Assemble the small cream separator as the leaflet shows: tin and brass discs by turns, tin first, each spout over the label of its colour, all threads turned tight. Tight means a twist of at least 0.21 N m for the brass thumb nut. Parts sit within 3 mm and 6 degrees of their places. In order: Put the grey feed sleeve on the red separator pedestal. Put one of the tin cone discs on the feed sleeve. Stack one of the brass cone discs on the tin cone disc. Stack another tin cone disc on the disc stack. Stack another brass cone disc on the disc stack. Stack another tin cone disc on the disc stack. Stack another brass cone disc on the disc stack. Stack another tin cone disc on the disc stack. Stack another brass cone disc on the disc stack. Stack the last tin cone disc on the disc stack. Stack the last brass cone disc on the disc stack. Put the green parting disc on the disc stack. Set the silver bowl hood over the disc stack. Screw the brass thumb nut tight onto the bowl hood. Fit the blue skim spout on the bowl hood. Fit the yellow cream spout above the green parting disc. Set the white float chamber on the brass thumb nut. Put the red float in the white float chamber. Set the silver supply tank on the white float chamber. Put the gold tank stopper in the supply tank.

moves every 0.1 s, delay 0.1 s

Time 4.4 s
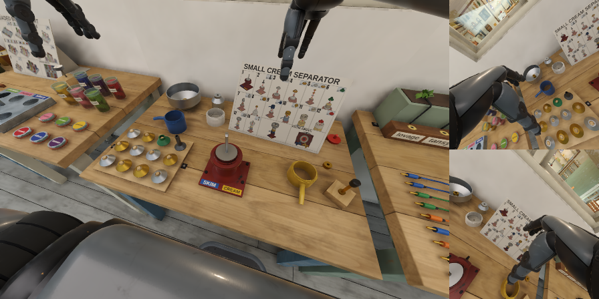C551 R534535341500600499528501596096t517487622i529606624m506607625r482607621e603513272 L417524344500600500473500404096t517513622i529394623m506393625r482393621e377539265

hold
R503499498500499500500
R507499495500497500500
R515498488500494500500
R525497481500490500500
R534495475500486500500
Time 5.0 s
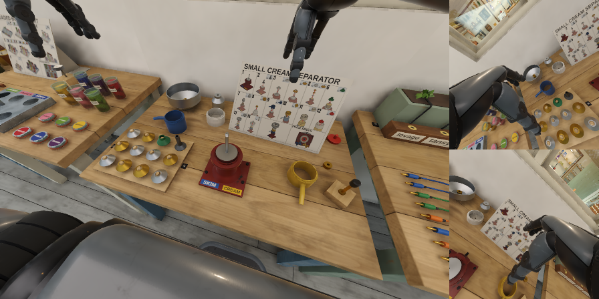C551 R540534337500600499519501598096t517487622i529606623m506607625r482607621e609515265 L417524344500600500473500404096t517513622i529394623m506393625r482393621e378539265

R541495470500483500500
R544496468500482500500
R543498468500482500500e522508436
R543501468500482500500e514505431
R543503467500481499500e506503431
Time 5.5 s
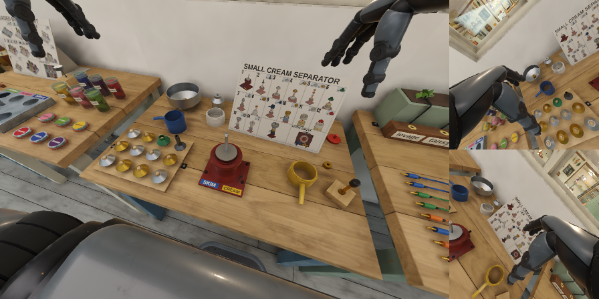C551 R562532320500600500486500599096t517487622i529606623m506607625r482607621e623520233 L417524344500600500473500404096t517513622i529394623m506393625r482393621e377539265

R544504467499481499500
R544505468499482500500
R544505468499482500500
R544504468500482499500
R544505468500482499500e486502466
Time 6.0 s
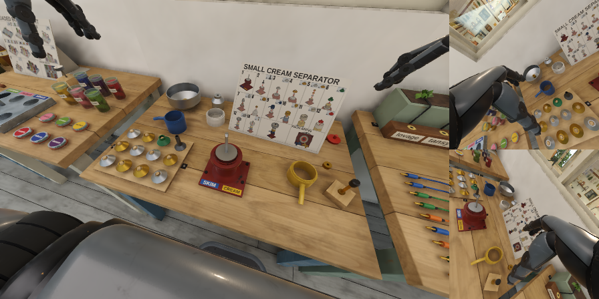C551 R586535303500600501453499588096t517487622i529606623m506607625r482607621e617519201 L417524344500600500473500404096t517513622i529394623m506393625r482393621e377539265

R544507468499482499500e489504475
R545509468499481500500
R544512468499481500500
R540512471499483499500
R535512474499485499500
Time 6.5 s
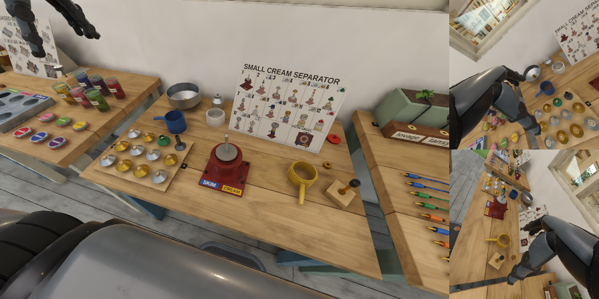C551 R609540286499600501427499568096t517487622i529606623m506607625r482607621e612521190 L417524344500600500473500404096t517513622i529394623m506393625r482393621e377539265

R527510481498489499500
R517506488498492499500 L500500500
R509503494
hold
hold
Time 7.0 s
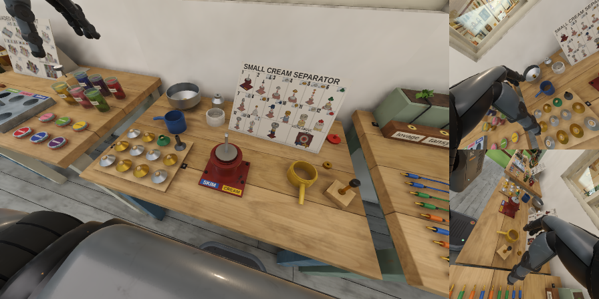C551 R617543280500600500419500559096t517487622i529606623m506607625r482607621e612521190 L417524344500600500473500404096t517513622i529394623m506393625r482393621e377539265

R500500500500500500500
hold
L502501501500501500500
L506502501499503501500
L510503502499505502500
L513505503499507502500e502499508
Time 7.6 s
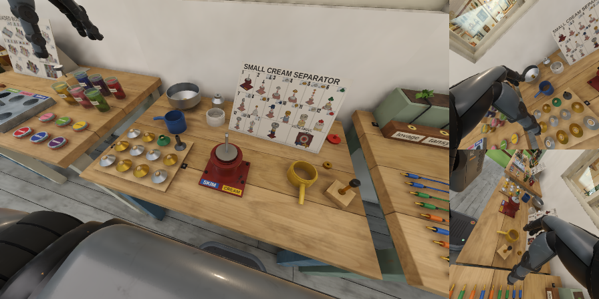C551 R618543280500600500419500559096t517487622i529606623m506607625r482607621e612521190 L420525345498600499469498405096t517513622i529394623m506393625r482393621e378538266

L516506504498509502500e503499511
L519507504498511503500e504496512
L521508504498512504500e504494511
L523509503497513504500e505493512
L524510502497514505500e506491512
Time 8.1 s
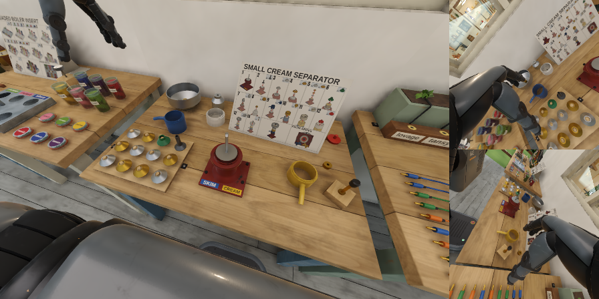C551 R617543280500600500419500559096t517487622i529606623m506607625r482607621e612521190 L430529347491600496451492413096t517513622i529394623m506393625r482393621e380535272

L524510501497515505500e506490511
L524509500497515505500e506488509
L522509499497515506500e507486509
L519510499497515507500e507485506
L517509498497514506500e508484506
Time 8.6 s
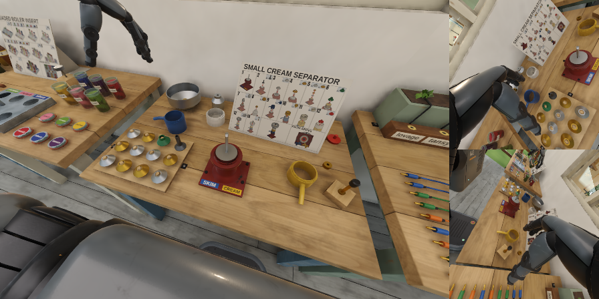C551 R617543280500600500419500559096t517487622i529606623m506607625r482607621e612521190 L441534347478597494430480431096t517513622i529394623m506393625r482393621e383528277

L513508497497513506500e507484502
L509507496497512505500e506484499
L504508496497511505500e505484496
L500506496497510504500e505484493
L496504496497509502500e504485490
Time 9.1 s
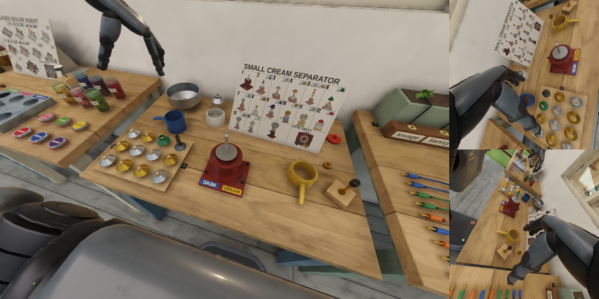C551 R617543280500600500419500559096t517487622i529606623m506607625r482607621e612521190 L445538345467594494419469450096t517513622i529394623m506393625r482393621e387519276

L492503496497508501500e502487487
L488503495498506500500e501489485
L486502494498505499500e500491482
L485501494499504497500e500493481
L483501494499503496500e498497481
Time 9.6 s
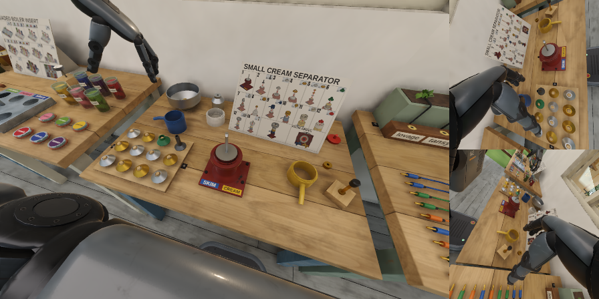C551 R617543280500600500419500559096t517487622i529606623m506607625r482607621e612521190 L439539342468594495414468461096t517513622i529394623m506393625r482393621e388513267

L483502493499503494500e497499481
L483502493499502493500e497501481
L484502493500502493500e497504481
L485503493501502492500e496506483
L487503494501501492500e496507484
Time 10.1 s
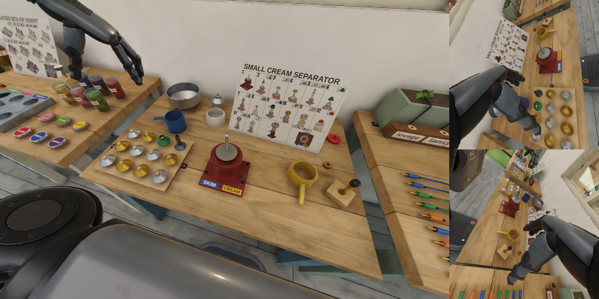C551 R617543280500600500419500559096t517487622i529606623m506607625r482607621e612521190 L430540338480598496409480465096t517513622i529394623m506393625r482393621e386514257

L489503494501501492500e496508486
L490504494501501492500e496510488
L492503495501501492500e497508489
L494503496501501493500e498507492
L495503497501501495500e498507493
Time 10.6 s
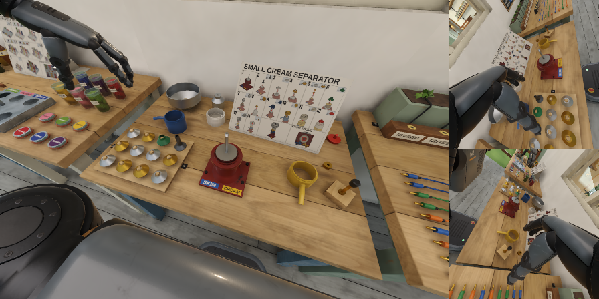C551 R618543280500600500419500559096t517487622i529606623m506607625r482607621e612521190 L426542335495600499406495466096t517513622i529394623m506393625r482393621e384519250

L497503498501501496500e498506495
L498502498500501497500
L498501499500500498500
L499500499
hold
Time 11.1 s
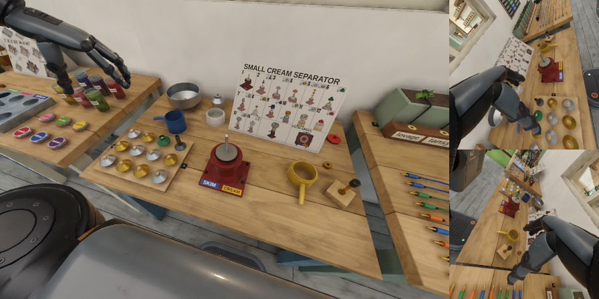C551 R617543280500600500419500559096t517487622i529606623m506607625r482607621e612521190 L425543335500600500406500467096t517513622i529394623m506393625r482393621e384520248

hold
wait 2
Lr501507501
Lr503532498
Lr505561475
Lr504556450
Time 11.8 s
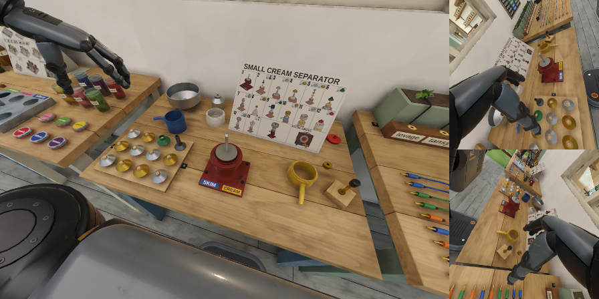C551 R617543280500600500419500559096t517487622i529606623m506607625r482607621e612521190 L425543335500600500406500467096t517513622i529394623m506393625r485430617e384520248

Lr502531454
hold
Lr500501492
Lr500500495
Lr500499496 B503500500
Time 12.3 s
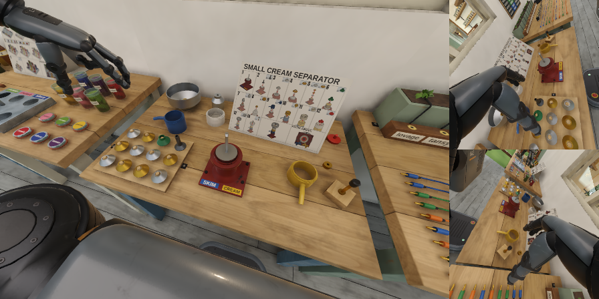C551 R617543280500600500419500559096t517487622i529606623m506607625r482607621e612521190 L425543335500600500406500467096t517513622i529394623m506393625r487461569e384520248

B514500500
B525500500
B528500500
B518500500
hold
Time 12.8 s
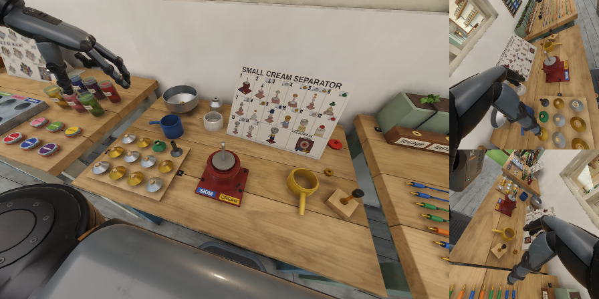C552 R617543280500600499419500559096t517487622i529606623m506607625r482607621e611521188 L425544334500600499406499467096t517513622i529394623m506393625r487460567e383520246

hold
L498497494
hold
hold
hold
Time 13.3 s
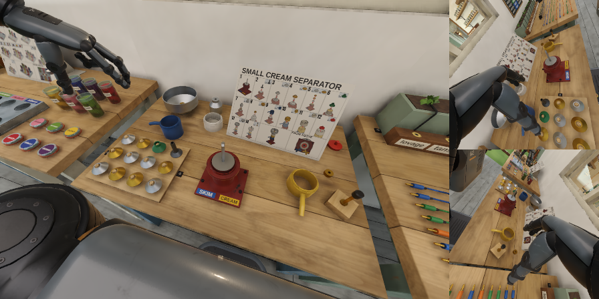C552 R617543280500600500419500559096t517487622i529606623m506607625r482607621e612521189 L425543335500600500406500467096t517513622i529394623m506393625r487460567e383520247

hold
hold
hold
L501501501t500499500m500501500
L502505501500503500500t500494502i499506501m500506500
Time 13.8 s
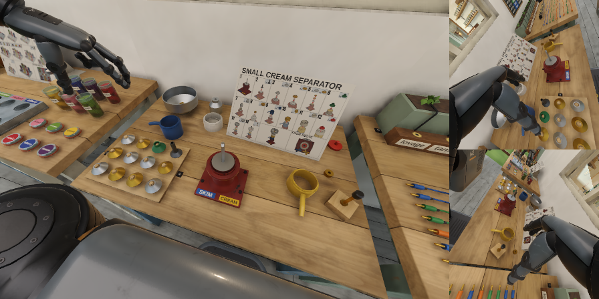C551 R617543280500600500419500559096t517487622i529606623m506607625r482607621e612521189 L425543335500600500406500467096t517513622i529394623m506393625r487460567e384520248

L503510502500507500500t500489502i499511501m500512500
L507520504500513500500t500486501i499512501m500512500
L511529507500518500500t500489500i499512500m500512500
L515539509500524500500t500491499i499512500m500512500
L517545511500528500500t500489500i499511500m500512500
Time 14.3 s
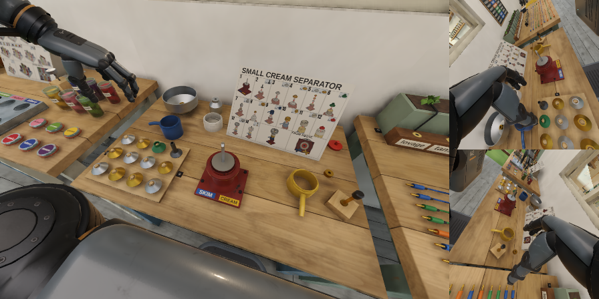C551 R617543280500600500419500559096t517487622i529606623m506607625r482607621e612521190 L430556338500600500400500494067t517496624i527413625m506411625r487460567e383521257

L518547511500529500500t500486500i499511500m500512500
L518547511500530500500t500496500i500501500m500501500
L518547511500530500500t500487499i500505499m500505499r500500498
L518547511500530500500t500499500i500504500m500504500r500499500
L518547510501530500500t500497500r500500501
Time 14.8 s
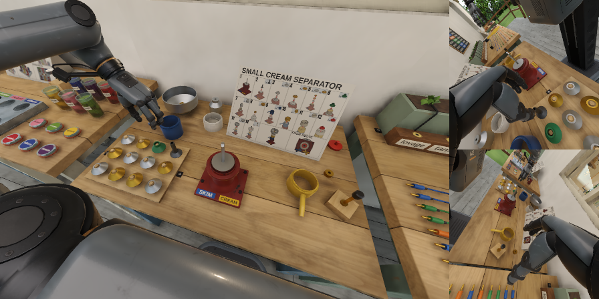C551 R617543280500600500419500559096t517487622i529606623m506607625r482607621e612521190 L440584344500600499415500553042t517482623i526424625m506423624r487460566e385525280

L518546510501529500500t500496500i500503500m500502500r500500501
L516540509500525500500t501484497i499507499m500507498r500500497
L513533508500521500500t500499500i500502500m500502500r500500499
L509523505501515500500t500505500i500498500m500499500r500500501
L505514503501509500500t499509501m500497501r500500502
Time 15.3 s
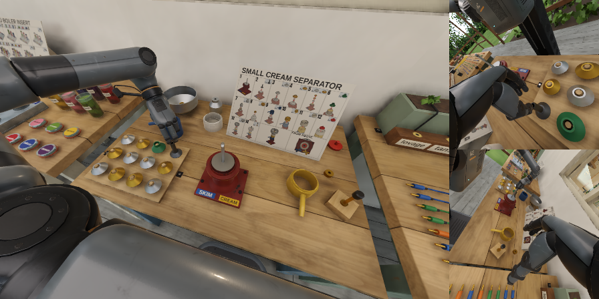C551 R617543280500600500419500559096t517487622i529606623m506607625r482607621e612521189 L447602348500600500441500581034t517477623i526427625m506426624r487460566e392533298

L502505501
hold
L500500500500500500500
L500500500
hold
L498504500e501496500
L497511501e501499501
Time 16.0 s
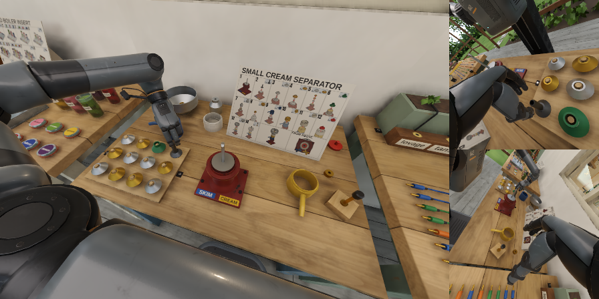C551 R617543280500600500419500559096t517487622i529606623m506607625r482607621e612521190 L448603349500600500444500583040t517482623i526425624m506425624r487460567e394533300

L497519501500500499500
L498525500
L499522500
L500515500
L500508500
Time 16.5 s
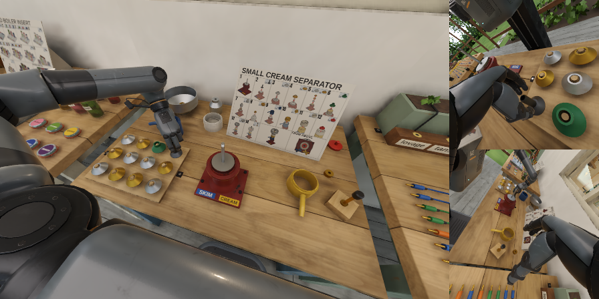C551 R617543280500600500419500559096t517487622i529606623m506607625r482607621e612521189 L447614349500600500444501583040t517482623i526425624m506425624r487460567e394537302

hold
hold
hold
Lt500495500i500504500m500505500
hold
Lt500495500i500504500m500505500
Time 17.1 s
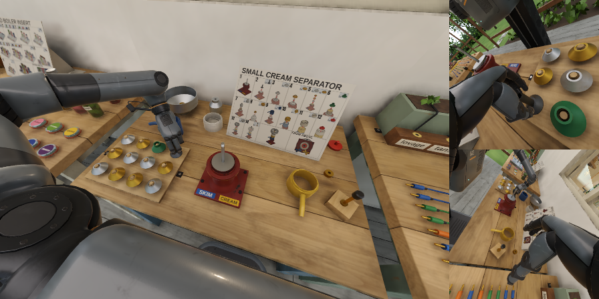C551 R617543280500600500419500559096t517487622i529606623m506607625r482607621e612521190 L446615349500600500444500583034t517478623i526428624m506428624r487460567e394537302

Lt500496500i500504500m500505500
Lt500497500i500504500m500505500
Lt500497500i500504500m500505500
Lt500497500i500504500m500505500
Lt500496500i500504500m500505500
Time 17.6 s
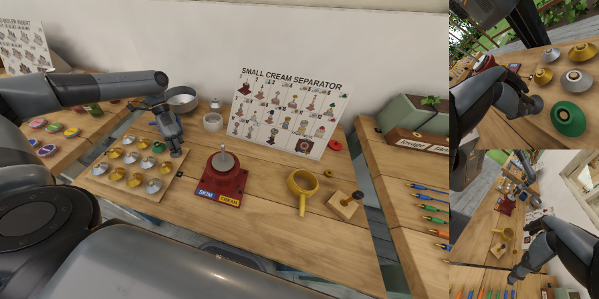C551 R617543280500600500419500559096t517487622i529606623m506607625r482607621e612521190 L446615349500600500444500583022t517474623i525433624m506436625r487460567e394537302

Li500504500m500505500
Lt500496500i500504500m500505500
Lt500496500i500504500m500505500
Lt500496500i500504500m500505500
Lt500501500i500504500m500500499
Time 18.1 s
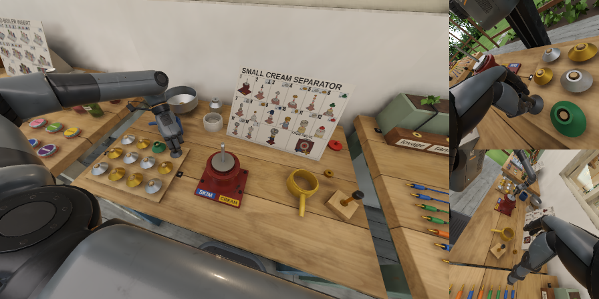C551 R617543280500600500419500559096t517487622i529606623m506607625r482607621e612521190 L446615349500600500444500583012t517469624i525439625m506442625r487460567e394537302

Lt500499500i500501500m500501499
Lt501494498i500501499m500503498r500500499
Lt501489497i500503498m500506498r500500497
hold
Li500504499m500504499r500500497
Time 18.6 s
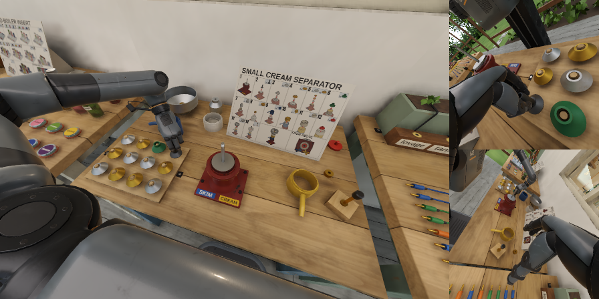C551 R617543280500600500419500559096t517487622i529606623m506607625r482607621e612521190 L446615349500600500444500583009t517468623i525440624m506444624r487460565e394537302

Lr500500497
Lr500500497
L500497500r500500497
L500492500
L500485500i500505499r500500497
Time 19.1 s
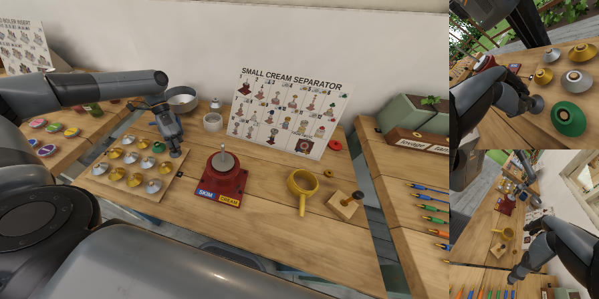C551 R617543280500600500419500559096t517487622i529606623m506607625r482607621e612521189 L447614349500600500444500583009t517468623i525440624m506443625r487460560e394537302

L500478500
L504473498
L510471494500502500500t500490497i500506498m500505498r500499499
L518470488500504500500t500488497r500499499
L527467483500506500500m500506498r500499499
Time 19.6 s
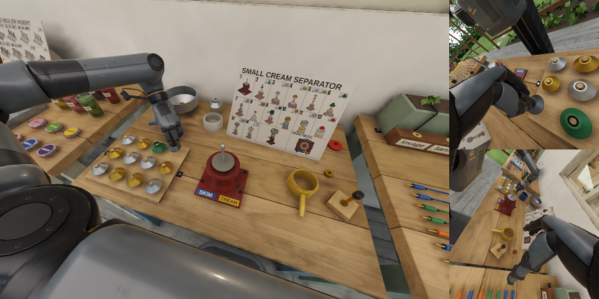C551 R618543280500600500419500559096t517487622i529606623m506607625r482607621e612521189 L451600347501600500447500584009t517468623i525440625m506444625r487459558e393533300

L532465480500506501500t501488497r500499499
L534464480500507501500i500506498m500506497r500499499e507489505
L534463479499507500500
L533463479499507500500
L533464479500507500500
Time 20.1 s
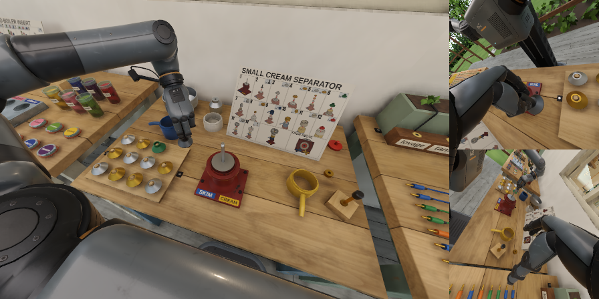C551 R617543280500600500419500559096t517487622i529606623m506607625r482607621e612521190 L469580336500600500458500591009t516467623i525440625m506444625r486458556e397528303

L534464479500507500500
L535465479499507500500
L537468478499507500500e522489516
L536474478500507500500e523488515
L533483479500506499500
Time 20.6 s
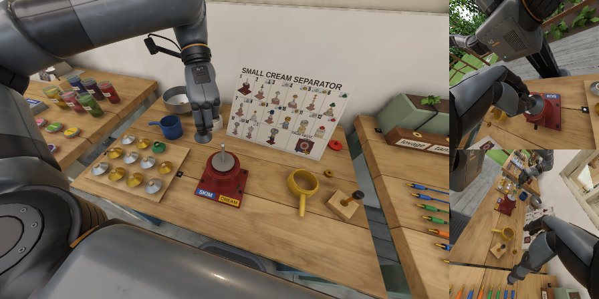C551 R617543280500600500419500559096t517487622i529606623m506607625r482607621e612521190 L488562324499600501470499595009t516467623i525440625m506444625r486458556e408522311

L527491484499505499500
L518496489499504500500
L509499494
L503500498
L500500500500500499500
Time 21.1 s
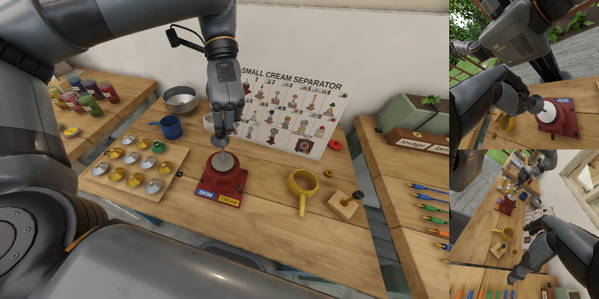C551 R617543280500600500419500559096t517487622i529606623m506607625r482607621e612521190 L497560319499600500476500597009t516467623i525440625m506444625r486458556e414522315

hold
hold
hold
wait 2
L502500500499500499500
L505501499498500499500
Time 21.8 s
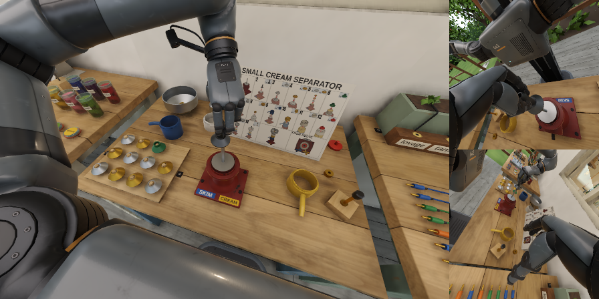C551 R617543280500600500419500559096t517487622i529606623m506607625r482607621e612521190 L497560319500600499476501597009t516467623i525440625m506444625r486458556e414522315

hold
L502501500
L500505500500500499500
L499511500
L499516500
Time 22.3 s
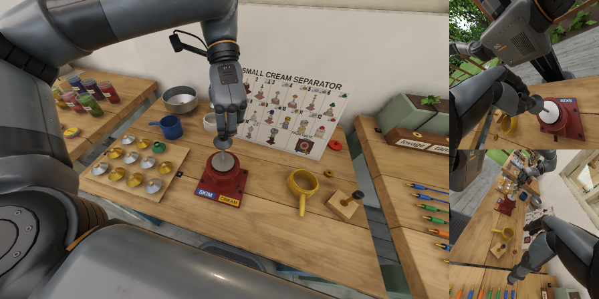C551 R617543280500600500419500559096t517487622i529606623m506607625r482607621e612521190 L498563319502600498476502597009t516467623i525440625m506444625r486458556e414523316

L500520500e499504501
L500522500t502490497m500504498e499504501
L500522499t502492497e499505501
L500522499t501492498i500505498m500503499
L500521500t501491498
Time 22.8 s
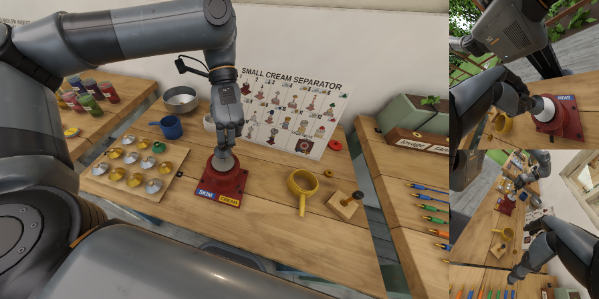C551 R618543280500600500419500559096t517487622i529606623m506607625r482607621e612521189 L498575319501600498476502597009t517468623i525440624m506444624r486458556e414526317

L500520499
L500519499
L500516499
L500511499t501489496i500505498m500504498
L500506499t501490497i500505499m500503499
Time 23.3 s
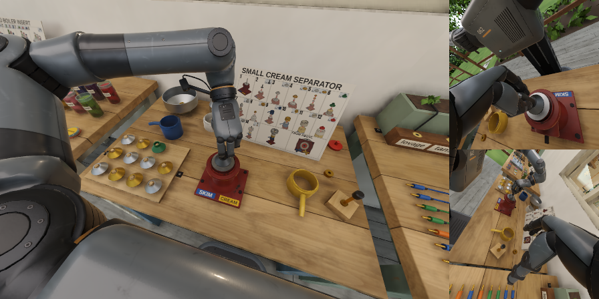C551 R617543280500600500419500559096t517487622i529606623m506607625r482607621e612521189 L498584319501600498476502597009t517468624i525440624m506444625r486458556e413530317

Lt501489497
Lt501488496i500506498m500504498
hold
Lt501490497i500505498m500503498
Lt500497500i500501500m500501500
L500498500t500501500i500499500m500499500
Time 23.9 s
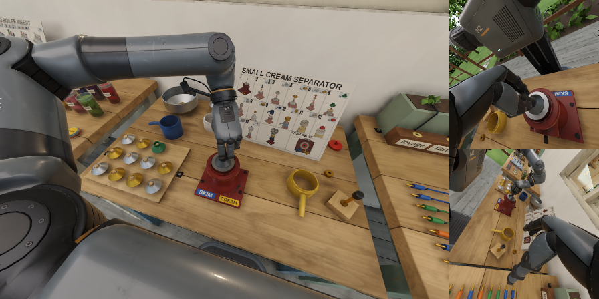C551 R617543280500600500419500559096t517487622i529606623m506607625r482607621e612521189 L498584319501600498476502597010t517469623i525440624m506444624r486458556e413530317

Lt500501500i500498500m500498500
L500498500t500501500i500498500m500498500
L500498500t500502500i500497500m500497500
L500497500t500505500i501495500m500493500r500501502
L500494500t500511500i501490500m500485500r500501505
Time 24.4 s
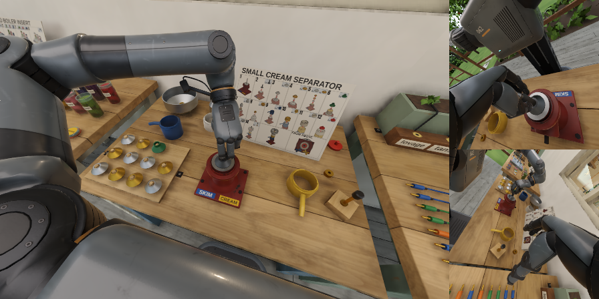C551 R617543280500600500419500559096t517487622i529606623m506607625r482607621e612521190 L499583319501600498476502597018t517472624i525436624m506440625r487458557e413530317

L499490500t500515500i501485500m500482500r500501505
L494489499500499500500t500517500i502483500m500481500r500501506
L486490498500498500500t500517500i502483500m500483500r500501505
L475491497500496500500t500510500r500501504e478491481
L466494496500494500500m500494500
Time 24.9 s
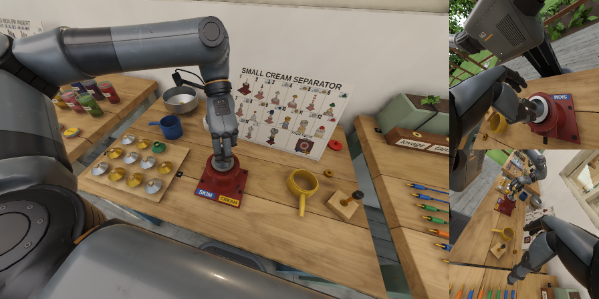C551 R617543280500600500419500559096t517487622i529606623m506607625r482607621e612521189 L492578318502600498473502596065t517495624i527413624m506413625r487460565e408527313

L464501495500494501500r500500501
L464510495499495501500r500500501
L462520496499494501500
L460528495500494500500
L459532494500494500500
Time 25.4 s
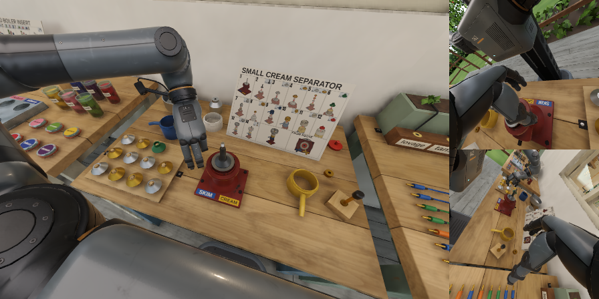C551 R617543280500600500419500559096t517487622i529606623m506607625r482607621e612521189 L472585316501600498462502592068t517496624i527411624m506411625r487460567e392526295

L459532495500494501500
L459532495500493501500
L459533495500493501500
L459533495501494500500
L460532495501494500500
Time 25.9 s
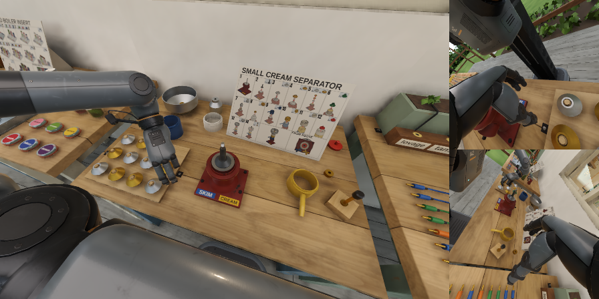C551 R617543280500600500419500559096t517487622i529606623m506607625r482607621e612521190 L449603313501600499451502587068t517496624i527411624m506411625r487460567e384525278

L463530495500494501500
L468527496500495501500
L479525497500497500500
L488524499500498500500
L496519500
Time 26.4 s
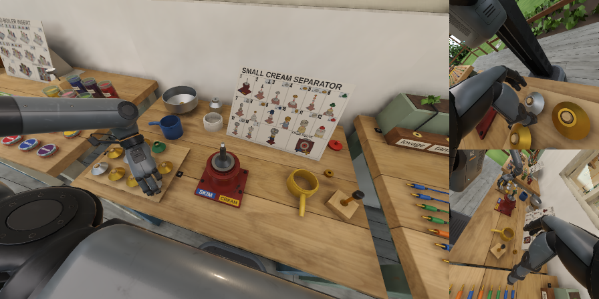C551 R618543280500600500419500559096t517487622i529606623m506607625r482607621e612521190 L435618311501600499444502583068t517496624i527411624m506411625r487460567e383524273

L499513500
L500507500
hold
hold
hold
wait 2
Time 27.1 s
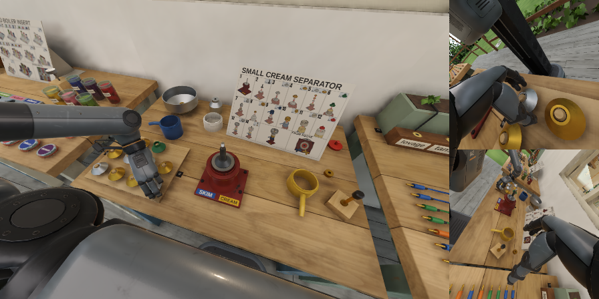C551 R617543280500600500419500559096t517487622i529606623m506607625r482607621e612521190 L435622311501600499444501583068t517496624i527411624m506411625r487460567e383525274

hold
L501501500t500495500i499506500m500505500
L501502500t500490500
Li499506500m500505500
Lt500496500i499505500m500505500
Lt500502500i500501500m500502500
Lt500499500i500501500r500500499
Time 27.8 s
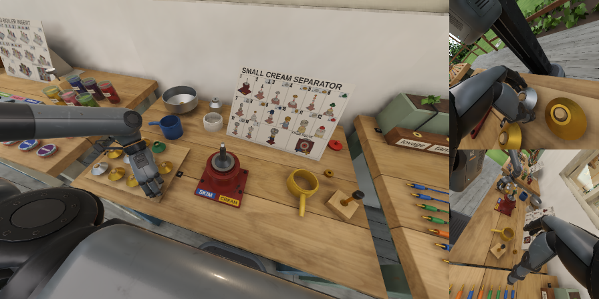C551 R617543280500600500419500559096t517487622i529606623m506607625r482607621e612521190 L435623311501600499444501583055t517490624i527418624m506418625r487460567e383526275

Lm500499500r500500498
Lt500497500m500500499
Lr500499498
Li500502500m500501500
L500495500
L500489500r500500499
L503480501
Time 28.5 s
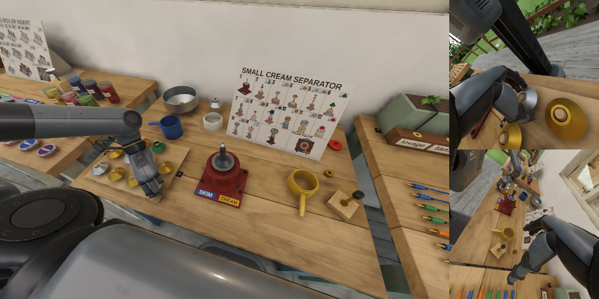C551 R617543280500600500419500559096t517487622i529606623m506607625r482607621e612521190 L435621311501600499444502583055t517489624i527418624m506418625r487459564e383525273

L509473501500502500500t501497500
L521469502500504501500
L531468504500505501500
L537468505500506500500
L538467506500506500500
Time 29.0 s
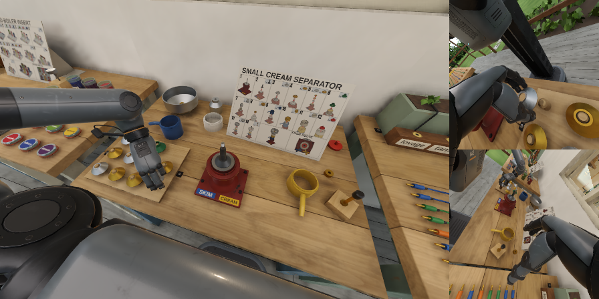C551 R617543280500600500419500559096t517487622i529606623m506607625r482607621e612521190 L445606312500600499449500586054t517489624i527418624m506418625r487459563e384524276

L539467506500506500500
L539467505499506499500
L538467505499506499500e514499531
L538467506500506500500e518497533
L539467506500506500500
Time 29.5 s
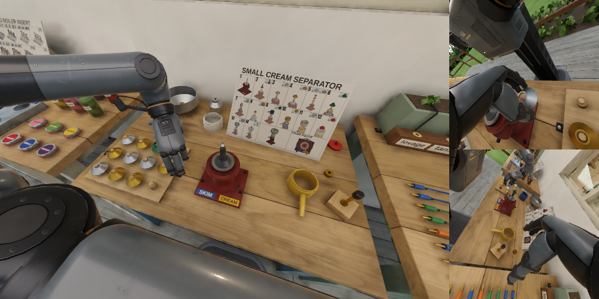C551 R617543280500600500419500559096t517487622i529606623m506607625r482607621e612521190 L466588315500600499459501591054t517489624i527418624m506418625r487459563e391525293

L539468505500506500500
L541471506500507500500
L542475506500507499500
L539483505500506499500
L534491504500505500500
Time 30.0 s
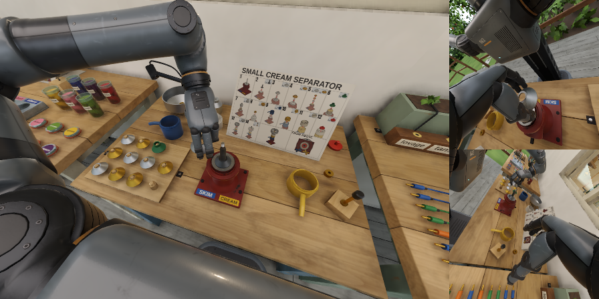C551 R617543280500600500419500559096t517487622i529606623m506607625r482607621e612521189 L488572319500600499471501596054t517489624i527418624m506418625r487459563e407525311

L524497503500504500500
L515500502
hold
L501500500
Le501496499
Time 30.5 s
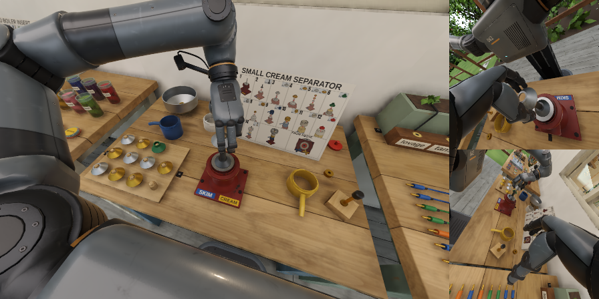C551 R617543280500600500419500559096t517487622i529606623m506607625r482607621e612521190 L498571320500600499475501597054t517489624i527418624m506418625r487459563e414526317

hold
hold
Lt499498500
hold
hold
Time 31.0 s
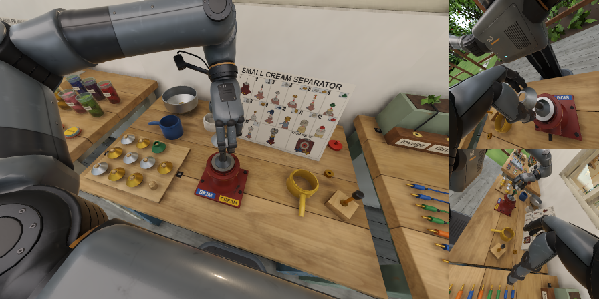C551 R617543280500600500419500559096t517487622i529606623m506607625r482607621e612521190 L498571320500600499475501597055t517489624i527418624m506418625r487459563e414525316

L500501499
L500502498
L500505498
L500510499
L500518500
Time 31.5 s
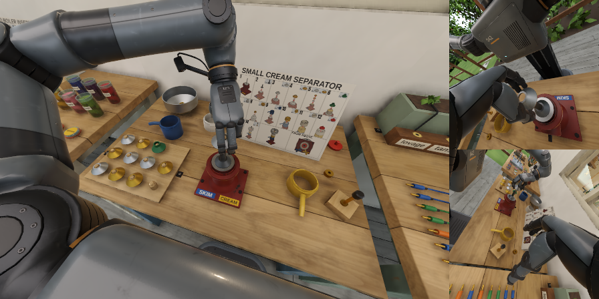C551 R617543280500600500419500559096t517487622i529606623m506607625r482607621e612521190 L498572319500600499475501597055t516489624i527418624m506418625r487459563e414526316

L500524500500501500500
L500527500t501497500
L500527500
L500526499e500507502
L500521499e500504501
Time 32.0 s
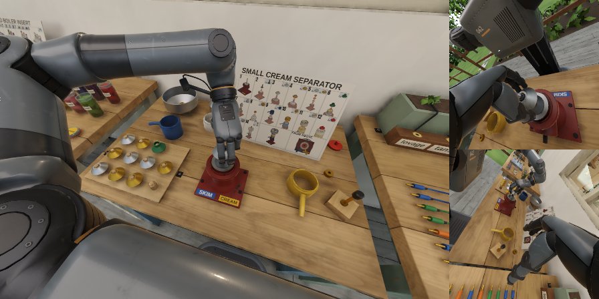C551 R617543280500600500419500559096t517487622i529606623m506607625r482607621e612521190 L498586319500600499476501597054t516489624i527418624m506418625r487459563e414531318

L500515500
L500511500
hold
hold
L500500500
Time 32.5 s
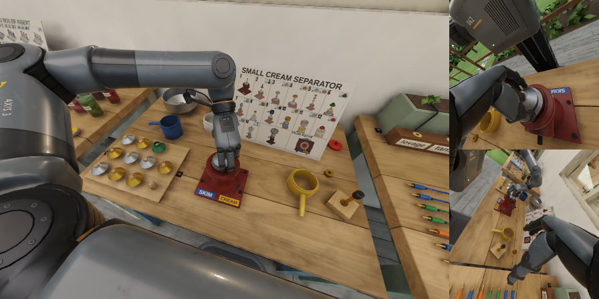C551 R617543280500600500419500559096t517487622i529606623m506607625r482607621e612521190 L498592319500600499476501597054t517489624i527418624m506418625r487459563e414533318

hold
Lt501498500i500501500
L500499500t500499500
L500498500t500501500i500499500m500499500
L500493500t500502500i500498500m500498500
L500487500t500502500i500498500m500497500
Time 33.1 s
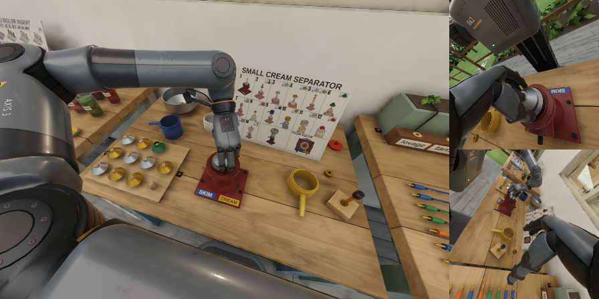C551 R617543280500600500419500559096t517487622i529606623m506607625r482607621e612521190 L498591319500600499476501597056t517490624i527417624m506417625r487459563e414532318

L499477500t500503500i500497500m500496500
L498467501t500505500i500495500m500495500r500500502
L493463501500498500500r500500503
L488465502500497500500e490485489
L483474503500497500500
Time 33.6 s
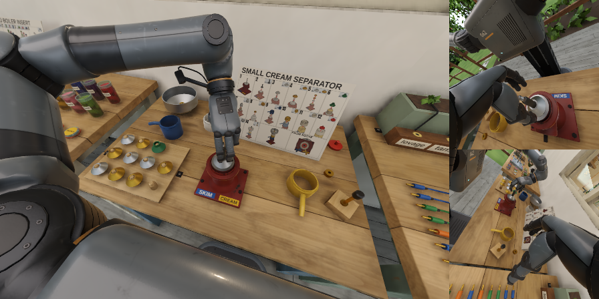C551 R617543280500600500419500559096t517487622i529606623m506607625r482607621e612521190 L495575320500600499474501596067t517495624i527411625m506411625r487459566e411527315

L480485504500497500500
L476499505499496500500r500501501
L472511506499495500500
L466524507500494500500
L463532507500494500500
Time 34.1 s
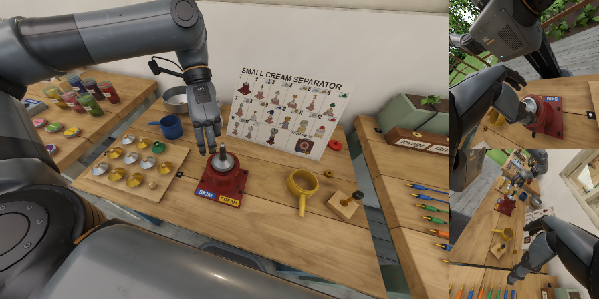C551 R617543280500600500419500559096t517487622i529606623m506607625r482607621e612521189 L481576323501600499466501594067t517495624i527411625m506411625r487460567e400527305

L461536507500494501500
L461537507500493501500
L462538508500493500500
L462538508500493500500
L461537507501493500500
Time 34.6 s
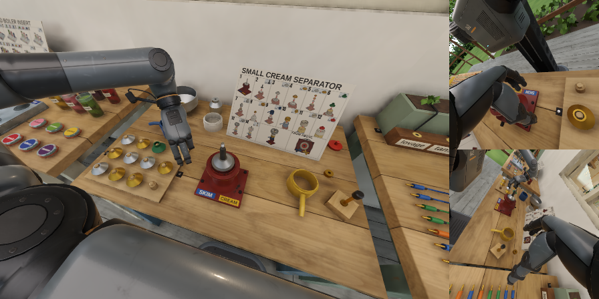C551 R617543280500600500419500559096t517487622i529606623m506607625r482607621e612521190 L460597326501600499454502589067t517495624i527411625m506411625r487460567e390529293

L462537507501494500500
L464535507500494500500
L468533507500494501500
L477530505500496501500
L487527502501498500500
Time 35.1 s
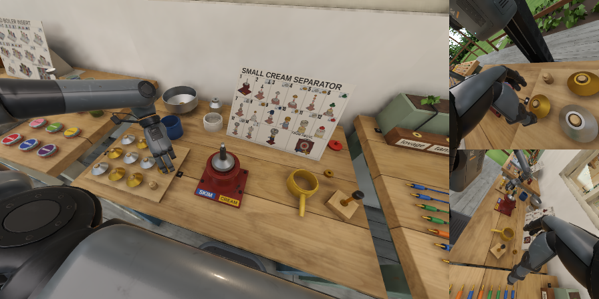C551 R618543280500600500419500559096t517487622i529606623m506607625r482607621e612521190 L441617330501600499445501583067t517495624i527411625m506411625r487460567e387531288

L495521500
L499514500
L500507500
hold
hold
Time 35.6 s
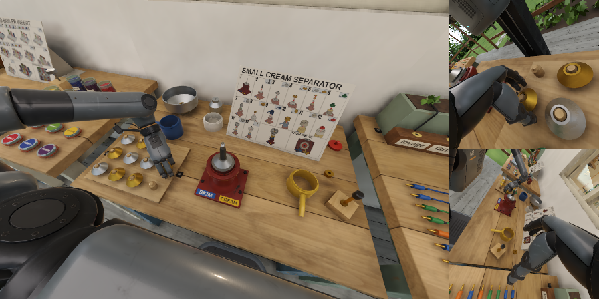C551 R617543280500600500419500559096t517487622i529606623m506607625r482607621e612521190 L440622330501600499444501583067t517495624i527411625m506411625r487460567e387533289

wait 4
L500501500t500496500i499506500m500505500
L500502501t500490500
L500502500i499506500m500505500
L500501500t500497500i499505500m500505500
Lt500503500i500501500m500505500
Lt500499500i500501500m500501500r500500499
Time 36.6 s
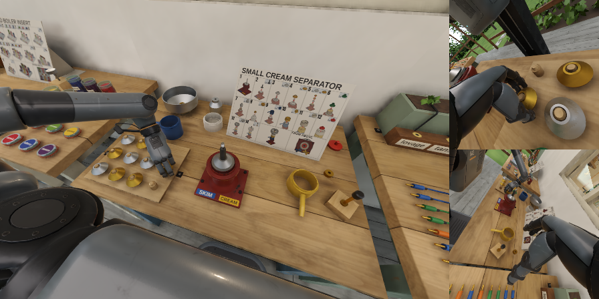C551 R617543280500600500419500559096t517487622i529606623m506607625r482607621e612521190 L440623330501600500444501583055t516489624i527418625m506418625r487460567e387534290

Lm500498500r500500498
Li500501500m500498500r500500497
Lt501497500m500501500
L500499500m500501500r500499498
L500495500
L501488500
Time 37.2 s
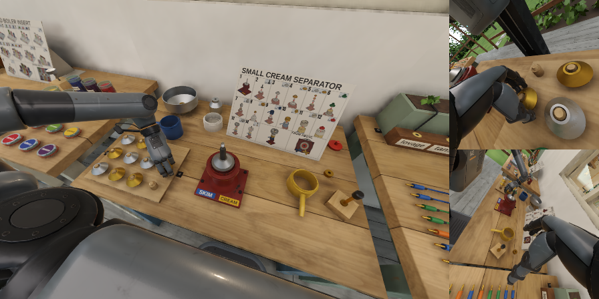C551 R617543280500600500419500559096t517487622i529606623m506607625r482607621e612521189 L440622330501600499444501583055t517489624i527417625m506418625r487459563e387533289

L505478499t500498500
L511469498500502500500
L523464495499504500500
L533463494499506500500e506493508
L539462493500507500500
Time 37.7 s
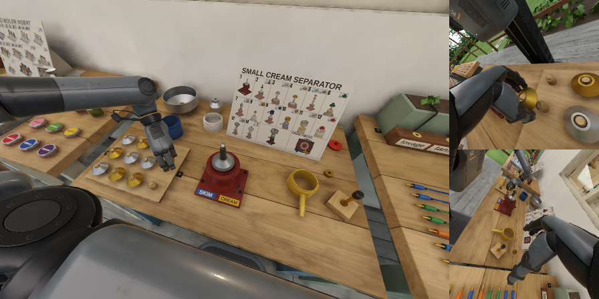C551 R618543280500600500419500559096t517487622i529606623m506607625r482607621e612521190 L450606328501600499449501586055t517489624i527417625m506418625r487459563e388530289

L539462493500507500500
L539462492500507500500
L539462493500507500500
L539462493499507500500
L539463493499507500500
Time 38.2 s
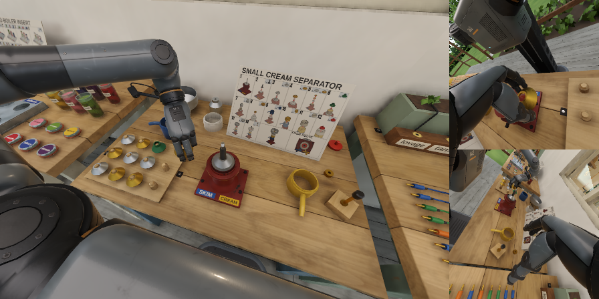C551 R617543280500600500419500559096t517487622i529606623m506607625r482607621e612521190 L471585325500600499461501592055t517489624i527417625m506418625r487459563e395528300

L541465493500507500500
L542469492500507500500e529493527
L541478492500507500500e531493526
L537488493500506499500e531496523
L527495495500505499500
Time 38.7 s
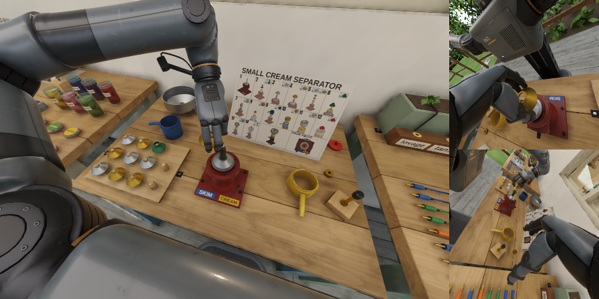C551 R617543280500600500419500559096t517487622i529606623m506607625r482607621e612521190 L493571321500600499473501596055t517489624i527417625m506418625r487459563e410525314

L516499497
L507500499500501499500
hold
hold
hold
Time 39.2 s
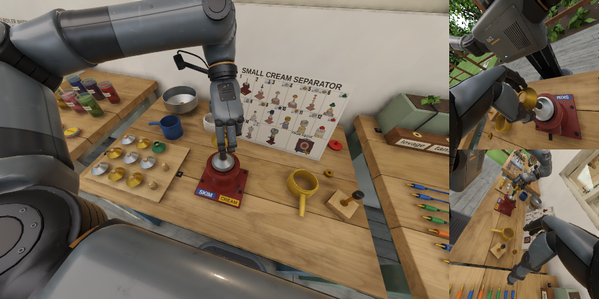C551 R617543280500600500419500559096t517487622i529606623m506607625r482607621e612521190 L498571320500600499476501597055t517489624i527417625m506418625r487459563e414525316

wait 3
L501501498t499498500
L501502497
L501505498
L500510500
L500518500
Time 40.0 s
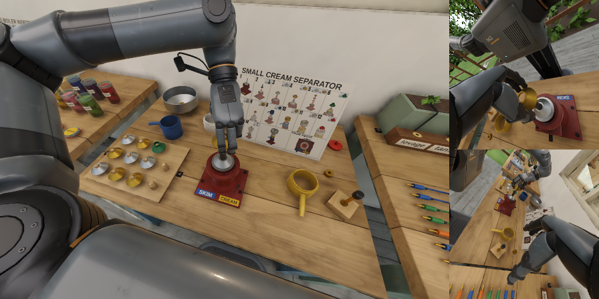C551 R617543280500600500419500559096t517487622i529606623m506607625r482607621e612521190 L498572319500600499476501597055t516489624i527417625m506417625r487459563e414526316

L500525500
L500528499
L500528500e500507502
L500525500
L500521499
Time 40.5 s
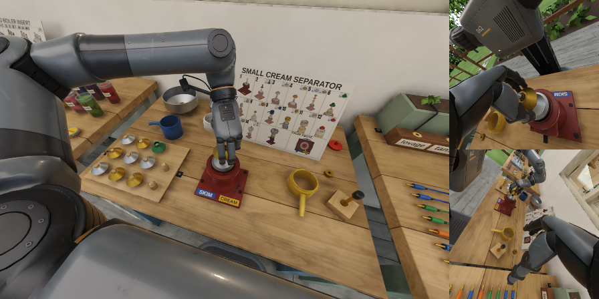C551 R617543280500600500419500559096t517487622i529606623m506607625r482607621e612521190 L498586319500600499476501597055t516489624i527417625m506417625r487459563e414531318

L500516499
L499511500
L500506500t501497500
hold
hold
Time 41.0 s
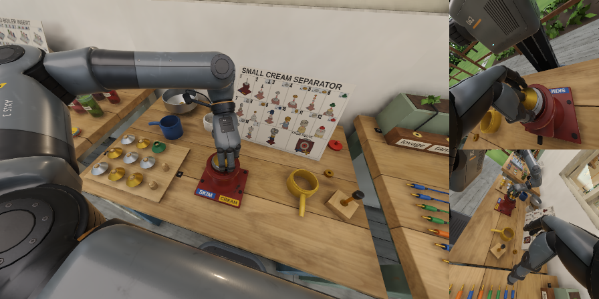C551 R617543280500600500419500559096t517487622i529606623m506607625r482607621e612521190 L498593319500600499476501597055t516489624i527418625m506417625r487459563e414533318

hold
L499499500t500499500i500501500
L499498500t499500500i500501500
L500493500t500501500i500499500m500499500
L500488500t500502500i500498500m500498500
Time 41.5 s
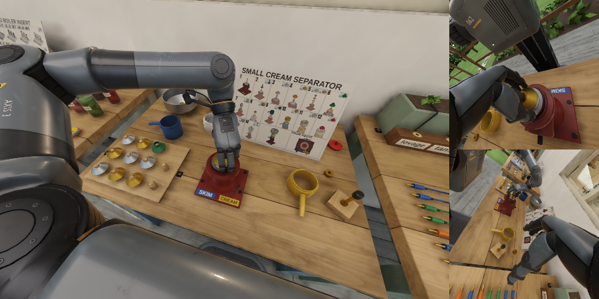C551 R617543280500600500419500559096t517487622i529606623m506607625r482607621e612521190 L498592319500600499476501597055t516490624i527418625m506417625r487459563e413533318

L500478500t500503500i500497500m500497500
L498469501t500504500i500496500m500495500
L494463502t501504500i500495500m500495500r500500502e496484493
L489464502500498501500r500501503
L485472503
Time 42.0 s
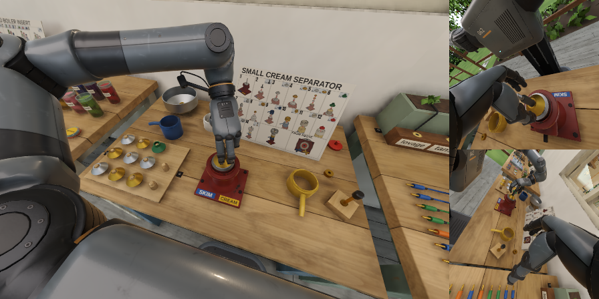C551 R617543280500600500419500559096t517487622i529606623m506607625r482607621e612521190 L496577320501600500475501597065t516494624i527412625m506412625r487459564e411526315

L482483504499498500500t500501500
L479495505499497500500r500500501
L477504506500497500500
L472514507500496500500
L466521508500495500500
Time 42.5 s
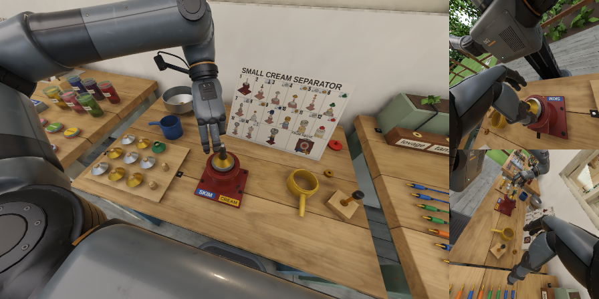C551 R617543280500600500419500559096t517487622i529606623m506607625r482607621e612521190 L485572322501600499470501595067t517495624i527411625m506411625r487460566e402526308

L460526509500495500500
L458528509500495500500
L457529510500494501500
L456530510500494501500
L457529509500495500500
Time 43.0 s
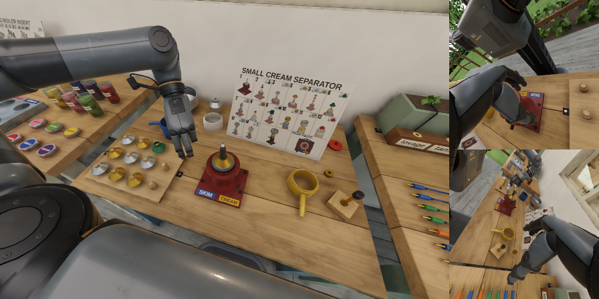C551 R617543280500600500419500559096t517487622i529606623m506607625r482607621e612521190 L463587327501600499460501592067t517495624i527411625m506411625r487460567e391528294

L457529509500495500500
L457529510500494501500
L457529511500494501500
L457530510500494500500
L457529510501495500500
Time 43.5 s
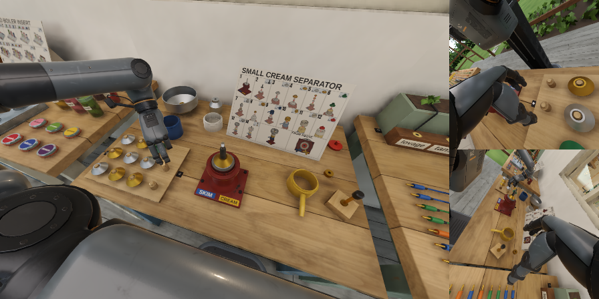C551 R617543280500600500419500559096t517487622i529606623m506607625r482607621e612521190 L439603332501600498451502587067t517495624i527411625m506411625r487460567e386529286

L461526509501495501500
L466524507500495501500
L477524505
L489523503500499500500
L496519502
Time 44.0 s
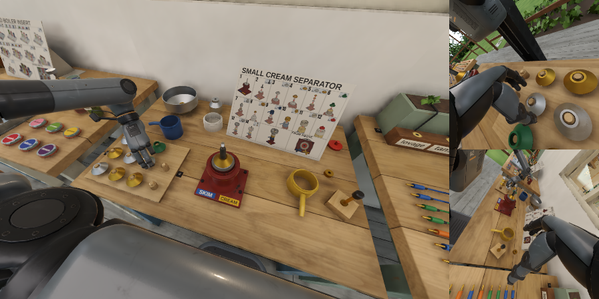C551 R618543280500600500419500559096t517487622i529606623m506607625r482607621e612521190 L422617336501600499444502583067t517495624i527411625m506411625r487460567e386532286

L499513500
L500507499e502498503
hold
hold
hold
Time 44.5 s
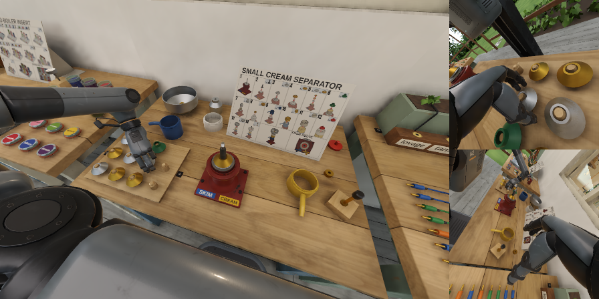C551 R617543280500600500419500559096t517487622i529606623m506607625r482607621e612521190 L421622336501600499444501583067t517495624i527411625m506411625r487460567e386532287

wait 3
L500501500t500496500i500505500m500506500
Lt500491500m500510500
L500501500t500491500i500505500m500505500
Lt500498500i500505500m500505500
Lt500503500i500505500m500501500
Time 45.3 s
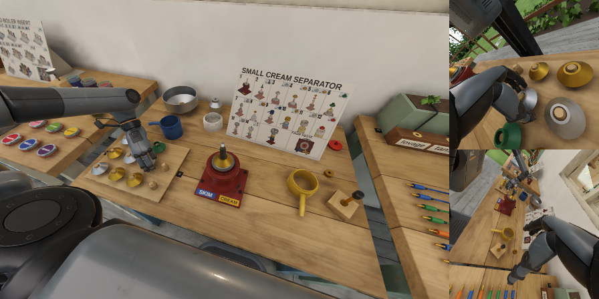C551 R617543280500600500419500559096t517487622i529606623m506607625r482607621e612521190 L421623336501600499444501583055t517489624i527416625m506417625r487460567e386532288

Lt500500499i500501500m500502499r500500499
Li500499500r500500498
Lt500496500m500501500
Li500501500m500502500r500499498
L500499500
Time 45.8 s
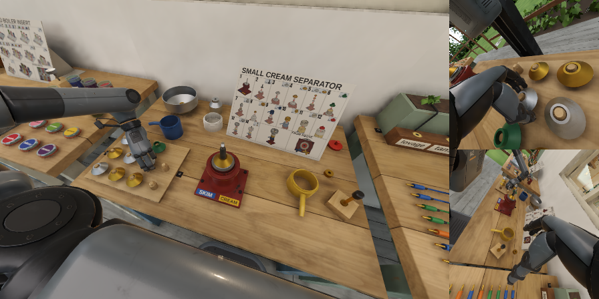C551 R617543280500600500419500559096t517487622i529606623m506607625r482607621e612521190 L421623336501600499444501583055t517490624i527417625m506419625r487460564e386532288

L500495500
L501489500r500500499
L504481499
L510474497500501500500
L522471495500503500500
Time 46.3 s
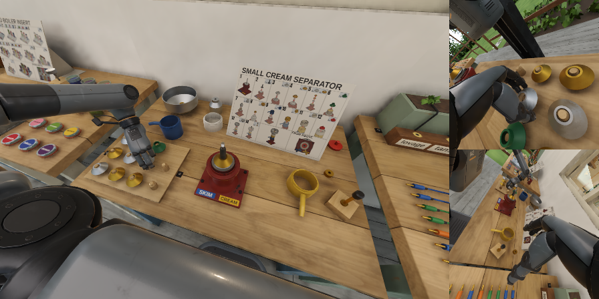C551 R618543280500600500419500559096t517487622i529606623m506607625r482607621e612521190 L423617335501600499444501583054t517490624i527418625m506419624r487459563e386530285

L533471493500505500500
L539472491500505500500
L542471491500505500500
L542471491500506500500
L542471491499506500500
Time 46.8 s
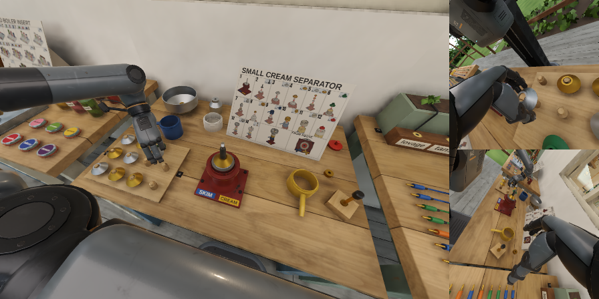C551 R617543280500600500419500559096t517487622i529606623m506607625r482607621e612521190 L442601332500600500452500588054t517490624i527418625m506419624r487459563e387528287

L542471490499506500500
L542471491500505500500
L542471491500505499500
L541471491500506499500
L541471491500506500500e519495524
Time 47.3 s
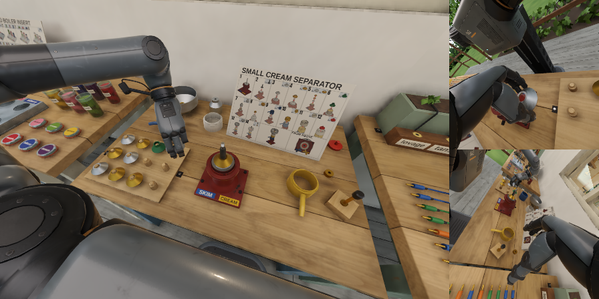C551 R617543280500600500419500559096t517487622i529606623m506607625r482607621e612521190 L465585327500600499461500592054t517490624i527418625m506419624r487459563e393528298

L542471491499505500500e523494526
L544475491499505500500e526495527
L544480491500506499500
L540487491500505499500
L534493492500504500500
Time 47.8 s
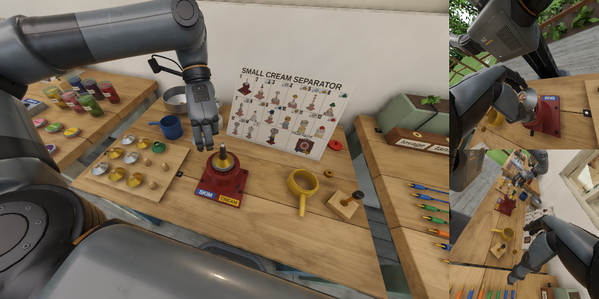C551 R617543280500600500419500559096t517487622i529606623m506607625r482607621e612521190 L488572322500600499472501596054t517490624i527418625m506419624r487459563e408526312

L524497495500503500500
L515500497500502499500
hold
L501500499
hold
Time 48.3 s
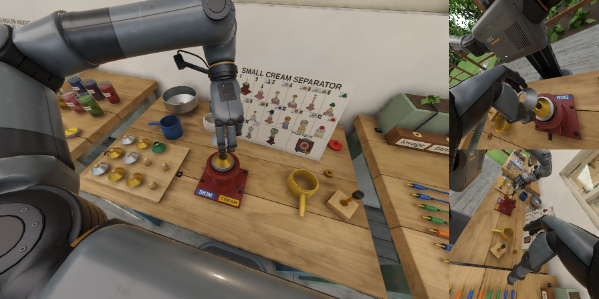C551 R617543280500600500419500559096t517487622i529606623m506607625r482607621e612521190 L498571320500600499475501597054t517490624i527418625m506419624r487459563e414526316

hold
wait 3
L500501499
L501502497
L501506498
L501510499
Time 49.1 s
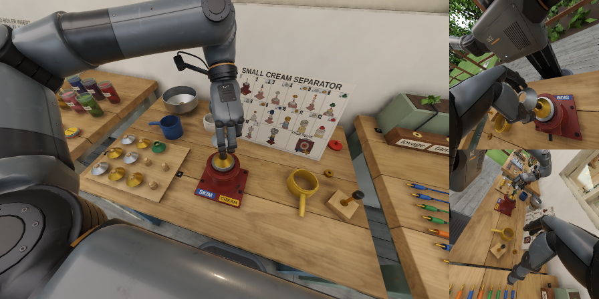C551 R617543280500600500419500559096t517487622i529606623m506607625r482607621e612521190 L498571319500600499475501597054t517490624i527418625m506419624r487459563e414526317

L500518500e500503501
L500524500e499505501
L500527500e500507502
L500528500
L500526499
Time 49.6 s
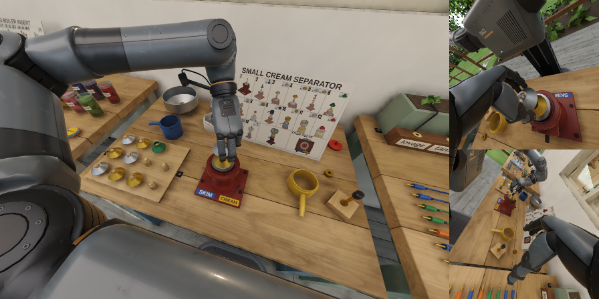C551 R617543280500600500419500559096t517487622i529606623m506607625r482607621e612521190 L498585319500600499475501597054t517490624i527418625m506419624r487459563e414530318

L500521499
L500515500
L499510500
L500506500
L500502500
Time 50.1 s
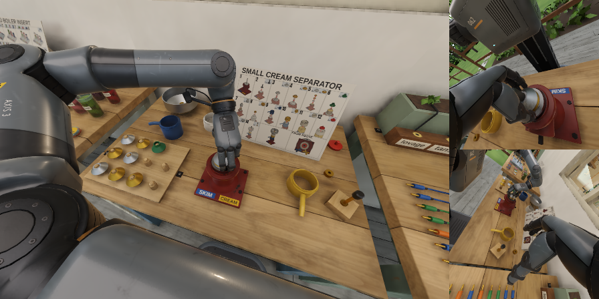C551 R617543280500600500419500559096t517487622i529606623m506607625r482607621e612521190 L498592319500600499475501597054t517490624i527418625m506419624r487459563e414533318

hold
hold
L500499500t501499500m500501500
L500497500t500499500i500501500m500501500
L500493500t500501500i500499500m500499500
L500488500t500502500i500498500m500498500
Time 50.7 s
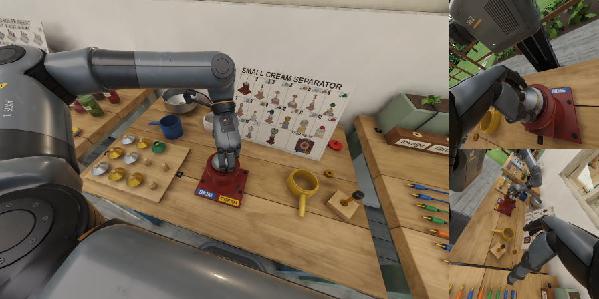C551 R617543280500600500419500559096t517487622i529606623m506607625r482607621e612521190 L498591319500600499475501597055t517490624i527418625m506419625r487459563e414533318

L499479500t500503500i500497500m500497500
L498472500t500503500i500496500m500496500e499487496
L495473500t500504500i500495500m500494500r500500502
L489479500500499500500r500501503
L477486500500497500500
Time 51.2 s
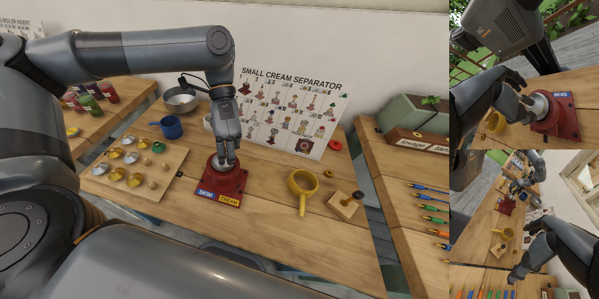C551 R617543280500600500419500559096t517487622i529606623m506607625r482607621e612521190 L497580319500600499475501597065t517494624i527412625m506413625r487459564e411528315

L466493499499496500500
L457504498499495500500r500500501
L452514499500494500500
L451521499500494501500
L452524499500494501500
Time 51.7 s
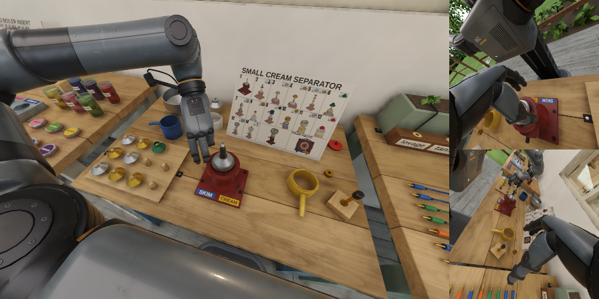C551 R618543280500600500419500559096t517487622i529606623m506607625r482607621e612521190 L476581319501600499466501594067t517495624i527411625m506411625r487460566e394527298

L453525499500494500500
L453526499500494500500
L454526499500495501500
L454526499500495501500
L453527499500494501500
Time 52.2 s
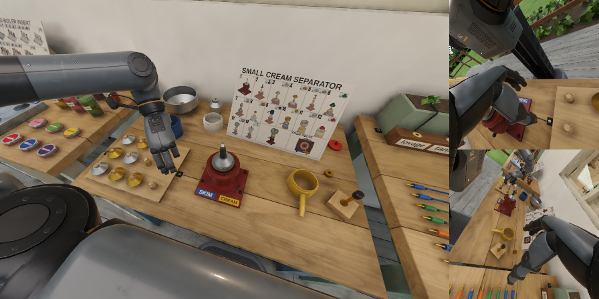C551 R618543280500600500419500559096t517487622i529606623m506607625r482607621e612521190 L450595318501600499457501590067t517496624i527411625m506411625r487460567e385525279

L453526499500494500500
L454526500500495500500
L454527500500495501500
L458526499500495501500
L465523499500495500500
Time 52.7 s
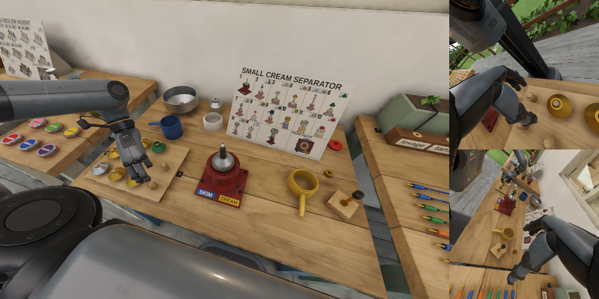C551 R617543280500600500419500559096t517487622i529606623m506607625r482607621e612521190 L425610317501600499447501585067t517496624i527411625m506411625r487460567e383522270

L477522499
L487523500
L495519500500499501500
L499514500
L501507500
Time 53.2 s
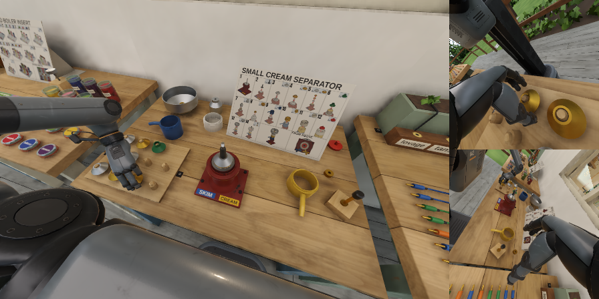C551 R617543280500600500419500559096t517487622i529606623m506607625r482607621e612521189 L415621316501600498444502583067t517496624i527411625m506411625r487460567e383524272

hold
hold
hold
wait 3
L499501500t500495500i500505500m500505500
Lt500490500
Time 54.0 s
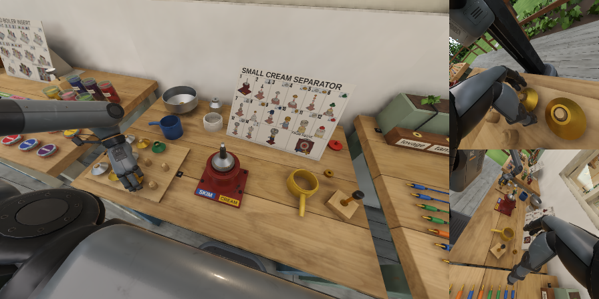C551 R617543280500600500419500559096t517487622i529606623m506607625r482607621e612521190 L415622317500600499444501583066t517495624i527412625m506412625r487460567e383524272

Li500505500m500505500
L500501499t500497500i500505500m500505500
Lt500502500i500501500m500502500
L500500500t500499500r500500499
Lm500499500r500500498
Lt500497500i500501500
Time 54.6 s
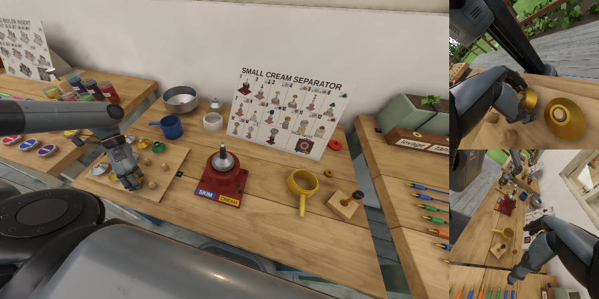C551 R617543280500600500419500559096t517487622i529606623m506607625r482607621e612521190 L415623316500600499444501583055t517489624i527417625m506417625r487460565e383524272

Lr500499498
L500499500m500501500
L500495500m500502500
L501489500r500500499
L505480500500501500500
L512473500501502500500t501497500e499498489
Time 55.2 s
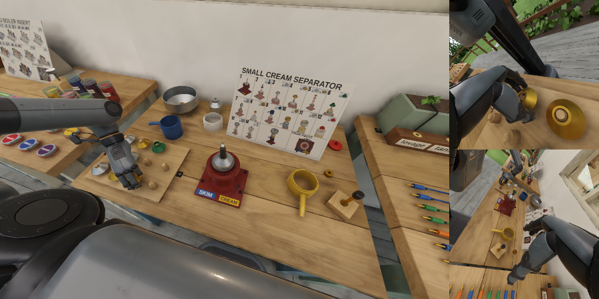C551 R618543280500600500419500559096t517487622i529606623m506607625r482607621e612521190 L416618316501600499444501583055t517489624i527417625m506417625r487459563e383523270

L524471501500503500500
L536472501500505500500
L543472501500505500500
L545472502500505500500
L545472502499506500500
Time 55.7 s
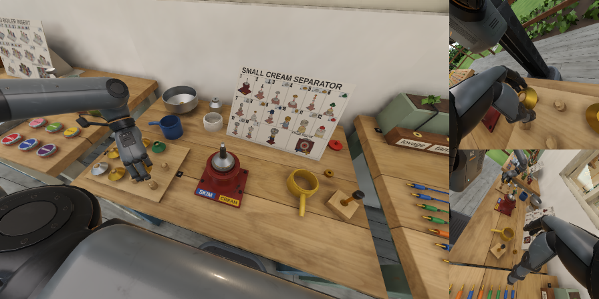C551 R617543280500600500419500559096t517487622i529606623m506607625r482607621e612521190 L435602317500600500451500587054t517488624i527417625m506417625r487459563e384523272

L544472501499506500500
L545472501500505499500
L545472501500505499500
L545472502500506500500
L545472502500506500500
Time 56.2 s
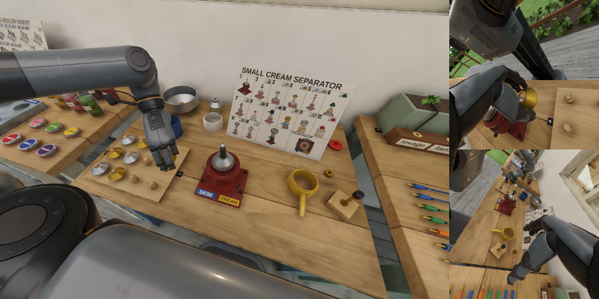C551 R617543280500600500419500559096t517487622i529606623m506607625r482607621e612521190 L460587318500600499461500592054t517488624i527417625m506417625r487459563e388526288

L545471502500505499500e521498535
L545472502500505499500t499498500
L546475501500505500500
L547479501500506500500
L543486502500505499500
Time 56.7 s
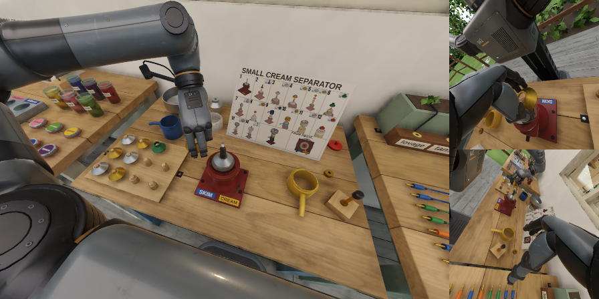C551 R617543280500600500419500559096t517487622i529606623m506607625r482607621e612521190 L485573319499600499471500596055t516489624i527417625m506417625r487459563e403526308

L537493502500504499500e530499524
L526497501500503499500
L515499500500502499500
L507500500
L502500500
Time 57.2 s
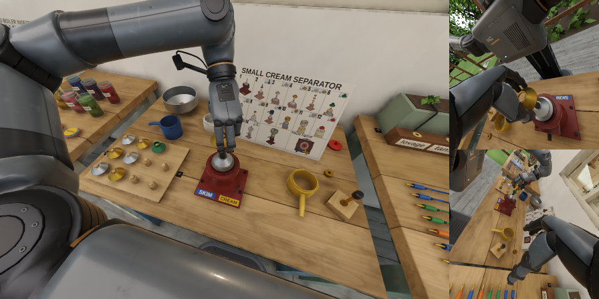C551 R617543280500600500419500559096t517487622i529606623m506607625r482607621e612521190 L498571320500600499476501597055t516489624i527417625m506417625r487459563e414526316

hold
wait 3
Lt501497500
hold
hold
L500500499
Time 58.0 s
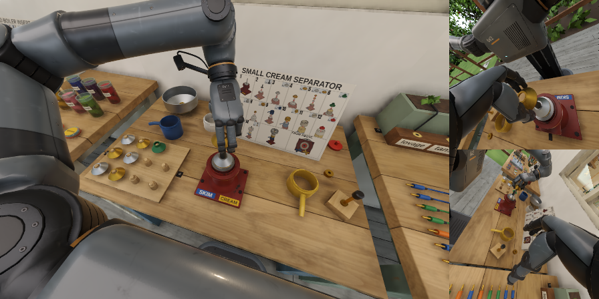C551 R617543280500600500419500559096t517487622i529606623m506607625r482607621e612521190 L498571320501600499476501597054t517488624i527417625m506417625r487459563e414526316

L500502498
L500505498
L500510499
L500517500
L500523500
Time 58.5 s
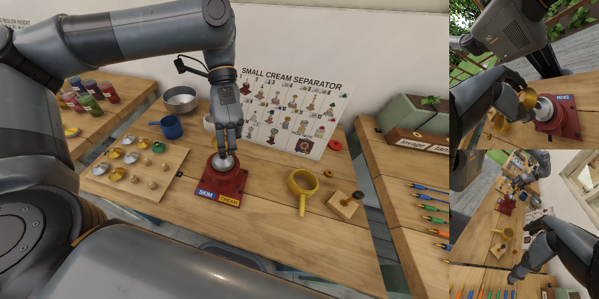C551 R617543280500600500419500559096t517487622i529606623m506607625r482607621e612521190 L498574319500600499475501597054t517488624i527417625m506417625r487459563e413528317

L500526500
L500527500e500507502
L500524500e501505502
L500519499
L500514499
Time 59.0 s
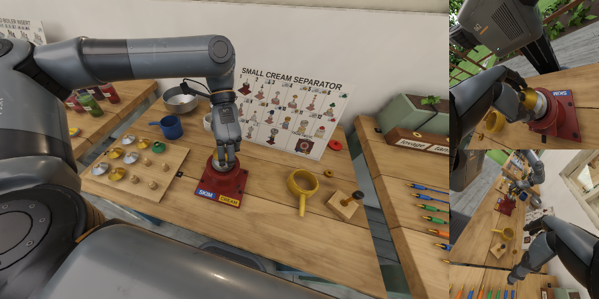C551 R617543280500600500419500559096t517487622i529606623m506607625r482607621e612521189 L498588320500600499475501597054t517488624i527417625m506417625r487459563e413532318

L499510500
L499505500
L500501500
hold
hold
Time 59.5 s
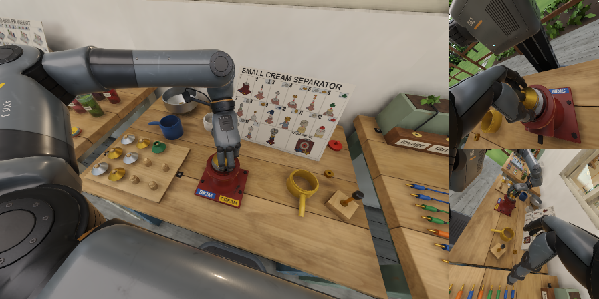C551 R617543280500600500419500559096t517487622i529606623m506607625r482607621e612521189 L498591319500600499475501597054t517488624i527417625m506417625r487459563e413533318

Lt500499500
L500498500t500501500i500501500m500501500
L500493500i500499500m500499500
L500487500t500502500i500498500m500498500
L499477500t500502500i500497500m500497500
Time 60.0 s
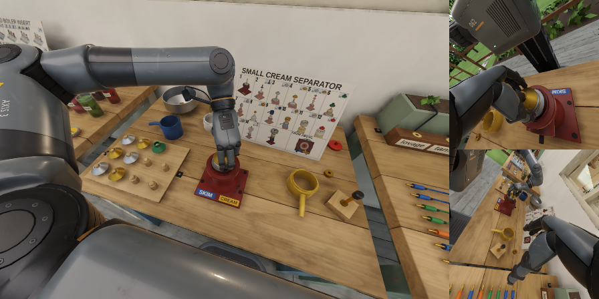C551 R617543280500600500419500559096t517487622i529606623m506607625r482607621e612521189 L498588319500600499475501597057t517490624i527416625m506417625r487459563e413532318

L497467501t500504500i500496500m500496500
L492464502t500505500i500496500m500495500r500500502e495484492
L487466503500499501500r500501503
L483476504500498501500
L481487505500497500500r500500502
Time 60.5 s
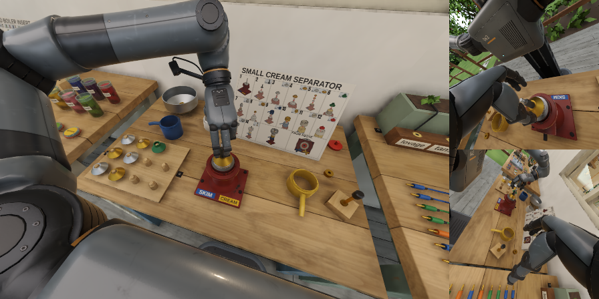C551 R617543280500600500419500559096t517487622i529606623m506607625r482607621e612521190 L493571321500600500474500597067t517495624i527412625m506411625r487460566e409526314

L477499506
L473508507499497500500
L465516509499496500500
L458522510500496500500
L454524511500495501500
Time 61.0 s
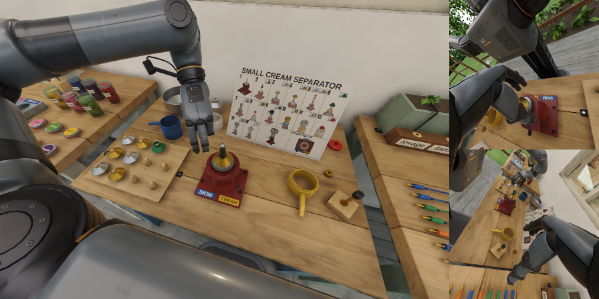C551 R617543280500600500419500559096t517487622i529606623m506607625r482607621e612521190 L476577325501600499468501595067t517495624i527411625m506411625r487459567e398527303

L453525511500495501500
L453525511500495500500
L453525511500495500500
L453525512500495501500
L453525512501495501500
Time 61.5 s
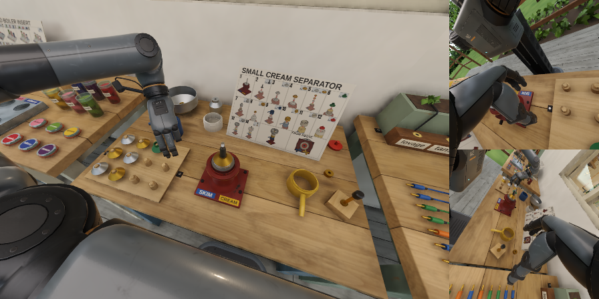C551 R617543280500600500419500559096t517487622i529606623m506607625r482607621e612521190 L450590331501600499459502591067t517495624i527411625m506411625r487459567e389528290

L453524512501495500500
L453524512500495500500
L453525512500496501500
L453526512500495501500
L453525512501495500500
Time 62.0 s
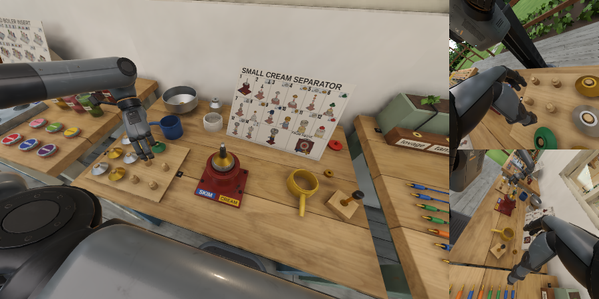C551 R617543280500600500419500559096t517487622i529606623m506607625r482607621e612521190 L424604337501600499451502587067t517495624i527411625m506411625r487459567e386529284

L454524511501495500500
L457522510500496501500
L464521509500496501500
L476521506
L487521503e503503508
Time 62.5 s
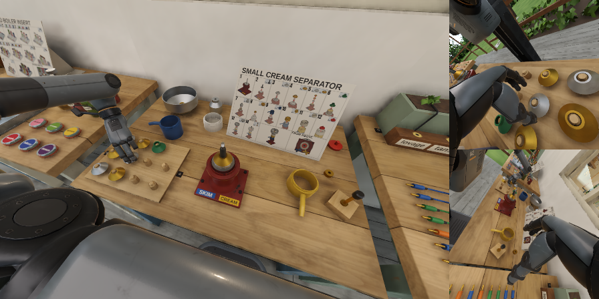C551 R618543280500600500419500559096t517487622i529606623m506607625r482607621e612521189 L404616341501600499444502583067t517495624i527411625m506411625r487459567e386532286

L495518501e503502507
L500513501
L501508499
L500502500
hold
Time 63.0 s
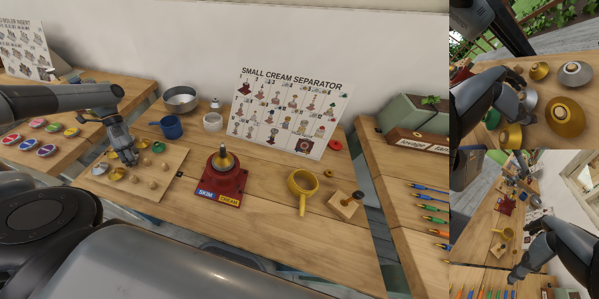C551 R618543280500600500419500559096t517487622i529606623m506607625r482607621e612521190 L402622341500600499444501583067t517495624i527411625m506411625r487459567e387533289

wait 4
L500500499t500496500i500505500m500505500
Lt500491500
L500501499t500491500i500505500m500505500
Lt500498500i500505500m500505500
Lt500502500i500501500m500505500
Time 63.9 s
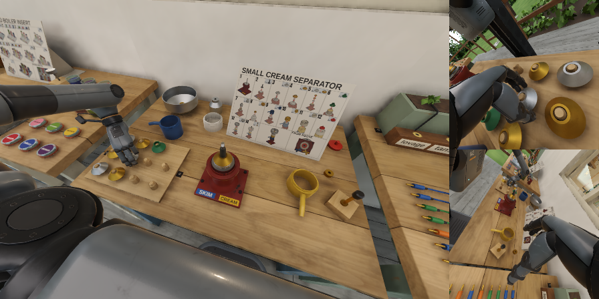C551 R617543280500600500419500559096t517487622i529606623m506607625r482607621e612521190 L402622341500600499444501583055t517488624i527416625m506416625r487459567e386533288

Lt500499500m500501500r500500499
Lm500498500r500500498
Li500501500m500499500r500500497
hold
L500499500
L500494500m500501500
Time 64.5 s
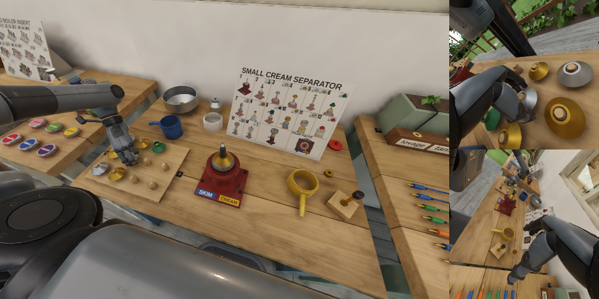C551 R617543280500600500419500559096t517487622i529606623m506607625r482607621e612521190 L402622341500600499444501583055t517489624i527417625m506417625r487459564e386533288

L501488500
L506480499
L513473497500501500500
L524470493500502500500
L536471491500504500500
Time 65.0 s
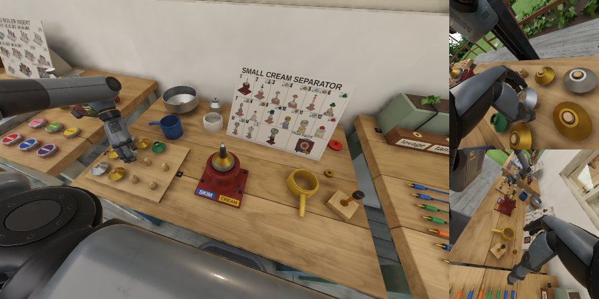C551 R618543280500600500419500559096t517487622i529606623m506607625r482607621e612521190 L406613340500600500445501584055t517489624i527417625m506417625r487459564e385529284

L543472490499505500500
L545471490499505500500
L546472489500505500500
L546474489500505499500
L547475489499505499500
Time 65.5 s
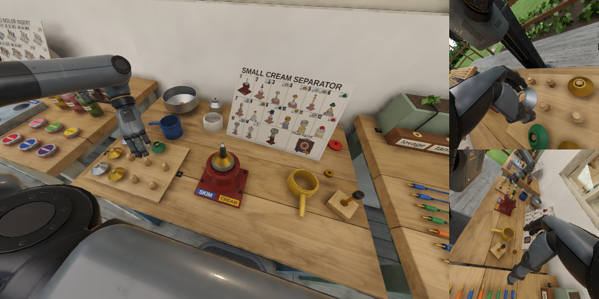C551 R617543280500600500419500559096t517487622i529606623m506607625r482607621e612521190 L430597335500600500453500588055t517489624i527417625m506417625r487459564e386527284

L547476489499504500500
L548477489500505500500
L548477489500505499500
L548477489500505499500
L548477489500505499500e516498525
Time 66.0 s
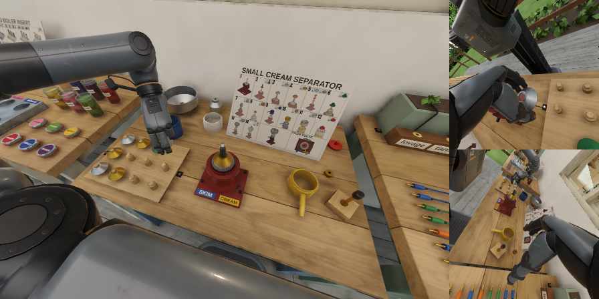C551 R617543280500600500419500559096t517487622i529606623m506607625r482607621e612521190 L456584329500600499461500592055t517489624i527417625m506417625r487459564e391527294

L548477489499505499500e520496527
L548478489499505500500
L548480488500505500500
L548483489500505499500
L544488490500504499500
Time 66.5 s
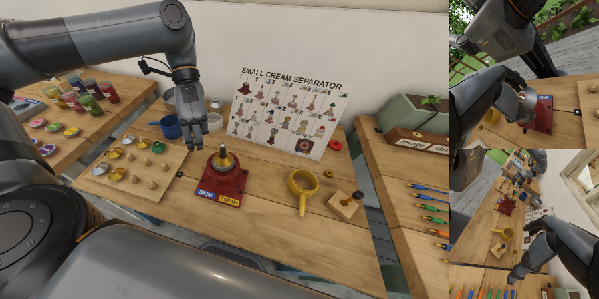C551 R617543280500600500419500559096t517487622i529606623m506607625r482607621e612521190 L482573323500600499470501596055t517489624i527417625m506417625r487459564e404526309

L538494491500504500500e528497521
L526498494
L516500496500502499500
L507501498
hold
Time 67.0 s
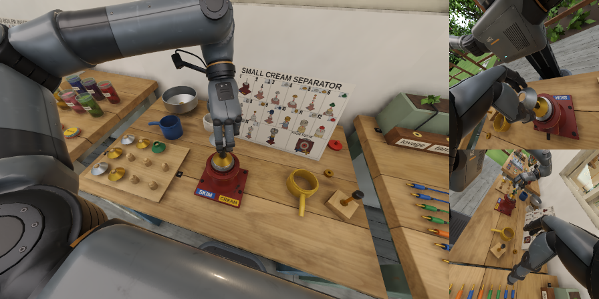C551 R617543280500600500419500559096t517487622i529606623m506607625r482607621e612521190 L498570320500600499476501597055t517489624i527417625m506417625r487459564e414526317

hold
hold
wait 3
L500500499
L501502497
L501505498
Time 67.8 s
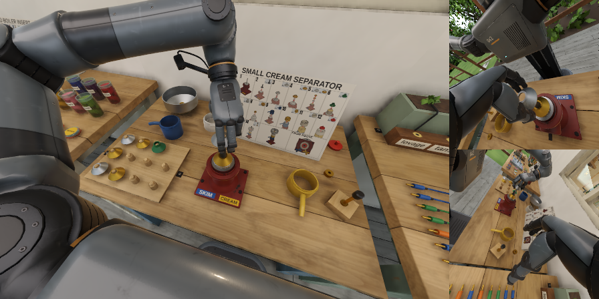C551 R617543280500600500419500559096t517487622i529606623m506607625r482607621e612521190 L498571320500600499476501597055t517489624i527417625m506417625r487459564e414526316

L500509499
L499516500
L500522500
L500525500
L500526500e500507502
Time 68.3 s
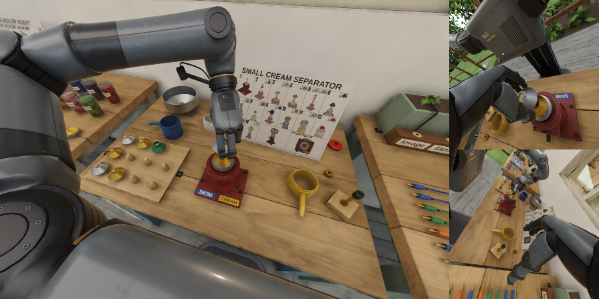C551 R617543280500600500419500559096t517487622i529606623m506607625r482607621e612521190 L498579319500600499476501597055t517489624i527417625m506417625r487459564e413530317

L500523499e499505501
L500518499
L500514500
L500510500
hold
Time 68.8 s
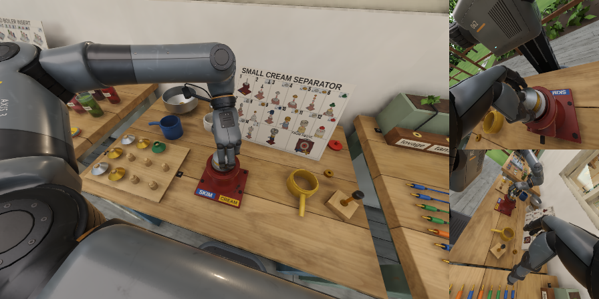C551 R617543280500600500419500559096t517487622i529606623m506607625r482607621e612521190 L498590319500600499476501597055t517489624i527417625m506417625r487459564e414533318

Lt501498500
hold
hold
Lt500499500i500501500
L500498500t499500500i500501500
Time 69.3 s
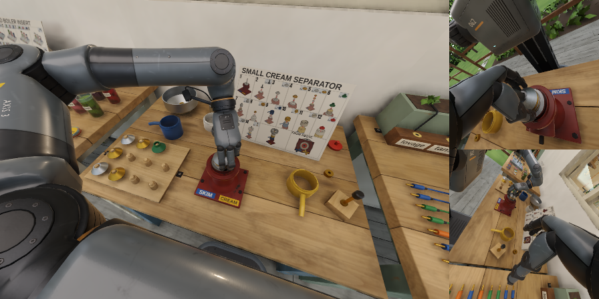C551 R617543280500600500419500559096t517487622i529606623m506607625r482607621e612521190 L498590319500600499476501597055t517489624i527417625m506418625r487459564e413533318

L500493500t500501500i500499500m500499500
L499487500t500502500i500498500m500498500
L498476501t500503500i500497500m500497500
L496466502500499500500t500505500i500495500m500494500r500500501
L490462505500498500500r500500502e493485491
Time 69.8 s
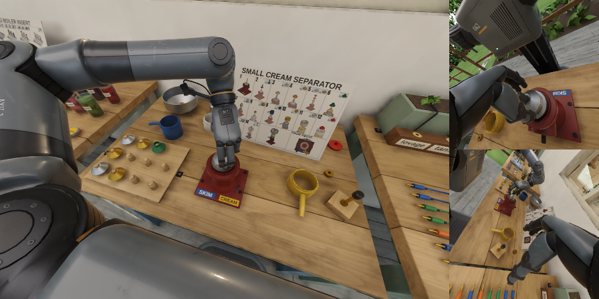C551 R617543280500600500419500559096t517487622i529606623m506607625r482607621e612521190 L497582320500600499476501597060t517491624i527415625m506415625r487459564e412530317

L482466509500498500500e489485488
L475479512500498500500r500500502
L470495514500497501500
L464510517499496501500
L459519520499495500500
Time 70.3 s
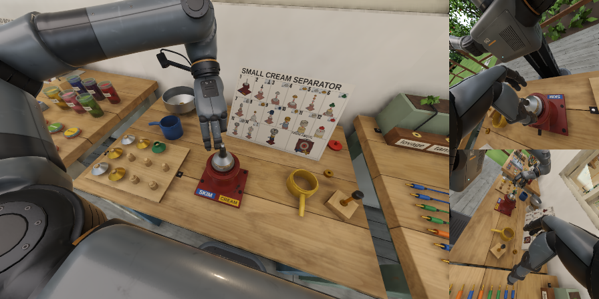C551 R617543280500600500419500559096t517487622i529606623m506607625r482607621e612521190 L485571325500600500471501596067t517495624i527412625m506411625r487460566e404527309

L455524521500495500500
L455526521500495500500
L456526521500495500500
L456526522501495501500
L455526522501495501500e491501488
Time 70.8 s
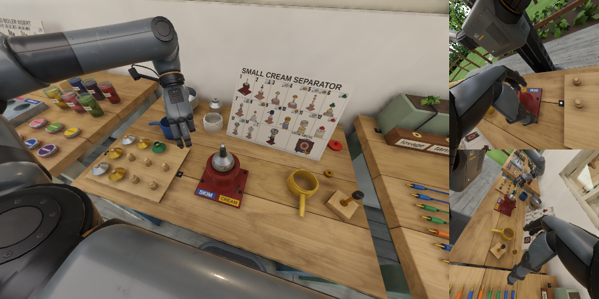C551 R618543280500600500419500559096t517487622i529606623m506607625r482607621e612521190 L461585336501600499462502592067t517495624i527412625m506411625r487460566e394530299

L455527521500495501500
L456526521500495500500
L455526521500495500500
L455526521501495501500
L456527521501495501500
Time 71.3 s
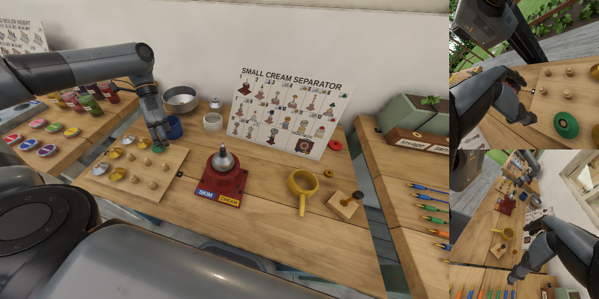C551 R617543280500600500419500559096t517487622i529606623m506607625r482607621e612521189 L436599347501600498453502588067t517495624i527412625m506411625r487460566e391533296

L456527521501495500500
L456526521500496500500
L460524520500496501500e506510511
L466522517501496501500e507508512
L477520512e505509508
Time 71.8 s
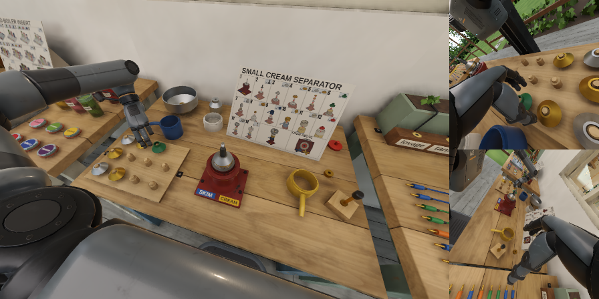C551 R618543280500600500419500559096t517487622i529606623m506607625r482607621e612521189 L413613358501600498446502584067t517495624i527412625m506411625r487460566e393538301

L487520506501499500500
L495518502500499500500
L499514501
L501507500
hold
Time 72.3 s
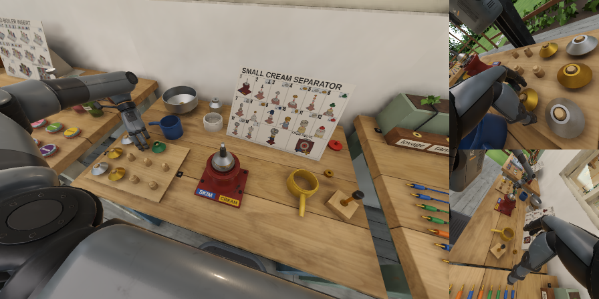C551 R618543280500600500419500559096t517487622i529606623m506607625r482607621e612521189 L408622360501600499444502583067t517495624i527412625m506411625r487460566e394542303

hold
L500500500
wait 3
L500500499t500497500i500505500m500505500
L500501498t500491500i499509500m500510500
Lt500499500i500501500m500501500
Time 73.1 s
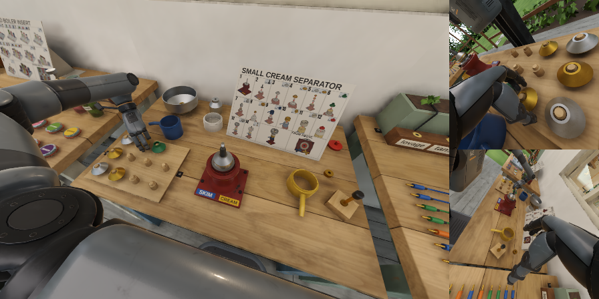C551 R617543280500600500419500559096t517487622i529606623m506607625r482607621e612521190 L408622360501600499444501583063t517493624i527414625m506414625r487460566e394542303

Lt500499500i500500499m500500499r500500498
L500500500t500503500i500500499m500501500r500500501
Lt500499500i500503500m500504500r500500499
Lm500503500r500500499
Lr500500498
Lt500498499i500503500m500502500r500500501
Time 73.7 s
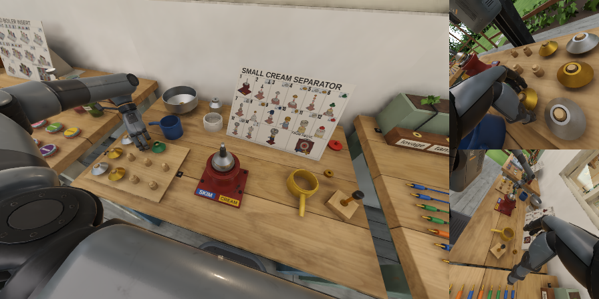C551 R617543280500600500419500559096t517487622i529606623m506607625r482607621e612521190 L408622360501600499444501583056t517491624i527418625m506419625r487460565e394542303

L500499500t500497499
L500495500t500499500i500501500m500501500
L501488500r500500499
L505479497500501500500t500497500i500502500m500503500r500500498
L512472494
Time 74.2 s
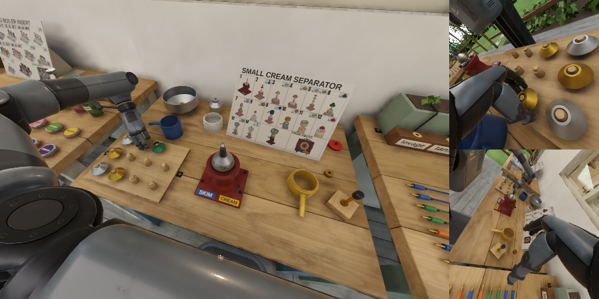C551 R618543280500600500419500559096t517487622i529606623m506607625r482607621e612521189 L408619360501600499444501583055t517491624i527419625m506419625r487460566e393540301

L524470489500503500500m500502500r500500498
L535471484500504500500
L540471482500504500500
L541471480499504500500
L543472480499505500500
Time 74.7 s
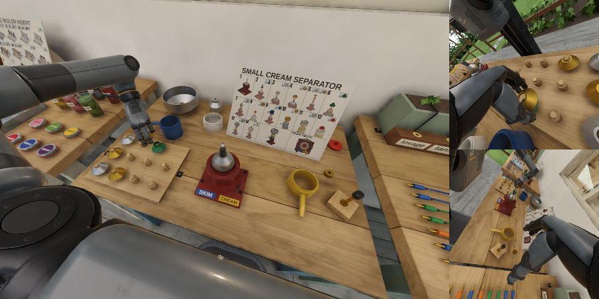C551 R617543280500600500419500559096t517487622i529606623m506607625r482607621e612521190 L425603353500600500449500586054t517491623i527420625m506420625r487460563e390533296

L543474480499505500500e502490499
L544475479499505499500e504490502
L545475479500505499500
L545475479500505500500
L544476479500505500500
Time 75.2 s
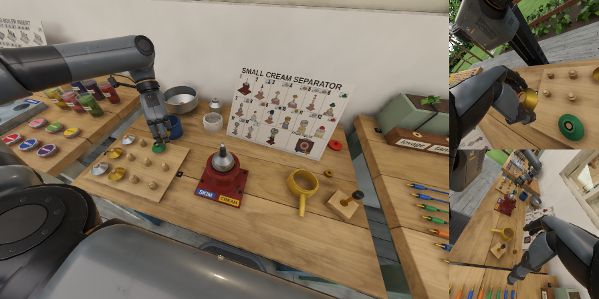C551 R617543280500600500419500559096t517487622i529606623m506607625r482607621e612521190 L449589342500600500458500591054t517491623i527420625m506420625r487460563e392529297

L544477480499505499500
L544476480499505499500
L544476480500505500500
L545477479500505500500e519494519
L546479478499505499500e523493521
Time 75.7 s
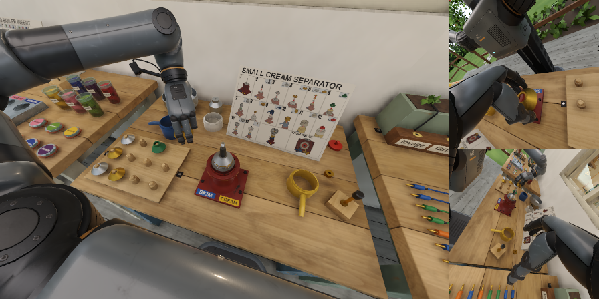C551 R617543280500600500419500559096t517487622i529606623m506607625r482607621e612521190 L473576331499600500467500594054t517491623i527420625m506420625r487460563e400527306

L545483479499505499500e525495521
L542490481500505499500e525498520
L535496484500504500500e523499517
L525500489
L514502493500501499500
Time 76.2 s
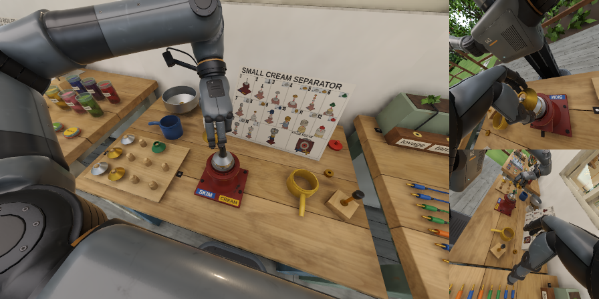C551 R617543280500600500419500559096t517487622i529606623m506607625r482607621e612521190 L495570321499600499475501597054t517491623i527420625m506420625r487460563e412526316

L506501497500501499500
hold
L500500500
hold
hold
hold
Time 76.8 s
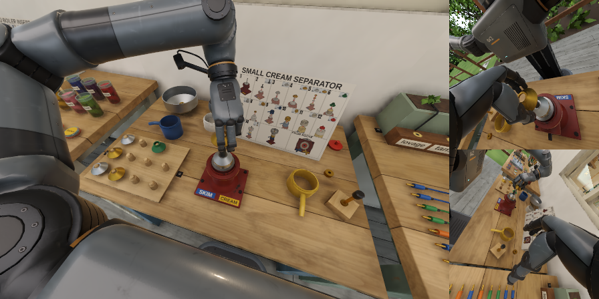C551 R617543280500600500419500559096t517487622i529606623m506607625r482607621e612521190 L498570320500600499476501597054t517491623i527420625m506420625r487460563e414526316

hold
L501500498
L501502496
L501505497
L500508499
L500515499
L500521500
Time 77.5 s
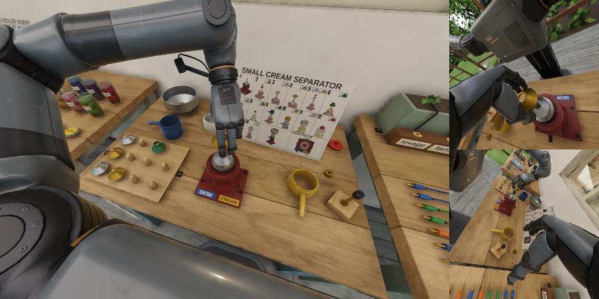C551 R617543280500600500419500559096t517487622i529606623m506607625r482607621e612521190 L498573319500600499476501597054t517491623i527420625m506420625r487460563e413527317

L500525500
L500525500
L500522499e501505502
L500518499
L500512500
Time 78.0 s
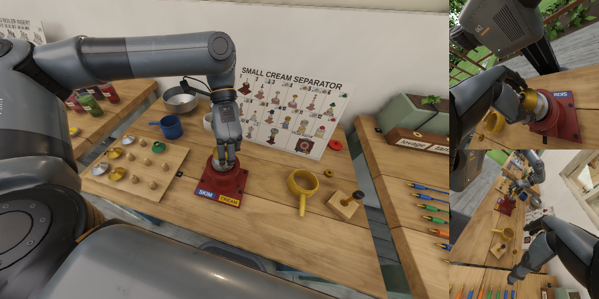C551 R617543280500600500419500559096t517487622i529606623m506607625r482607621e612521189 L498586319500600499476501597054t517491623i527420625m506420625r487460563e414531318

L500509500
hold
hold
hold
Lt500499500i500501500m500501500
L500498500t500501500i500501500m500501500
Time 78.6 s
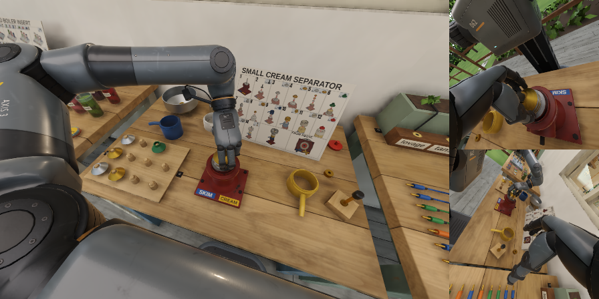C551 R617543280500600500419500559096t517487622i529606623m506607625r482607621e612521190 L498589319500600499476501597054t517491623i527420625m506420625r487460563e413532318

L500494500i500499500m500499500
L499488500t500501500i500498500m500498500
L498478501t500502500i500497500m500497500
L496469502t500503500i500496500m500496500
L489465505500499500500t500505500i501493500m500492500r500500502e493485491
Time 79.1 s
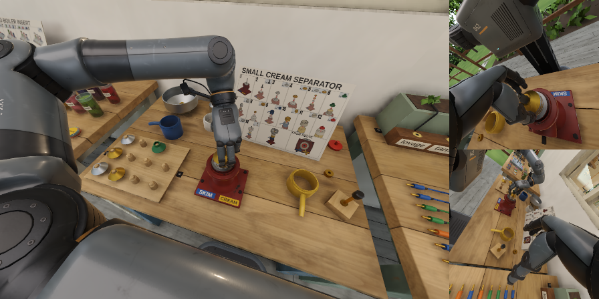C551 R617543280500600500419500559096t517487622i529606623m506607625r482607621e612521190 L498582319500600499476501597059t516493623i527417625m506418625r487460563e413530317

L482467508500498500500t500502500
L475478511500498500500r500500503
L469492514500497500500
L463505517499496500500
L457513520499496500500
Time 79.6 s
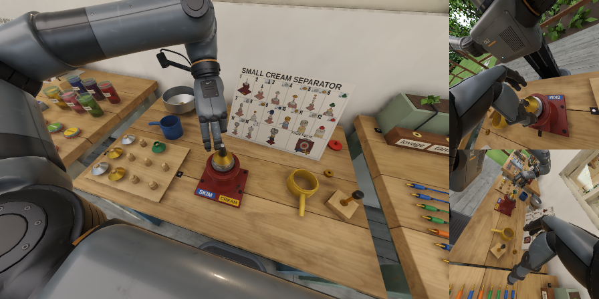C551 R617543280500600500419500559096t517487622i529606623m506607625r482607621e612521190 L485571325501600499471501596068t516496623i527411625m506411625r487460566e403527308

L455517520500496501500
L454518520500496501500e482500480
L454518521500496501500
L455518521500496500500
L454519521501496500500
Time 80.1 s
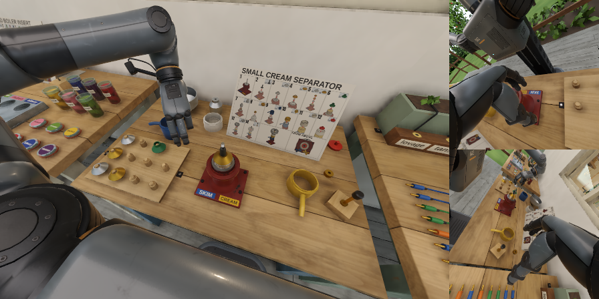C551 R617543280500600500419500559096t517487622i529606623m506607625r482607621e612521190 L460580335501600499464502593068t516496623i527411625m506411625r487460566e393528298

L454519521501496501500
L454518520500496501500
L454518520500496501500
L455519521501496500500
L455519521501496500500
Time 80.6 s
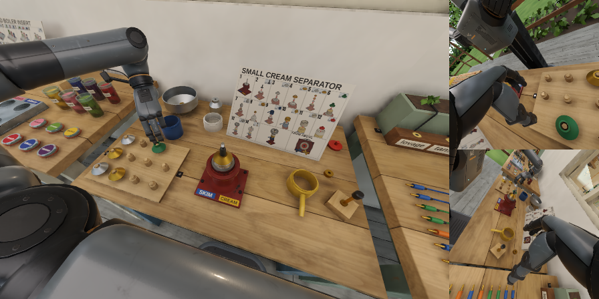C551 R617543280500600500419500559096t517487622i529606623m506607625r482607621e612521189 L435590346501600499457501590068t516496623i527411625m506411625r487460566e390530294

L455519521500496501500
L455519521500496501500
L455520521500496501500e505507509
L456521520501496501500
L456522521501496500500
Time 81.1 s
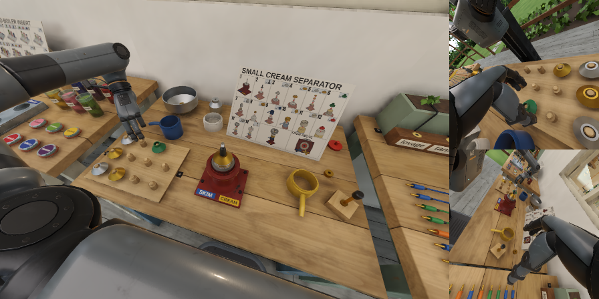C551 R617543280500600500419500559096t517487622i529606623m506607625r482607621e612521190 L410601357501600498450502586068t516496623i527411625m506411625r487460566e392535298

L457523520501496500500
L462523518501496501500
L469523515500497501500
L482526510
L494528505
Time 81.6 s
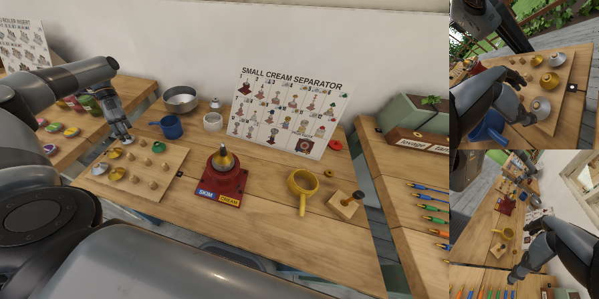C551 R618543280500600500419500559096t517487622i529606623m506607625r482607621e612521190 L390613365501600498444502583068t516496623i527411625m506411625r487460566e398545308

L499523501501500501500
L500515500
L501507500
L501502501
hold
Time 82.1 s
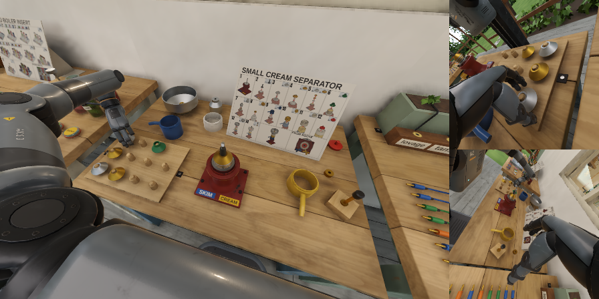C551 R618543280500600500419500559096t517487622i529606623m506607625r482607621e612521190 L389622366500600499444501583068t516496623i527411625m506411625r487460566e399549309

hold
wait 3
L500501499t500494500i500505500m500505500
L500501498m500510500
L500501498t500494500i500505500m500505500
Lt500495500i500505500m500505499
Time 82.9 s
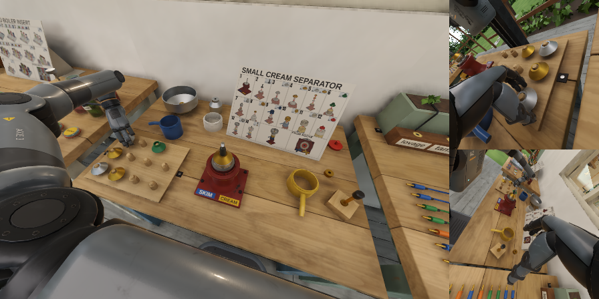C551 R617543280500600500419500559096t517487622i529606623m506607625r482607621e612521190 L389622366500600499444501583058t516491623i527415625m506417625r487460566e399549309

Li500505500
Lt500499500i500501500
Lt501498500i500499500m500501500r500500498
hold
Lt500497500i500501500m500502500r500500498
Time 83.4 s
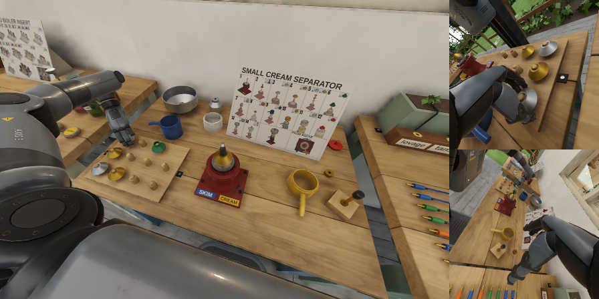C551 R617543280500600500419500559096t517487622i529606623m506607625r482607621e612521190 L389622365500600499444501583055t517490624i527417625m506418624r487460565e399549309

L500499500
L500495500e501495500
L500488500e499491499
L501480500
L503475498
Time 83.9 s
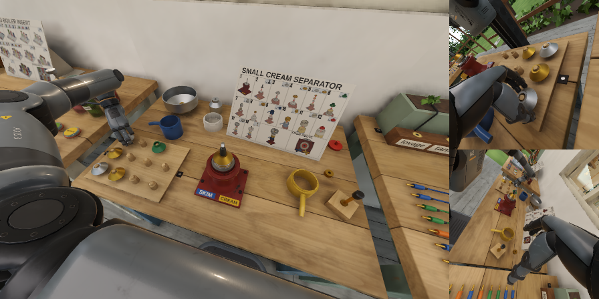C551 R617543280500600500419500559096t517487622i529606623m506607625r482607621e612521189 L389619365500600499444501583054t517489624i527418625m506419625r487460564e398546308

L513472494500501500500
L524472489500503500500
L535473484500503500500
L542474482499503499500
L544475480499504499500
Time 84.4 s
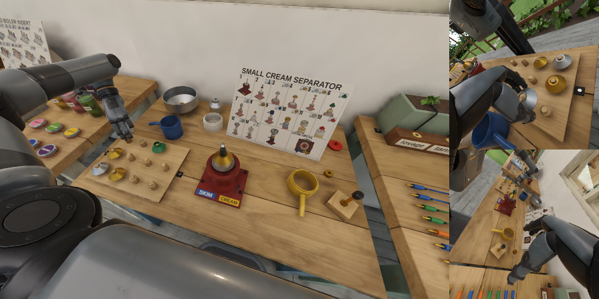C551 R618543280500600500419500559096t517487622i529606623m506607625r482607621e612521190 L401605360500600500447500585054t517489624i527418625m506419625r487460564e392536299

L545475480499504500500
L546476480500504500500
L547478480500504499500
L547479480499504499500
L547481480499504499500e503492501
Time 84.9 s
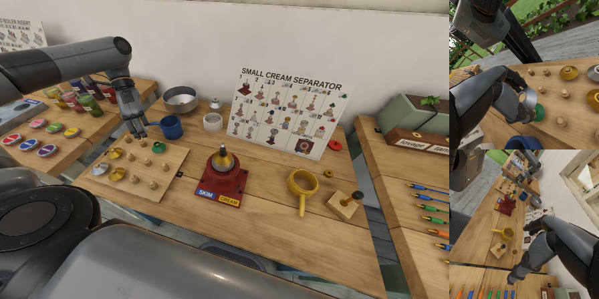C551 R617543280500600500419500559096t517487622i529606623m506607625r482607621e612521190 L425592350500600500454500589054t517489624i527418625m506419625r487460564e390531293

L548482480499505499500
L548482479499505499500
L548482479500504500500
L548482479500504500500
L548482479499504499500
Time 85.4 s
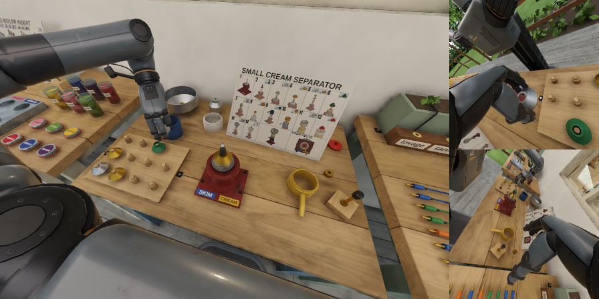C551 R617543280500600500419500559096t517487622i529606623m506607625r482607621e612521190 L451582339499600500462500592054t517489624i527418625m506419625r487460564e393528297

L548482479499504499500e514496517
L547482480500505499500e517495519
L547482480500505499500e520496521
L547485479499504500500e523497522
L547488480500504500500e526497523
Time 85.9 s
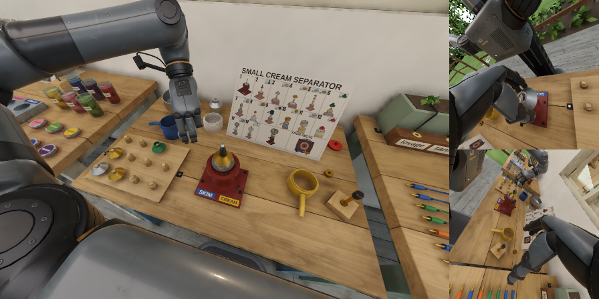C551 R617543280500600500419500559096t517487622i529606623m506607625r482607621e612521190 L477573328500600499470501595054t517489624i527418625m506419625r487460564e403526308

L543494481500504499500e525499521
L536499484500503499500e522500517
L524501489500502499500e517501512
L515501494e511500507
L507501497
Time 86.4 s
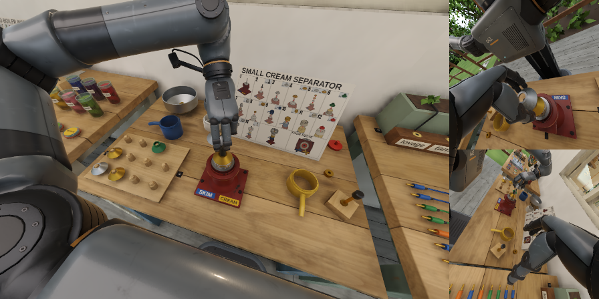C551 R617543280500600500419500559096t517487622i529606623m506607625r482607621e612521190 L497570320500600499475501597054t517489624i527418625m506419625r487460564e413526316

hold
hold
hold
hold
hold
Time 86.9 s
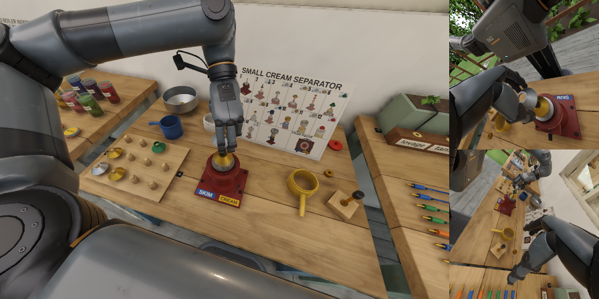C551 R617543280500600500419500559096t517487622i529606623m506607625r482607621e612521190 L498571320500600499475501597054t517489624i527418625m506419625r487460564e413526316

hold
L500500499
L501502498
L501507498
L501512499
L500520500
L500527500
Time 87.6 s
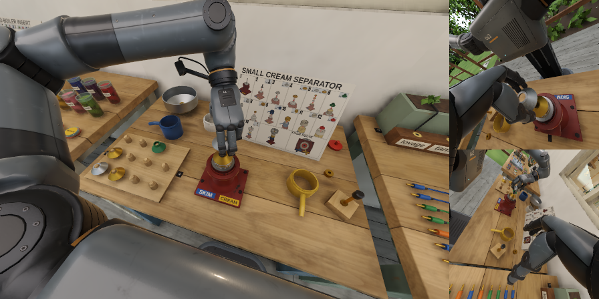C551 R617543280500600500419500559096t517487622i529606623m506607625r482607621e612521190 L498576319500600499475501597054t517489624i527418625m506419625r487460564e413528317

L500528499
L500525499
L500518500500501500500
L500512500
L500506500e500499500
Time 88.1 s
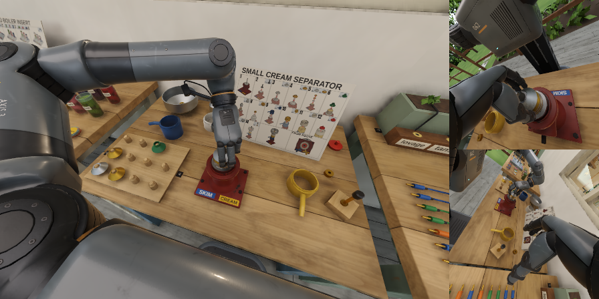C551 R617543280500600500419500559096t517487622i529606623m506607625r482607621e612521190 L498588319500600499476501597054t517489624i527418625m506419625r487460564e413533318

hold
hold
hold
Lt500498500r500500499
L500498500t500499500i500501500m500501500
L500494500t500501500i500499500m500499500r500500501
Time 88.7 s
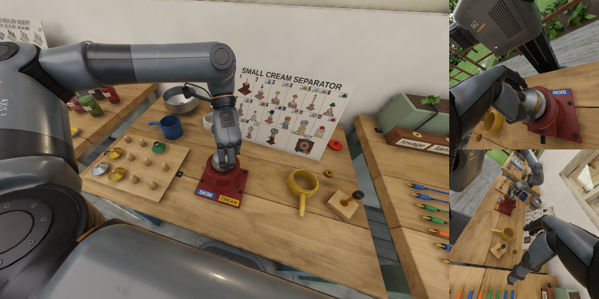C551 R617543280500600500419500559096t517487622i529606623m506607625r482607621e612521190 L498588319500600499476501597055t517490624i527418625m506419625r487460563e414532318

L499488500t500502500i500498500m500498500r500500501
L498481500t500502500i500497500m500498500
L495477500500499500500t500503500i500497500m500497500
L487479500500498500500t500505500i500495500m500494500r500500501
L476485501500498500500r500500502
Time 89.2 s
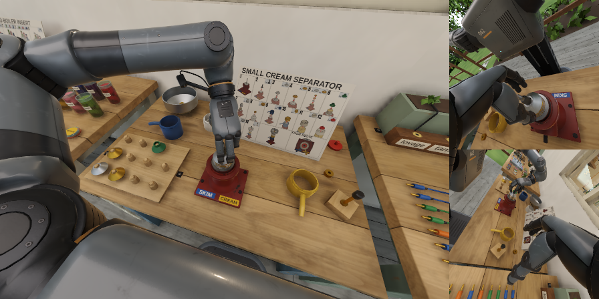C551 R617543280500600500419500559096t517487622i529606623m506607625r482607621e612521190 L495578319500600499474501597062t516493624i527414625m506414625r487460565e411529315

L464495502500497500500e472493476
L454503502499495500500e467494468
L450511501499495500500e466497464
L449517501500495501500
L450520502500495501500
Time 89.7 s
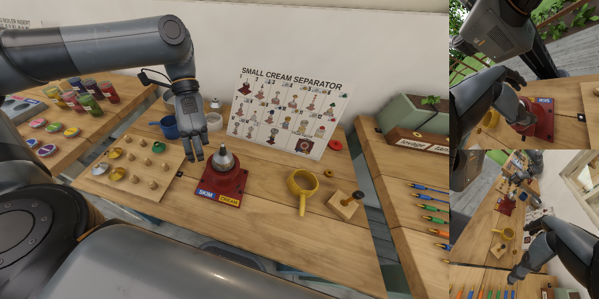C551 R617543280500600500419500559096t517487622i529606623m506607625r482607621e612521190 L472581320501600499467501594068t516496624i527411625m506411625r487460566e394527298

L450520502500495500500
L451520502500496500500
L451520502500496501500
L451520502500495501500
L451521502500495501500
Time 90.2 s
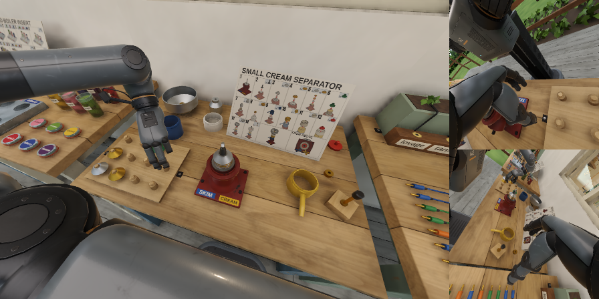C551 R617543280500600500419500559096t517487622i529606623m506607625r482607621e612521190 L444592321501600499458501591068t516496624i527411625m506411625r487460566e385525279

L451521502500495501500
L451521503500495500500
L451521503500495500500
L451523502500496501500
L452524502500496501500
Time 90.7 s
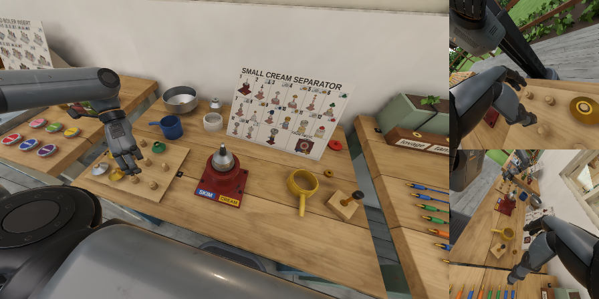C551 R617543280500600500419500559096t517487622i529606623m506607625r482607621e612521190 L418604321501600499450502587068t516496624i527411625m506411625r487460566e383522270

L454524502501495501500
L459523502501495501500
L465521502500497500500
L477520501500498500500
L488520501
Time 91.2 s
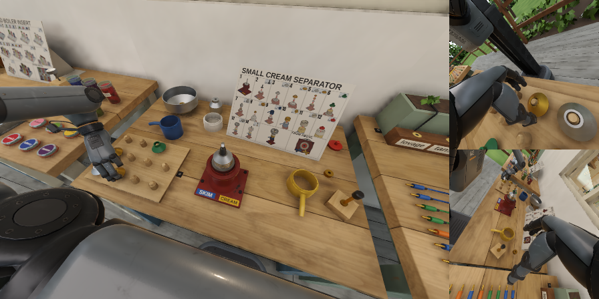C551 R618543280500600500419500559096t517487622i529606623m506607625r482607621e612521190 L397616322501600499444502583068t516496624i527411625m506411625r487460566e383524271

L496517500
L500513500
L500507500
hold
hold
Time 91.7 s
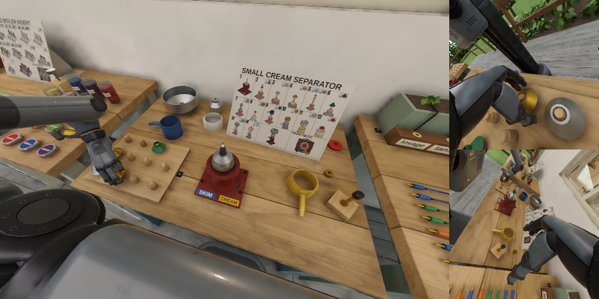C551 R617543280500600500419500559096t517487622i529606623m506607625r482607621e612521190 L396622322501600499444501583068t516496624i527411625m506411625r487460566e383526274

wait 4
L500501499t500494500i500505500m500505500
L500502499
Li500505500m500505500
Lt500495500i500505500m500505500
Li500505500m500505500
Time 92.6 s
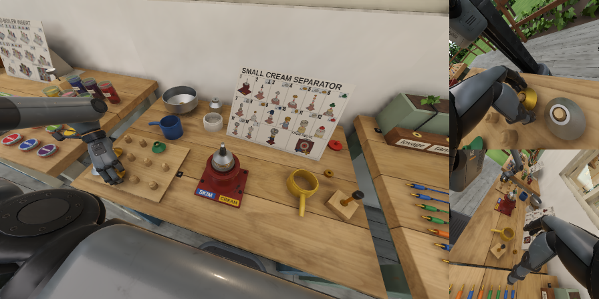C551 R617543280500600500419500559096t517487622i529606623m506607625r482607621e612521190 L396623322501600499444501583056t516490624i527417625m506417625r487460566e383526274

Lt500501500i500501500m500501500
Lt501498500r500500499
Lr500500498
Lt500496500i500501500m500501500
L500499500r500500498
L500495500i500502500
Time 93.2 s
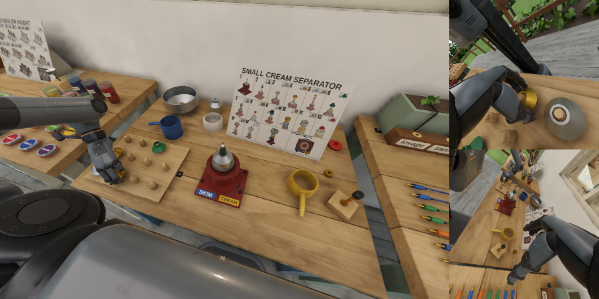C551 R617543280500600500419500559096t517487622i529606623m506607625r482607621e612521190 L396623322501600499444501583055t517489624i527418625m506418625r487460564e383526274

L501488500
L507479500
L514472499500501500500
L527470499500503500500e499497489
L539470499500504500500
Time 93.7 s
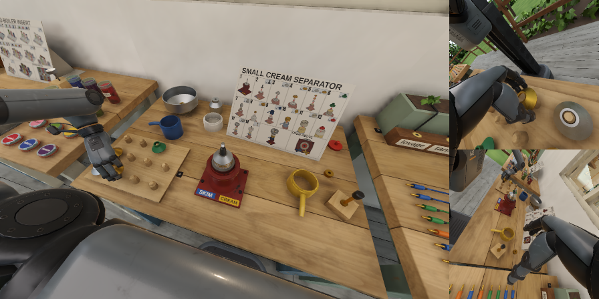C551 R618543280500600500419500559096t517487622i529606623m506607625r482607621e612521190 L401613322500600499445501583054t516489624i527418625m506418625r487460563e383523269

L545471499499505500500
L547472498499505500500
L548473498500505500500
L549474498500505500500
L550476498499505499500
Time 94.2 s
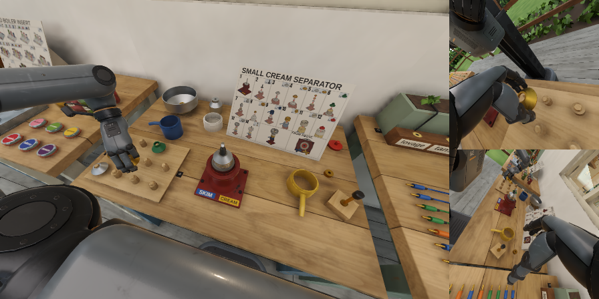C551 R617543280500600500419500559096t517487622i529606623m506607625r482607621e612521190 L426597321500600500453500588054t516489624i527418625m506418625r487460563e384523271

L551477498499505499500
L550478499500504499500
L550478499500505500500
L550478498500505500500
L551478499500505499500
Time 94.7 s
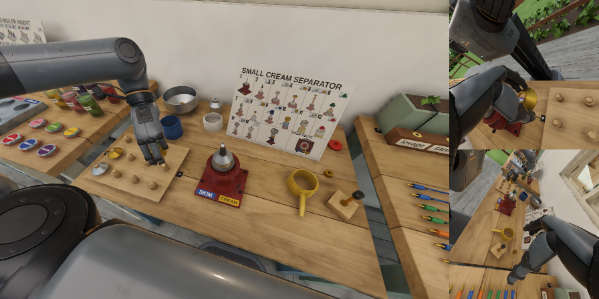C551 R617543280500600500419500559096t517487622i529606623m506607625r482607621e612521190 L453585321499600499462500592054t516489624i527418625m506418625r487460563e388525287

L551477499500505499500
L551478499500505499500e526499538
L552480498500505499500
L550483498500505499500
L546488498500504500500
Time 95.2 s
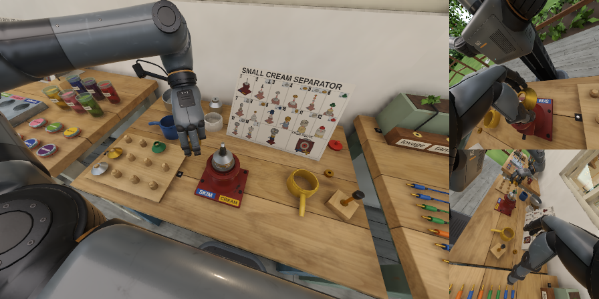C551 R617543280500600500419500559096t517487622i529606623m506607625r482607621e612521190 L481573320500600499471501596054t516489624i527418625m506418625r487460563e403526308

L540493499500503500500
L528498500500503499500
L517500500e514498509
L507500499
hold
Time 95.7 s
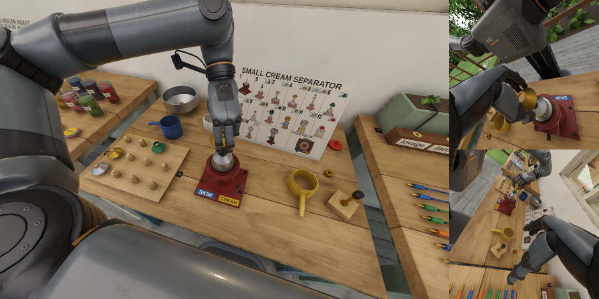C551 R617543280500600500419500559096t517487622i529606623m506607625r482607621e612521189 L498571320500600499476501597054t516489624i527418625m506418625r487460563e414526316

hold
L500500501
hold
L500500500
hold
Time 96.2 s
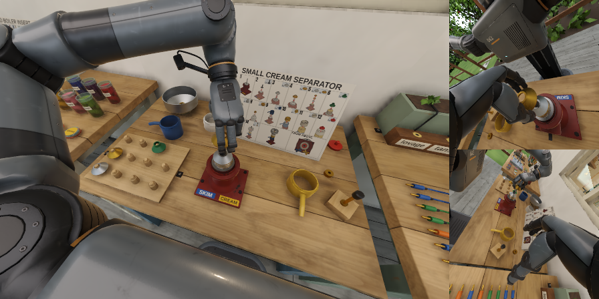C551 R617543280500600500419500559096t517487622i529606623m506607625r482607621e612521190 L498571320500600499475501597054t516489624i527418625m506418625r487460563e414526316

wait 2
L500501499
L500502498
L500506498
L500511499
L500519499
L500525500
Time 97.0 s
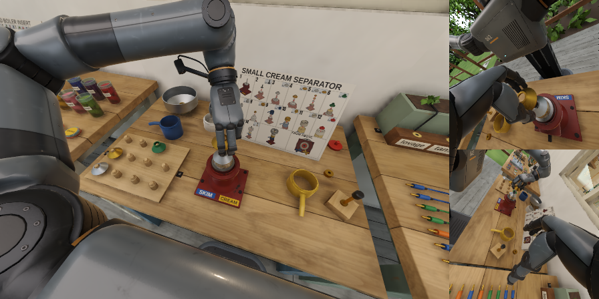C551 R617543280500600500419500559096t517487622i529606623m506607625r482607621e612521190 L498574319500600499475501597054t516489624i527418625m506418625r487460563e413528317

L500526500
L500523500
L500518499
L500512499
L500506500
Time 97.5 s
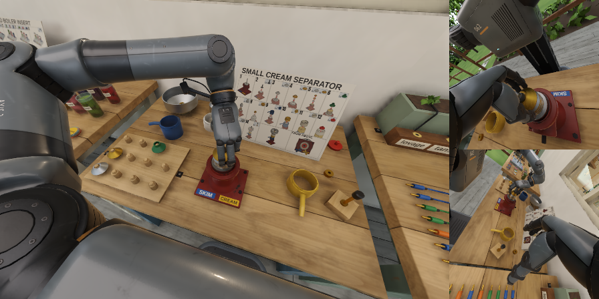C551 R617543280500600500419500559096t517487622i529606623m506607625r482607621e612521189 L498587319500600499475501597054t516489624i527418625m506418625r487460563e413533318

hold
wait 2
Lt500499500i500501500
L500498500t500501500i500501500m500501500
L500493500i500499500m500499500e501494499
L499488500t500502500i500498500m500498500
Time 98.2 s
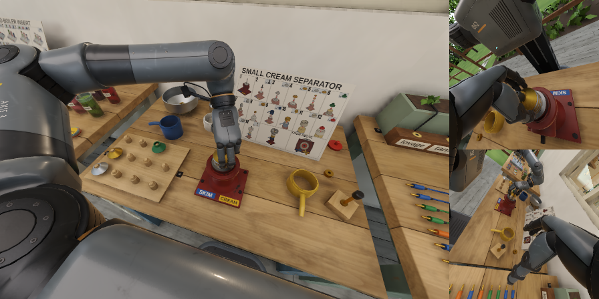C551 R617543280500600500419500559096t517487622i529606623m506607625r482607621e612521190 L498587319500600499475501597055t516490624i527418625m506418625r487460563e413532318

L495480500t500502500i500497500m500497500
L489474501t500503500i500496500m500496500
L477476502500498500500t500504500i500495500m500494500r500500502
L463484503500497500500m500496500
L453497504499496500500t501502500r500500502
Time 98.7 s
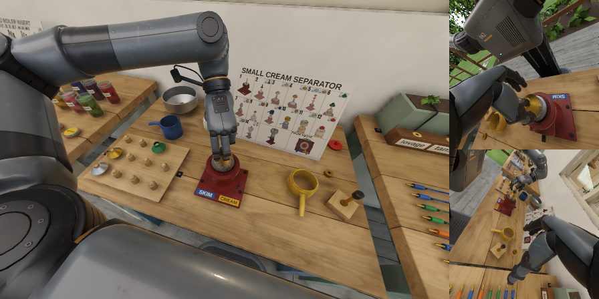C551 R617543280500600500419500559096t517487622i529606623m506607625r482607621e612521190 L491576320500600500474500596065t516494624i527413625m506412625r487460564e405528311

L449507504499496500500r500500502e466495464
L448513504500496501500e469495462
L448514504500496501500e473497462
L448516504500495501500e478497463
L448516505500495500500
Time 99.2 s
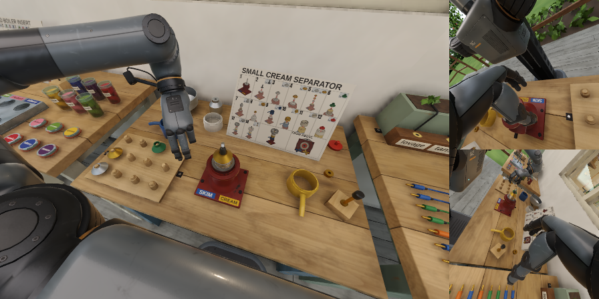C551 R617543280500600500419500559096t517487622i529606623m506607625r482607621e612521190 L463581322501600499466501594067t517495624i527411625m506411625r487460567e389526290

L449516504500496500500
L449515504500496501500
L448515505500496501500
L448516505500496501500
L448516504500496501500
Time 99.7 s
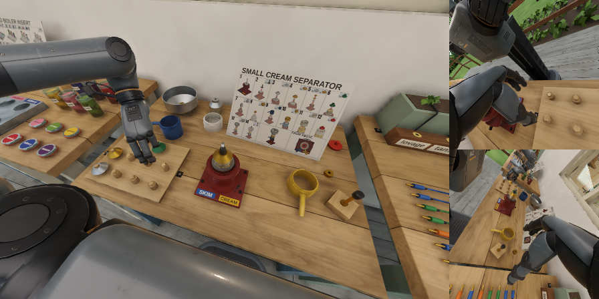C551 R617543280500600500419500559096t517487622i529606623m506607625r482607621e612521190 L435589324501600499458501591067t517495624i527411625m506411625r487460567e384523274

L448516505500496501500
L448516505500496500500
L449517505500496500500
L450519505500496501500
L450521504500496501500
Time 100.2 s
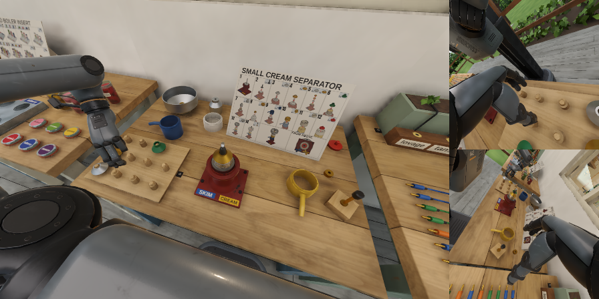C551 R617543280500600500419500559096t517487622i529606623m506607625r482607621e612521190 L406598326501600499451502587067t517495624i527411625m506411625r487460567e383522269

L450522504500496501500
L452522505501496501500
L458523504501496501500
L466524503500497501500
L480527502
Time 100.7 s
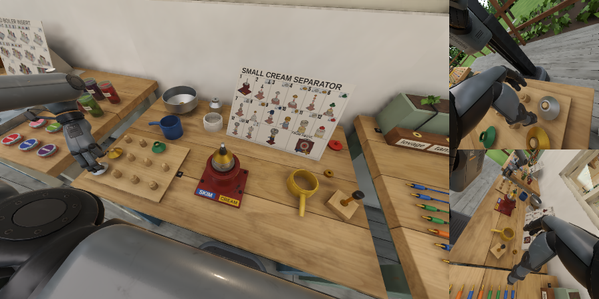C551 R618543280500600500419500559096t517487622i529606623m506607625r482607621e612521190 L381610327501600499445501583067t517495624i527411625m506411625r487460567e383526275

L492528501
L498523501501500500500
L500515500
L501507500
L501502500
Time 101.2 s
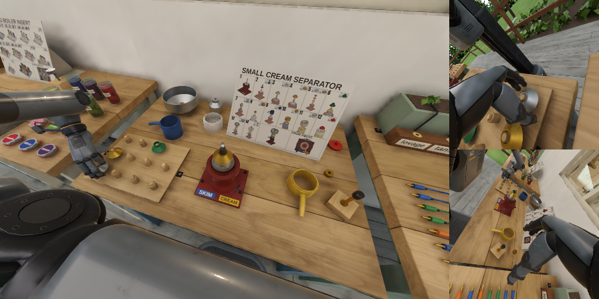C551 R618543280500600500419500559096t517487622i529606623m506607625r482607621e612521190 L377622328501600499444501583067t517495624i527411625m506411625r487460567e384529279

hold
hold
L500500500
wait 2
L500501500t500495500i500505500m500505500
hold
L500501499t500495500i500505500m500505500
Lt500496500i500505500m500505500
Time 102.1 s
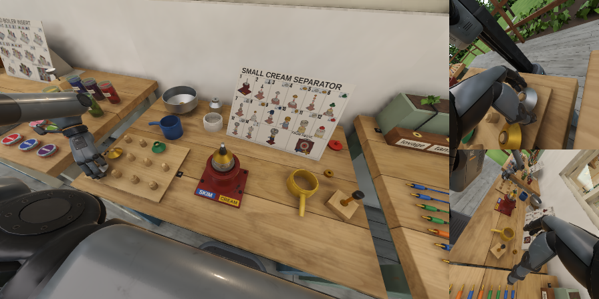C551 R617543280500600500419500559096t517487622i529606623m506607625r482607621e612521190 L377622328501600499444501583059t517491624i527416625m506416625r487460567e384529279

Lt500496500i500505500m500505500
Lt500501500i500500499m500501500
Lt500498500i500500499r500500499
Lt500497500r500500498
Lt500496500i500501501m500501500r500500497
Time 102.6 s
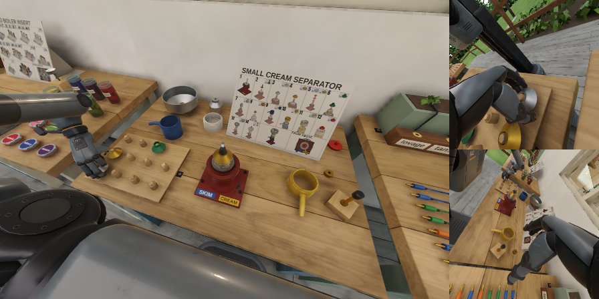C551 R617543280500600500419500559096t517487622i529606623m506607625r482607621e612521190 L377622327501600499444501583055t517490624i527418624m506418625r487460566e384529279

L500499500i500502501
L500494500
L500488500m500502499r500500499
L501480500
L503474500
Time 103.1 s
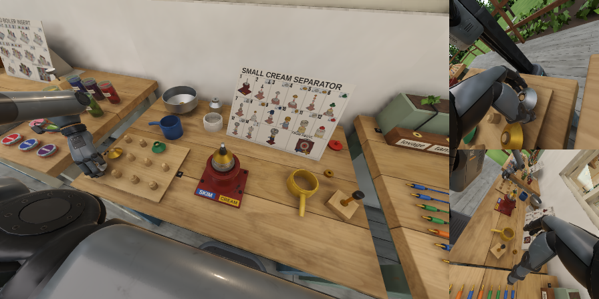C551 R618543280500600500419500559096t517487622i529606623m506607625r482607621e612521189 L377619327501600499444501583054t517489624i527418625m506418625r487460563e383528277

L513472499500501500500
L525472498500502500500
L538473497499503500500
L546474496499504500500e499496488
L549475497500504500500
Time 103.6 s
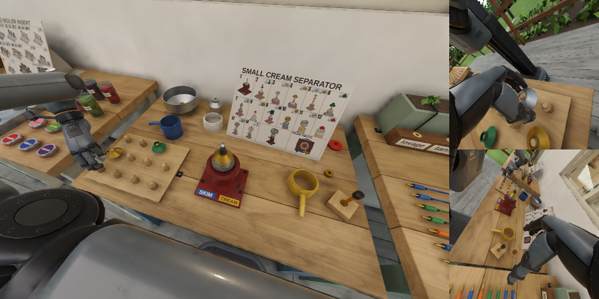C551 R617543280500600500419500559096t517487622i529606623m506607625r482607621e612521190 L390604327500600499447501585054t517489624i527418625m506419624r487460563e383523270

L549475497500504500500
L550476496499504499500
L551478496499504499500
L553480496500504499500
L552482496500504499500
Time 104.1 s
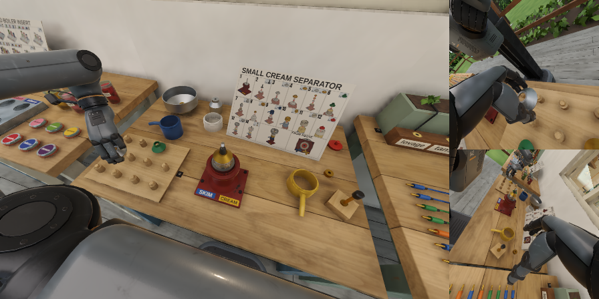C551 R617543280500600500419500559096t517487622i529606623m506607625r482607621e612521190 L417591325500600499454501589054t517489624i527418625m506419624r487460563e384522270

L552483496500504499500
L553483496500504500500
L553483496499504500500
L553482496499505499500
L553483496500505499500
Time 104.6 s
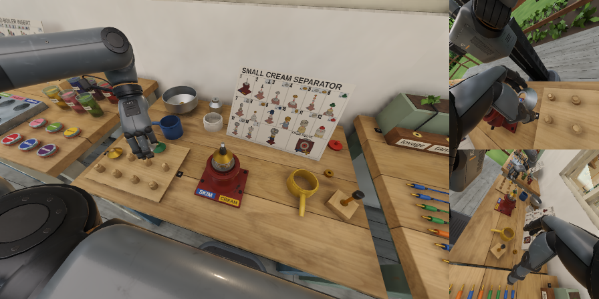C551 R617543280500600500419500559096t517487622i529606623m506607625r482607621e612521190 L446582323499600499461501592054t517489624i527418625m506419624r487460563e387525283

L552483496500504499500
L553484496500504499500e521501537
L553485497500504499500e526499538
L554487497500504500500e531500539
L554489496500504499500e535502538
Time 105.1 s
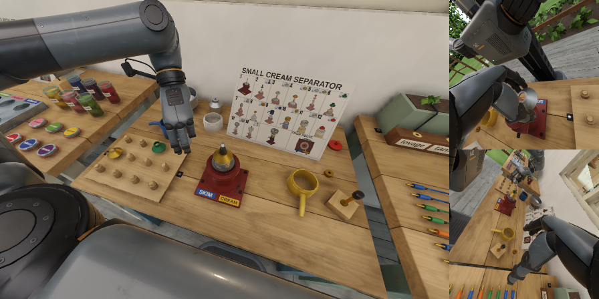C551 R617543280500600500419500559096t517487622i529606623m506607625r482607621e612521190 L475573321500600499469501595054t517489624i527418625m506419624r487460563e399526304

L548493496500504499500e533502532
L540496497500503499500e530501525
L528499498500502499500
L516501499500502499500
L507500500
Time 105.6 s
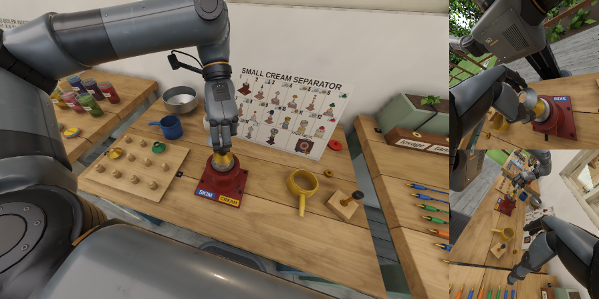C551 R617543280500600500419500559096t517487622i529606623m506607625r482607621e612521189 L497571320500600499475501597054t517489624i527418625m506419624r487460563e413527316

hold
L500500500
hold
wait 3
L501500499
L502502498
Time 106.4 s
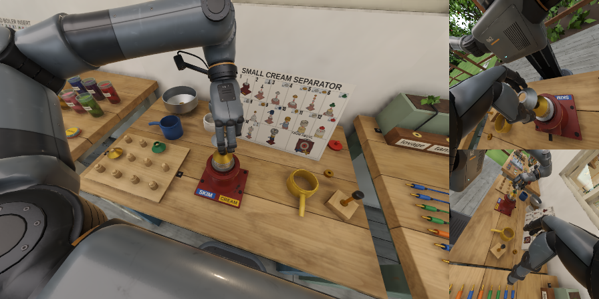C551 R617543280500600500419500559096t517487622i529606623m506607625r482607621e612521190 L498571320500600499476501597054t517489624i527418625m506419624r487460563e414527317

L501506498500500501500
L500511499
L500518500
L500524500
L500525499
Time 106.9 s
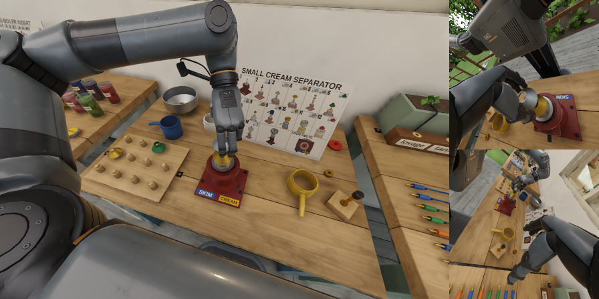C551 R617543280500600500419500559096t517487622i529606623m506607625r482607621e612521190 L498579319499600499476501597054t517489624i527418625m506419624r487460563e414530318

L500522499e498504500
L500517500
L499511500
L500505500
L500502500
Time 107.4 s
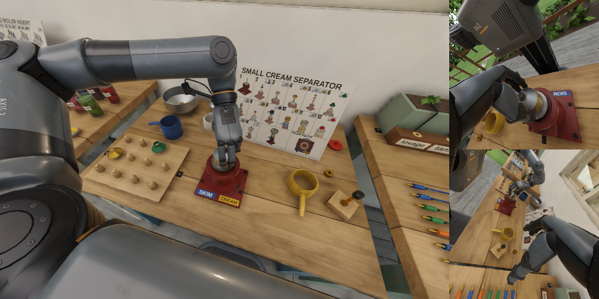C551 R617543280500600500419500559096t517487622i529606623m506607625r482607621e612521190 L498586319499600499476501597054t517489624i527418625m506419624r487460563e414532318

hold
Lt501497500m500501500
Lt501498500
L499499500t500499500i500501500
L500498500t500501500i500499500m500499500
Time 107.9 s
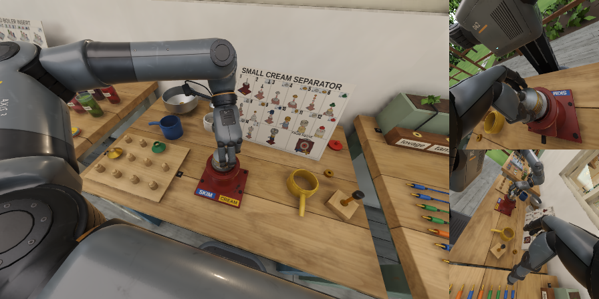C551 R617543280500600500419500559096t517487622i529606623m506607625r482607621e612521190 L498587319499600499476501597054t517489624i527418625m506418624r487460563e414532318

L500493500i500498500
L499487500t500502500i500497500m500497500
L496478501t500503500i500497500m500497500
L493471502500499500500t500505500i500495500m500494500r500500501
L489471503r500500502
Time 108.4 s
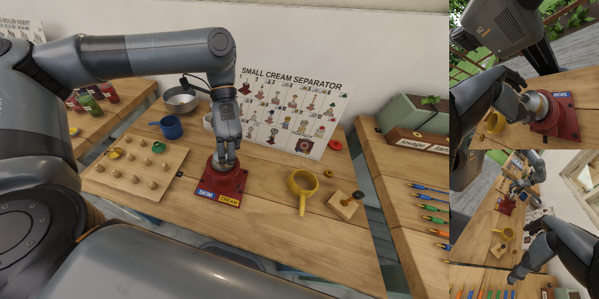C551 R617543280500600500419500559096t517487622i529606623m506607625r482607621e612521190 L497579319499600499476501597060t517492624i527415625m506415624r487460563e412529317

L485475504500498500500r500500503
L481486505500498500500
L476498506500498500500e483497486
L467508508500497500500e477498480
L458513511500496500500e473500475
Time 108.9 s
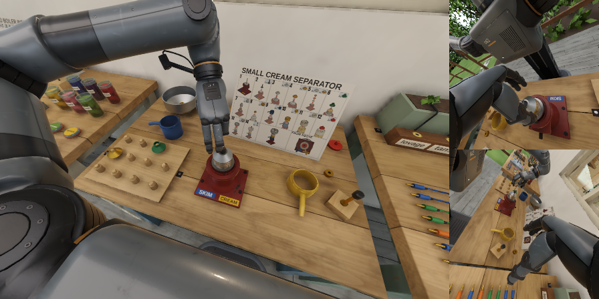C551 R617543280500600500419500559096t517487622i529606623m506607625r482607621e612521190 L487572322500600499472501596067t517495624i527412625m506411624r487460566e404527309

L452516512500496500500e473501472
L450517512500496500500e475499470
L451517512500496500500
L451517513500496501500
L450518513500496501500
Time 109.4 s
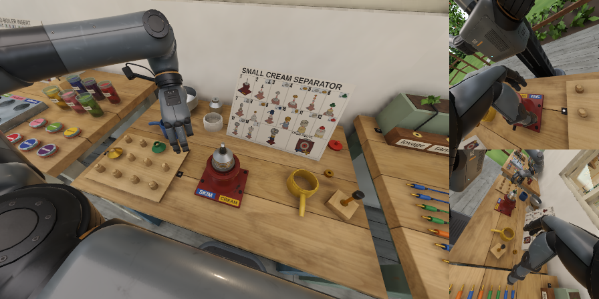C551 R618543280500600500419500559096t517487622i529606623m506607625r482607621e612521190 L461580328501600499465501594067t517495624i527411625m506411624r487460566e391527294

L450518513500496501500
L450517513500495500500
L450517513500495500500
L450518513500496501500
L451518513501496501500
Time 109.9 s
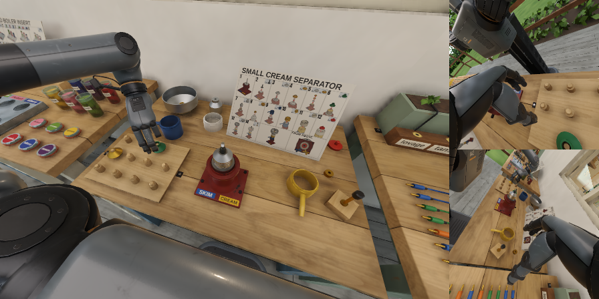C551 R617543280500600500419500559096t517487622i529606623m506607625r482607621e612521190 L433590335501600499457502590067t517495624i527411625m506411624r487460566e386527284

L451518513501496500500
L451518512500496500500
L451520512500496501500
L451521513500496501500
L452522513500496501500
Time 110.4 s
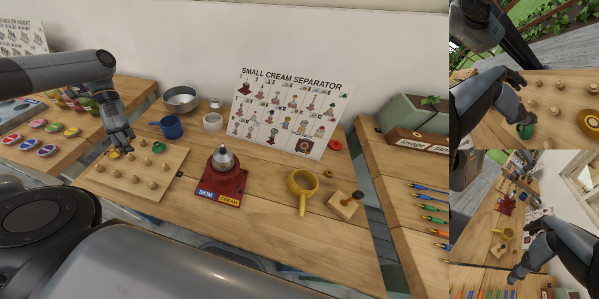C551 R617543280500600500419500559096t517487622i529606623m506607625r482607621e612521190 L406600341501600499450502587067t517495624i527411625m506411624r487460566e385529284

L454523512501496501500
L459523511501496501500
L466524509500497500500
L479527506e506509514
L491529503e505508510
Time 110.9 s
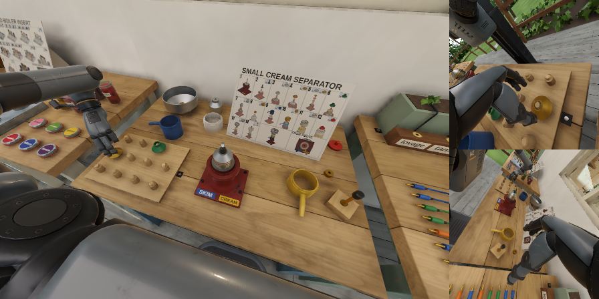C551 R618543280500600500419500559096t517487622i529606623m506607625r482607621e612521190 L384613346501600498444502583067t517495624i527411625m506411624r487460566e387535291

L499522502501500501500
L500516499
L501507500
hold
hold
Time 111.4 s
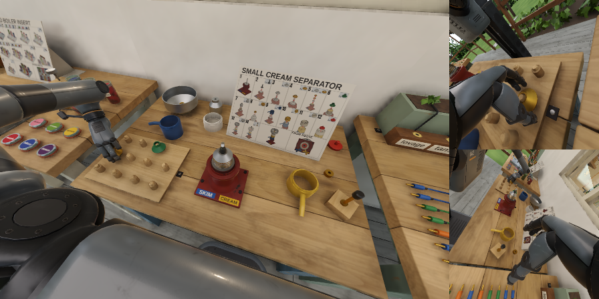C551 R618543280500600500419500559096t517487622i529606623m506607625r482607621e612521190 L383622347500600499444501583067t517495624i527411625m506411624r487460566e388538293

hold
L500500500
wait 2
L500501500t500495500i500504500m500505500
L500502500i499510500
Li500504500m500505500
Lt500496500i500504500m500505500
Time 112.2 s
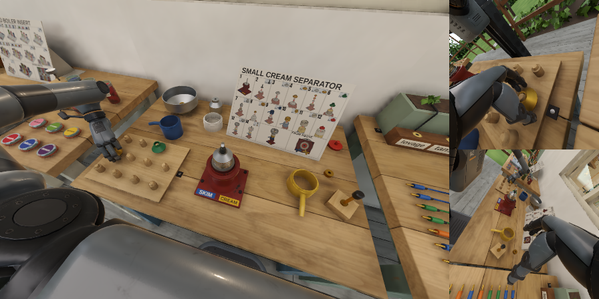C551 R617543280500600500419500559096t517487622i529606623m506607625r482607621e612521190 L383622347500600499444501583058t517491624i527418625m506416624r487460566e388538293

Lt500496500i500503500m500505500
hold
Lt500498500i500501500m500500499
Lm500499500r500500498
hold
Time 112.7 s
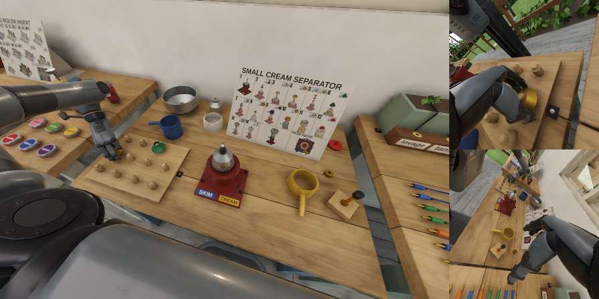C551 R617543280500600500419500559096t517487622i529606623m506607625r482607621e612521190 L383622347500600499444501583055t517490624i527419625m506419624r487460566e388538293

L500499499m500501501r500500498
L500494499
L500488500
L500481500
L503475499
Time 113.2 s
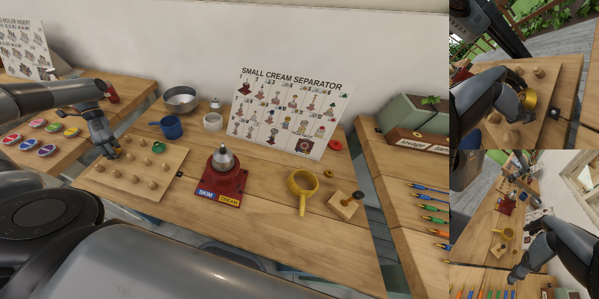C551 R617543280500600500419500559096t517487622i529606623m506607625r482607621e612521190 L383618346500600499444501583055t517490624i527418625m506419625r487460564e387536291

L512472497500501500500
L524471494500502500500
L535472491500503500500
L543473490500504500500
L547474489499504500500
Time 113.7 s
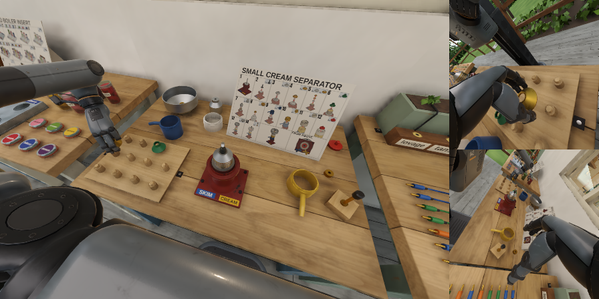C551 R617543280500600500419500559096t517487622i529606623m506607625r482607621e612521190 L398603343500600500448500585055t517490624i527418625m506419625r487460564e386529284

L548475488499504499500
L548477488500504499500
L549479487500504499500
L550480487499504500500
L550481488499504500500
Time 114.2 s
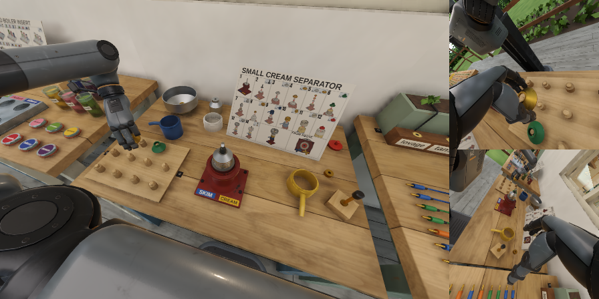C551 R617543280500600500419500559096t517487622i529606623m506607625r482607621e612521190 L427589336499600499455500590055t517490624i527418625m506419625r487460564e386526282

L551482488499504499500
L550483488500504499500
L550482488500505499500
L550482488499505499500e511499521
L550483488499504500500
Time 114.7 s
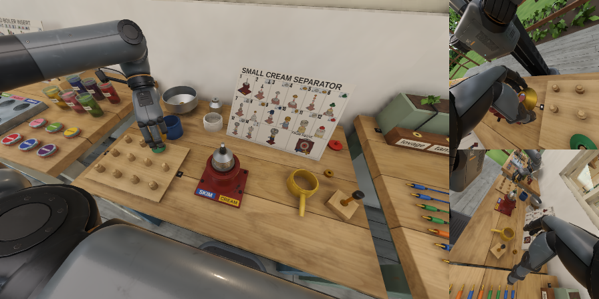C551 R618543280500600500419500559096t517487622i529606623m506607625r482607621e612521190 L451581331500600499463501593055t517490624i527418625m506419625r487460564e389527291

L551482488500504500500
L550483487500504499500
L550485487500504499500
L551486487500505499500
L551488488500505499500e531497530
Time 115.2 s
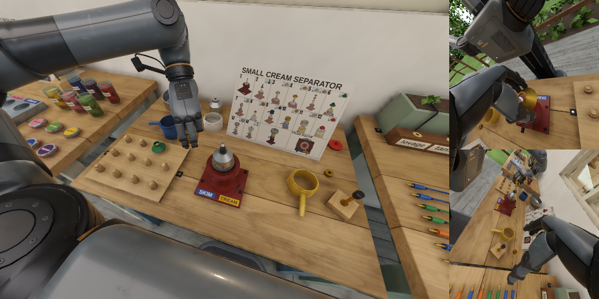C551 R617543280500600500419500559096t517487622i529606623m506607625r482607621e612521190 L479572324500600499471501596055t517490624i527418625m506419625r487460564e401527306

L546493489500504499500
L538497491500503500500
L526500493
L515501496500501499500
L507501498
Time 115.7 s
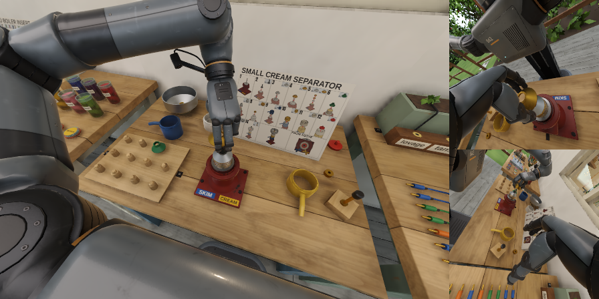C551 R617543280500600500419500559096t517487622i529606623m506607625r482607621e612521190 L497570320499600499476501597055t517490624i527418625m506419625r487460564e413527316

hold
hold
hold
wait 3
L500500499
L500502498
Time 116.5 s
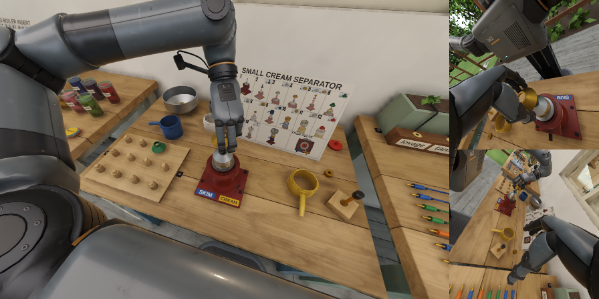C551 R617543280500600500419500559096t517487622i529606623m506607625r482607621e612521190 L498571320500600499476501597055t517490624i527418625m506419625r487460564e414527317

L500505498
L500510499
L500517500
L500523500
L500523500e499505501
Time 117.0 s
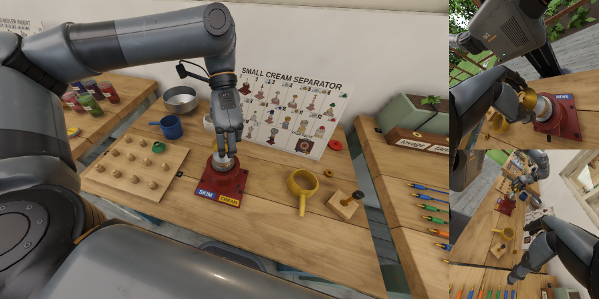C551 R617543280500600500419500559096t517487622i529606623m506607625r482607621e612521190 L498578319500600499476501597055t517490624i527418625m506419625r487460564e413530317

L500520500
L500515500
L500511499
L500505500
hold
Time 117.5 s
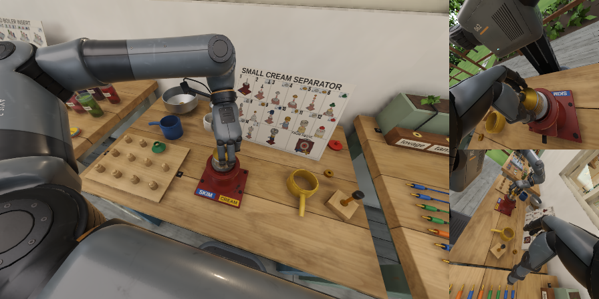C551 R617543280500600500419500559096t517487622i529606623m506607625r482607621e612521190 L498585319500600499476501597055t517490624i527418625m506419625r487460564e413532318

hold
Lm500501499r500500499
L500498500t500499500m500501500r500500499
L500494500t500501500i500499500m500499500r500500501
L499488500t500502500i500498500m500498500r500500501
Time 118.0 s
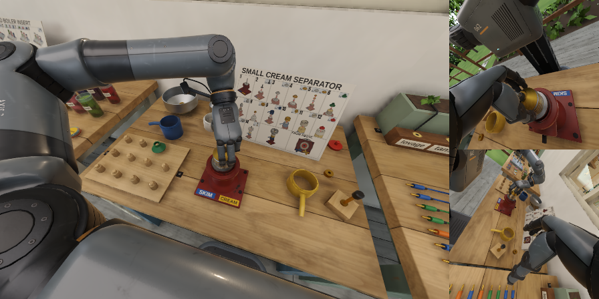C551 R617543280500600500419500559096t517487622i529606623m506607625r482607621e612521189 L498584319500600499476501597055t517490624i527418625m506418625r487460563e413532318

L496478502t500502500i500497500m500497500
L492470504500499500500t500503500i500497500m500496500
L485469508500498500500t500504500i501495500m500494500r500500501
L479474511500497500500r500500502e487489487
L477485512500497500500e486492487
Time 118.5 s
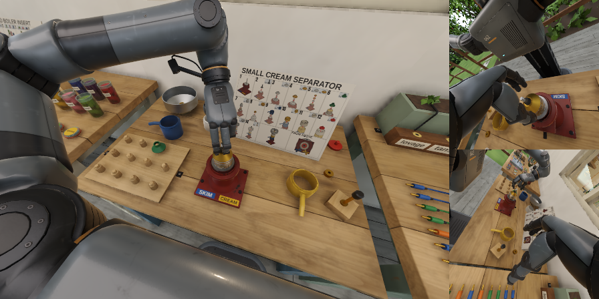C551 R617543280500600500419500559096t517487622i529606623m506607625r482607621e612521190 L492570322501600499473501596066t517495624i527412625m506412625r487460565e409527314

L476496512499496501500e486497488
L475508513499496501500r500500501
L472517514500496500500
L467524517500496500500
L463529519500495500500
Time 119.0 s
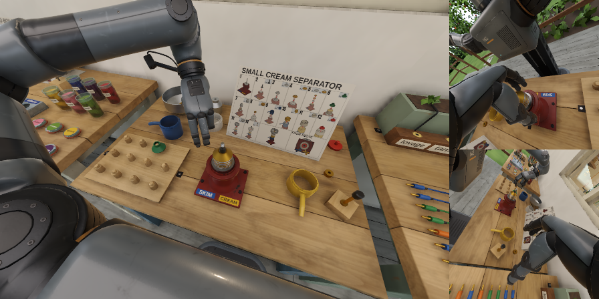C551 R617543280500600500419500559096t517487622i529606623m506607625r482607621e612521190 L477576330501600499466501594067t517495624i527412625m506411625r487460567e400528306

L461531520500494500500
L460531520501494500500
L460530521501495501500
L461530520500495501500
L461531520500494500500
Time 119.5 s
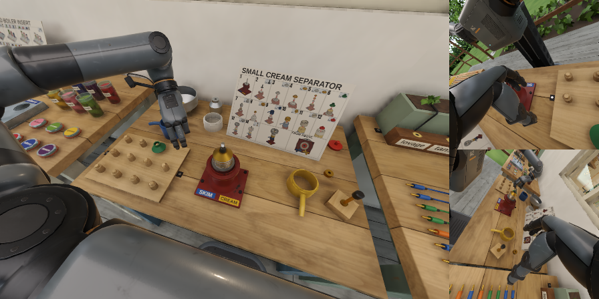C551 R617543280500600500419500559096t517487622i529606623m506607625r482607621e612521190 L455592341500600499456501590067t517495624i527412625m506411625r487460567e393532299

L461531521501494500500e495503494
L460531521501494500500e497504497
L461530520500495500500e499507501
L463529519500495501500
L468528517500495501500
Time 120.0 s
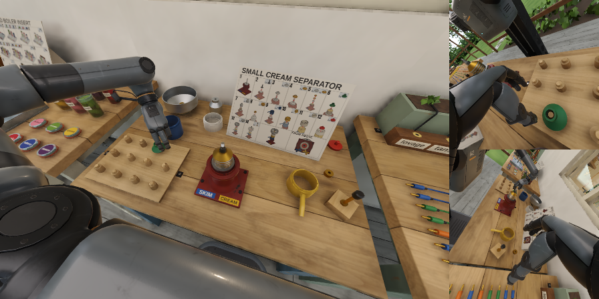C551 R617543280500600500419500559096t517487622i529606623m506607625r482607621e612521190 L434609351501600499447502585067t517495624i527412625m506411625r487460567e392536299

L478527512
L489527506501499500500
L496522502
L499515500
L501507500
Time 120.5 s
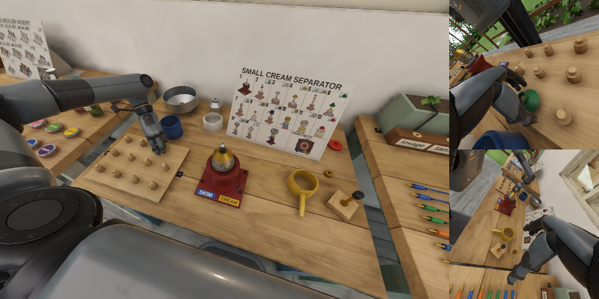C551 R617543280500600500419500559096t517487622i529606623m506607625r482607621e612521189 L427622354501600499444501583067t517495624i527412625m506411625r487460567e393541301

hold
hold
L500499499
hold
hold
hold
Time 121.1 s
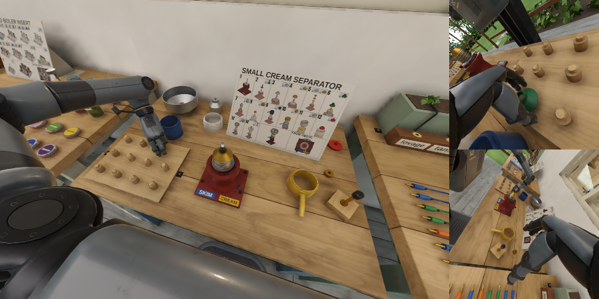C551 R617543280500600500419500559096t517487622i529606623m506607625r482607621e612521190 L427622354501600499444501583067t517495624i527412625m506411625r487460567e393541301

L500501500t500495500i500504500m500505500
L499502501t500490500i499509500
Lt500496500m500505500
Lt500496500i500504500m500505500
Lt500501500i500500499m500501500
Lt500498500r500500499
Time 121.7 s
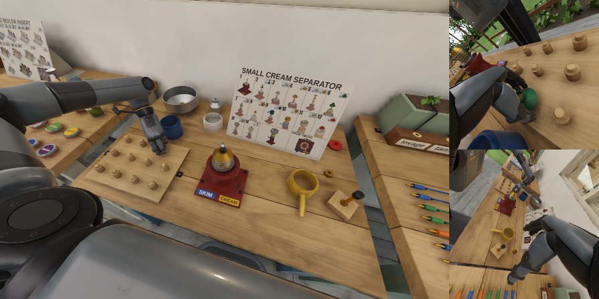C551 R617543280500600500419500559096t517487622i529606623m506607625r482607621e612521190 L427623355501600499444501583055t517490624i527418625m506418625r487460567e393541301

Li500501500r500500498
Lt500497500m500501500r500500497
hold
Li500502500
L500495499
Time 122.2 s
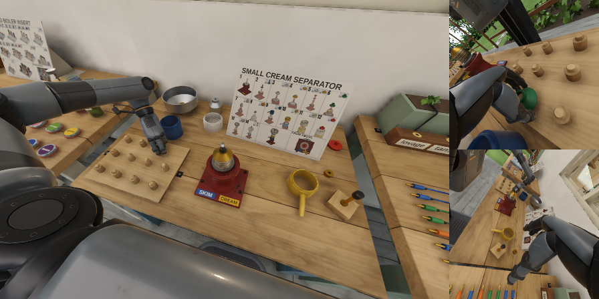C551 R617543280500600500419500559096t517487622i529606623m506607625r482607621e612521190 L427623355501600499444501583055t517489624i527418625m506418625r487460564e393541301

L501488499
L505479498i500502500
L511472495500501500500
L522469489500503500500
L532469483500505500500
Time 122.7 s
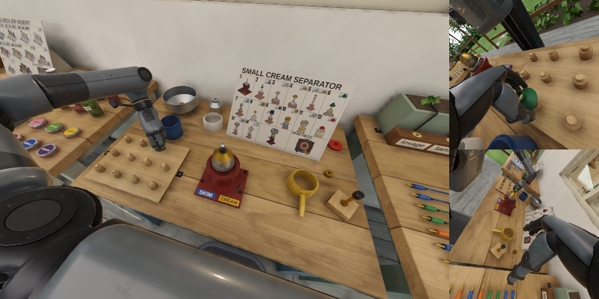C551 R618543280500600500419500559096t517487622i529606623m506607625r482607621e612521190 L432611352501600500446501584055t517489624i527418625m506418625r487460564e392537299

L538469480499506500500e501489498
L539469480499506500500e503488500
L539469480500505500500
L539469480500505500500
L539469480499506500500
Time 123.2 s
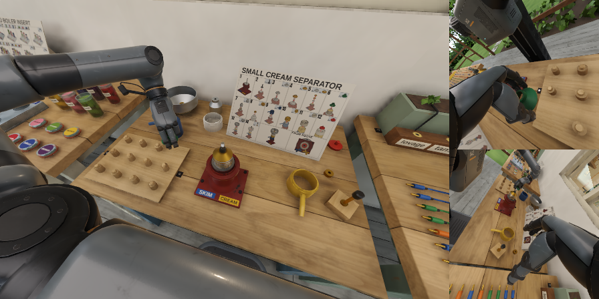C551 R617543280500600500419500559096t517487622i529606623m506607625r482607621e612521190 L453594342500600500455500589055t517489624i527418625m506418625r487460564e393531299

L540469480499506500500
L540469480500505500500
L539469480500505500500
L539469480499506499500e517492516
L539471480499506499500
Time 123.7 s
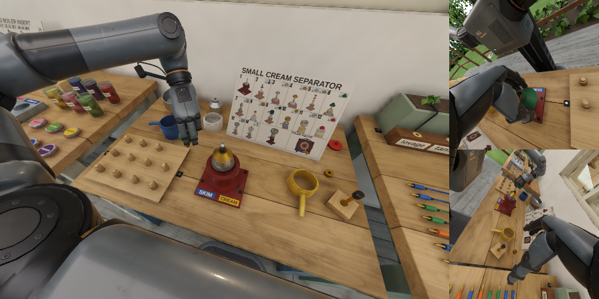C551 R617543280500600500419500559096t517487622i529606623m506607625r482607621e612521190 L475577331500600499465501594055t517489624i527418625m506418625r487460564e400528306

L538475481500505500500
L535482482500505500500
L532492484499505499500
L529500485499504499500
L522503489500503500500e515499510
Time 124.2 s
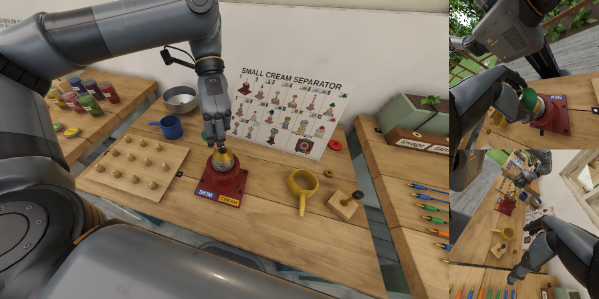C551 R617543280500600500419500559096t517487622i529606623m506607625r482607621e612521190 L494570322500600499474501597055t517489624i527418625m506418625r487460564e411527315

L514503493e510498506
L506502496500501499500e504499502
hold
hold
hold
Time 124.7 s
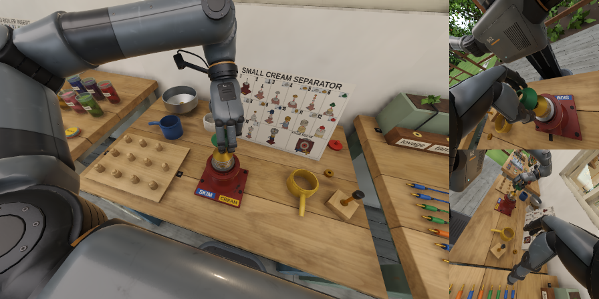C551 R617543280500600500419500559096t517487622i529606623m506607625r482607621e612521190 L498570320500600499476501597055t517489624i527418625m506418625r487460564e414526317

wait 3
L500501500
L501502499t501497500m500501499r500500499
L501505498
L501509499
L500516500
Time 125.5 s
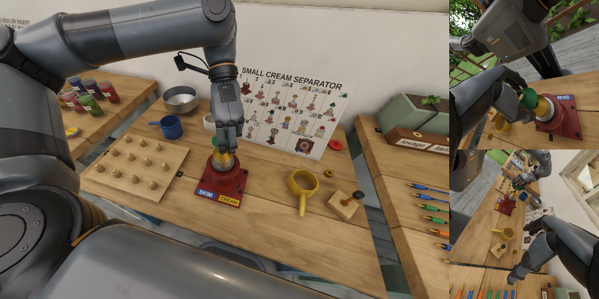C551 R617543280500600500419500559096t517487622i529606623m506607625r482607621e612521190 L498572319500600499476501597054t517489624i527418625m506418624r487460563e414527317

L500522500
L500522500
L500519500
L500514500
L499509499
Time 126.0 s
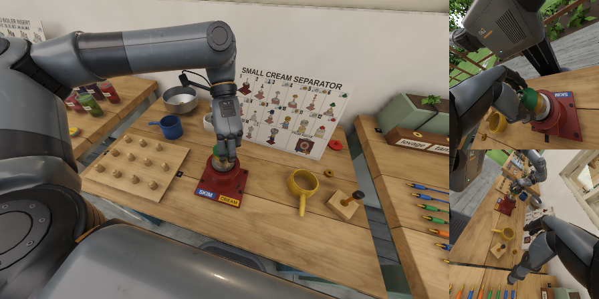C551 R617543280500600500419500559096t517487622i529606623m506607625r482607621e612521190 L498582319500600499476501597054t517489624i527418625m506418624r487460563e413531318

L499505499
hold
hold
hold
L500499501t500499500i500501500
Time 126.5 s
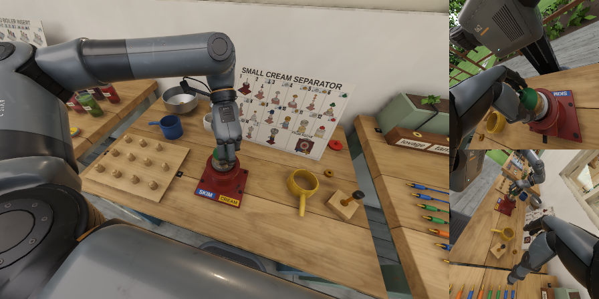C551 R617543280500600500419500559096t517487622i529606623m506607625r482607621e612521190 L498584319500600499476501597054t517489624i527418625m506418624r487460563e413532318

L500497501t499500500i500501500
L500493500t500501500i500499500m500499500
L500488501500499500500t500502500i500498500m500498500e500492498
L499480508500496500500t500503500i500497500m500497500
L499473515500491500500t500503500i500497500m500496500
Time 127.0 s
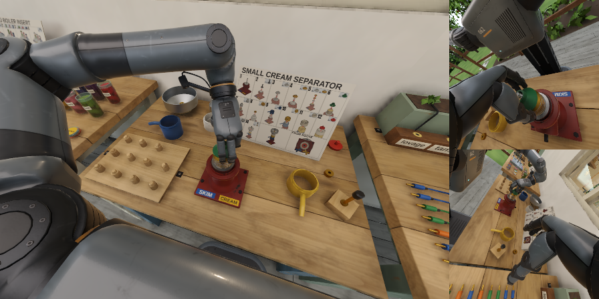C551 R617543280500600500419500559096t517487622i529606623m506607625r482607621e612521190 L498579321500600499473501596058t517491624i527416625m506416624r487460563e413529317

L498470523500487501500t500508500i501491500m500491500r500500502
L497472529500484501500t500513500i501488500m500487500r500500503
L497482534500481500500t500512500i501490500m500488500r500500503
L497491539500478500500i501493500r500500502e497497497
L496498546500475500500e498498498
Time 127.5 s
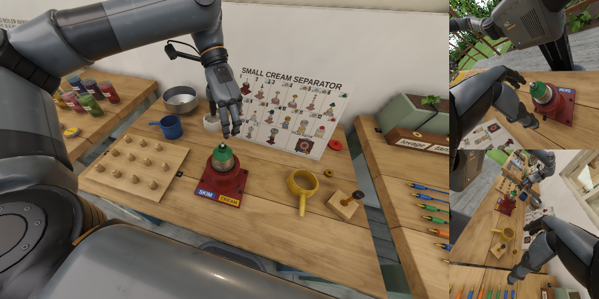C551 R617543280500600500419500559096t517487622i529606623m506607625r482607621e612521190 L496567337500600499444501583087t517506624i528402625m506401624r487460566e412527315

L495500553501471501500e499499499
L494501556501469501500e500500500
L495501556501468500500
L495502556501468500500
L495502556501469500500
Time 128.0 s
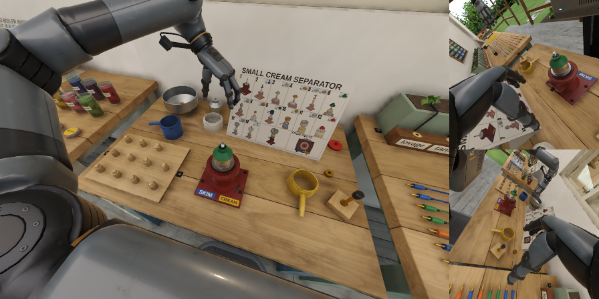C551 R617543280500600500419500559096t517487622i529606623m506607625r482607621e612521190 L493568366500600499408500539089t517506624i528400625m506401624r487460566e413527316

L495502557501468500500e509501506
L495502557501468500500e512498507
L496502556501469500500e515499508
L496502554501470500500e517500508
L496502546501474501500
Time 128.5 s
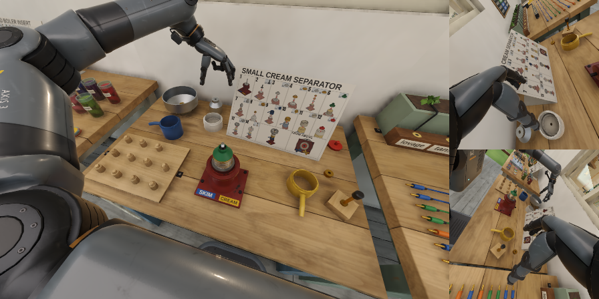C551 R618543280500600500419500559096t517487622i529606623m506607625r482607621e612521190 L490569396500600498402500482089t517506624i528400625m506401624r487460566e420527321

L497503536502480501500
L499508526502485500500
L499516520501489500500
L499528521501489500500
L498539524501487500500
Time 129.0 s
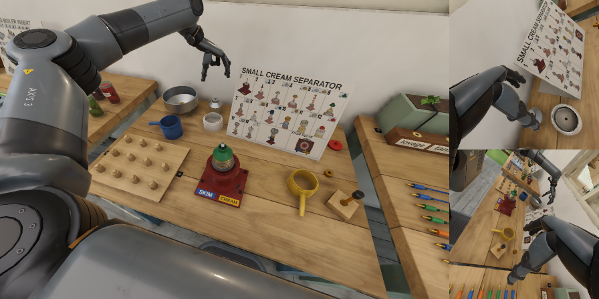C551 R617543280500600500419500559096t517487622i529606623m506607625r482607621e612521190 L488575412500600499411500455089t517506624i528400625m506401624r487460566e427530324

L498547526500485500500e513516507
L498548526500485500500e517518508
L499544524501487500500e519519508
L499538520501489500500e518518506
L499526514501492500500
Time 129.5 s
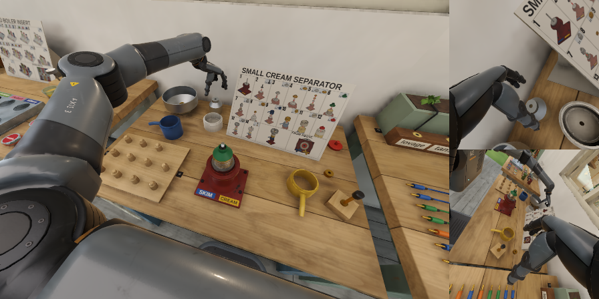C551 R617543280500600500419500559096t517487622i529606623m506607625r482607621e612521189 L487599424500600499425499434089t517506624i528401625m506401624r487460566e436540328

L500516508501495500500
L500507504
hold
hold
hold
L499504499
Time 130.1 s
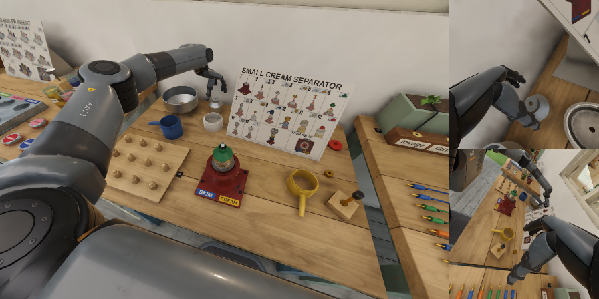C551 R617543280500600500419500559096t517487622i529606623m506607625r482607621e612521190 L486603427500600500428500431089t517506624i528401625m506401624r487460566e438543329

L498510499
L498518499
L499524500
L499527500
L499526500
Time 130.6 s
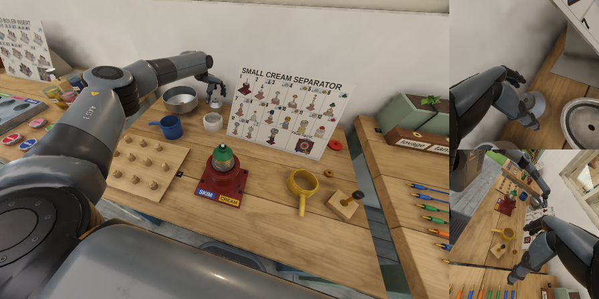C551 R617543280500600500419500559096t517487622i529606623m506607625r482607621e612521190 L486612426500600500428500431089t517506624i528401625m506401624r487460566e439548329

L500520500
L500513500
hold
hold
L500500500500499500500
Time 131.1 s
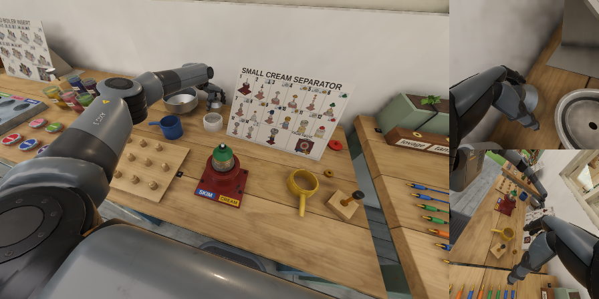C551 R617543280500600500419500559096t517487622i529606623m506607625r482607621e612521190 L486620427500600500428500431089t517506624i528401625m506401624r487460566e440551329

L500500500
hold
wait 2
Lt500496500i500504500m500506501
Lt500490500i499510500m500512501
Lt500490499i499510499m500512500
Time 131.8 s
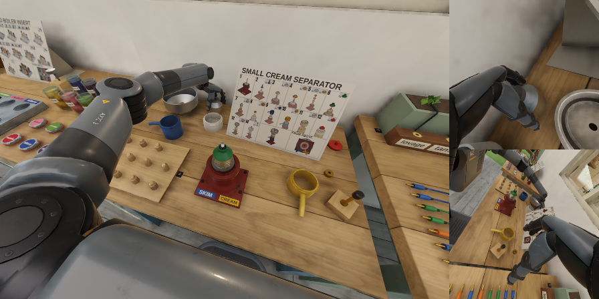C551 R617543280500600500419500559096t517487622i529606623m506607625r482607621e612521190 L486620427500600500428500430083t517503624i528403625m506404625r487460566e440551329

Lt500491499i499510499m500511499
Lt500490500i499511500m500511500
Lt500497500i500501500m500501500
Lt500490500i500501500m500502499r500500499
Lt501483500i500503500m500505499r500500497
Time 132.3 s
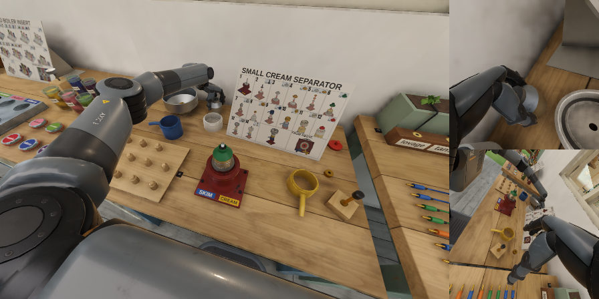C551 R617543280500600500419500559096t517487622i529606623m506607625r482607621e612521190 L486620427500600500428500430066t517496623i527413625m506413625r487460566e440551329

Lt501483500i500507500m500508499
Lt501483500i499509500m500510499r500500497
Lr500500497
Lt501483499
L500497499r500500497
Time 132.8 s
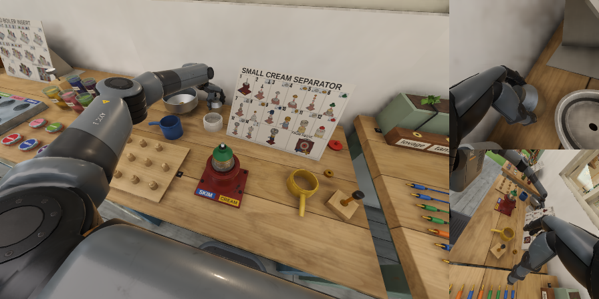C551 R617543280500600500419500559096t517487622i529606623m506607625r482607621e612521190 L486620427500600500428500430064t517494624i527414625m506413625r487460561e440551329

L500491499
L500481497500501500500r500499497e493485500
L500470493500503500500
L501461485500506500500
L502454478500509500500r500499499
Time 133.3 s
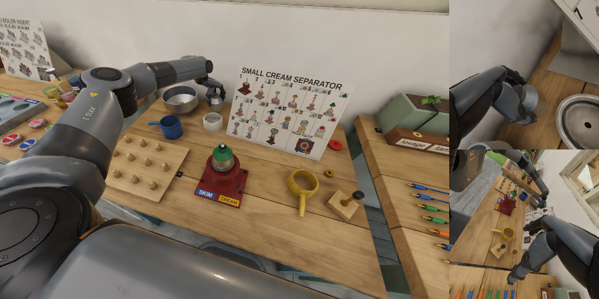C551 R617543280500600500419500559096t517487622i529606623m506607625r482607621e612521189 L486608423500600500425500434064t517494624i527414625m506413625r487459558e434543328

L502451473500511500500
L503451469500512500500e475472488
L503455465500514500500
L504459461499516500500
L504465458499517500500
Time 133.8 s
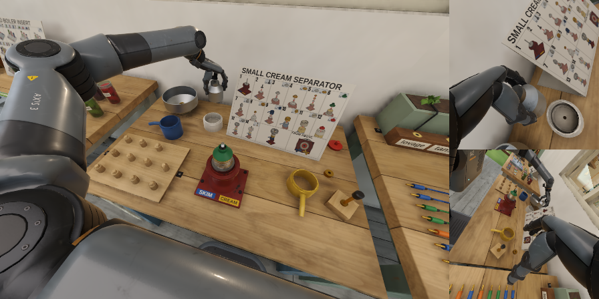C551 R617543280500600500419500559096t517487622i529606623m506607625r482607621e612521190 L488584406500600500412500453064t517494624i527414625m506413625r487458557e420531321

L505472455499518500500
L505480453499519500500e482489486
L505485453499519500500
L505486453499519500500
L505488452499519500500
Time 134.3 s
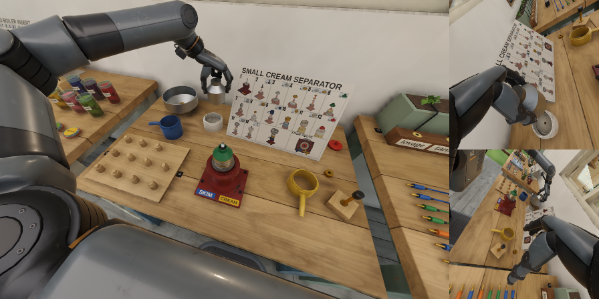C551 R617543280500600500419500559096t517487622i529606623m506607625r482607621e612521190 L491573381499600501401500486064t517494624i527414625m506413625r487458557e409526313

L505488452499519500500
L505488453499519500500
L505487453499519500500e492495491
L505487453499519500500e493493491
L505487453499519500500e494494492
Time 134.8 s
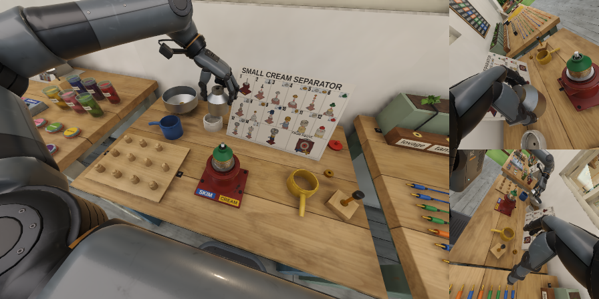C551 R617543280500600500419500559096t517487622i529606623m506607625r482607621e612521190 L494567356499600501402499520064t517494624i527414625m506413625r487458557e404523308

L505487452499519500500e495495493
L505488452499519500500e496495494
L505490453499519500500e498496496
L505492455499519500500e499496497
L505495457499518500500
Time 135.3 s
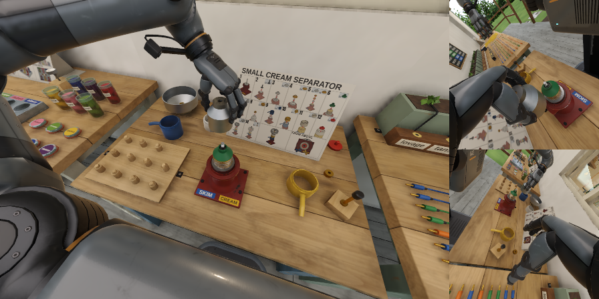C551 R618543280500600500419500559096t517487622i529606623m506607625r482607621e612521190 L497561331499600501415499553064t517494624i527414625m506413625r487458557e402521305

L503498466499514500500
L502499477499509500500
L501500488499505500500
L501500495
hold
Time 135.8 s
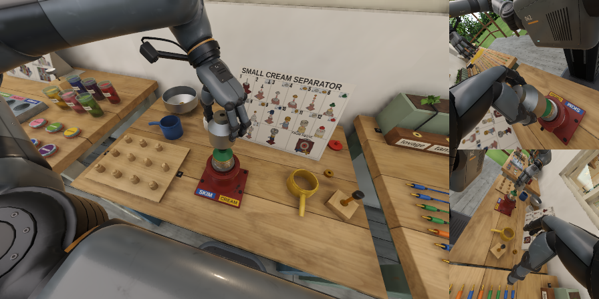C551 R617543280500600500419500559096t517487622i529606623m506607625r482607621e612521190 L498561320499600500424499565064t517494624i527414625m506413625r487458557e402520305

hold
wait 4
L500500498
L500502497
L500506497
L500511498
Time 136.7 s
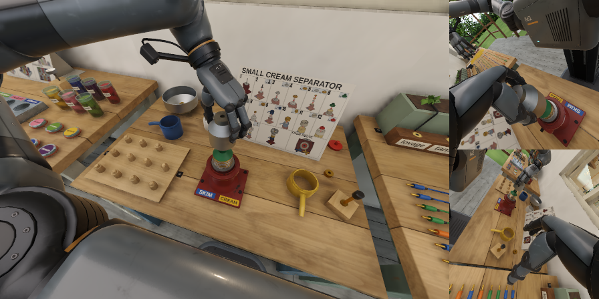C551 R617543280500600500419500559096t517487622i529606623m506607625r482607621e612521190 L498562319499600500424500565064t517494624i527414625m506413625r487458557e402521304

L500519499
L500526500
L500530500
L500529500e499506502
L500522499e499503501
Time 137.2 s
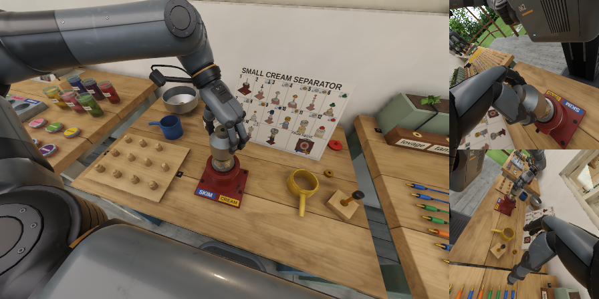C551 R617543280500600500419500559096t517487622i529606623m506607625r482607621e612521190 L498575319499600500424500565064t517494624i527414625m506413625r487458557e401524305

L500515499e499502500
L500507500
hold
hold
L500499499500500499500
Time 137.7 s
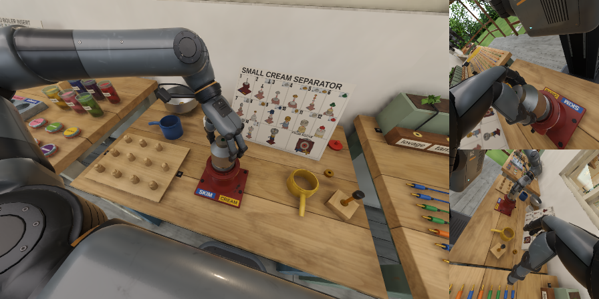C551 R617543280500600500419500559096t517487622i529606623m506607625r482607621e612521190 L498580319499600500424500565064t517494624i527414625m506413625r487458557e401525306

hold
hold
L499500501
hold
L499503501
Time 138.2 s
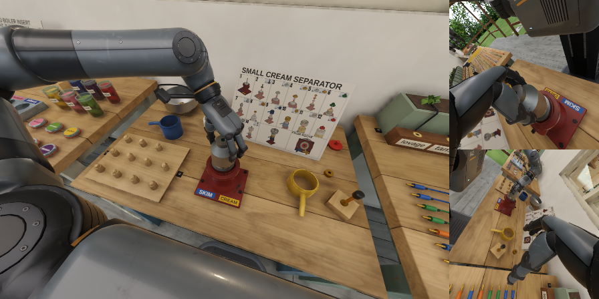C551 R617543280500600500419500559096t517487622i529606623m506607625r482607621e612521190 L498580319500600500424500565064t517494624i527414625m506413625r487458557e401525305

L500505500
L500507499
L500508499
L500508500
L500506500
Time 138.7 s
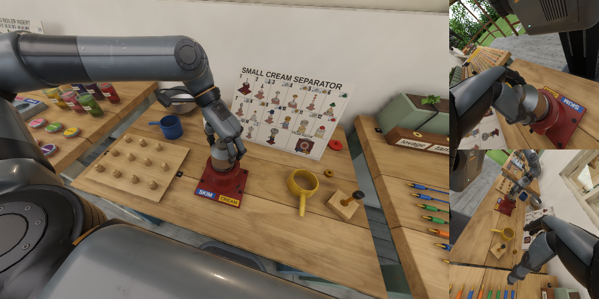C551 R617543280500600500419500559096t517487622i529606623m506607625r482607621e612521190 L498584319500600500424500565064t517494624i527414625m506413625r487458557e401526306

L500503500
hold
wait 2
Rr500499500
Rr502480501
Rr504449488
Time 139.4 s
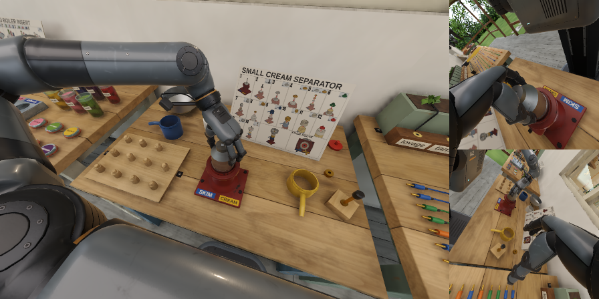C551 R617543280500600500419500559096t517487622i529606623m506607625r483601622e612521190 L498585319500600500424500565064t517494624i527414625m506413625r487458557e401526306

Rr505438458
Rr503459448
Rr500486461
hold
Rr500500495
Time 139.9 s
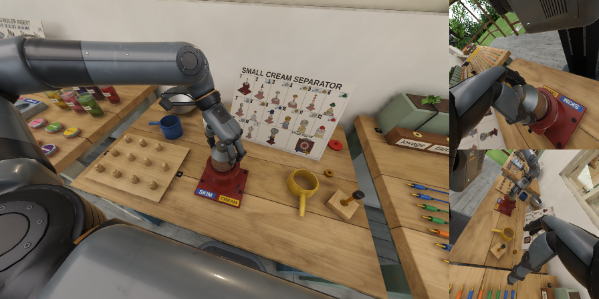C551 R617543280500600500419500559096t517487622i529606623m506607625r487541569e612521190 L498585319500600500424500565064t517494624i527414625m506413625r487458557e401526306

Rt500503501i500498501m500497500 L500500500t501487500i500506500m500507499
R499504503500498500500t500508502i499492501m500492500 Lt500496500i500502500m500503500
R498510506500496500500t500512502i499489501m500488500 L500499500t500501500i500499500m500499500
R496519512500492500500t500510501i499488500m500488500 L500494500t500501500
R494527518500488500500t500511500i499489500m500488500 L500488500t500501500i500498500m500498500
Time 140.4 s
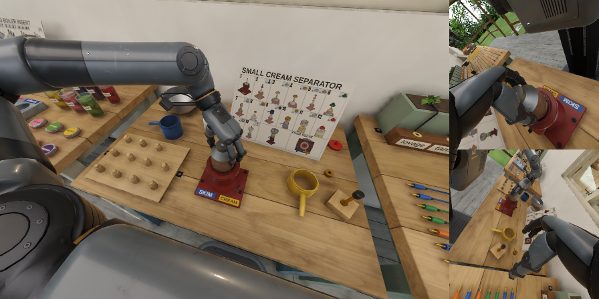C551 R617547283500600500415500553080t517498624i528594625m506595625r487541567e613521192 L498584319500600500424500565067t517496624i527412625m506412625r487458557e401526306

R493534522500484500500t500509500i499488500m500488500 L499479500t500502500i500497500m500497500
R492538525500482500500t500510500i499488500m500488500 L496471501500499500500t500505500i501494500m500494500r500501501
R492540525500482500500t500511500i500496500m500494500 L486469503500494501500r500501505
R492539525500483499500i500495500m500495500 L475471506500489501500r500502506
R491538525501483499500t500501500 L466474508500486500500r500501506
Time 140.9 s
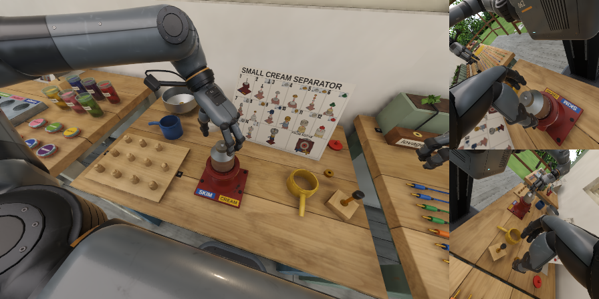C551 R612567296500600499403500524051t517513624i527581625m506581625r487541567e621523208 L492570320500600500419499558078t516501624i528406625m506406625r487459561e396523299

R490539525501482500500t500509499i499491499m500492499r500500498 L460475509500484500500i500499500r500500505
R491539526500482500500t500502500i500499500m500498500r500499500 L458477509500483500500r500500503
R492539526500482499500t500509499i500497500m500496499r500500499 L459479510499482500500r500500502
R492539525500482499500t500497500i500503500m500502500r500500501 L459480510499482501500
R492539525500483500500t500497500e502514541 L458481510500483501500
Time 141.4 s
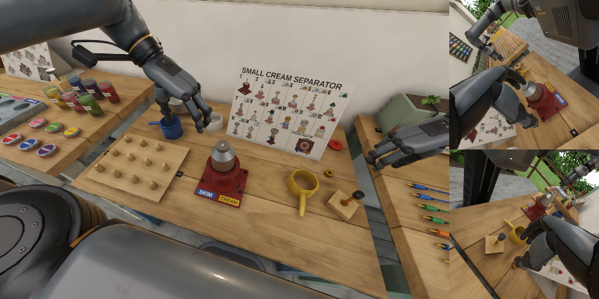C551 R608589309500600499400500490039t517520623i526575625m506575624r487540566e626530229 L470558325500600500405500530079t516502624i528406625m506406625r487460566e385521276

R492540526501483500500e500517542 L457482510500483500500
R492539526501482499500e497520542 L458482510500482500500e494504470
R491540525500482499500e493521542 L458483510500482501500
R492539525501483499500 L458484510500483501500
R494537519501487500500 L458486510500483501500
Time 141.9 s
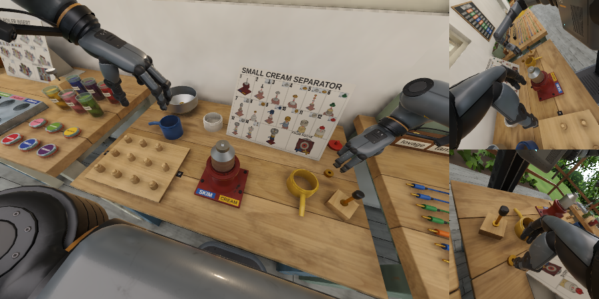C551 R603610323500600500409500458045t517516624i526578624m506577624r487540567e623541252 L447548330500600500400500497079t516502624i528406625m506406625r487460567e382524259

R496534512500492500500 L459487509500483500500
R498525505500496500500 L462489508500484500500
R500516501 L466491508500485501500
R500507500 L475494505500490501500
L485496503500494500500
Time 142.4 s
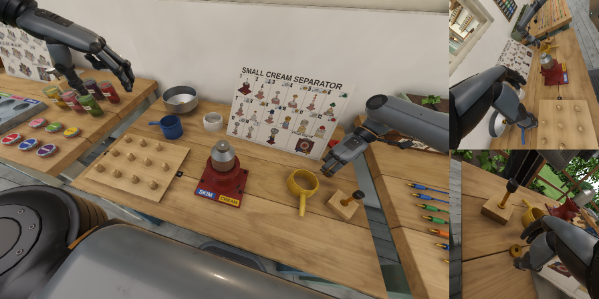C551 R602622326500600499413499451045t517516624i526578624m506577624r487540567e621547259 L428543334500600500405500470079t516502624i528406625m506406625r487460567e382524250

L494499502
L498500501500499501500
hold
hold
hold
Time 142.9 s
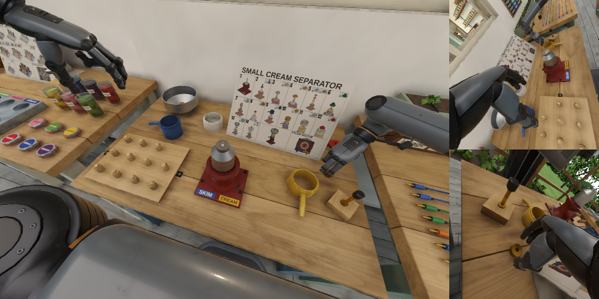C551 R602622326500600500413499451045t517516624i526578624m506577624r487540567e621547259 L426543334499600500405500467079t516502624i528406625m506406625r487460567e382524250

R500502499
R500504498
R501506498501500499500
R501506498
R500505498
R500505499
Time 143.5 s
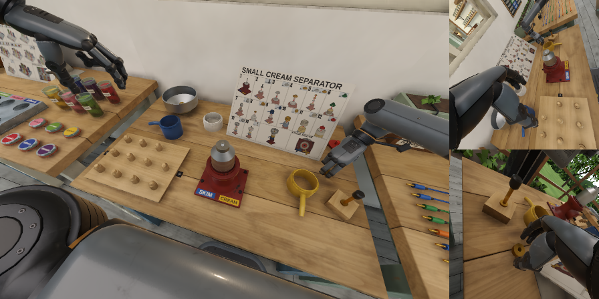C551 R602625325501600500413501451045t517516624i526578624m506577624r487540567e621548258 L426543334499600500405500468079t516502624i528406625m506406625r487460567e382524250

R500505499
R500504499
R500503500
R500503500
R500504500
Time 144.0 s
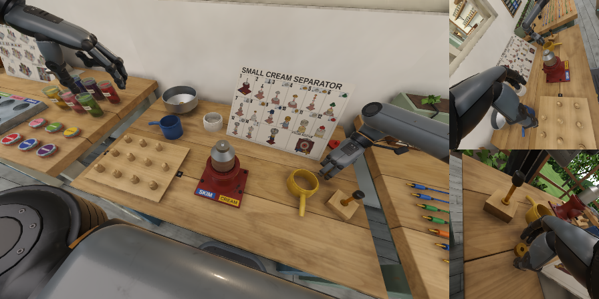C551 R602627325501600501413501451045t517516624i526578624m506577624r487540567e621549258 L426543334499600500405500468079t516502624i528406625m506406625r487460567e382524250

R500504500
R500503500
R500500500
Ri500501501
hold
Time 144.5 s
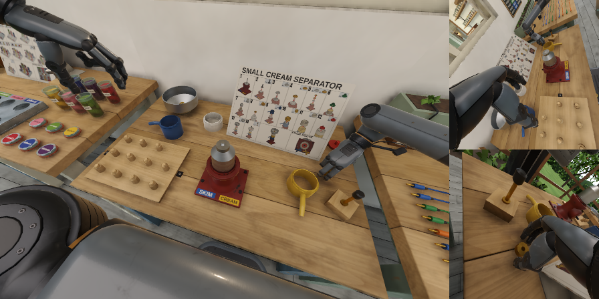C551 R602628325500600500413500451045t517516624i526578624m506577624r487540567e621550258 L426543334500600500405500468079t516502624i528406625m506406625r487460567e382524250

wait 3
R500500500i500501500
hold
hold
Rt500506500i499494500m500495501
Rt500512500i499488500m500490501
Rt500512500i499487500m500488500
Rt500511500i499487500m500487500
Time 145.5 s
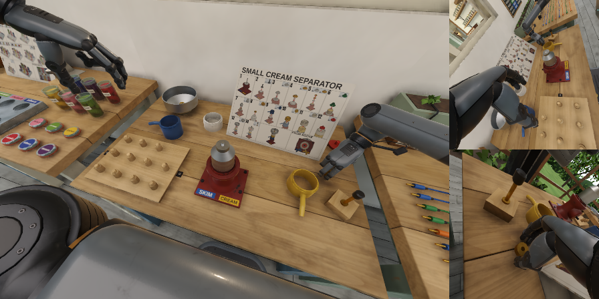C551 R602627325500600500413501451031t517523624i526570625m506571625r487540567e621550258 L426543334500600500405500468079t516502624i528406625m506406625r487460567e382524250

Rt500500499i500498499m500499499
Rt501504498i500497498m500500498r500500499
Rt501509497i500497498m500500498r500500497
Rt501507498i500497499
Rt501506499i500495499m500498500r500500497
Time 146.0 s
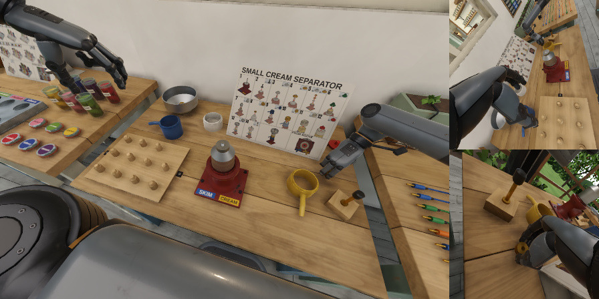C551 R602628325500600500413501451024t517526623i525567625m506566624r487540565e621550258 L426543334499600500405500468079t516502624i528406625m506406625r487460567e382524250

Rr500500497
Rr500500497
Rr500500497
R500496500
R500491500r500501497
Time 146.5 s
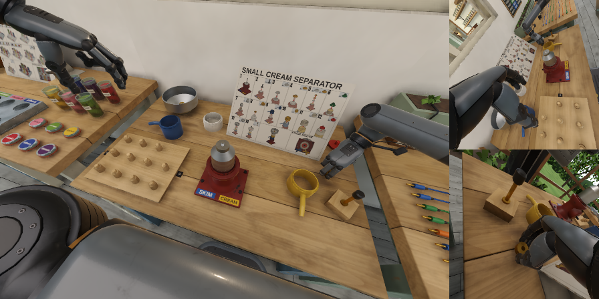C551 R602627325501600500413501451025t517525623i525567625m506566624r487540560e621549258 L426543334499600500405500468079t516502624i528406625m506406625r487460567e382524250

R499483500
R499476499
R491471499500499500500t501507499r500501499
R478469499500498500500t501508499m500497499r500501499
R466469498499497500500t501509498i500494499r500501499
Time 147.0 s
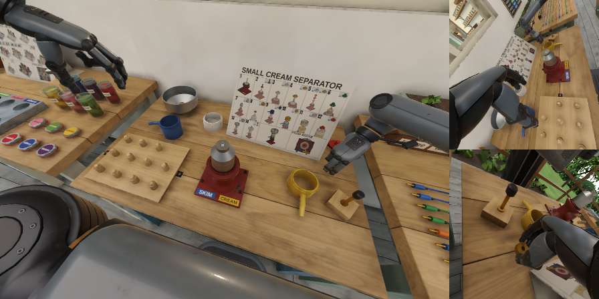C551 R599616325501600501413501450024t517526623i525567625m506566624r487542558e622544256 L426542334499600500405500468079t516502624i528406625m506406625r487460567e382524250

R458468497499495500500e498486501
R453469496500495500500t501510498i499493499m500496499e497486504
R452471496500495501500i499492498e496489506
R451472496500495501500e494491511
R450473497500495501500e492490514
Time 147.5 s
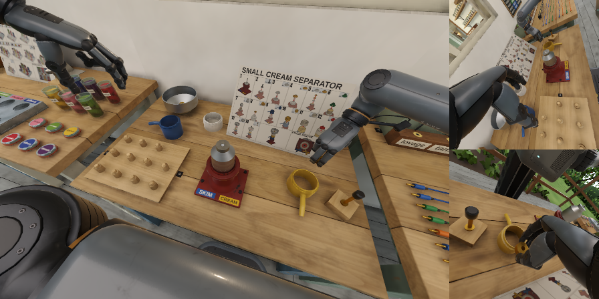C551 R576600323501600501418501443024t517526623i525566625m506565624r486543557e621538259 L426543334499600500405500468079t516502624i528406625m506406625r487460567e382524250

R450475497500495501500e490491517
R450476496499494500500e488493519
R449476496499494500500e486494521
R449476496500495501500e484492522
R449476496500495501500e481490523
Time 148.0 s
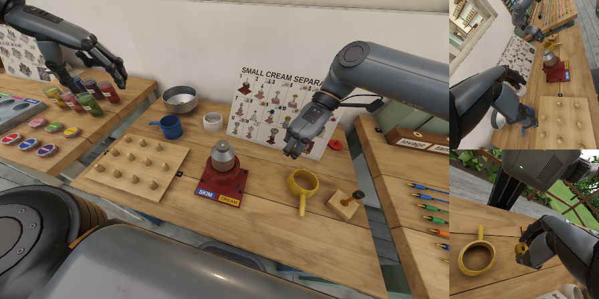C551 R549586321501600500424501435024t517526623i525566625m506565624r486543557e613533269 L426543334499600500405500468079t516502624i528406625m506406625r487460567e382524250

R450476497500495501500e478492525
R450476497500495501500e475491525
R449476496500495501500e472490525
R449478496500495500500e469489524
R448481496500494500500e466491524
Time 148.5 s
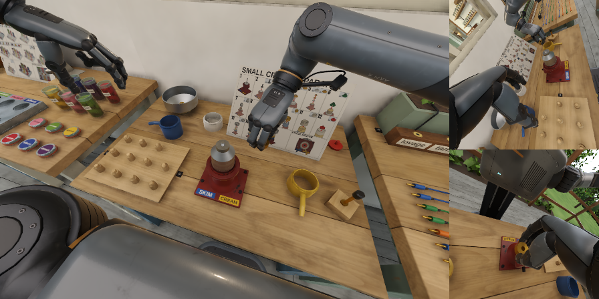C551 R521573319500600500431500428024t517526623i525566625m506565624r486543557e599528283 L426542334499600500405499468079t516502624i528406625m506406625r487460567e382524250

R451486496500494501500e465493522
R458491497500496501500
R469497498501497501500
R482501499
R492503499
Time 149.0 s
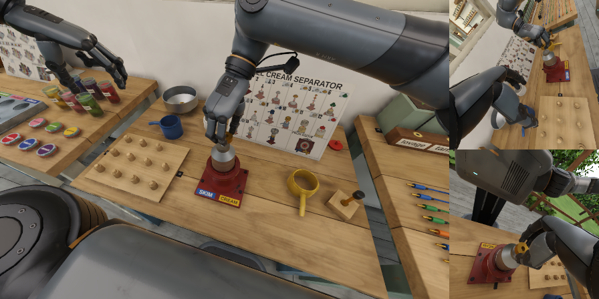C551 R499568317500600500437500422024t516526623i525566625m506565624r486543557e585526291 L426543334500600500405500468079t516502624i528406625m506406625r487460567e382524250

R498502499500500500500
hold
R500499500
hold
hold
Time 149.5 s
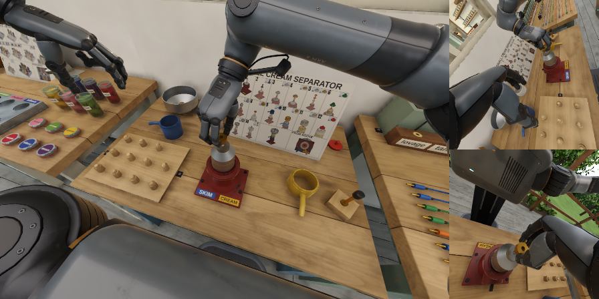C551 R498569317500600500437500422024t516526623i525566625m506565624r486543557e584526291 L426543334500600500405500468079t516502624i528406625m506406625r487460567e382524250

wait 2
R502500500
R504501501
R504503501
R502504501t502511497
R500505500
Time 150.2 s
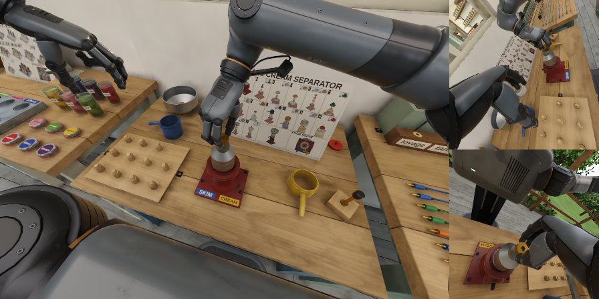C551 R499570318500600500437500422024t517526623i525566625m506565624r486543557e585527291 L426542334499600500405500468079t516502624i528406625m506406625r487460567e382524250

R500504500
R500503500
R500503500
R500503500
R500503500
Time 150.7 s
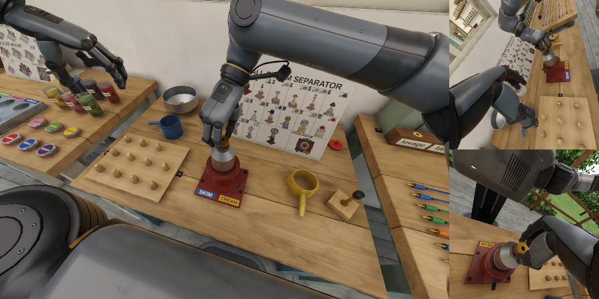C551 R499572318500600500437500422023t517526623i525566625m506565624r486543557e585528292 L426543334500600500405500468079t516502624i528406625m506406625r487460567e382524250

R500503500
R500499500
hold
hold
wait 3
R500499500500522500500
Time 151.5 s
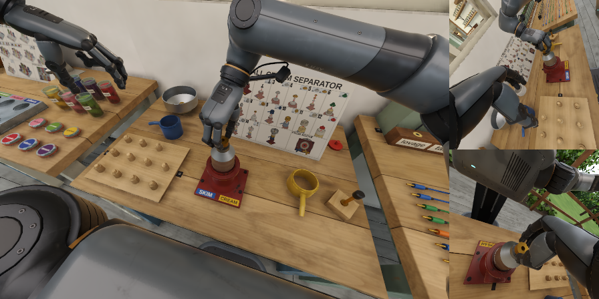C551 R499572318500600500437500422023t517526623i525566625m506565624r486543557e585528292 L426542334500600500405500468079t516502624i528406625m506406625r487460567e382524250

R500499500500544500500e534485476
R501499499500553501500
R500499499500550501500e528472468
R500499499500532501500
hold
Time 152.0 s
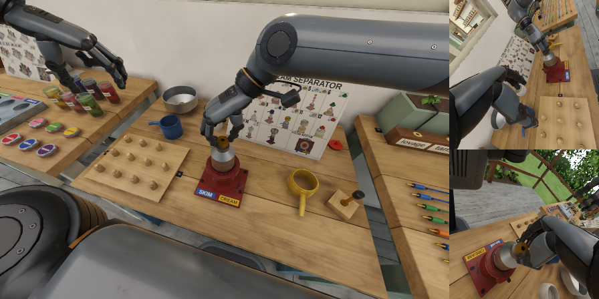C551 R499573318500600500401500490023t516526623i525566625m506565624r486543557e599518279 L426543334500600500405500468079t516502624i528406625m506406625r487460567e382524250

hold
hold
R500500499500492500500t502508499i500495499m500498499
R500502499500485500500t501503500i500498500m500499500
R501502499500482500500t500499500i500501500m500501500
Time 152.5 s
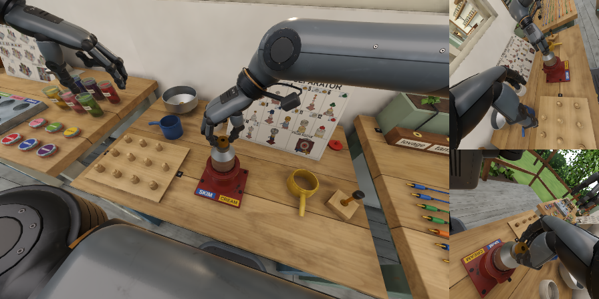C551 R499573318500600500402500480024t517525623i525567625m506565624r486543557e598521280 L426543334500600500405500468079t516502624i528406625m506406625r487460567e382524250

R500502499500481500500i500501500m500502500e490510512
R494502496500481500500t500498500i500502500m500502500
R489500492500482500500t500498500i500502500m500502500
R491500488500489500500t500496500i501507500m500507500r500499501
R495501483t500498499i501507499m500508500r500499505
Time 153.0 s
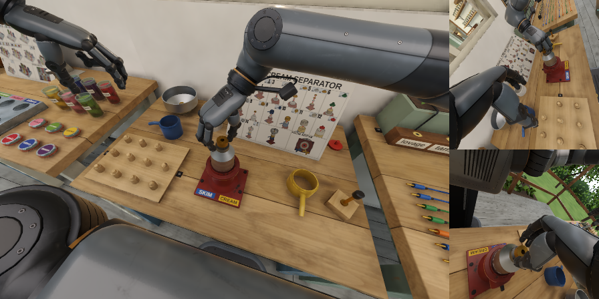C551 R496573315500600500412500452040t516514624i526571625m506569624r487542557e593525286 L426543334499600500405499468079t516502624i528406625m506406625r487460567e382524249

R492501480r500499505
R485500482t502506500i500502500m500503500r500499506e495493501
R477499493t501508500r500499505
R474499507t499509500r500499504
R483500521t497507499
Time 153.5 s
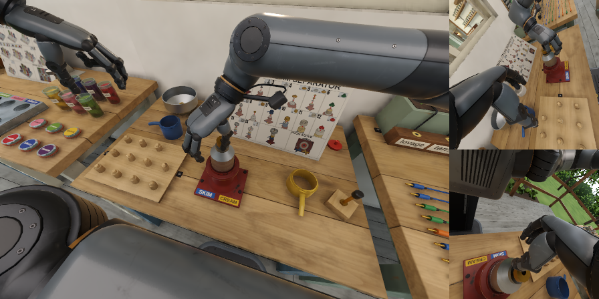C551 R488573310500600500413500451042t521517624i526576625m506576625r487540565e588523289 L426543334499600500405500468079t516502624i528406625m506406625r487460567e382524250

R498501528t495503500r500500501
R513501522t496499500
R522501511t497496501e510501495
R522500499t499492501
R518500489t502491501 L502499499
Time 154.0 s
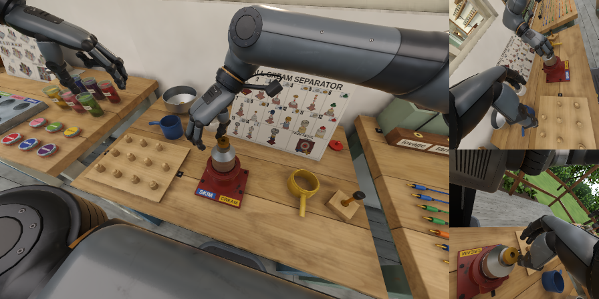C551 R493573318499600500413500451039t510521623i526576625m506576625r487540566e590525288 L426543334500600500405500468079t516502624i528406625m506406625r487460567e382524249

R512500483t505493501
R505500480t508499501
R494500479t508503500 L499499498
R484500482t506506500
R477499493t504508500e485494507
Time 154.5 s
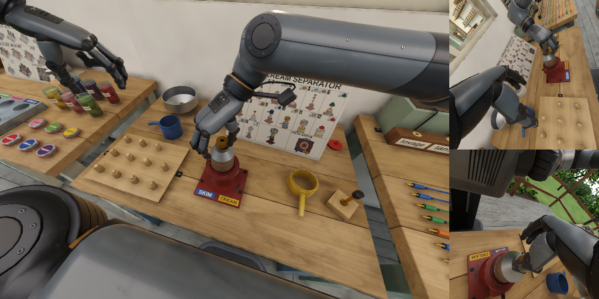C551 R493573310500600500413500451050t519510624i526576625m506576625r487540566e592524286 L426542334499600500405499468079t516502624i528406625m506406625r487460567e382524250

R475499507t501509500e478495511
R484499520500500500500t498508499
R497500527
R512501522t495499500
R522501511t494494501 L502500501
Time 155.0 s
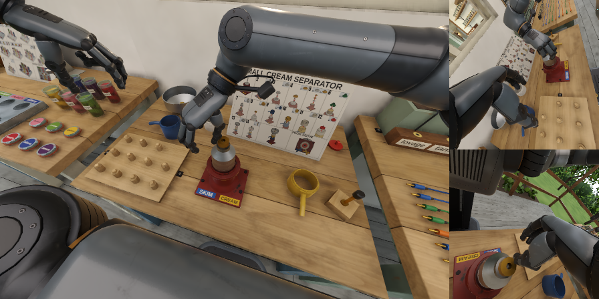C551 R489573317500600500413500451033t519526622i526576625m506576625r487540566e587525290 L426543334500600500405500468079t516502624i528406625m506406625r487460567e383524250

R523501499t496490501
R520501490t499486502
R515501483t503486502e515495489
R507500479t507493501
R495499478t509500501
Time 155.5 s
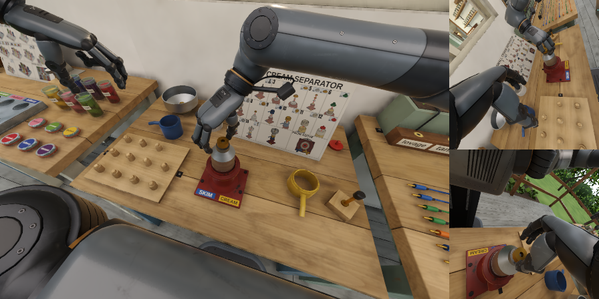C551 R496573313500600500413500451051t512509623i526576625m506576625r487540566e593524285 L426542334499600500405499468079t516502624i528406625m506406625r487460567e382524250

R484500482t508504500
R477500495t505506500
R475500508t501507500
R485500520t498506500e481501511 L499500500
R498500527t494504500e489502507
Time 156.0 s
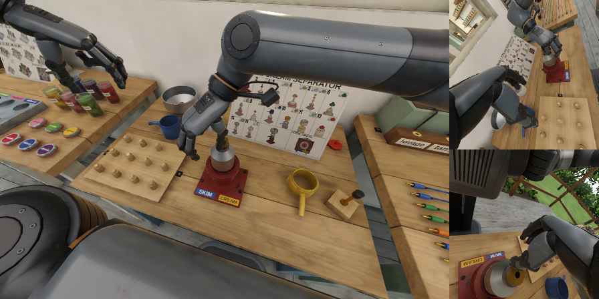C551 R487573312500600500413500451041t524519624i526576625m506576625r487540566e586523290 L426542334499600500405500468079t516502624i528406625m506406625r487460567e382524250

R512501523
R523502512t494494500 L502500501
R525501501t496491500 L503500501
R521501492t500487501
R520502494t504487501 L503499499
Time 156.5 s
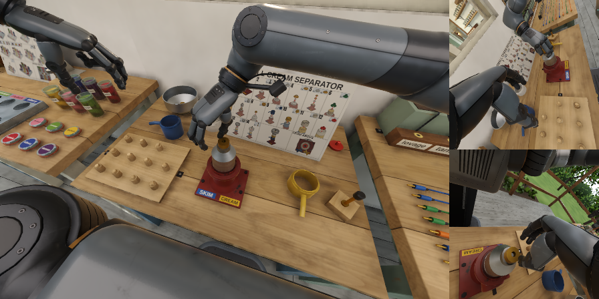C552 R495573317500600501413500451043t510517622i526576625m506576625r487540566e591525287 L426543334500600500405500468079t516502624i528406625m506406625r487460567e382524249

R518503499t507494501
R510501502t505499501 L500499499
Rt502504501 L498500500
Rt501506500
R500500500t500505500
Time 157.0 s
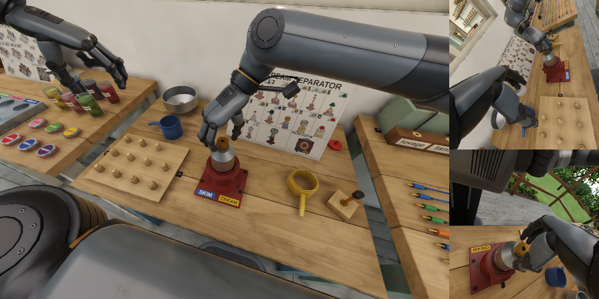C551 R499574317500600500413500451045t517515624i526576625m506576625r487540566e594526286 L426543334500600500405500468079t516502624i528406625m506406625r487460567e382524250

R500500499
R494499497e496495501
R488498494
R491499488
R497500484
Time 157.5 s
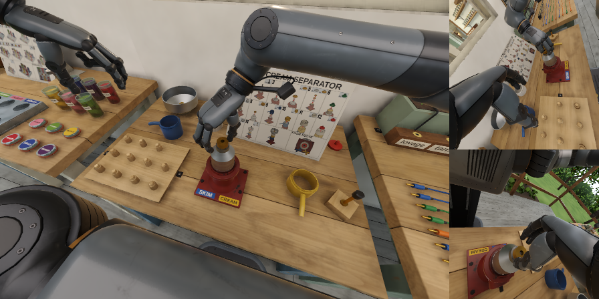C551 R496573315500600500413500451048t516511624i526576625m506576625r487540566e593525286 L426543334500600500405500468079t516502624i528406625m506406625r487460567e382524249

R494500481t501507500
R485499482t501510499
R476499493t500511499e485495507
R474500507t499511499e479497511
R484500521t497507499e482502511
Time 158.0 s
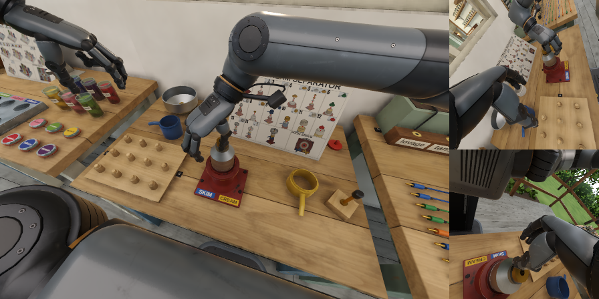C551 R488573311500600500413500451039t518520623i526576625m506576625r487540566e588523289 L426542334499600500405500468079t516502624i528406625m506406625r487460567e382524250

R499500526t498501500e490505507
R513500520t499497500 L502500500
R520500508t500496501
R521500498t501493501
R518500491t503492501
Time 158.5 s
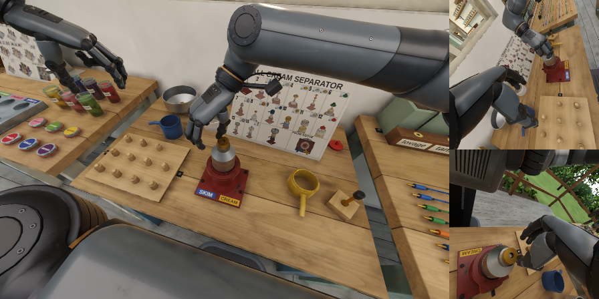C551 R493573318500600500413500451039t511521623i526576625m506576625r487540566e589525288 L426543334500600500405500468079t516502624i528406625m506406625r487460567e383524250

R518501493t507494501 L502499499
R517502499t508499501
Rt505501500
R502500502t500502500
Rt498503500
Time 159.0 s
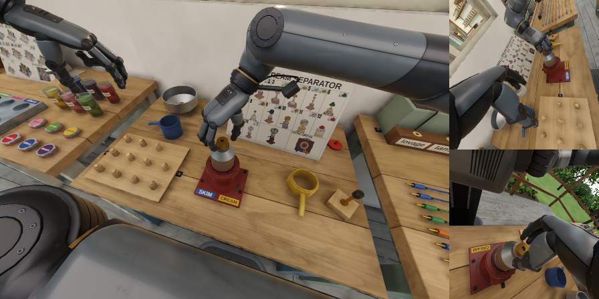C551 R499573318500600500413500451044t519515624i526576625m506576625r487540566e593526286 L426542334499600500405500468079t516502624i528406625m506406625r487460567e382524250

R500500500
R499500499
R494499496e496495501
R489498493
R492499488
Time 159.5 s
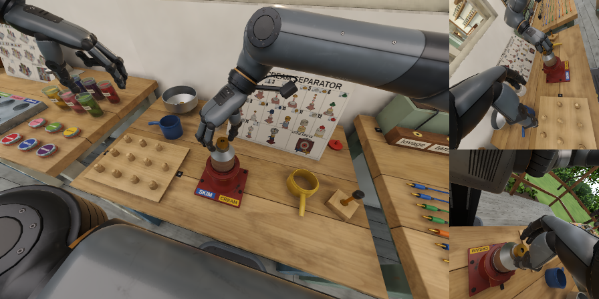C551 R497573316500600500413500451044t517515624i526576625m506576625r487540566e592525286 L426542334499600500405500468079t516502624i528406625m506406625r487460567e382524250

R497500484
R493499481t501507499
R485499481t502510499
R477499493t501512499e486495507 L498500499
R473500508t499511499e478496512
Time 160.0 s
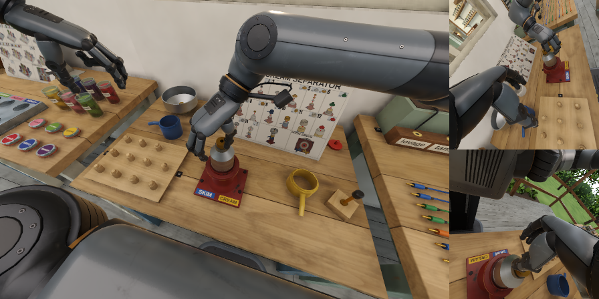C551 R491573309500600500413500451043t520516624i526576625m506576625r487540566e590523287 L426542334499600500405499468079t516502624i528406625m506406625r487460567e382524250

R479500524t497507499
R491501532t497500500
R511500527t499496500
R528499516
R533499500e524500487
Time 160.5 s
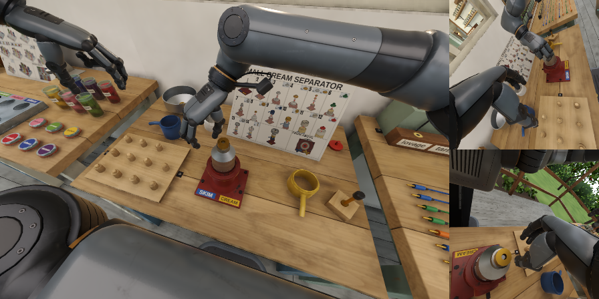C551 R491573321500600500413500451040t517519623i526576625m506576625r487540566e586526290 L426543334500600500405500468079t516502624i528406625m506406625r487460567e382524249

R529500488e526497484
R516501488
R505502495
hold
hold
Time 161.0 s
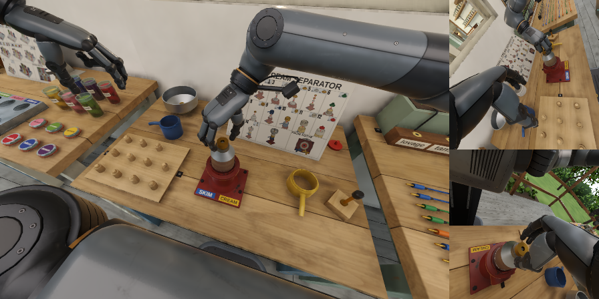C551 R499574318500600500413500451041t517518623i526576625m506576625r487540566e594526286 L426543334500600500405500468079t516502624i528406625m506406625r487460567e382524250

hold
hold
Rt500505501i499494500m500495500
R500500499t500511501i499488500m500489500
Rt500511500i499487500m500488500
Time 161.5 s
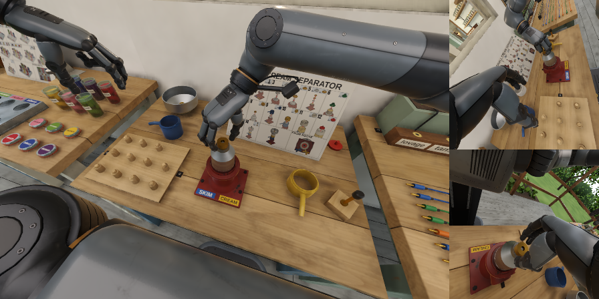C551 R499574318500600500413500451027t517524624i525568625m506568625r487540566e593526286 L426543334500600500405500468079t516502624i528406625m506406625r487460567e382524250

Rt500512500i499488500m500488500
Rt501505498i500496498m500499499
Rt502516495i499492497m500496497r500500498
Rt503526491i499488495m500492495r500500497
Rt502521494i499489497m500493497
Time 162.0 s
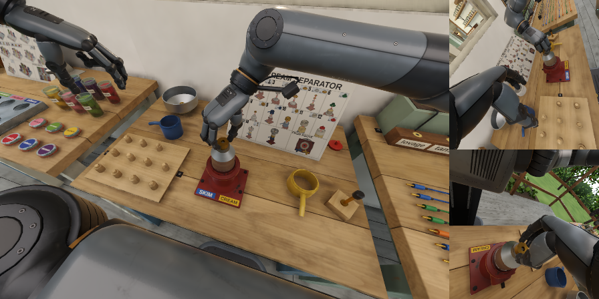C551 R499574318500600500413500451023t516527623i525566625m506565624r487540565e593526286 L426543334499600500405500468079t516502624i528406625m506406625r487460567e382524250

Rt502519494r500500497
Rr500500497
hold
Rr500500497
R500499500500509500500
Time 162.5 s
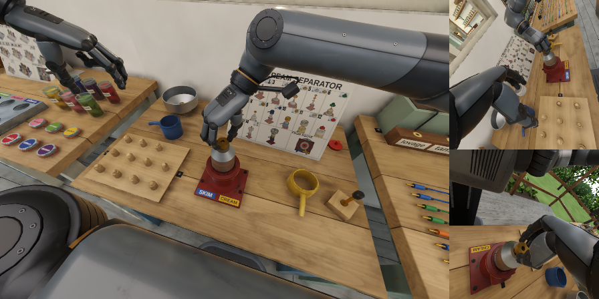C551 R499574318500600500413500451023t516527623i525566625m506565624r487540560e594526286 L426543334499600500405500468079t516502624i528406625m506406625r487460567e382524250

R500499500500526500500
R500499499500538500500t503519495r500501498e519476475
R500499499500541500500t503520494i499488496m500493497
R500499500500542500500t504523493i499486496m500491497e509463470
R500499500501542501500t505526491i499485495m500490496r500501499
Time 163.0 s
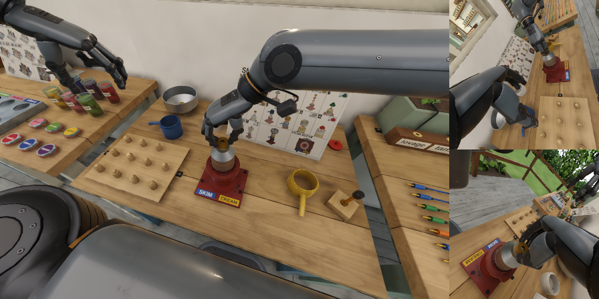C551 R499574318501600500401501513022t516527623i525566625m506565624r487541558e600513274 L426543334500600500405500468079t516502624i528406625m506406625r487460567e382524250

R500499499501539501500t505527491m500489496
R500499499500534501500i499484495r500501499e489466480
R500499499499531500500
R500499499500529500500
R500499499500529500500
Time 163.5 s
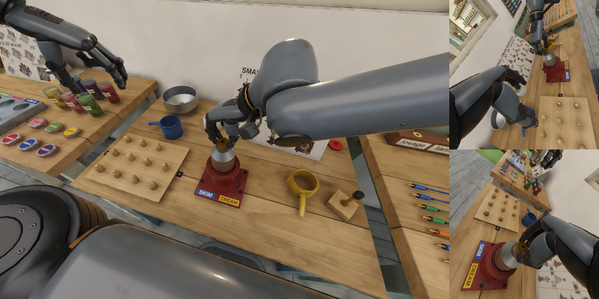C551 R499574318500600500428500569022t515527623i525566625m506565624r486542556e596497265 L426543334500600500405500468079t516502624i528406625m506406625r487460567e382524250

R500499499500530500500
R500499499500530500500e482488501
R500499499500530500500
R500499499500529499500
R500499499500529499500
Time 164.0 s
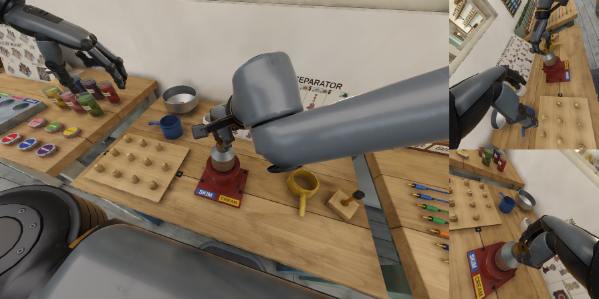C551 R499574318500600500474500596022t516528623i525567625m506565624r486543556e587491266 L426542334499600500405500468079t516502624i528406625m506406625r487460567e382524250

R500499499500530500500e470486504
R500499499500530500500
R500499499499530499500
R500499499499530499500
R500499499499530499500e468493503
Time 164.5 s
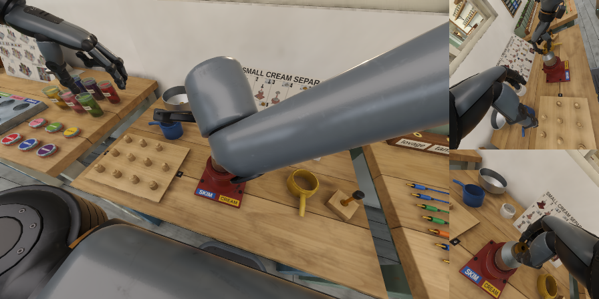C551 R499574318500600500528500596022t516528623i525567625m506565624r486543556e572486268 L426543334499600500405500468079t516502624i528406625m506406625r487460567e382524250

R500499498500530499500
R500499498500529500500t505523492i499485495m500491496
R500500499499529500500t505524492i499484495m500490496
R500500499499529500500t505526490i499483494m500489495e472500504
R500499498499529500500t504523492i499485495m500491496
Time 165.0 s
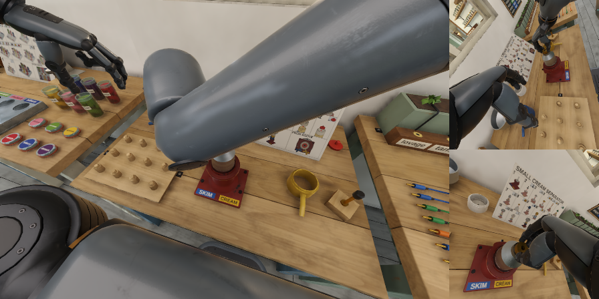C551 R499574318500600500574500567022t517528623i525567625m506565624r486543556e556485270 L426543334499600500405499468079t516502624i528406625m506406625r487460567e382524250

R500499498499529500500t503518495i499487496m500494498
R500500499499529500500t503519494m500493497
R500500499500530500500t504522493i499485495m500491497
R500500498500530500500t505525492i499484495m500490496
R500499498499523500500t505526491i499483495m500489496
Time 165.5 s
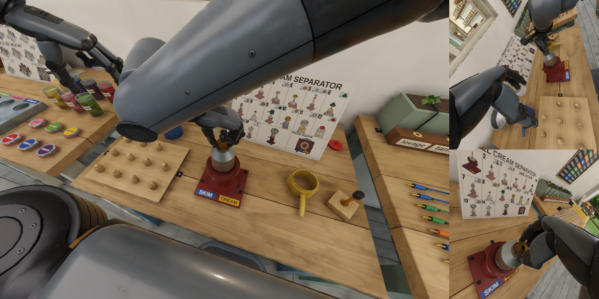C551 R499574318500600501598500519022t517528623i525567625m506565624r486543556e546488273 L426543334499600500405500468079t516502624i528406625m506406625r487460567e382524250

R500499499m500490496
hold
R500499498500500500500
hold
R500499499
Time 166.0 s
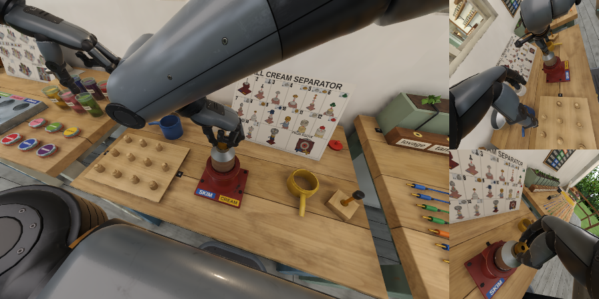C551 R499574318500600500600500510022t515528623i525566625m506565624r486543556e544488274 L426543334500600500405500468079t516502624i528406625m506406625r487460567e382524249

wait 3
Rt505516496i499490497m500494498
Rt501503500i500498500m500499500
R500499498t500499500i500501500m500501500
Rt500499500i500502500m500501500
R500500499t500499500i500502500m500502500
Rt500498500i500502500m500503500
Rt500493500i501506500m500507500r500499503
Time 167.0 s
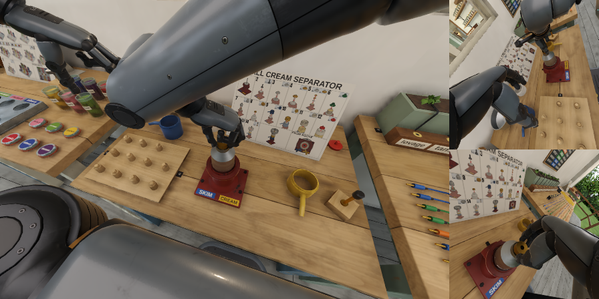C551 R499574318500600500600500510027t515525624i526570625m506567624r486543556e544488274 L426543334500600500405500468079t516502624i528406625m506406625r487460567e382524250

Rt501494500r500498506
Rr500498507
Ri500501499m500502500r500499506
Rr500500504
hold
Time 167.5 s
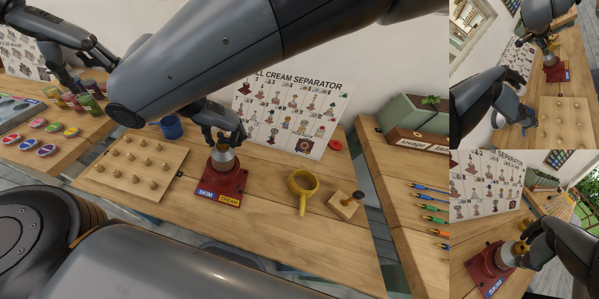C551 R499574318500600500600500510039t516519624i526575625m506574624r487540564e544488274 L426543334500600500405500468079t516502624i528406625m506406625r487460567e382524250

Rr500500502
Rr500500501
R500500500500499500500
R500500500500495500500
R500500500500488500500
R500500499500479500500
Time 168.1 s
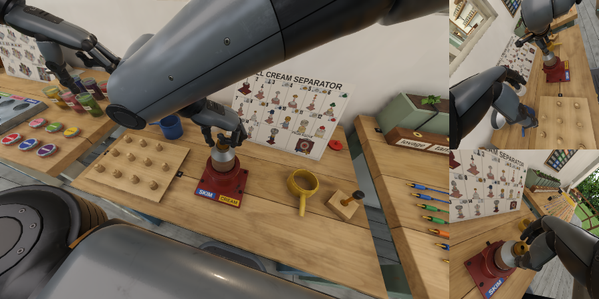C551 R499574318500600500599500515039t516519624i526575624m506574624r487540567e546488273 L426543334500600500405500468079t516502624i528406625m506406625r487460567e382524250

R501500499500470500500
R501499500500462500500
R500499500501456500500e532493491
R500500500501453500500
R500500499500452500500
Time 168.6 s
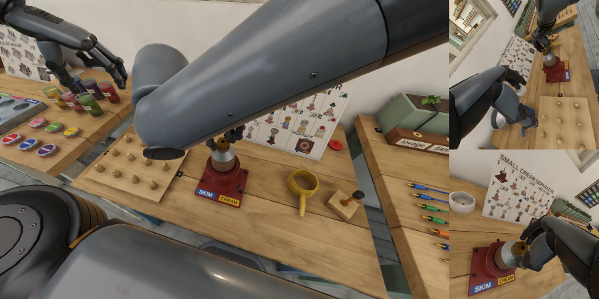C551 R499574318500600500569500573039t516519624i526575624m506574624r487540567e561485270 L426543334500600500405500468079t516502624i528406625m506406625r487460567e382524250

R501500499500453500500e547505493
R501500500500456500500
R500500500500462500500
R500500501500471501500e530510495
R501500501500481501500
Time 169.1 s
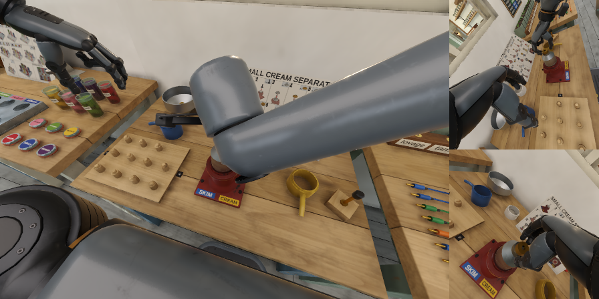C551 R499574318501600500496500600039t516519624i526575624m506574624r487540567e582490268 L426543334500600500405500468079t516502624i528406625m506406625r487460567e382524250

R501500500500490500500
R500500500500496500500
hold
hold
hold
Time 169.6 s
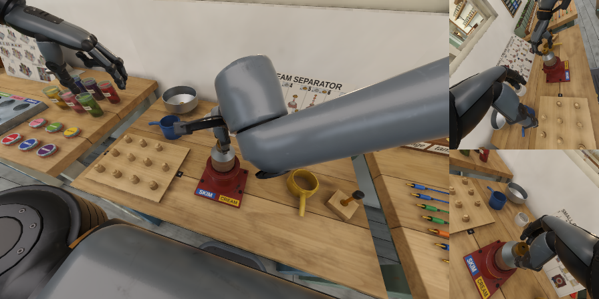C551 R499574318500600500482500598039t516519624i526575624m506574624r487540567e585491267 L426543334500600500405500468079t516502624i528406625m506406625r487460567e382524250

Rt501505500i500497500m500496500
R501500501t501511500i499491500m500490500
Rt500512500i499489500m500488500
Rt500511500i499489500m500488500
Rt500502499i500498500m500499499
Rt502514496i500496498m500495497r500500498
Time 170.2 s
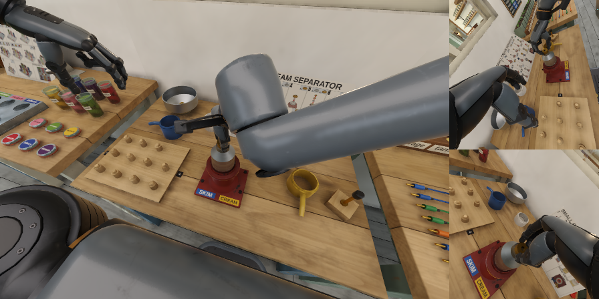C551 R499574318500600500482500598024t516525625i525567625m506565626r487540567e585491267 L426543334500600500405500468079t516502624i528406625m506406625r487460567e382524250

Rt503525491i499491496m500490494r500500497
Rt503529489i499488496m500487494r500500497
Rr500500497
R500499501t504528490i499486496m500486495r500500497
R500499501500505500500r500500497
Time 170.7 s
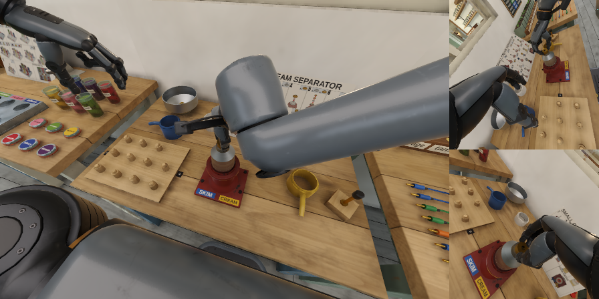C551 R499574318500600500482500598022t516528623i525567624m506566624r487540562e585491267 L426543334499600500405500468079t516502624i528406625m506406625r487460567e382524250

R500499501500516500500r500500497
R500500501500525500500
R500500501500529500500r500501497e471489503
R500500500500530500500
R500500500500529500500
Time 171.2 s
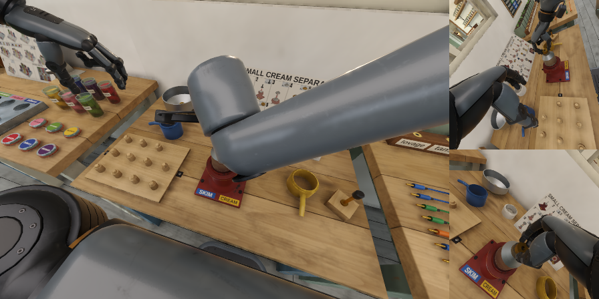C551 R499574318500600500524500597022t515528623i525566624m506565625r487541558e573487269 L426543334499600500405500468079t516502624i528406625m506406625r487460567e382524250

R500500500500529500500m500486494r500501499
R501500500500530500500e470495503
R501500500499527500500t511529490r500501499
R501500499500492500500
Rt511528490i499490497m500483493
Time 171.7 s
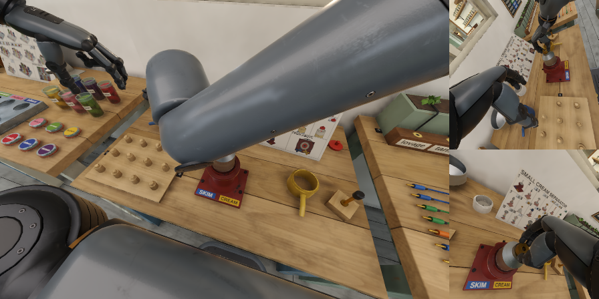C551 R499574318500600500549500587021t516528623i525565624m506567625r486543556e564486270 L426543334500600500405500468079t516502624i528406625m506406625r487460567e383524250

hold
hold
hold
R500500499500504500500
R501500500500515500500
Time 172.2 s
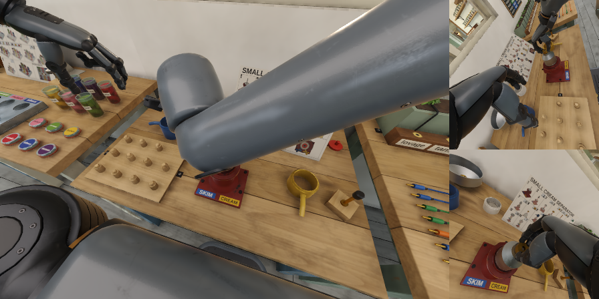C551 R499574318500600500549500587021t518528623i525565624m506567625r486543556e565486270 L426543334500600500405500468079t516502624i528406625m506406625r487460567e382524250

R501500500500525500500
R501500499499529500500
R502500498499528500500
R502500499500492500500m500481492
hold
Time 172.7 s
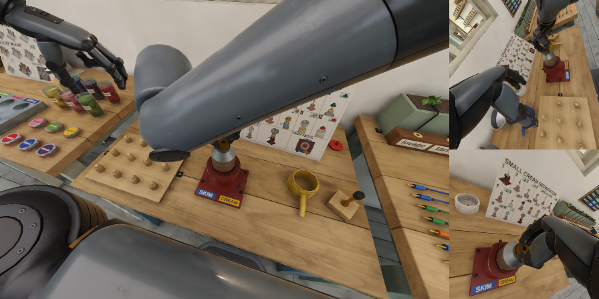C551 R499574318500600500571500571021t515528623i525564624m506569625r486543556e559486272 L426543334500600500405500468079t516502624i528406625m506406625r487460567e383524249

hold
hold
hold
R501500499500502500500t505529489i499489497m500481492
R501500499500507500500
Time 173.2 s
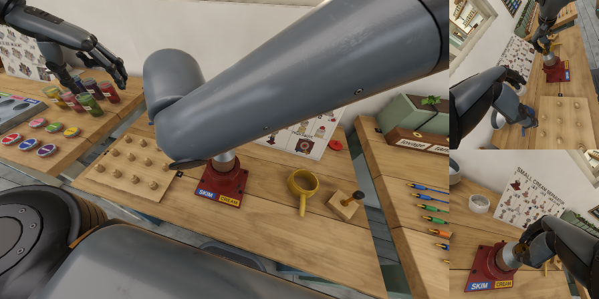C551 R499574318499600500566500575021t517528623i525565624m506568625r486543556e560486272 L426543334500600500405500468079t516502624i528406625m506406625r487460567e382524250

R501500499500511500500e489498499
R501500499500512500500
R501500499500512500500
R501500499500513500500
R501500499500500500500t509530488i499489496m500480491
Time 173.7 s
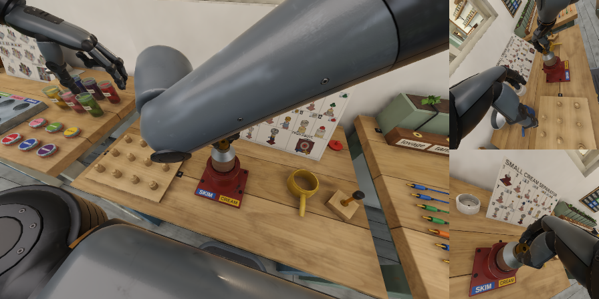C551 R498574319499600501579500561021t513528623i525564624m506568625r486543556e555486272 L426543334500600500405500468079t516502624i528406625m506406625r487460567e382524249

hold
hold
hold
Rt510530488
Rt510528490i499490497m500481492
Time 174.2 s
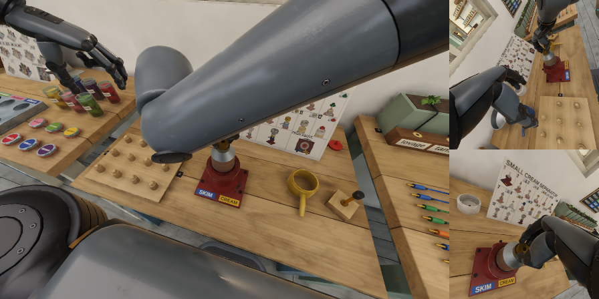C551 R498574319499600501576500565022t515528623i525564624m506568625r486543556e557486272 L426543334500600500405500468079t516502624i528406625m506406625r487460567e382524250

Rt505514497i500495499m500490497
Rt499500500i500499500m500499500
Rt500499500i500501500m500501500
R501500499t500499500i500502500m500501500
Rt501499500i500502500m500502500
Rt501498500i500503500m500503500
Rt502494499i501507500m500505499r500499504
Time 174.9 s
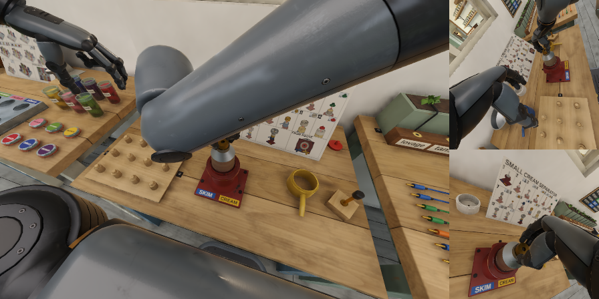C551 R499574319499600501577500564029t514525624i525568624m506571626r486543556e556486272 L426543334500600500405500468079t516502624i528406625m506406625r487460567e382524250

Rt502495500i501508500m500502499r500498506
Rt502497500i500504500r500497507
Ri500500501r500499506
R500498500i500498500r500500504
R500495500
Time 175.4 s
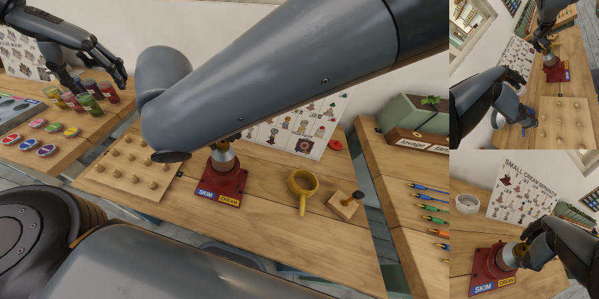C551 R499573319499600501577500564037t516520623i526573625m506574625r487540565e556486272 L426543334500600500405500468079t516502624i528406625m506406625r487460567e382524250

R500489500r500500501
R500484500r500500501
R500485500
R500489500
R500494500
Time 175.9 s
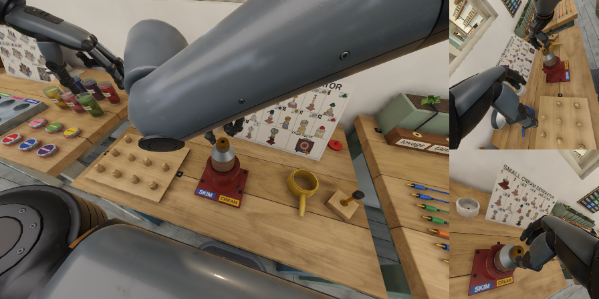C551 R498567319499600501577500564037t516520623i526573624m506574625r487540567e558485270 L426543334500600500405500468079t516502624i528406625m506406625r487460567e382524250

R500497500
hold
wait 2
Rt500498501i500505501
Rt500484501i502521499m500511500r500500507
Rt500466497i504536494m500526498r500512531
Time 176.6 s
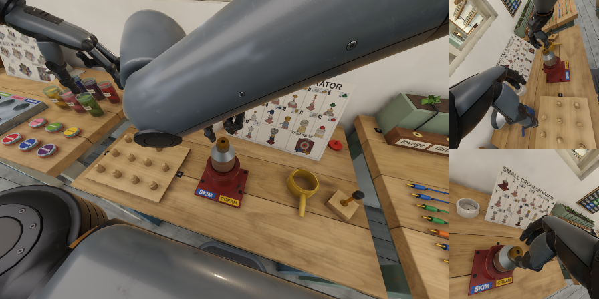C551 R498566319499600501577500564040t516518624i526576625m506574625r487540567e558485270 L426543334500600500405500468079t516502624i528406625m506406625r487460567e382524250

Rt500455488i505543486m500543491r496552547
Rt501462484i504536483m500545483r493580531
Rt501475485r493576504
Ri501510493
Rm500505497r498517491
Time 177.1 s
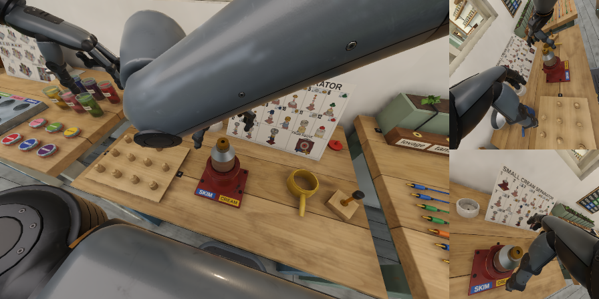C551 R498566319499600501577500564096t518472615i532628608m506628609r480621609e558485270 L426543334500600500405500468079t516502624i528406625m506406625r487460567e382524250

Rm500502499
Rr500502499
Rt500499499 B501500507
B503500520
B505500537
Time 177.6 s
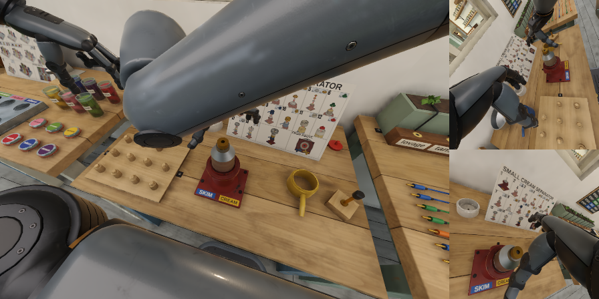C551 R498566319499600501577500564096t517464607i532630606m506631608r479631604e558485271 L426543334499600500405500468079t516502624i528406625m506406625r487460567e382524249

L498500500 B507500551
R498500500 B508500561
L499500499 B509501568
L500500499 B510501572
B510501574
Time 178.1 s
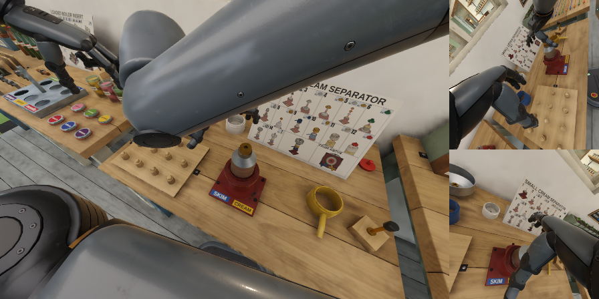C551 R498566319499600501577500564096t517463606i532630606m506631608r479631604e557485272 L426543334499600500405499468079t516502624i528406625m506406625r487460567e382524247

B510501570
B509501564
B508501554
B506500542
B504500528
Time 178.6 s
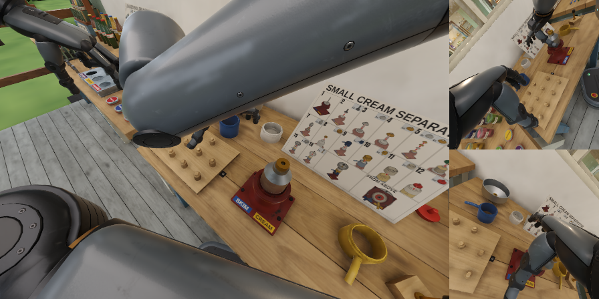C551 R498566319499600501577500564096t517463606i532630606m506631608r479631604e558485271 L426543334500600500405500468079t516502624i528406625m506406625r487460567e382524248

B501500513
R502500499 L502500500
hold
hold
hold
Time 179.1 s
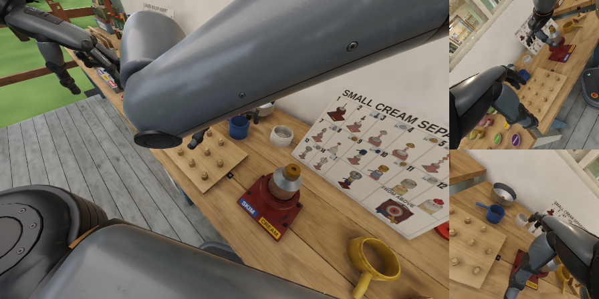C551 R498566319499600501577500564096t517463606i532630606m506631608r479631604e558485270 L426543334500600500405500468079t516502624i528406625m506406625r487460567e382524250

hold
hold
hold
R501502504500498500500t500504503i499495504m500495504r501495504
R503506509500496500500t500505504i499490509r501495505
R505511518500493500500i499495504m500495504r501495504
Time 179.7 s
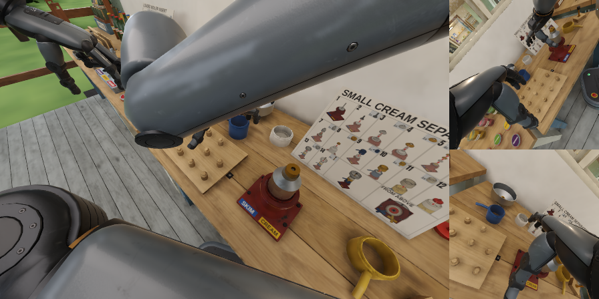C551 R499567320499600501575500566096t517465608i532627608m506629610r480628606e559485271 L426543334500600500405500468079t516502624i528406625m506406625r487460567e382524250

R507516526501490500500t500504504i499495504m500495504r501495504
R510521534501486500500t500504505i500497502m500495504r501495504
R511524539501484500500t500504504e512515514
R512526542501483500500t499504503i500498501m500499500e512516514
R512526542501483500500t499500500m500499501
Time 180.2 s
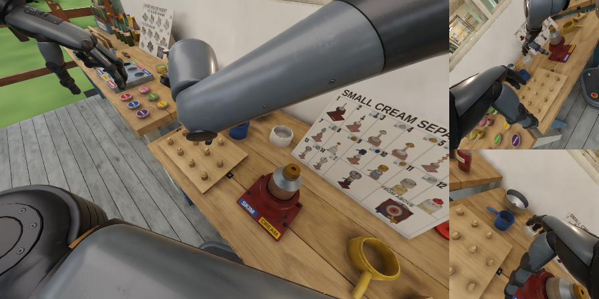C551 R503577336500600501558499581096t517472614i531620615m506622615r481621612e564493278 L426543334499600500405500468079t516502624i528406625m506406625r487460567e382524249

R512526543502483500500t499501500i500498501
R512527543502482500500t500505502i500496502m500498501
R512527542502482500500t500509505i500494503m500497501e510523515
R512526542502483500500t500498500i500502499m500501500e508523514
R512526543501483500500t500498499i500502499m500500501e507525514
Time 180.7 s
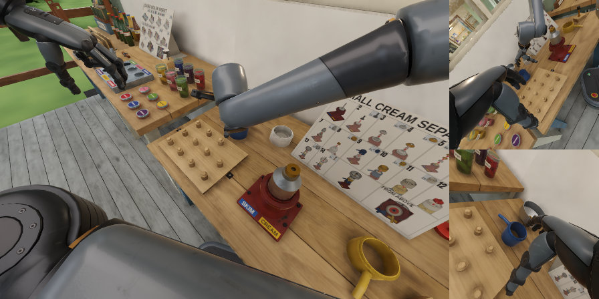C551 R509592359500600502529498596096t517479618i530615617m506619616r481621612e570505287 L426543334499600500405500468079t516502624i528406625m506406625r487460567e382524249

R512526542501483500500t500496497i500500501m500497503r501495503e505527514
R510522537502485500500t500496497i500502499m500500499r500499500
R509518530502488500500m500502499r500501499
R506512521501491500500
R504507513501495500500
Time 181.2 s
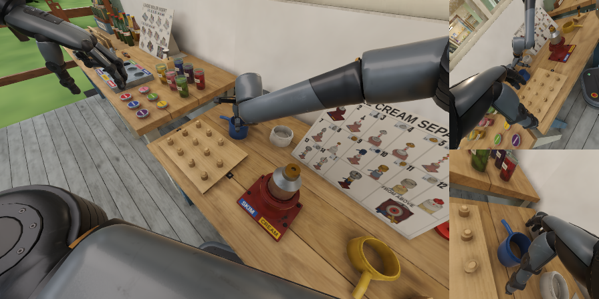C551 R515604378500600503502497600096t517476617i531619615m506621616r481620613e571517293 L426543334499600500405500468079t516502624i528406625m506406625r487460567e382524249

R501503506501498500500t500496498
hold
hold
R500499500
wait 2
R501504500
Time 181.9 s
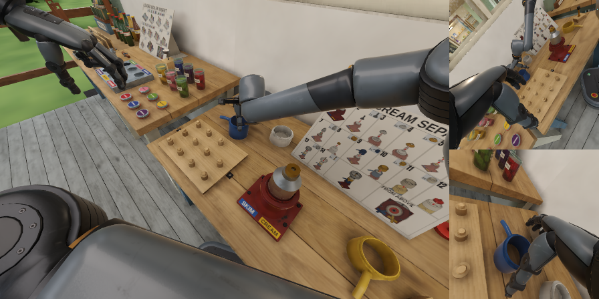C551 R515605381500600503499497600096t517473615i531620615m506621616r481621612e571519293 L426543334500600500405500468079t516502624i528406625m506406625r487460567e382524250

R502509499
R502517499
R502522500e498510504
R501520500
R500513500
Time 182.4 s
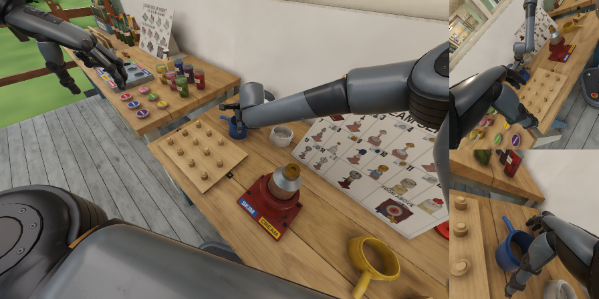C551 R516613380500600503499497600096t517473615i531620615m506621616r481621612e571523295 L426543334499600500405500468079t516502624i528406625m506406625r487460567e382524249

hold
hold
hold
R500500500
Rt500501501i500498502m500498502r500498502
Rt501505503i499495502m500497502r501495502
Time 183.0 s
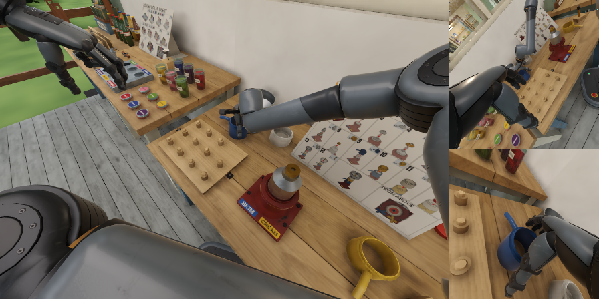C551 R516615380500600504499496600096t517473615i531619615m506621617r481620613e571524295 L426543334500600500405500468079t516502624i528406625m506406625r487460567e382524249

Rt501509505i499495503m500497502r501495502
Rt501508504i499495502m500496502r501495502
Rt501513505i500496502m500496502r501495502
Rt501513504i499495502m500496502r501495502
Rt502513504i500496502m500496502r501495502
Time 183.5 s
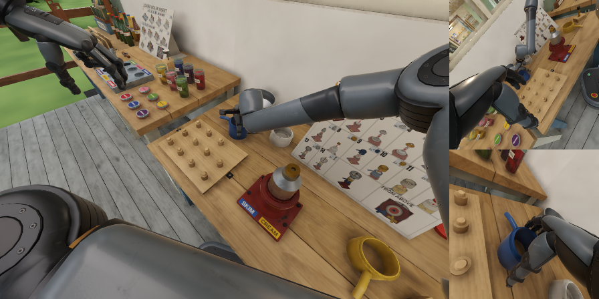C551 R516615380500600504499496600096t518488622i530612619m506615620r481612616e571524295 L426543334500600500405500468079t516502624i528406625m506406625r487460567e382524249

Rt502513503i500496502m500496502r501495502
Rt502512503i499495502m500496502r501495502
Rt501512502i499495502m500495501r501494501
Rt501512502i499494502m500495502r501494501
Rt501514501m500495501r501494501
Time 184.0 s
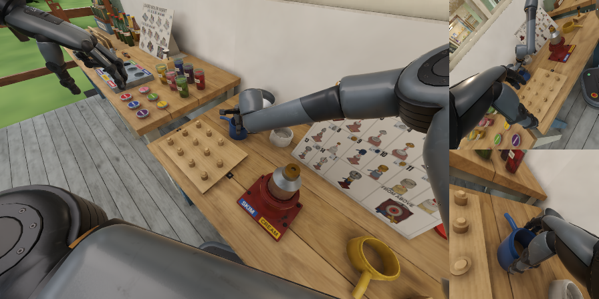C551 R516615380500600504499496600090t521502626i529608621m506610623r482603619e571524295 L426543334500600500405500468079t516502624i528406625m506406625r487460567e382524250

Rt501513501m500494501r501495501
Rt501512501r501494501
hold
Rt500512501r500496501
Rt499512501
R500499500
R501495500
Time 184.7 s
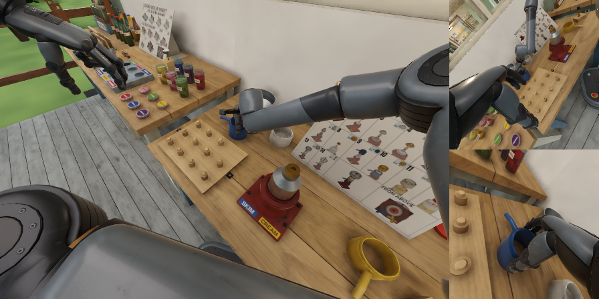C551 R516615380500600504499496600089t521503626i529607621m506609622r483601619e571524295 L426543334500600500405500468079t516502624i528406625m506406625r487460567e382524250

R501488500
R500476500
R499465499
R500458500e501475490
R500456500e500475489
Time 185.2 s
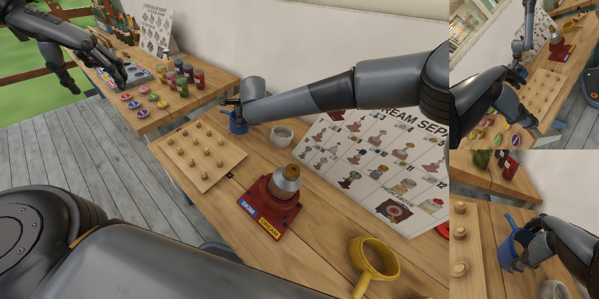C551 R516602380500600504499496600089t521503626i529607621m506609622r483601619e572516292 L426543334500600500405500468079t516502624i528406625m506406625r487460567e382524249

R500456500e501477488
R500457499e501480489
R500458500e502483490
R500462500e501486491
R500472500e501490493
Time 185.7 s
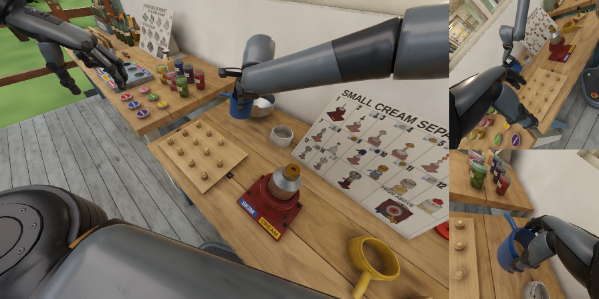C551 R516579381500600503499497600089t521503626i529607621m506609622r483601619e573506286 L426543334500600500405500468079t516502624i528406625m506406625r487460567e382524249

R500483499e500494496
R501492500
hold
hold
hold
hold
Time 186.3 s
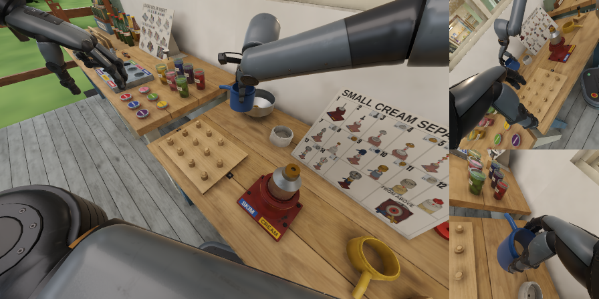C551 R516575380500600503499497600089t521503626i529607621m506609622r483601619e573505285 L426543334500600500405500468079t516502624i528406625m506406625r487460567e382524249

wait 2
B499500496
B498500486
B496500470
R502499499 L502499500 B494500454
B491500442
R503499499 B490501434
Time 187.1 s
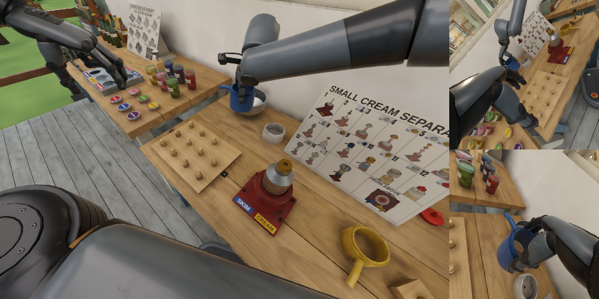C551 R516575380500600503499497600089t521503626i529607621m506609622r483601619e575504283 L426543334500600500405500468079t516502624i528406625m506406625r487460567e383524252

L501500499 B489501429
B489501427
B489501429
B490501434
B492501443
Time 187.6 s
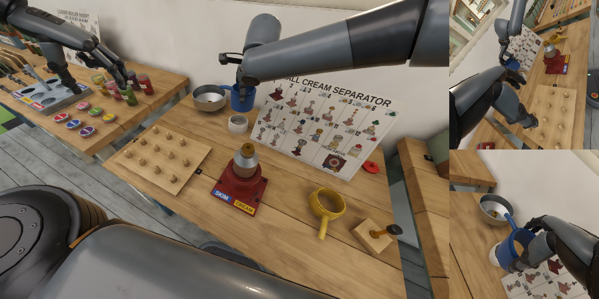C551 R516575380500600503499497600089t521503626i529607621m506609622r483601619e575504283 L426543334499600500405500468079t516502624i528406625m506406625r487460567e383524252

B494500456
L499500500 B495500470
R498500500 L498500500 B497500484
R497499500 L497500498
L498500499
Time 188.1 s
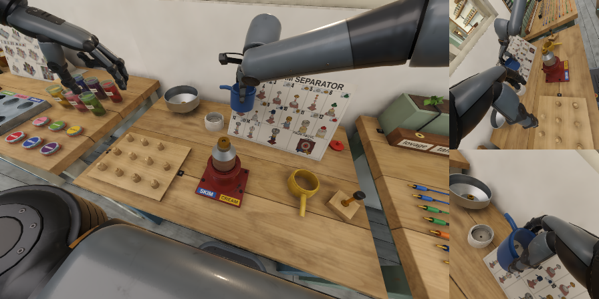C551 R516575380500600503499497600089t521503626i529607621m506609622r483601619e573505285 L426543334499600500405499468079t516502624i528406625m506406625r487460567e382524250

hold
hold
hold
hold
hold
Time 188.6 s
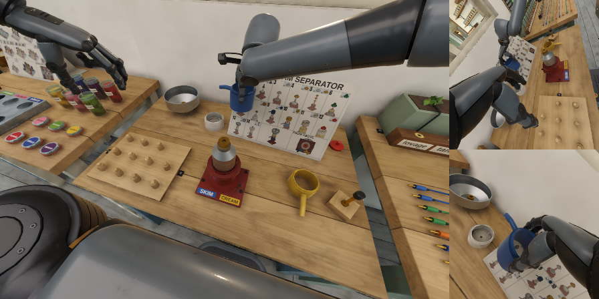C551 R516575380500600503499497600089t521503626i529607621m506609622r483601619e573505285 L426543334499600500405500468079t516502624i528406625m506406625r487460567e382524249

R500499500
R500494500
R500488499
R500481499
R500476498500499500500
R499474493500496500500
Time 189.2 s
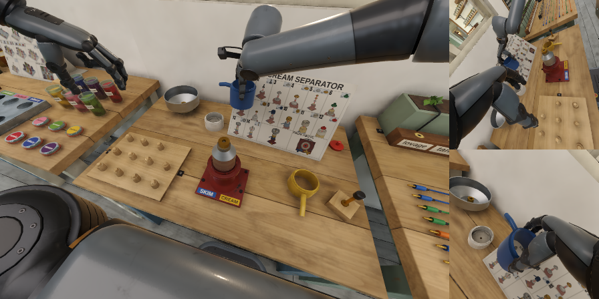C551 R516569380500600503499497600089t521503626i529607621m506609622r483601619e574503284 L426543334500600500405500468079t516502624i528406625m506406625r487460567e382524249

R497475485500491500500
R495480473500482500500e520490483
R493484462500475500500e527492480
R491487455500471499500e531497480
R491490453500470499500e530502482
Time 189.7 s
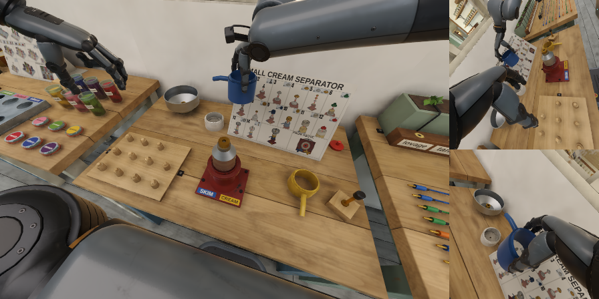C551 R513558367499600503469497595089t521503626i529607621m506609622r483601619e585499275 L426543334500600500405500468079t516502624i528406625m506406625r487460567e382524249

R491492453499470500500e528505484
R490493454499470500500e526509487
R490494454499469500500e523511490
R490495454499469500500e520513493
R491497454499470500500e517514495
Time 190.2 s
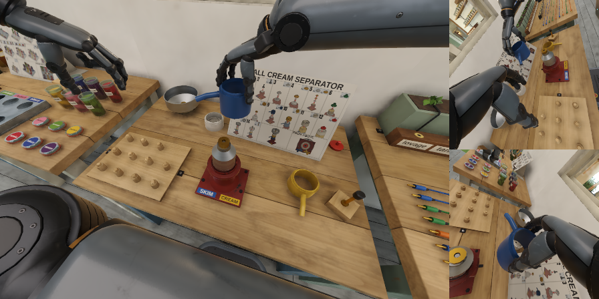C551 R508554342498600503423497564089t521503626i529607621m506609622r483601619e598503268 L426543334500600500405500468079t516502624i528406625m506406625r487460567e382524249

R491500454499470500500e514515498
R491502458499473501500e511513500
R492503464499477501500
R495504475499483500500
R497504485499490500500
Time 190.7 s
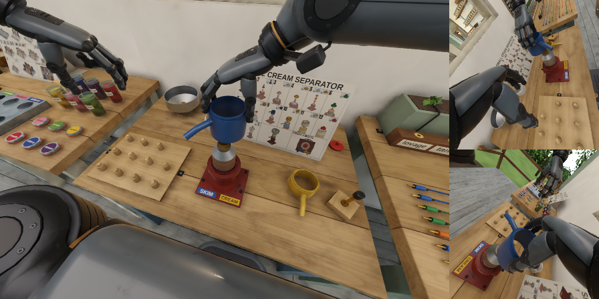C551 R504555320497600501402496520089t521503626i529607621m506609622r483601619e604510268 L426543334500600500405500468079t516502624i528406625m506406625r487460567e382524249

R498503493
R499501498500499500500
hold
hold
R500500500499500500500
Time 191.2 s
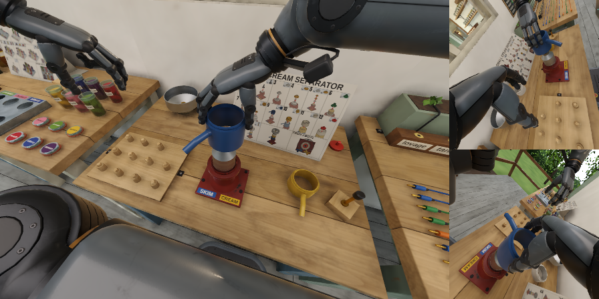C551 R503556318497600501401497514089t521503626i529607621m506609622r483601619e604510268 L426543334500600500405500468079t516502624i528406625m506406625r487460567e382524249

hold
hold
hold
R498500499500499501500
R496501499500498501500
R497505499
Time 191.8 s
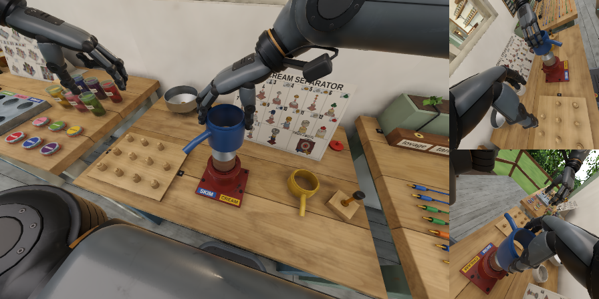C551 R502556317496600500401496513089t521503626i529607621m506609622r483601619e604511269 L426543334499600500405500468079t516502624i528406625m506406625r487460567e382524249

R498510499
R500519500
R500526500e500504502
R500529500
R500529500
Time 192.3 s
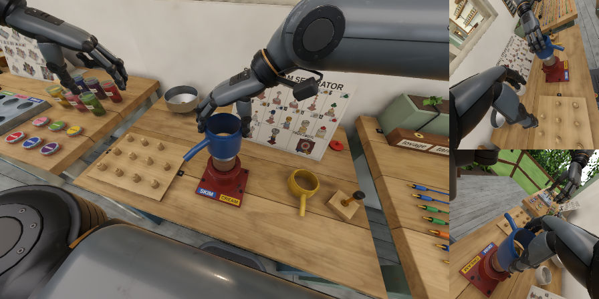C551 R502565317496600500401496512089t521503626i529607621m506609622r483601619e604513271 L426543334499600500405500468079t516502624i528406625m506406625r487460567e382524249

R500530499
R500529500
R500526500e499505505
R501522500e498503504
R500516499
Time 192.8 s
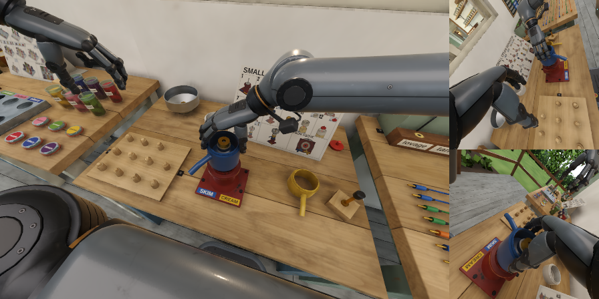C551 R502581317496600500401496512089t521503626i529607621m506609622r483601619e604517273 L426543334499600500405500468079t516502624i528406625m506406625r487460567e382524249

R500511499
R500506500
hold
hold
hold
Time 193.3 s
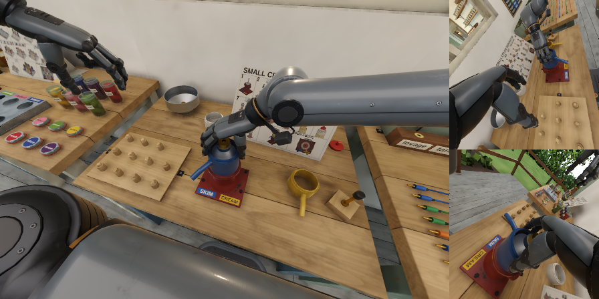C551 R502585317496600500401496512089t521503626i529607621m506609622r483601619e604518274 L426543334499600500405500468079t516502624i528406625m506406625r487460567e382524249

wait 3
R500499500t500506501i500498501m500497501r500498500
R500498500t499500500i500500501m500500501r500500501
Rt500499500i500501499m500501499r500501500
R500498500t500499500i500502498m500502498r500502500
Rt500499500i500502498m500502498r500502499
R500498500t500499500i500503498m500503498r500503500
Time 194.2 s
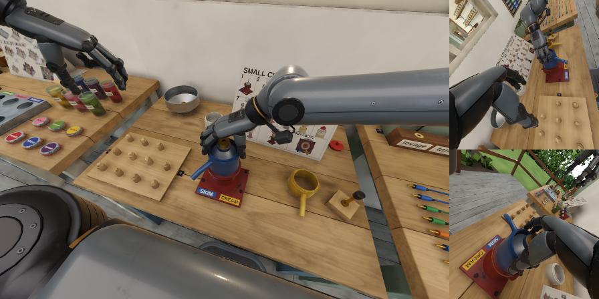C551 R502585317496600500401496512095t521499626i530609620m506612621r482603619e604518274 L426543334499600500405500468079t516502624i528406625m506406625r487460567e382524249

R500494499t499486495i501511494m500509495r499511498
R501488499t497474490i502516489m500513491r498518493
R505482499t497476490i502514491m500510494
R512476499t497485493i501507496m500504498r499508494
R524473498500499499500t498494497i500501501m500499502r500503498e513496481
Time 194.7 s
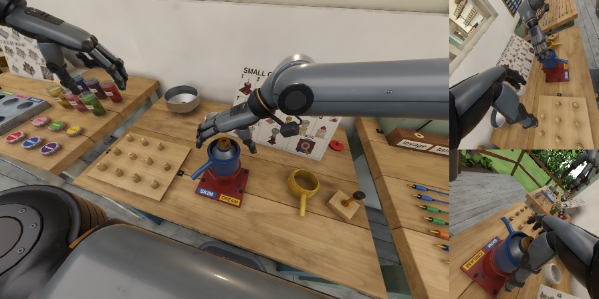C551 R504577317496600500401496512096t518475616i531626609m506624613r481621612e606517271 L426543334500600500405500468079t516502624i528406625m506406625r487460567e382524249

R534475497i500497502e517498475
R539480497500498500500i500496503m500498501e520502472
R541487497t500499499i500496503m500499500e519505472
R535495497
R527502498499499499500
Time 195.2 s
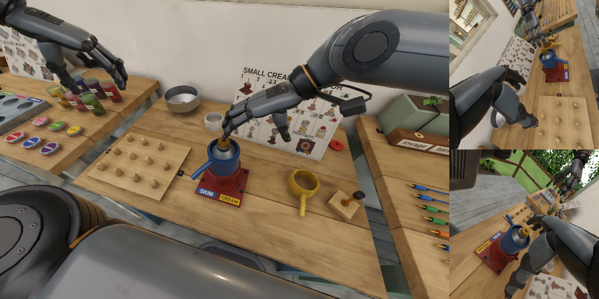C551 R523568316496600501401496510096t517471614i531622613m506622615r480622612e615518257 L426543334500600500405500468079t516502624i528406625m506406625r487460567e382524250

R524511498
R527520499500499499500
R532528498500498500500
R537533497e510511481
R539536497500499500500
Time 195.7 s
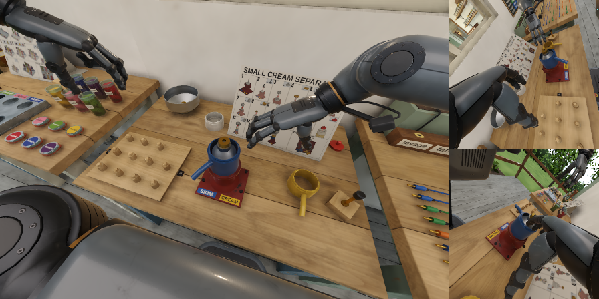C551 R539579315496600500400496507096t517471614i531621614m506622615r480622612e621523248 L426543334500600500405500468079t516502624i528406625m506406625r487460567e382524249

R539537497500499499500
R539537497500498499500
R540536497
R540536497500499499500
R538536497500499499500
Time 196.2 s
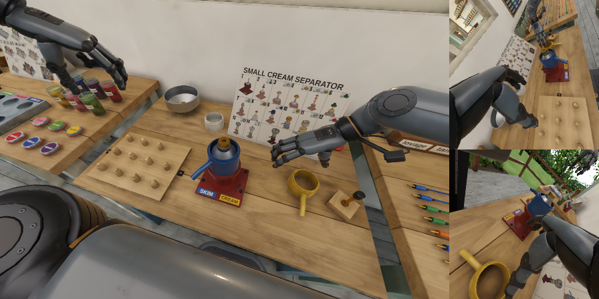C551 R560599313496600500400496505096t517471614i531621614m506622615r480622612e625530239 L426543334500600500405500468079t516502624i528406625m506406625r487460567e382524249

R533531498e502506495
R528526498500499499500
R520517499
R512511499500499500500
hold
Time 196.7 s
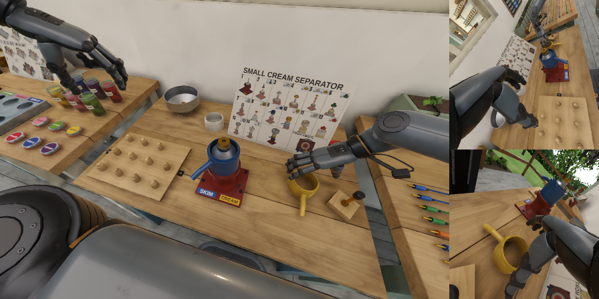C551 R574612312496600500400496503096t517471614i531621614m506622615r480622612e626533237 L426543334499600500405500468079t516502624i528406625m506406625r487460567e382524249

R501501500
hold
hold
R500504499t500501500i500499500r500498501
R500509499499500499500t500504502i500497501m500498500
R500517499t500501501i500499500m500499500
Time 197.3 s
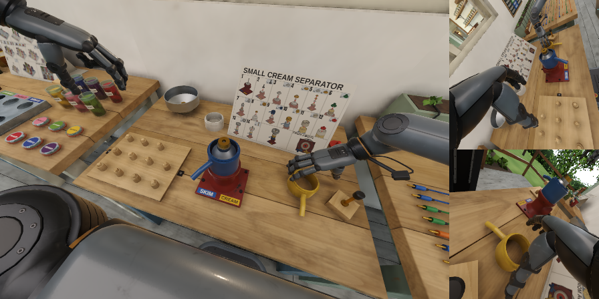C551 R574614312497600500400497502096t517472614i531620614m506621615r481621612e626534237 L426543334499600500405500468079t516502624i528406625m506406625r487460567e382524250

R500522500t500502501i500499501
R500519500t500505503i500497502m500499501
R500512500t500507503i500496502m500498501
R500506499t500506503
Ri500498501
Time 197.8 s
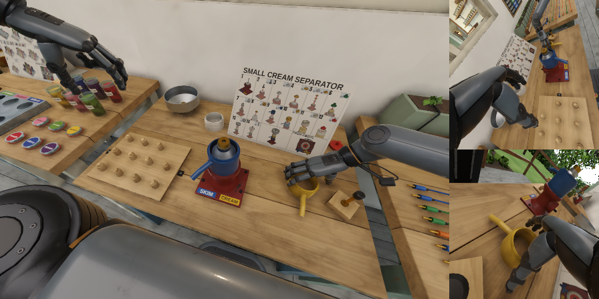C551 R574622312497600499400497502096t517479618i530616616m506619616r481621612e626537240 L426543334499600500405500468079t516502624i528406625m506406625r487460567e382524249

hold
hold
Rt500493497i500498502m500498502r500498502
Rt501501501i500497502r501495502
Rt502510504i500496502m500498502r501495502
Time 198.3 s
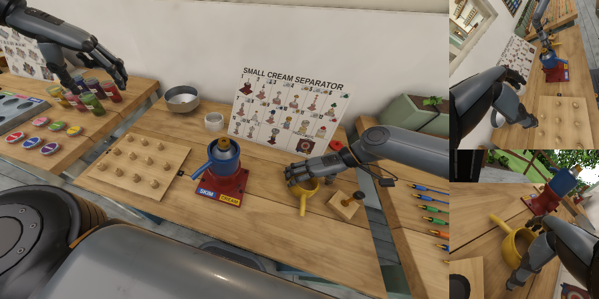C551 R574622311497600500400497502096t517477618i530614618m506618618r481618614e626537239 L426543334499600500405500468079t516502624i528406625m506406625r487460567e382524249

Rt501508503i499495502m500498502r501495502
Rt502513504i500495502m500498502r501495502
Rt501510503i500496502m500497502r501495502
Rt501511504i500496502m500496502r501495502
Rt501511503i500495502m500496502r501495502
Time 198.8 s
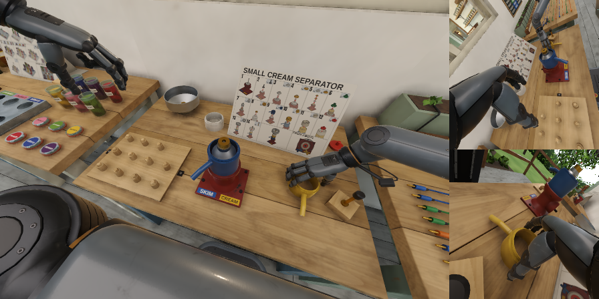C551 R574622311497600500400497502096t519495624i529608621m506614620r482610617e627537239 L426543334499600500405500468079t516502624i528406625m506406625r487460567e382524249

Rt501512502i499494501m500496501r501494502
Rt502514502i499494502m500496502r501494501
Rt502514501m500496501r501494501
Rt502514501i499494501m500496501r501494501
Rt501514501i499494501m500495501r501494501
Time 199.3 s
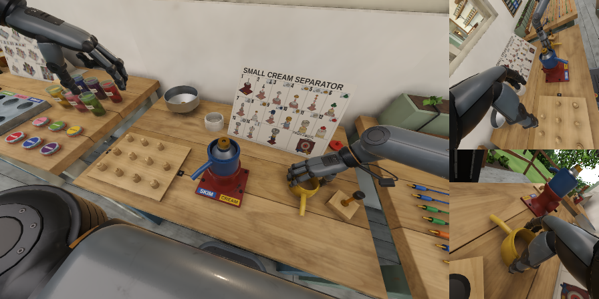C551 R574622311497600500400497502089t521503626i529607621m506610622r482602619e626537239 L426543334499600500405500468079t516502624i528406625m506406625r487460567e382524249

Ri500496501
Rr501494501
hold
R500499500
R500495500
R499489500
R493482501500499500500
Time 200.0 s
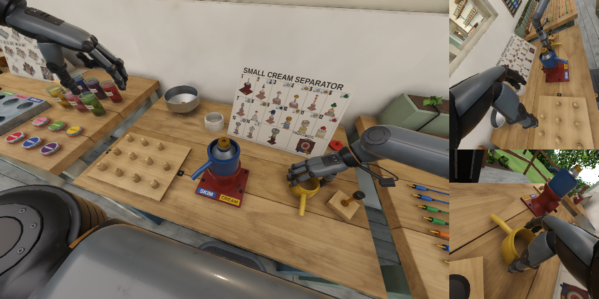C551 R574620311497600500400497502089t522503626i529607621m506610622r483601619e626536239 L426543334499600500405500468079t516502624i528406625m506406625r487460567e382524249

R486475501500497500500
R477468502500495500500e497489506
R470463503500494500500e496489510
R466460504500493500500e495489514
R465459504500493501500e494489516
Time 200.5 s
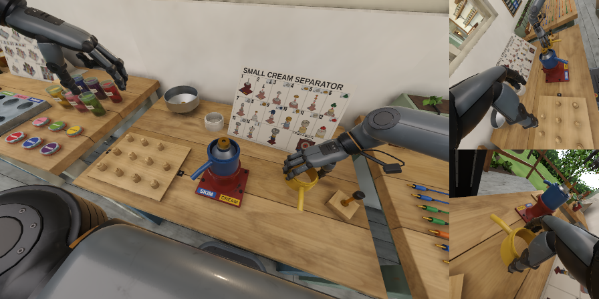C551 R563604313498600500400498495089t522503626i529607621m506610622r483601619e625531243 L426543334499600500405500468079t516502624i528406625m506406625r487460567e382524249

R466458504500493501500
R465458503499492501500
R465458503499492500500
R465459504500493500500
R465459504500493501500e485485524
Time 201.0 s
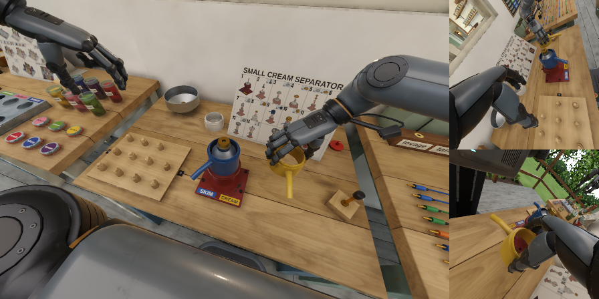C551 R544582315497600499402497480089t522503626i529607621m506610622r483601619e620526254 L426543334499600500405499468079t516502624i528406625m506406625r487460567e382524249

R464460504500492501500
R463462504500492500500
R461468504500492500500
R456478504500491501500e474491532
R452487505500490501500e469493534
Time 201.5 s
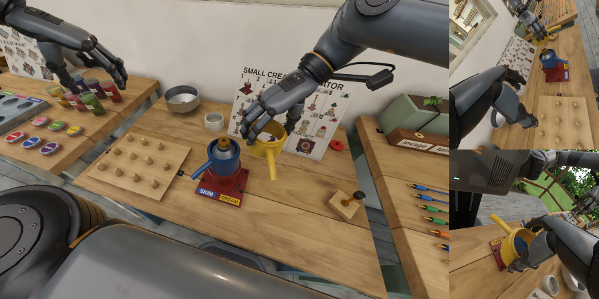C551 R524562317497600499406497466089t522503626i529607621m506610622r483601619e608519270 L426543334499600500405499468079t516502624i528406625m506406625r487460567e382524250

R455496505500491500500e469498532
R462502504500492500500e472500526
R474504503500494501500
R485503502501497501500
R494502500501499501500
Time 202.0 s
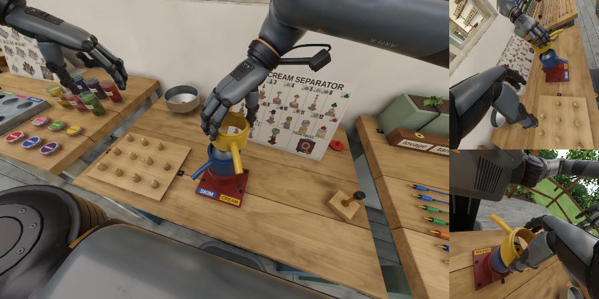C551 R504562319497600498412497453089t522503626i529607621m506610622r483601619e595519282 L426543334499600500405500468079t516502624i528406625m506406625r487460567e382524249

hold
hold
R500499500
hold
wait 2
R499500500500498500500
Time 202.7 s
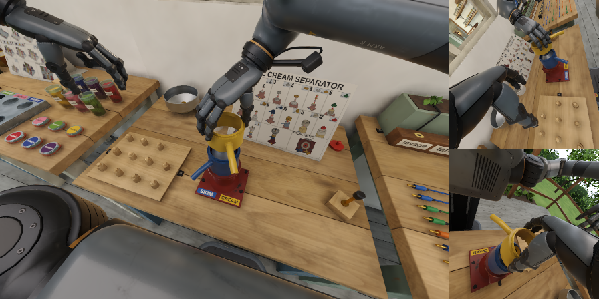C551 R503562319497600499412496452089t522503626i529607621m506610622r483601619e595519282 L426543334500600500405500468079t516502624i528406625m506406625r487460567e382524249

R498502500500496500500
R498505500
R499509500500499500500
R500513499
R501517500
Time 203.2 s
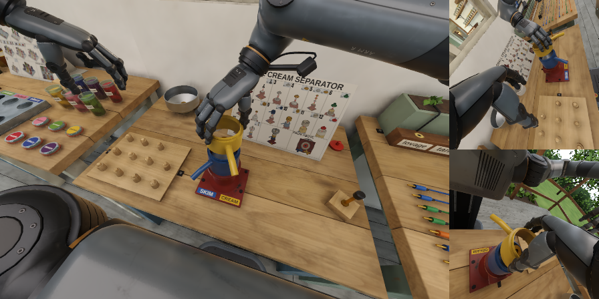C551 R502566319497600498414496449089t522503626i529607621m506610622r483601619e594521284 L426543334500600500405500468079t516502624i528406625m506406625r487460567e382524249

R501517500e501504501
R500516500
R500512500
R500510500
hold
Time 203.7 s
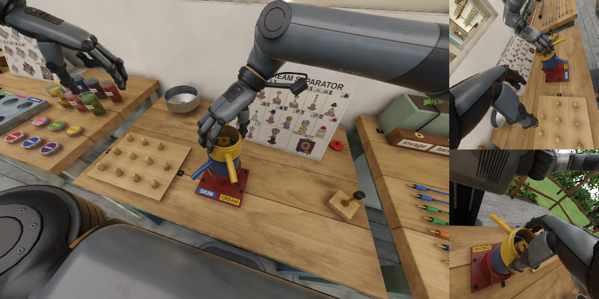C551 R502574319497600498414497449089t522503626i529607621m506610622r483601619e595524284 L426543334500600500405500468079t516502624i528406625m506406625r487460567e382524249

R500501499
hold
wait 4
Lt500501500i500498500m500499500
Lt500509498i501489496m500493498r500500506
Lt500522493i502481492m500485495r500490528
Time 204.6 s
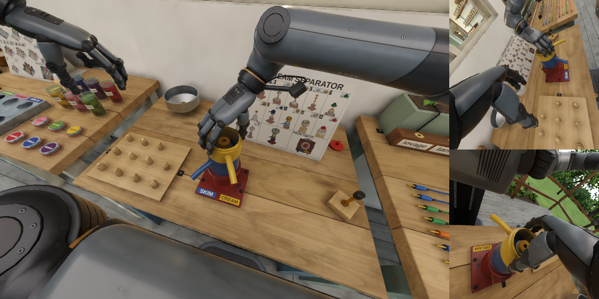C551 R502574319497600499414497449089t522503626i529607621m506610622r483601619e595524284 L426543334500600500405500468081t516502624i528404625m506405625r487460567e382524249

Lt501529487i503472486m500475490r497452547
Lt501526484i503475485m500475488r494425535
Lm500479488r494427509
Lt500506494m500488492
Lr498484493
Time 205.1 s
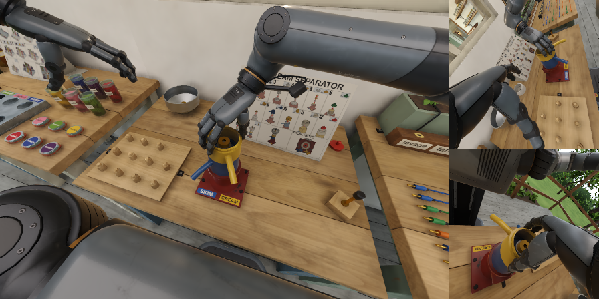C551 R502574319497600499414497449089t522503626i529607621m506610622r483601619e595524284 L426543334500600500405500468096t517535607i532371607m506372610r481384611e382524249

Lr499490494
Rt500507501i500498501m500498501r500497500 L502502501t500495503i499505505m500505504r500500502
R500499500t500499500i500500501m500500501r500500501 L505505504500498500500t500494506i499510508r500501503
R500498500i500501499m500501499r500501500 L510511510500496500500i499505504m500505504r500503504
Rt500499500i500502498m500502498r500502500 L517519517500495500500t500496505i499505504m500505504r501505504
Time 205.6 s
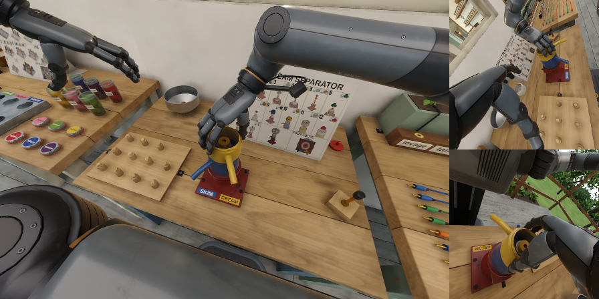C551 R502574319497600499414497449092t522501626i529609621m506610623r482602619e595524284 L427544336500600500406500466096t517532611i531377612m506374611r480375609e382524251

R500498500t500499500i500502498m500503498r500502500 L523526523501493500500t500496503m500504504
Rt500498500i500503498m500503498r500503500 L527532527501491499500t500498501i500501500m500499500
R500496500t498487495i501511493m500509494r499509498 L530535529501490499500t499493504i500503501m500501500
R500491500t497474490i502516489m500513491r498517493 L532535530501490499500t500499501i500501501m500501501
R505485499500501500500t496476490i502514491m500510494r499513494 L532535531501489499500t500497502i500503502m500504502
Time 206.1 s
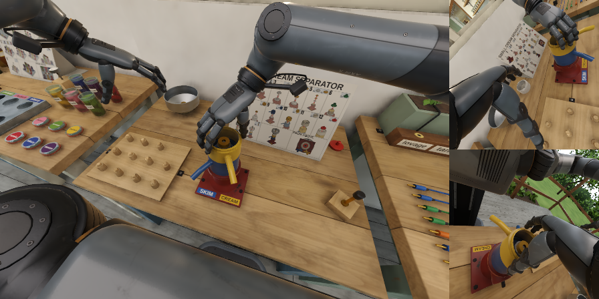C551 R502572319497600498414497449096t521493624i530616615m506618617r482609618e595523284 L441560350500600500412500452096t517526616i531380614m506377614r481379612e383522262

R512482496500503499500t497484493i501507496m500503498r499510494e509490489 L531535531501489499500t500494503i500505503m500504502
R524481491500506499500i500501501m500498502e519488479 L532535530502490500500t500502499i500499500m500501501
R536481486499510500500t499496498i500498503e530490468 L532534530502490500500m500499500
R545481484499513500500t499498499i500496503e536492458 L532534530502490499500t500505497
R549481482500514499500i499496503e535493452 L532534530501490499500
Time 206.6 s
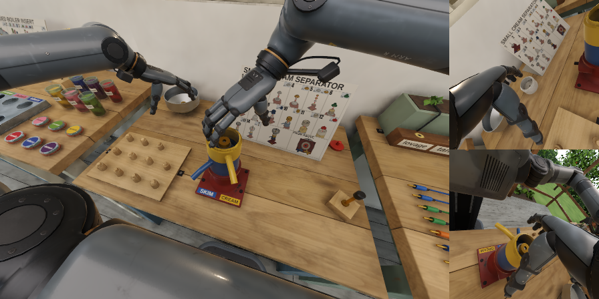C551 R514562315497600499409497460096t518472615i531625611m506622615r480622611e607518271 L457579367500600501423501436096t517526616i531381615m506379616r481379612e386525282

R551481481500515499500i500496503r500499500e532496447 L532536530501489499500
R551482482499515499500i500498502e527497444 L532535531502489499500
R552485481499515499500e521499443 L531535531502490499500
R553487481499515499500e517501442 L531535532501490499500
R553489481499515499500e511503443 L529533529501490499500
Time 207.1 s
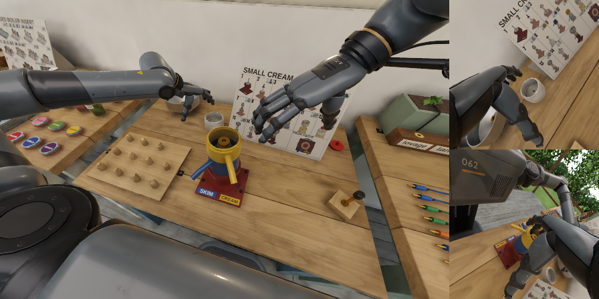C551 R542553305498600500401498486096t517471615i531621614m506622615r480621611e621517240 L474598383502600502437502423096t517527615i531380615m506379616r481379612e396537304

R553489481499515499500 L526529526501491500500
R553489481499515499500 L520522520501493500500
R553489481499516499500 L513514514502495500500
R553490481500516499500 L506508508
R554490481500515499500
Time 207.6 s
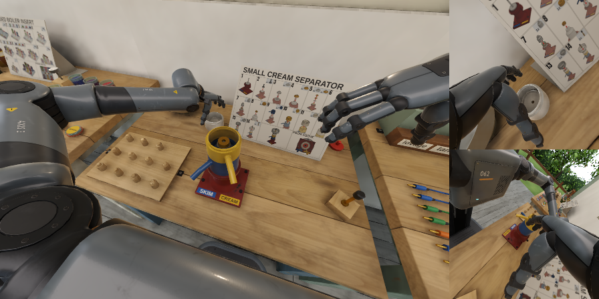C551 R570547295498600500401498516096t517471615i531621614m506622615r480621611e621520211 L484610394502600503447503415096t517527615i531380615m506379616r481379612e404546313

R553490481499515499500
R554491481499516499500
R554494481500515499500
R554497481500515499500
R551498482500515499500e492506482
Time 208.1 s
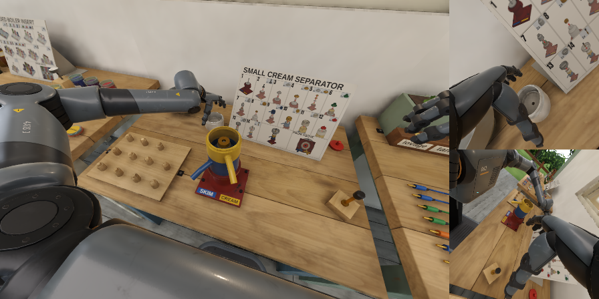C551 R599543285499600500410499543096t517471615i531621614m506622615r480621611e615523193 L485611395502600503447504415096t517527615i531380615m506379616r481379612e405546314

R545499484499513499500
R535500488499510499500
R522501493500506499500
R512500496500503499500 L500500500
hold
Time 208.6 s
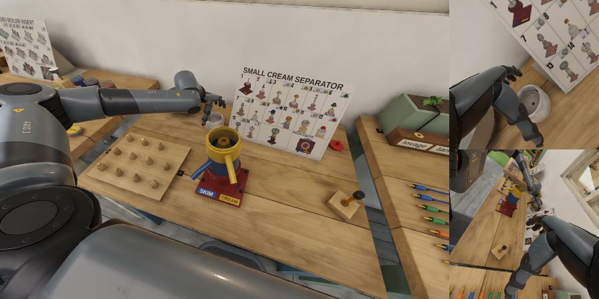C551 R618543278500600500419500559096t517471615i531621614m506622615r480621611e613525189 L485611395502600503447504415096t517527615i531380615m506379616r481379612e404546314

R501499500500501500500
hold
hold
L499504502
L498509503499499500500
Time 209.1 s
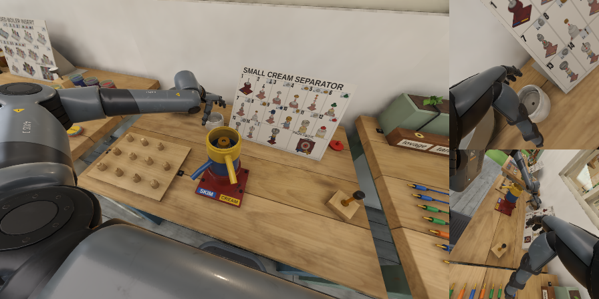C551 R619543278500600500420500560096t517471615i531621614m506622615r480621611e613525189 L485611395502600503447504415096t517527615i531380615m506379616r481379612e405547314

L497517503e502503503
L498521502
L499518501
L500513500
L500506500
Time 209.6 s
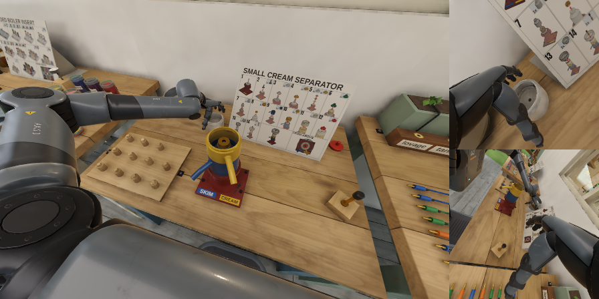C551 R619543278500600500420500560096t517471615i531621614m506622615r480621611e613525188 L484620396502600502448503415096t517527615i531380615m506379616r481379612e406550315

hold
L500500500500500499500
hold
hold
Lt500499501i500502502m500502502r500502502
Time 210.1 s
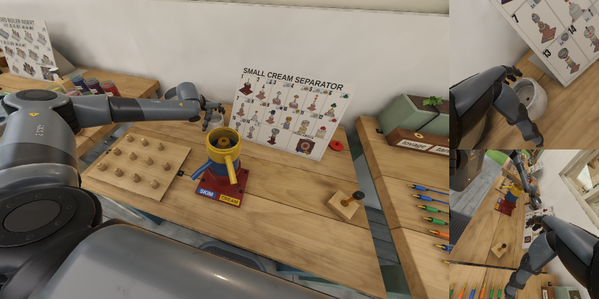C551 R619543278500600500420500560096t517471615i531621614m506622615r480621611e613525189 L484621396502600502448503415096t517527615i531380615m506379616r481379612e406550315

Lt500496502i499505502r501505502
Lt501491505i499505503m500503502r501505502
Li499505503m500503502r501505502
Lt502487505i499505502m500504502r501505502
Lt502488504i499505502m500504502r501505502
Lt502487504i499505502m500504502r501505502
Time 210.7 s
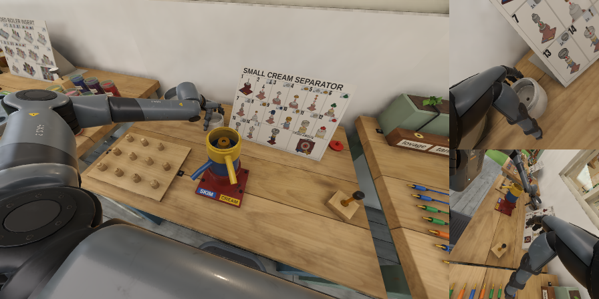C551 R619543278500600500420500560096t517471615i531621614m506622615r480621611e613525189 L484621396502600502448503415096t518514621i530388619m506384619r481387616e406550315

Lt501488503i499505502m500504502r501505502
Lt501488503i499505502m500504502r501506502
Lt501489502i499506501m500504501r501506501
Lt501488502i499506502m500504502r501506501
Lt502487501m500504501r501506501
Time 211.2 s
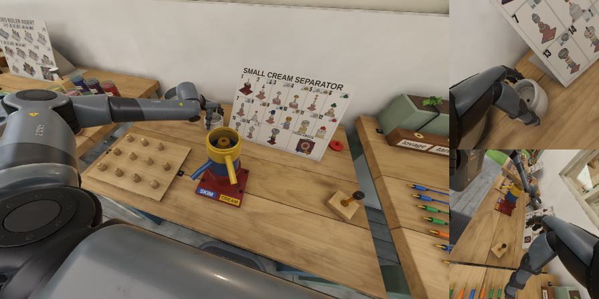C551 R619543278500600500420500560096t517471615i531621614m506622615r480621611e613525189 L484621396502600502448503415091t520499626i529393621m506390622r482396619e406550315

Lm500504501r501506501
Lt501489501m500505501r501506501
Li499505501
Lt499489501r501506501
L500499500
L500495500
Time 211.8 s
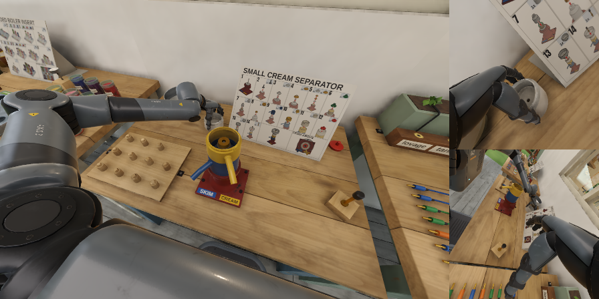C551 R619543278500600500420500560096t517471615i531621614m506622615r480621611e613525189 L484621396502600503448503415089t522498626i529394621m506391623r483400619e406550315

L500488499500501500500
L501477493500504500500
L502468486500508500500
L503460478500512500500
L503456472500515501500
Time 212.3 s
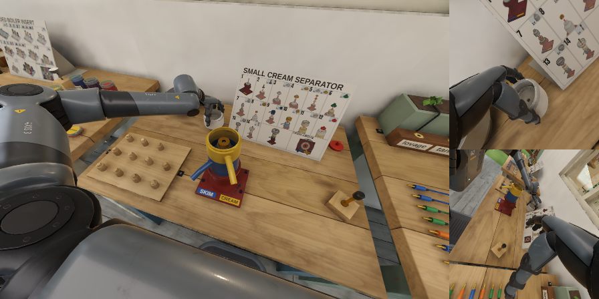C551 R619543278500600500420500560096t517471615i531621614m506622615r480621611e613525188 L484610392503600502441503419089t522498626i529394621m506391623r483400619e402543311

L504454469500518501500
L505454466500520500500
L505456464500521500500
L505457462499521500500
L505458462499521500500
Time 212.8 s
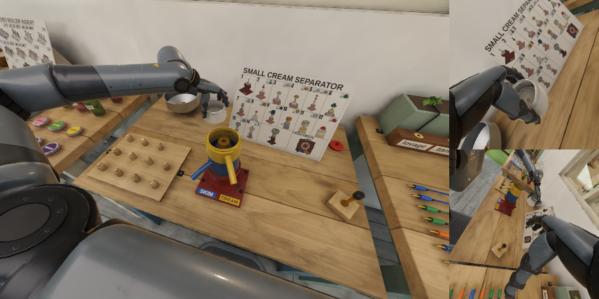C551 R619543278500600500420500560096t517471615i531621614m506622615r480621611e613525189 L487586374503600502417503444089t522498626i529394621m506391623r483400619e396533303

L505458462499522501500
L505457462499522501500e498485491
L506457462499522500500
L506461459499523500500
L506468455499525500500
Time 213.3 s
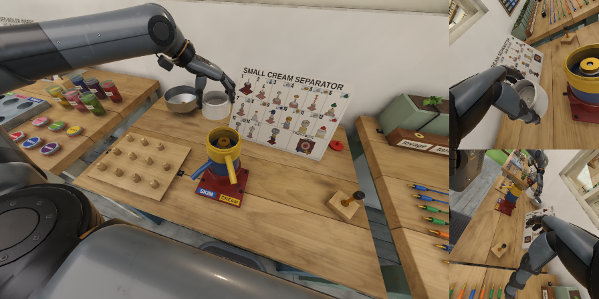C551 R619543278500600500420500560096t517471615i531621614m506622615r480621611e613525189 L490564353503600501402503482089t522498626i529394621m506391623r483400619e394526298

L507480450499528499500
L507491447499530499500
L507499451499528500500
L506503459499524500500e503498503
L504504471499517500500
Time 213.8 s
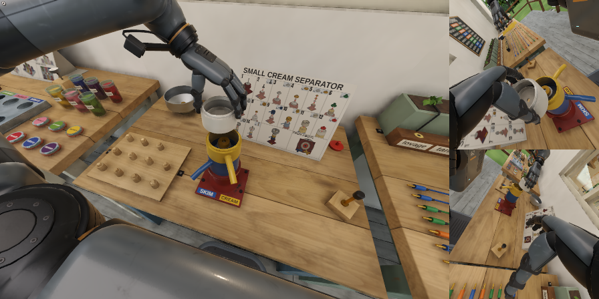C551 R619543278500600500420500560096t517471615i531621614m506622615r480621611e613525189 L494557327503600499405503532089t522498626i529394621m506391623r483400619e395524298

L503502482499510500500
L501500491499505500500
L500500497
hold
hold
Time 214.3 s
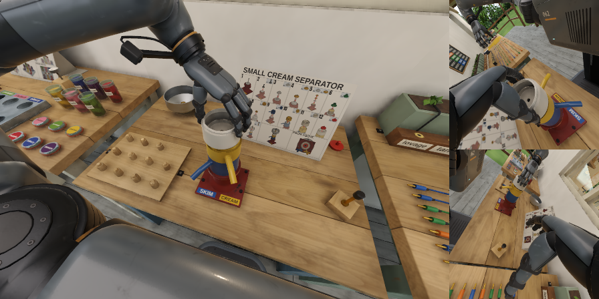C551 R619543278500600500420500560096t517471615i531621614m506622615r480621611e613525189 L495558320503600498411503545089t522498626i529394621m506391623r483400619e395524298

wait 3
L502500500
L504501500
hold
hold
L500503500
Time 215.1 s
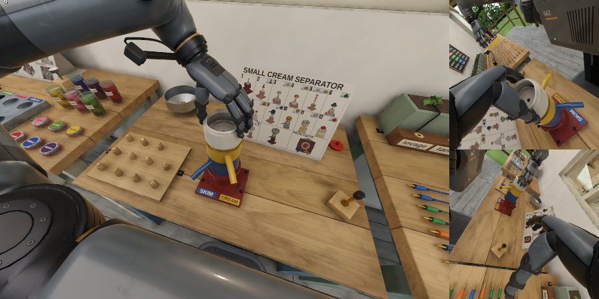C551 R619543278500600500420500560096t517471615i531621614m506622615r480621611e613525189 L496558320503600498411503545089t522498626i529394621m506391623r483400619e396524299

L500506499
L500507500
L500506500
L500504500
hold
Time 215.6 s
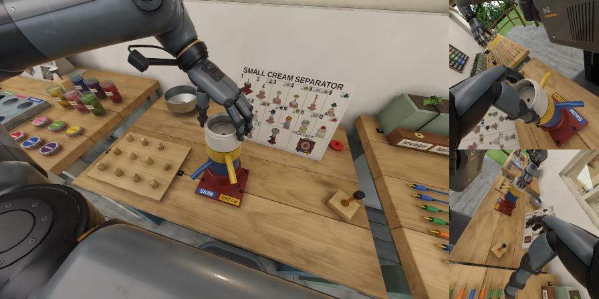C551 R619543278500600500420500560096t517471615i531621614m506622615r480621611e613525189 L497561320503600498411503545089t522498626i529394621m506391623r483400619e396525299

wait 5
Ri500499500
Rt500503502i499496503m500498502r501492504
Rt500509505i499491507m500493505r504457505
Rt500512506i498485509m500488508r506427481
Rt500511504i499489505m500488507r505434456
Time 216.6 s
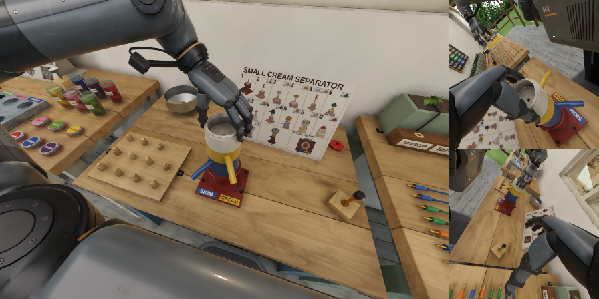C551 R619543278500600500420500560096t517478618i530616619m506618619r483592617e613525189 L496561320503600498411503544089t522498626i529394621m506391623r483400619e396525299

Ri499493503m500491505r502465458
Rm500496502r500491474
hold
Rr500499494
Rr500500497
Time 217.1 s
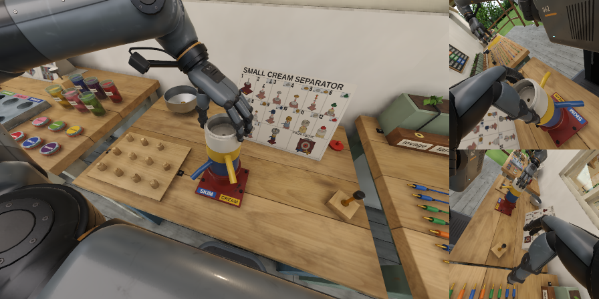C551 R619543278500600500420500560096t517487621i529606623m506607625r487540569e613525189 L497561320503600498411503544089t522498626i529394621m506391623r483400619e396525299

hold
Rt499509502i499494501m500497500 Lt499491501i500503501m500503501r500504501
R500501505500501500500t499516502i499488501m500492500 Lt500497500i500501500m500501500r500502500
R501502511500503500500t500518502i499486501m500488500 L500499500t500501500i500499500m500499500r500499500
R502504522500507500500t500514501i499488500m500488500 L500498500t500501500i500499499m500499499
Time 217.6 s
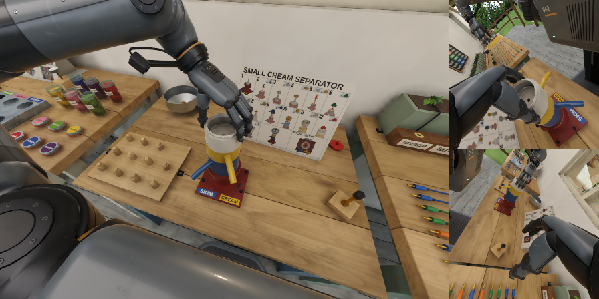C551 R619543280500600500421500562079t517501624i528594625m506600625r487540567e614525190 L497561320503600498411503544091t522500625i529393621m506391623r483400619e396525299

R503506533500511500500t500512500i499488500m500488500 L500498500t500501500i500498498m500498498r500498500
R504508543500514500500t500512500i499489500m500488500 L500498500t500501500i500497498m500497498r500497500
R505510550500517500500t500513500i499488500m500488500 L500498500t500506499i501493497m500494497r499494500
R505512554501518500500t500511500i499488500m500488500 L500494500t498520492i502485491m500489493r499487496
R505513554501518500500i500495500m500488500 L499490500t497524490i502483489m500488492r498484493
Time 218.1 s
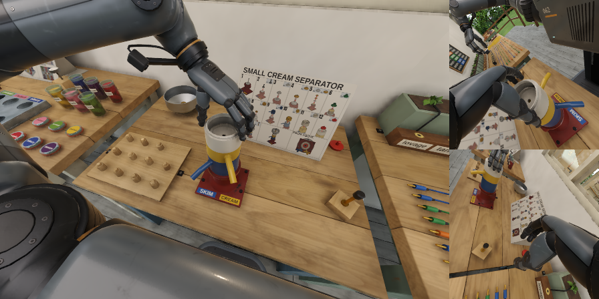C551 R621548304500600499440500580041t517520624i526576625m506580625r487540567e619522203 L497560320503600498411503544096t521509623i530384616m506384618r482392619e396524299

R505513553501517499500t500502500i499495500m500490500 L493487502500498500500t497519491i501488492m500492495r499489494
R505514554501517499500t500501500m500495500 L486486504500495500500t497511495i500496497m500498499r499492495
R505514554501518500500m500499500 L473485506500491500500i500501501m500501501
R504514553501518500500t500506498i500496499m500498499r500500499 L462485509500488501500t499502499i500503503
R504514553501518499500t500501500i500499500m500499500r500500501e503503539 L454485510500486501500i500504503m500501501r500499500
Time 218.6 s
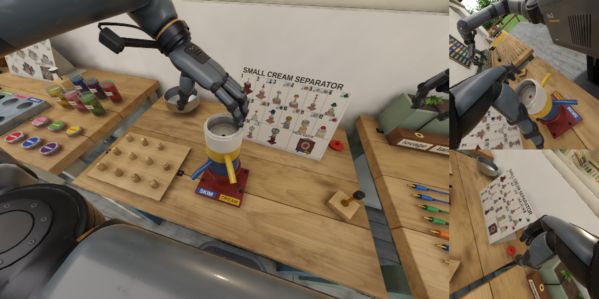C551 R623556332499600499469501595030t517524624i526570625m506571624r487540566e624524223 L486552323503600499406503533096t517528615i531375610m506377614r480378611e390522288

R505515553501518499500m500499500r500500501e500501541 L450485511500484501500i500504504
R505518552501517499500e499506542 L448487512500483501500
R505523549501516500500t500499500e497508540 L448489513499483501500
R504532539501513500500 L448491513499483502500
R503539528501510499500 L448492513500483502500
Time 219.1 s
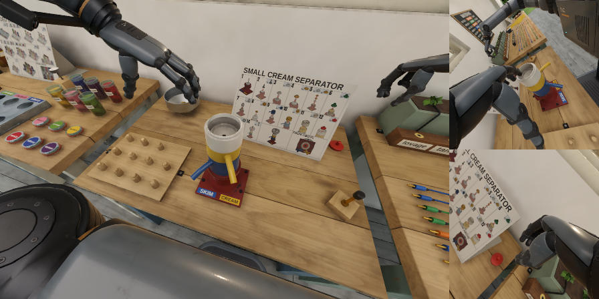C551 R626568358499600499498501600030t517524624i526570625m506570624r487540567e623527245 L458545329502600499400502503096t517529614i531379614m506378615r480378611e384520264

R502545515 L448493512500483502500e498501470
R501545505 L449494511500483501500e499502475
R501546501501501500500 L453496510500485501500
R500545500 L460498509501488502500
R500546500 L472499507501491501500
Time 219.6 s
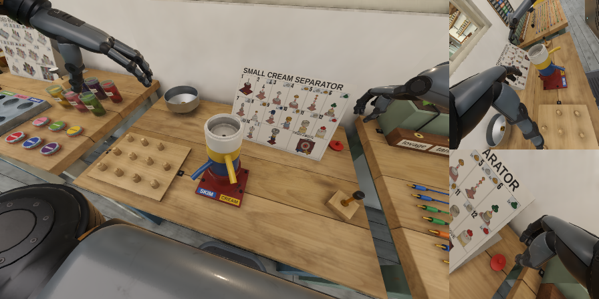C551 R626592362500600500503500600030t517524624i526570625m506570624r487540567e624535248 L431543334501600500403501474096t517529614i531379614m506378615r480378611e384520251

R501544500 L484500505500494501500
R501541500 L492501502
R500538500e499509506
R500529500e499507505
R500517500
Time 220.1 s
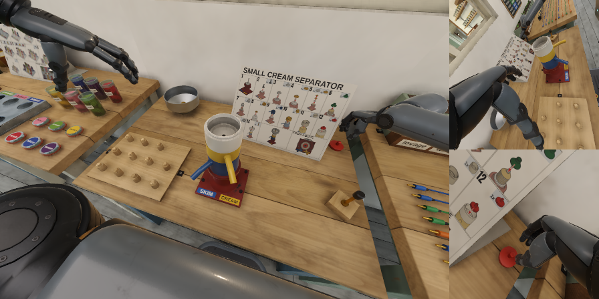C551 R626613362500600500503500600030t517524624i526570625m506570624r487540567e624541251 L427543335500600500405500469096t517529614i531379614m506378615r480378611e384520249

R500508499 L500499500
hold
R500500500
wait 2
R500503500
R500507499
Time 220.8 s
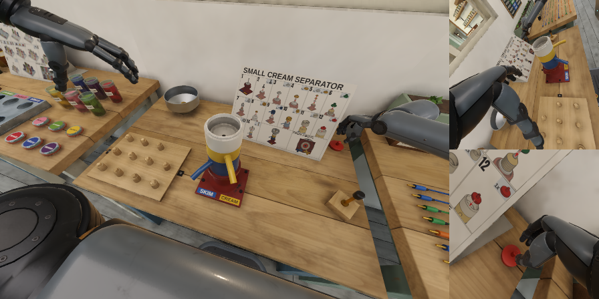C551 R626615362500600500503500600030t517524624i526570625m506570624r487540567e624542251 L427543335500600500405500469096t517529614i531379614m506378615r480378611e384520249

R500514499
R500518499
R500517500
R500511500
R500506500500500499500
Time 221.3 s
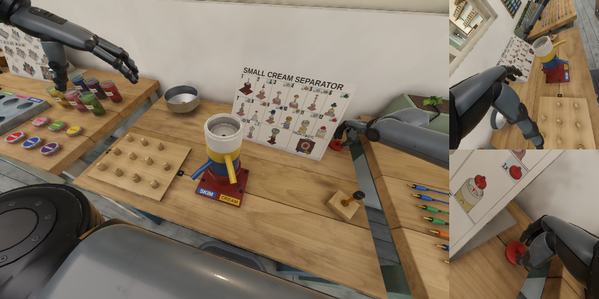C551 R626623362500600500503500600030t517524624i526570625m506570624r487540567e624545252 L427543335500600500405500469096t517529614i531379614m506378615r480378611e384520249

hold
hold
hold
Rt500505500i499494500m500495500
hold
Rt500505500i499494500m500495500
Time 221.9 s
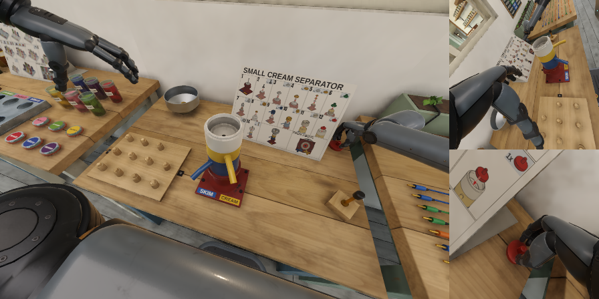C551 R626624362501600500503500600025t517526624i525567625m506568625r487540567e624546253 L427543335500600500405500469096t517529614i531379614m506378615r480378611e384520249

Rt500504500i499494500m500495500
Rt500504500i499494500m500495500
Rt500504500i499494500m500495500
Rt500504500i499493500m500495500
Rt500505500i499493499m500495500
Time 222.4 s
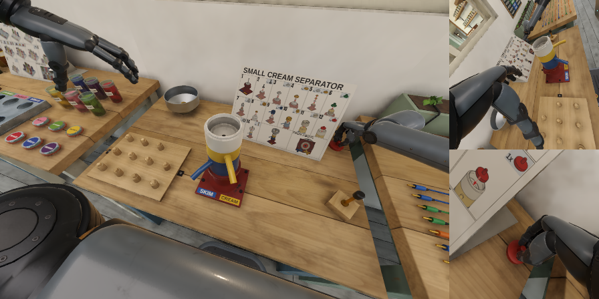C551 R626624362501600500503500600011t517532624i524558625m506560625r487540567e624546253 L427543335500600500405500469096t517529614i531379614m506378615r480378611e384520250

Rt500499500i500499499m500495500
Ri500500499m500495500
Rt501503499i500498499m500499500
Rt501509498i500495499m500500499r500500499
Rt501512497i499494498m500499498r500500497
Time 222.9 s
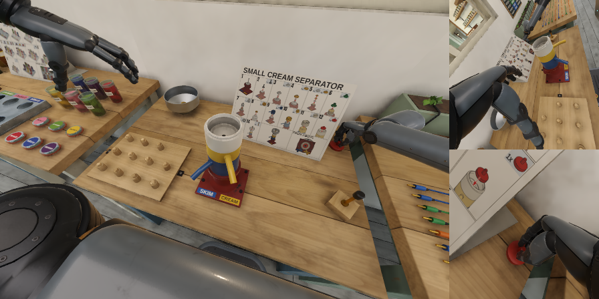C551 R626624362501600500503500600008t517532624i524556625m506555625r487540567e624546252 L427543335500600500405500469096t517529614i531379614m506378615r480378611e384520249

Rm500497498
Rt501509498r500500497
Rr500500497
Rr500500497
hold
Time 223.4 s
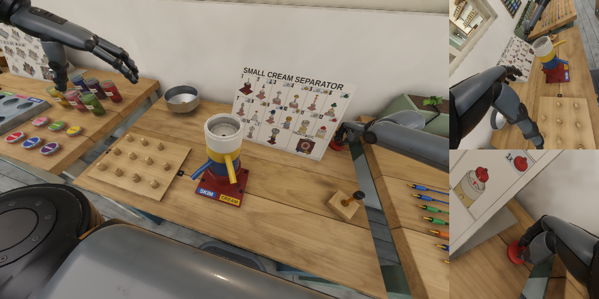C551 R626624362501600500503500600006t516534624i524556625m506556624r487541562e624546253 L427543335500600500405500469096t517529614i531379614m506378615r480378611e384520250

R500497500i499494498r500500497
R500492500t501509497
R500483500t501510497i499493498m500496498r500501497
R500471499
R500460500r500501498
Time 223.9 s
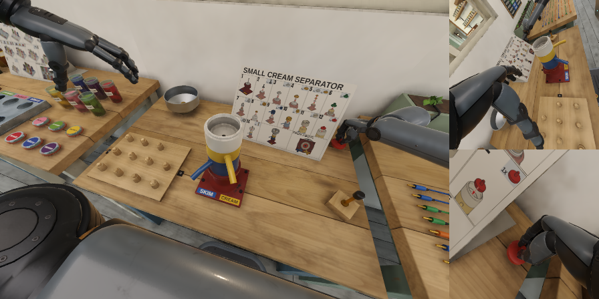C551 R626617362501600500503500600005t516534624i524556625m506556624r487541558e624543251 L427543335500600500405500469096t517529614i531379614m506378615r480378611e384520249

R499454500r500501498e500481494
R500452500e499480494
R500451499t502510497r500501499
R500451499
R500450500t502511497m500495498
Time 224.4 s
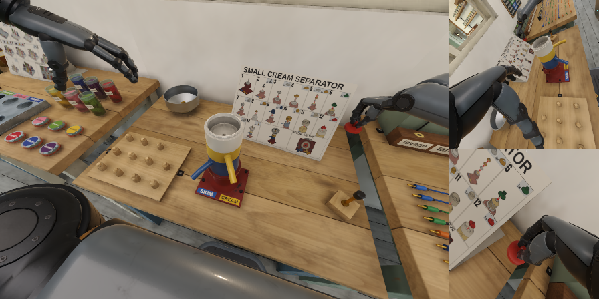C551 R626590362501600500503500600005t516534624i524556625m506556624r486543556e624533247 L427543335500600500405500469096t517529614i531379614m506378615r480378611e384520250

R499451500i499492497
R496450499500499500500
R491452496500496500500e497484499
R483458494500494500500
R474467491500491500500
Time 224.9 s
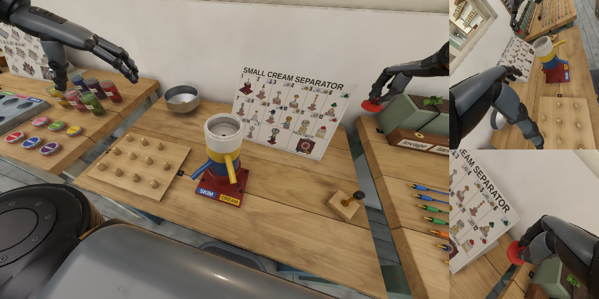C551 R622565360501600500498500600005t516534624i524555625m506555624r486543556e623527246 L427543335500600500405500469096t517529614i531379614m506378615r480378611e384520249

R465480488499489500500
R458488486499486500500
R452491484500484500500
R449491483500483501500
R448492483500483501500
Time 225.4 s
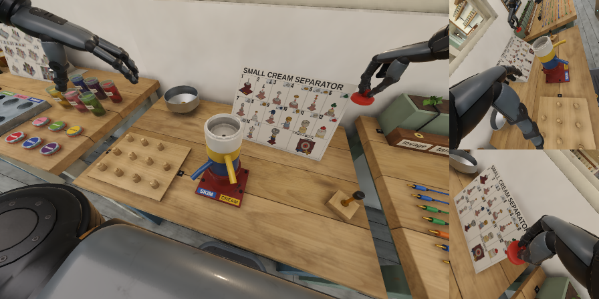C551 R599558352501600500472500596005t516534624i524555625m506555624r486543556e623524242 L427543335500600500405500469096t517529614i531379614m506378615r480378611e384520249

R448493483499483500500e498494499
R447493483499482500500e497493502
R448493483500482501500 L500500500
R448492483500483501500
R448492483499483500500
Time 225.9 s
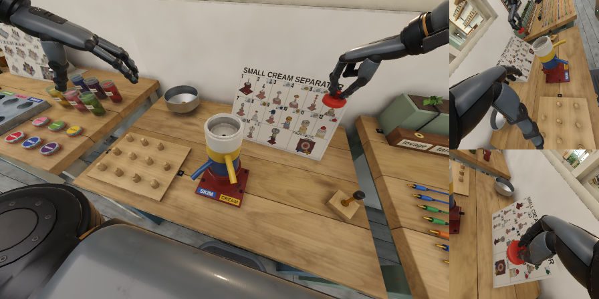C551 R571553343500600501443500582005t516534624i524555625m506555624r486543556e622522243 L427543335500600500405500469096t517529614i531379614m506378615r480378611e384520250

R447492483499482500500
R448493483500482501500e494494514
R448493483500483501500
R449492482500483500500
R449493482500483500500
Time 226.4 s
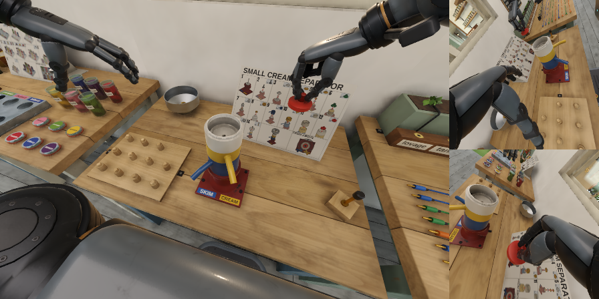C551 R543550333501600500419500559005t516534624i524555625m506555624r486543556e618519253 L427543335500600500405500469096t517529614i531379614m506378615r480378611e384520250

R448493483500483501500
R447493483499483501500e483494527
R448495483500482500500e480493528
R448499483500482500500e479496529
R451502483500484501500e478498528
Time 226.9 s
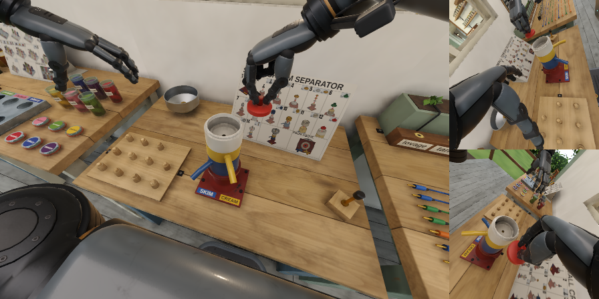C551 R514547324501600500404501529005t516534624i524555625m506555624r486543556e609516267 L427543335500600500405500469096t517529614i531379614m506378615r480378611e384520250

R457504485500486501500e479499525
R467504489500489501500e482500519
R478503493500493501500
R488502496500496500500
hold
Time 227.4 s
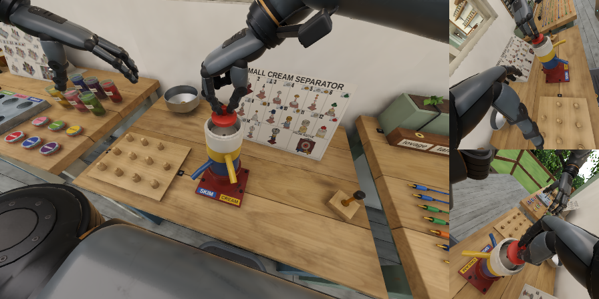C551 R498548318500600500401500512005t516534624i524555625m506555624r486543556e600516276 L427543335500600500405500469096t517529614i531379614m506378615r480378611e384520250

hold
R501500500
hold
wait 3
R501500500498500500500
R502500501497500500500
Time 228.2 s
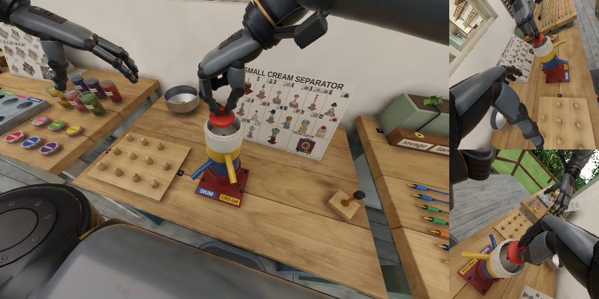C551 R498548318500600500401500512005t516534624i524555625m506555624r486543556e600516277 L427543335500600500405500469096t517529614i531379614m506378615r480378611e384520250

R503500502497500500500
R502500501497500499500
R501500500498500499500
R500499500499500500500
hold
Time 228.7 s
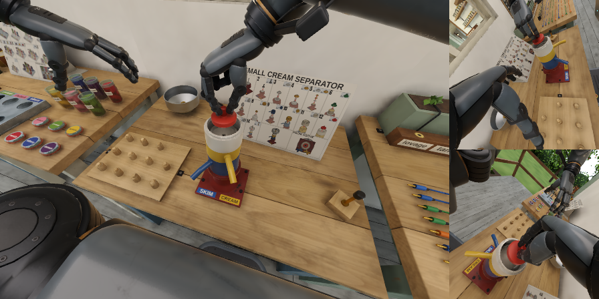C551 R499548319501600495401502512005t516534624i524555625m506555624r486543556e599517277 L427543335500600500405500469096t517529614i531379614m506378615r480378611e384520250

hold
R500501499
R500503499
R501506500499500500500
R501509500
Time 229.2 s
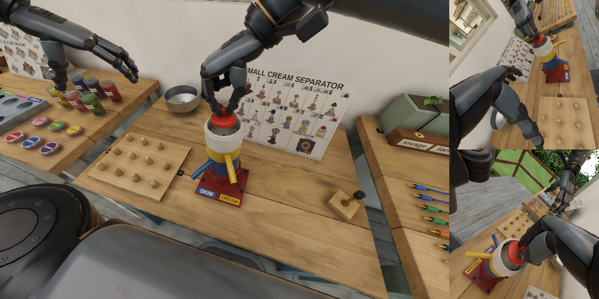C551 R499550319501600494401502512005t516534624i524555625m506555624r486543556e600517278 L427543335500600500405500469096t517529614i531379614m506378615r480378611e384520250

R500514500
R500519500
R500519500
R500517500e502503500
R500514500
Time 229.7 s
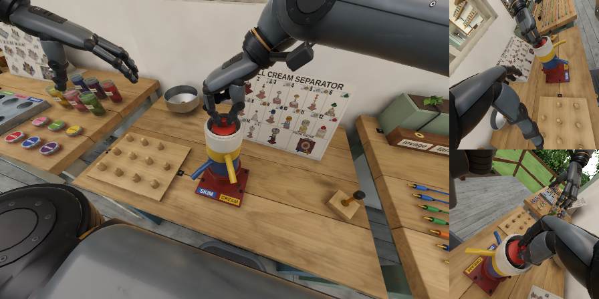C551 R499559319501600494401502512005t516534624i524555625m506555624r486543556e601520278 L427543335500600500405500469096t517529614i531379614m506378615r480378611e384520250

R500510500
R500505500
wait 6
Li500501500
Lt500496502i499504503m500502502r501509503
Lt500491505i499509507m500507505r504543504
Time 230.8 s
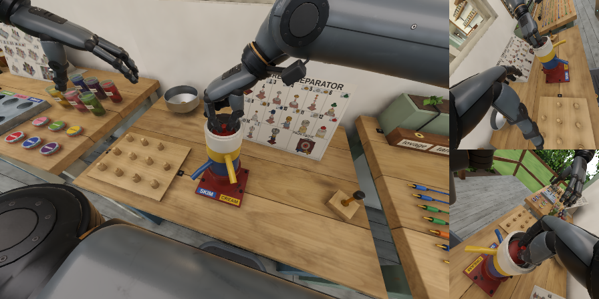C551 R499561319501600494401501511005t516534624i524555625m506555624r486543556e601521278 L427543335500600500405500469096t517528615i531380615m506378615r481380612e384520250

Lt500487507i499513508m500512508r506573481
Lt500488505i499512506m500512507r505566456
Lr502534456
Lm500504502r500509477
Rt501512497m500497499 Lt500499501r500502493
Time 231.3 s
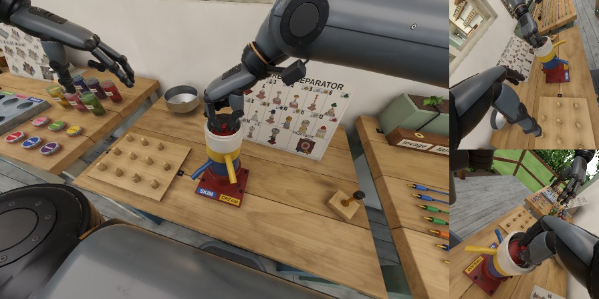C551 R499561319501600494401501511005t516534624i524555625m506555624r486543556e601521278 L427543335500600500405500469096t517514621i529393623m506392624r487458573e384520250

Lr500501495
hold
hold
Rt501509497i500494498 L501502504500498500500t499491502i499506502m500503500
Rt500504499i500498499m500499499 L502506510500497500500t499486502i499513502m500508500
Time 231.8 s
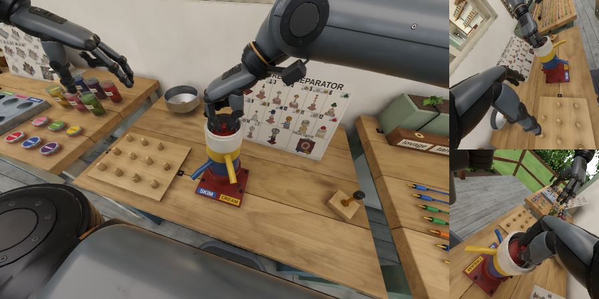C551 R499561319501600494401501512005t516534624i524555625m506556624r486543556e601521278 L427543336500600500405500469096t517513622i529394623m506393624r487459567e384520250

R500499500t500499500i500501500m500501500 L503512519500495500500t500483501i498516501m500512500
R500497500t500499500i500501500 L504517528500492500500t500488500i499512500m500512500
R500493500t500498500i500502500m500502500 L506521537500489500500t500490500i499510500m500512500
R501489500t500498500i500502500m500503500 L507524542501488500500t500492500i499512500m500512500
R503482499t500496500i500504500m500504500 L508526544501487500500t500490500i499510500m500512500
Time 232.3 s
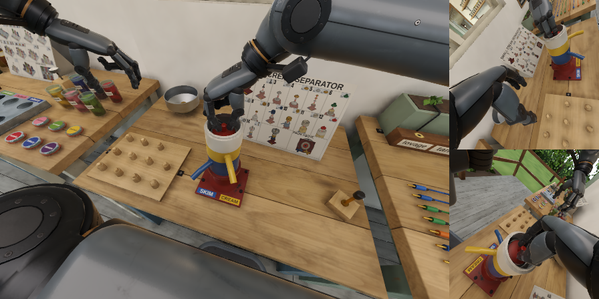C551 R499559319501600494401501511010t516531624i524557625m506558625r486543556e601520278 L429551350500600499411500455063t517492624i527414625m506410624r487459567e384519260

R507478498500501500500t500498500i500504500m500504500r500499502 L508527545501487500500t500494500i500504500m500511500
R518481494501502499500t501501500i500504500m500502500r500499505 L508527546501487500500i500502500m500505500
R530486490501504499500i500502500r500499505e521495475 L508527546501487500500t500501500m500499500
R541488485500505500500r500499505e528496464 L508526545501486500500t500496500i500504500m500501500r500500499
R548487483500506500500r500499505e530499458 L508526544501486500500t500499500i500501500m500502500r500501500
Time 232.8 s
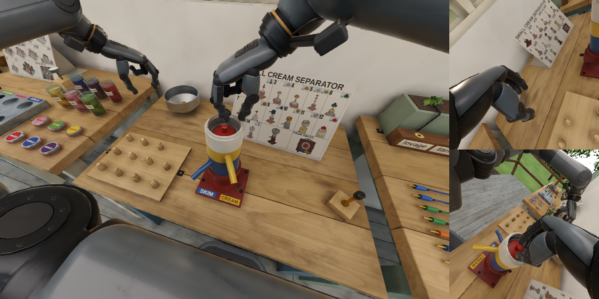C551 R509550315501600495401502516015t516531624i525562625m506562625r487542561e609518267 L433566374501600499424500435047t517485624i526422625m506420625r487459567e386524279

R551487482500506500500r500499505e528501454 L508526545501487500500t500497500i500502500
R551488482500506499500 L508527546501487501500t500501500i500499500
R550491482500506499500 L508527546501487501500t500501500
R551493482500506499500 L508527546501487500500t500501500r500499500
R552494482500506499500 L507526546502486500500
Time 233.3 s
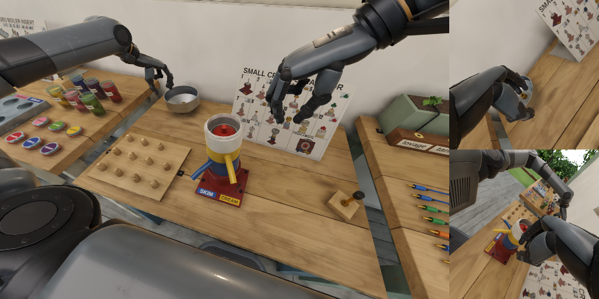C551 R539544305501600497404501528015t517531624i525562625m506562625r487540566e622519241 L437582401501600499444499417044t517484624i526423625m506423625r487460567e392534299

R553495482500507499500 L507526546502486501500
R552496482500507500500 L508526546501487501500e529518533
R552496482500506500500 L508525545501487500500e533517533
R553496482500506499500 L507522541501488500500e534514528
R553496482500507499500 L505518534501490501500e532514523
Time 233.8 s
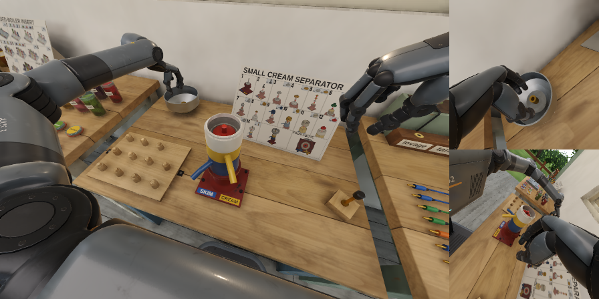C551 R564541297500600498408501539015t517531624i525562625m506562625r487540566e621520212 L440595423501600499463499407044t517484624i526423625m506423625r487459567e408544316

R553496482500507500500 L503512523502493501500e522511515
R552497482501506500500 L502507514502496500500e514506509
R552499481500506499500 L500503507501498500500
R552501482500507499500e490504477
R552503482500507499500
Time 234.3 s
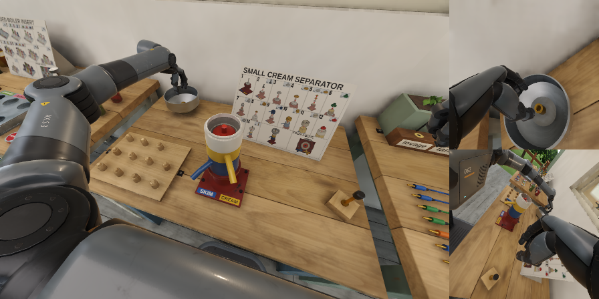C551 R595540286500600499414500551015t517531624i525562625m506562625r487540566e614521194 L441600432500600500471500404044t517484624i526423625m506423625r487459567e416547321

R550505483500506499500
R545506485500505500500
R538505487500505500500
R526503491500504499500
R516502494
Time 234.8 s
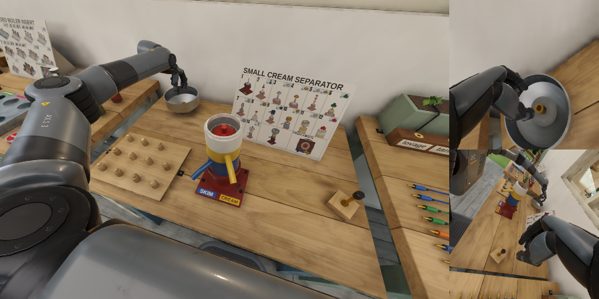C551 R616543279499600500419500559015t517531624i525562625m506562625r487540566e611521188 L441600432500600500471500404044t517484624i526423625m506423625r487459567e416547321

R507500498
R502500500
hold
hold
L498503500
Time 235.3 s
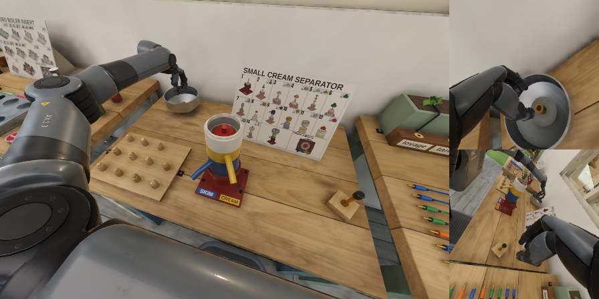C551 R619543278500600500420500560015t517531624i525562625m506562625r487540566e611521188 L441600432500600500471500404044t517484624i526423625m506423625r487459567e416547321

L497509500
L497517500
L498523500
L499527500
L500528500
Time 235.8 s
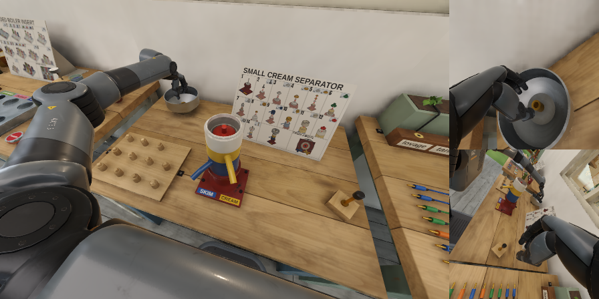C551 R618543278500600500420500560015t517531624i525562625m506562625r487540566e611521188 L440610432500600500472500404044t517484624i526423625m506423625r487459567e416551321

L500527500
L500525500
L500519500
L500513500
hold
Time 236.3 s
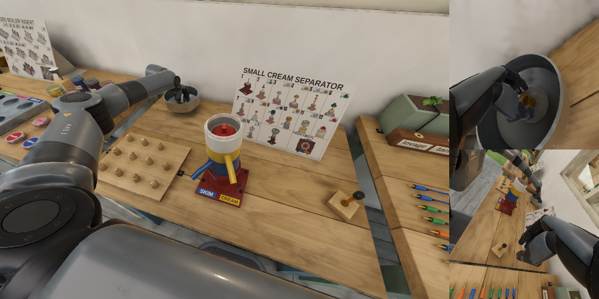C551 R618543278500600500420500560015t517531624i525562625m506562625r487540566e611521188 L440621432500600500472500404044t517484624i526423625m506423625r487459567e419557322

hold
L500500500
hold
Lt500497500i500503500m500503500
Lt500491500i499509500m500508500
Lt500488500i499513500m500512500
Lt500488500i499513500m500512500
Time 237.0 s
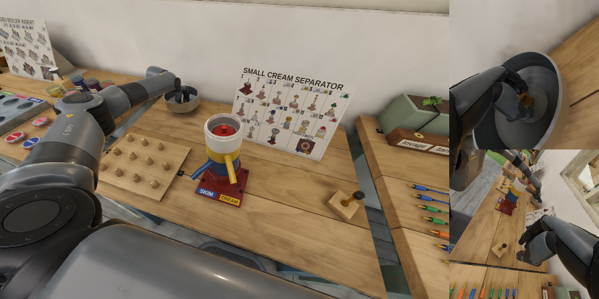C551 R618543278500600500420500560015t517531624i525562625m506562625r487540566e611521188 L440622432500600500471500404034t517479624i526429625m506428625r487459567e419557322

Lt500489500i499507500m500512500
Lt500502499i500502499m500505500
Lt501491497i499507498m500503498r500500499
Lt502482494i499511496m500506496r500500497
Lt502479494m500506496
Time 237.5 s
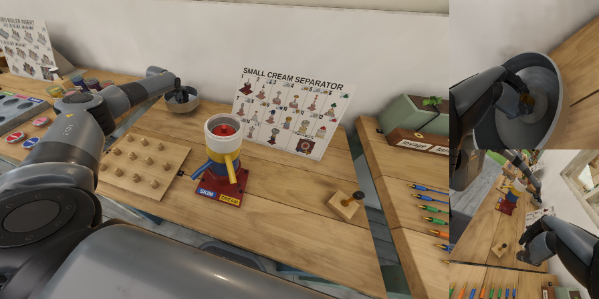C551 R618543278500600500420500560015t517531624i525562625m506562625r487540566e611521188 L440622432500600500471500404021t517475624i525436625m506437625r487459566e419557322

Lt502479494i499511497m500507497r500500497
Lr500500497
Lt503481495r500500497
L500498500r500500497
L500494500
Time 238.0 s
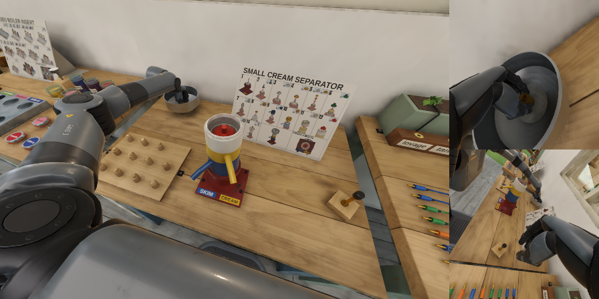C551 R618543278500600500420500560015t517531624i525562625m506562625r487540566e611521188 L440622432500600500471500404020t516474623i525436625m506437624r487459561e419557322

L501488499r500499497
L504482492500504500500t503480494i499512496m500508497
L507478484500508500500t503477493i499514495m500509496r500499498
L512474475500514500500t503475492i499515495m500510496r500499498e476481488
L516470466500518500500t503474491i499515495m500511495
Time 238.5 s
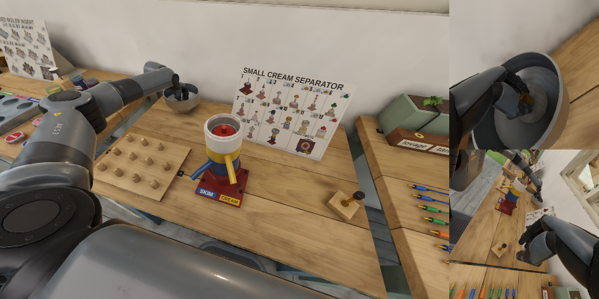C551 R618543278500600500420500560015t517531624i525562625m506562625r487540566e611521188 L442614427500600500464500407020t517473623i525436625m506437624r487458558e411551318

L519466461500521500500r500499499
L520465459500523500500
L520465458499523499500
L520465458499523499500
L521465459499523500500
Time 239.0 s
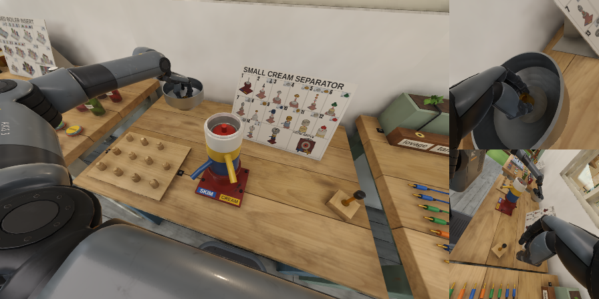C551 R618543278500600500420500560015t517531624i525562625m506562625r487540566e611521188 L453596407500600500430500428019t517473623i525436625m506437624r486457556e399541308

L521465459499523500500
L521464459499523500500
L521464459499523500500
L521465459499523499500e497485493
L520465459499523499500e498488495
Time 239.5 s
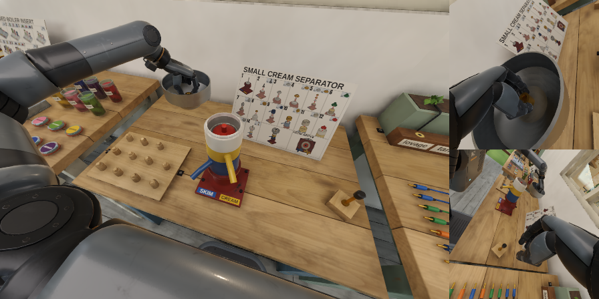C551 R618543278500600500420500560015t517531624i525562625m506562625r487540566e611521188 L464579385499600500407499463019t517473623i525436625m506437624r486457556e395534302

L521464459499523500500e500490497
L521465459499523500500
L521465459500523500500
L521465459499523499500
L521464459499523499500
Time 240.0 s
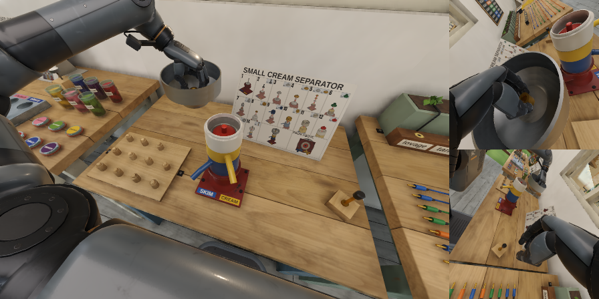C551 R618543278500600500420500560015t517531624i525562625m506562625r487540566e611521188 L475561363499600501400499505019t517473623i525436625m506437624r486457556e396530302

L521465458499523500500
L522470457499524500500
L523476454499526500500
L525485451499527500500e514496513
L525493451499527500500e515496513
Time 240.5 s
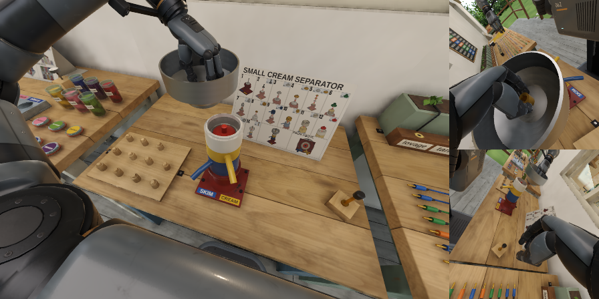C551 R618543278500600500420500560015t517531624i525562625m506562625r487540566e611521188 L487546340500600500412500548019t517473623i525436625m506437624r486457556e402528307

L523499455499525500500
L519502462499522499500
L513502473499515499500
L507501484500509500500
L503500493500504500500
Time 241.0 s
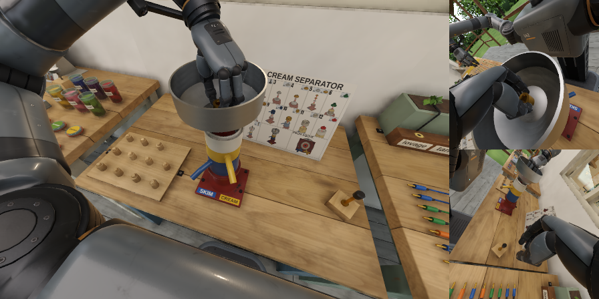C551 R618543278500600500420500560015t517531624i525562625m506562625r487540566e611521188 L497547320500600500436500577019t517472623i525436625m506437624r486457556e408528313

L501499498
hold
hold
hold
hold
hold
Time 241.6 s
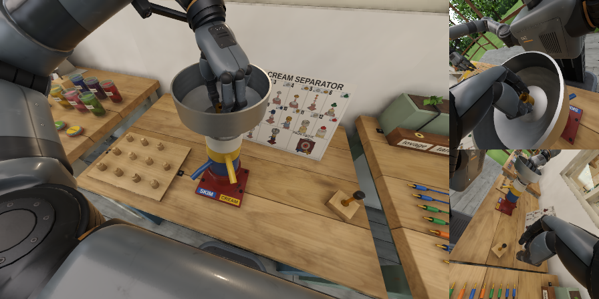C551 R618543278500600500420500560015t517531624i525562625m506562625r487540566e611521188 L498547319500600500438500578019t517472623i525436625m506437624r486457556e408529313

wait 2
L502500501498500501500
L504500501496500502500
L503500501496500502500
L501500501
L500503500
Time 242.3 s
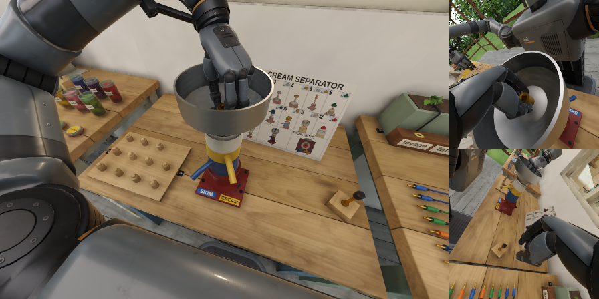C551 R618543278500600500420500560015t517531624i525562625m506562625r487540566e611521188 L499547320498600495438502578019t517472623i525436625m506437624r486457556e410529315

L499506499
L499508499
L500508500
hold
L500501500
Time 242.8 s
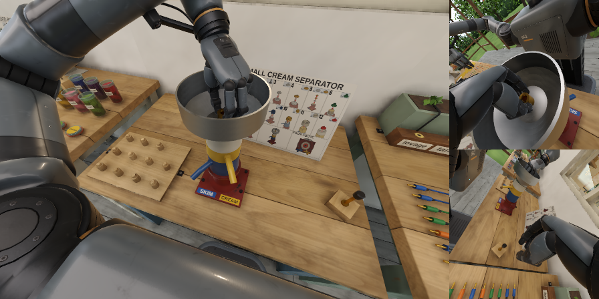C551 R618543278500600500420500560015t517531624i525562625m506562625r487540566e611521188 L499551320498600495438502578019t517472623i525436625m506437624r486457556e410531315

hold
hold
hold
hold
hold
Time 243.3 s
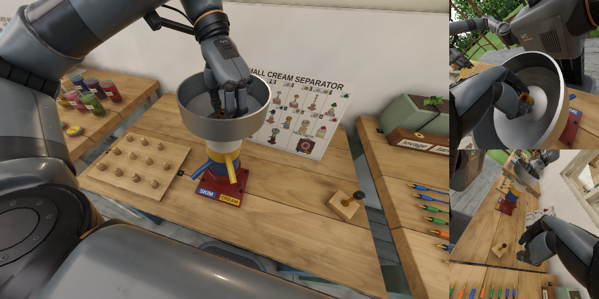C551 R618543278500600500420500560015t517531624i525562625m506562625r487540566e611521188 L499551320498600495438502578019t517472623i525436625m506437624r486457556e410531315

R498505501t500496499i500504499m500505500 L500499499t501487497i499508498m500506498
R495512503500498500500t500490500i501510500m500511500 Lt500501500i500501500m500501500
R492522507500496500500t500489500i501512500m500512500 L500494500i500499500m500499500
R488532510500494500500 L500487500t500501500i500498500m500498500
R485541513500492500500 L500475500t500501500i500498500m500498500
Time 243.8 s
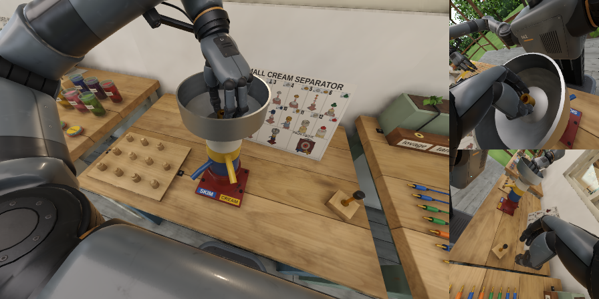C551 R615552281500600500417500555036t517521624i526574625m506574625r487540566e611521189 L499549320498600495438502578024t517475624i525434625m506435625r486457556e410530315

R483547515500491500500i500501500 L500465500t500502500i500498500m500497500e507487501
R482550515501490500500 L498462501500499500500t500507500i501491500m500492500r500501504e507485500
R481551515501490500500 L494465502500498500500t500508500i501489499m500489500r500503506e504487498
R481549515500491500500 L482475504501493500500r500503507
R481548515500491500500 L469484507501488500500r500501505
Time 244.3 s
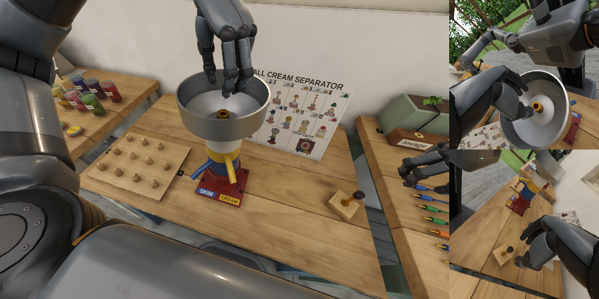C551 R605579289500600500408500539039t516519624i526575625m506575625r487540566e616521197 L495531321498600496434502575042t516483624i526424625m506424625r487460562e411524314

R482543513501492500500 L458491509501484501500i500499500r500500504
R485536511501493500500 L453493510501483501500
R490526508500495500500 L451495511501482500500r500500502
R495515505500497499500 L452498511501481500500
R498507502 L452503511501481501500
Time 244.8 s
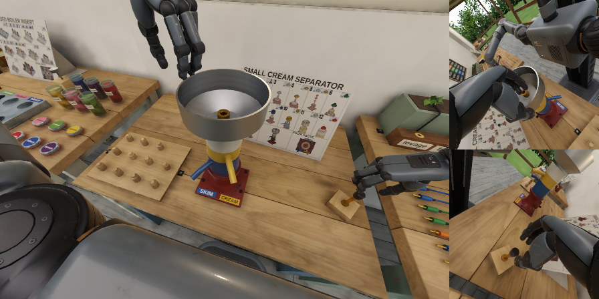C551 R599596294500600500404500529039t516519624i526575625m506575625r487540566e621524206 L471528326499600497413501550044t516484624i526423625m506423625r487460566e393523294

L452508510501482501500
L452514511501482500500
L452518511501482500500
L452520511501482500500
L453520511501482501500e496494459
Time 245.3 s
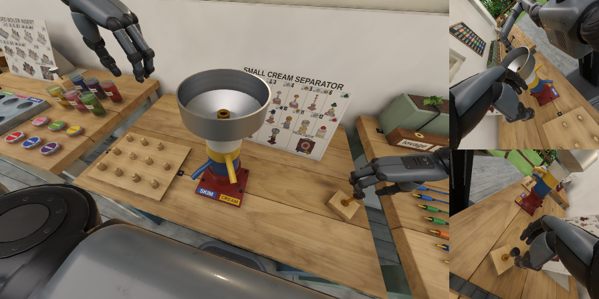C551 R599597294500600500404500529039t516519624i526575625m506575625r487540566e621524207 L445535332500600499402501518044t516484624i526423625m506423625r487460567e385518267

L457518510501483501500
L463515508501486500500
L474511506500490500500
L485506504500494500500
R500500500 L493503502
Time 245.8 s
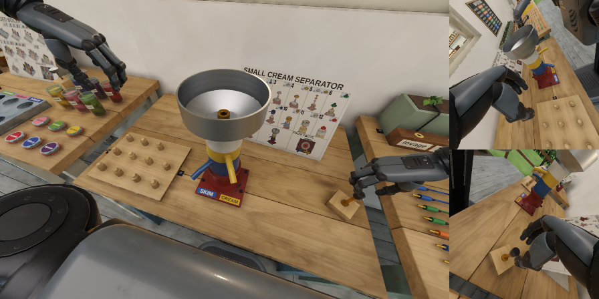C551 R599597294500600500404500529039t516519624i526575625m506575625r487540566e621524207 L427543335501600500400501494044t516484624i526423625m506423625r487460567e385517255

L498501500500499501500
hold
hold
R500503500
R500508499500500501500
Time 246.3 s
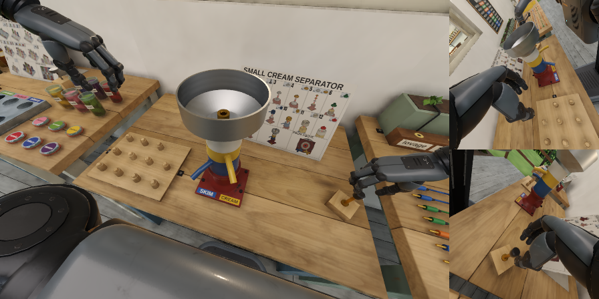C551 R598597294500600500404501529039t516519624i526575625m506575625r487540566e621524207 L427543335500600500400500494044t516484624i526423625m506423625r487460567e385517255

R500514499
R500517499
R500515499
R500510500
R500505500
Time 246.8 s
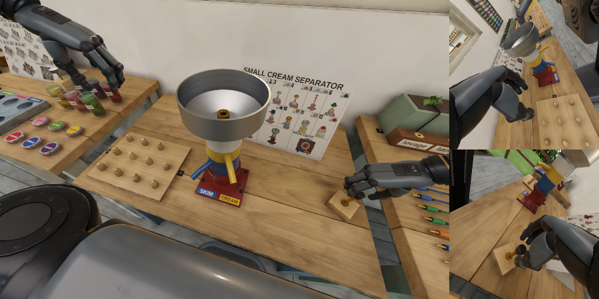C551 R598604294499600500404500529039t516519624i526575625m506575625r487540566e622525208 L427543335500600500400500494044t516484624i526423625m506423625r487460567e385517255

hold
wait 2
Rt500506500i499494500m500495500
hold
Rt500506500i499494500m500495500
Rt500505500i499494500m500495500
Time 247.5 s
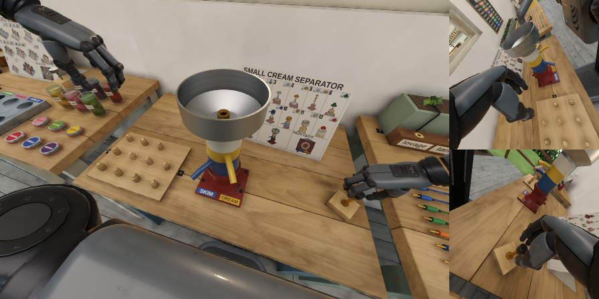C551 R598605294500600500404500529029t517524624i526569625m506570625r487540566e622525208 L427543335500600500400500494044t516484624i526423625m506423625r487460567e385517255

Rt500505500i499494500m500495500
Rt500504500i499494500m500495500
Rt500505500i499494500m500495500
Rt500500499i500499500m500495500
Rt501503499i500497499m500499500
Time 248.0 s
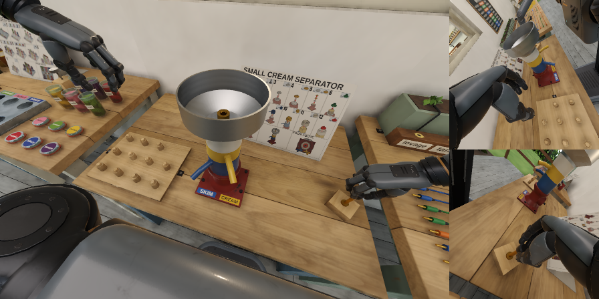C551 R598605294500600500404500529018t516528624i525563626m506563625r487540566e622525208 L427543335500600500400500494044t516484624i526423625m506423625r487460567e385517255

Rt501508498i500495498m500498499
Rt501513497i499493498m500497498r500500497
Rt501515497i499492498m500495498
Rr500500497
Rm500495498r500500497
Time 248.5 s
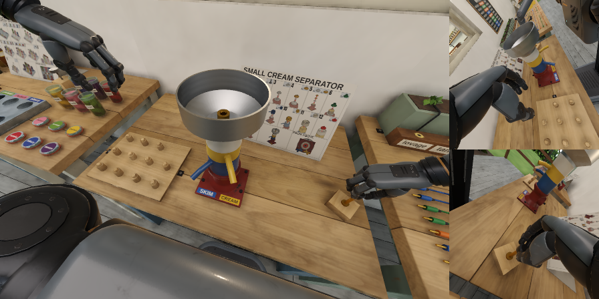C551 R598605294500600500404500529016t516530624i525562625m506563625r487540564e622525208 L427543335500600500400500494044t516484624i526423625m506423625r487460567e385517255

Rt502513496r500500497
Rr500500497
R500497500t502514496i499491497r500500497
R500491500m500494497
R500484500r500501498
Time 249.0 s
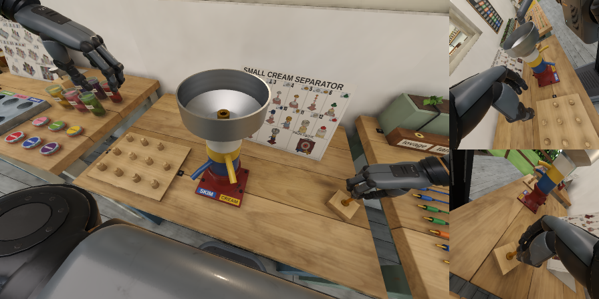C551 R598604294500600500404500529016t516530624i525562625m506563625r487540559e622525208 L427543335500600500400500494044t516484624i526423625m506423625r487460567e385517255

R499477500
R495471501
R487468503r500501499
R478464505
R471460507
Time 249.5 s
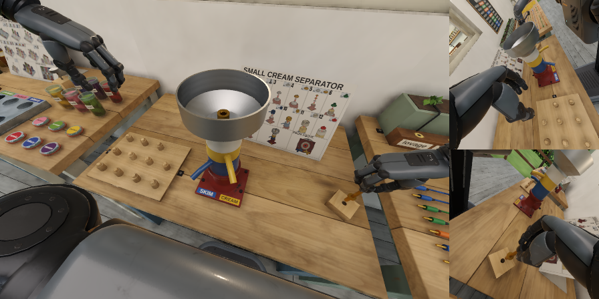C551 R595590295500600500404500529016t516530624i525562625m506563624r487542557e620523205 L427543335500600500400500494044t516484624i526423625m506423625r487460567e385517255

R466457508
R464456509
R464457509
R465457509
R465457509
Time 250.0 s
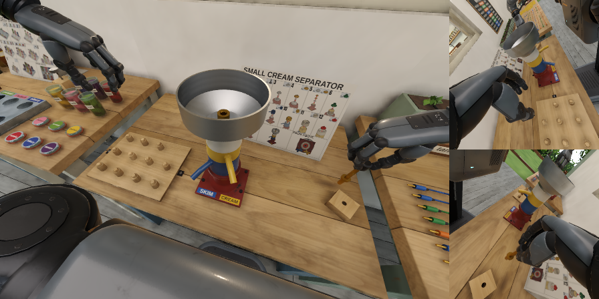C551 R576566299500600500404500529016t516530624i525562625m506563624r487542557e622522211 L427543335500600500400500494044t516484624i526423625m506423625r487460567e385517255

R465457509
R465457508e502493528
R464457508e500490530
R464456509
R465457509
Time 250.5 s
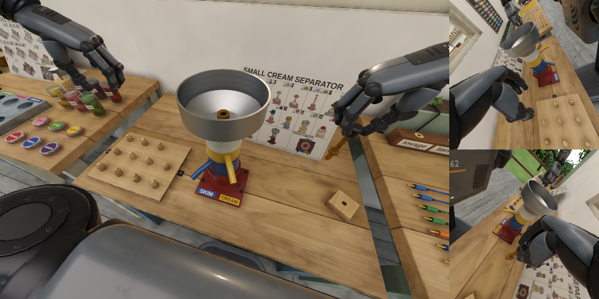C551 R557543304501600500404501529016t516530624i525562625m506563624r487542557e622518228 L427543335500600500400500494044t516484624i526423625m506423625r487460567e385517255

R465457509
R465457508
R465457508e484481534
R465457508e480479533
R465459508e477480531
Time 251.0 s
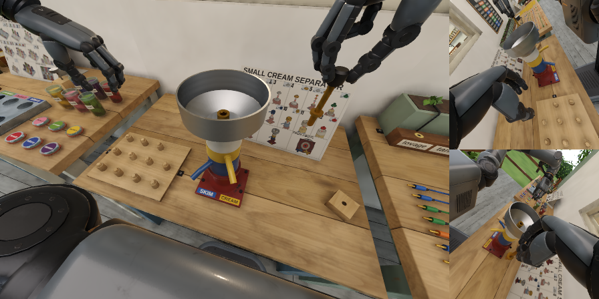C551 R538520309501600500404501529016t516530624i525562625m506563624r487542557e615509248 L427543335500600500400500494044t516484624i526423625m506423625r487460567e385517255

R465464508e475481528
R466474509e476483524
R468487508e480488519
R464497509e480491519
R457503511e476491521
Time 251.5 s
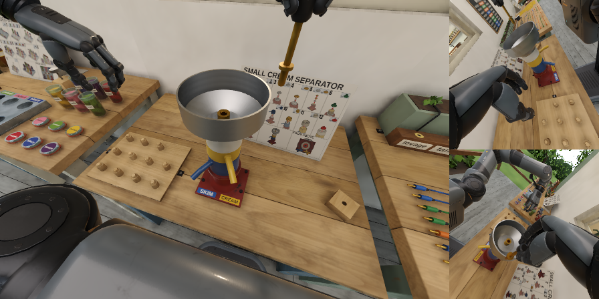C551 R520506313501600500404501529016t516530624i525562625m506563624r487542557e602501261 L427543335500600500400500494044t516484624i526423625m506423625r487460567e385517255

R454510512e476492521
R457518510e480496518
R469525507e489502513
R484532504e500507507
R495531501e507508502
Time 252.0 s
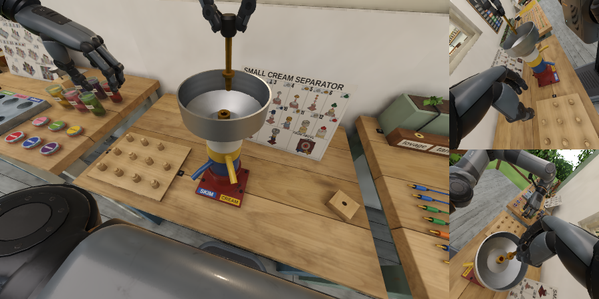C551 R499515318501600500404501529016t516530624i525562625m506563624r487542557e594500270 L427543335500600500400500494044t516484624i526423625m506423625r487460567e385517255

R500522500e508507500
R500512500e505504499
R500505500
hold
hold
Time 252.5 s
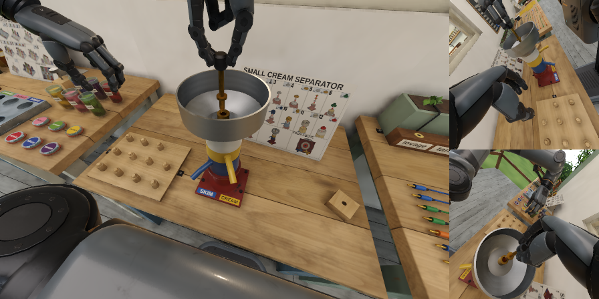C551 R498523318501600500404501529016t516530624i525562625m506563624r487542557e595501270 L427543335500600500400500494044t516484624i526423625m506423625r487460567e385517255

hold
hold
hold
hold
R501501500500500501500
R503502501499500501500
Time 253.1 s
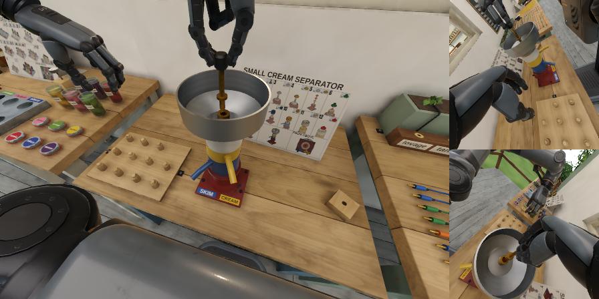C551 R499523318500600500404500529016t516530624i525562625m506563624r487542557e596502270 L427543335500600500400500494044t516484624i526423625m506423625r487460567e385517255

R503506501
R501510500
R500514500
R500516500
R500514500
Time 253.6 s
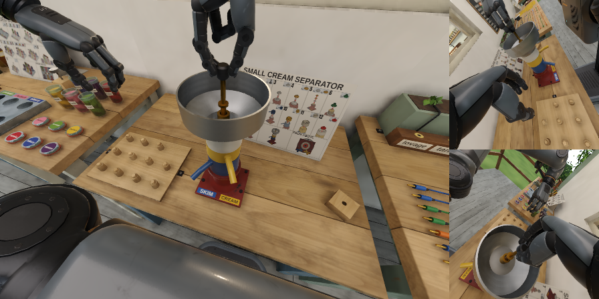C551 R499529319500600499404500529016t516530624i525562625m506563624r487542557e597504270 L427543335500600500400500494044t516484624i526423625m506423625r487460567e385517255

R500510499
R500505500
R500502500
hold
hold
hold
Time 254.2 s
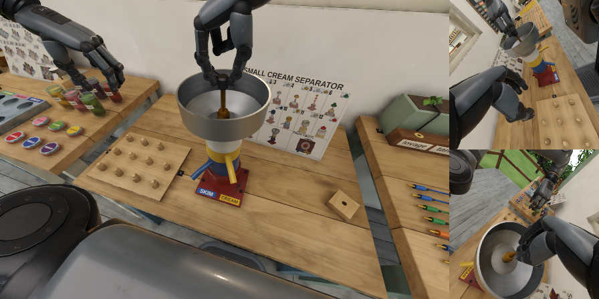C551 R499532319500600499404500529016t516530624i525562625m506563624r487542557e598505270 L427543335500600500400500494044t516484624i526423625m506423625r487460567e385517255

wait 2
Rt501507498i500496499m500497499
Rt501500500i500499500m500499500
Rt500499500i500501500m500501500
Rt500499500i500502500m500502500
Rt500499500i500502500m500503500
Rt500498500i500503500m500503500
Rt500493500i501509500m500508500r500499503
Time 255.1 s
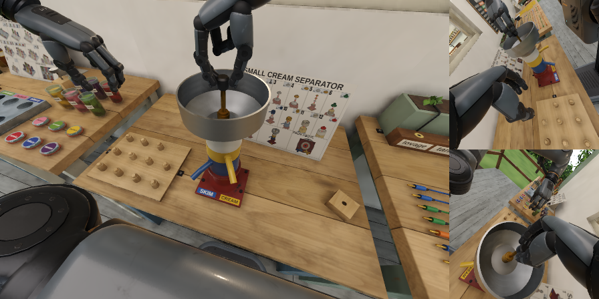C551 R499532319500600499404500529021t516527624i525564625m506565624r487542557e598505270 L427543335500600500400500494044t516484624i526423625m506423625r487460567e385517255

Rt500491499i501511499m500510500r500498506
Rm500507500r500498506
Rr500499506
Rt500499500i500501500
hold
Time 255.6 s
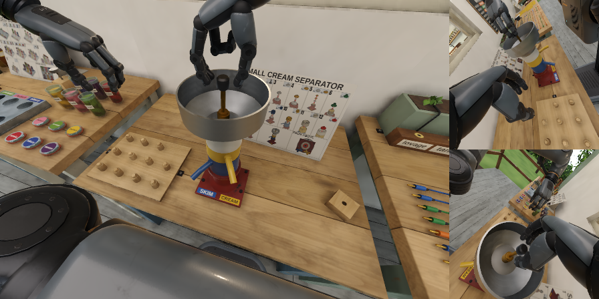C551 R499532319500600499404500529040t516518623i526575624m506575625r487540565e598505270 L427543335500600500400500494044t516484624i526423625m506423625r487460567e385517255

R500497500r500500501
R500493499
R502487498e498495497
R505481497e500494494
R512481493e505496491
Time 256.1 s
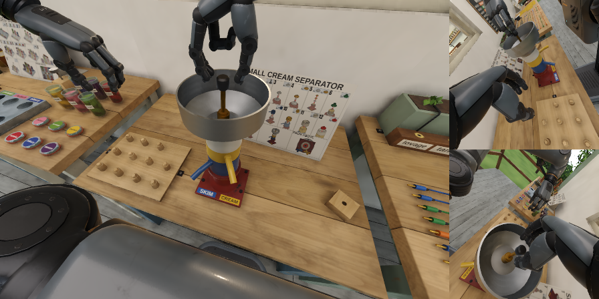C551 R500528318500600499404500529040t516518623i526575625m506575625r487540566e598503269 L427543335500600500400500494044t516484624i526423625m506423625r487460567e385517255

R521485487e513499485
R530489482e520503478
R538490477e525506472
R542492475e526508467
R543493474e525509464
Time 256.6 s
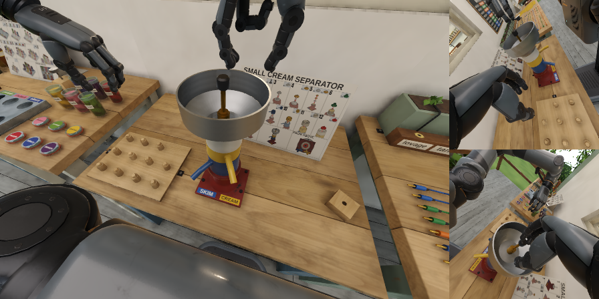C551 R514521309499600500404499529040t516518623i526575625m506575625r487540566e609505256 L427543335500600500400500494044t516484624i526423625m506423625r487460567e385517255

R539495476e521510466
R533496480e516508470
R525497485
R516498490
R509499495
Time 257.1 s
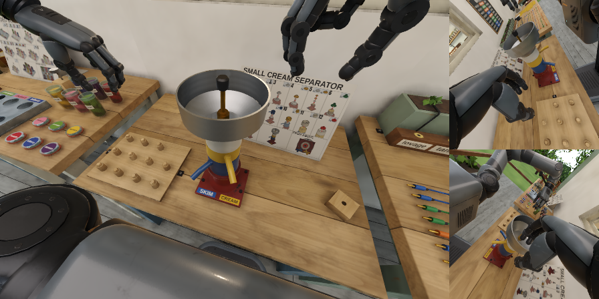C551 R532519299499600499404499529040t516518623i526575625m506575625r487540566e617509242 L427543335500600500400500494044t516484624i526423625m506423625r487460567e385517255

R503500498
hold
R500500500
hold
hold
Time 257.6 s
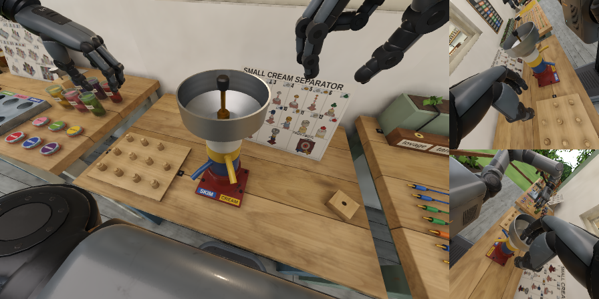C551 R533519298499600499404500529040t516518623i526575625m506575625r487540566e617510241 L427543335500600500400500494044t516484624i526423625m506423625r487460567e385517255

hold
hold
hold
hold
hold
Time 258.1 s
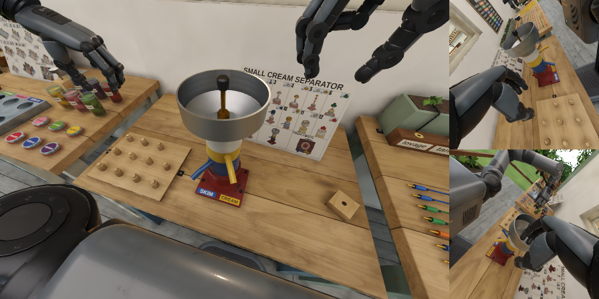C551 R533519298499600499404500529040t516518623i526575625m506575625r487540566e617510241 L427543335500600500400500494044t516484624i526423625m506423625r487460567e385517255

done
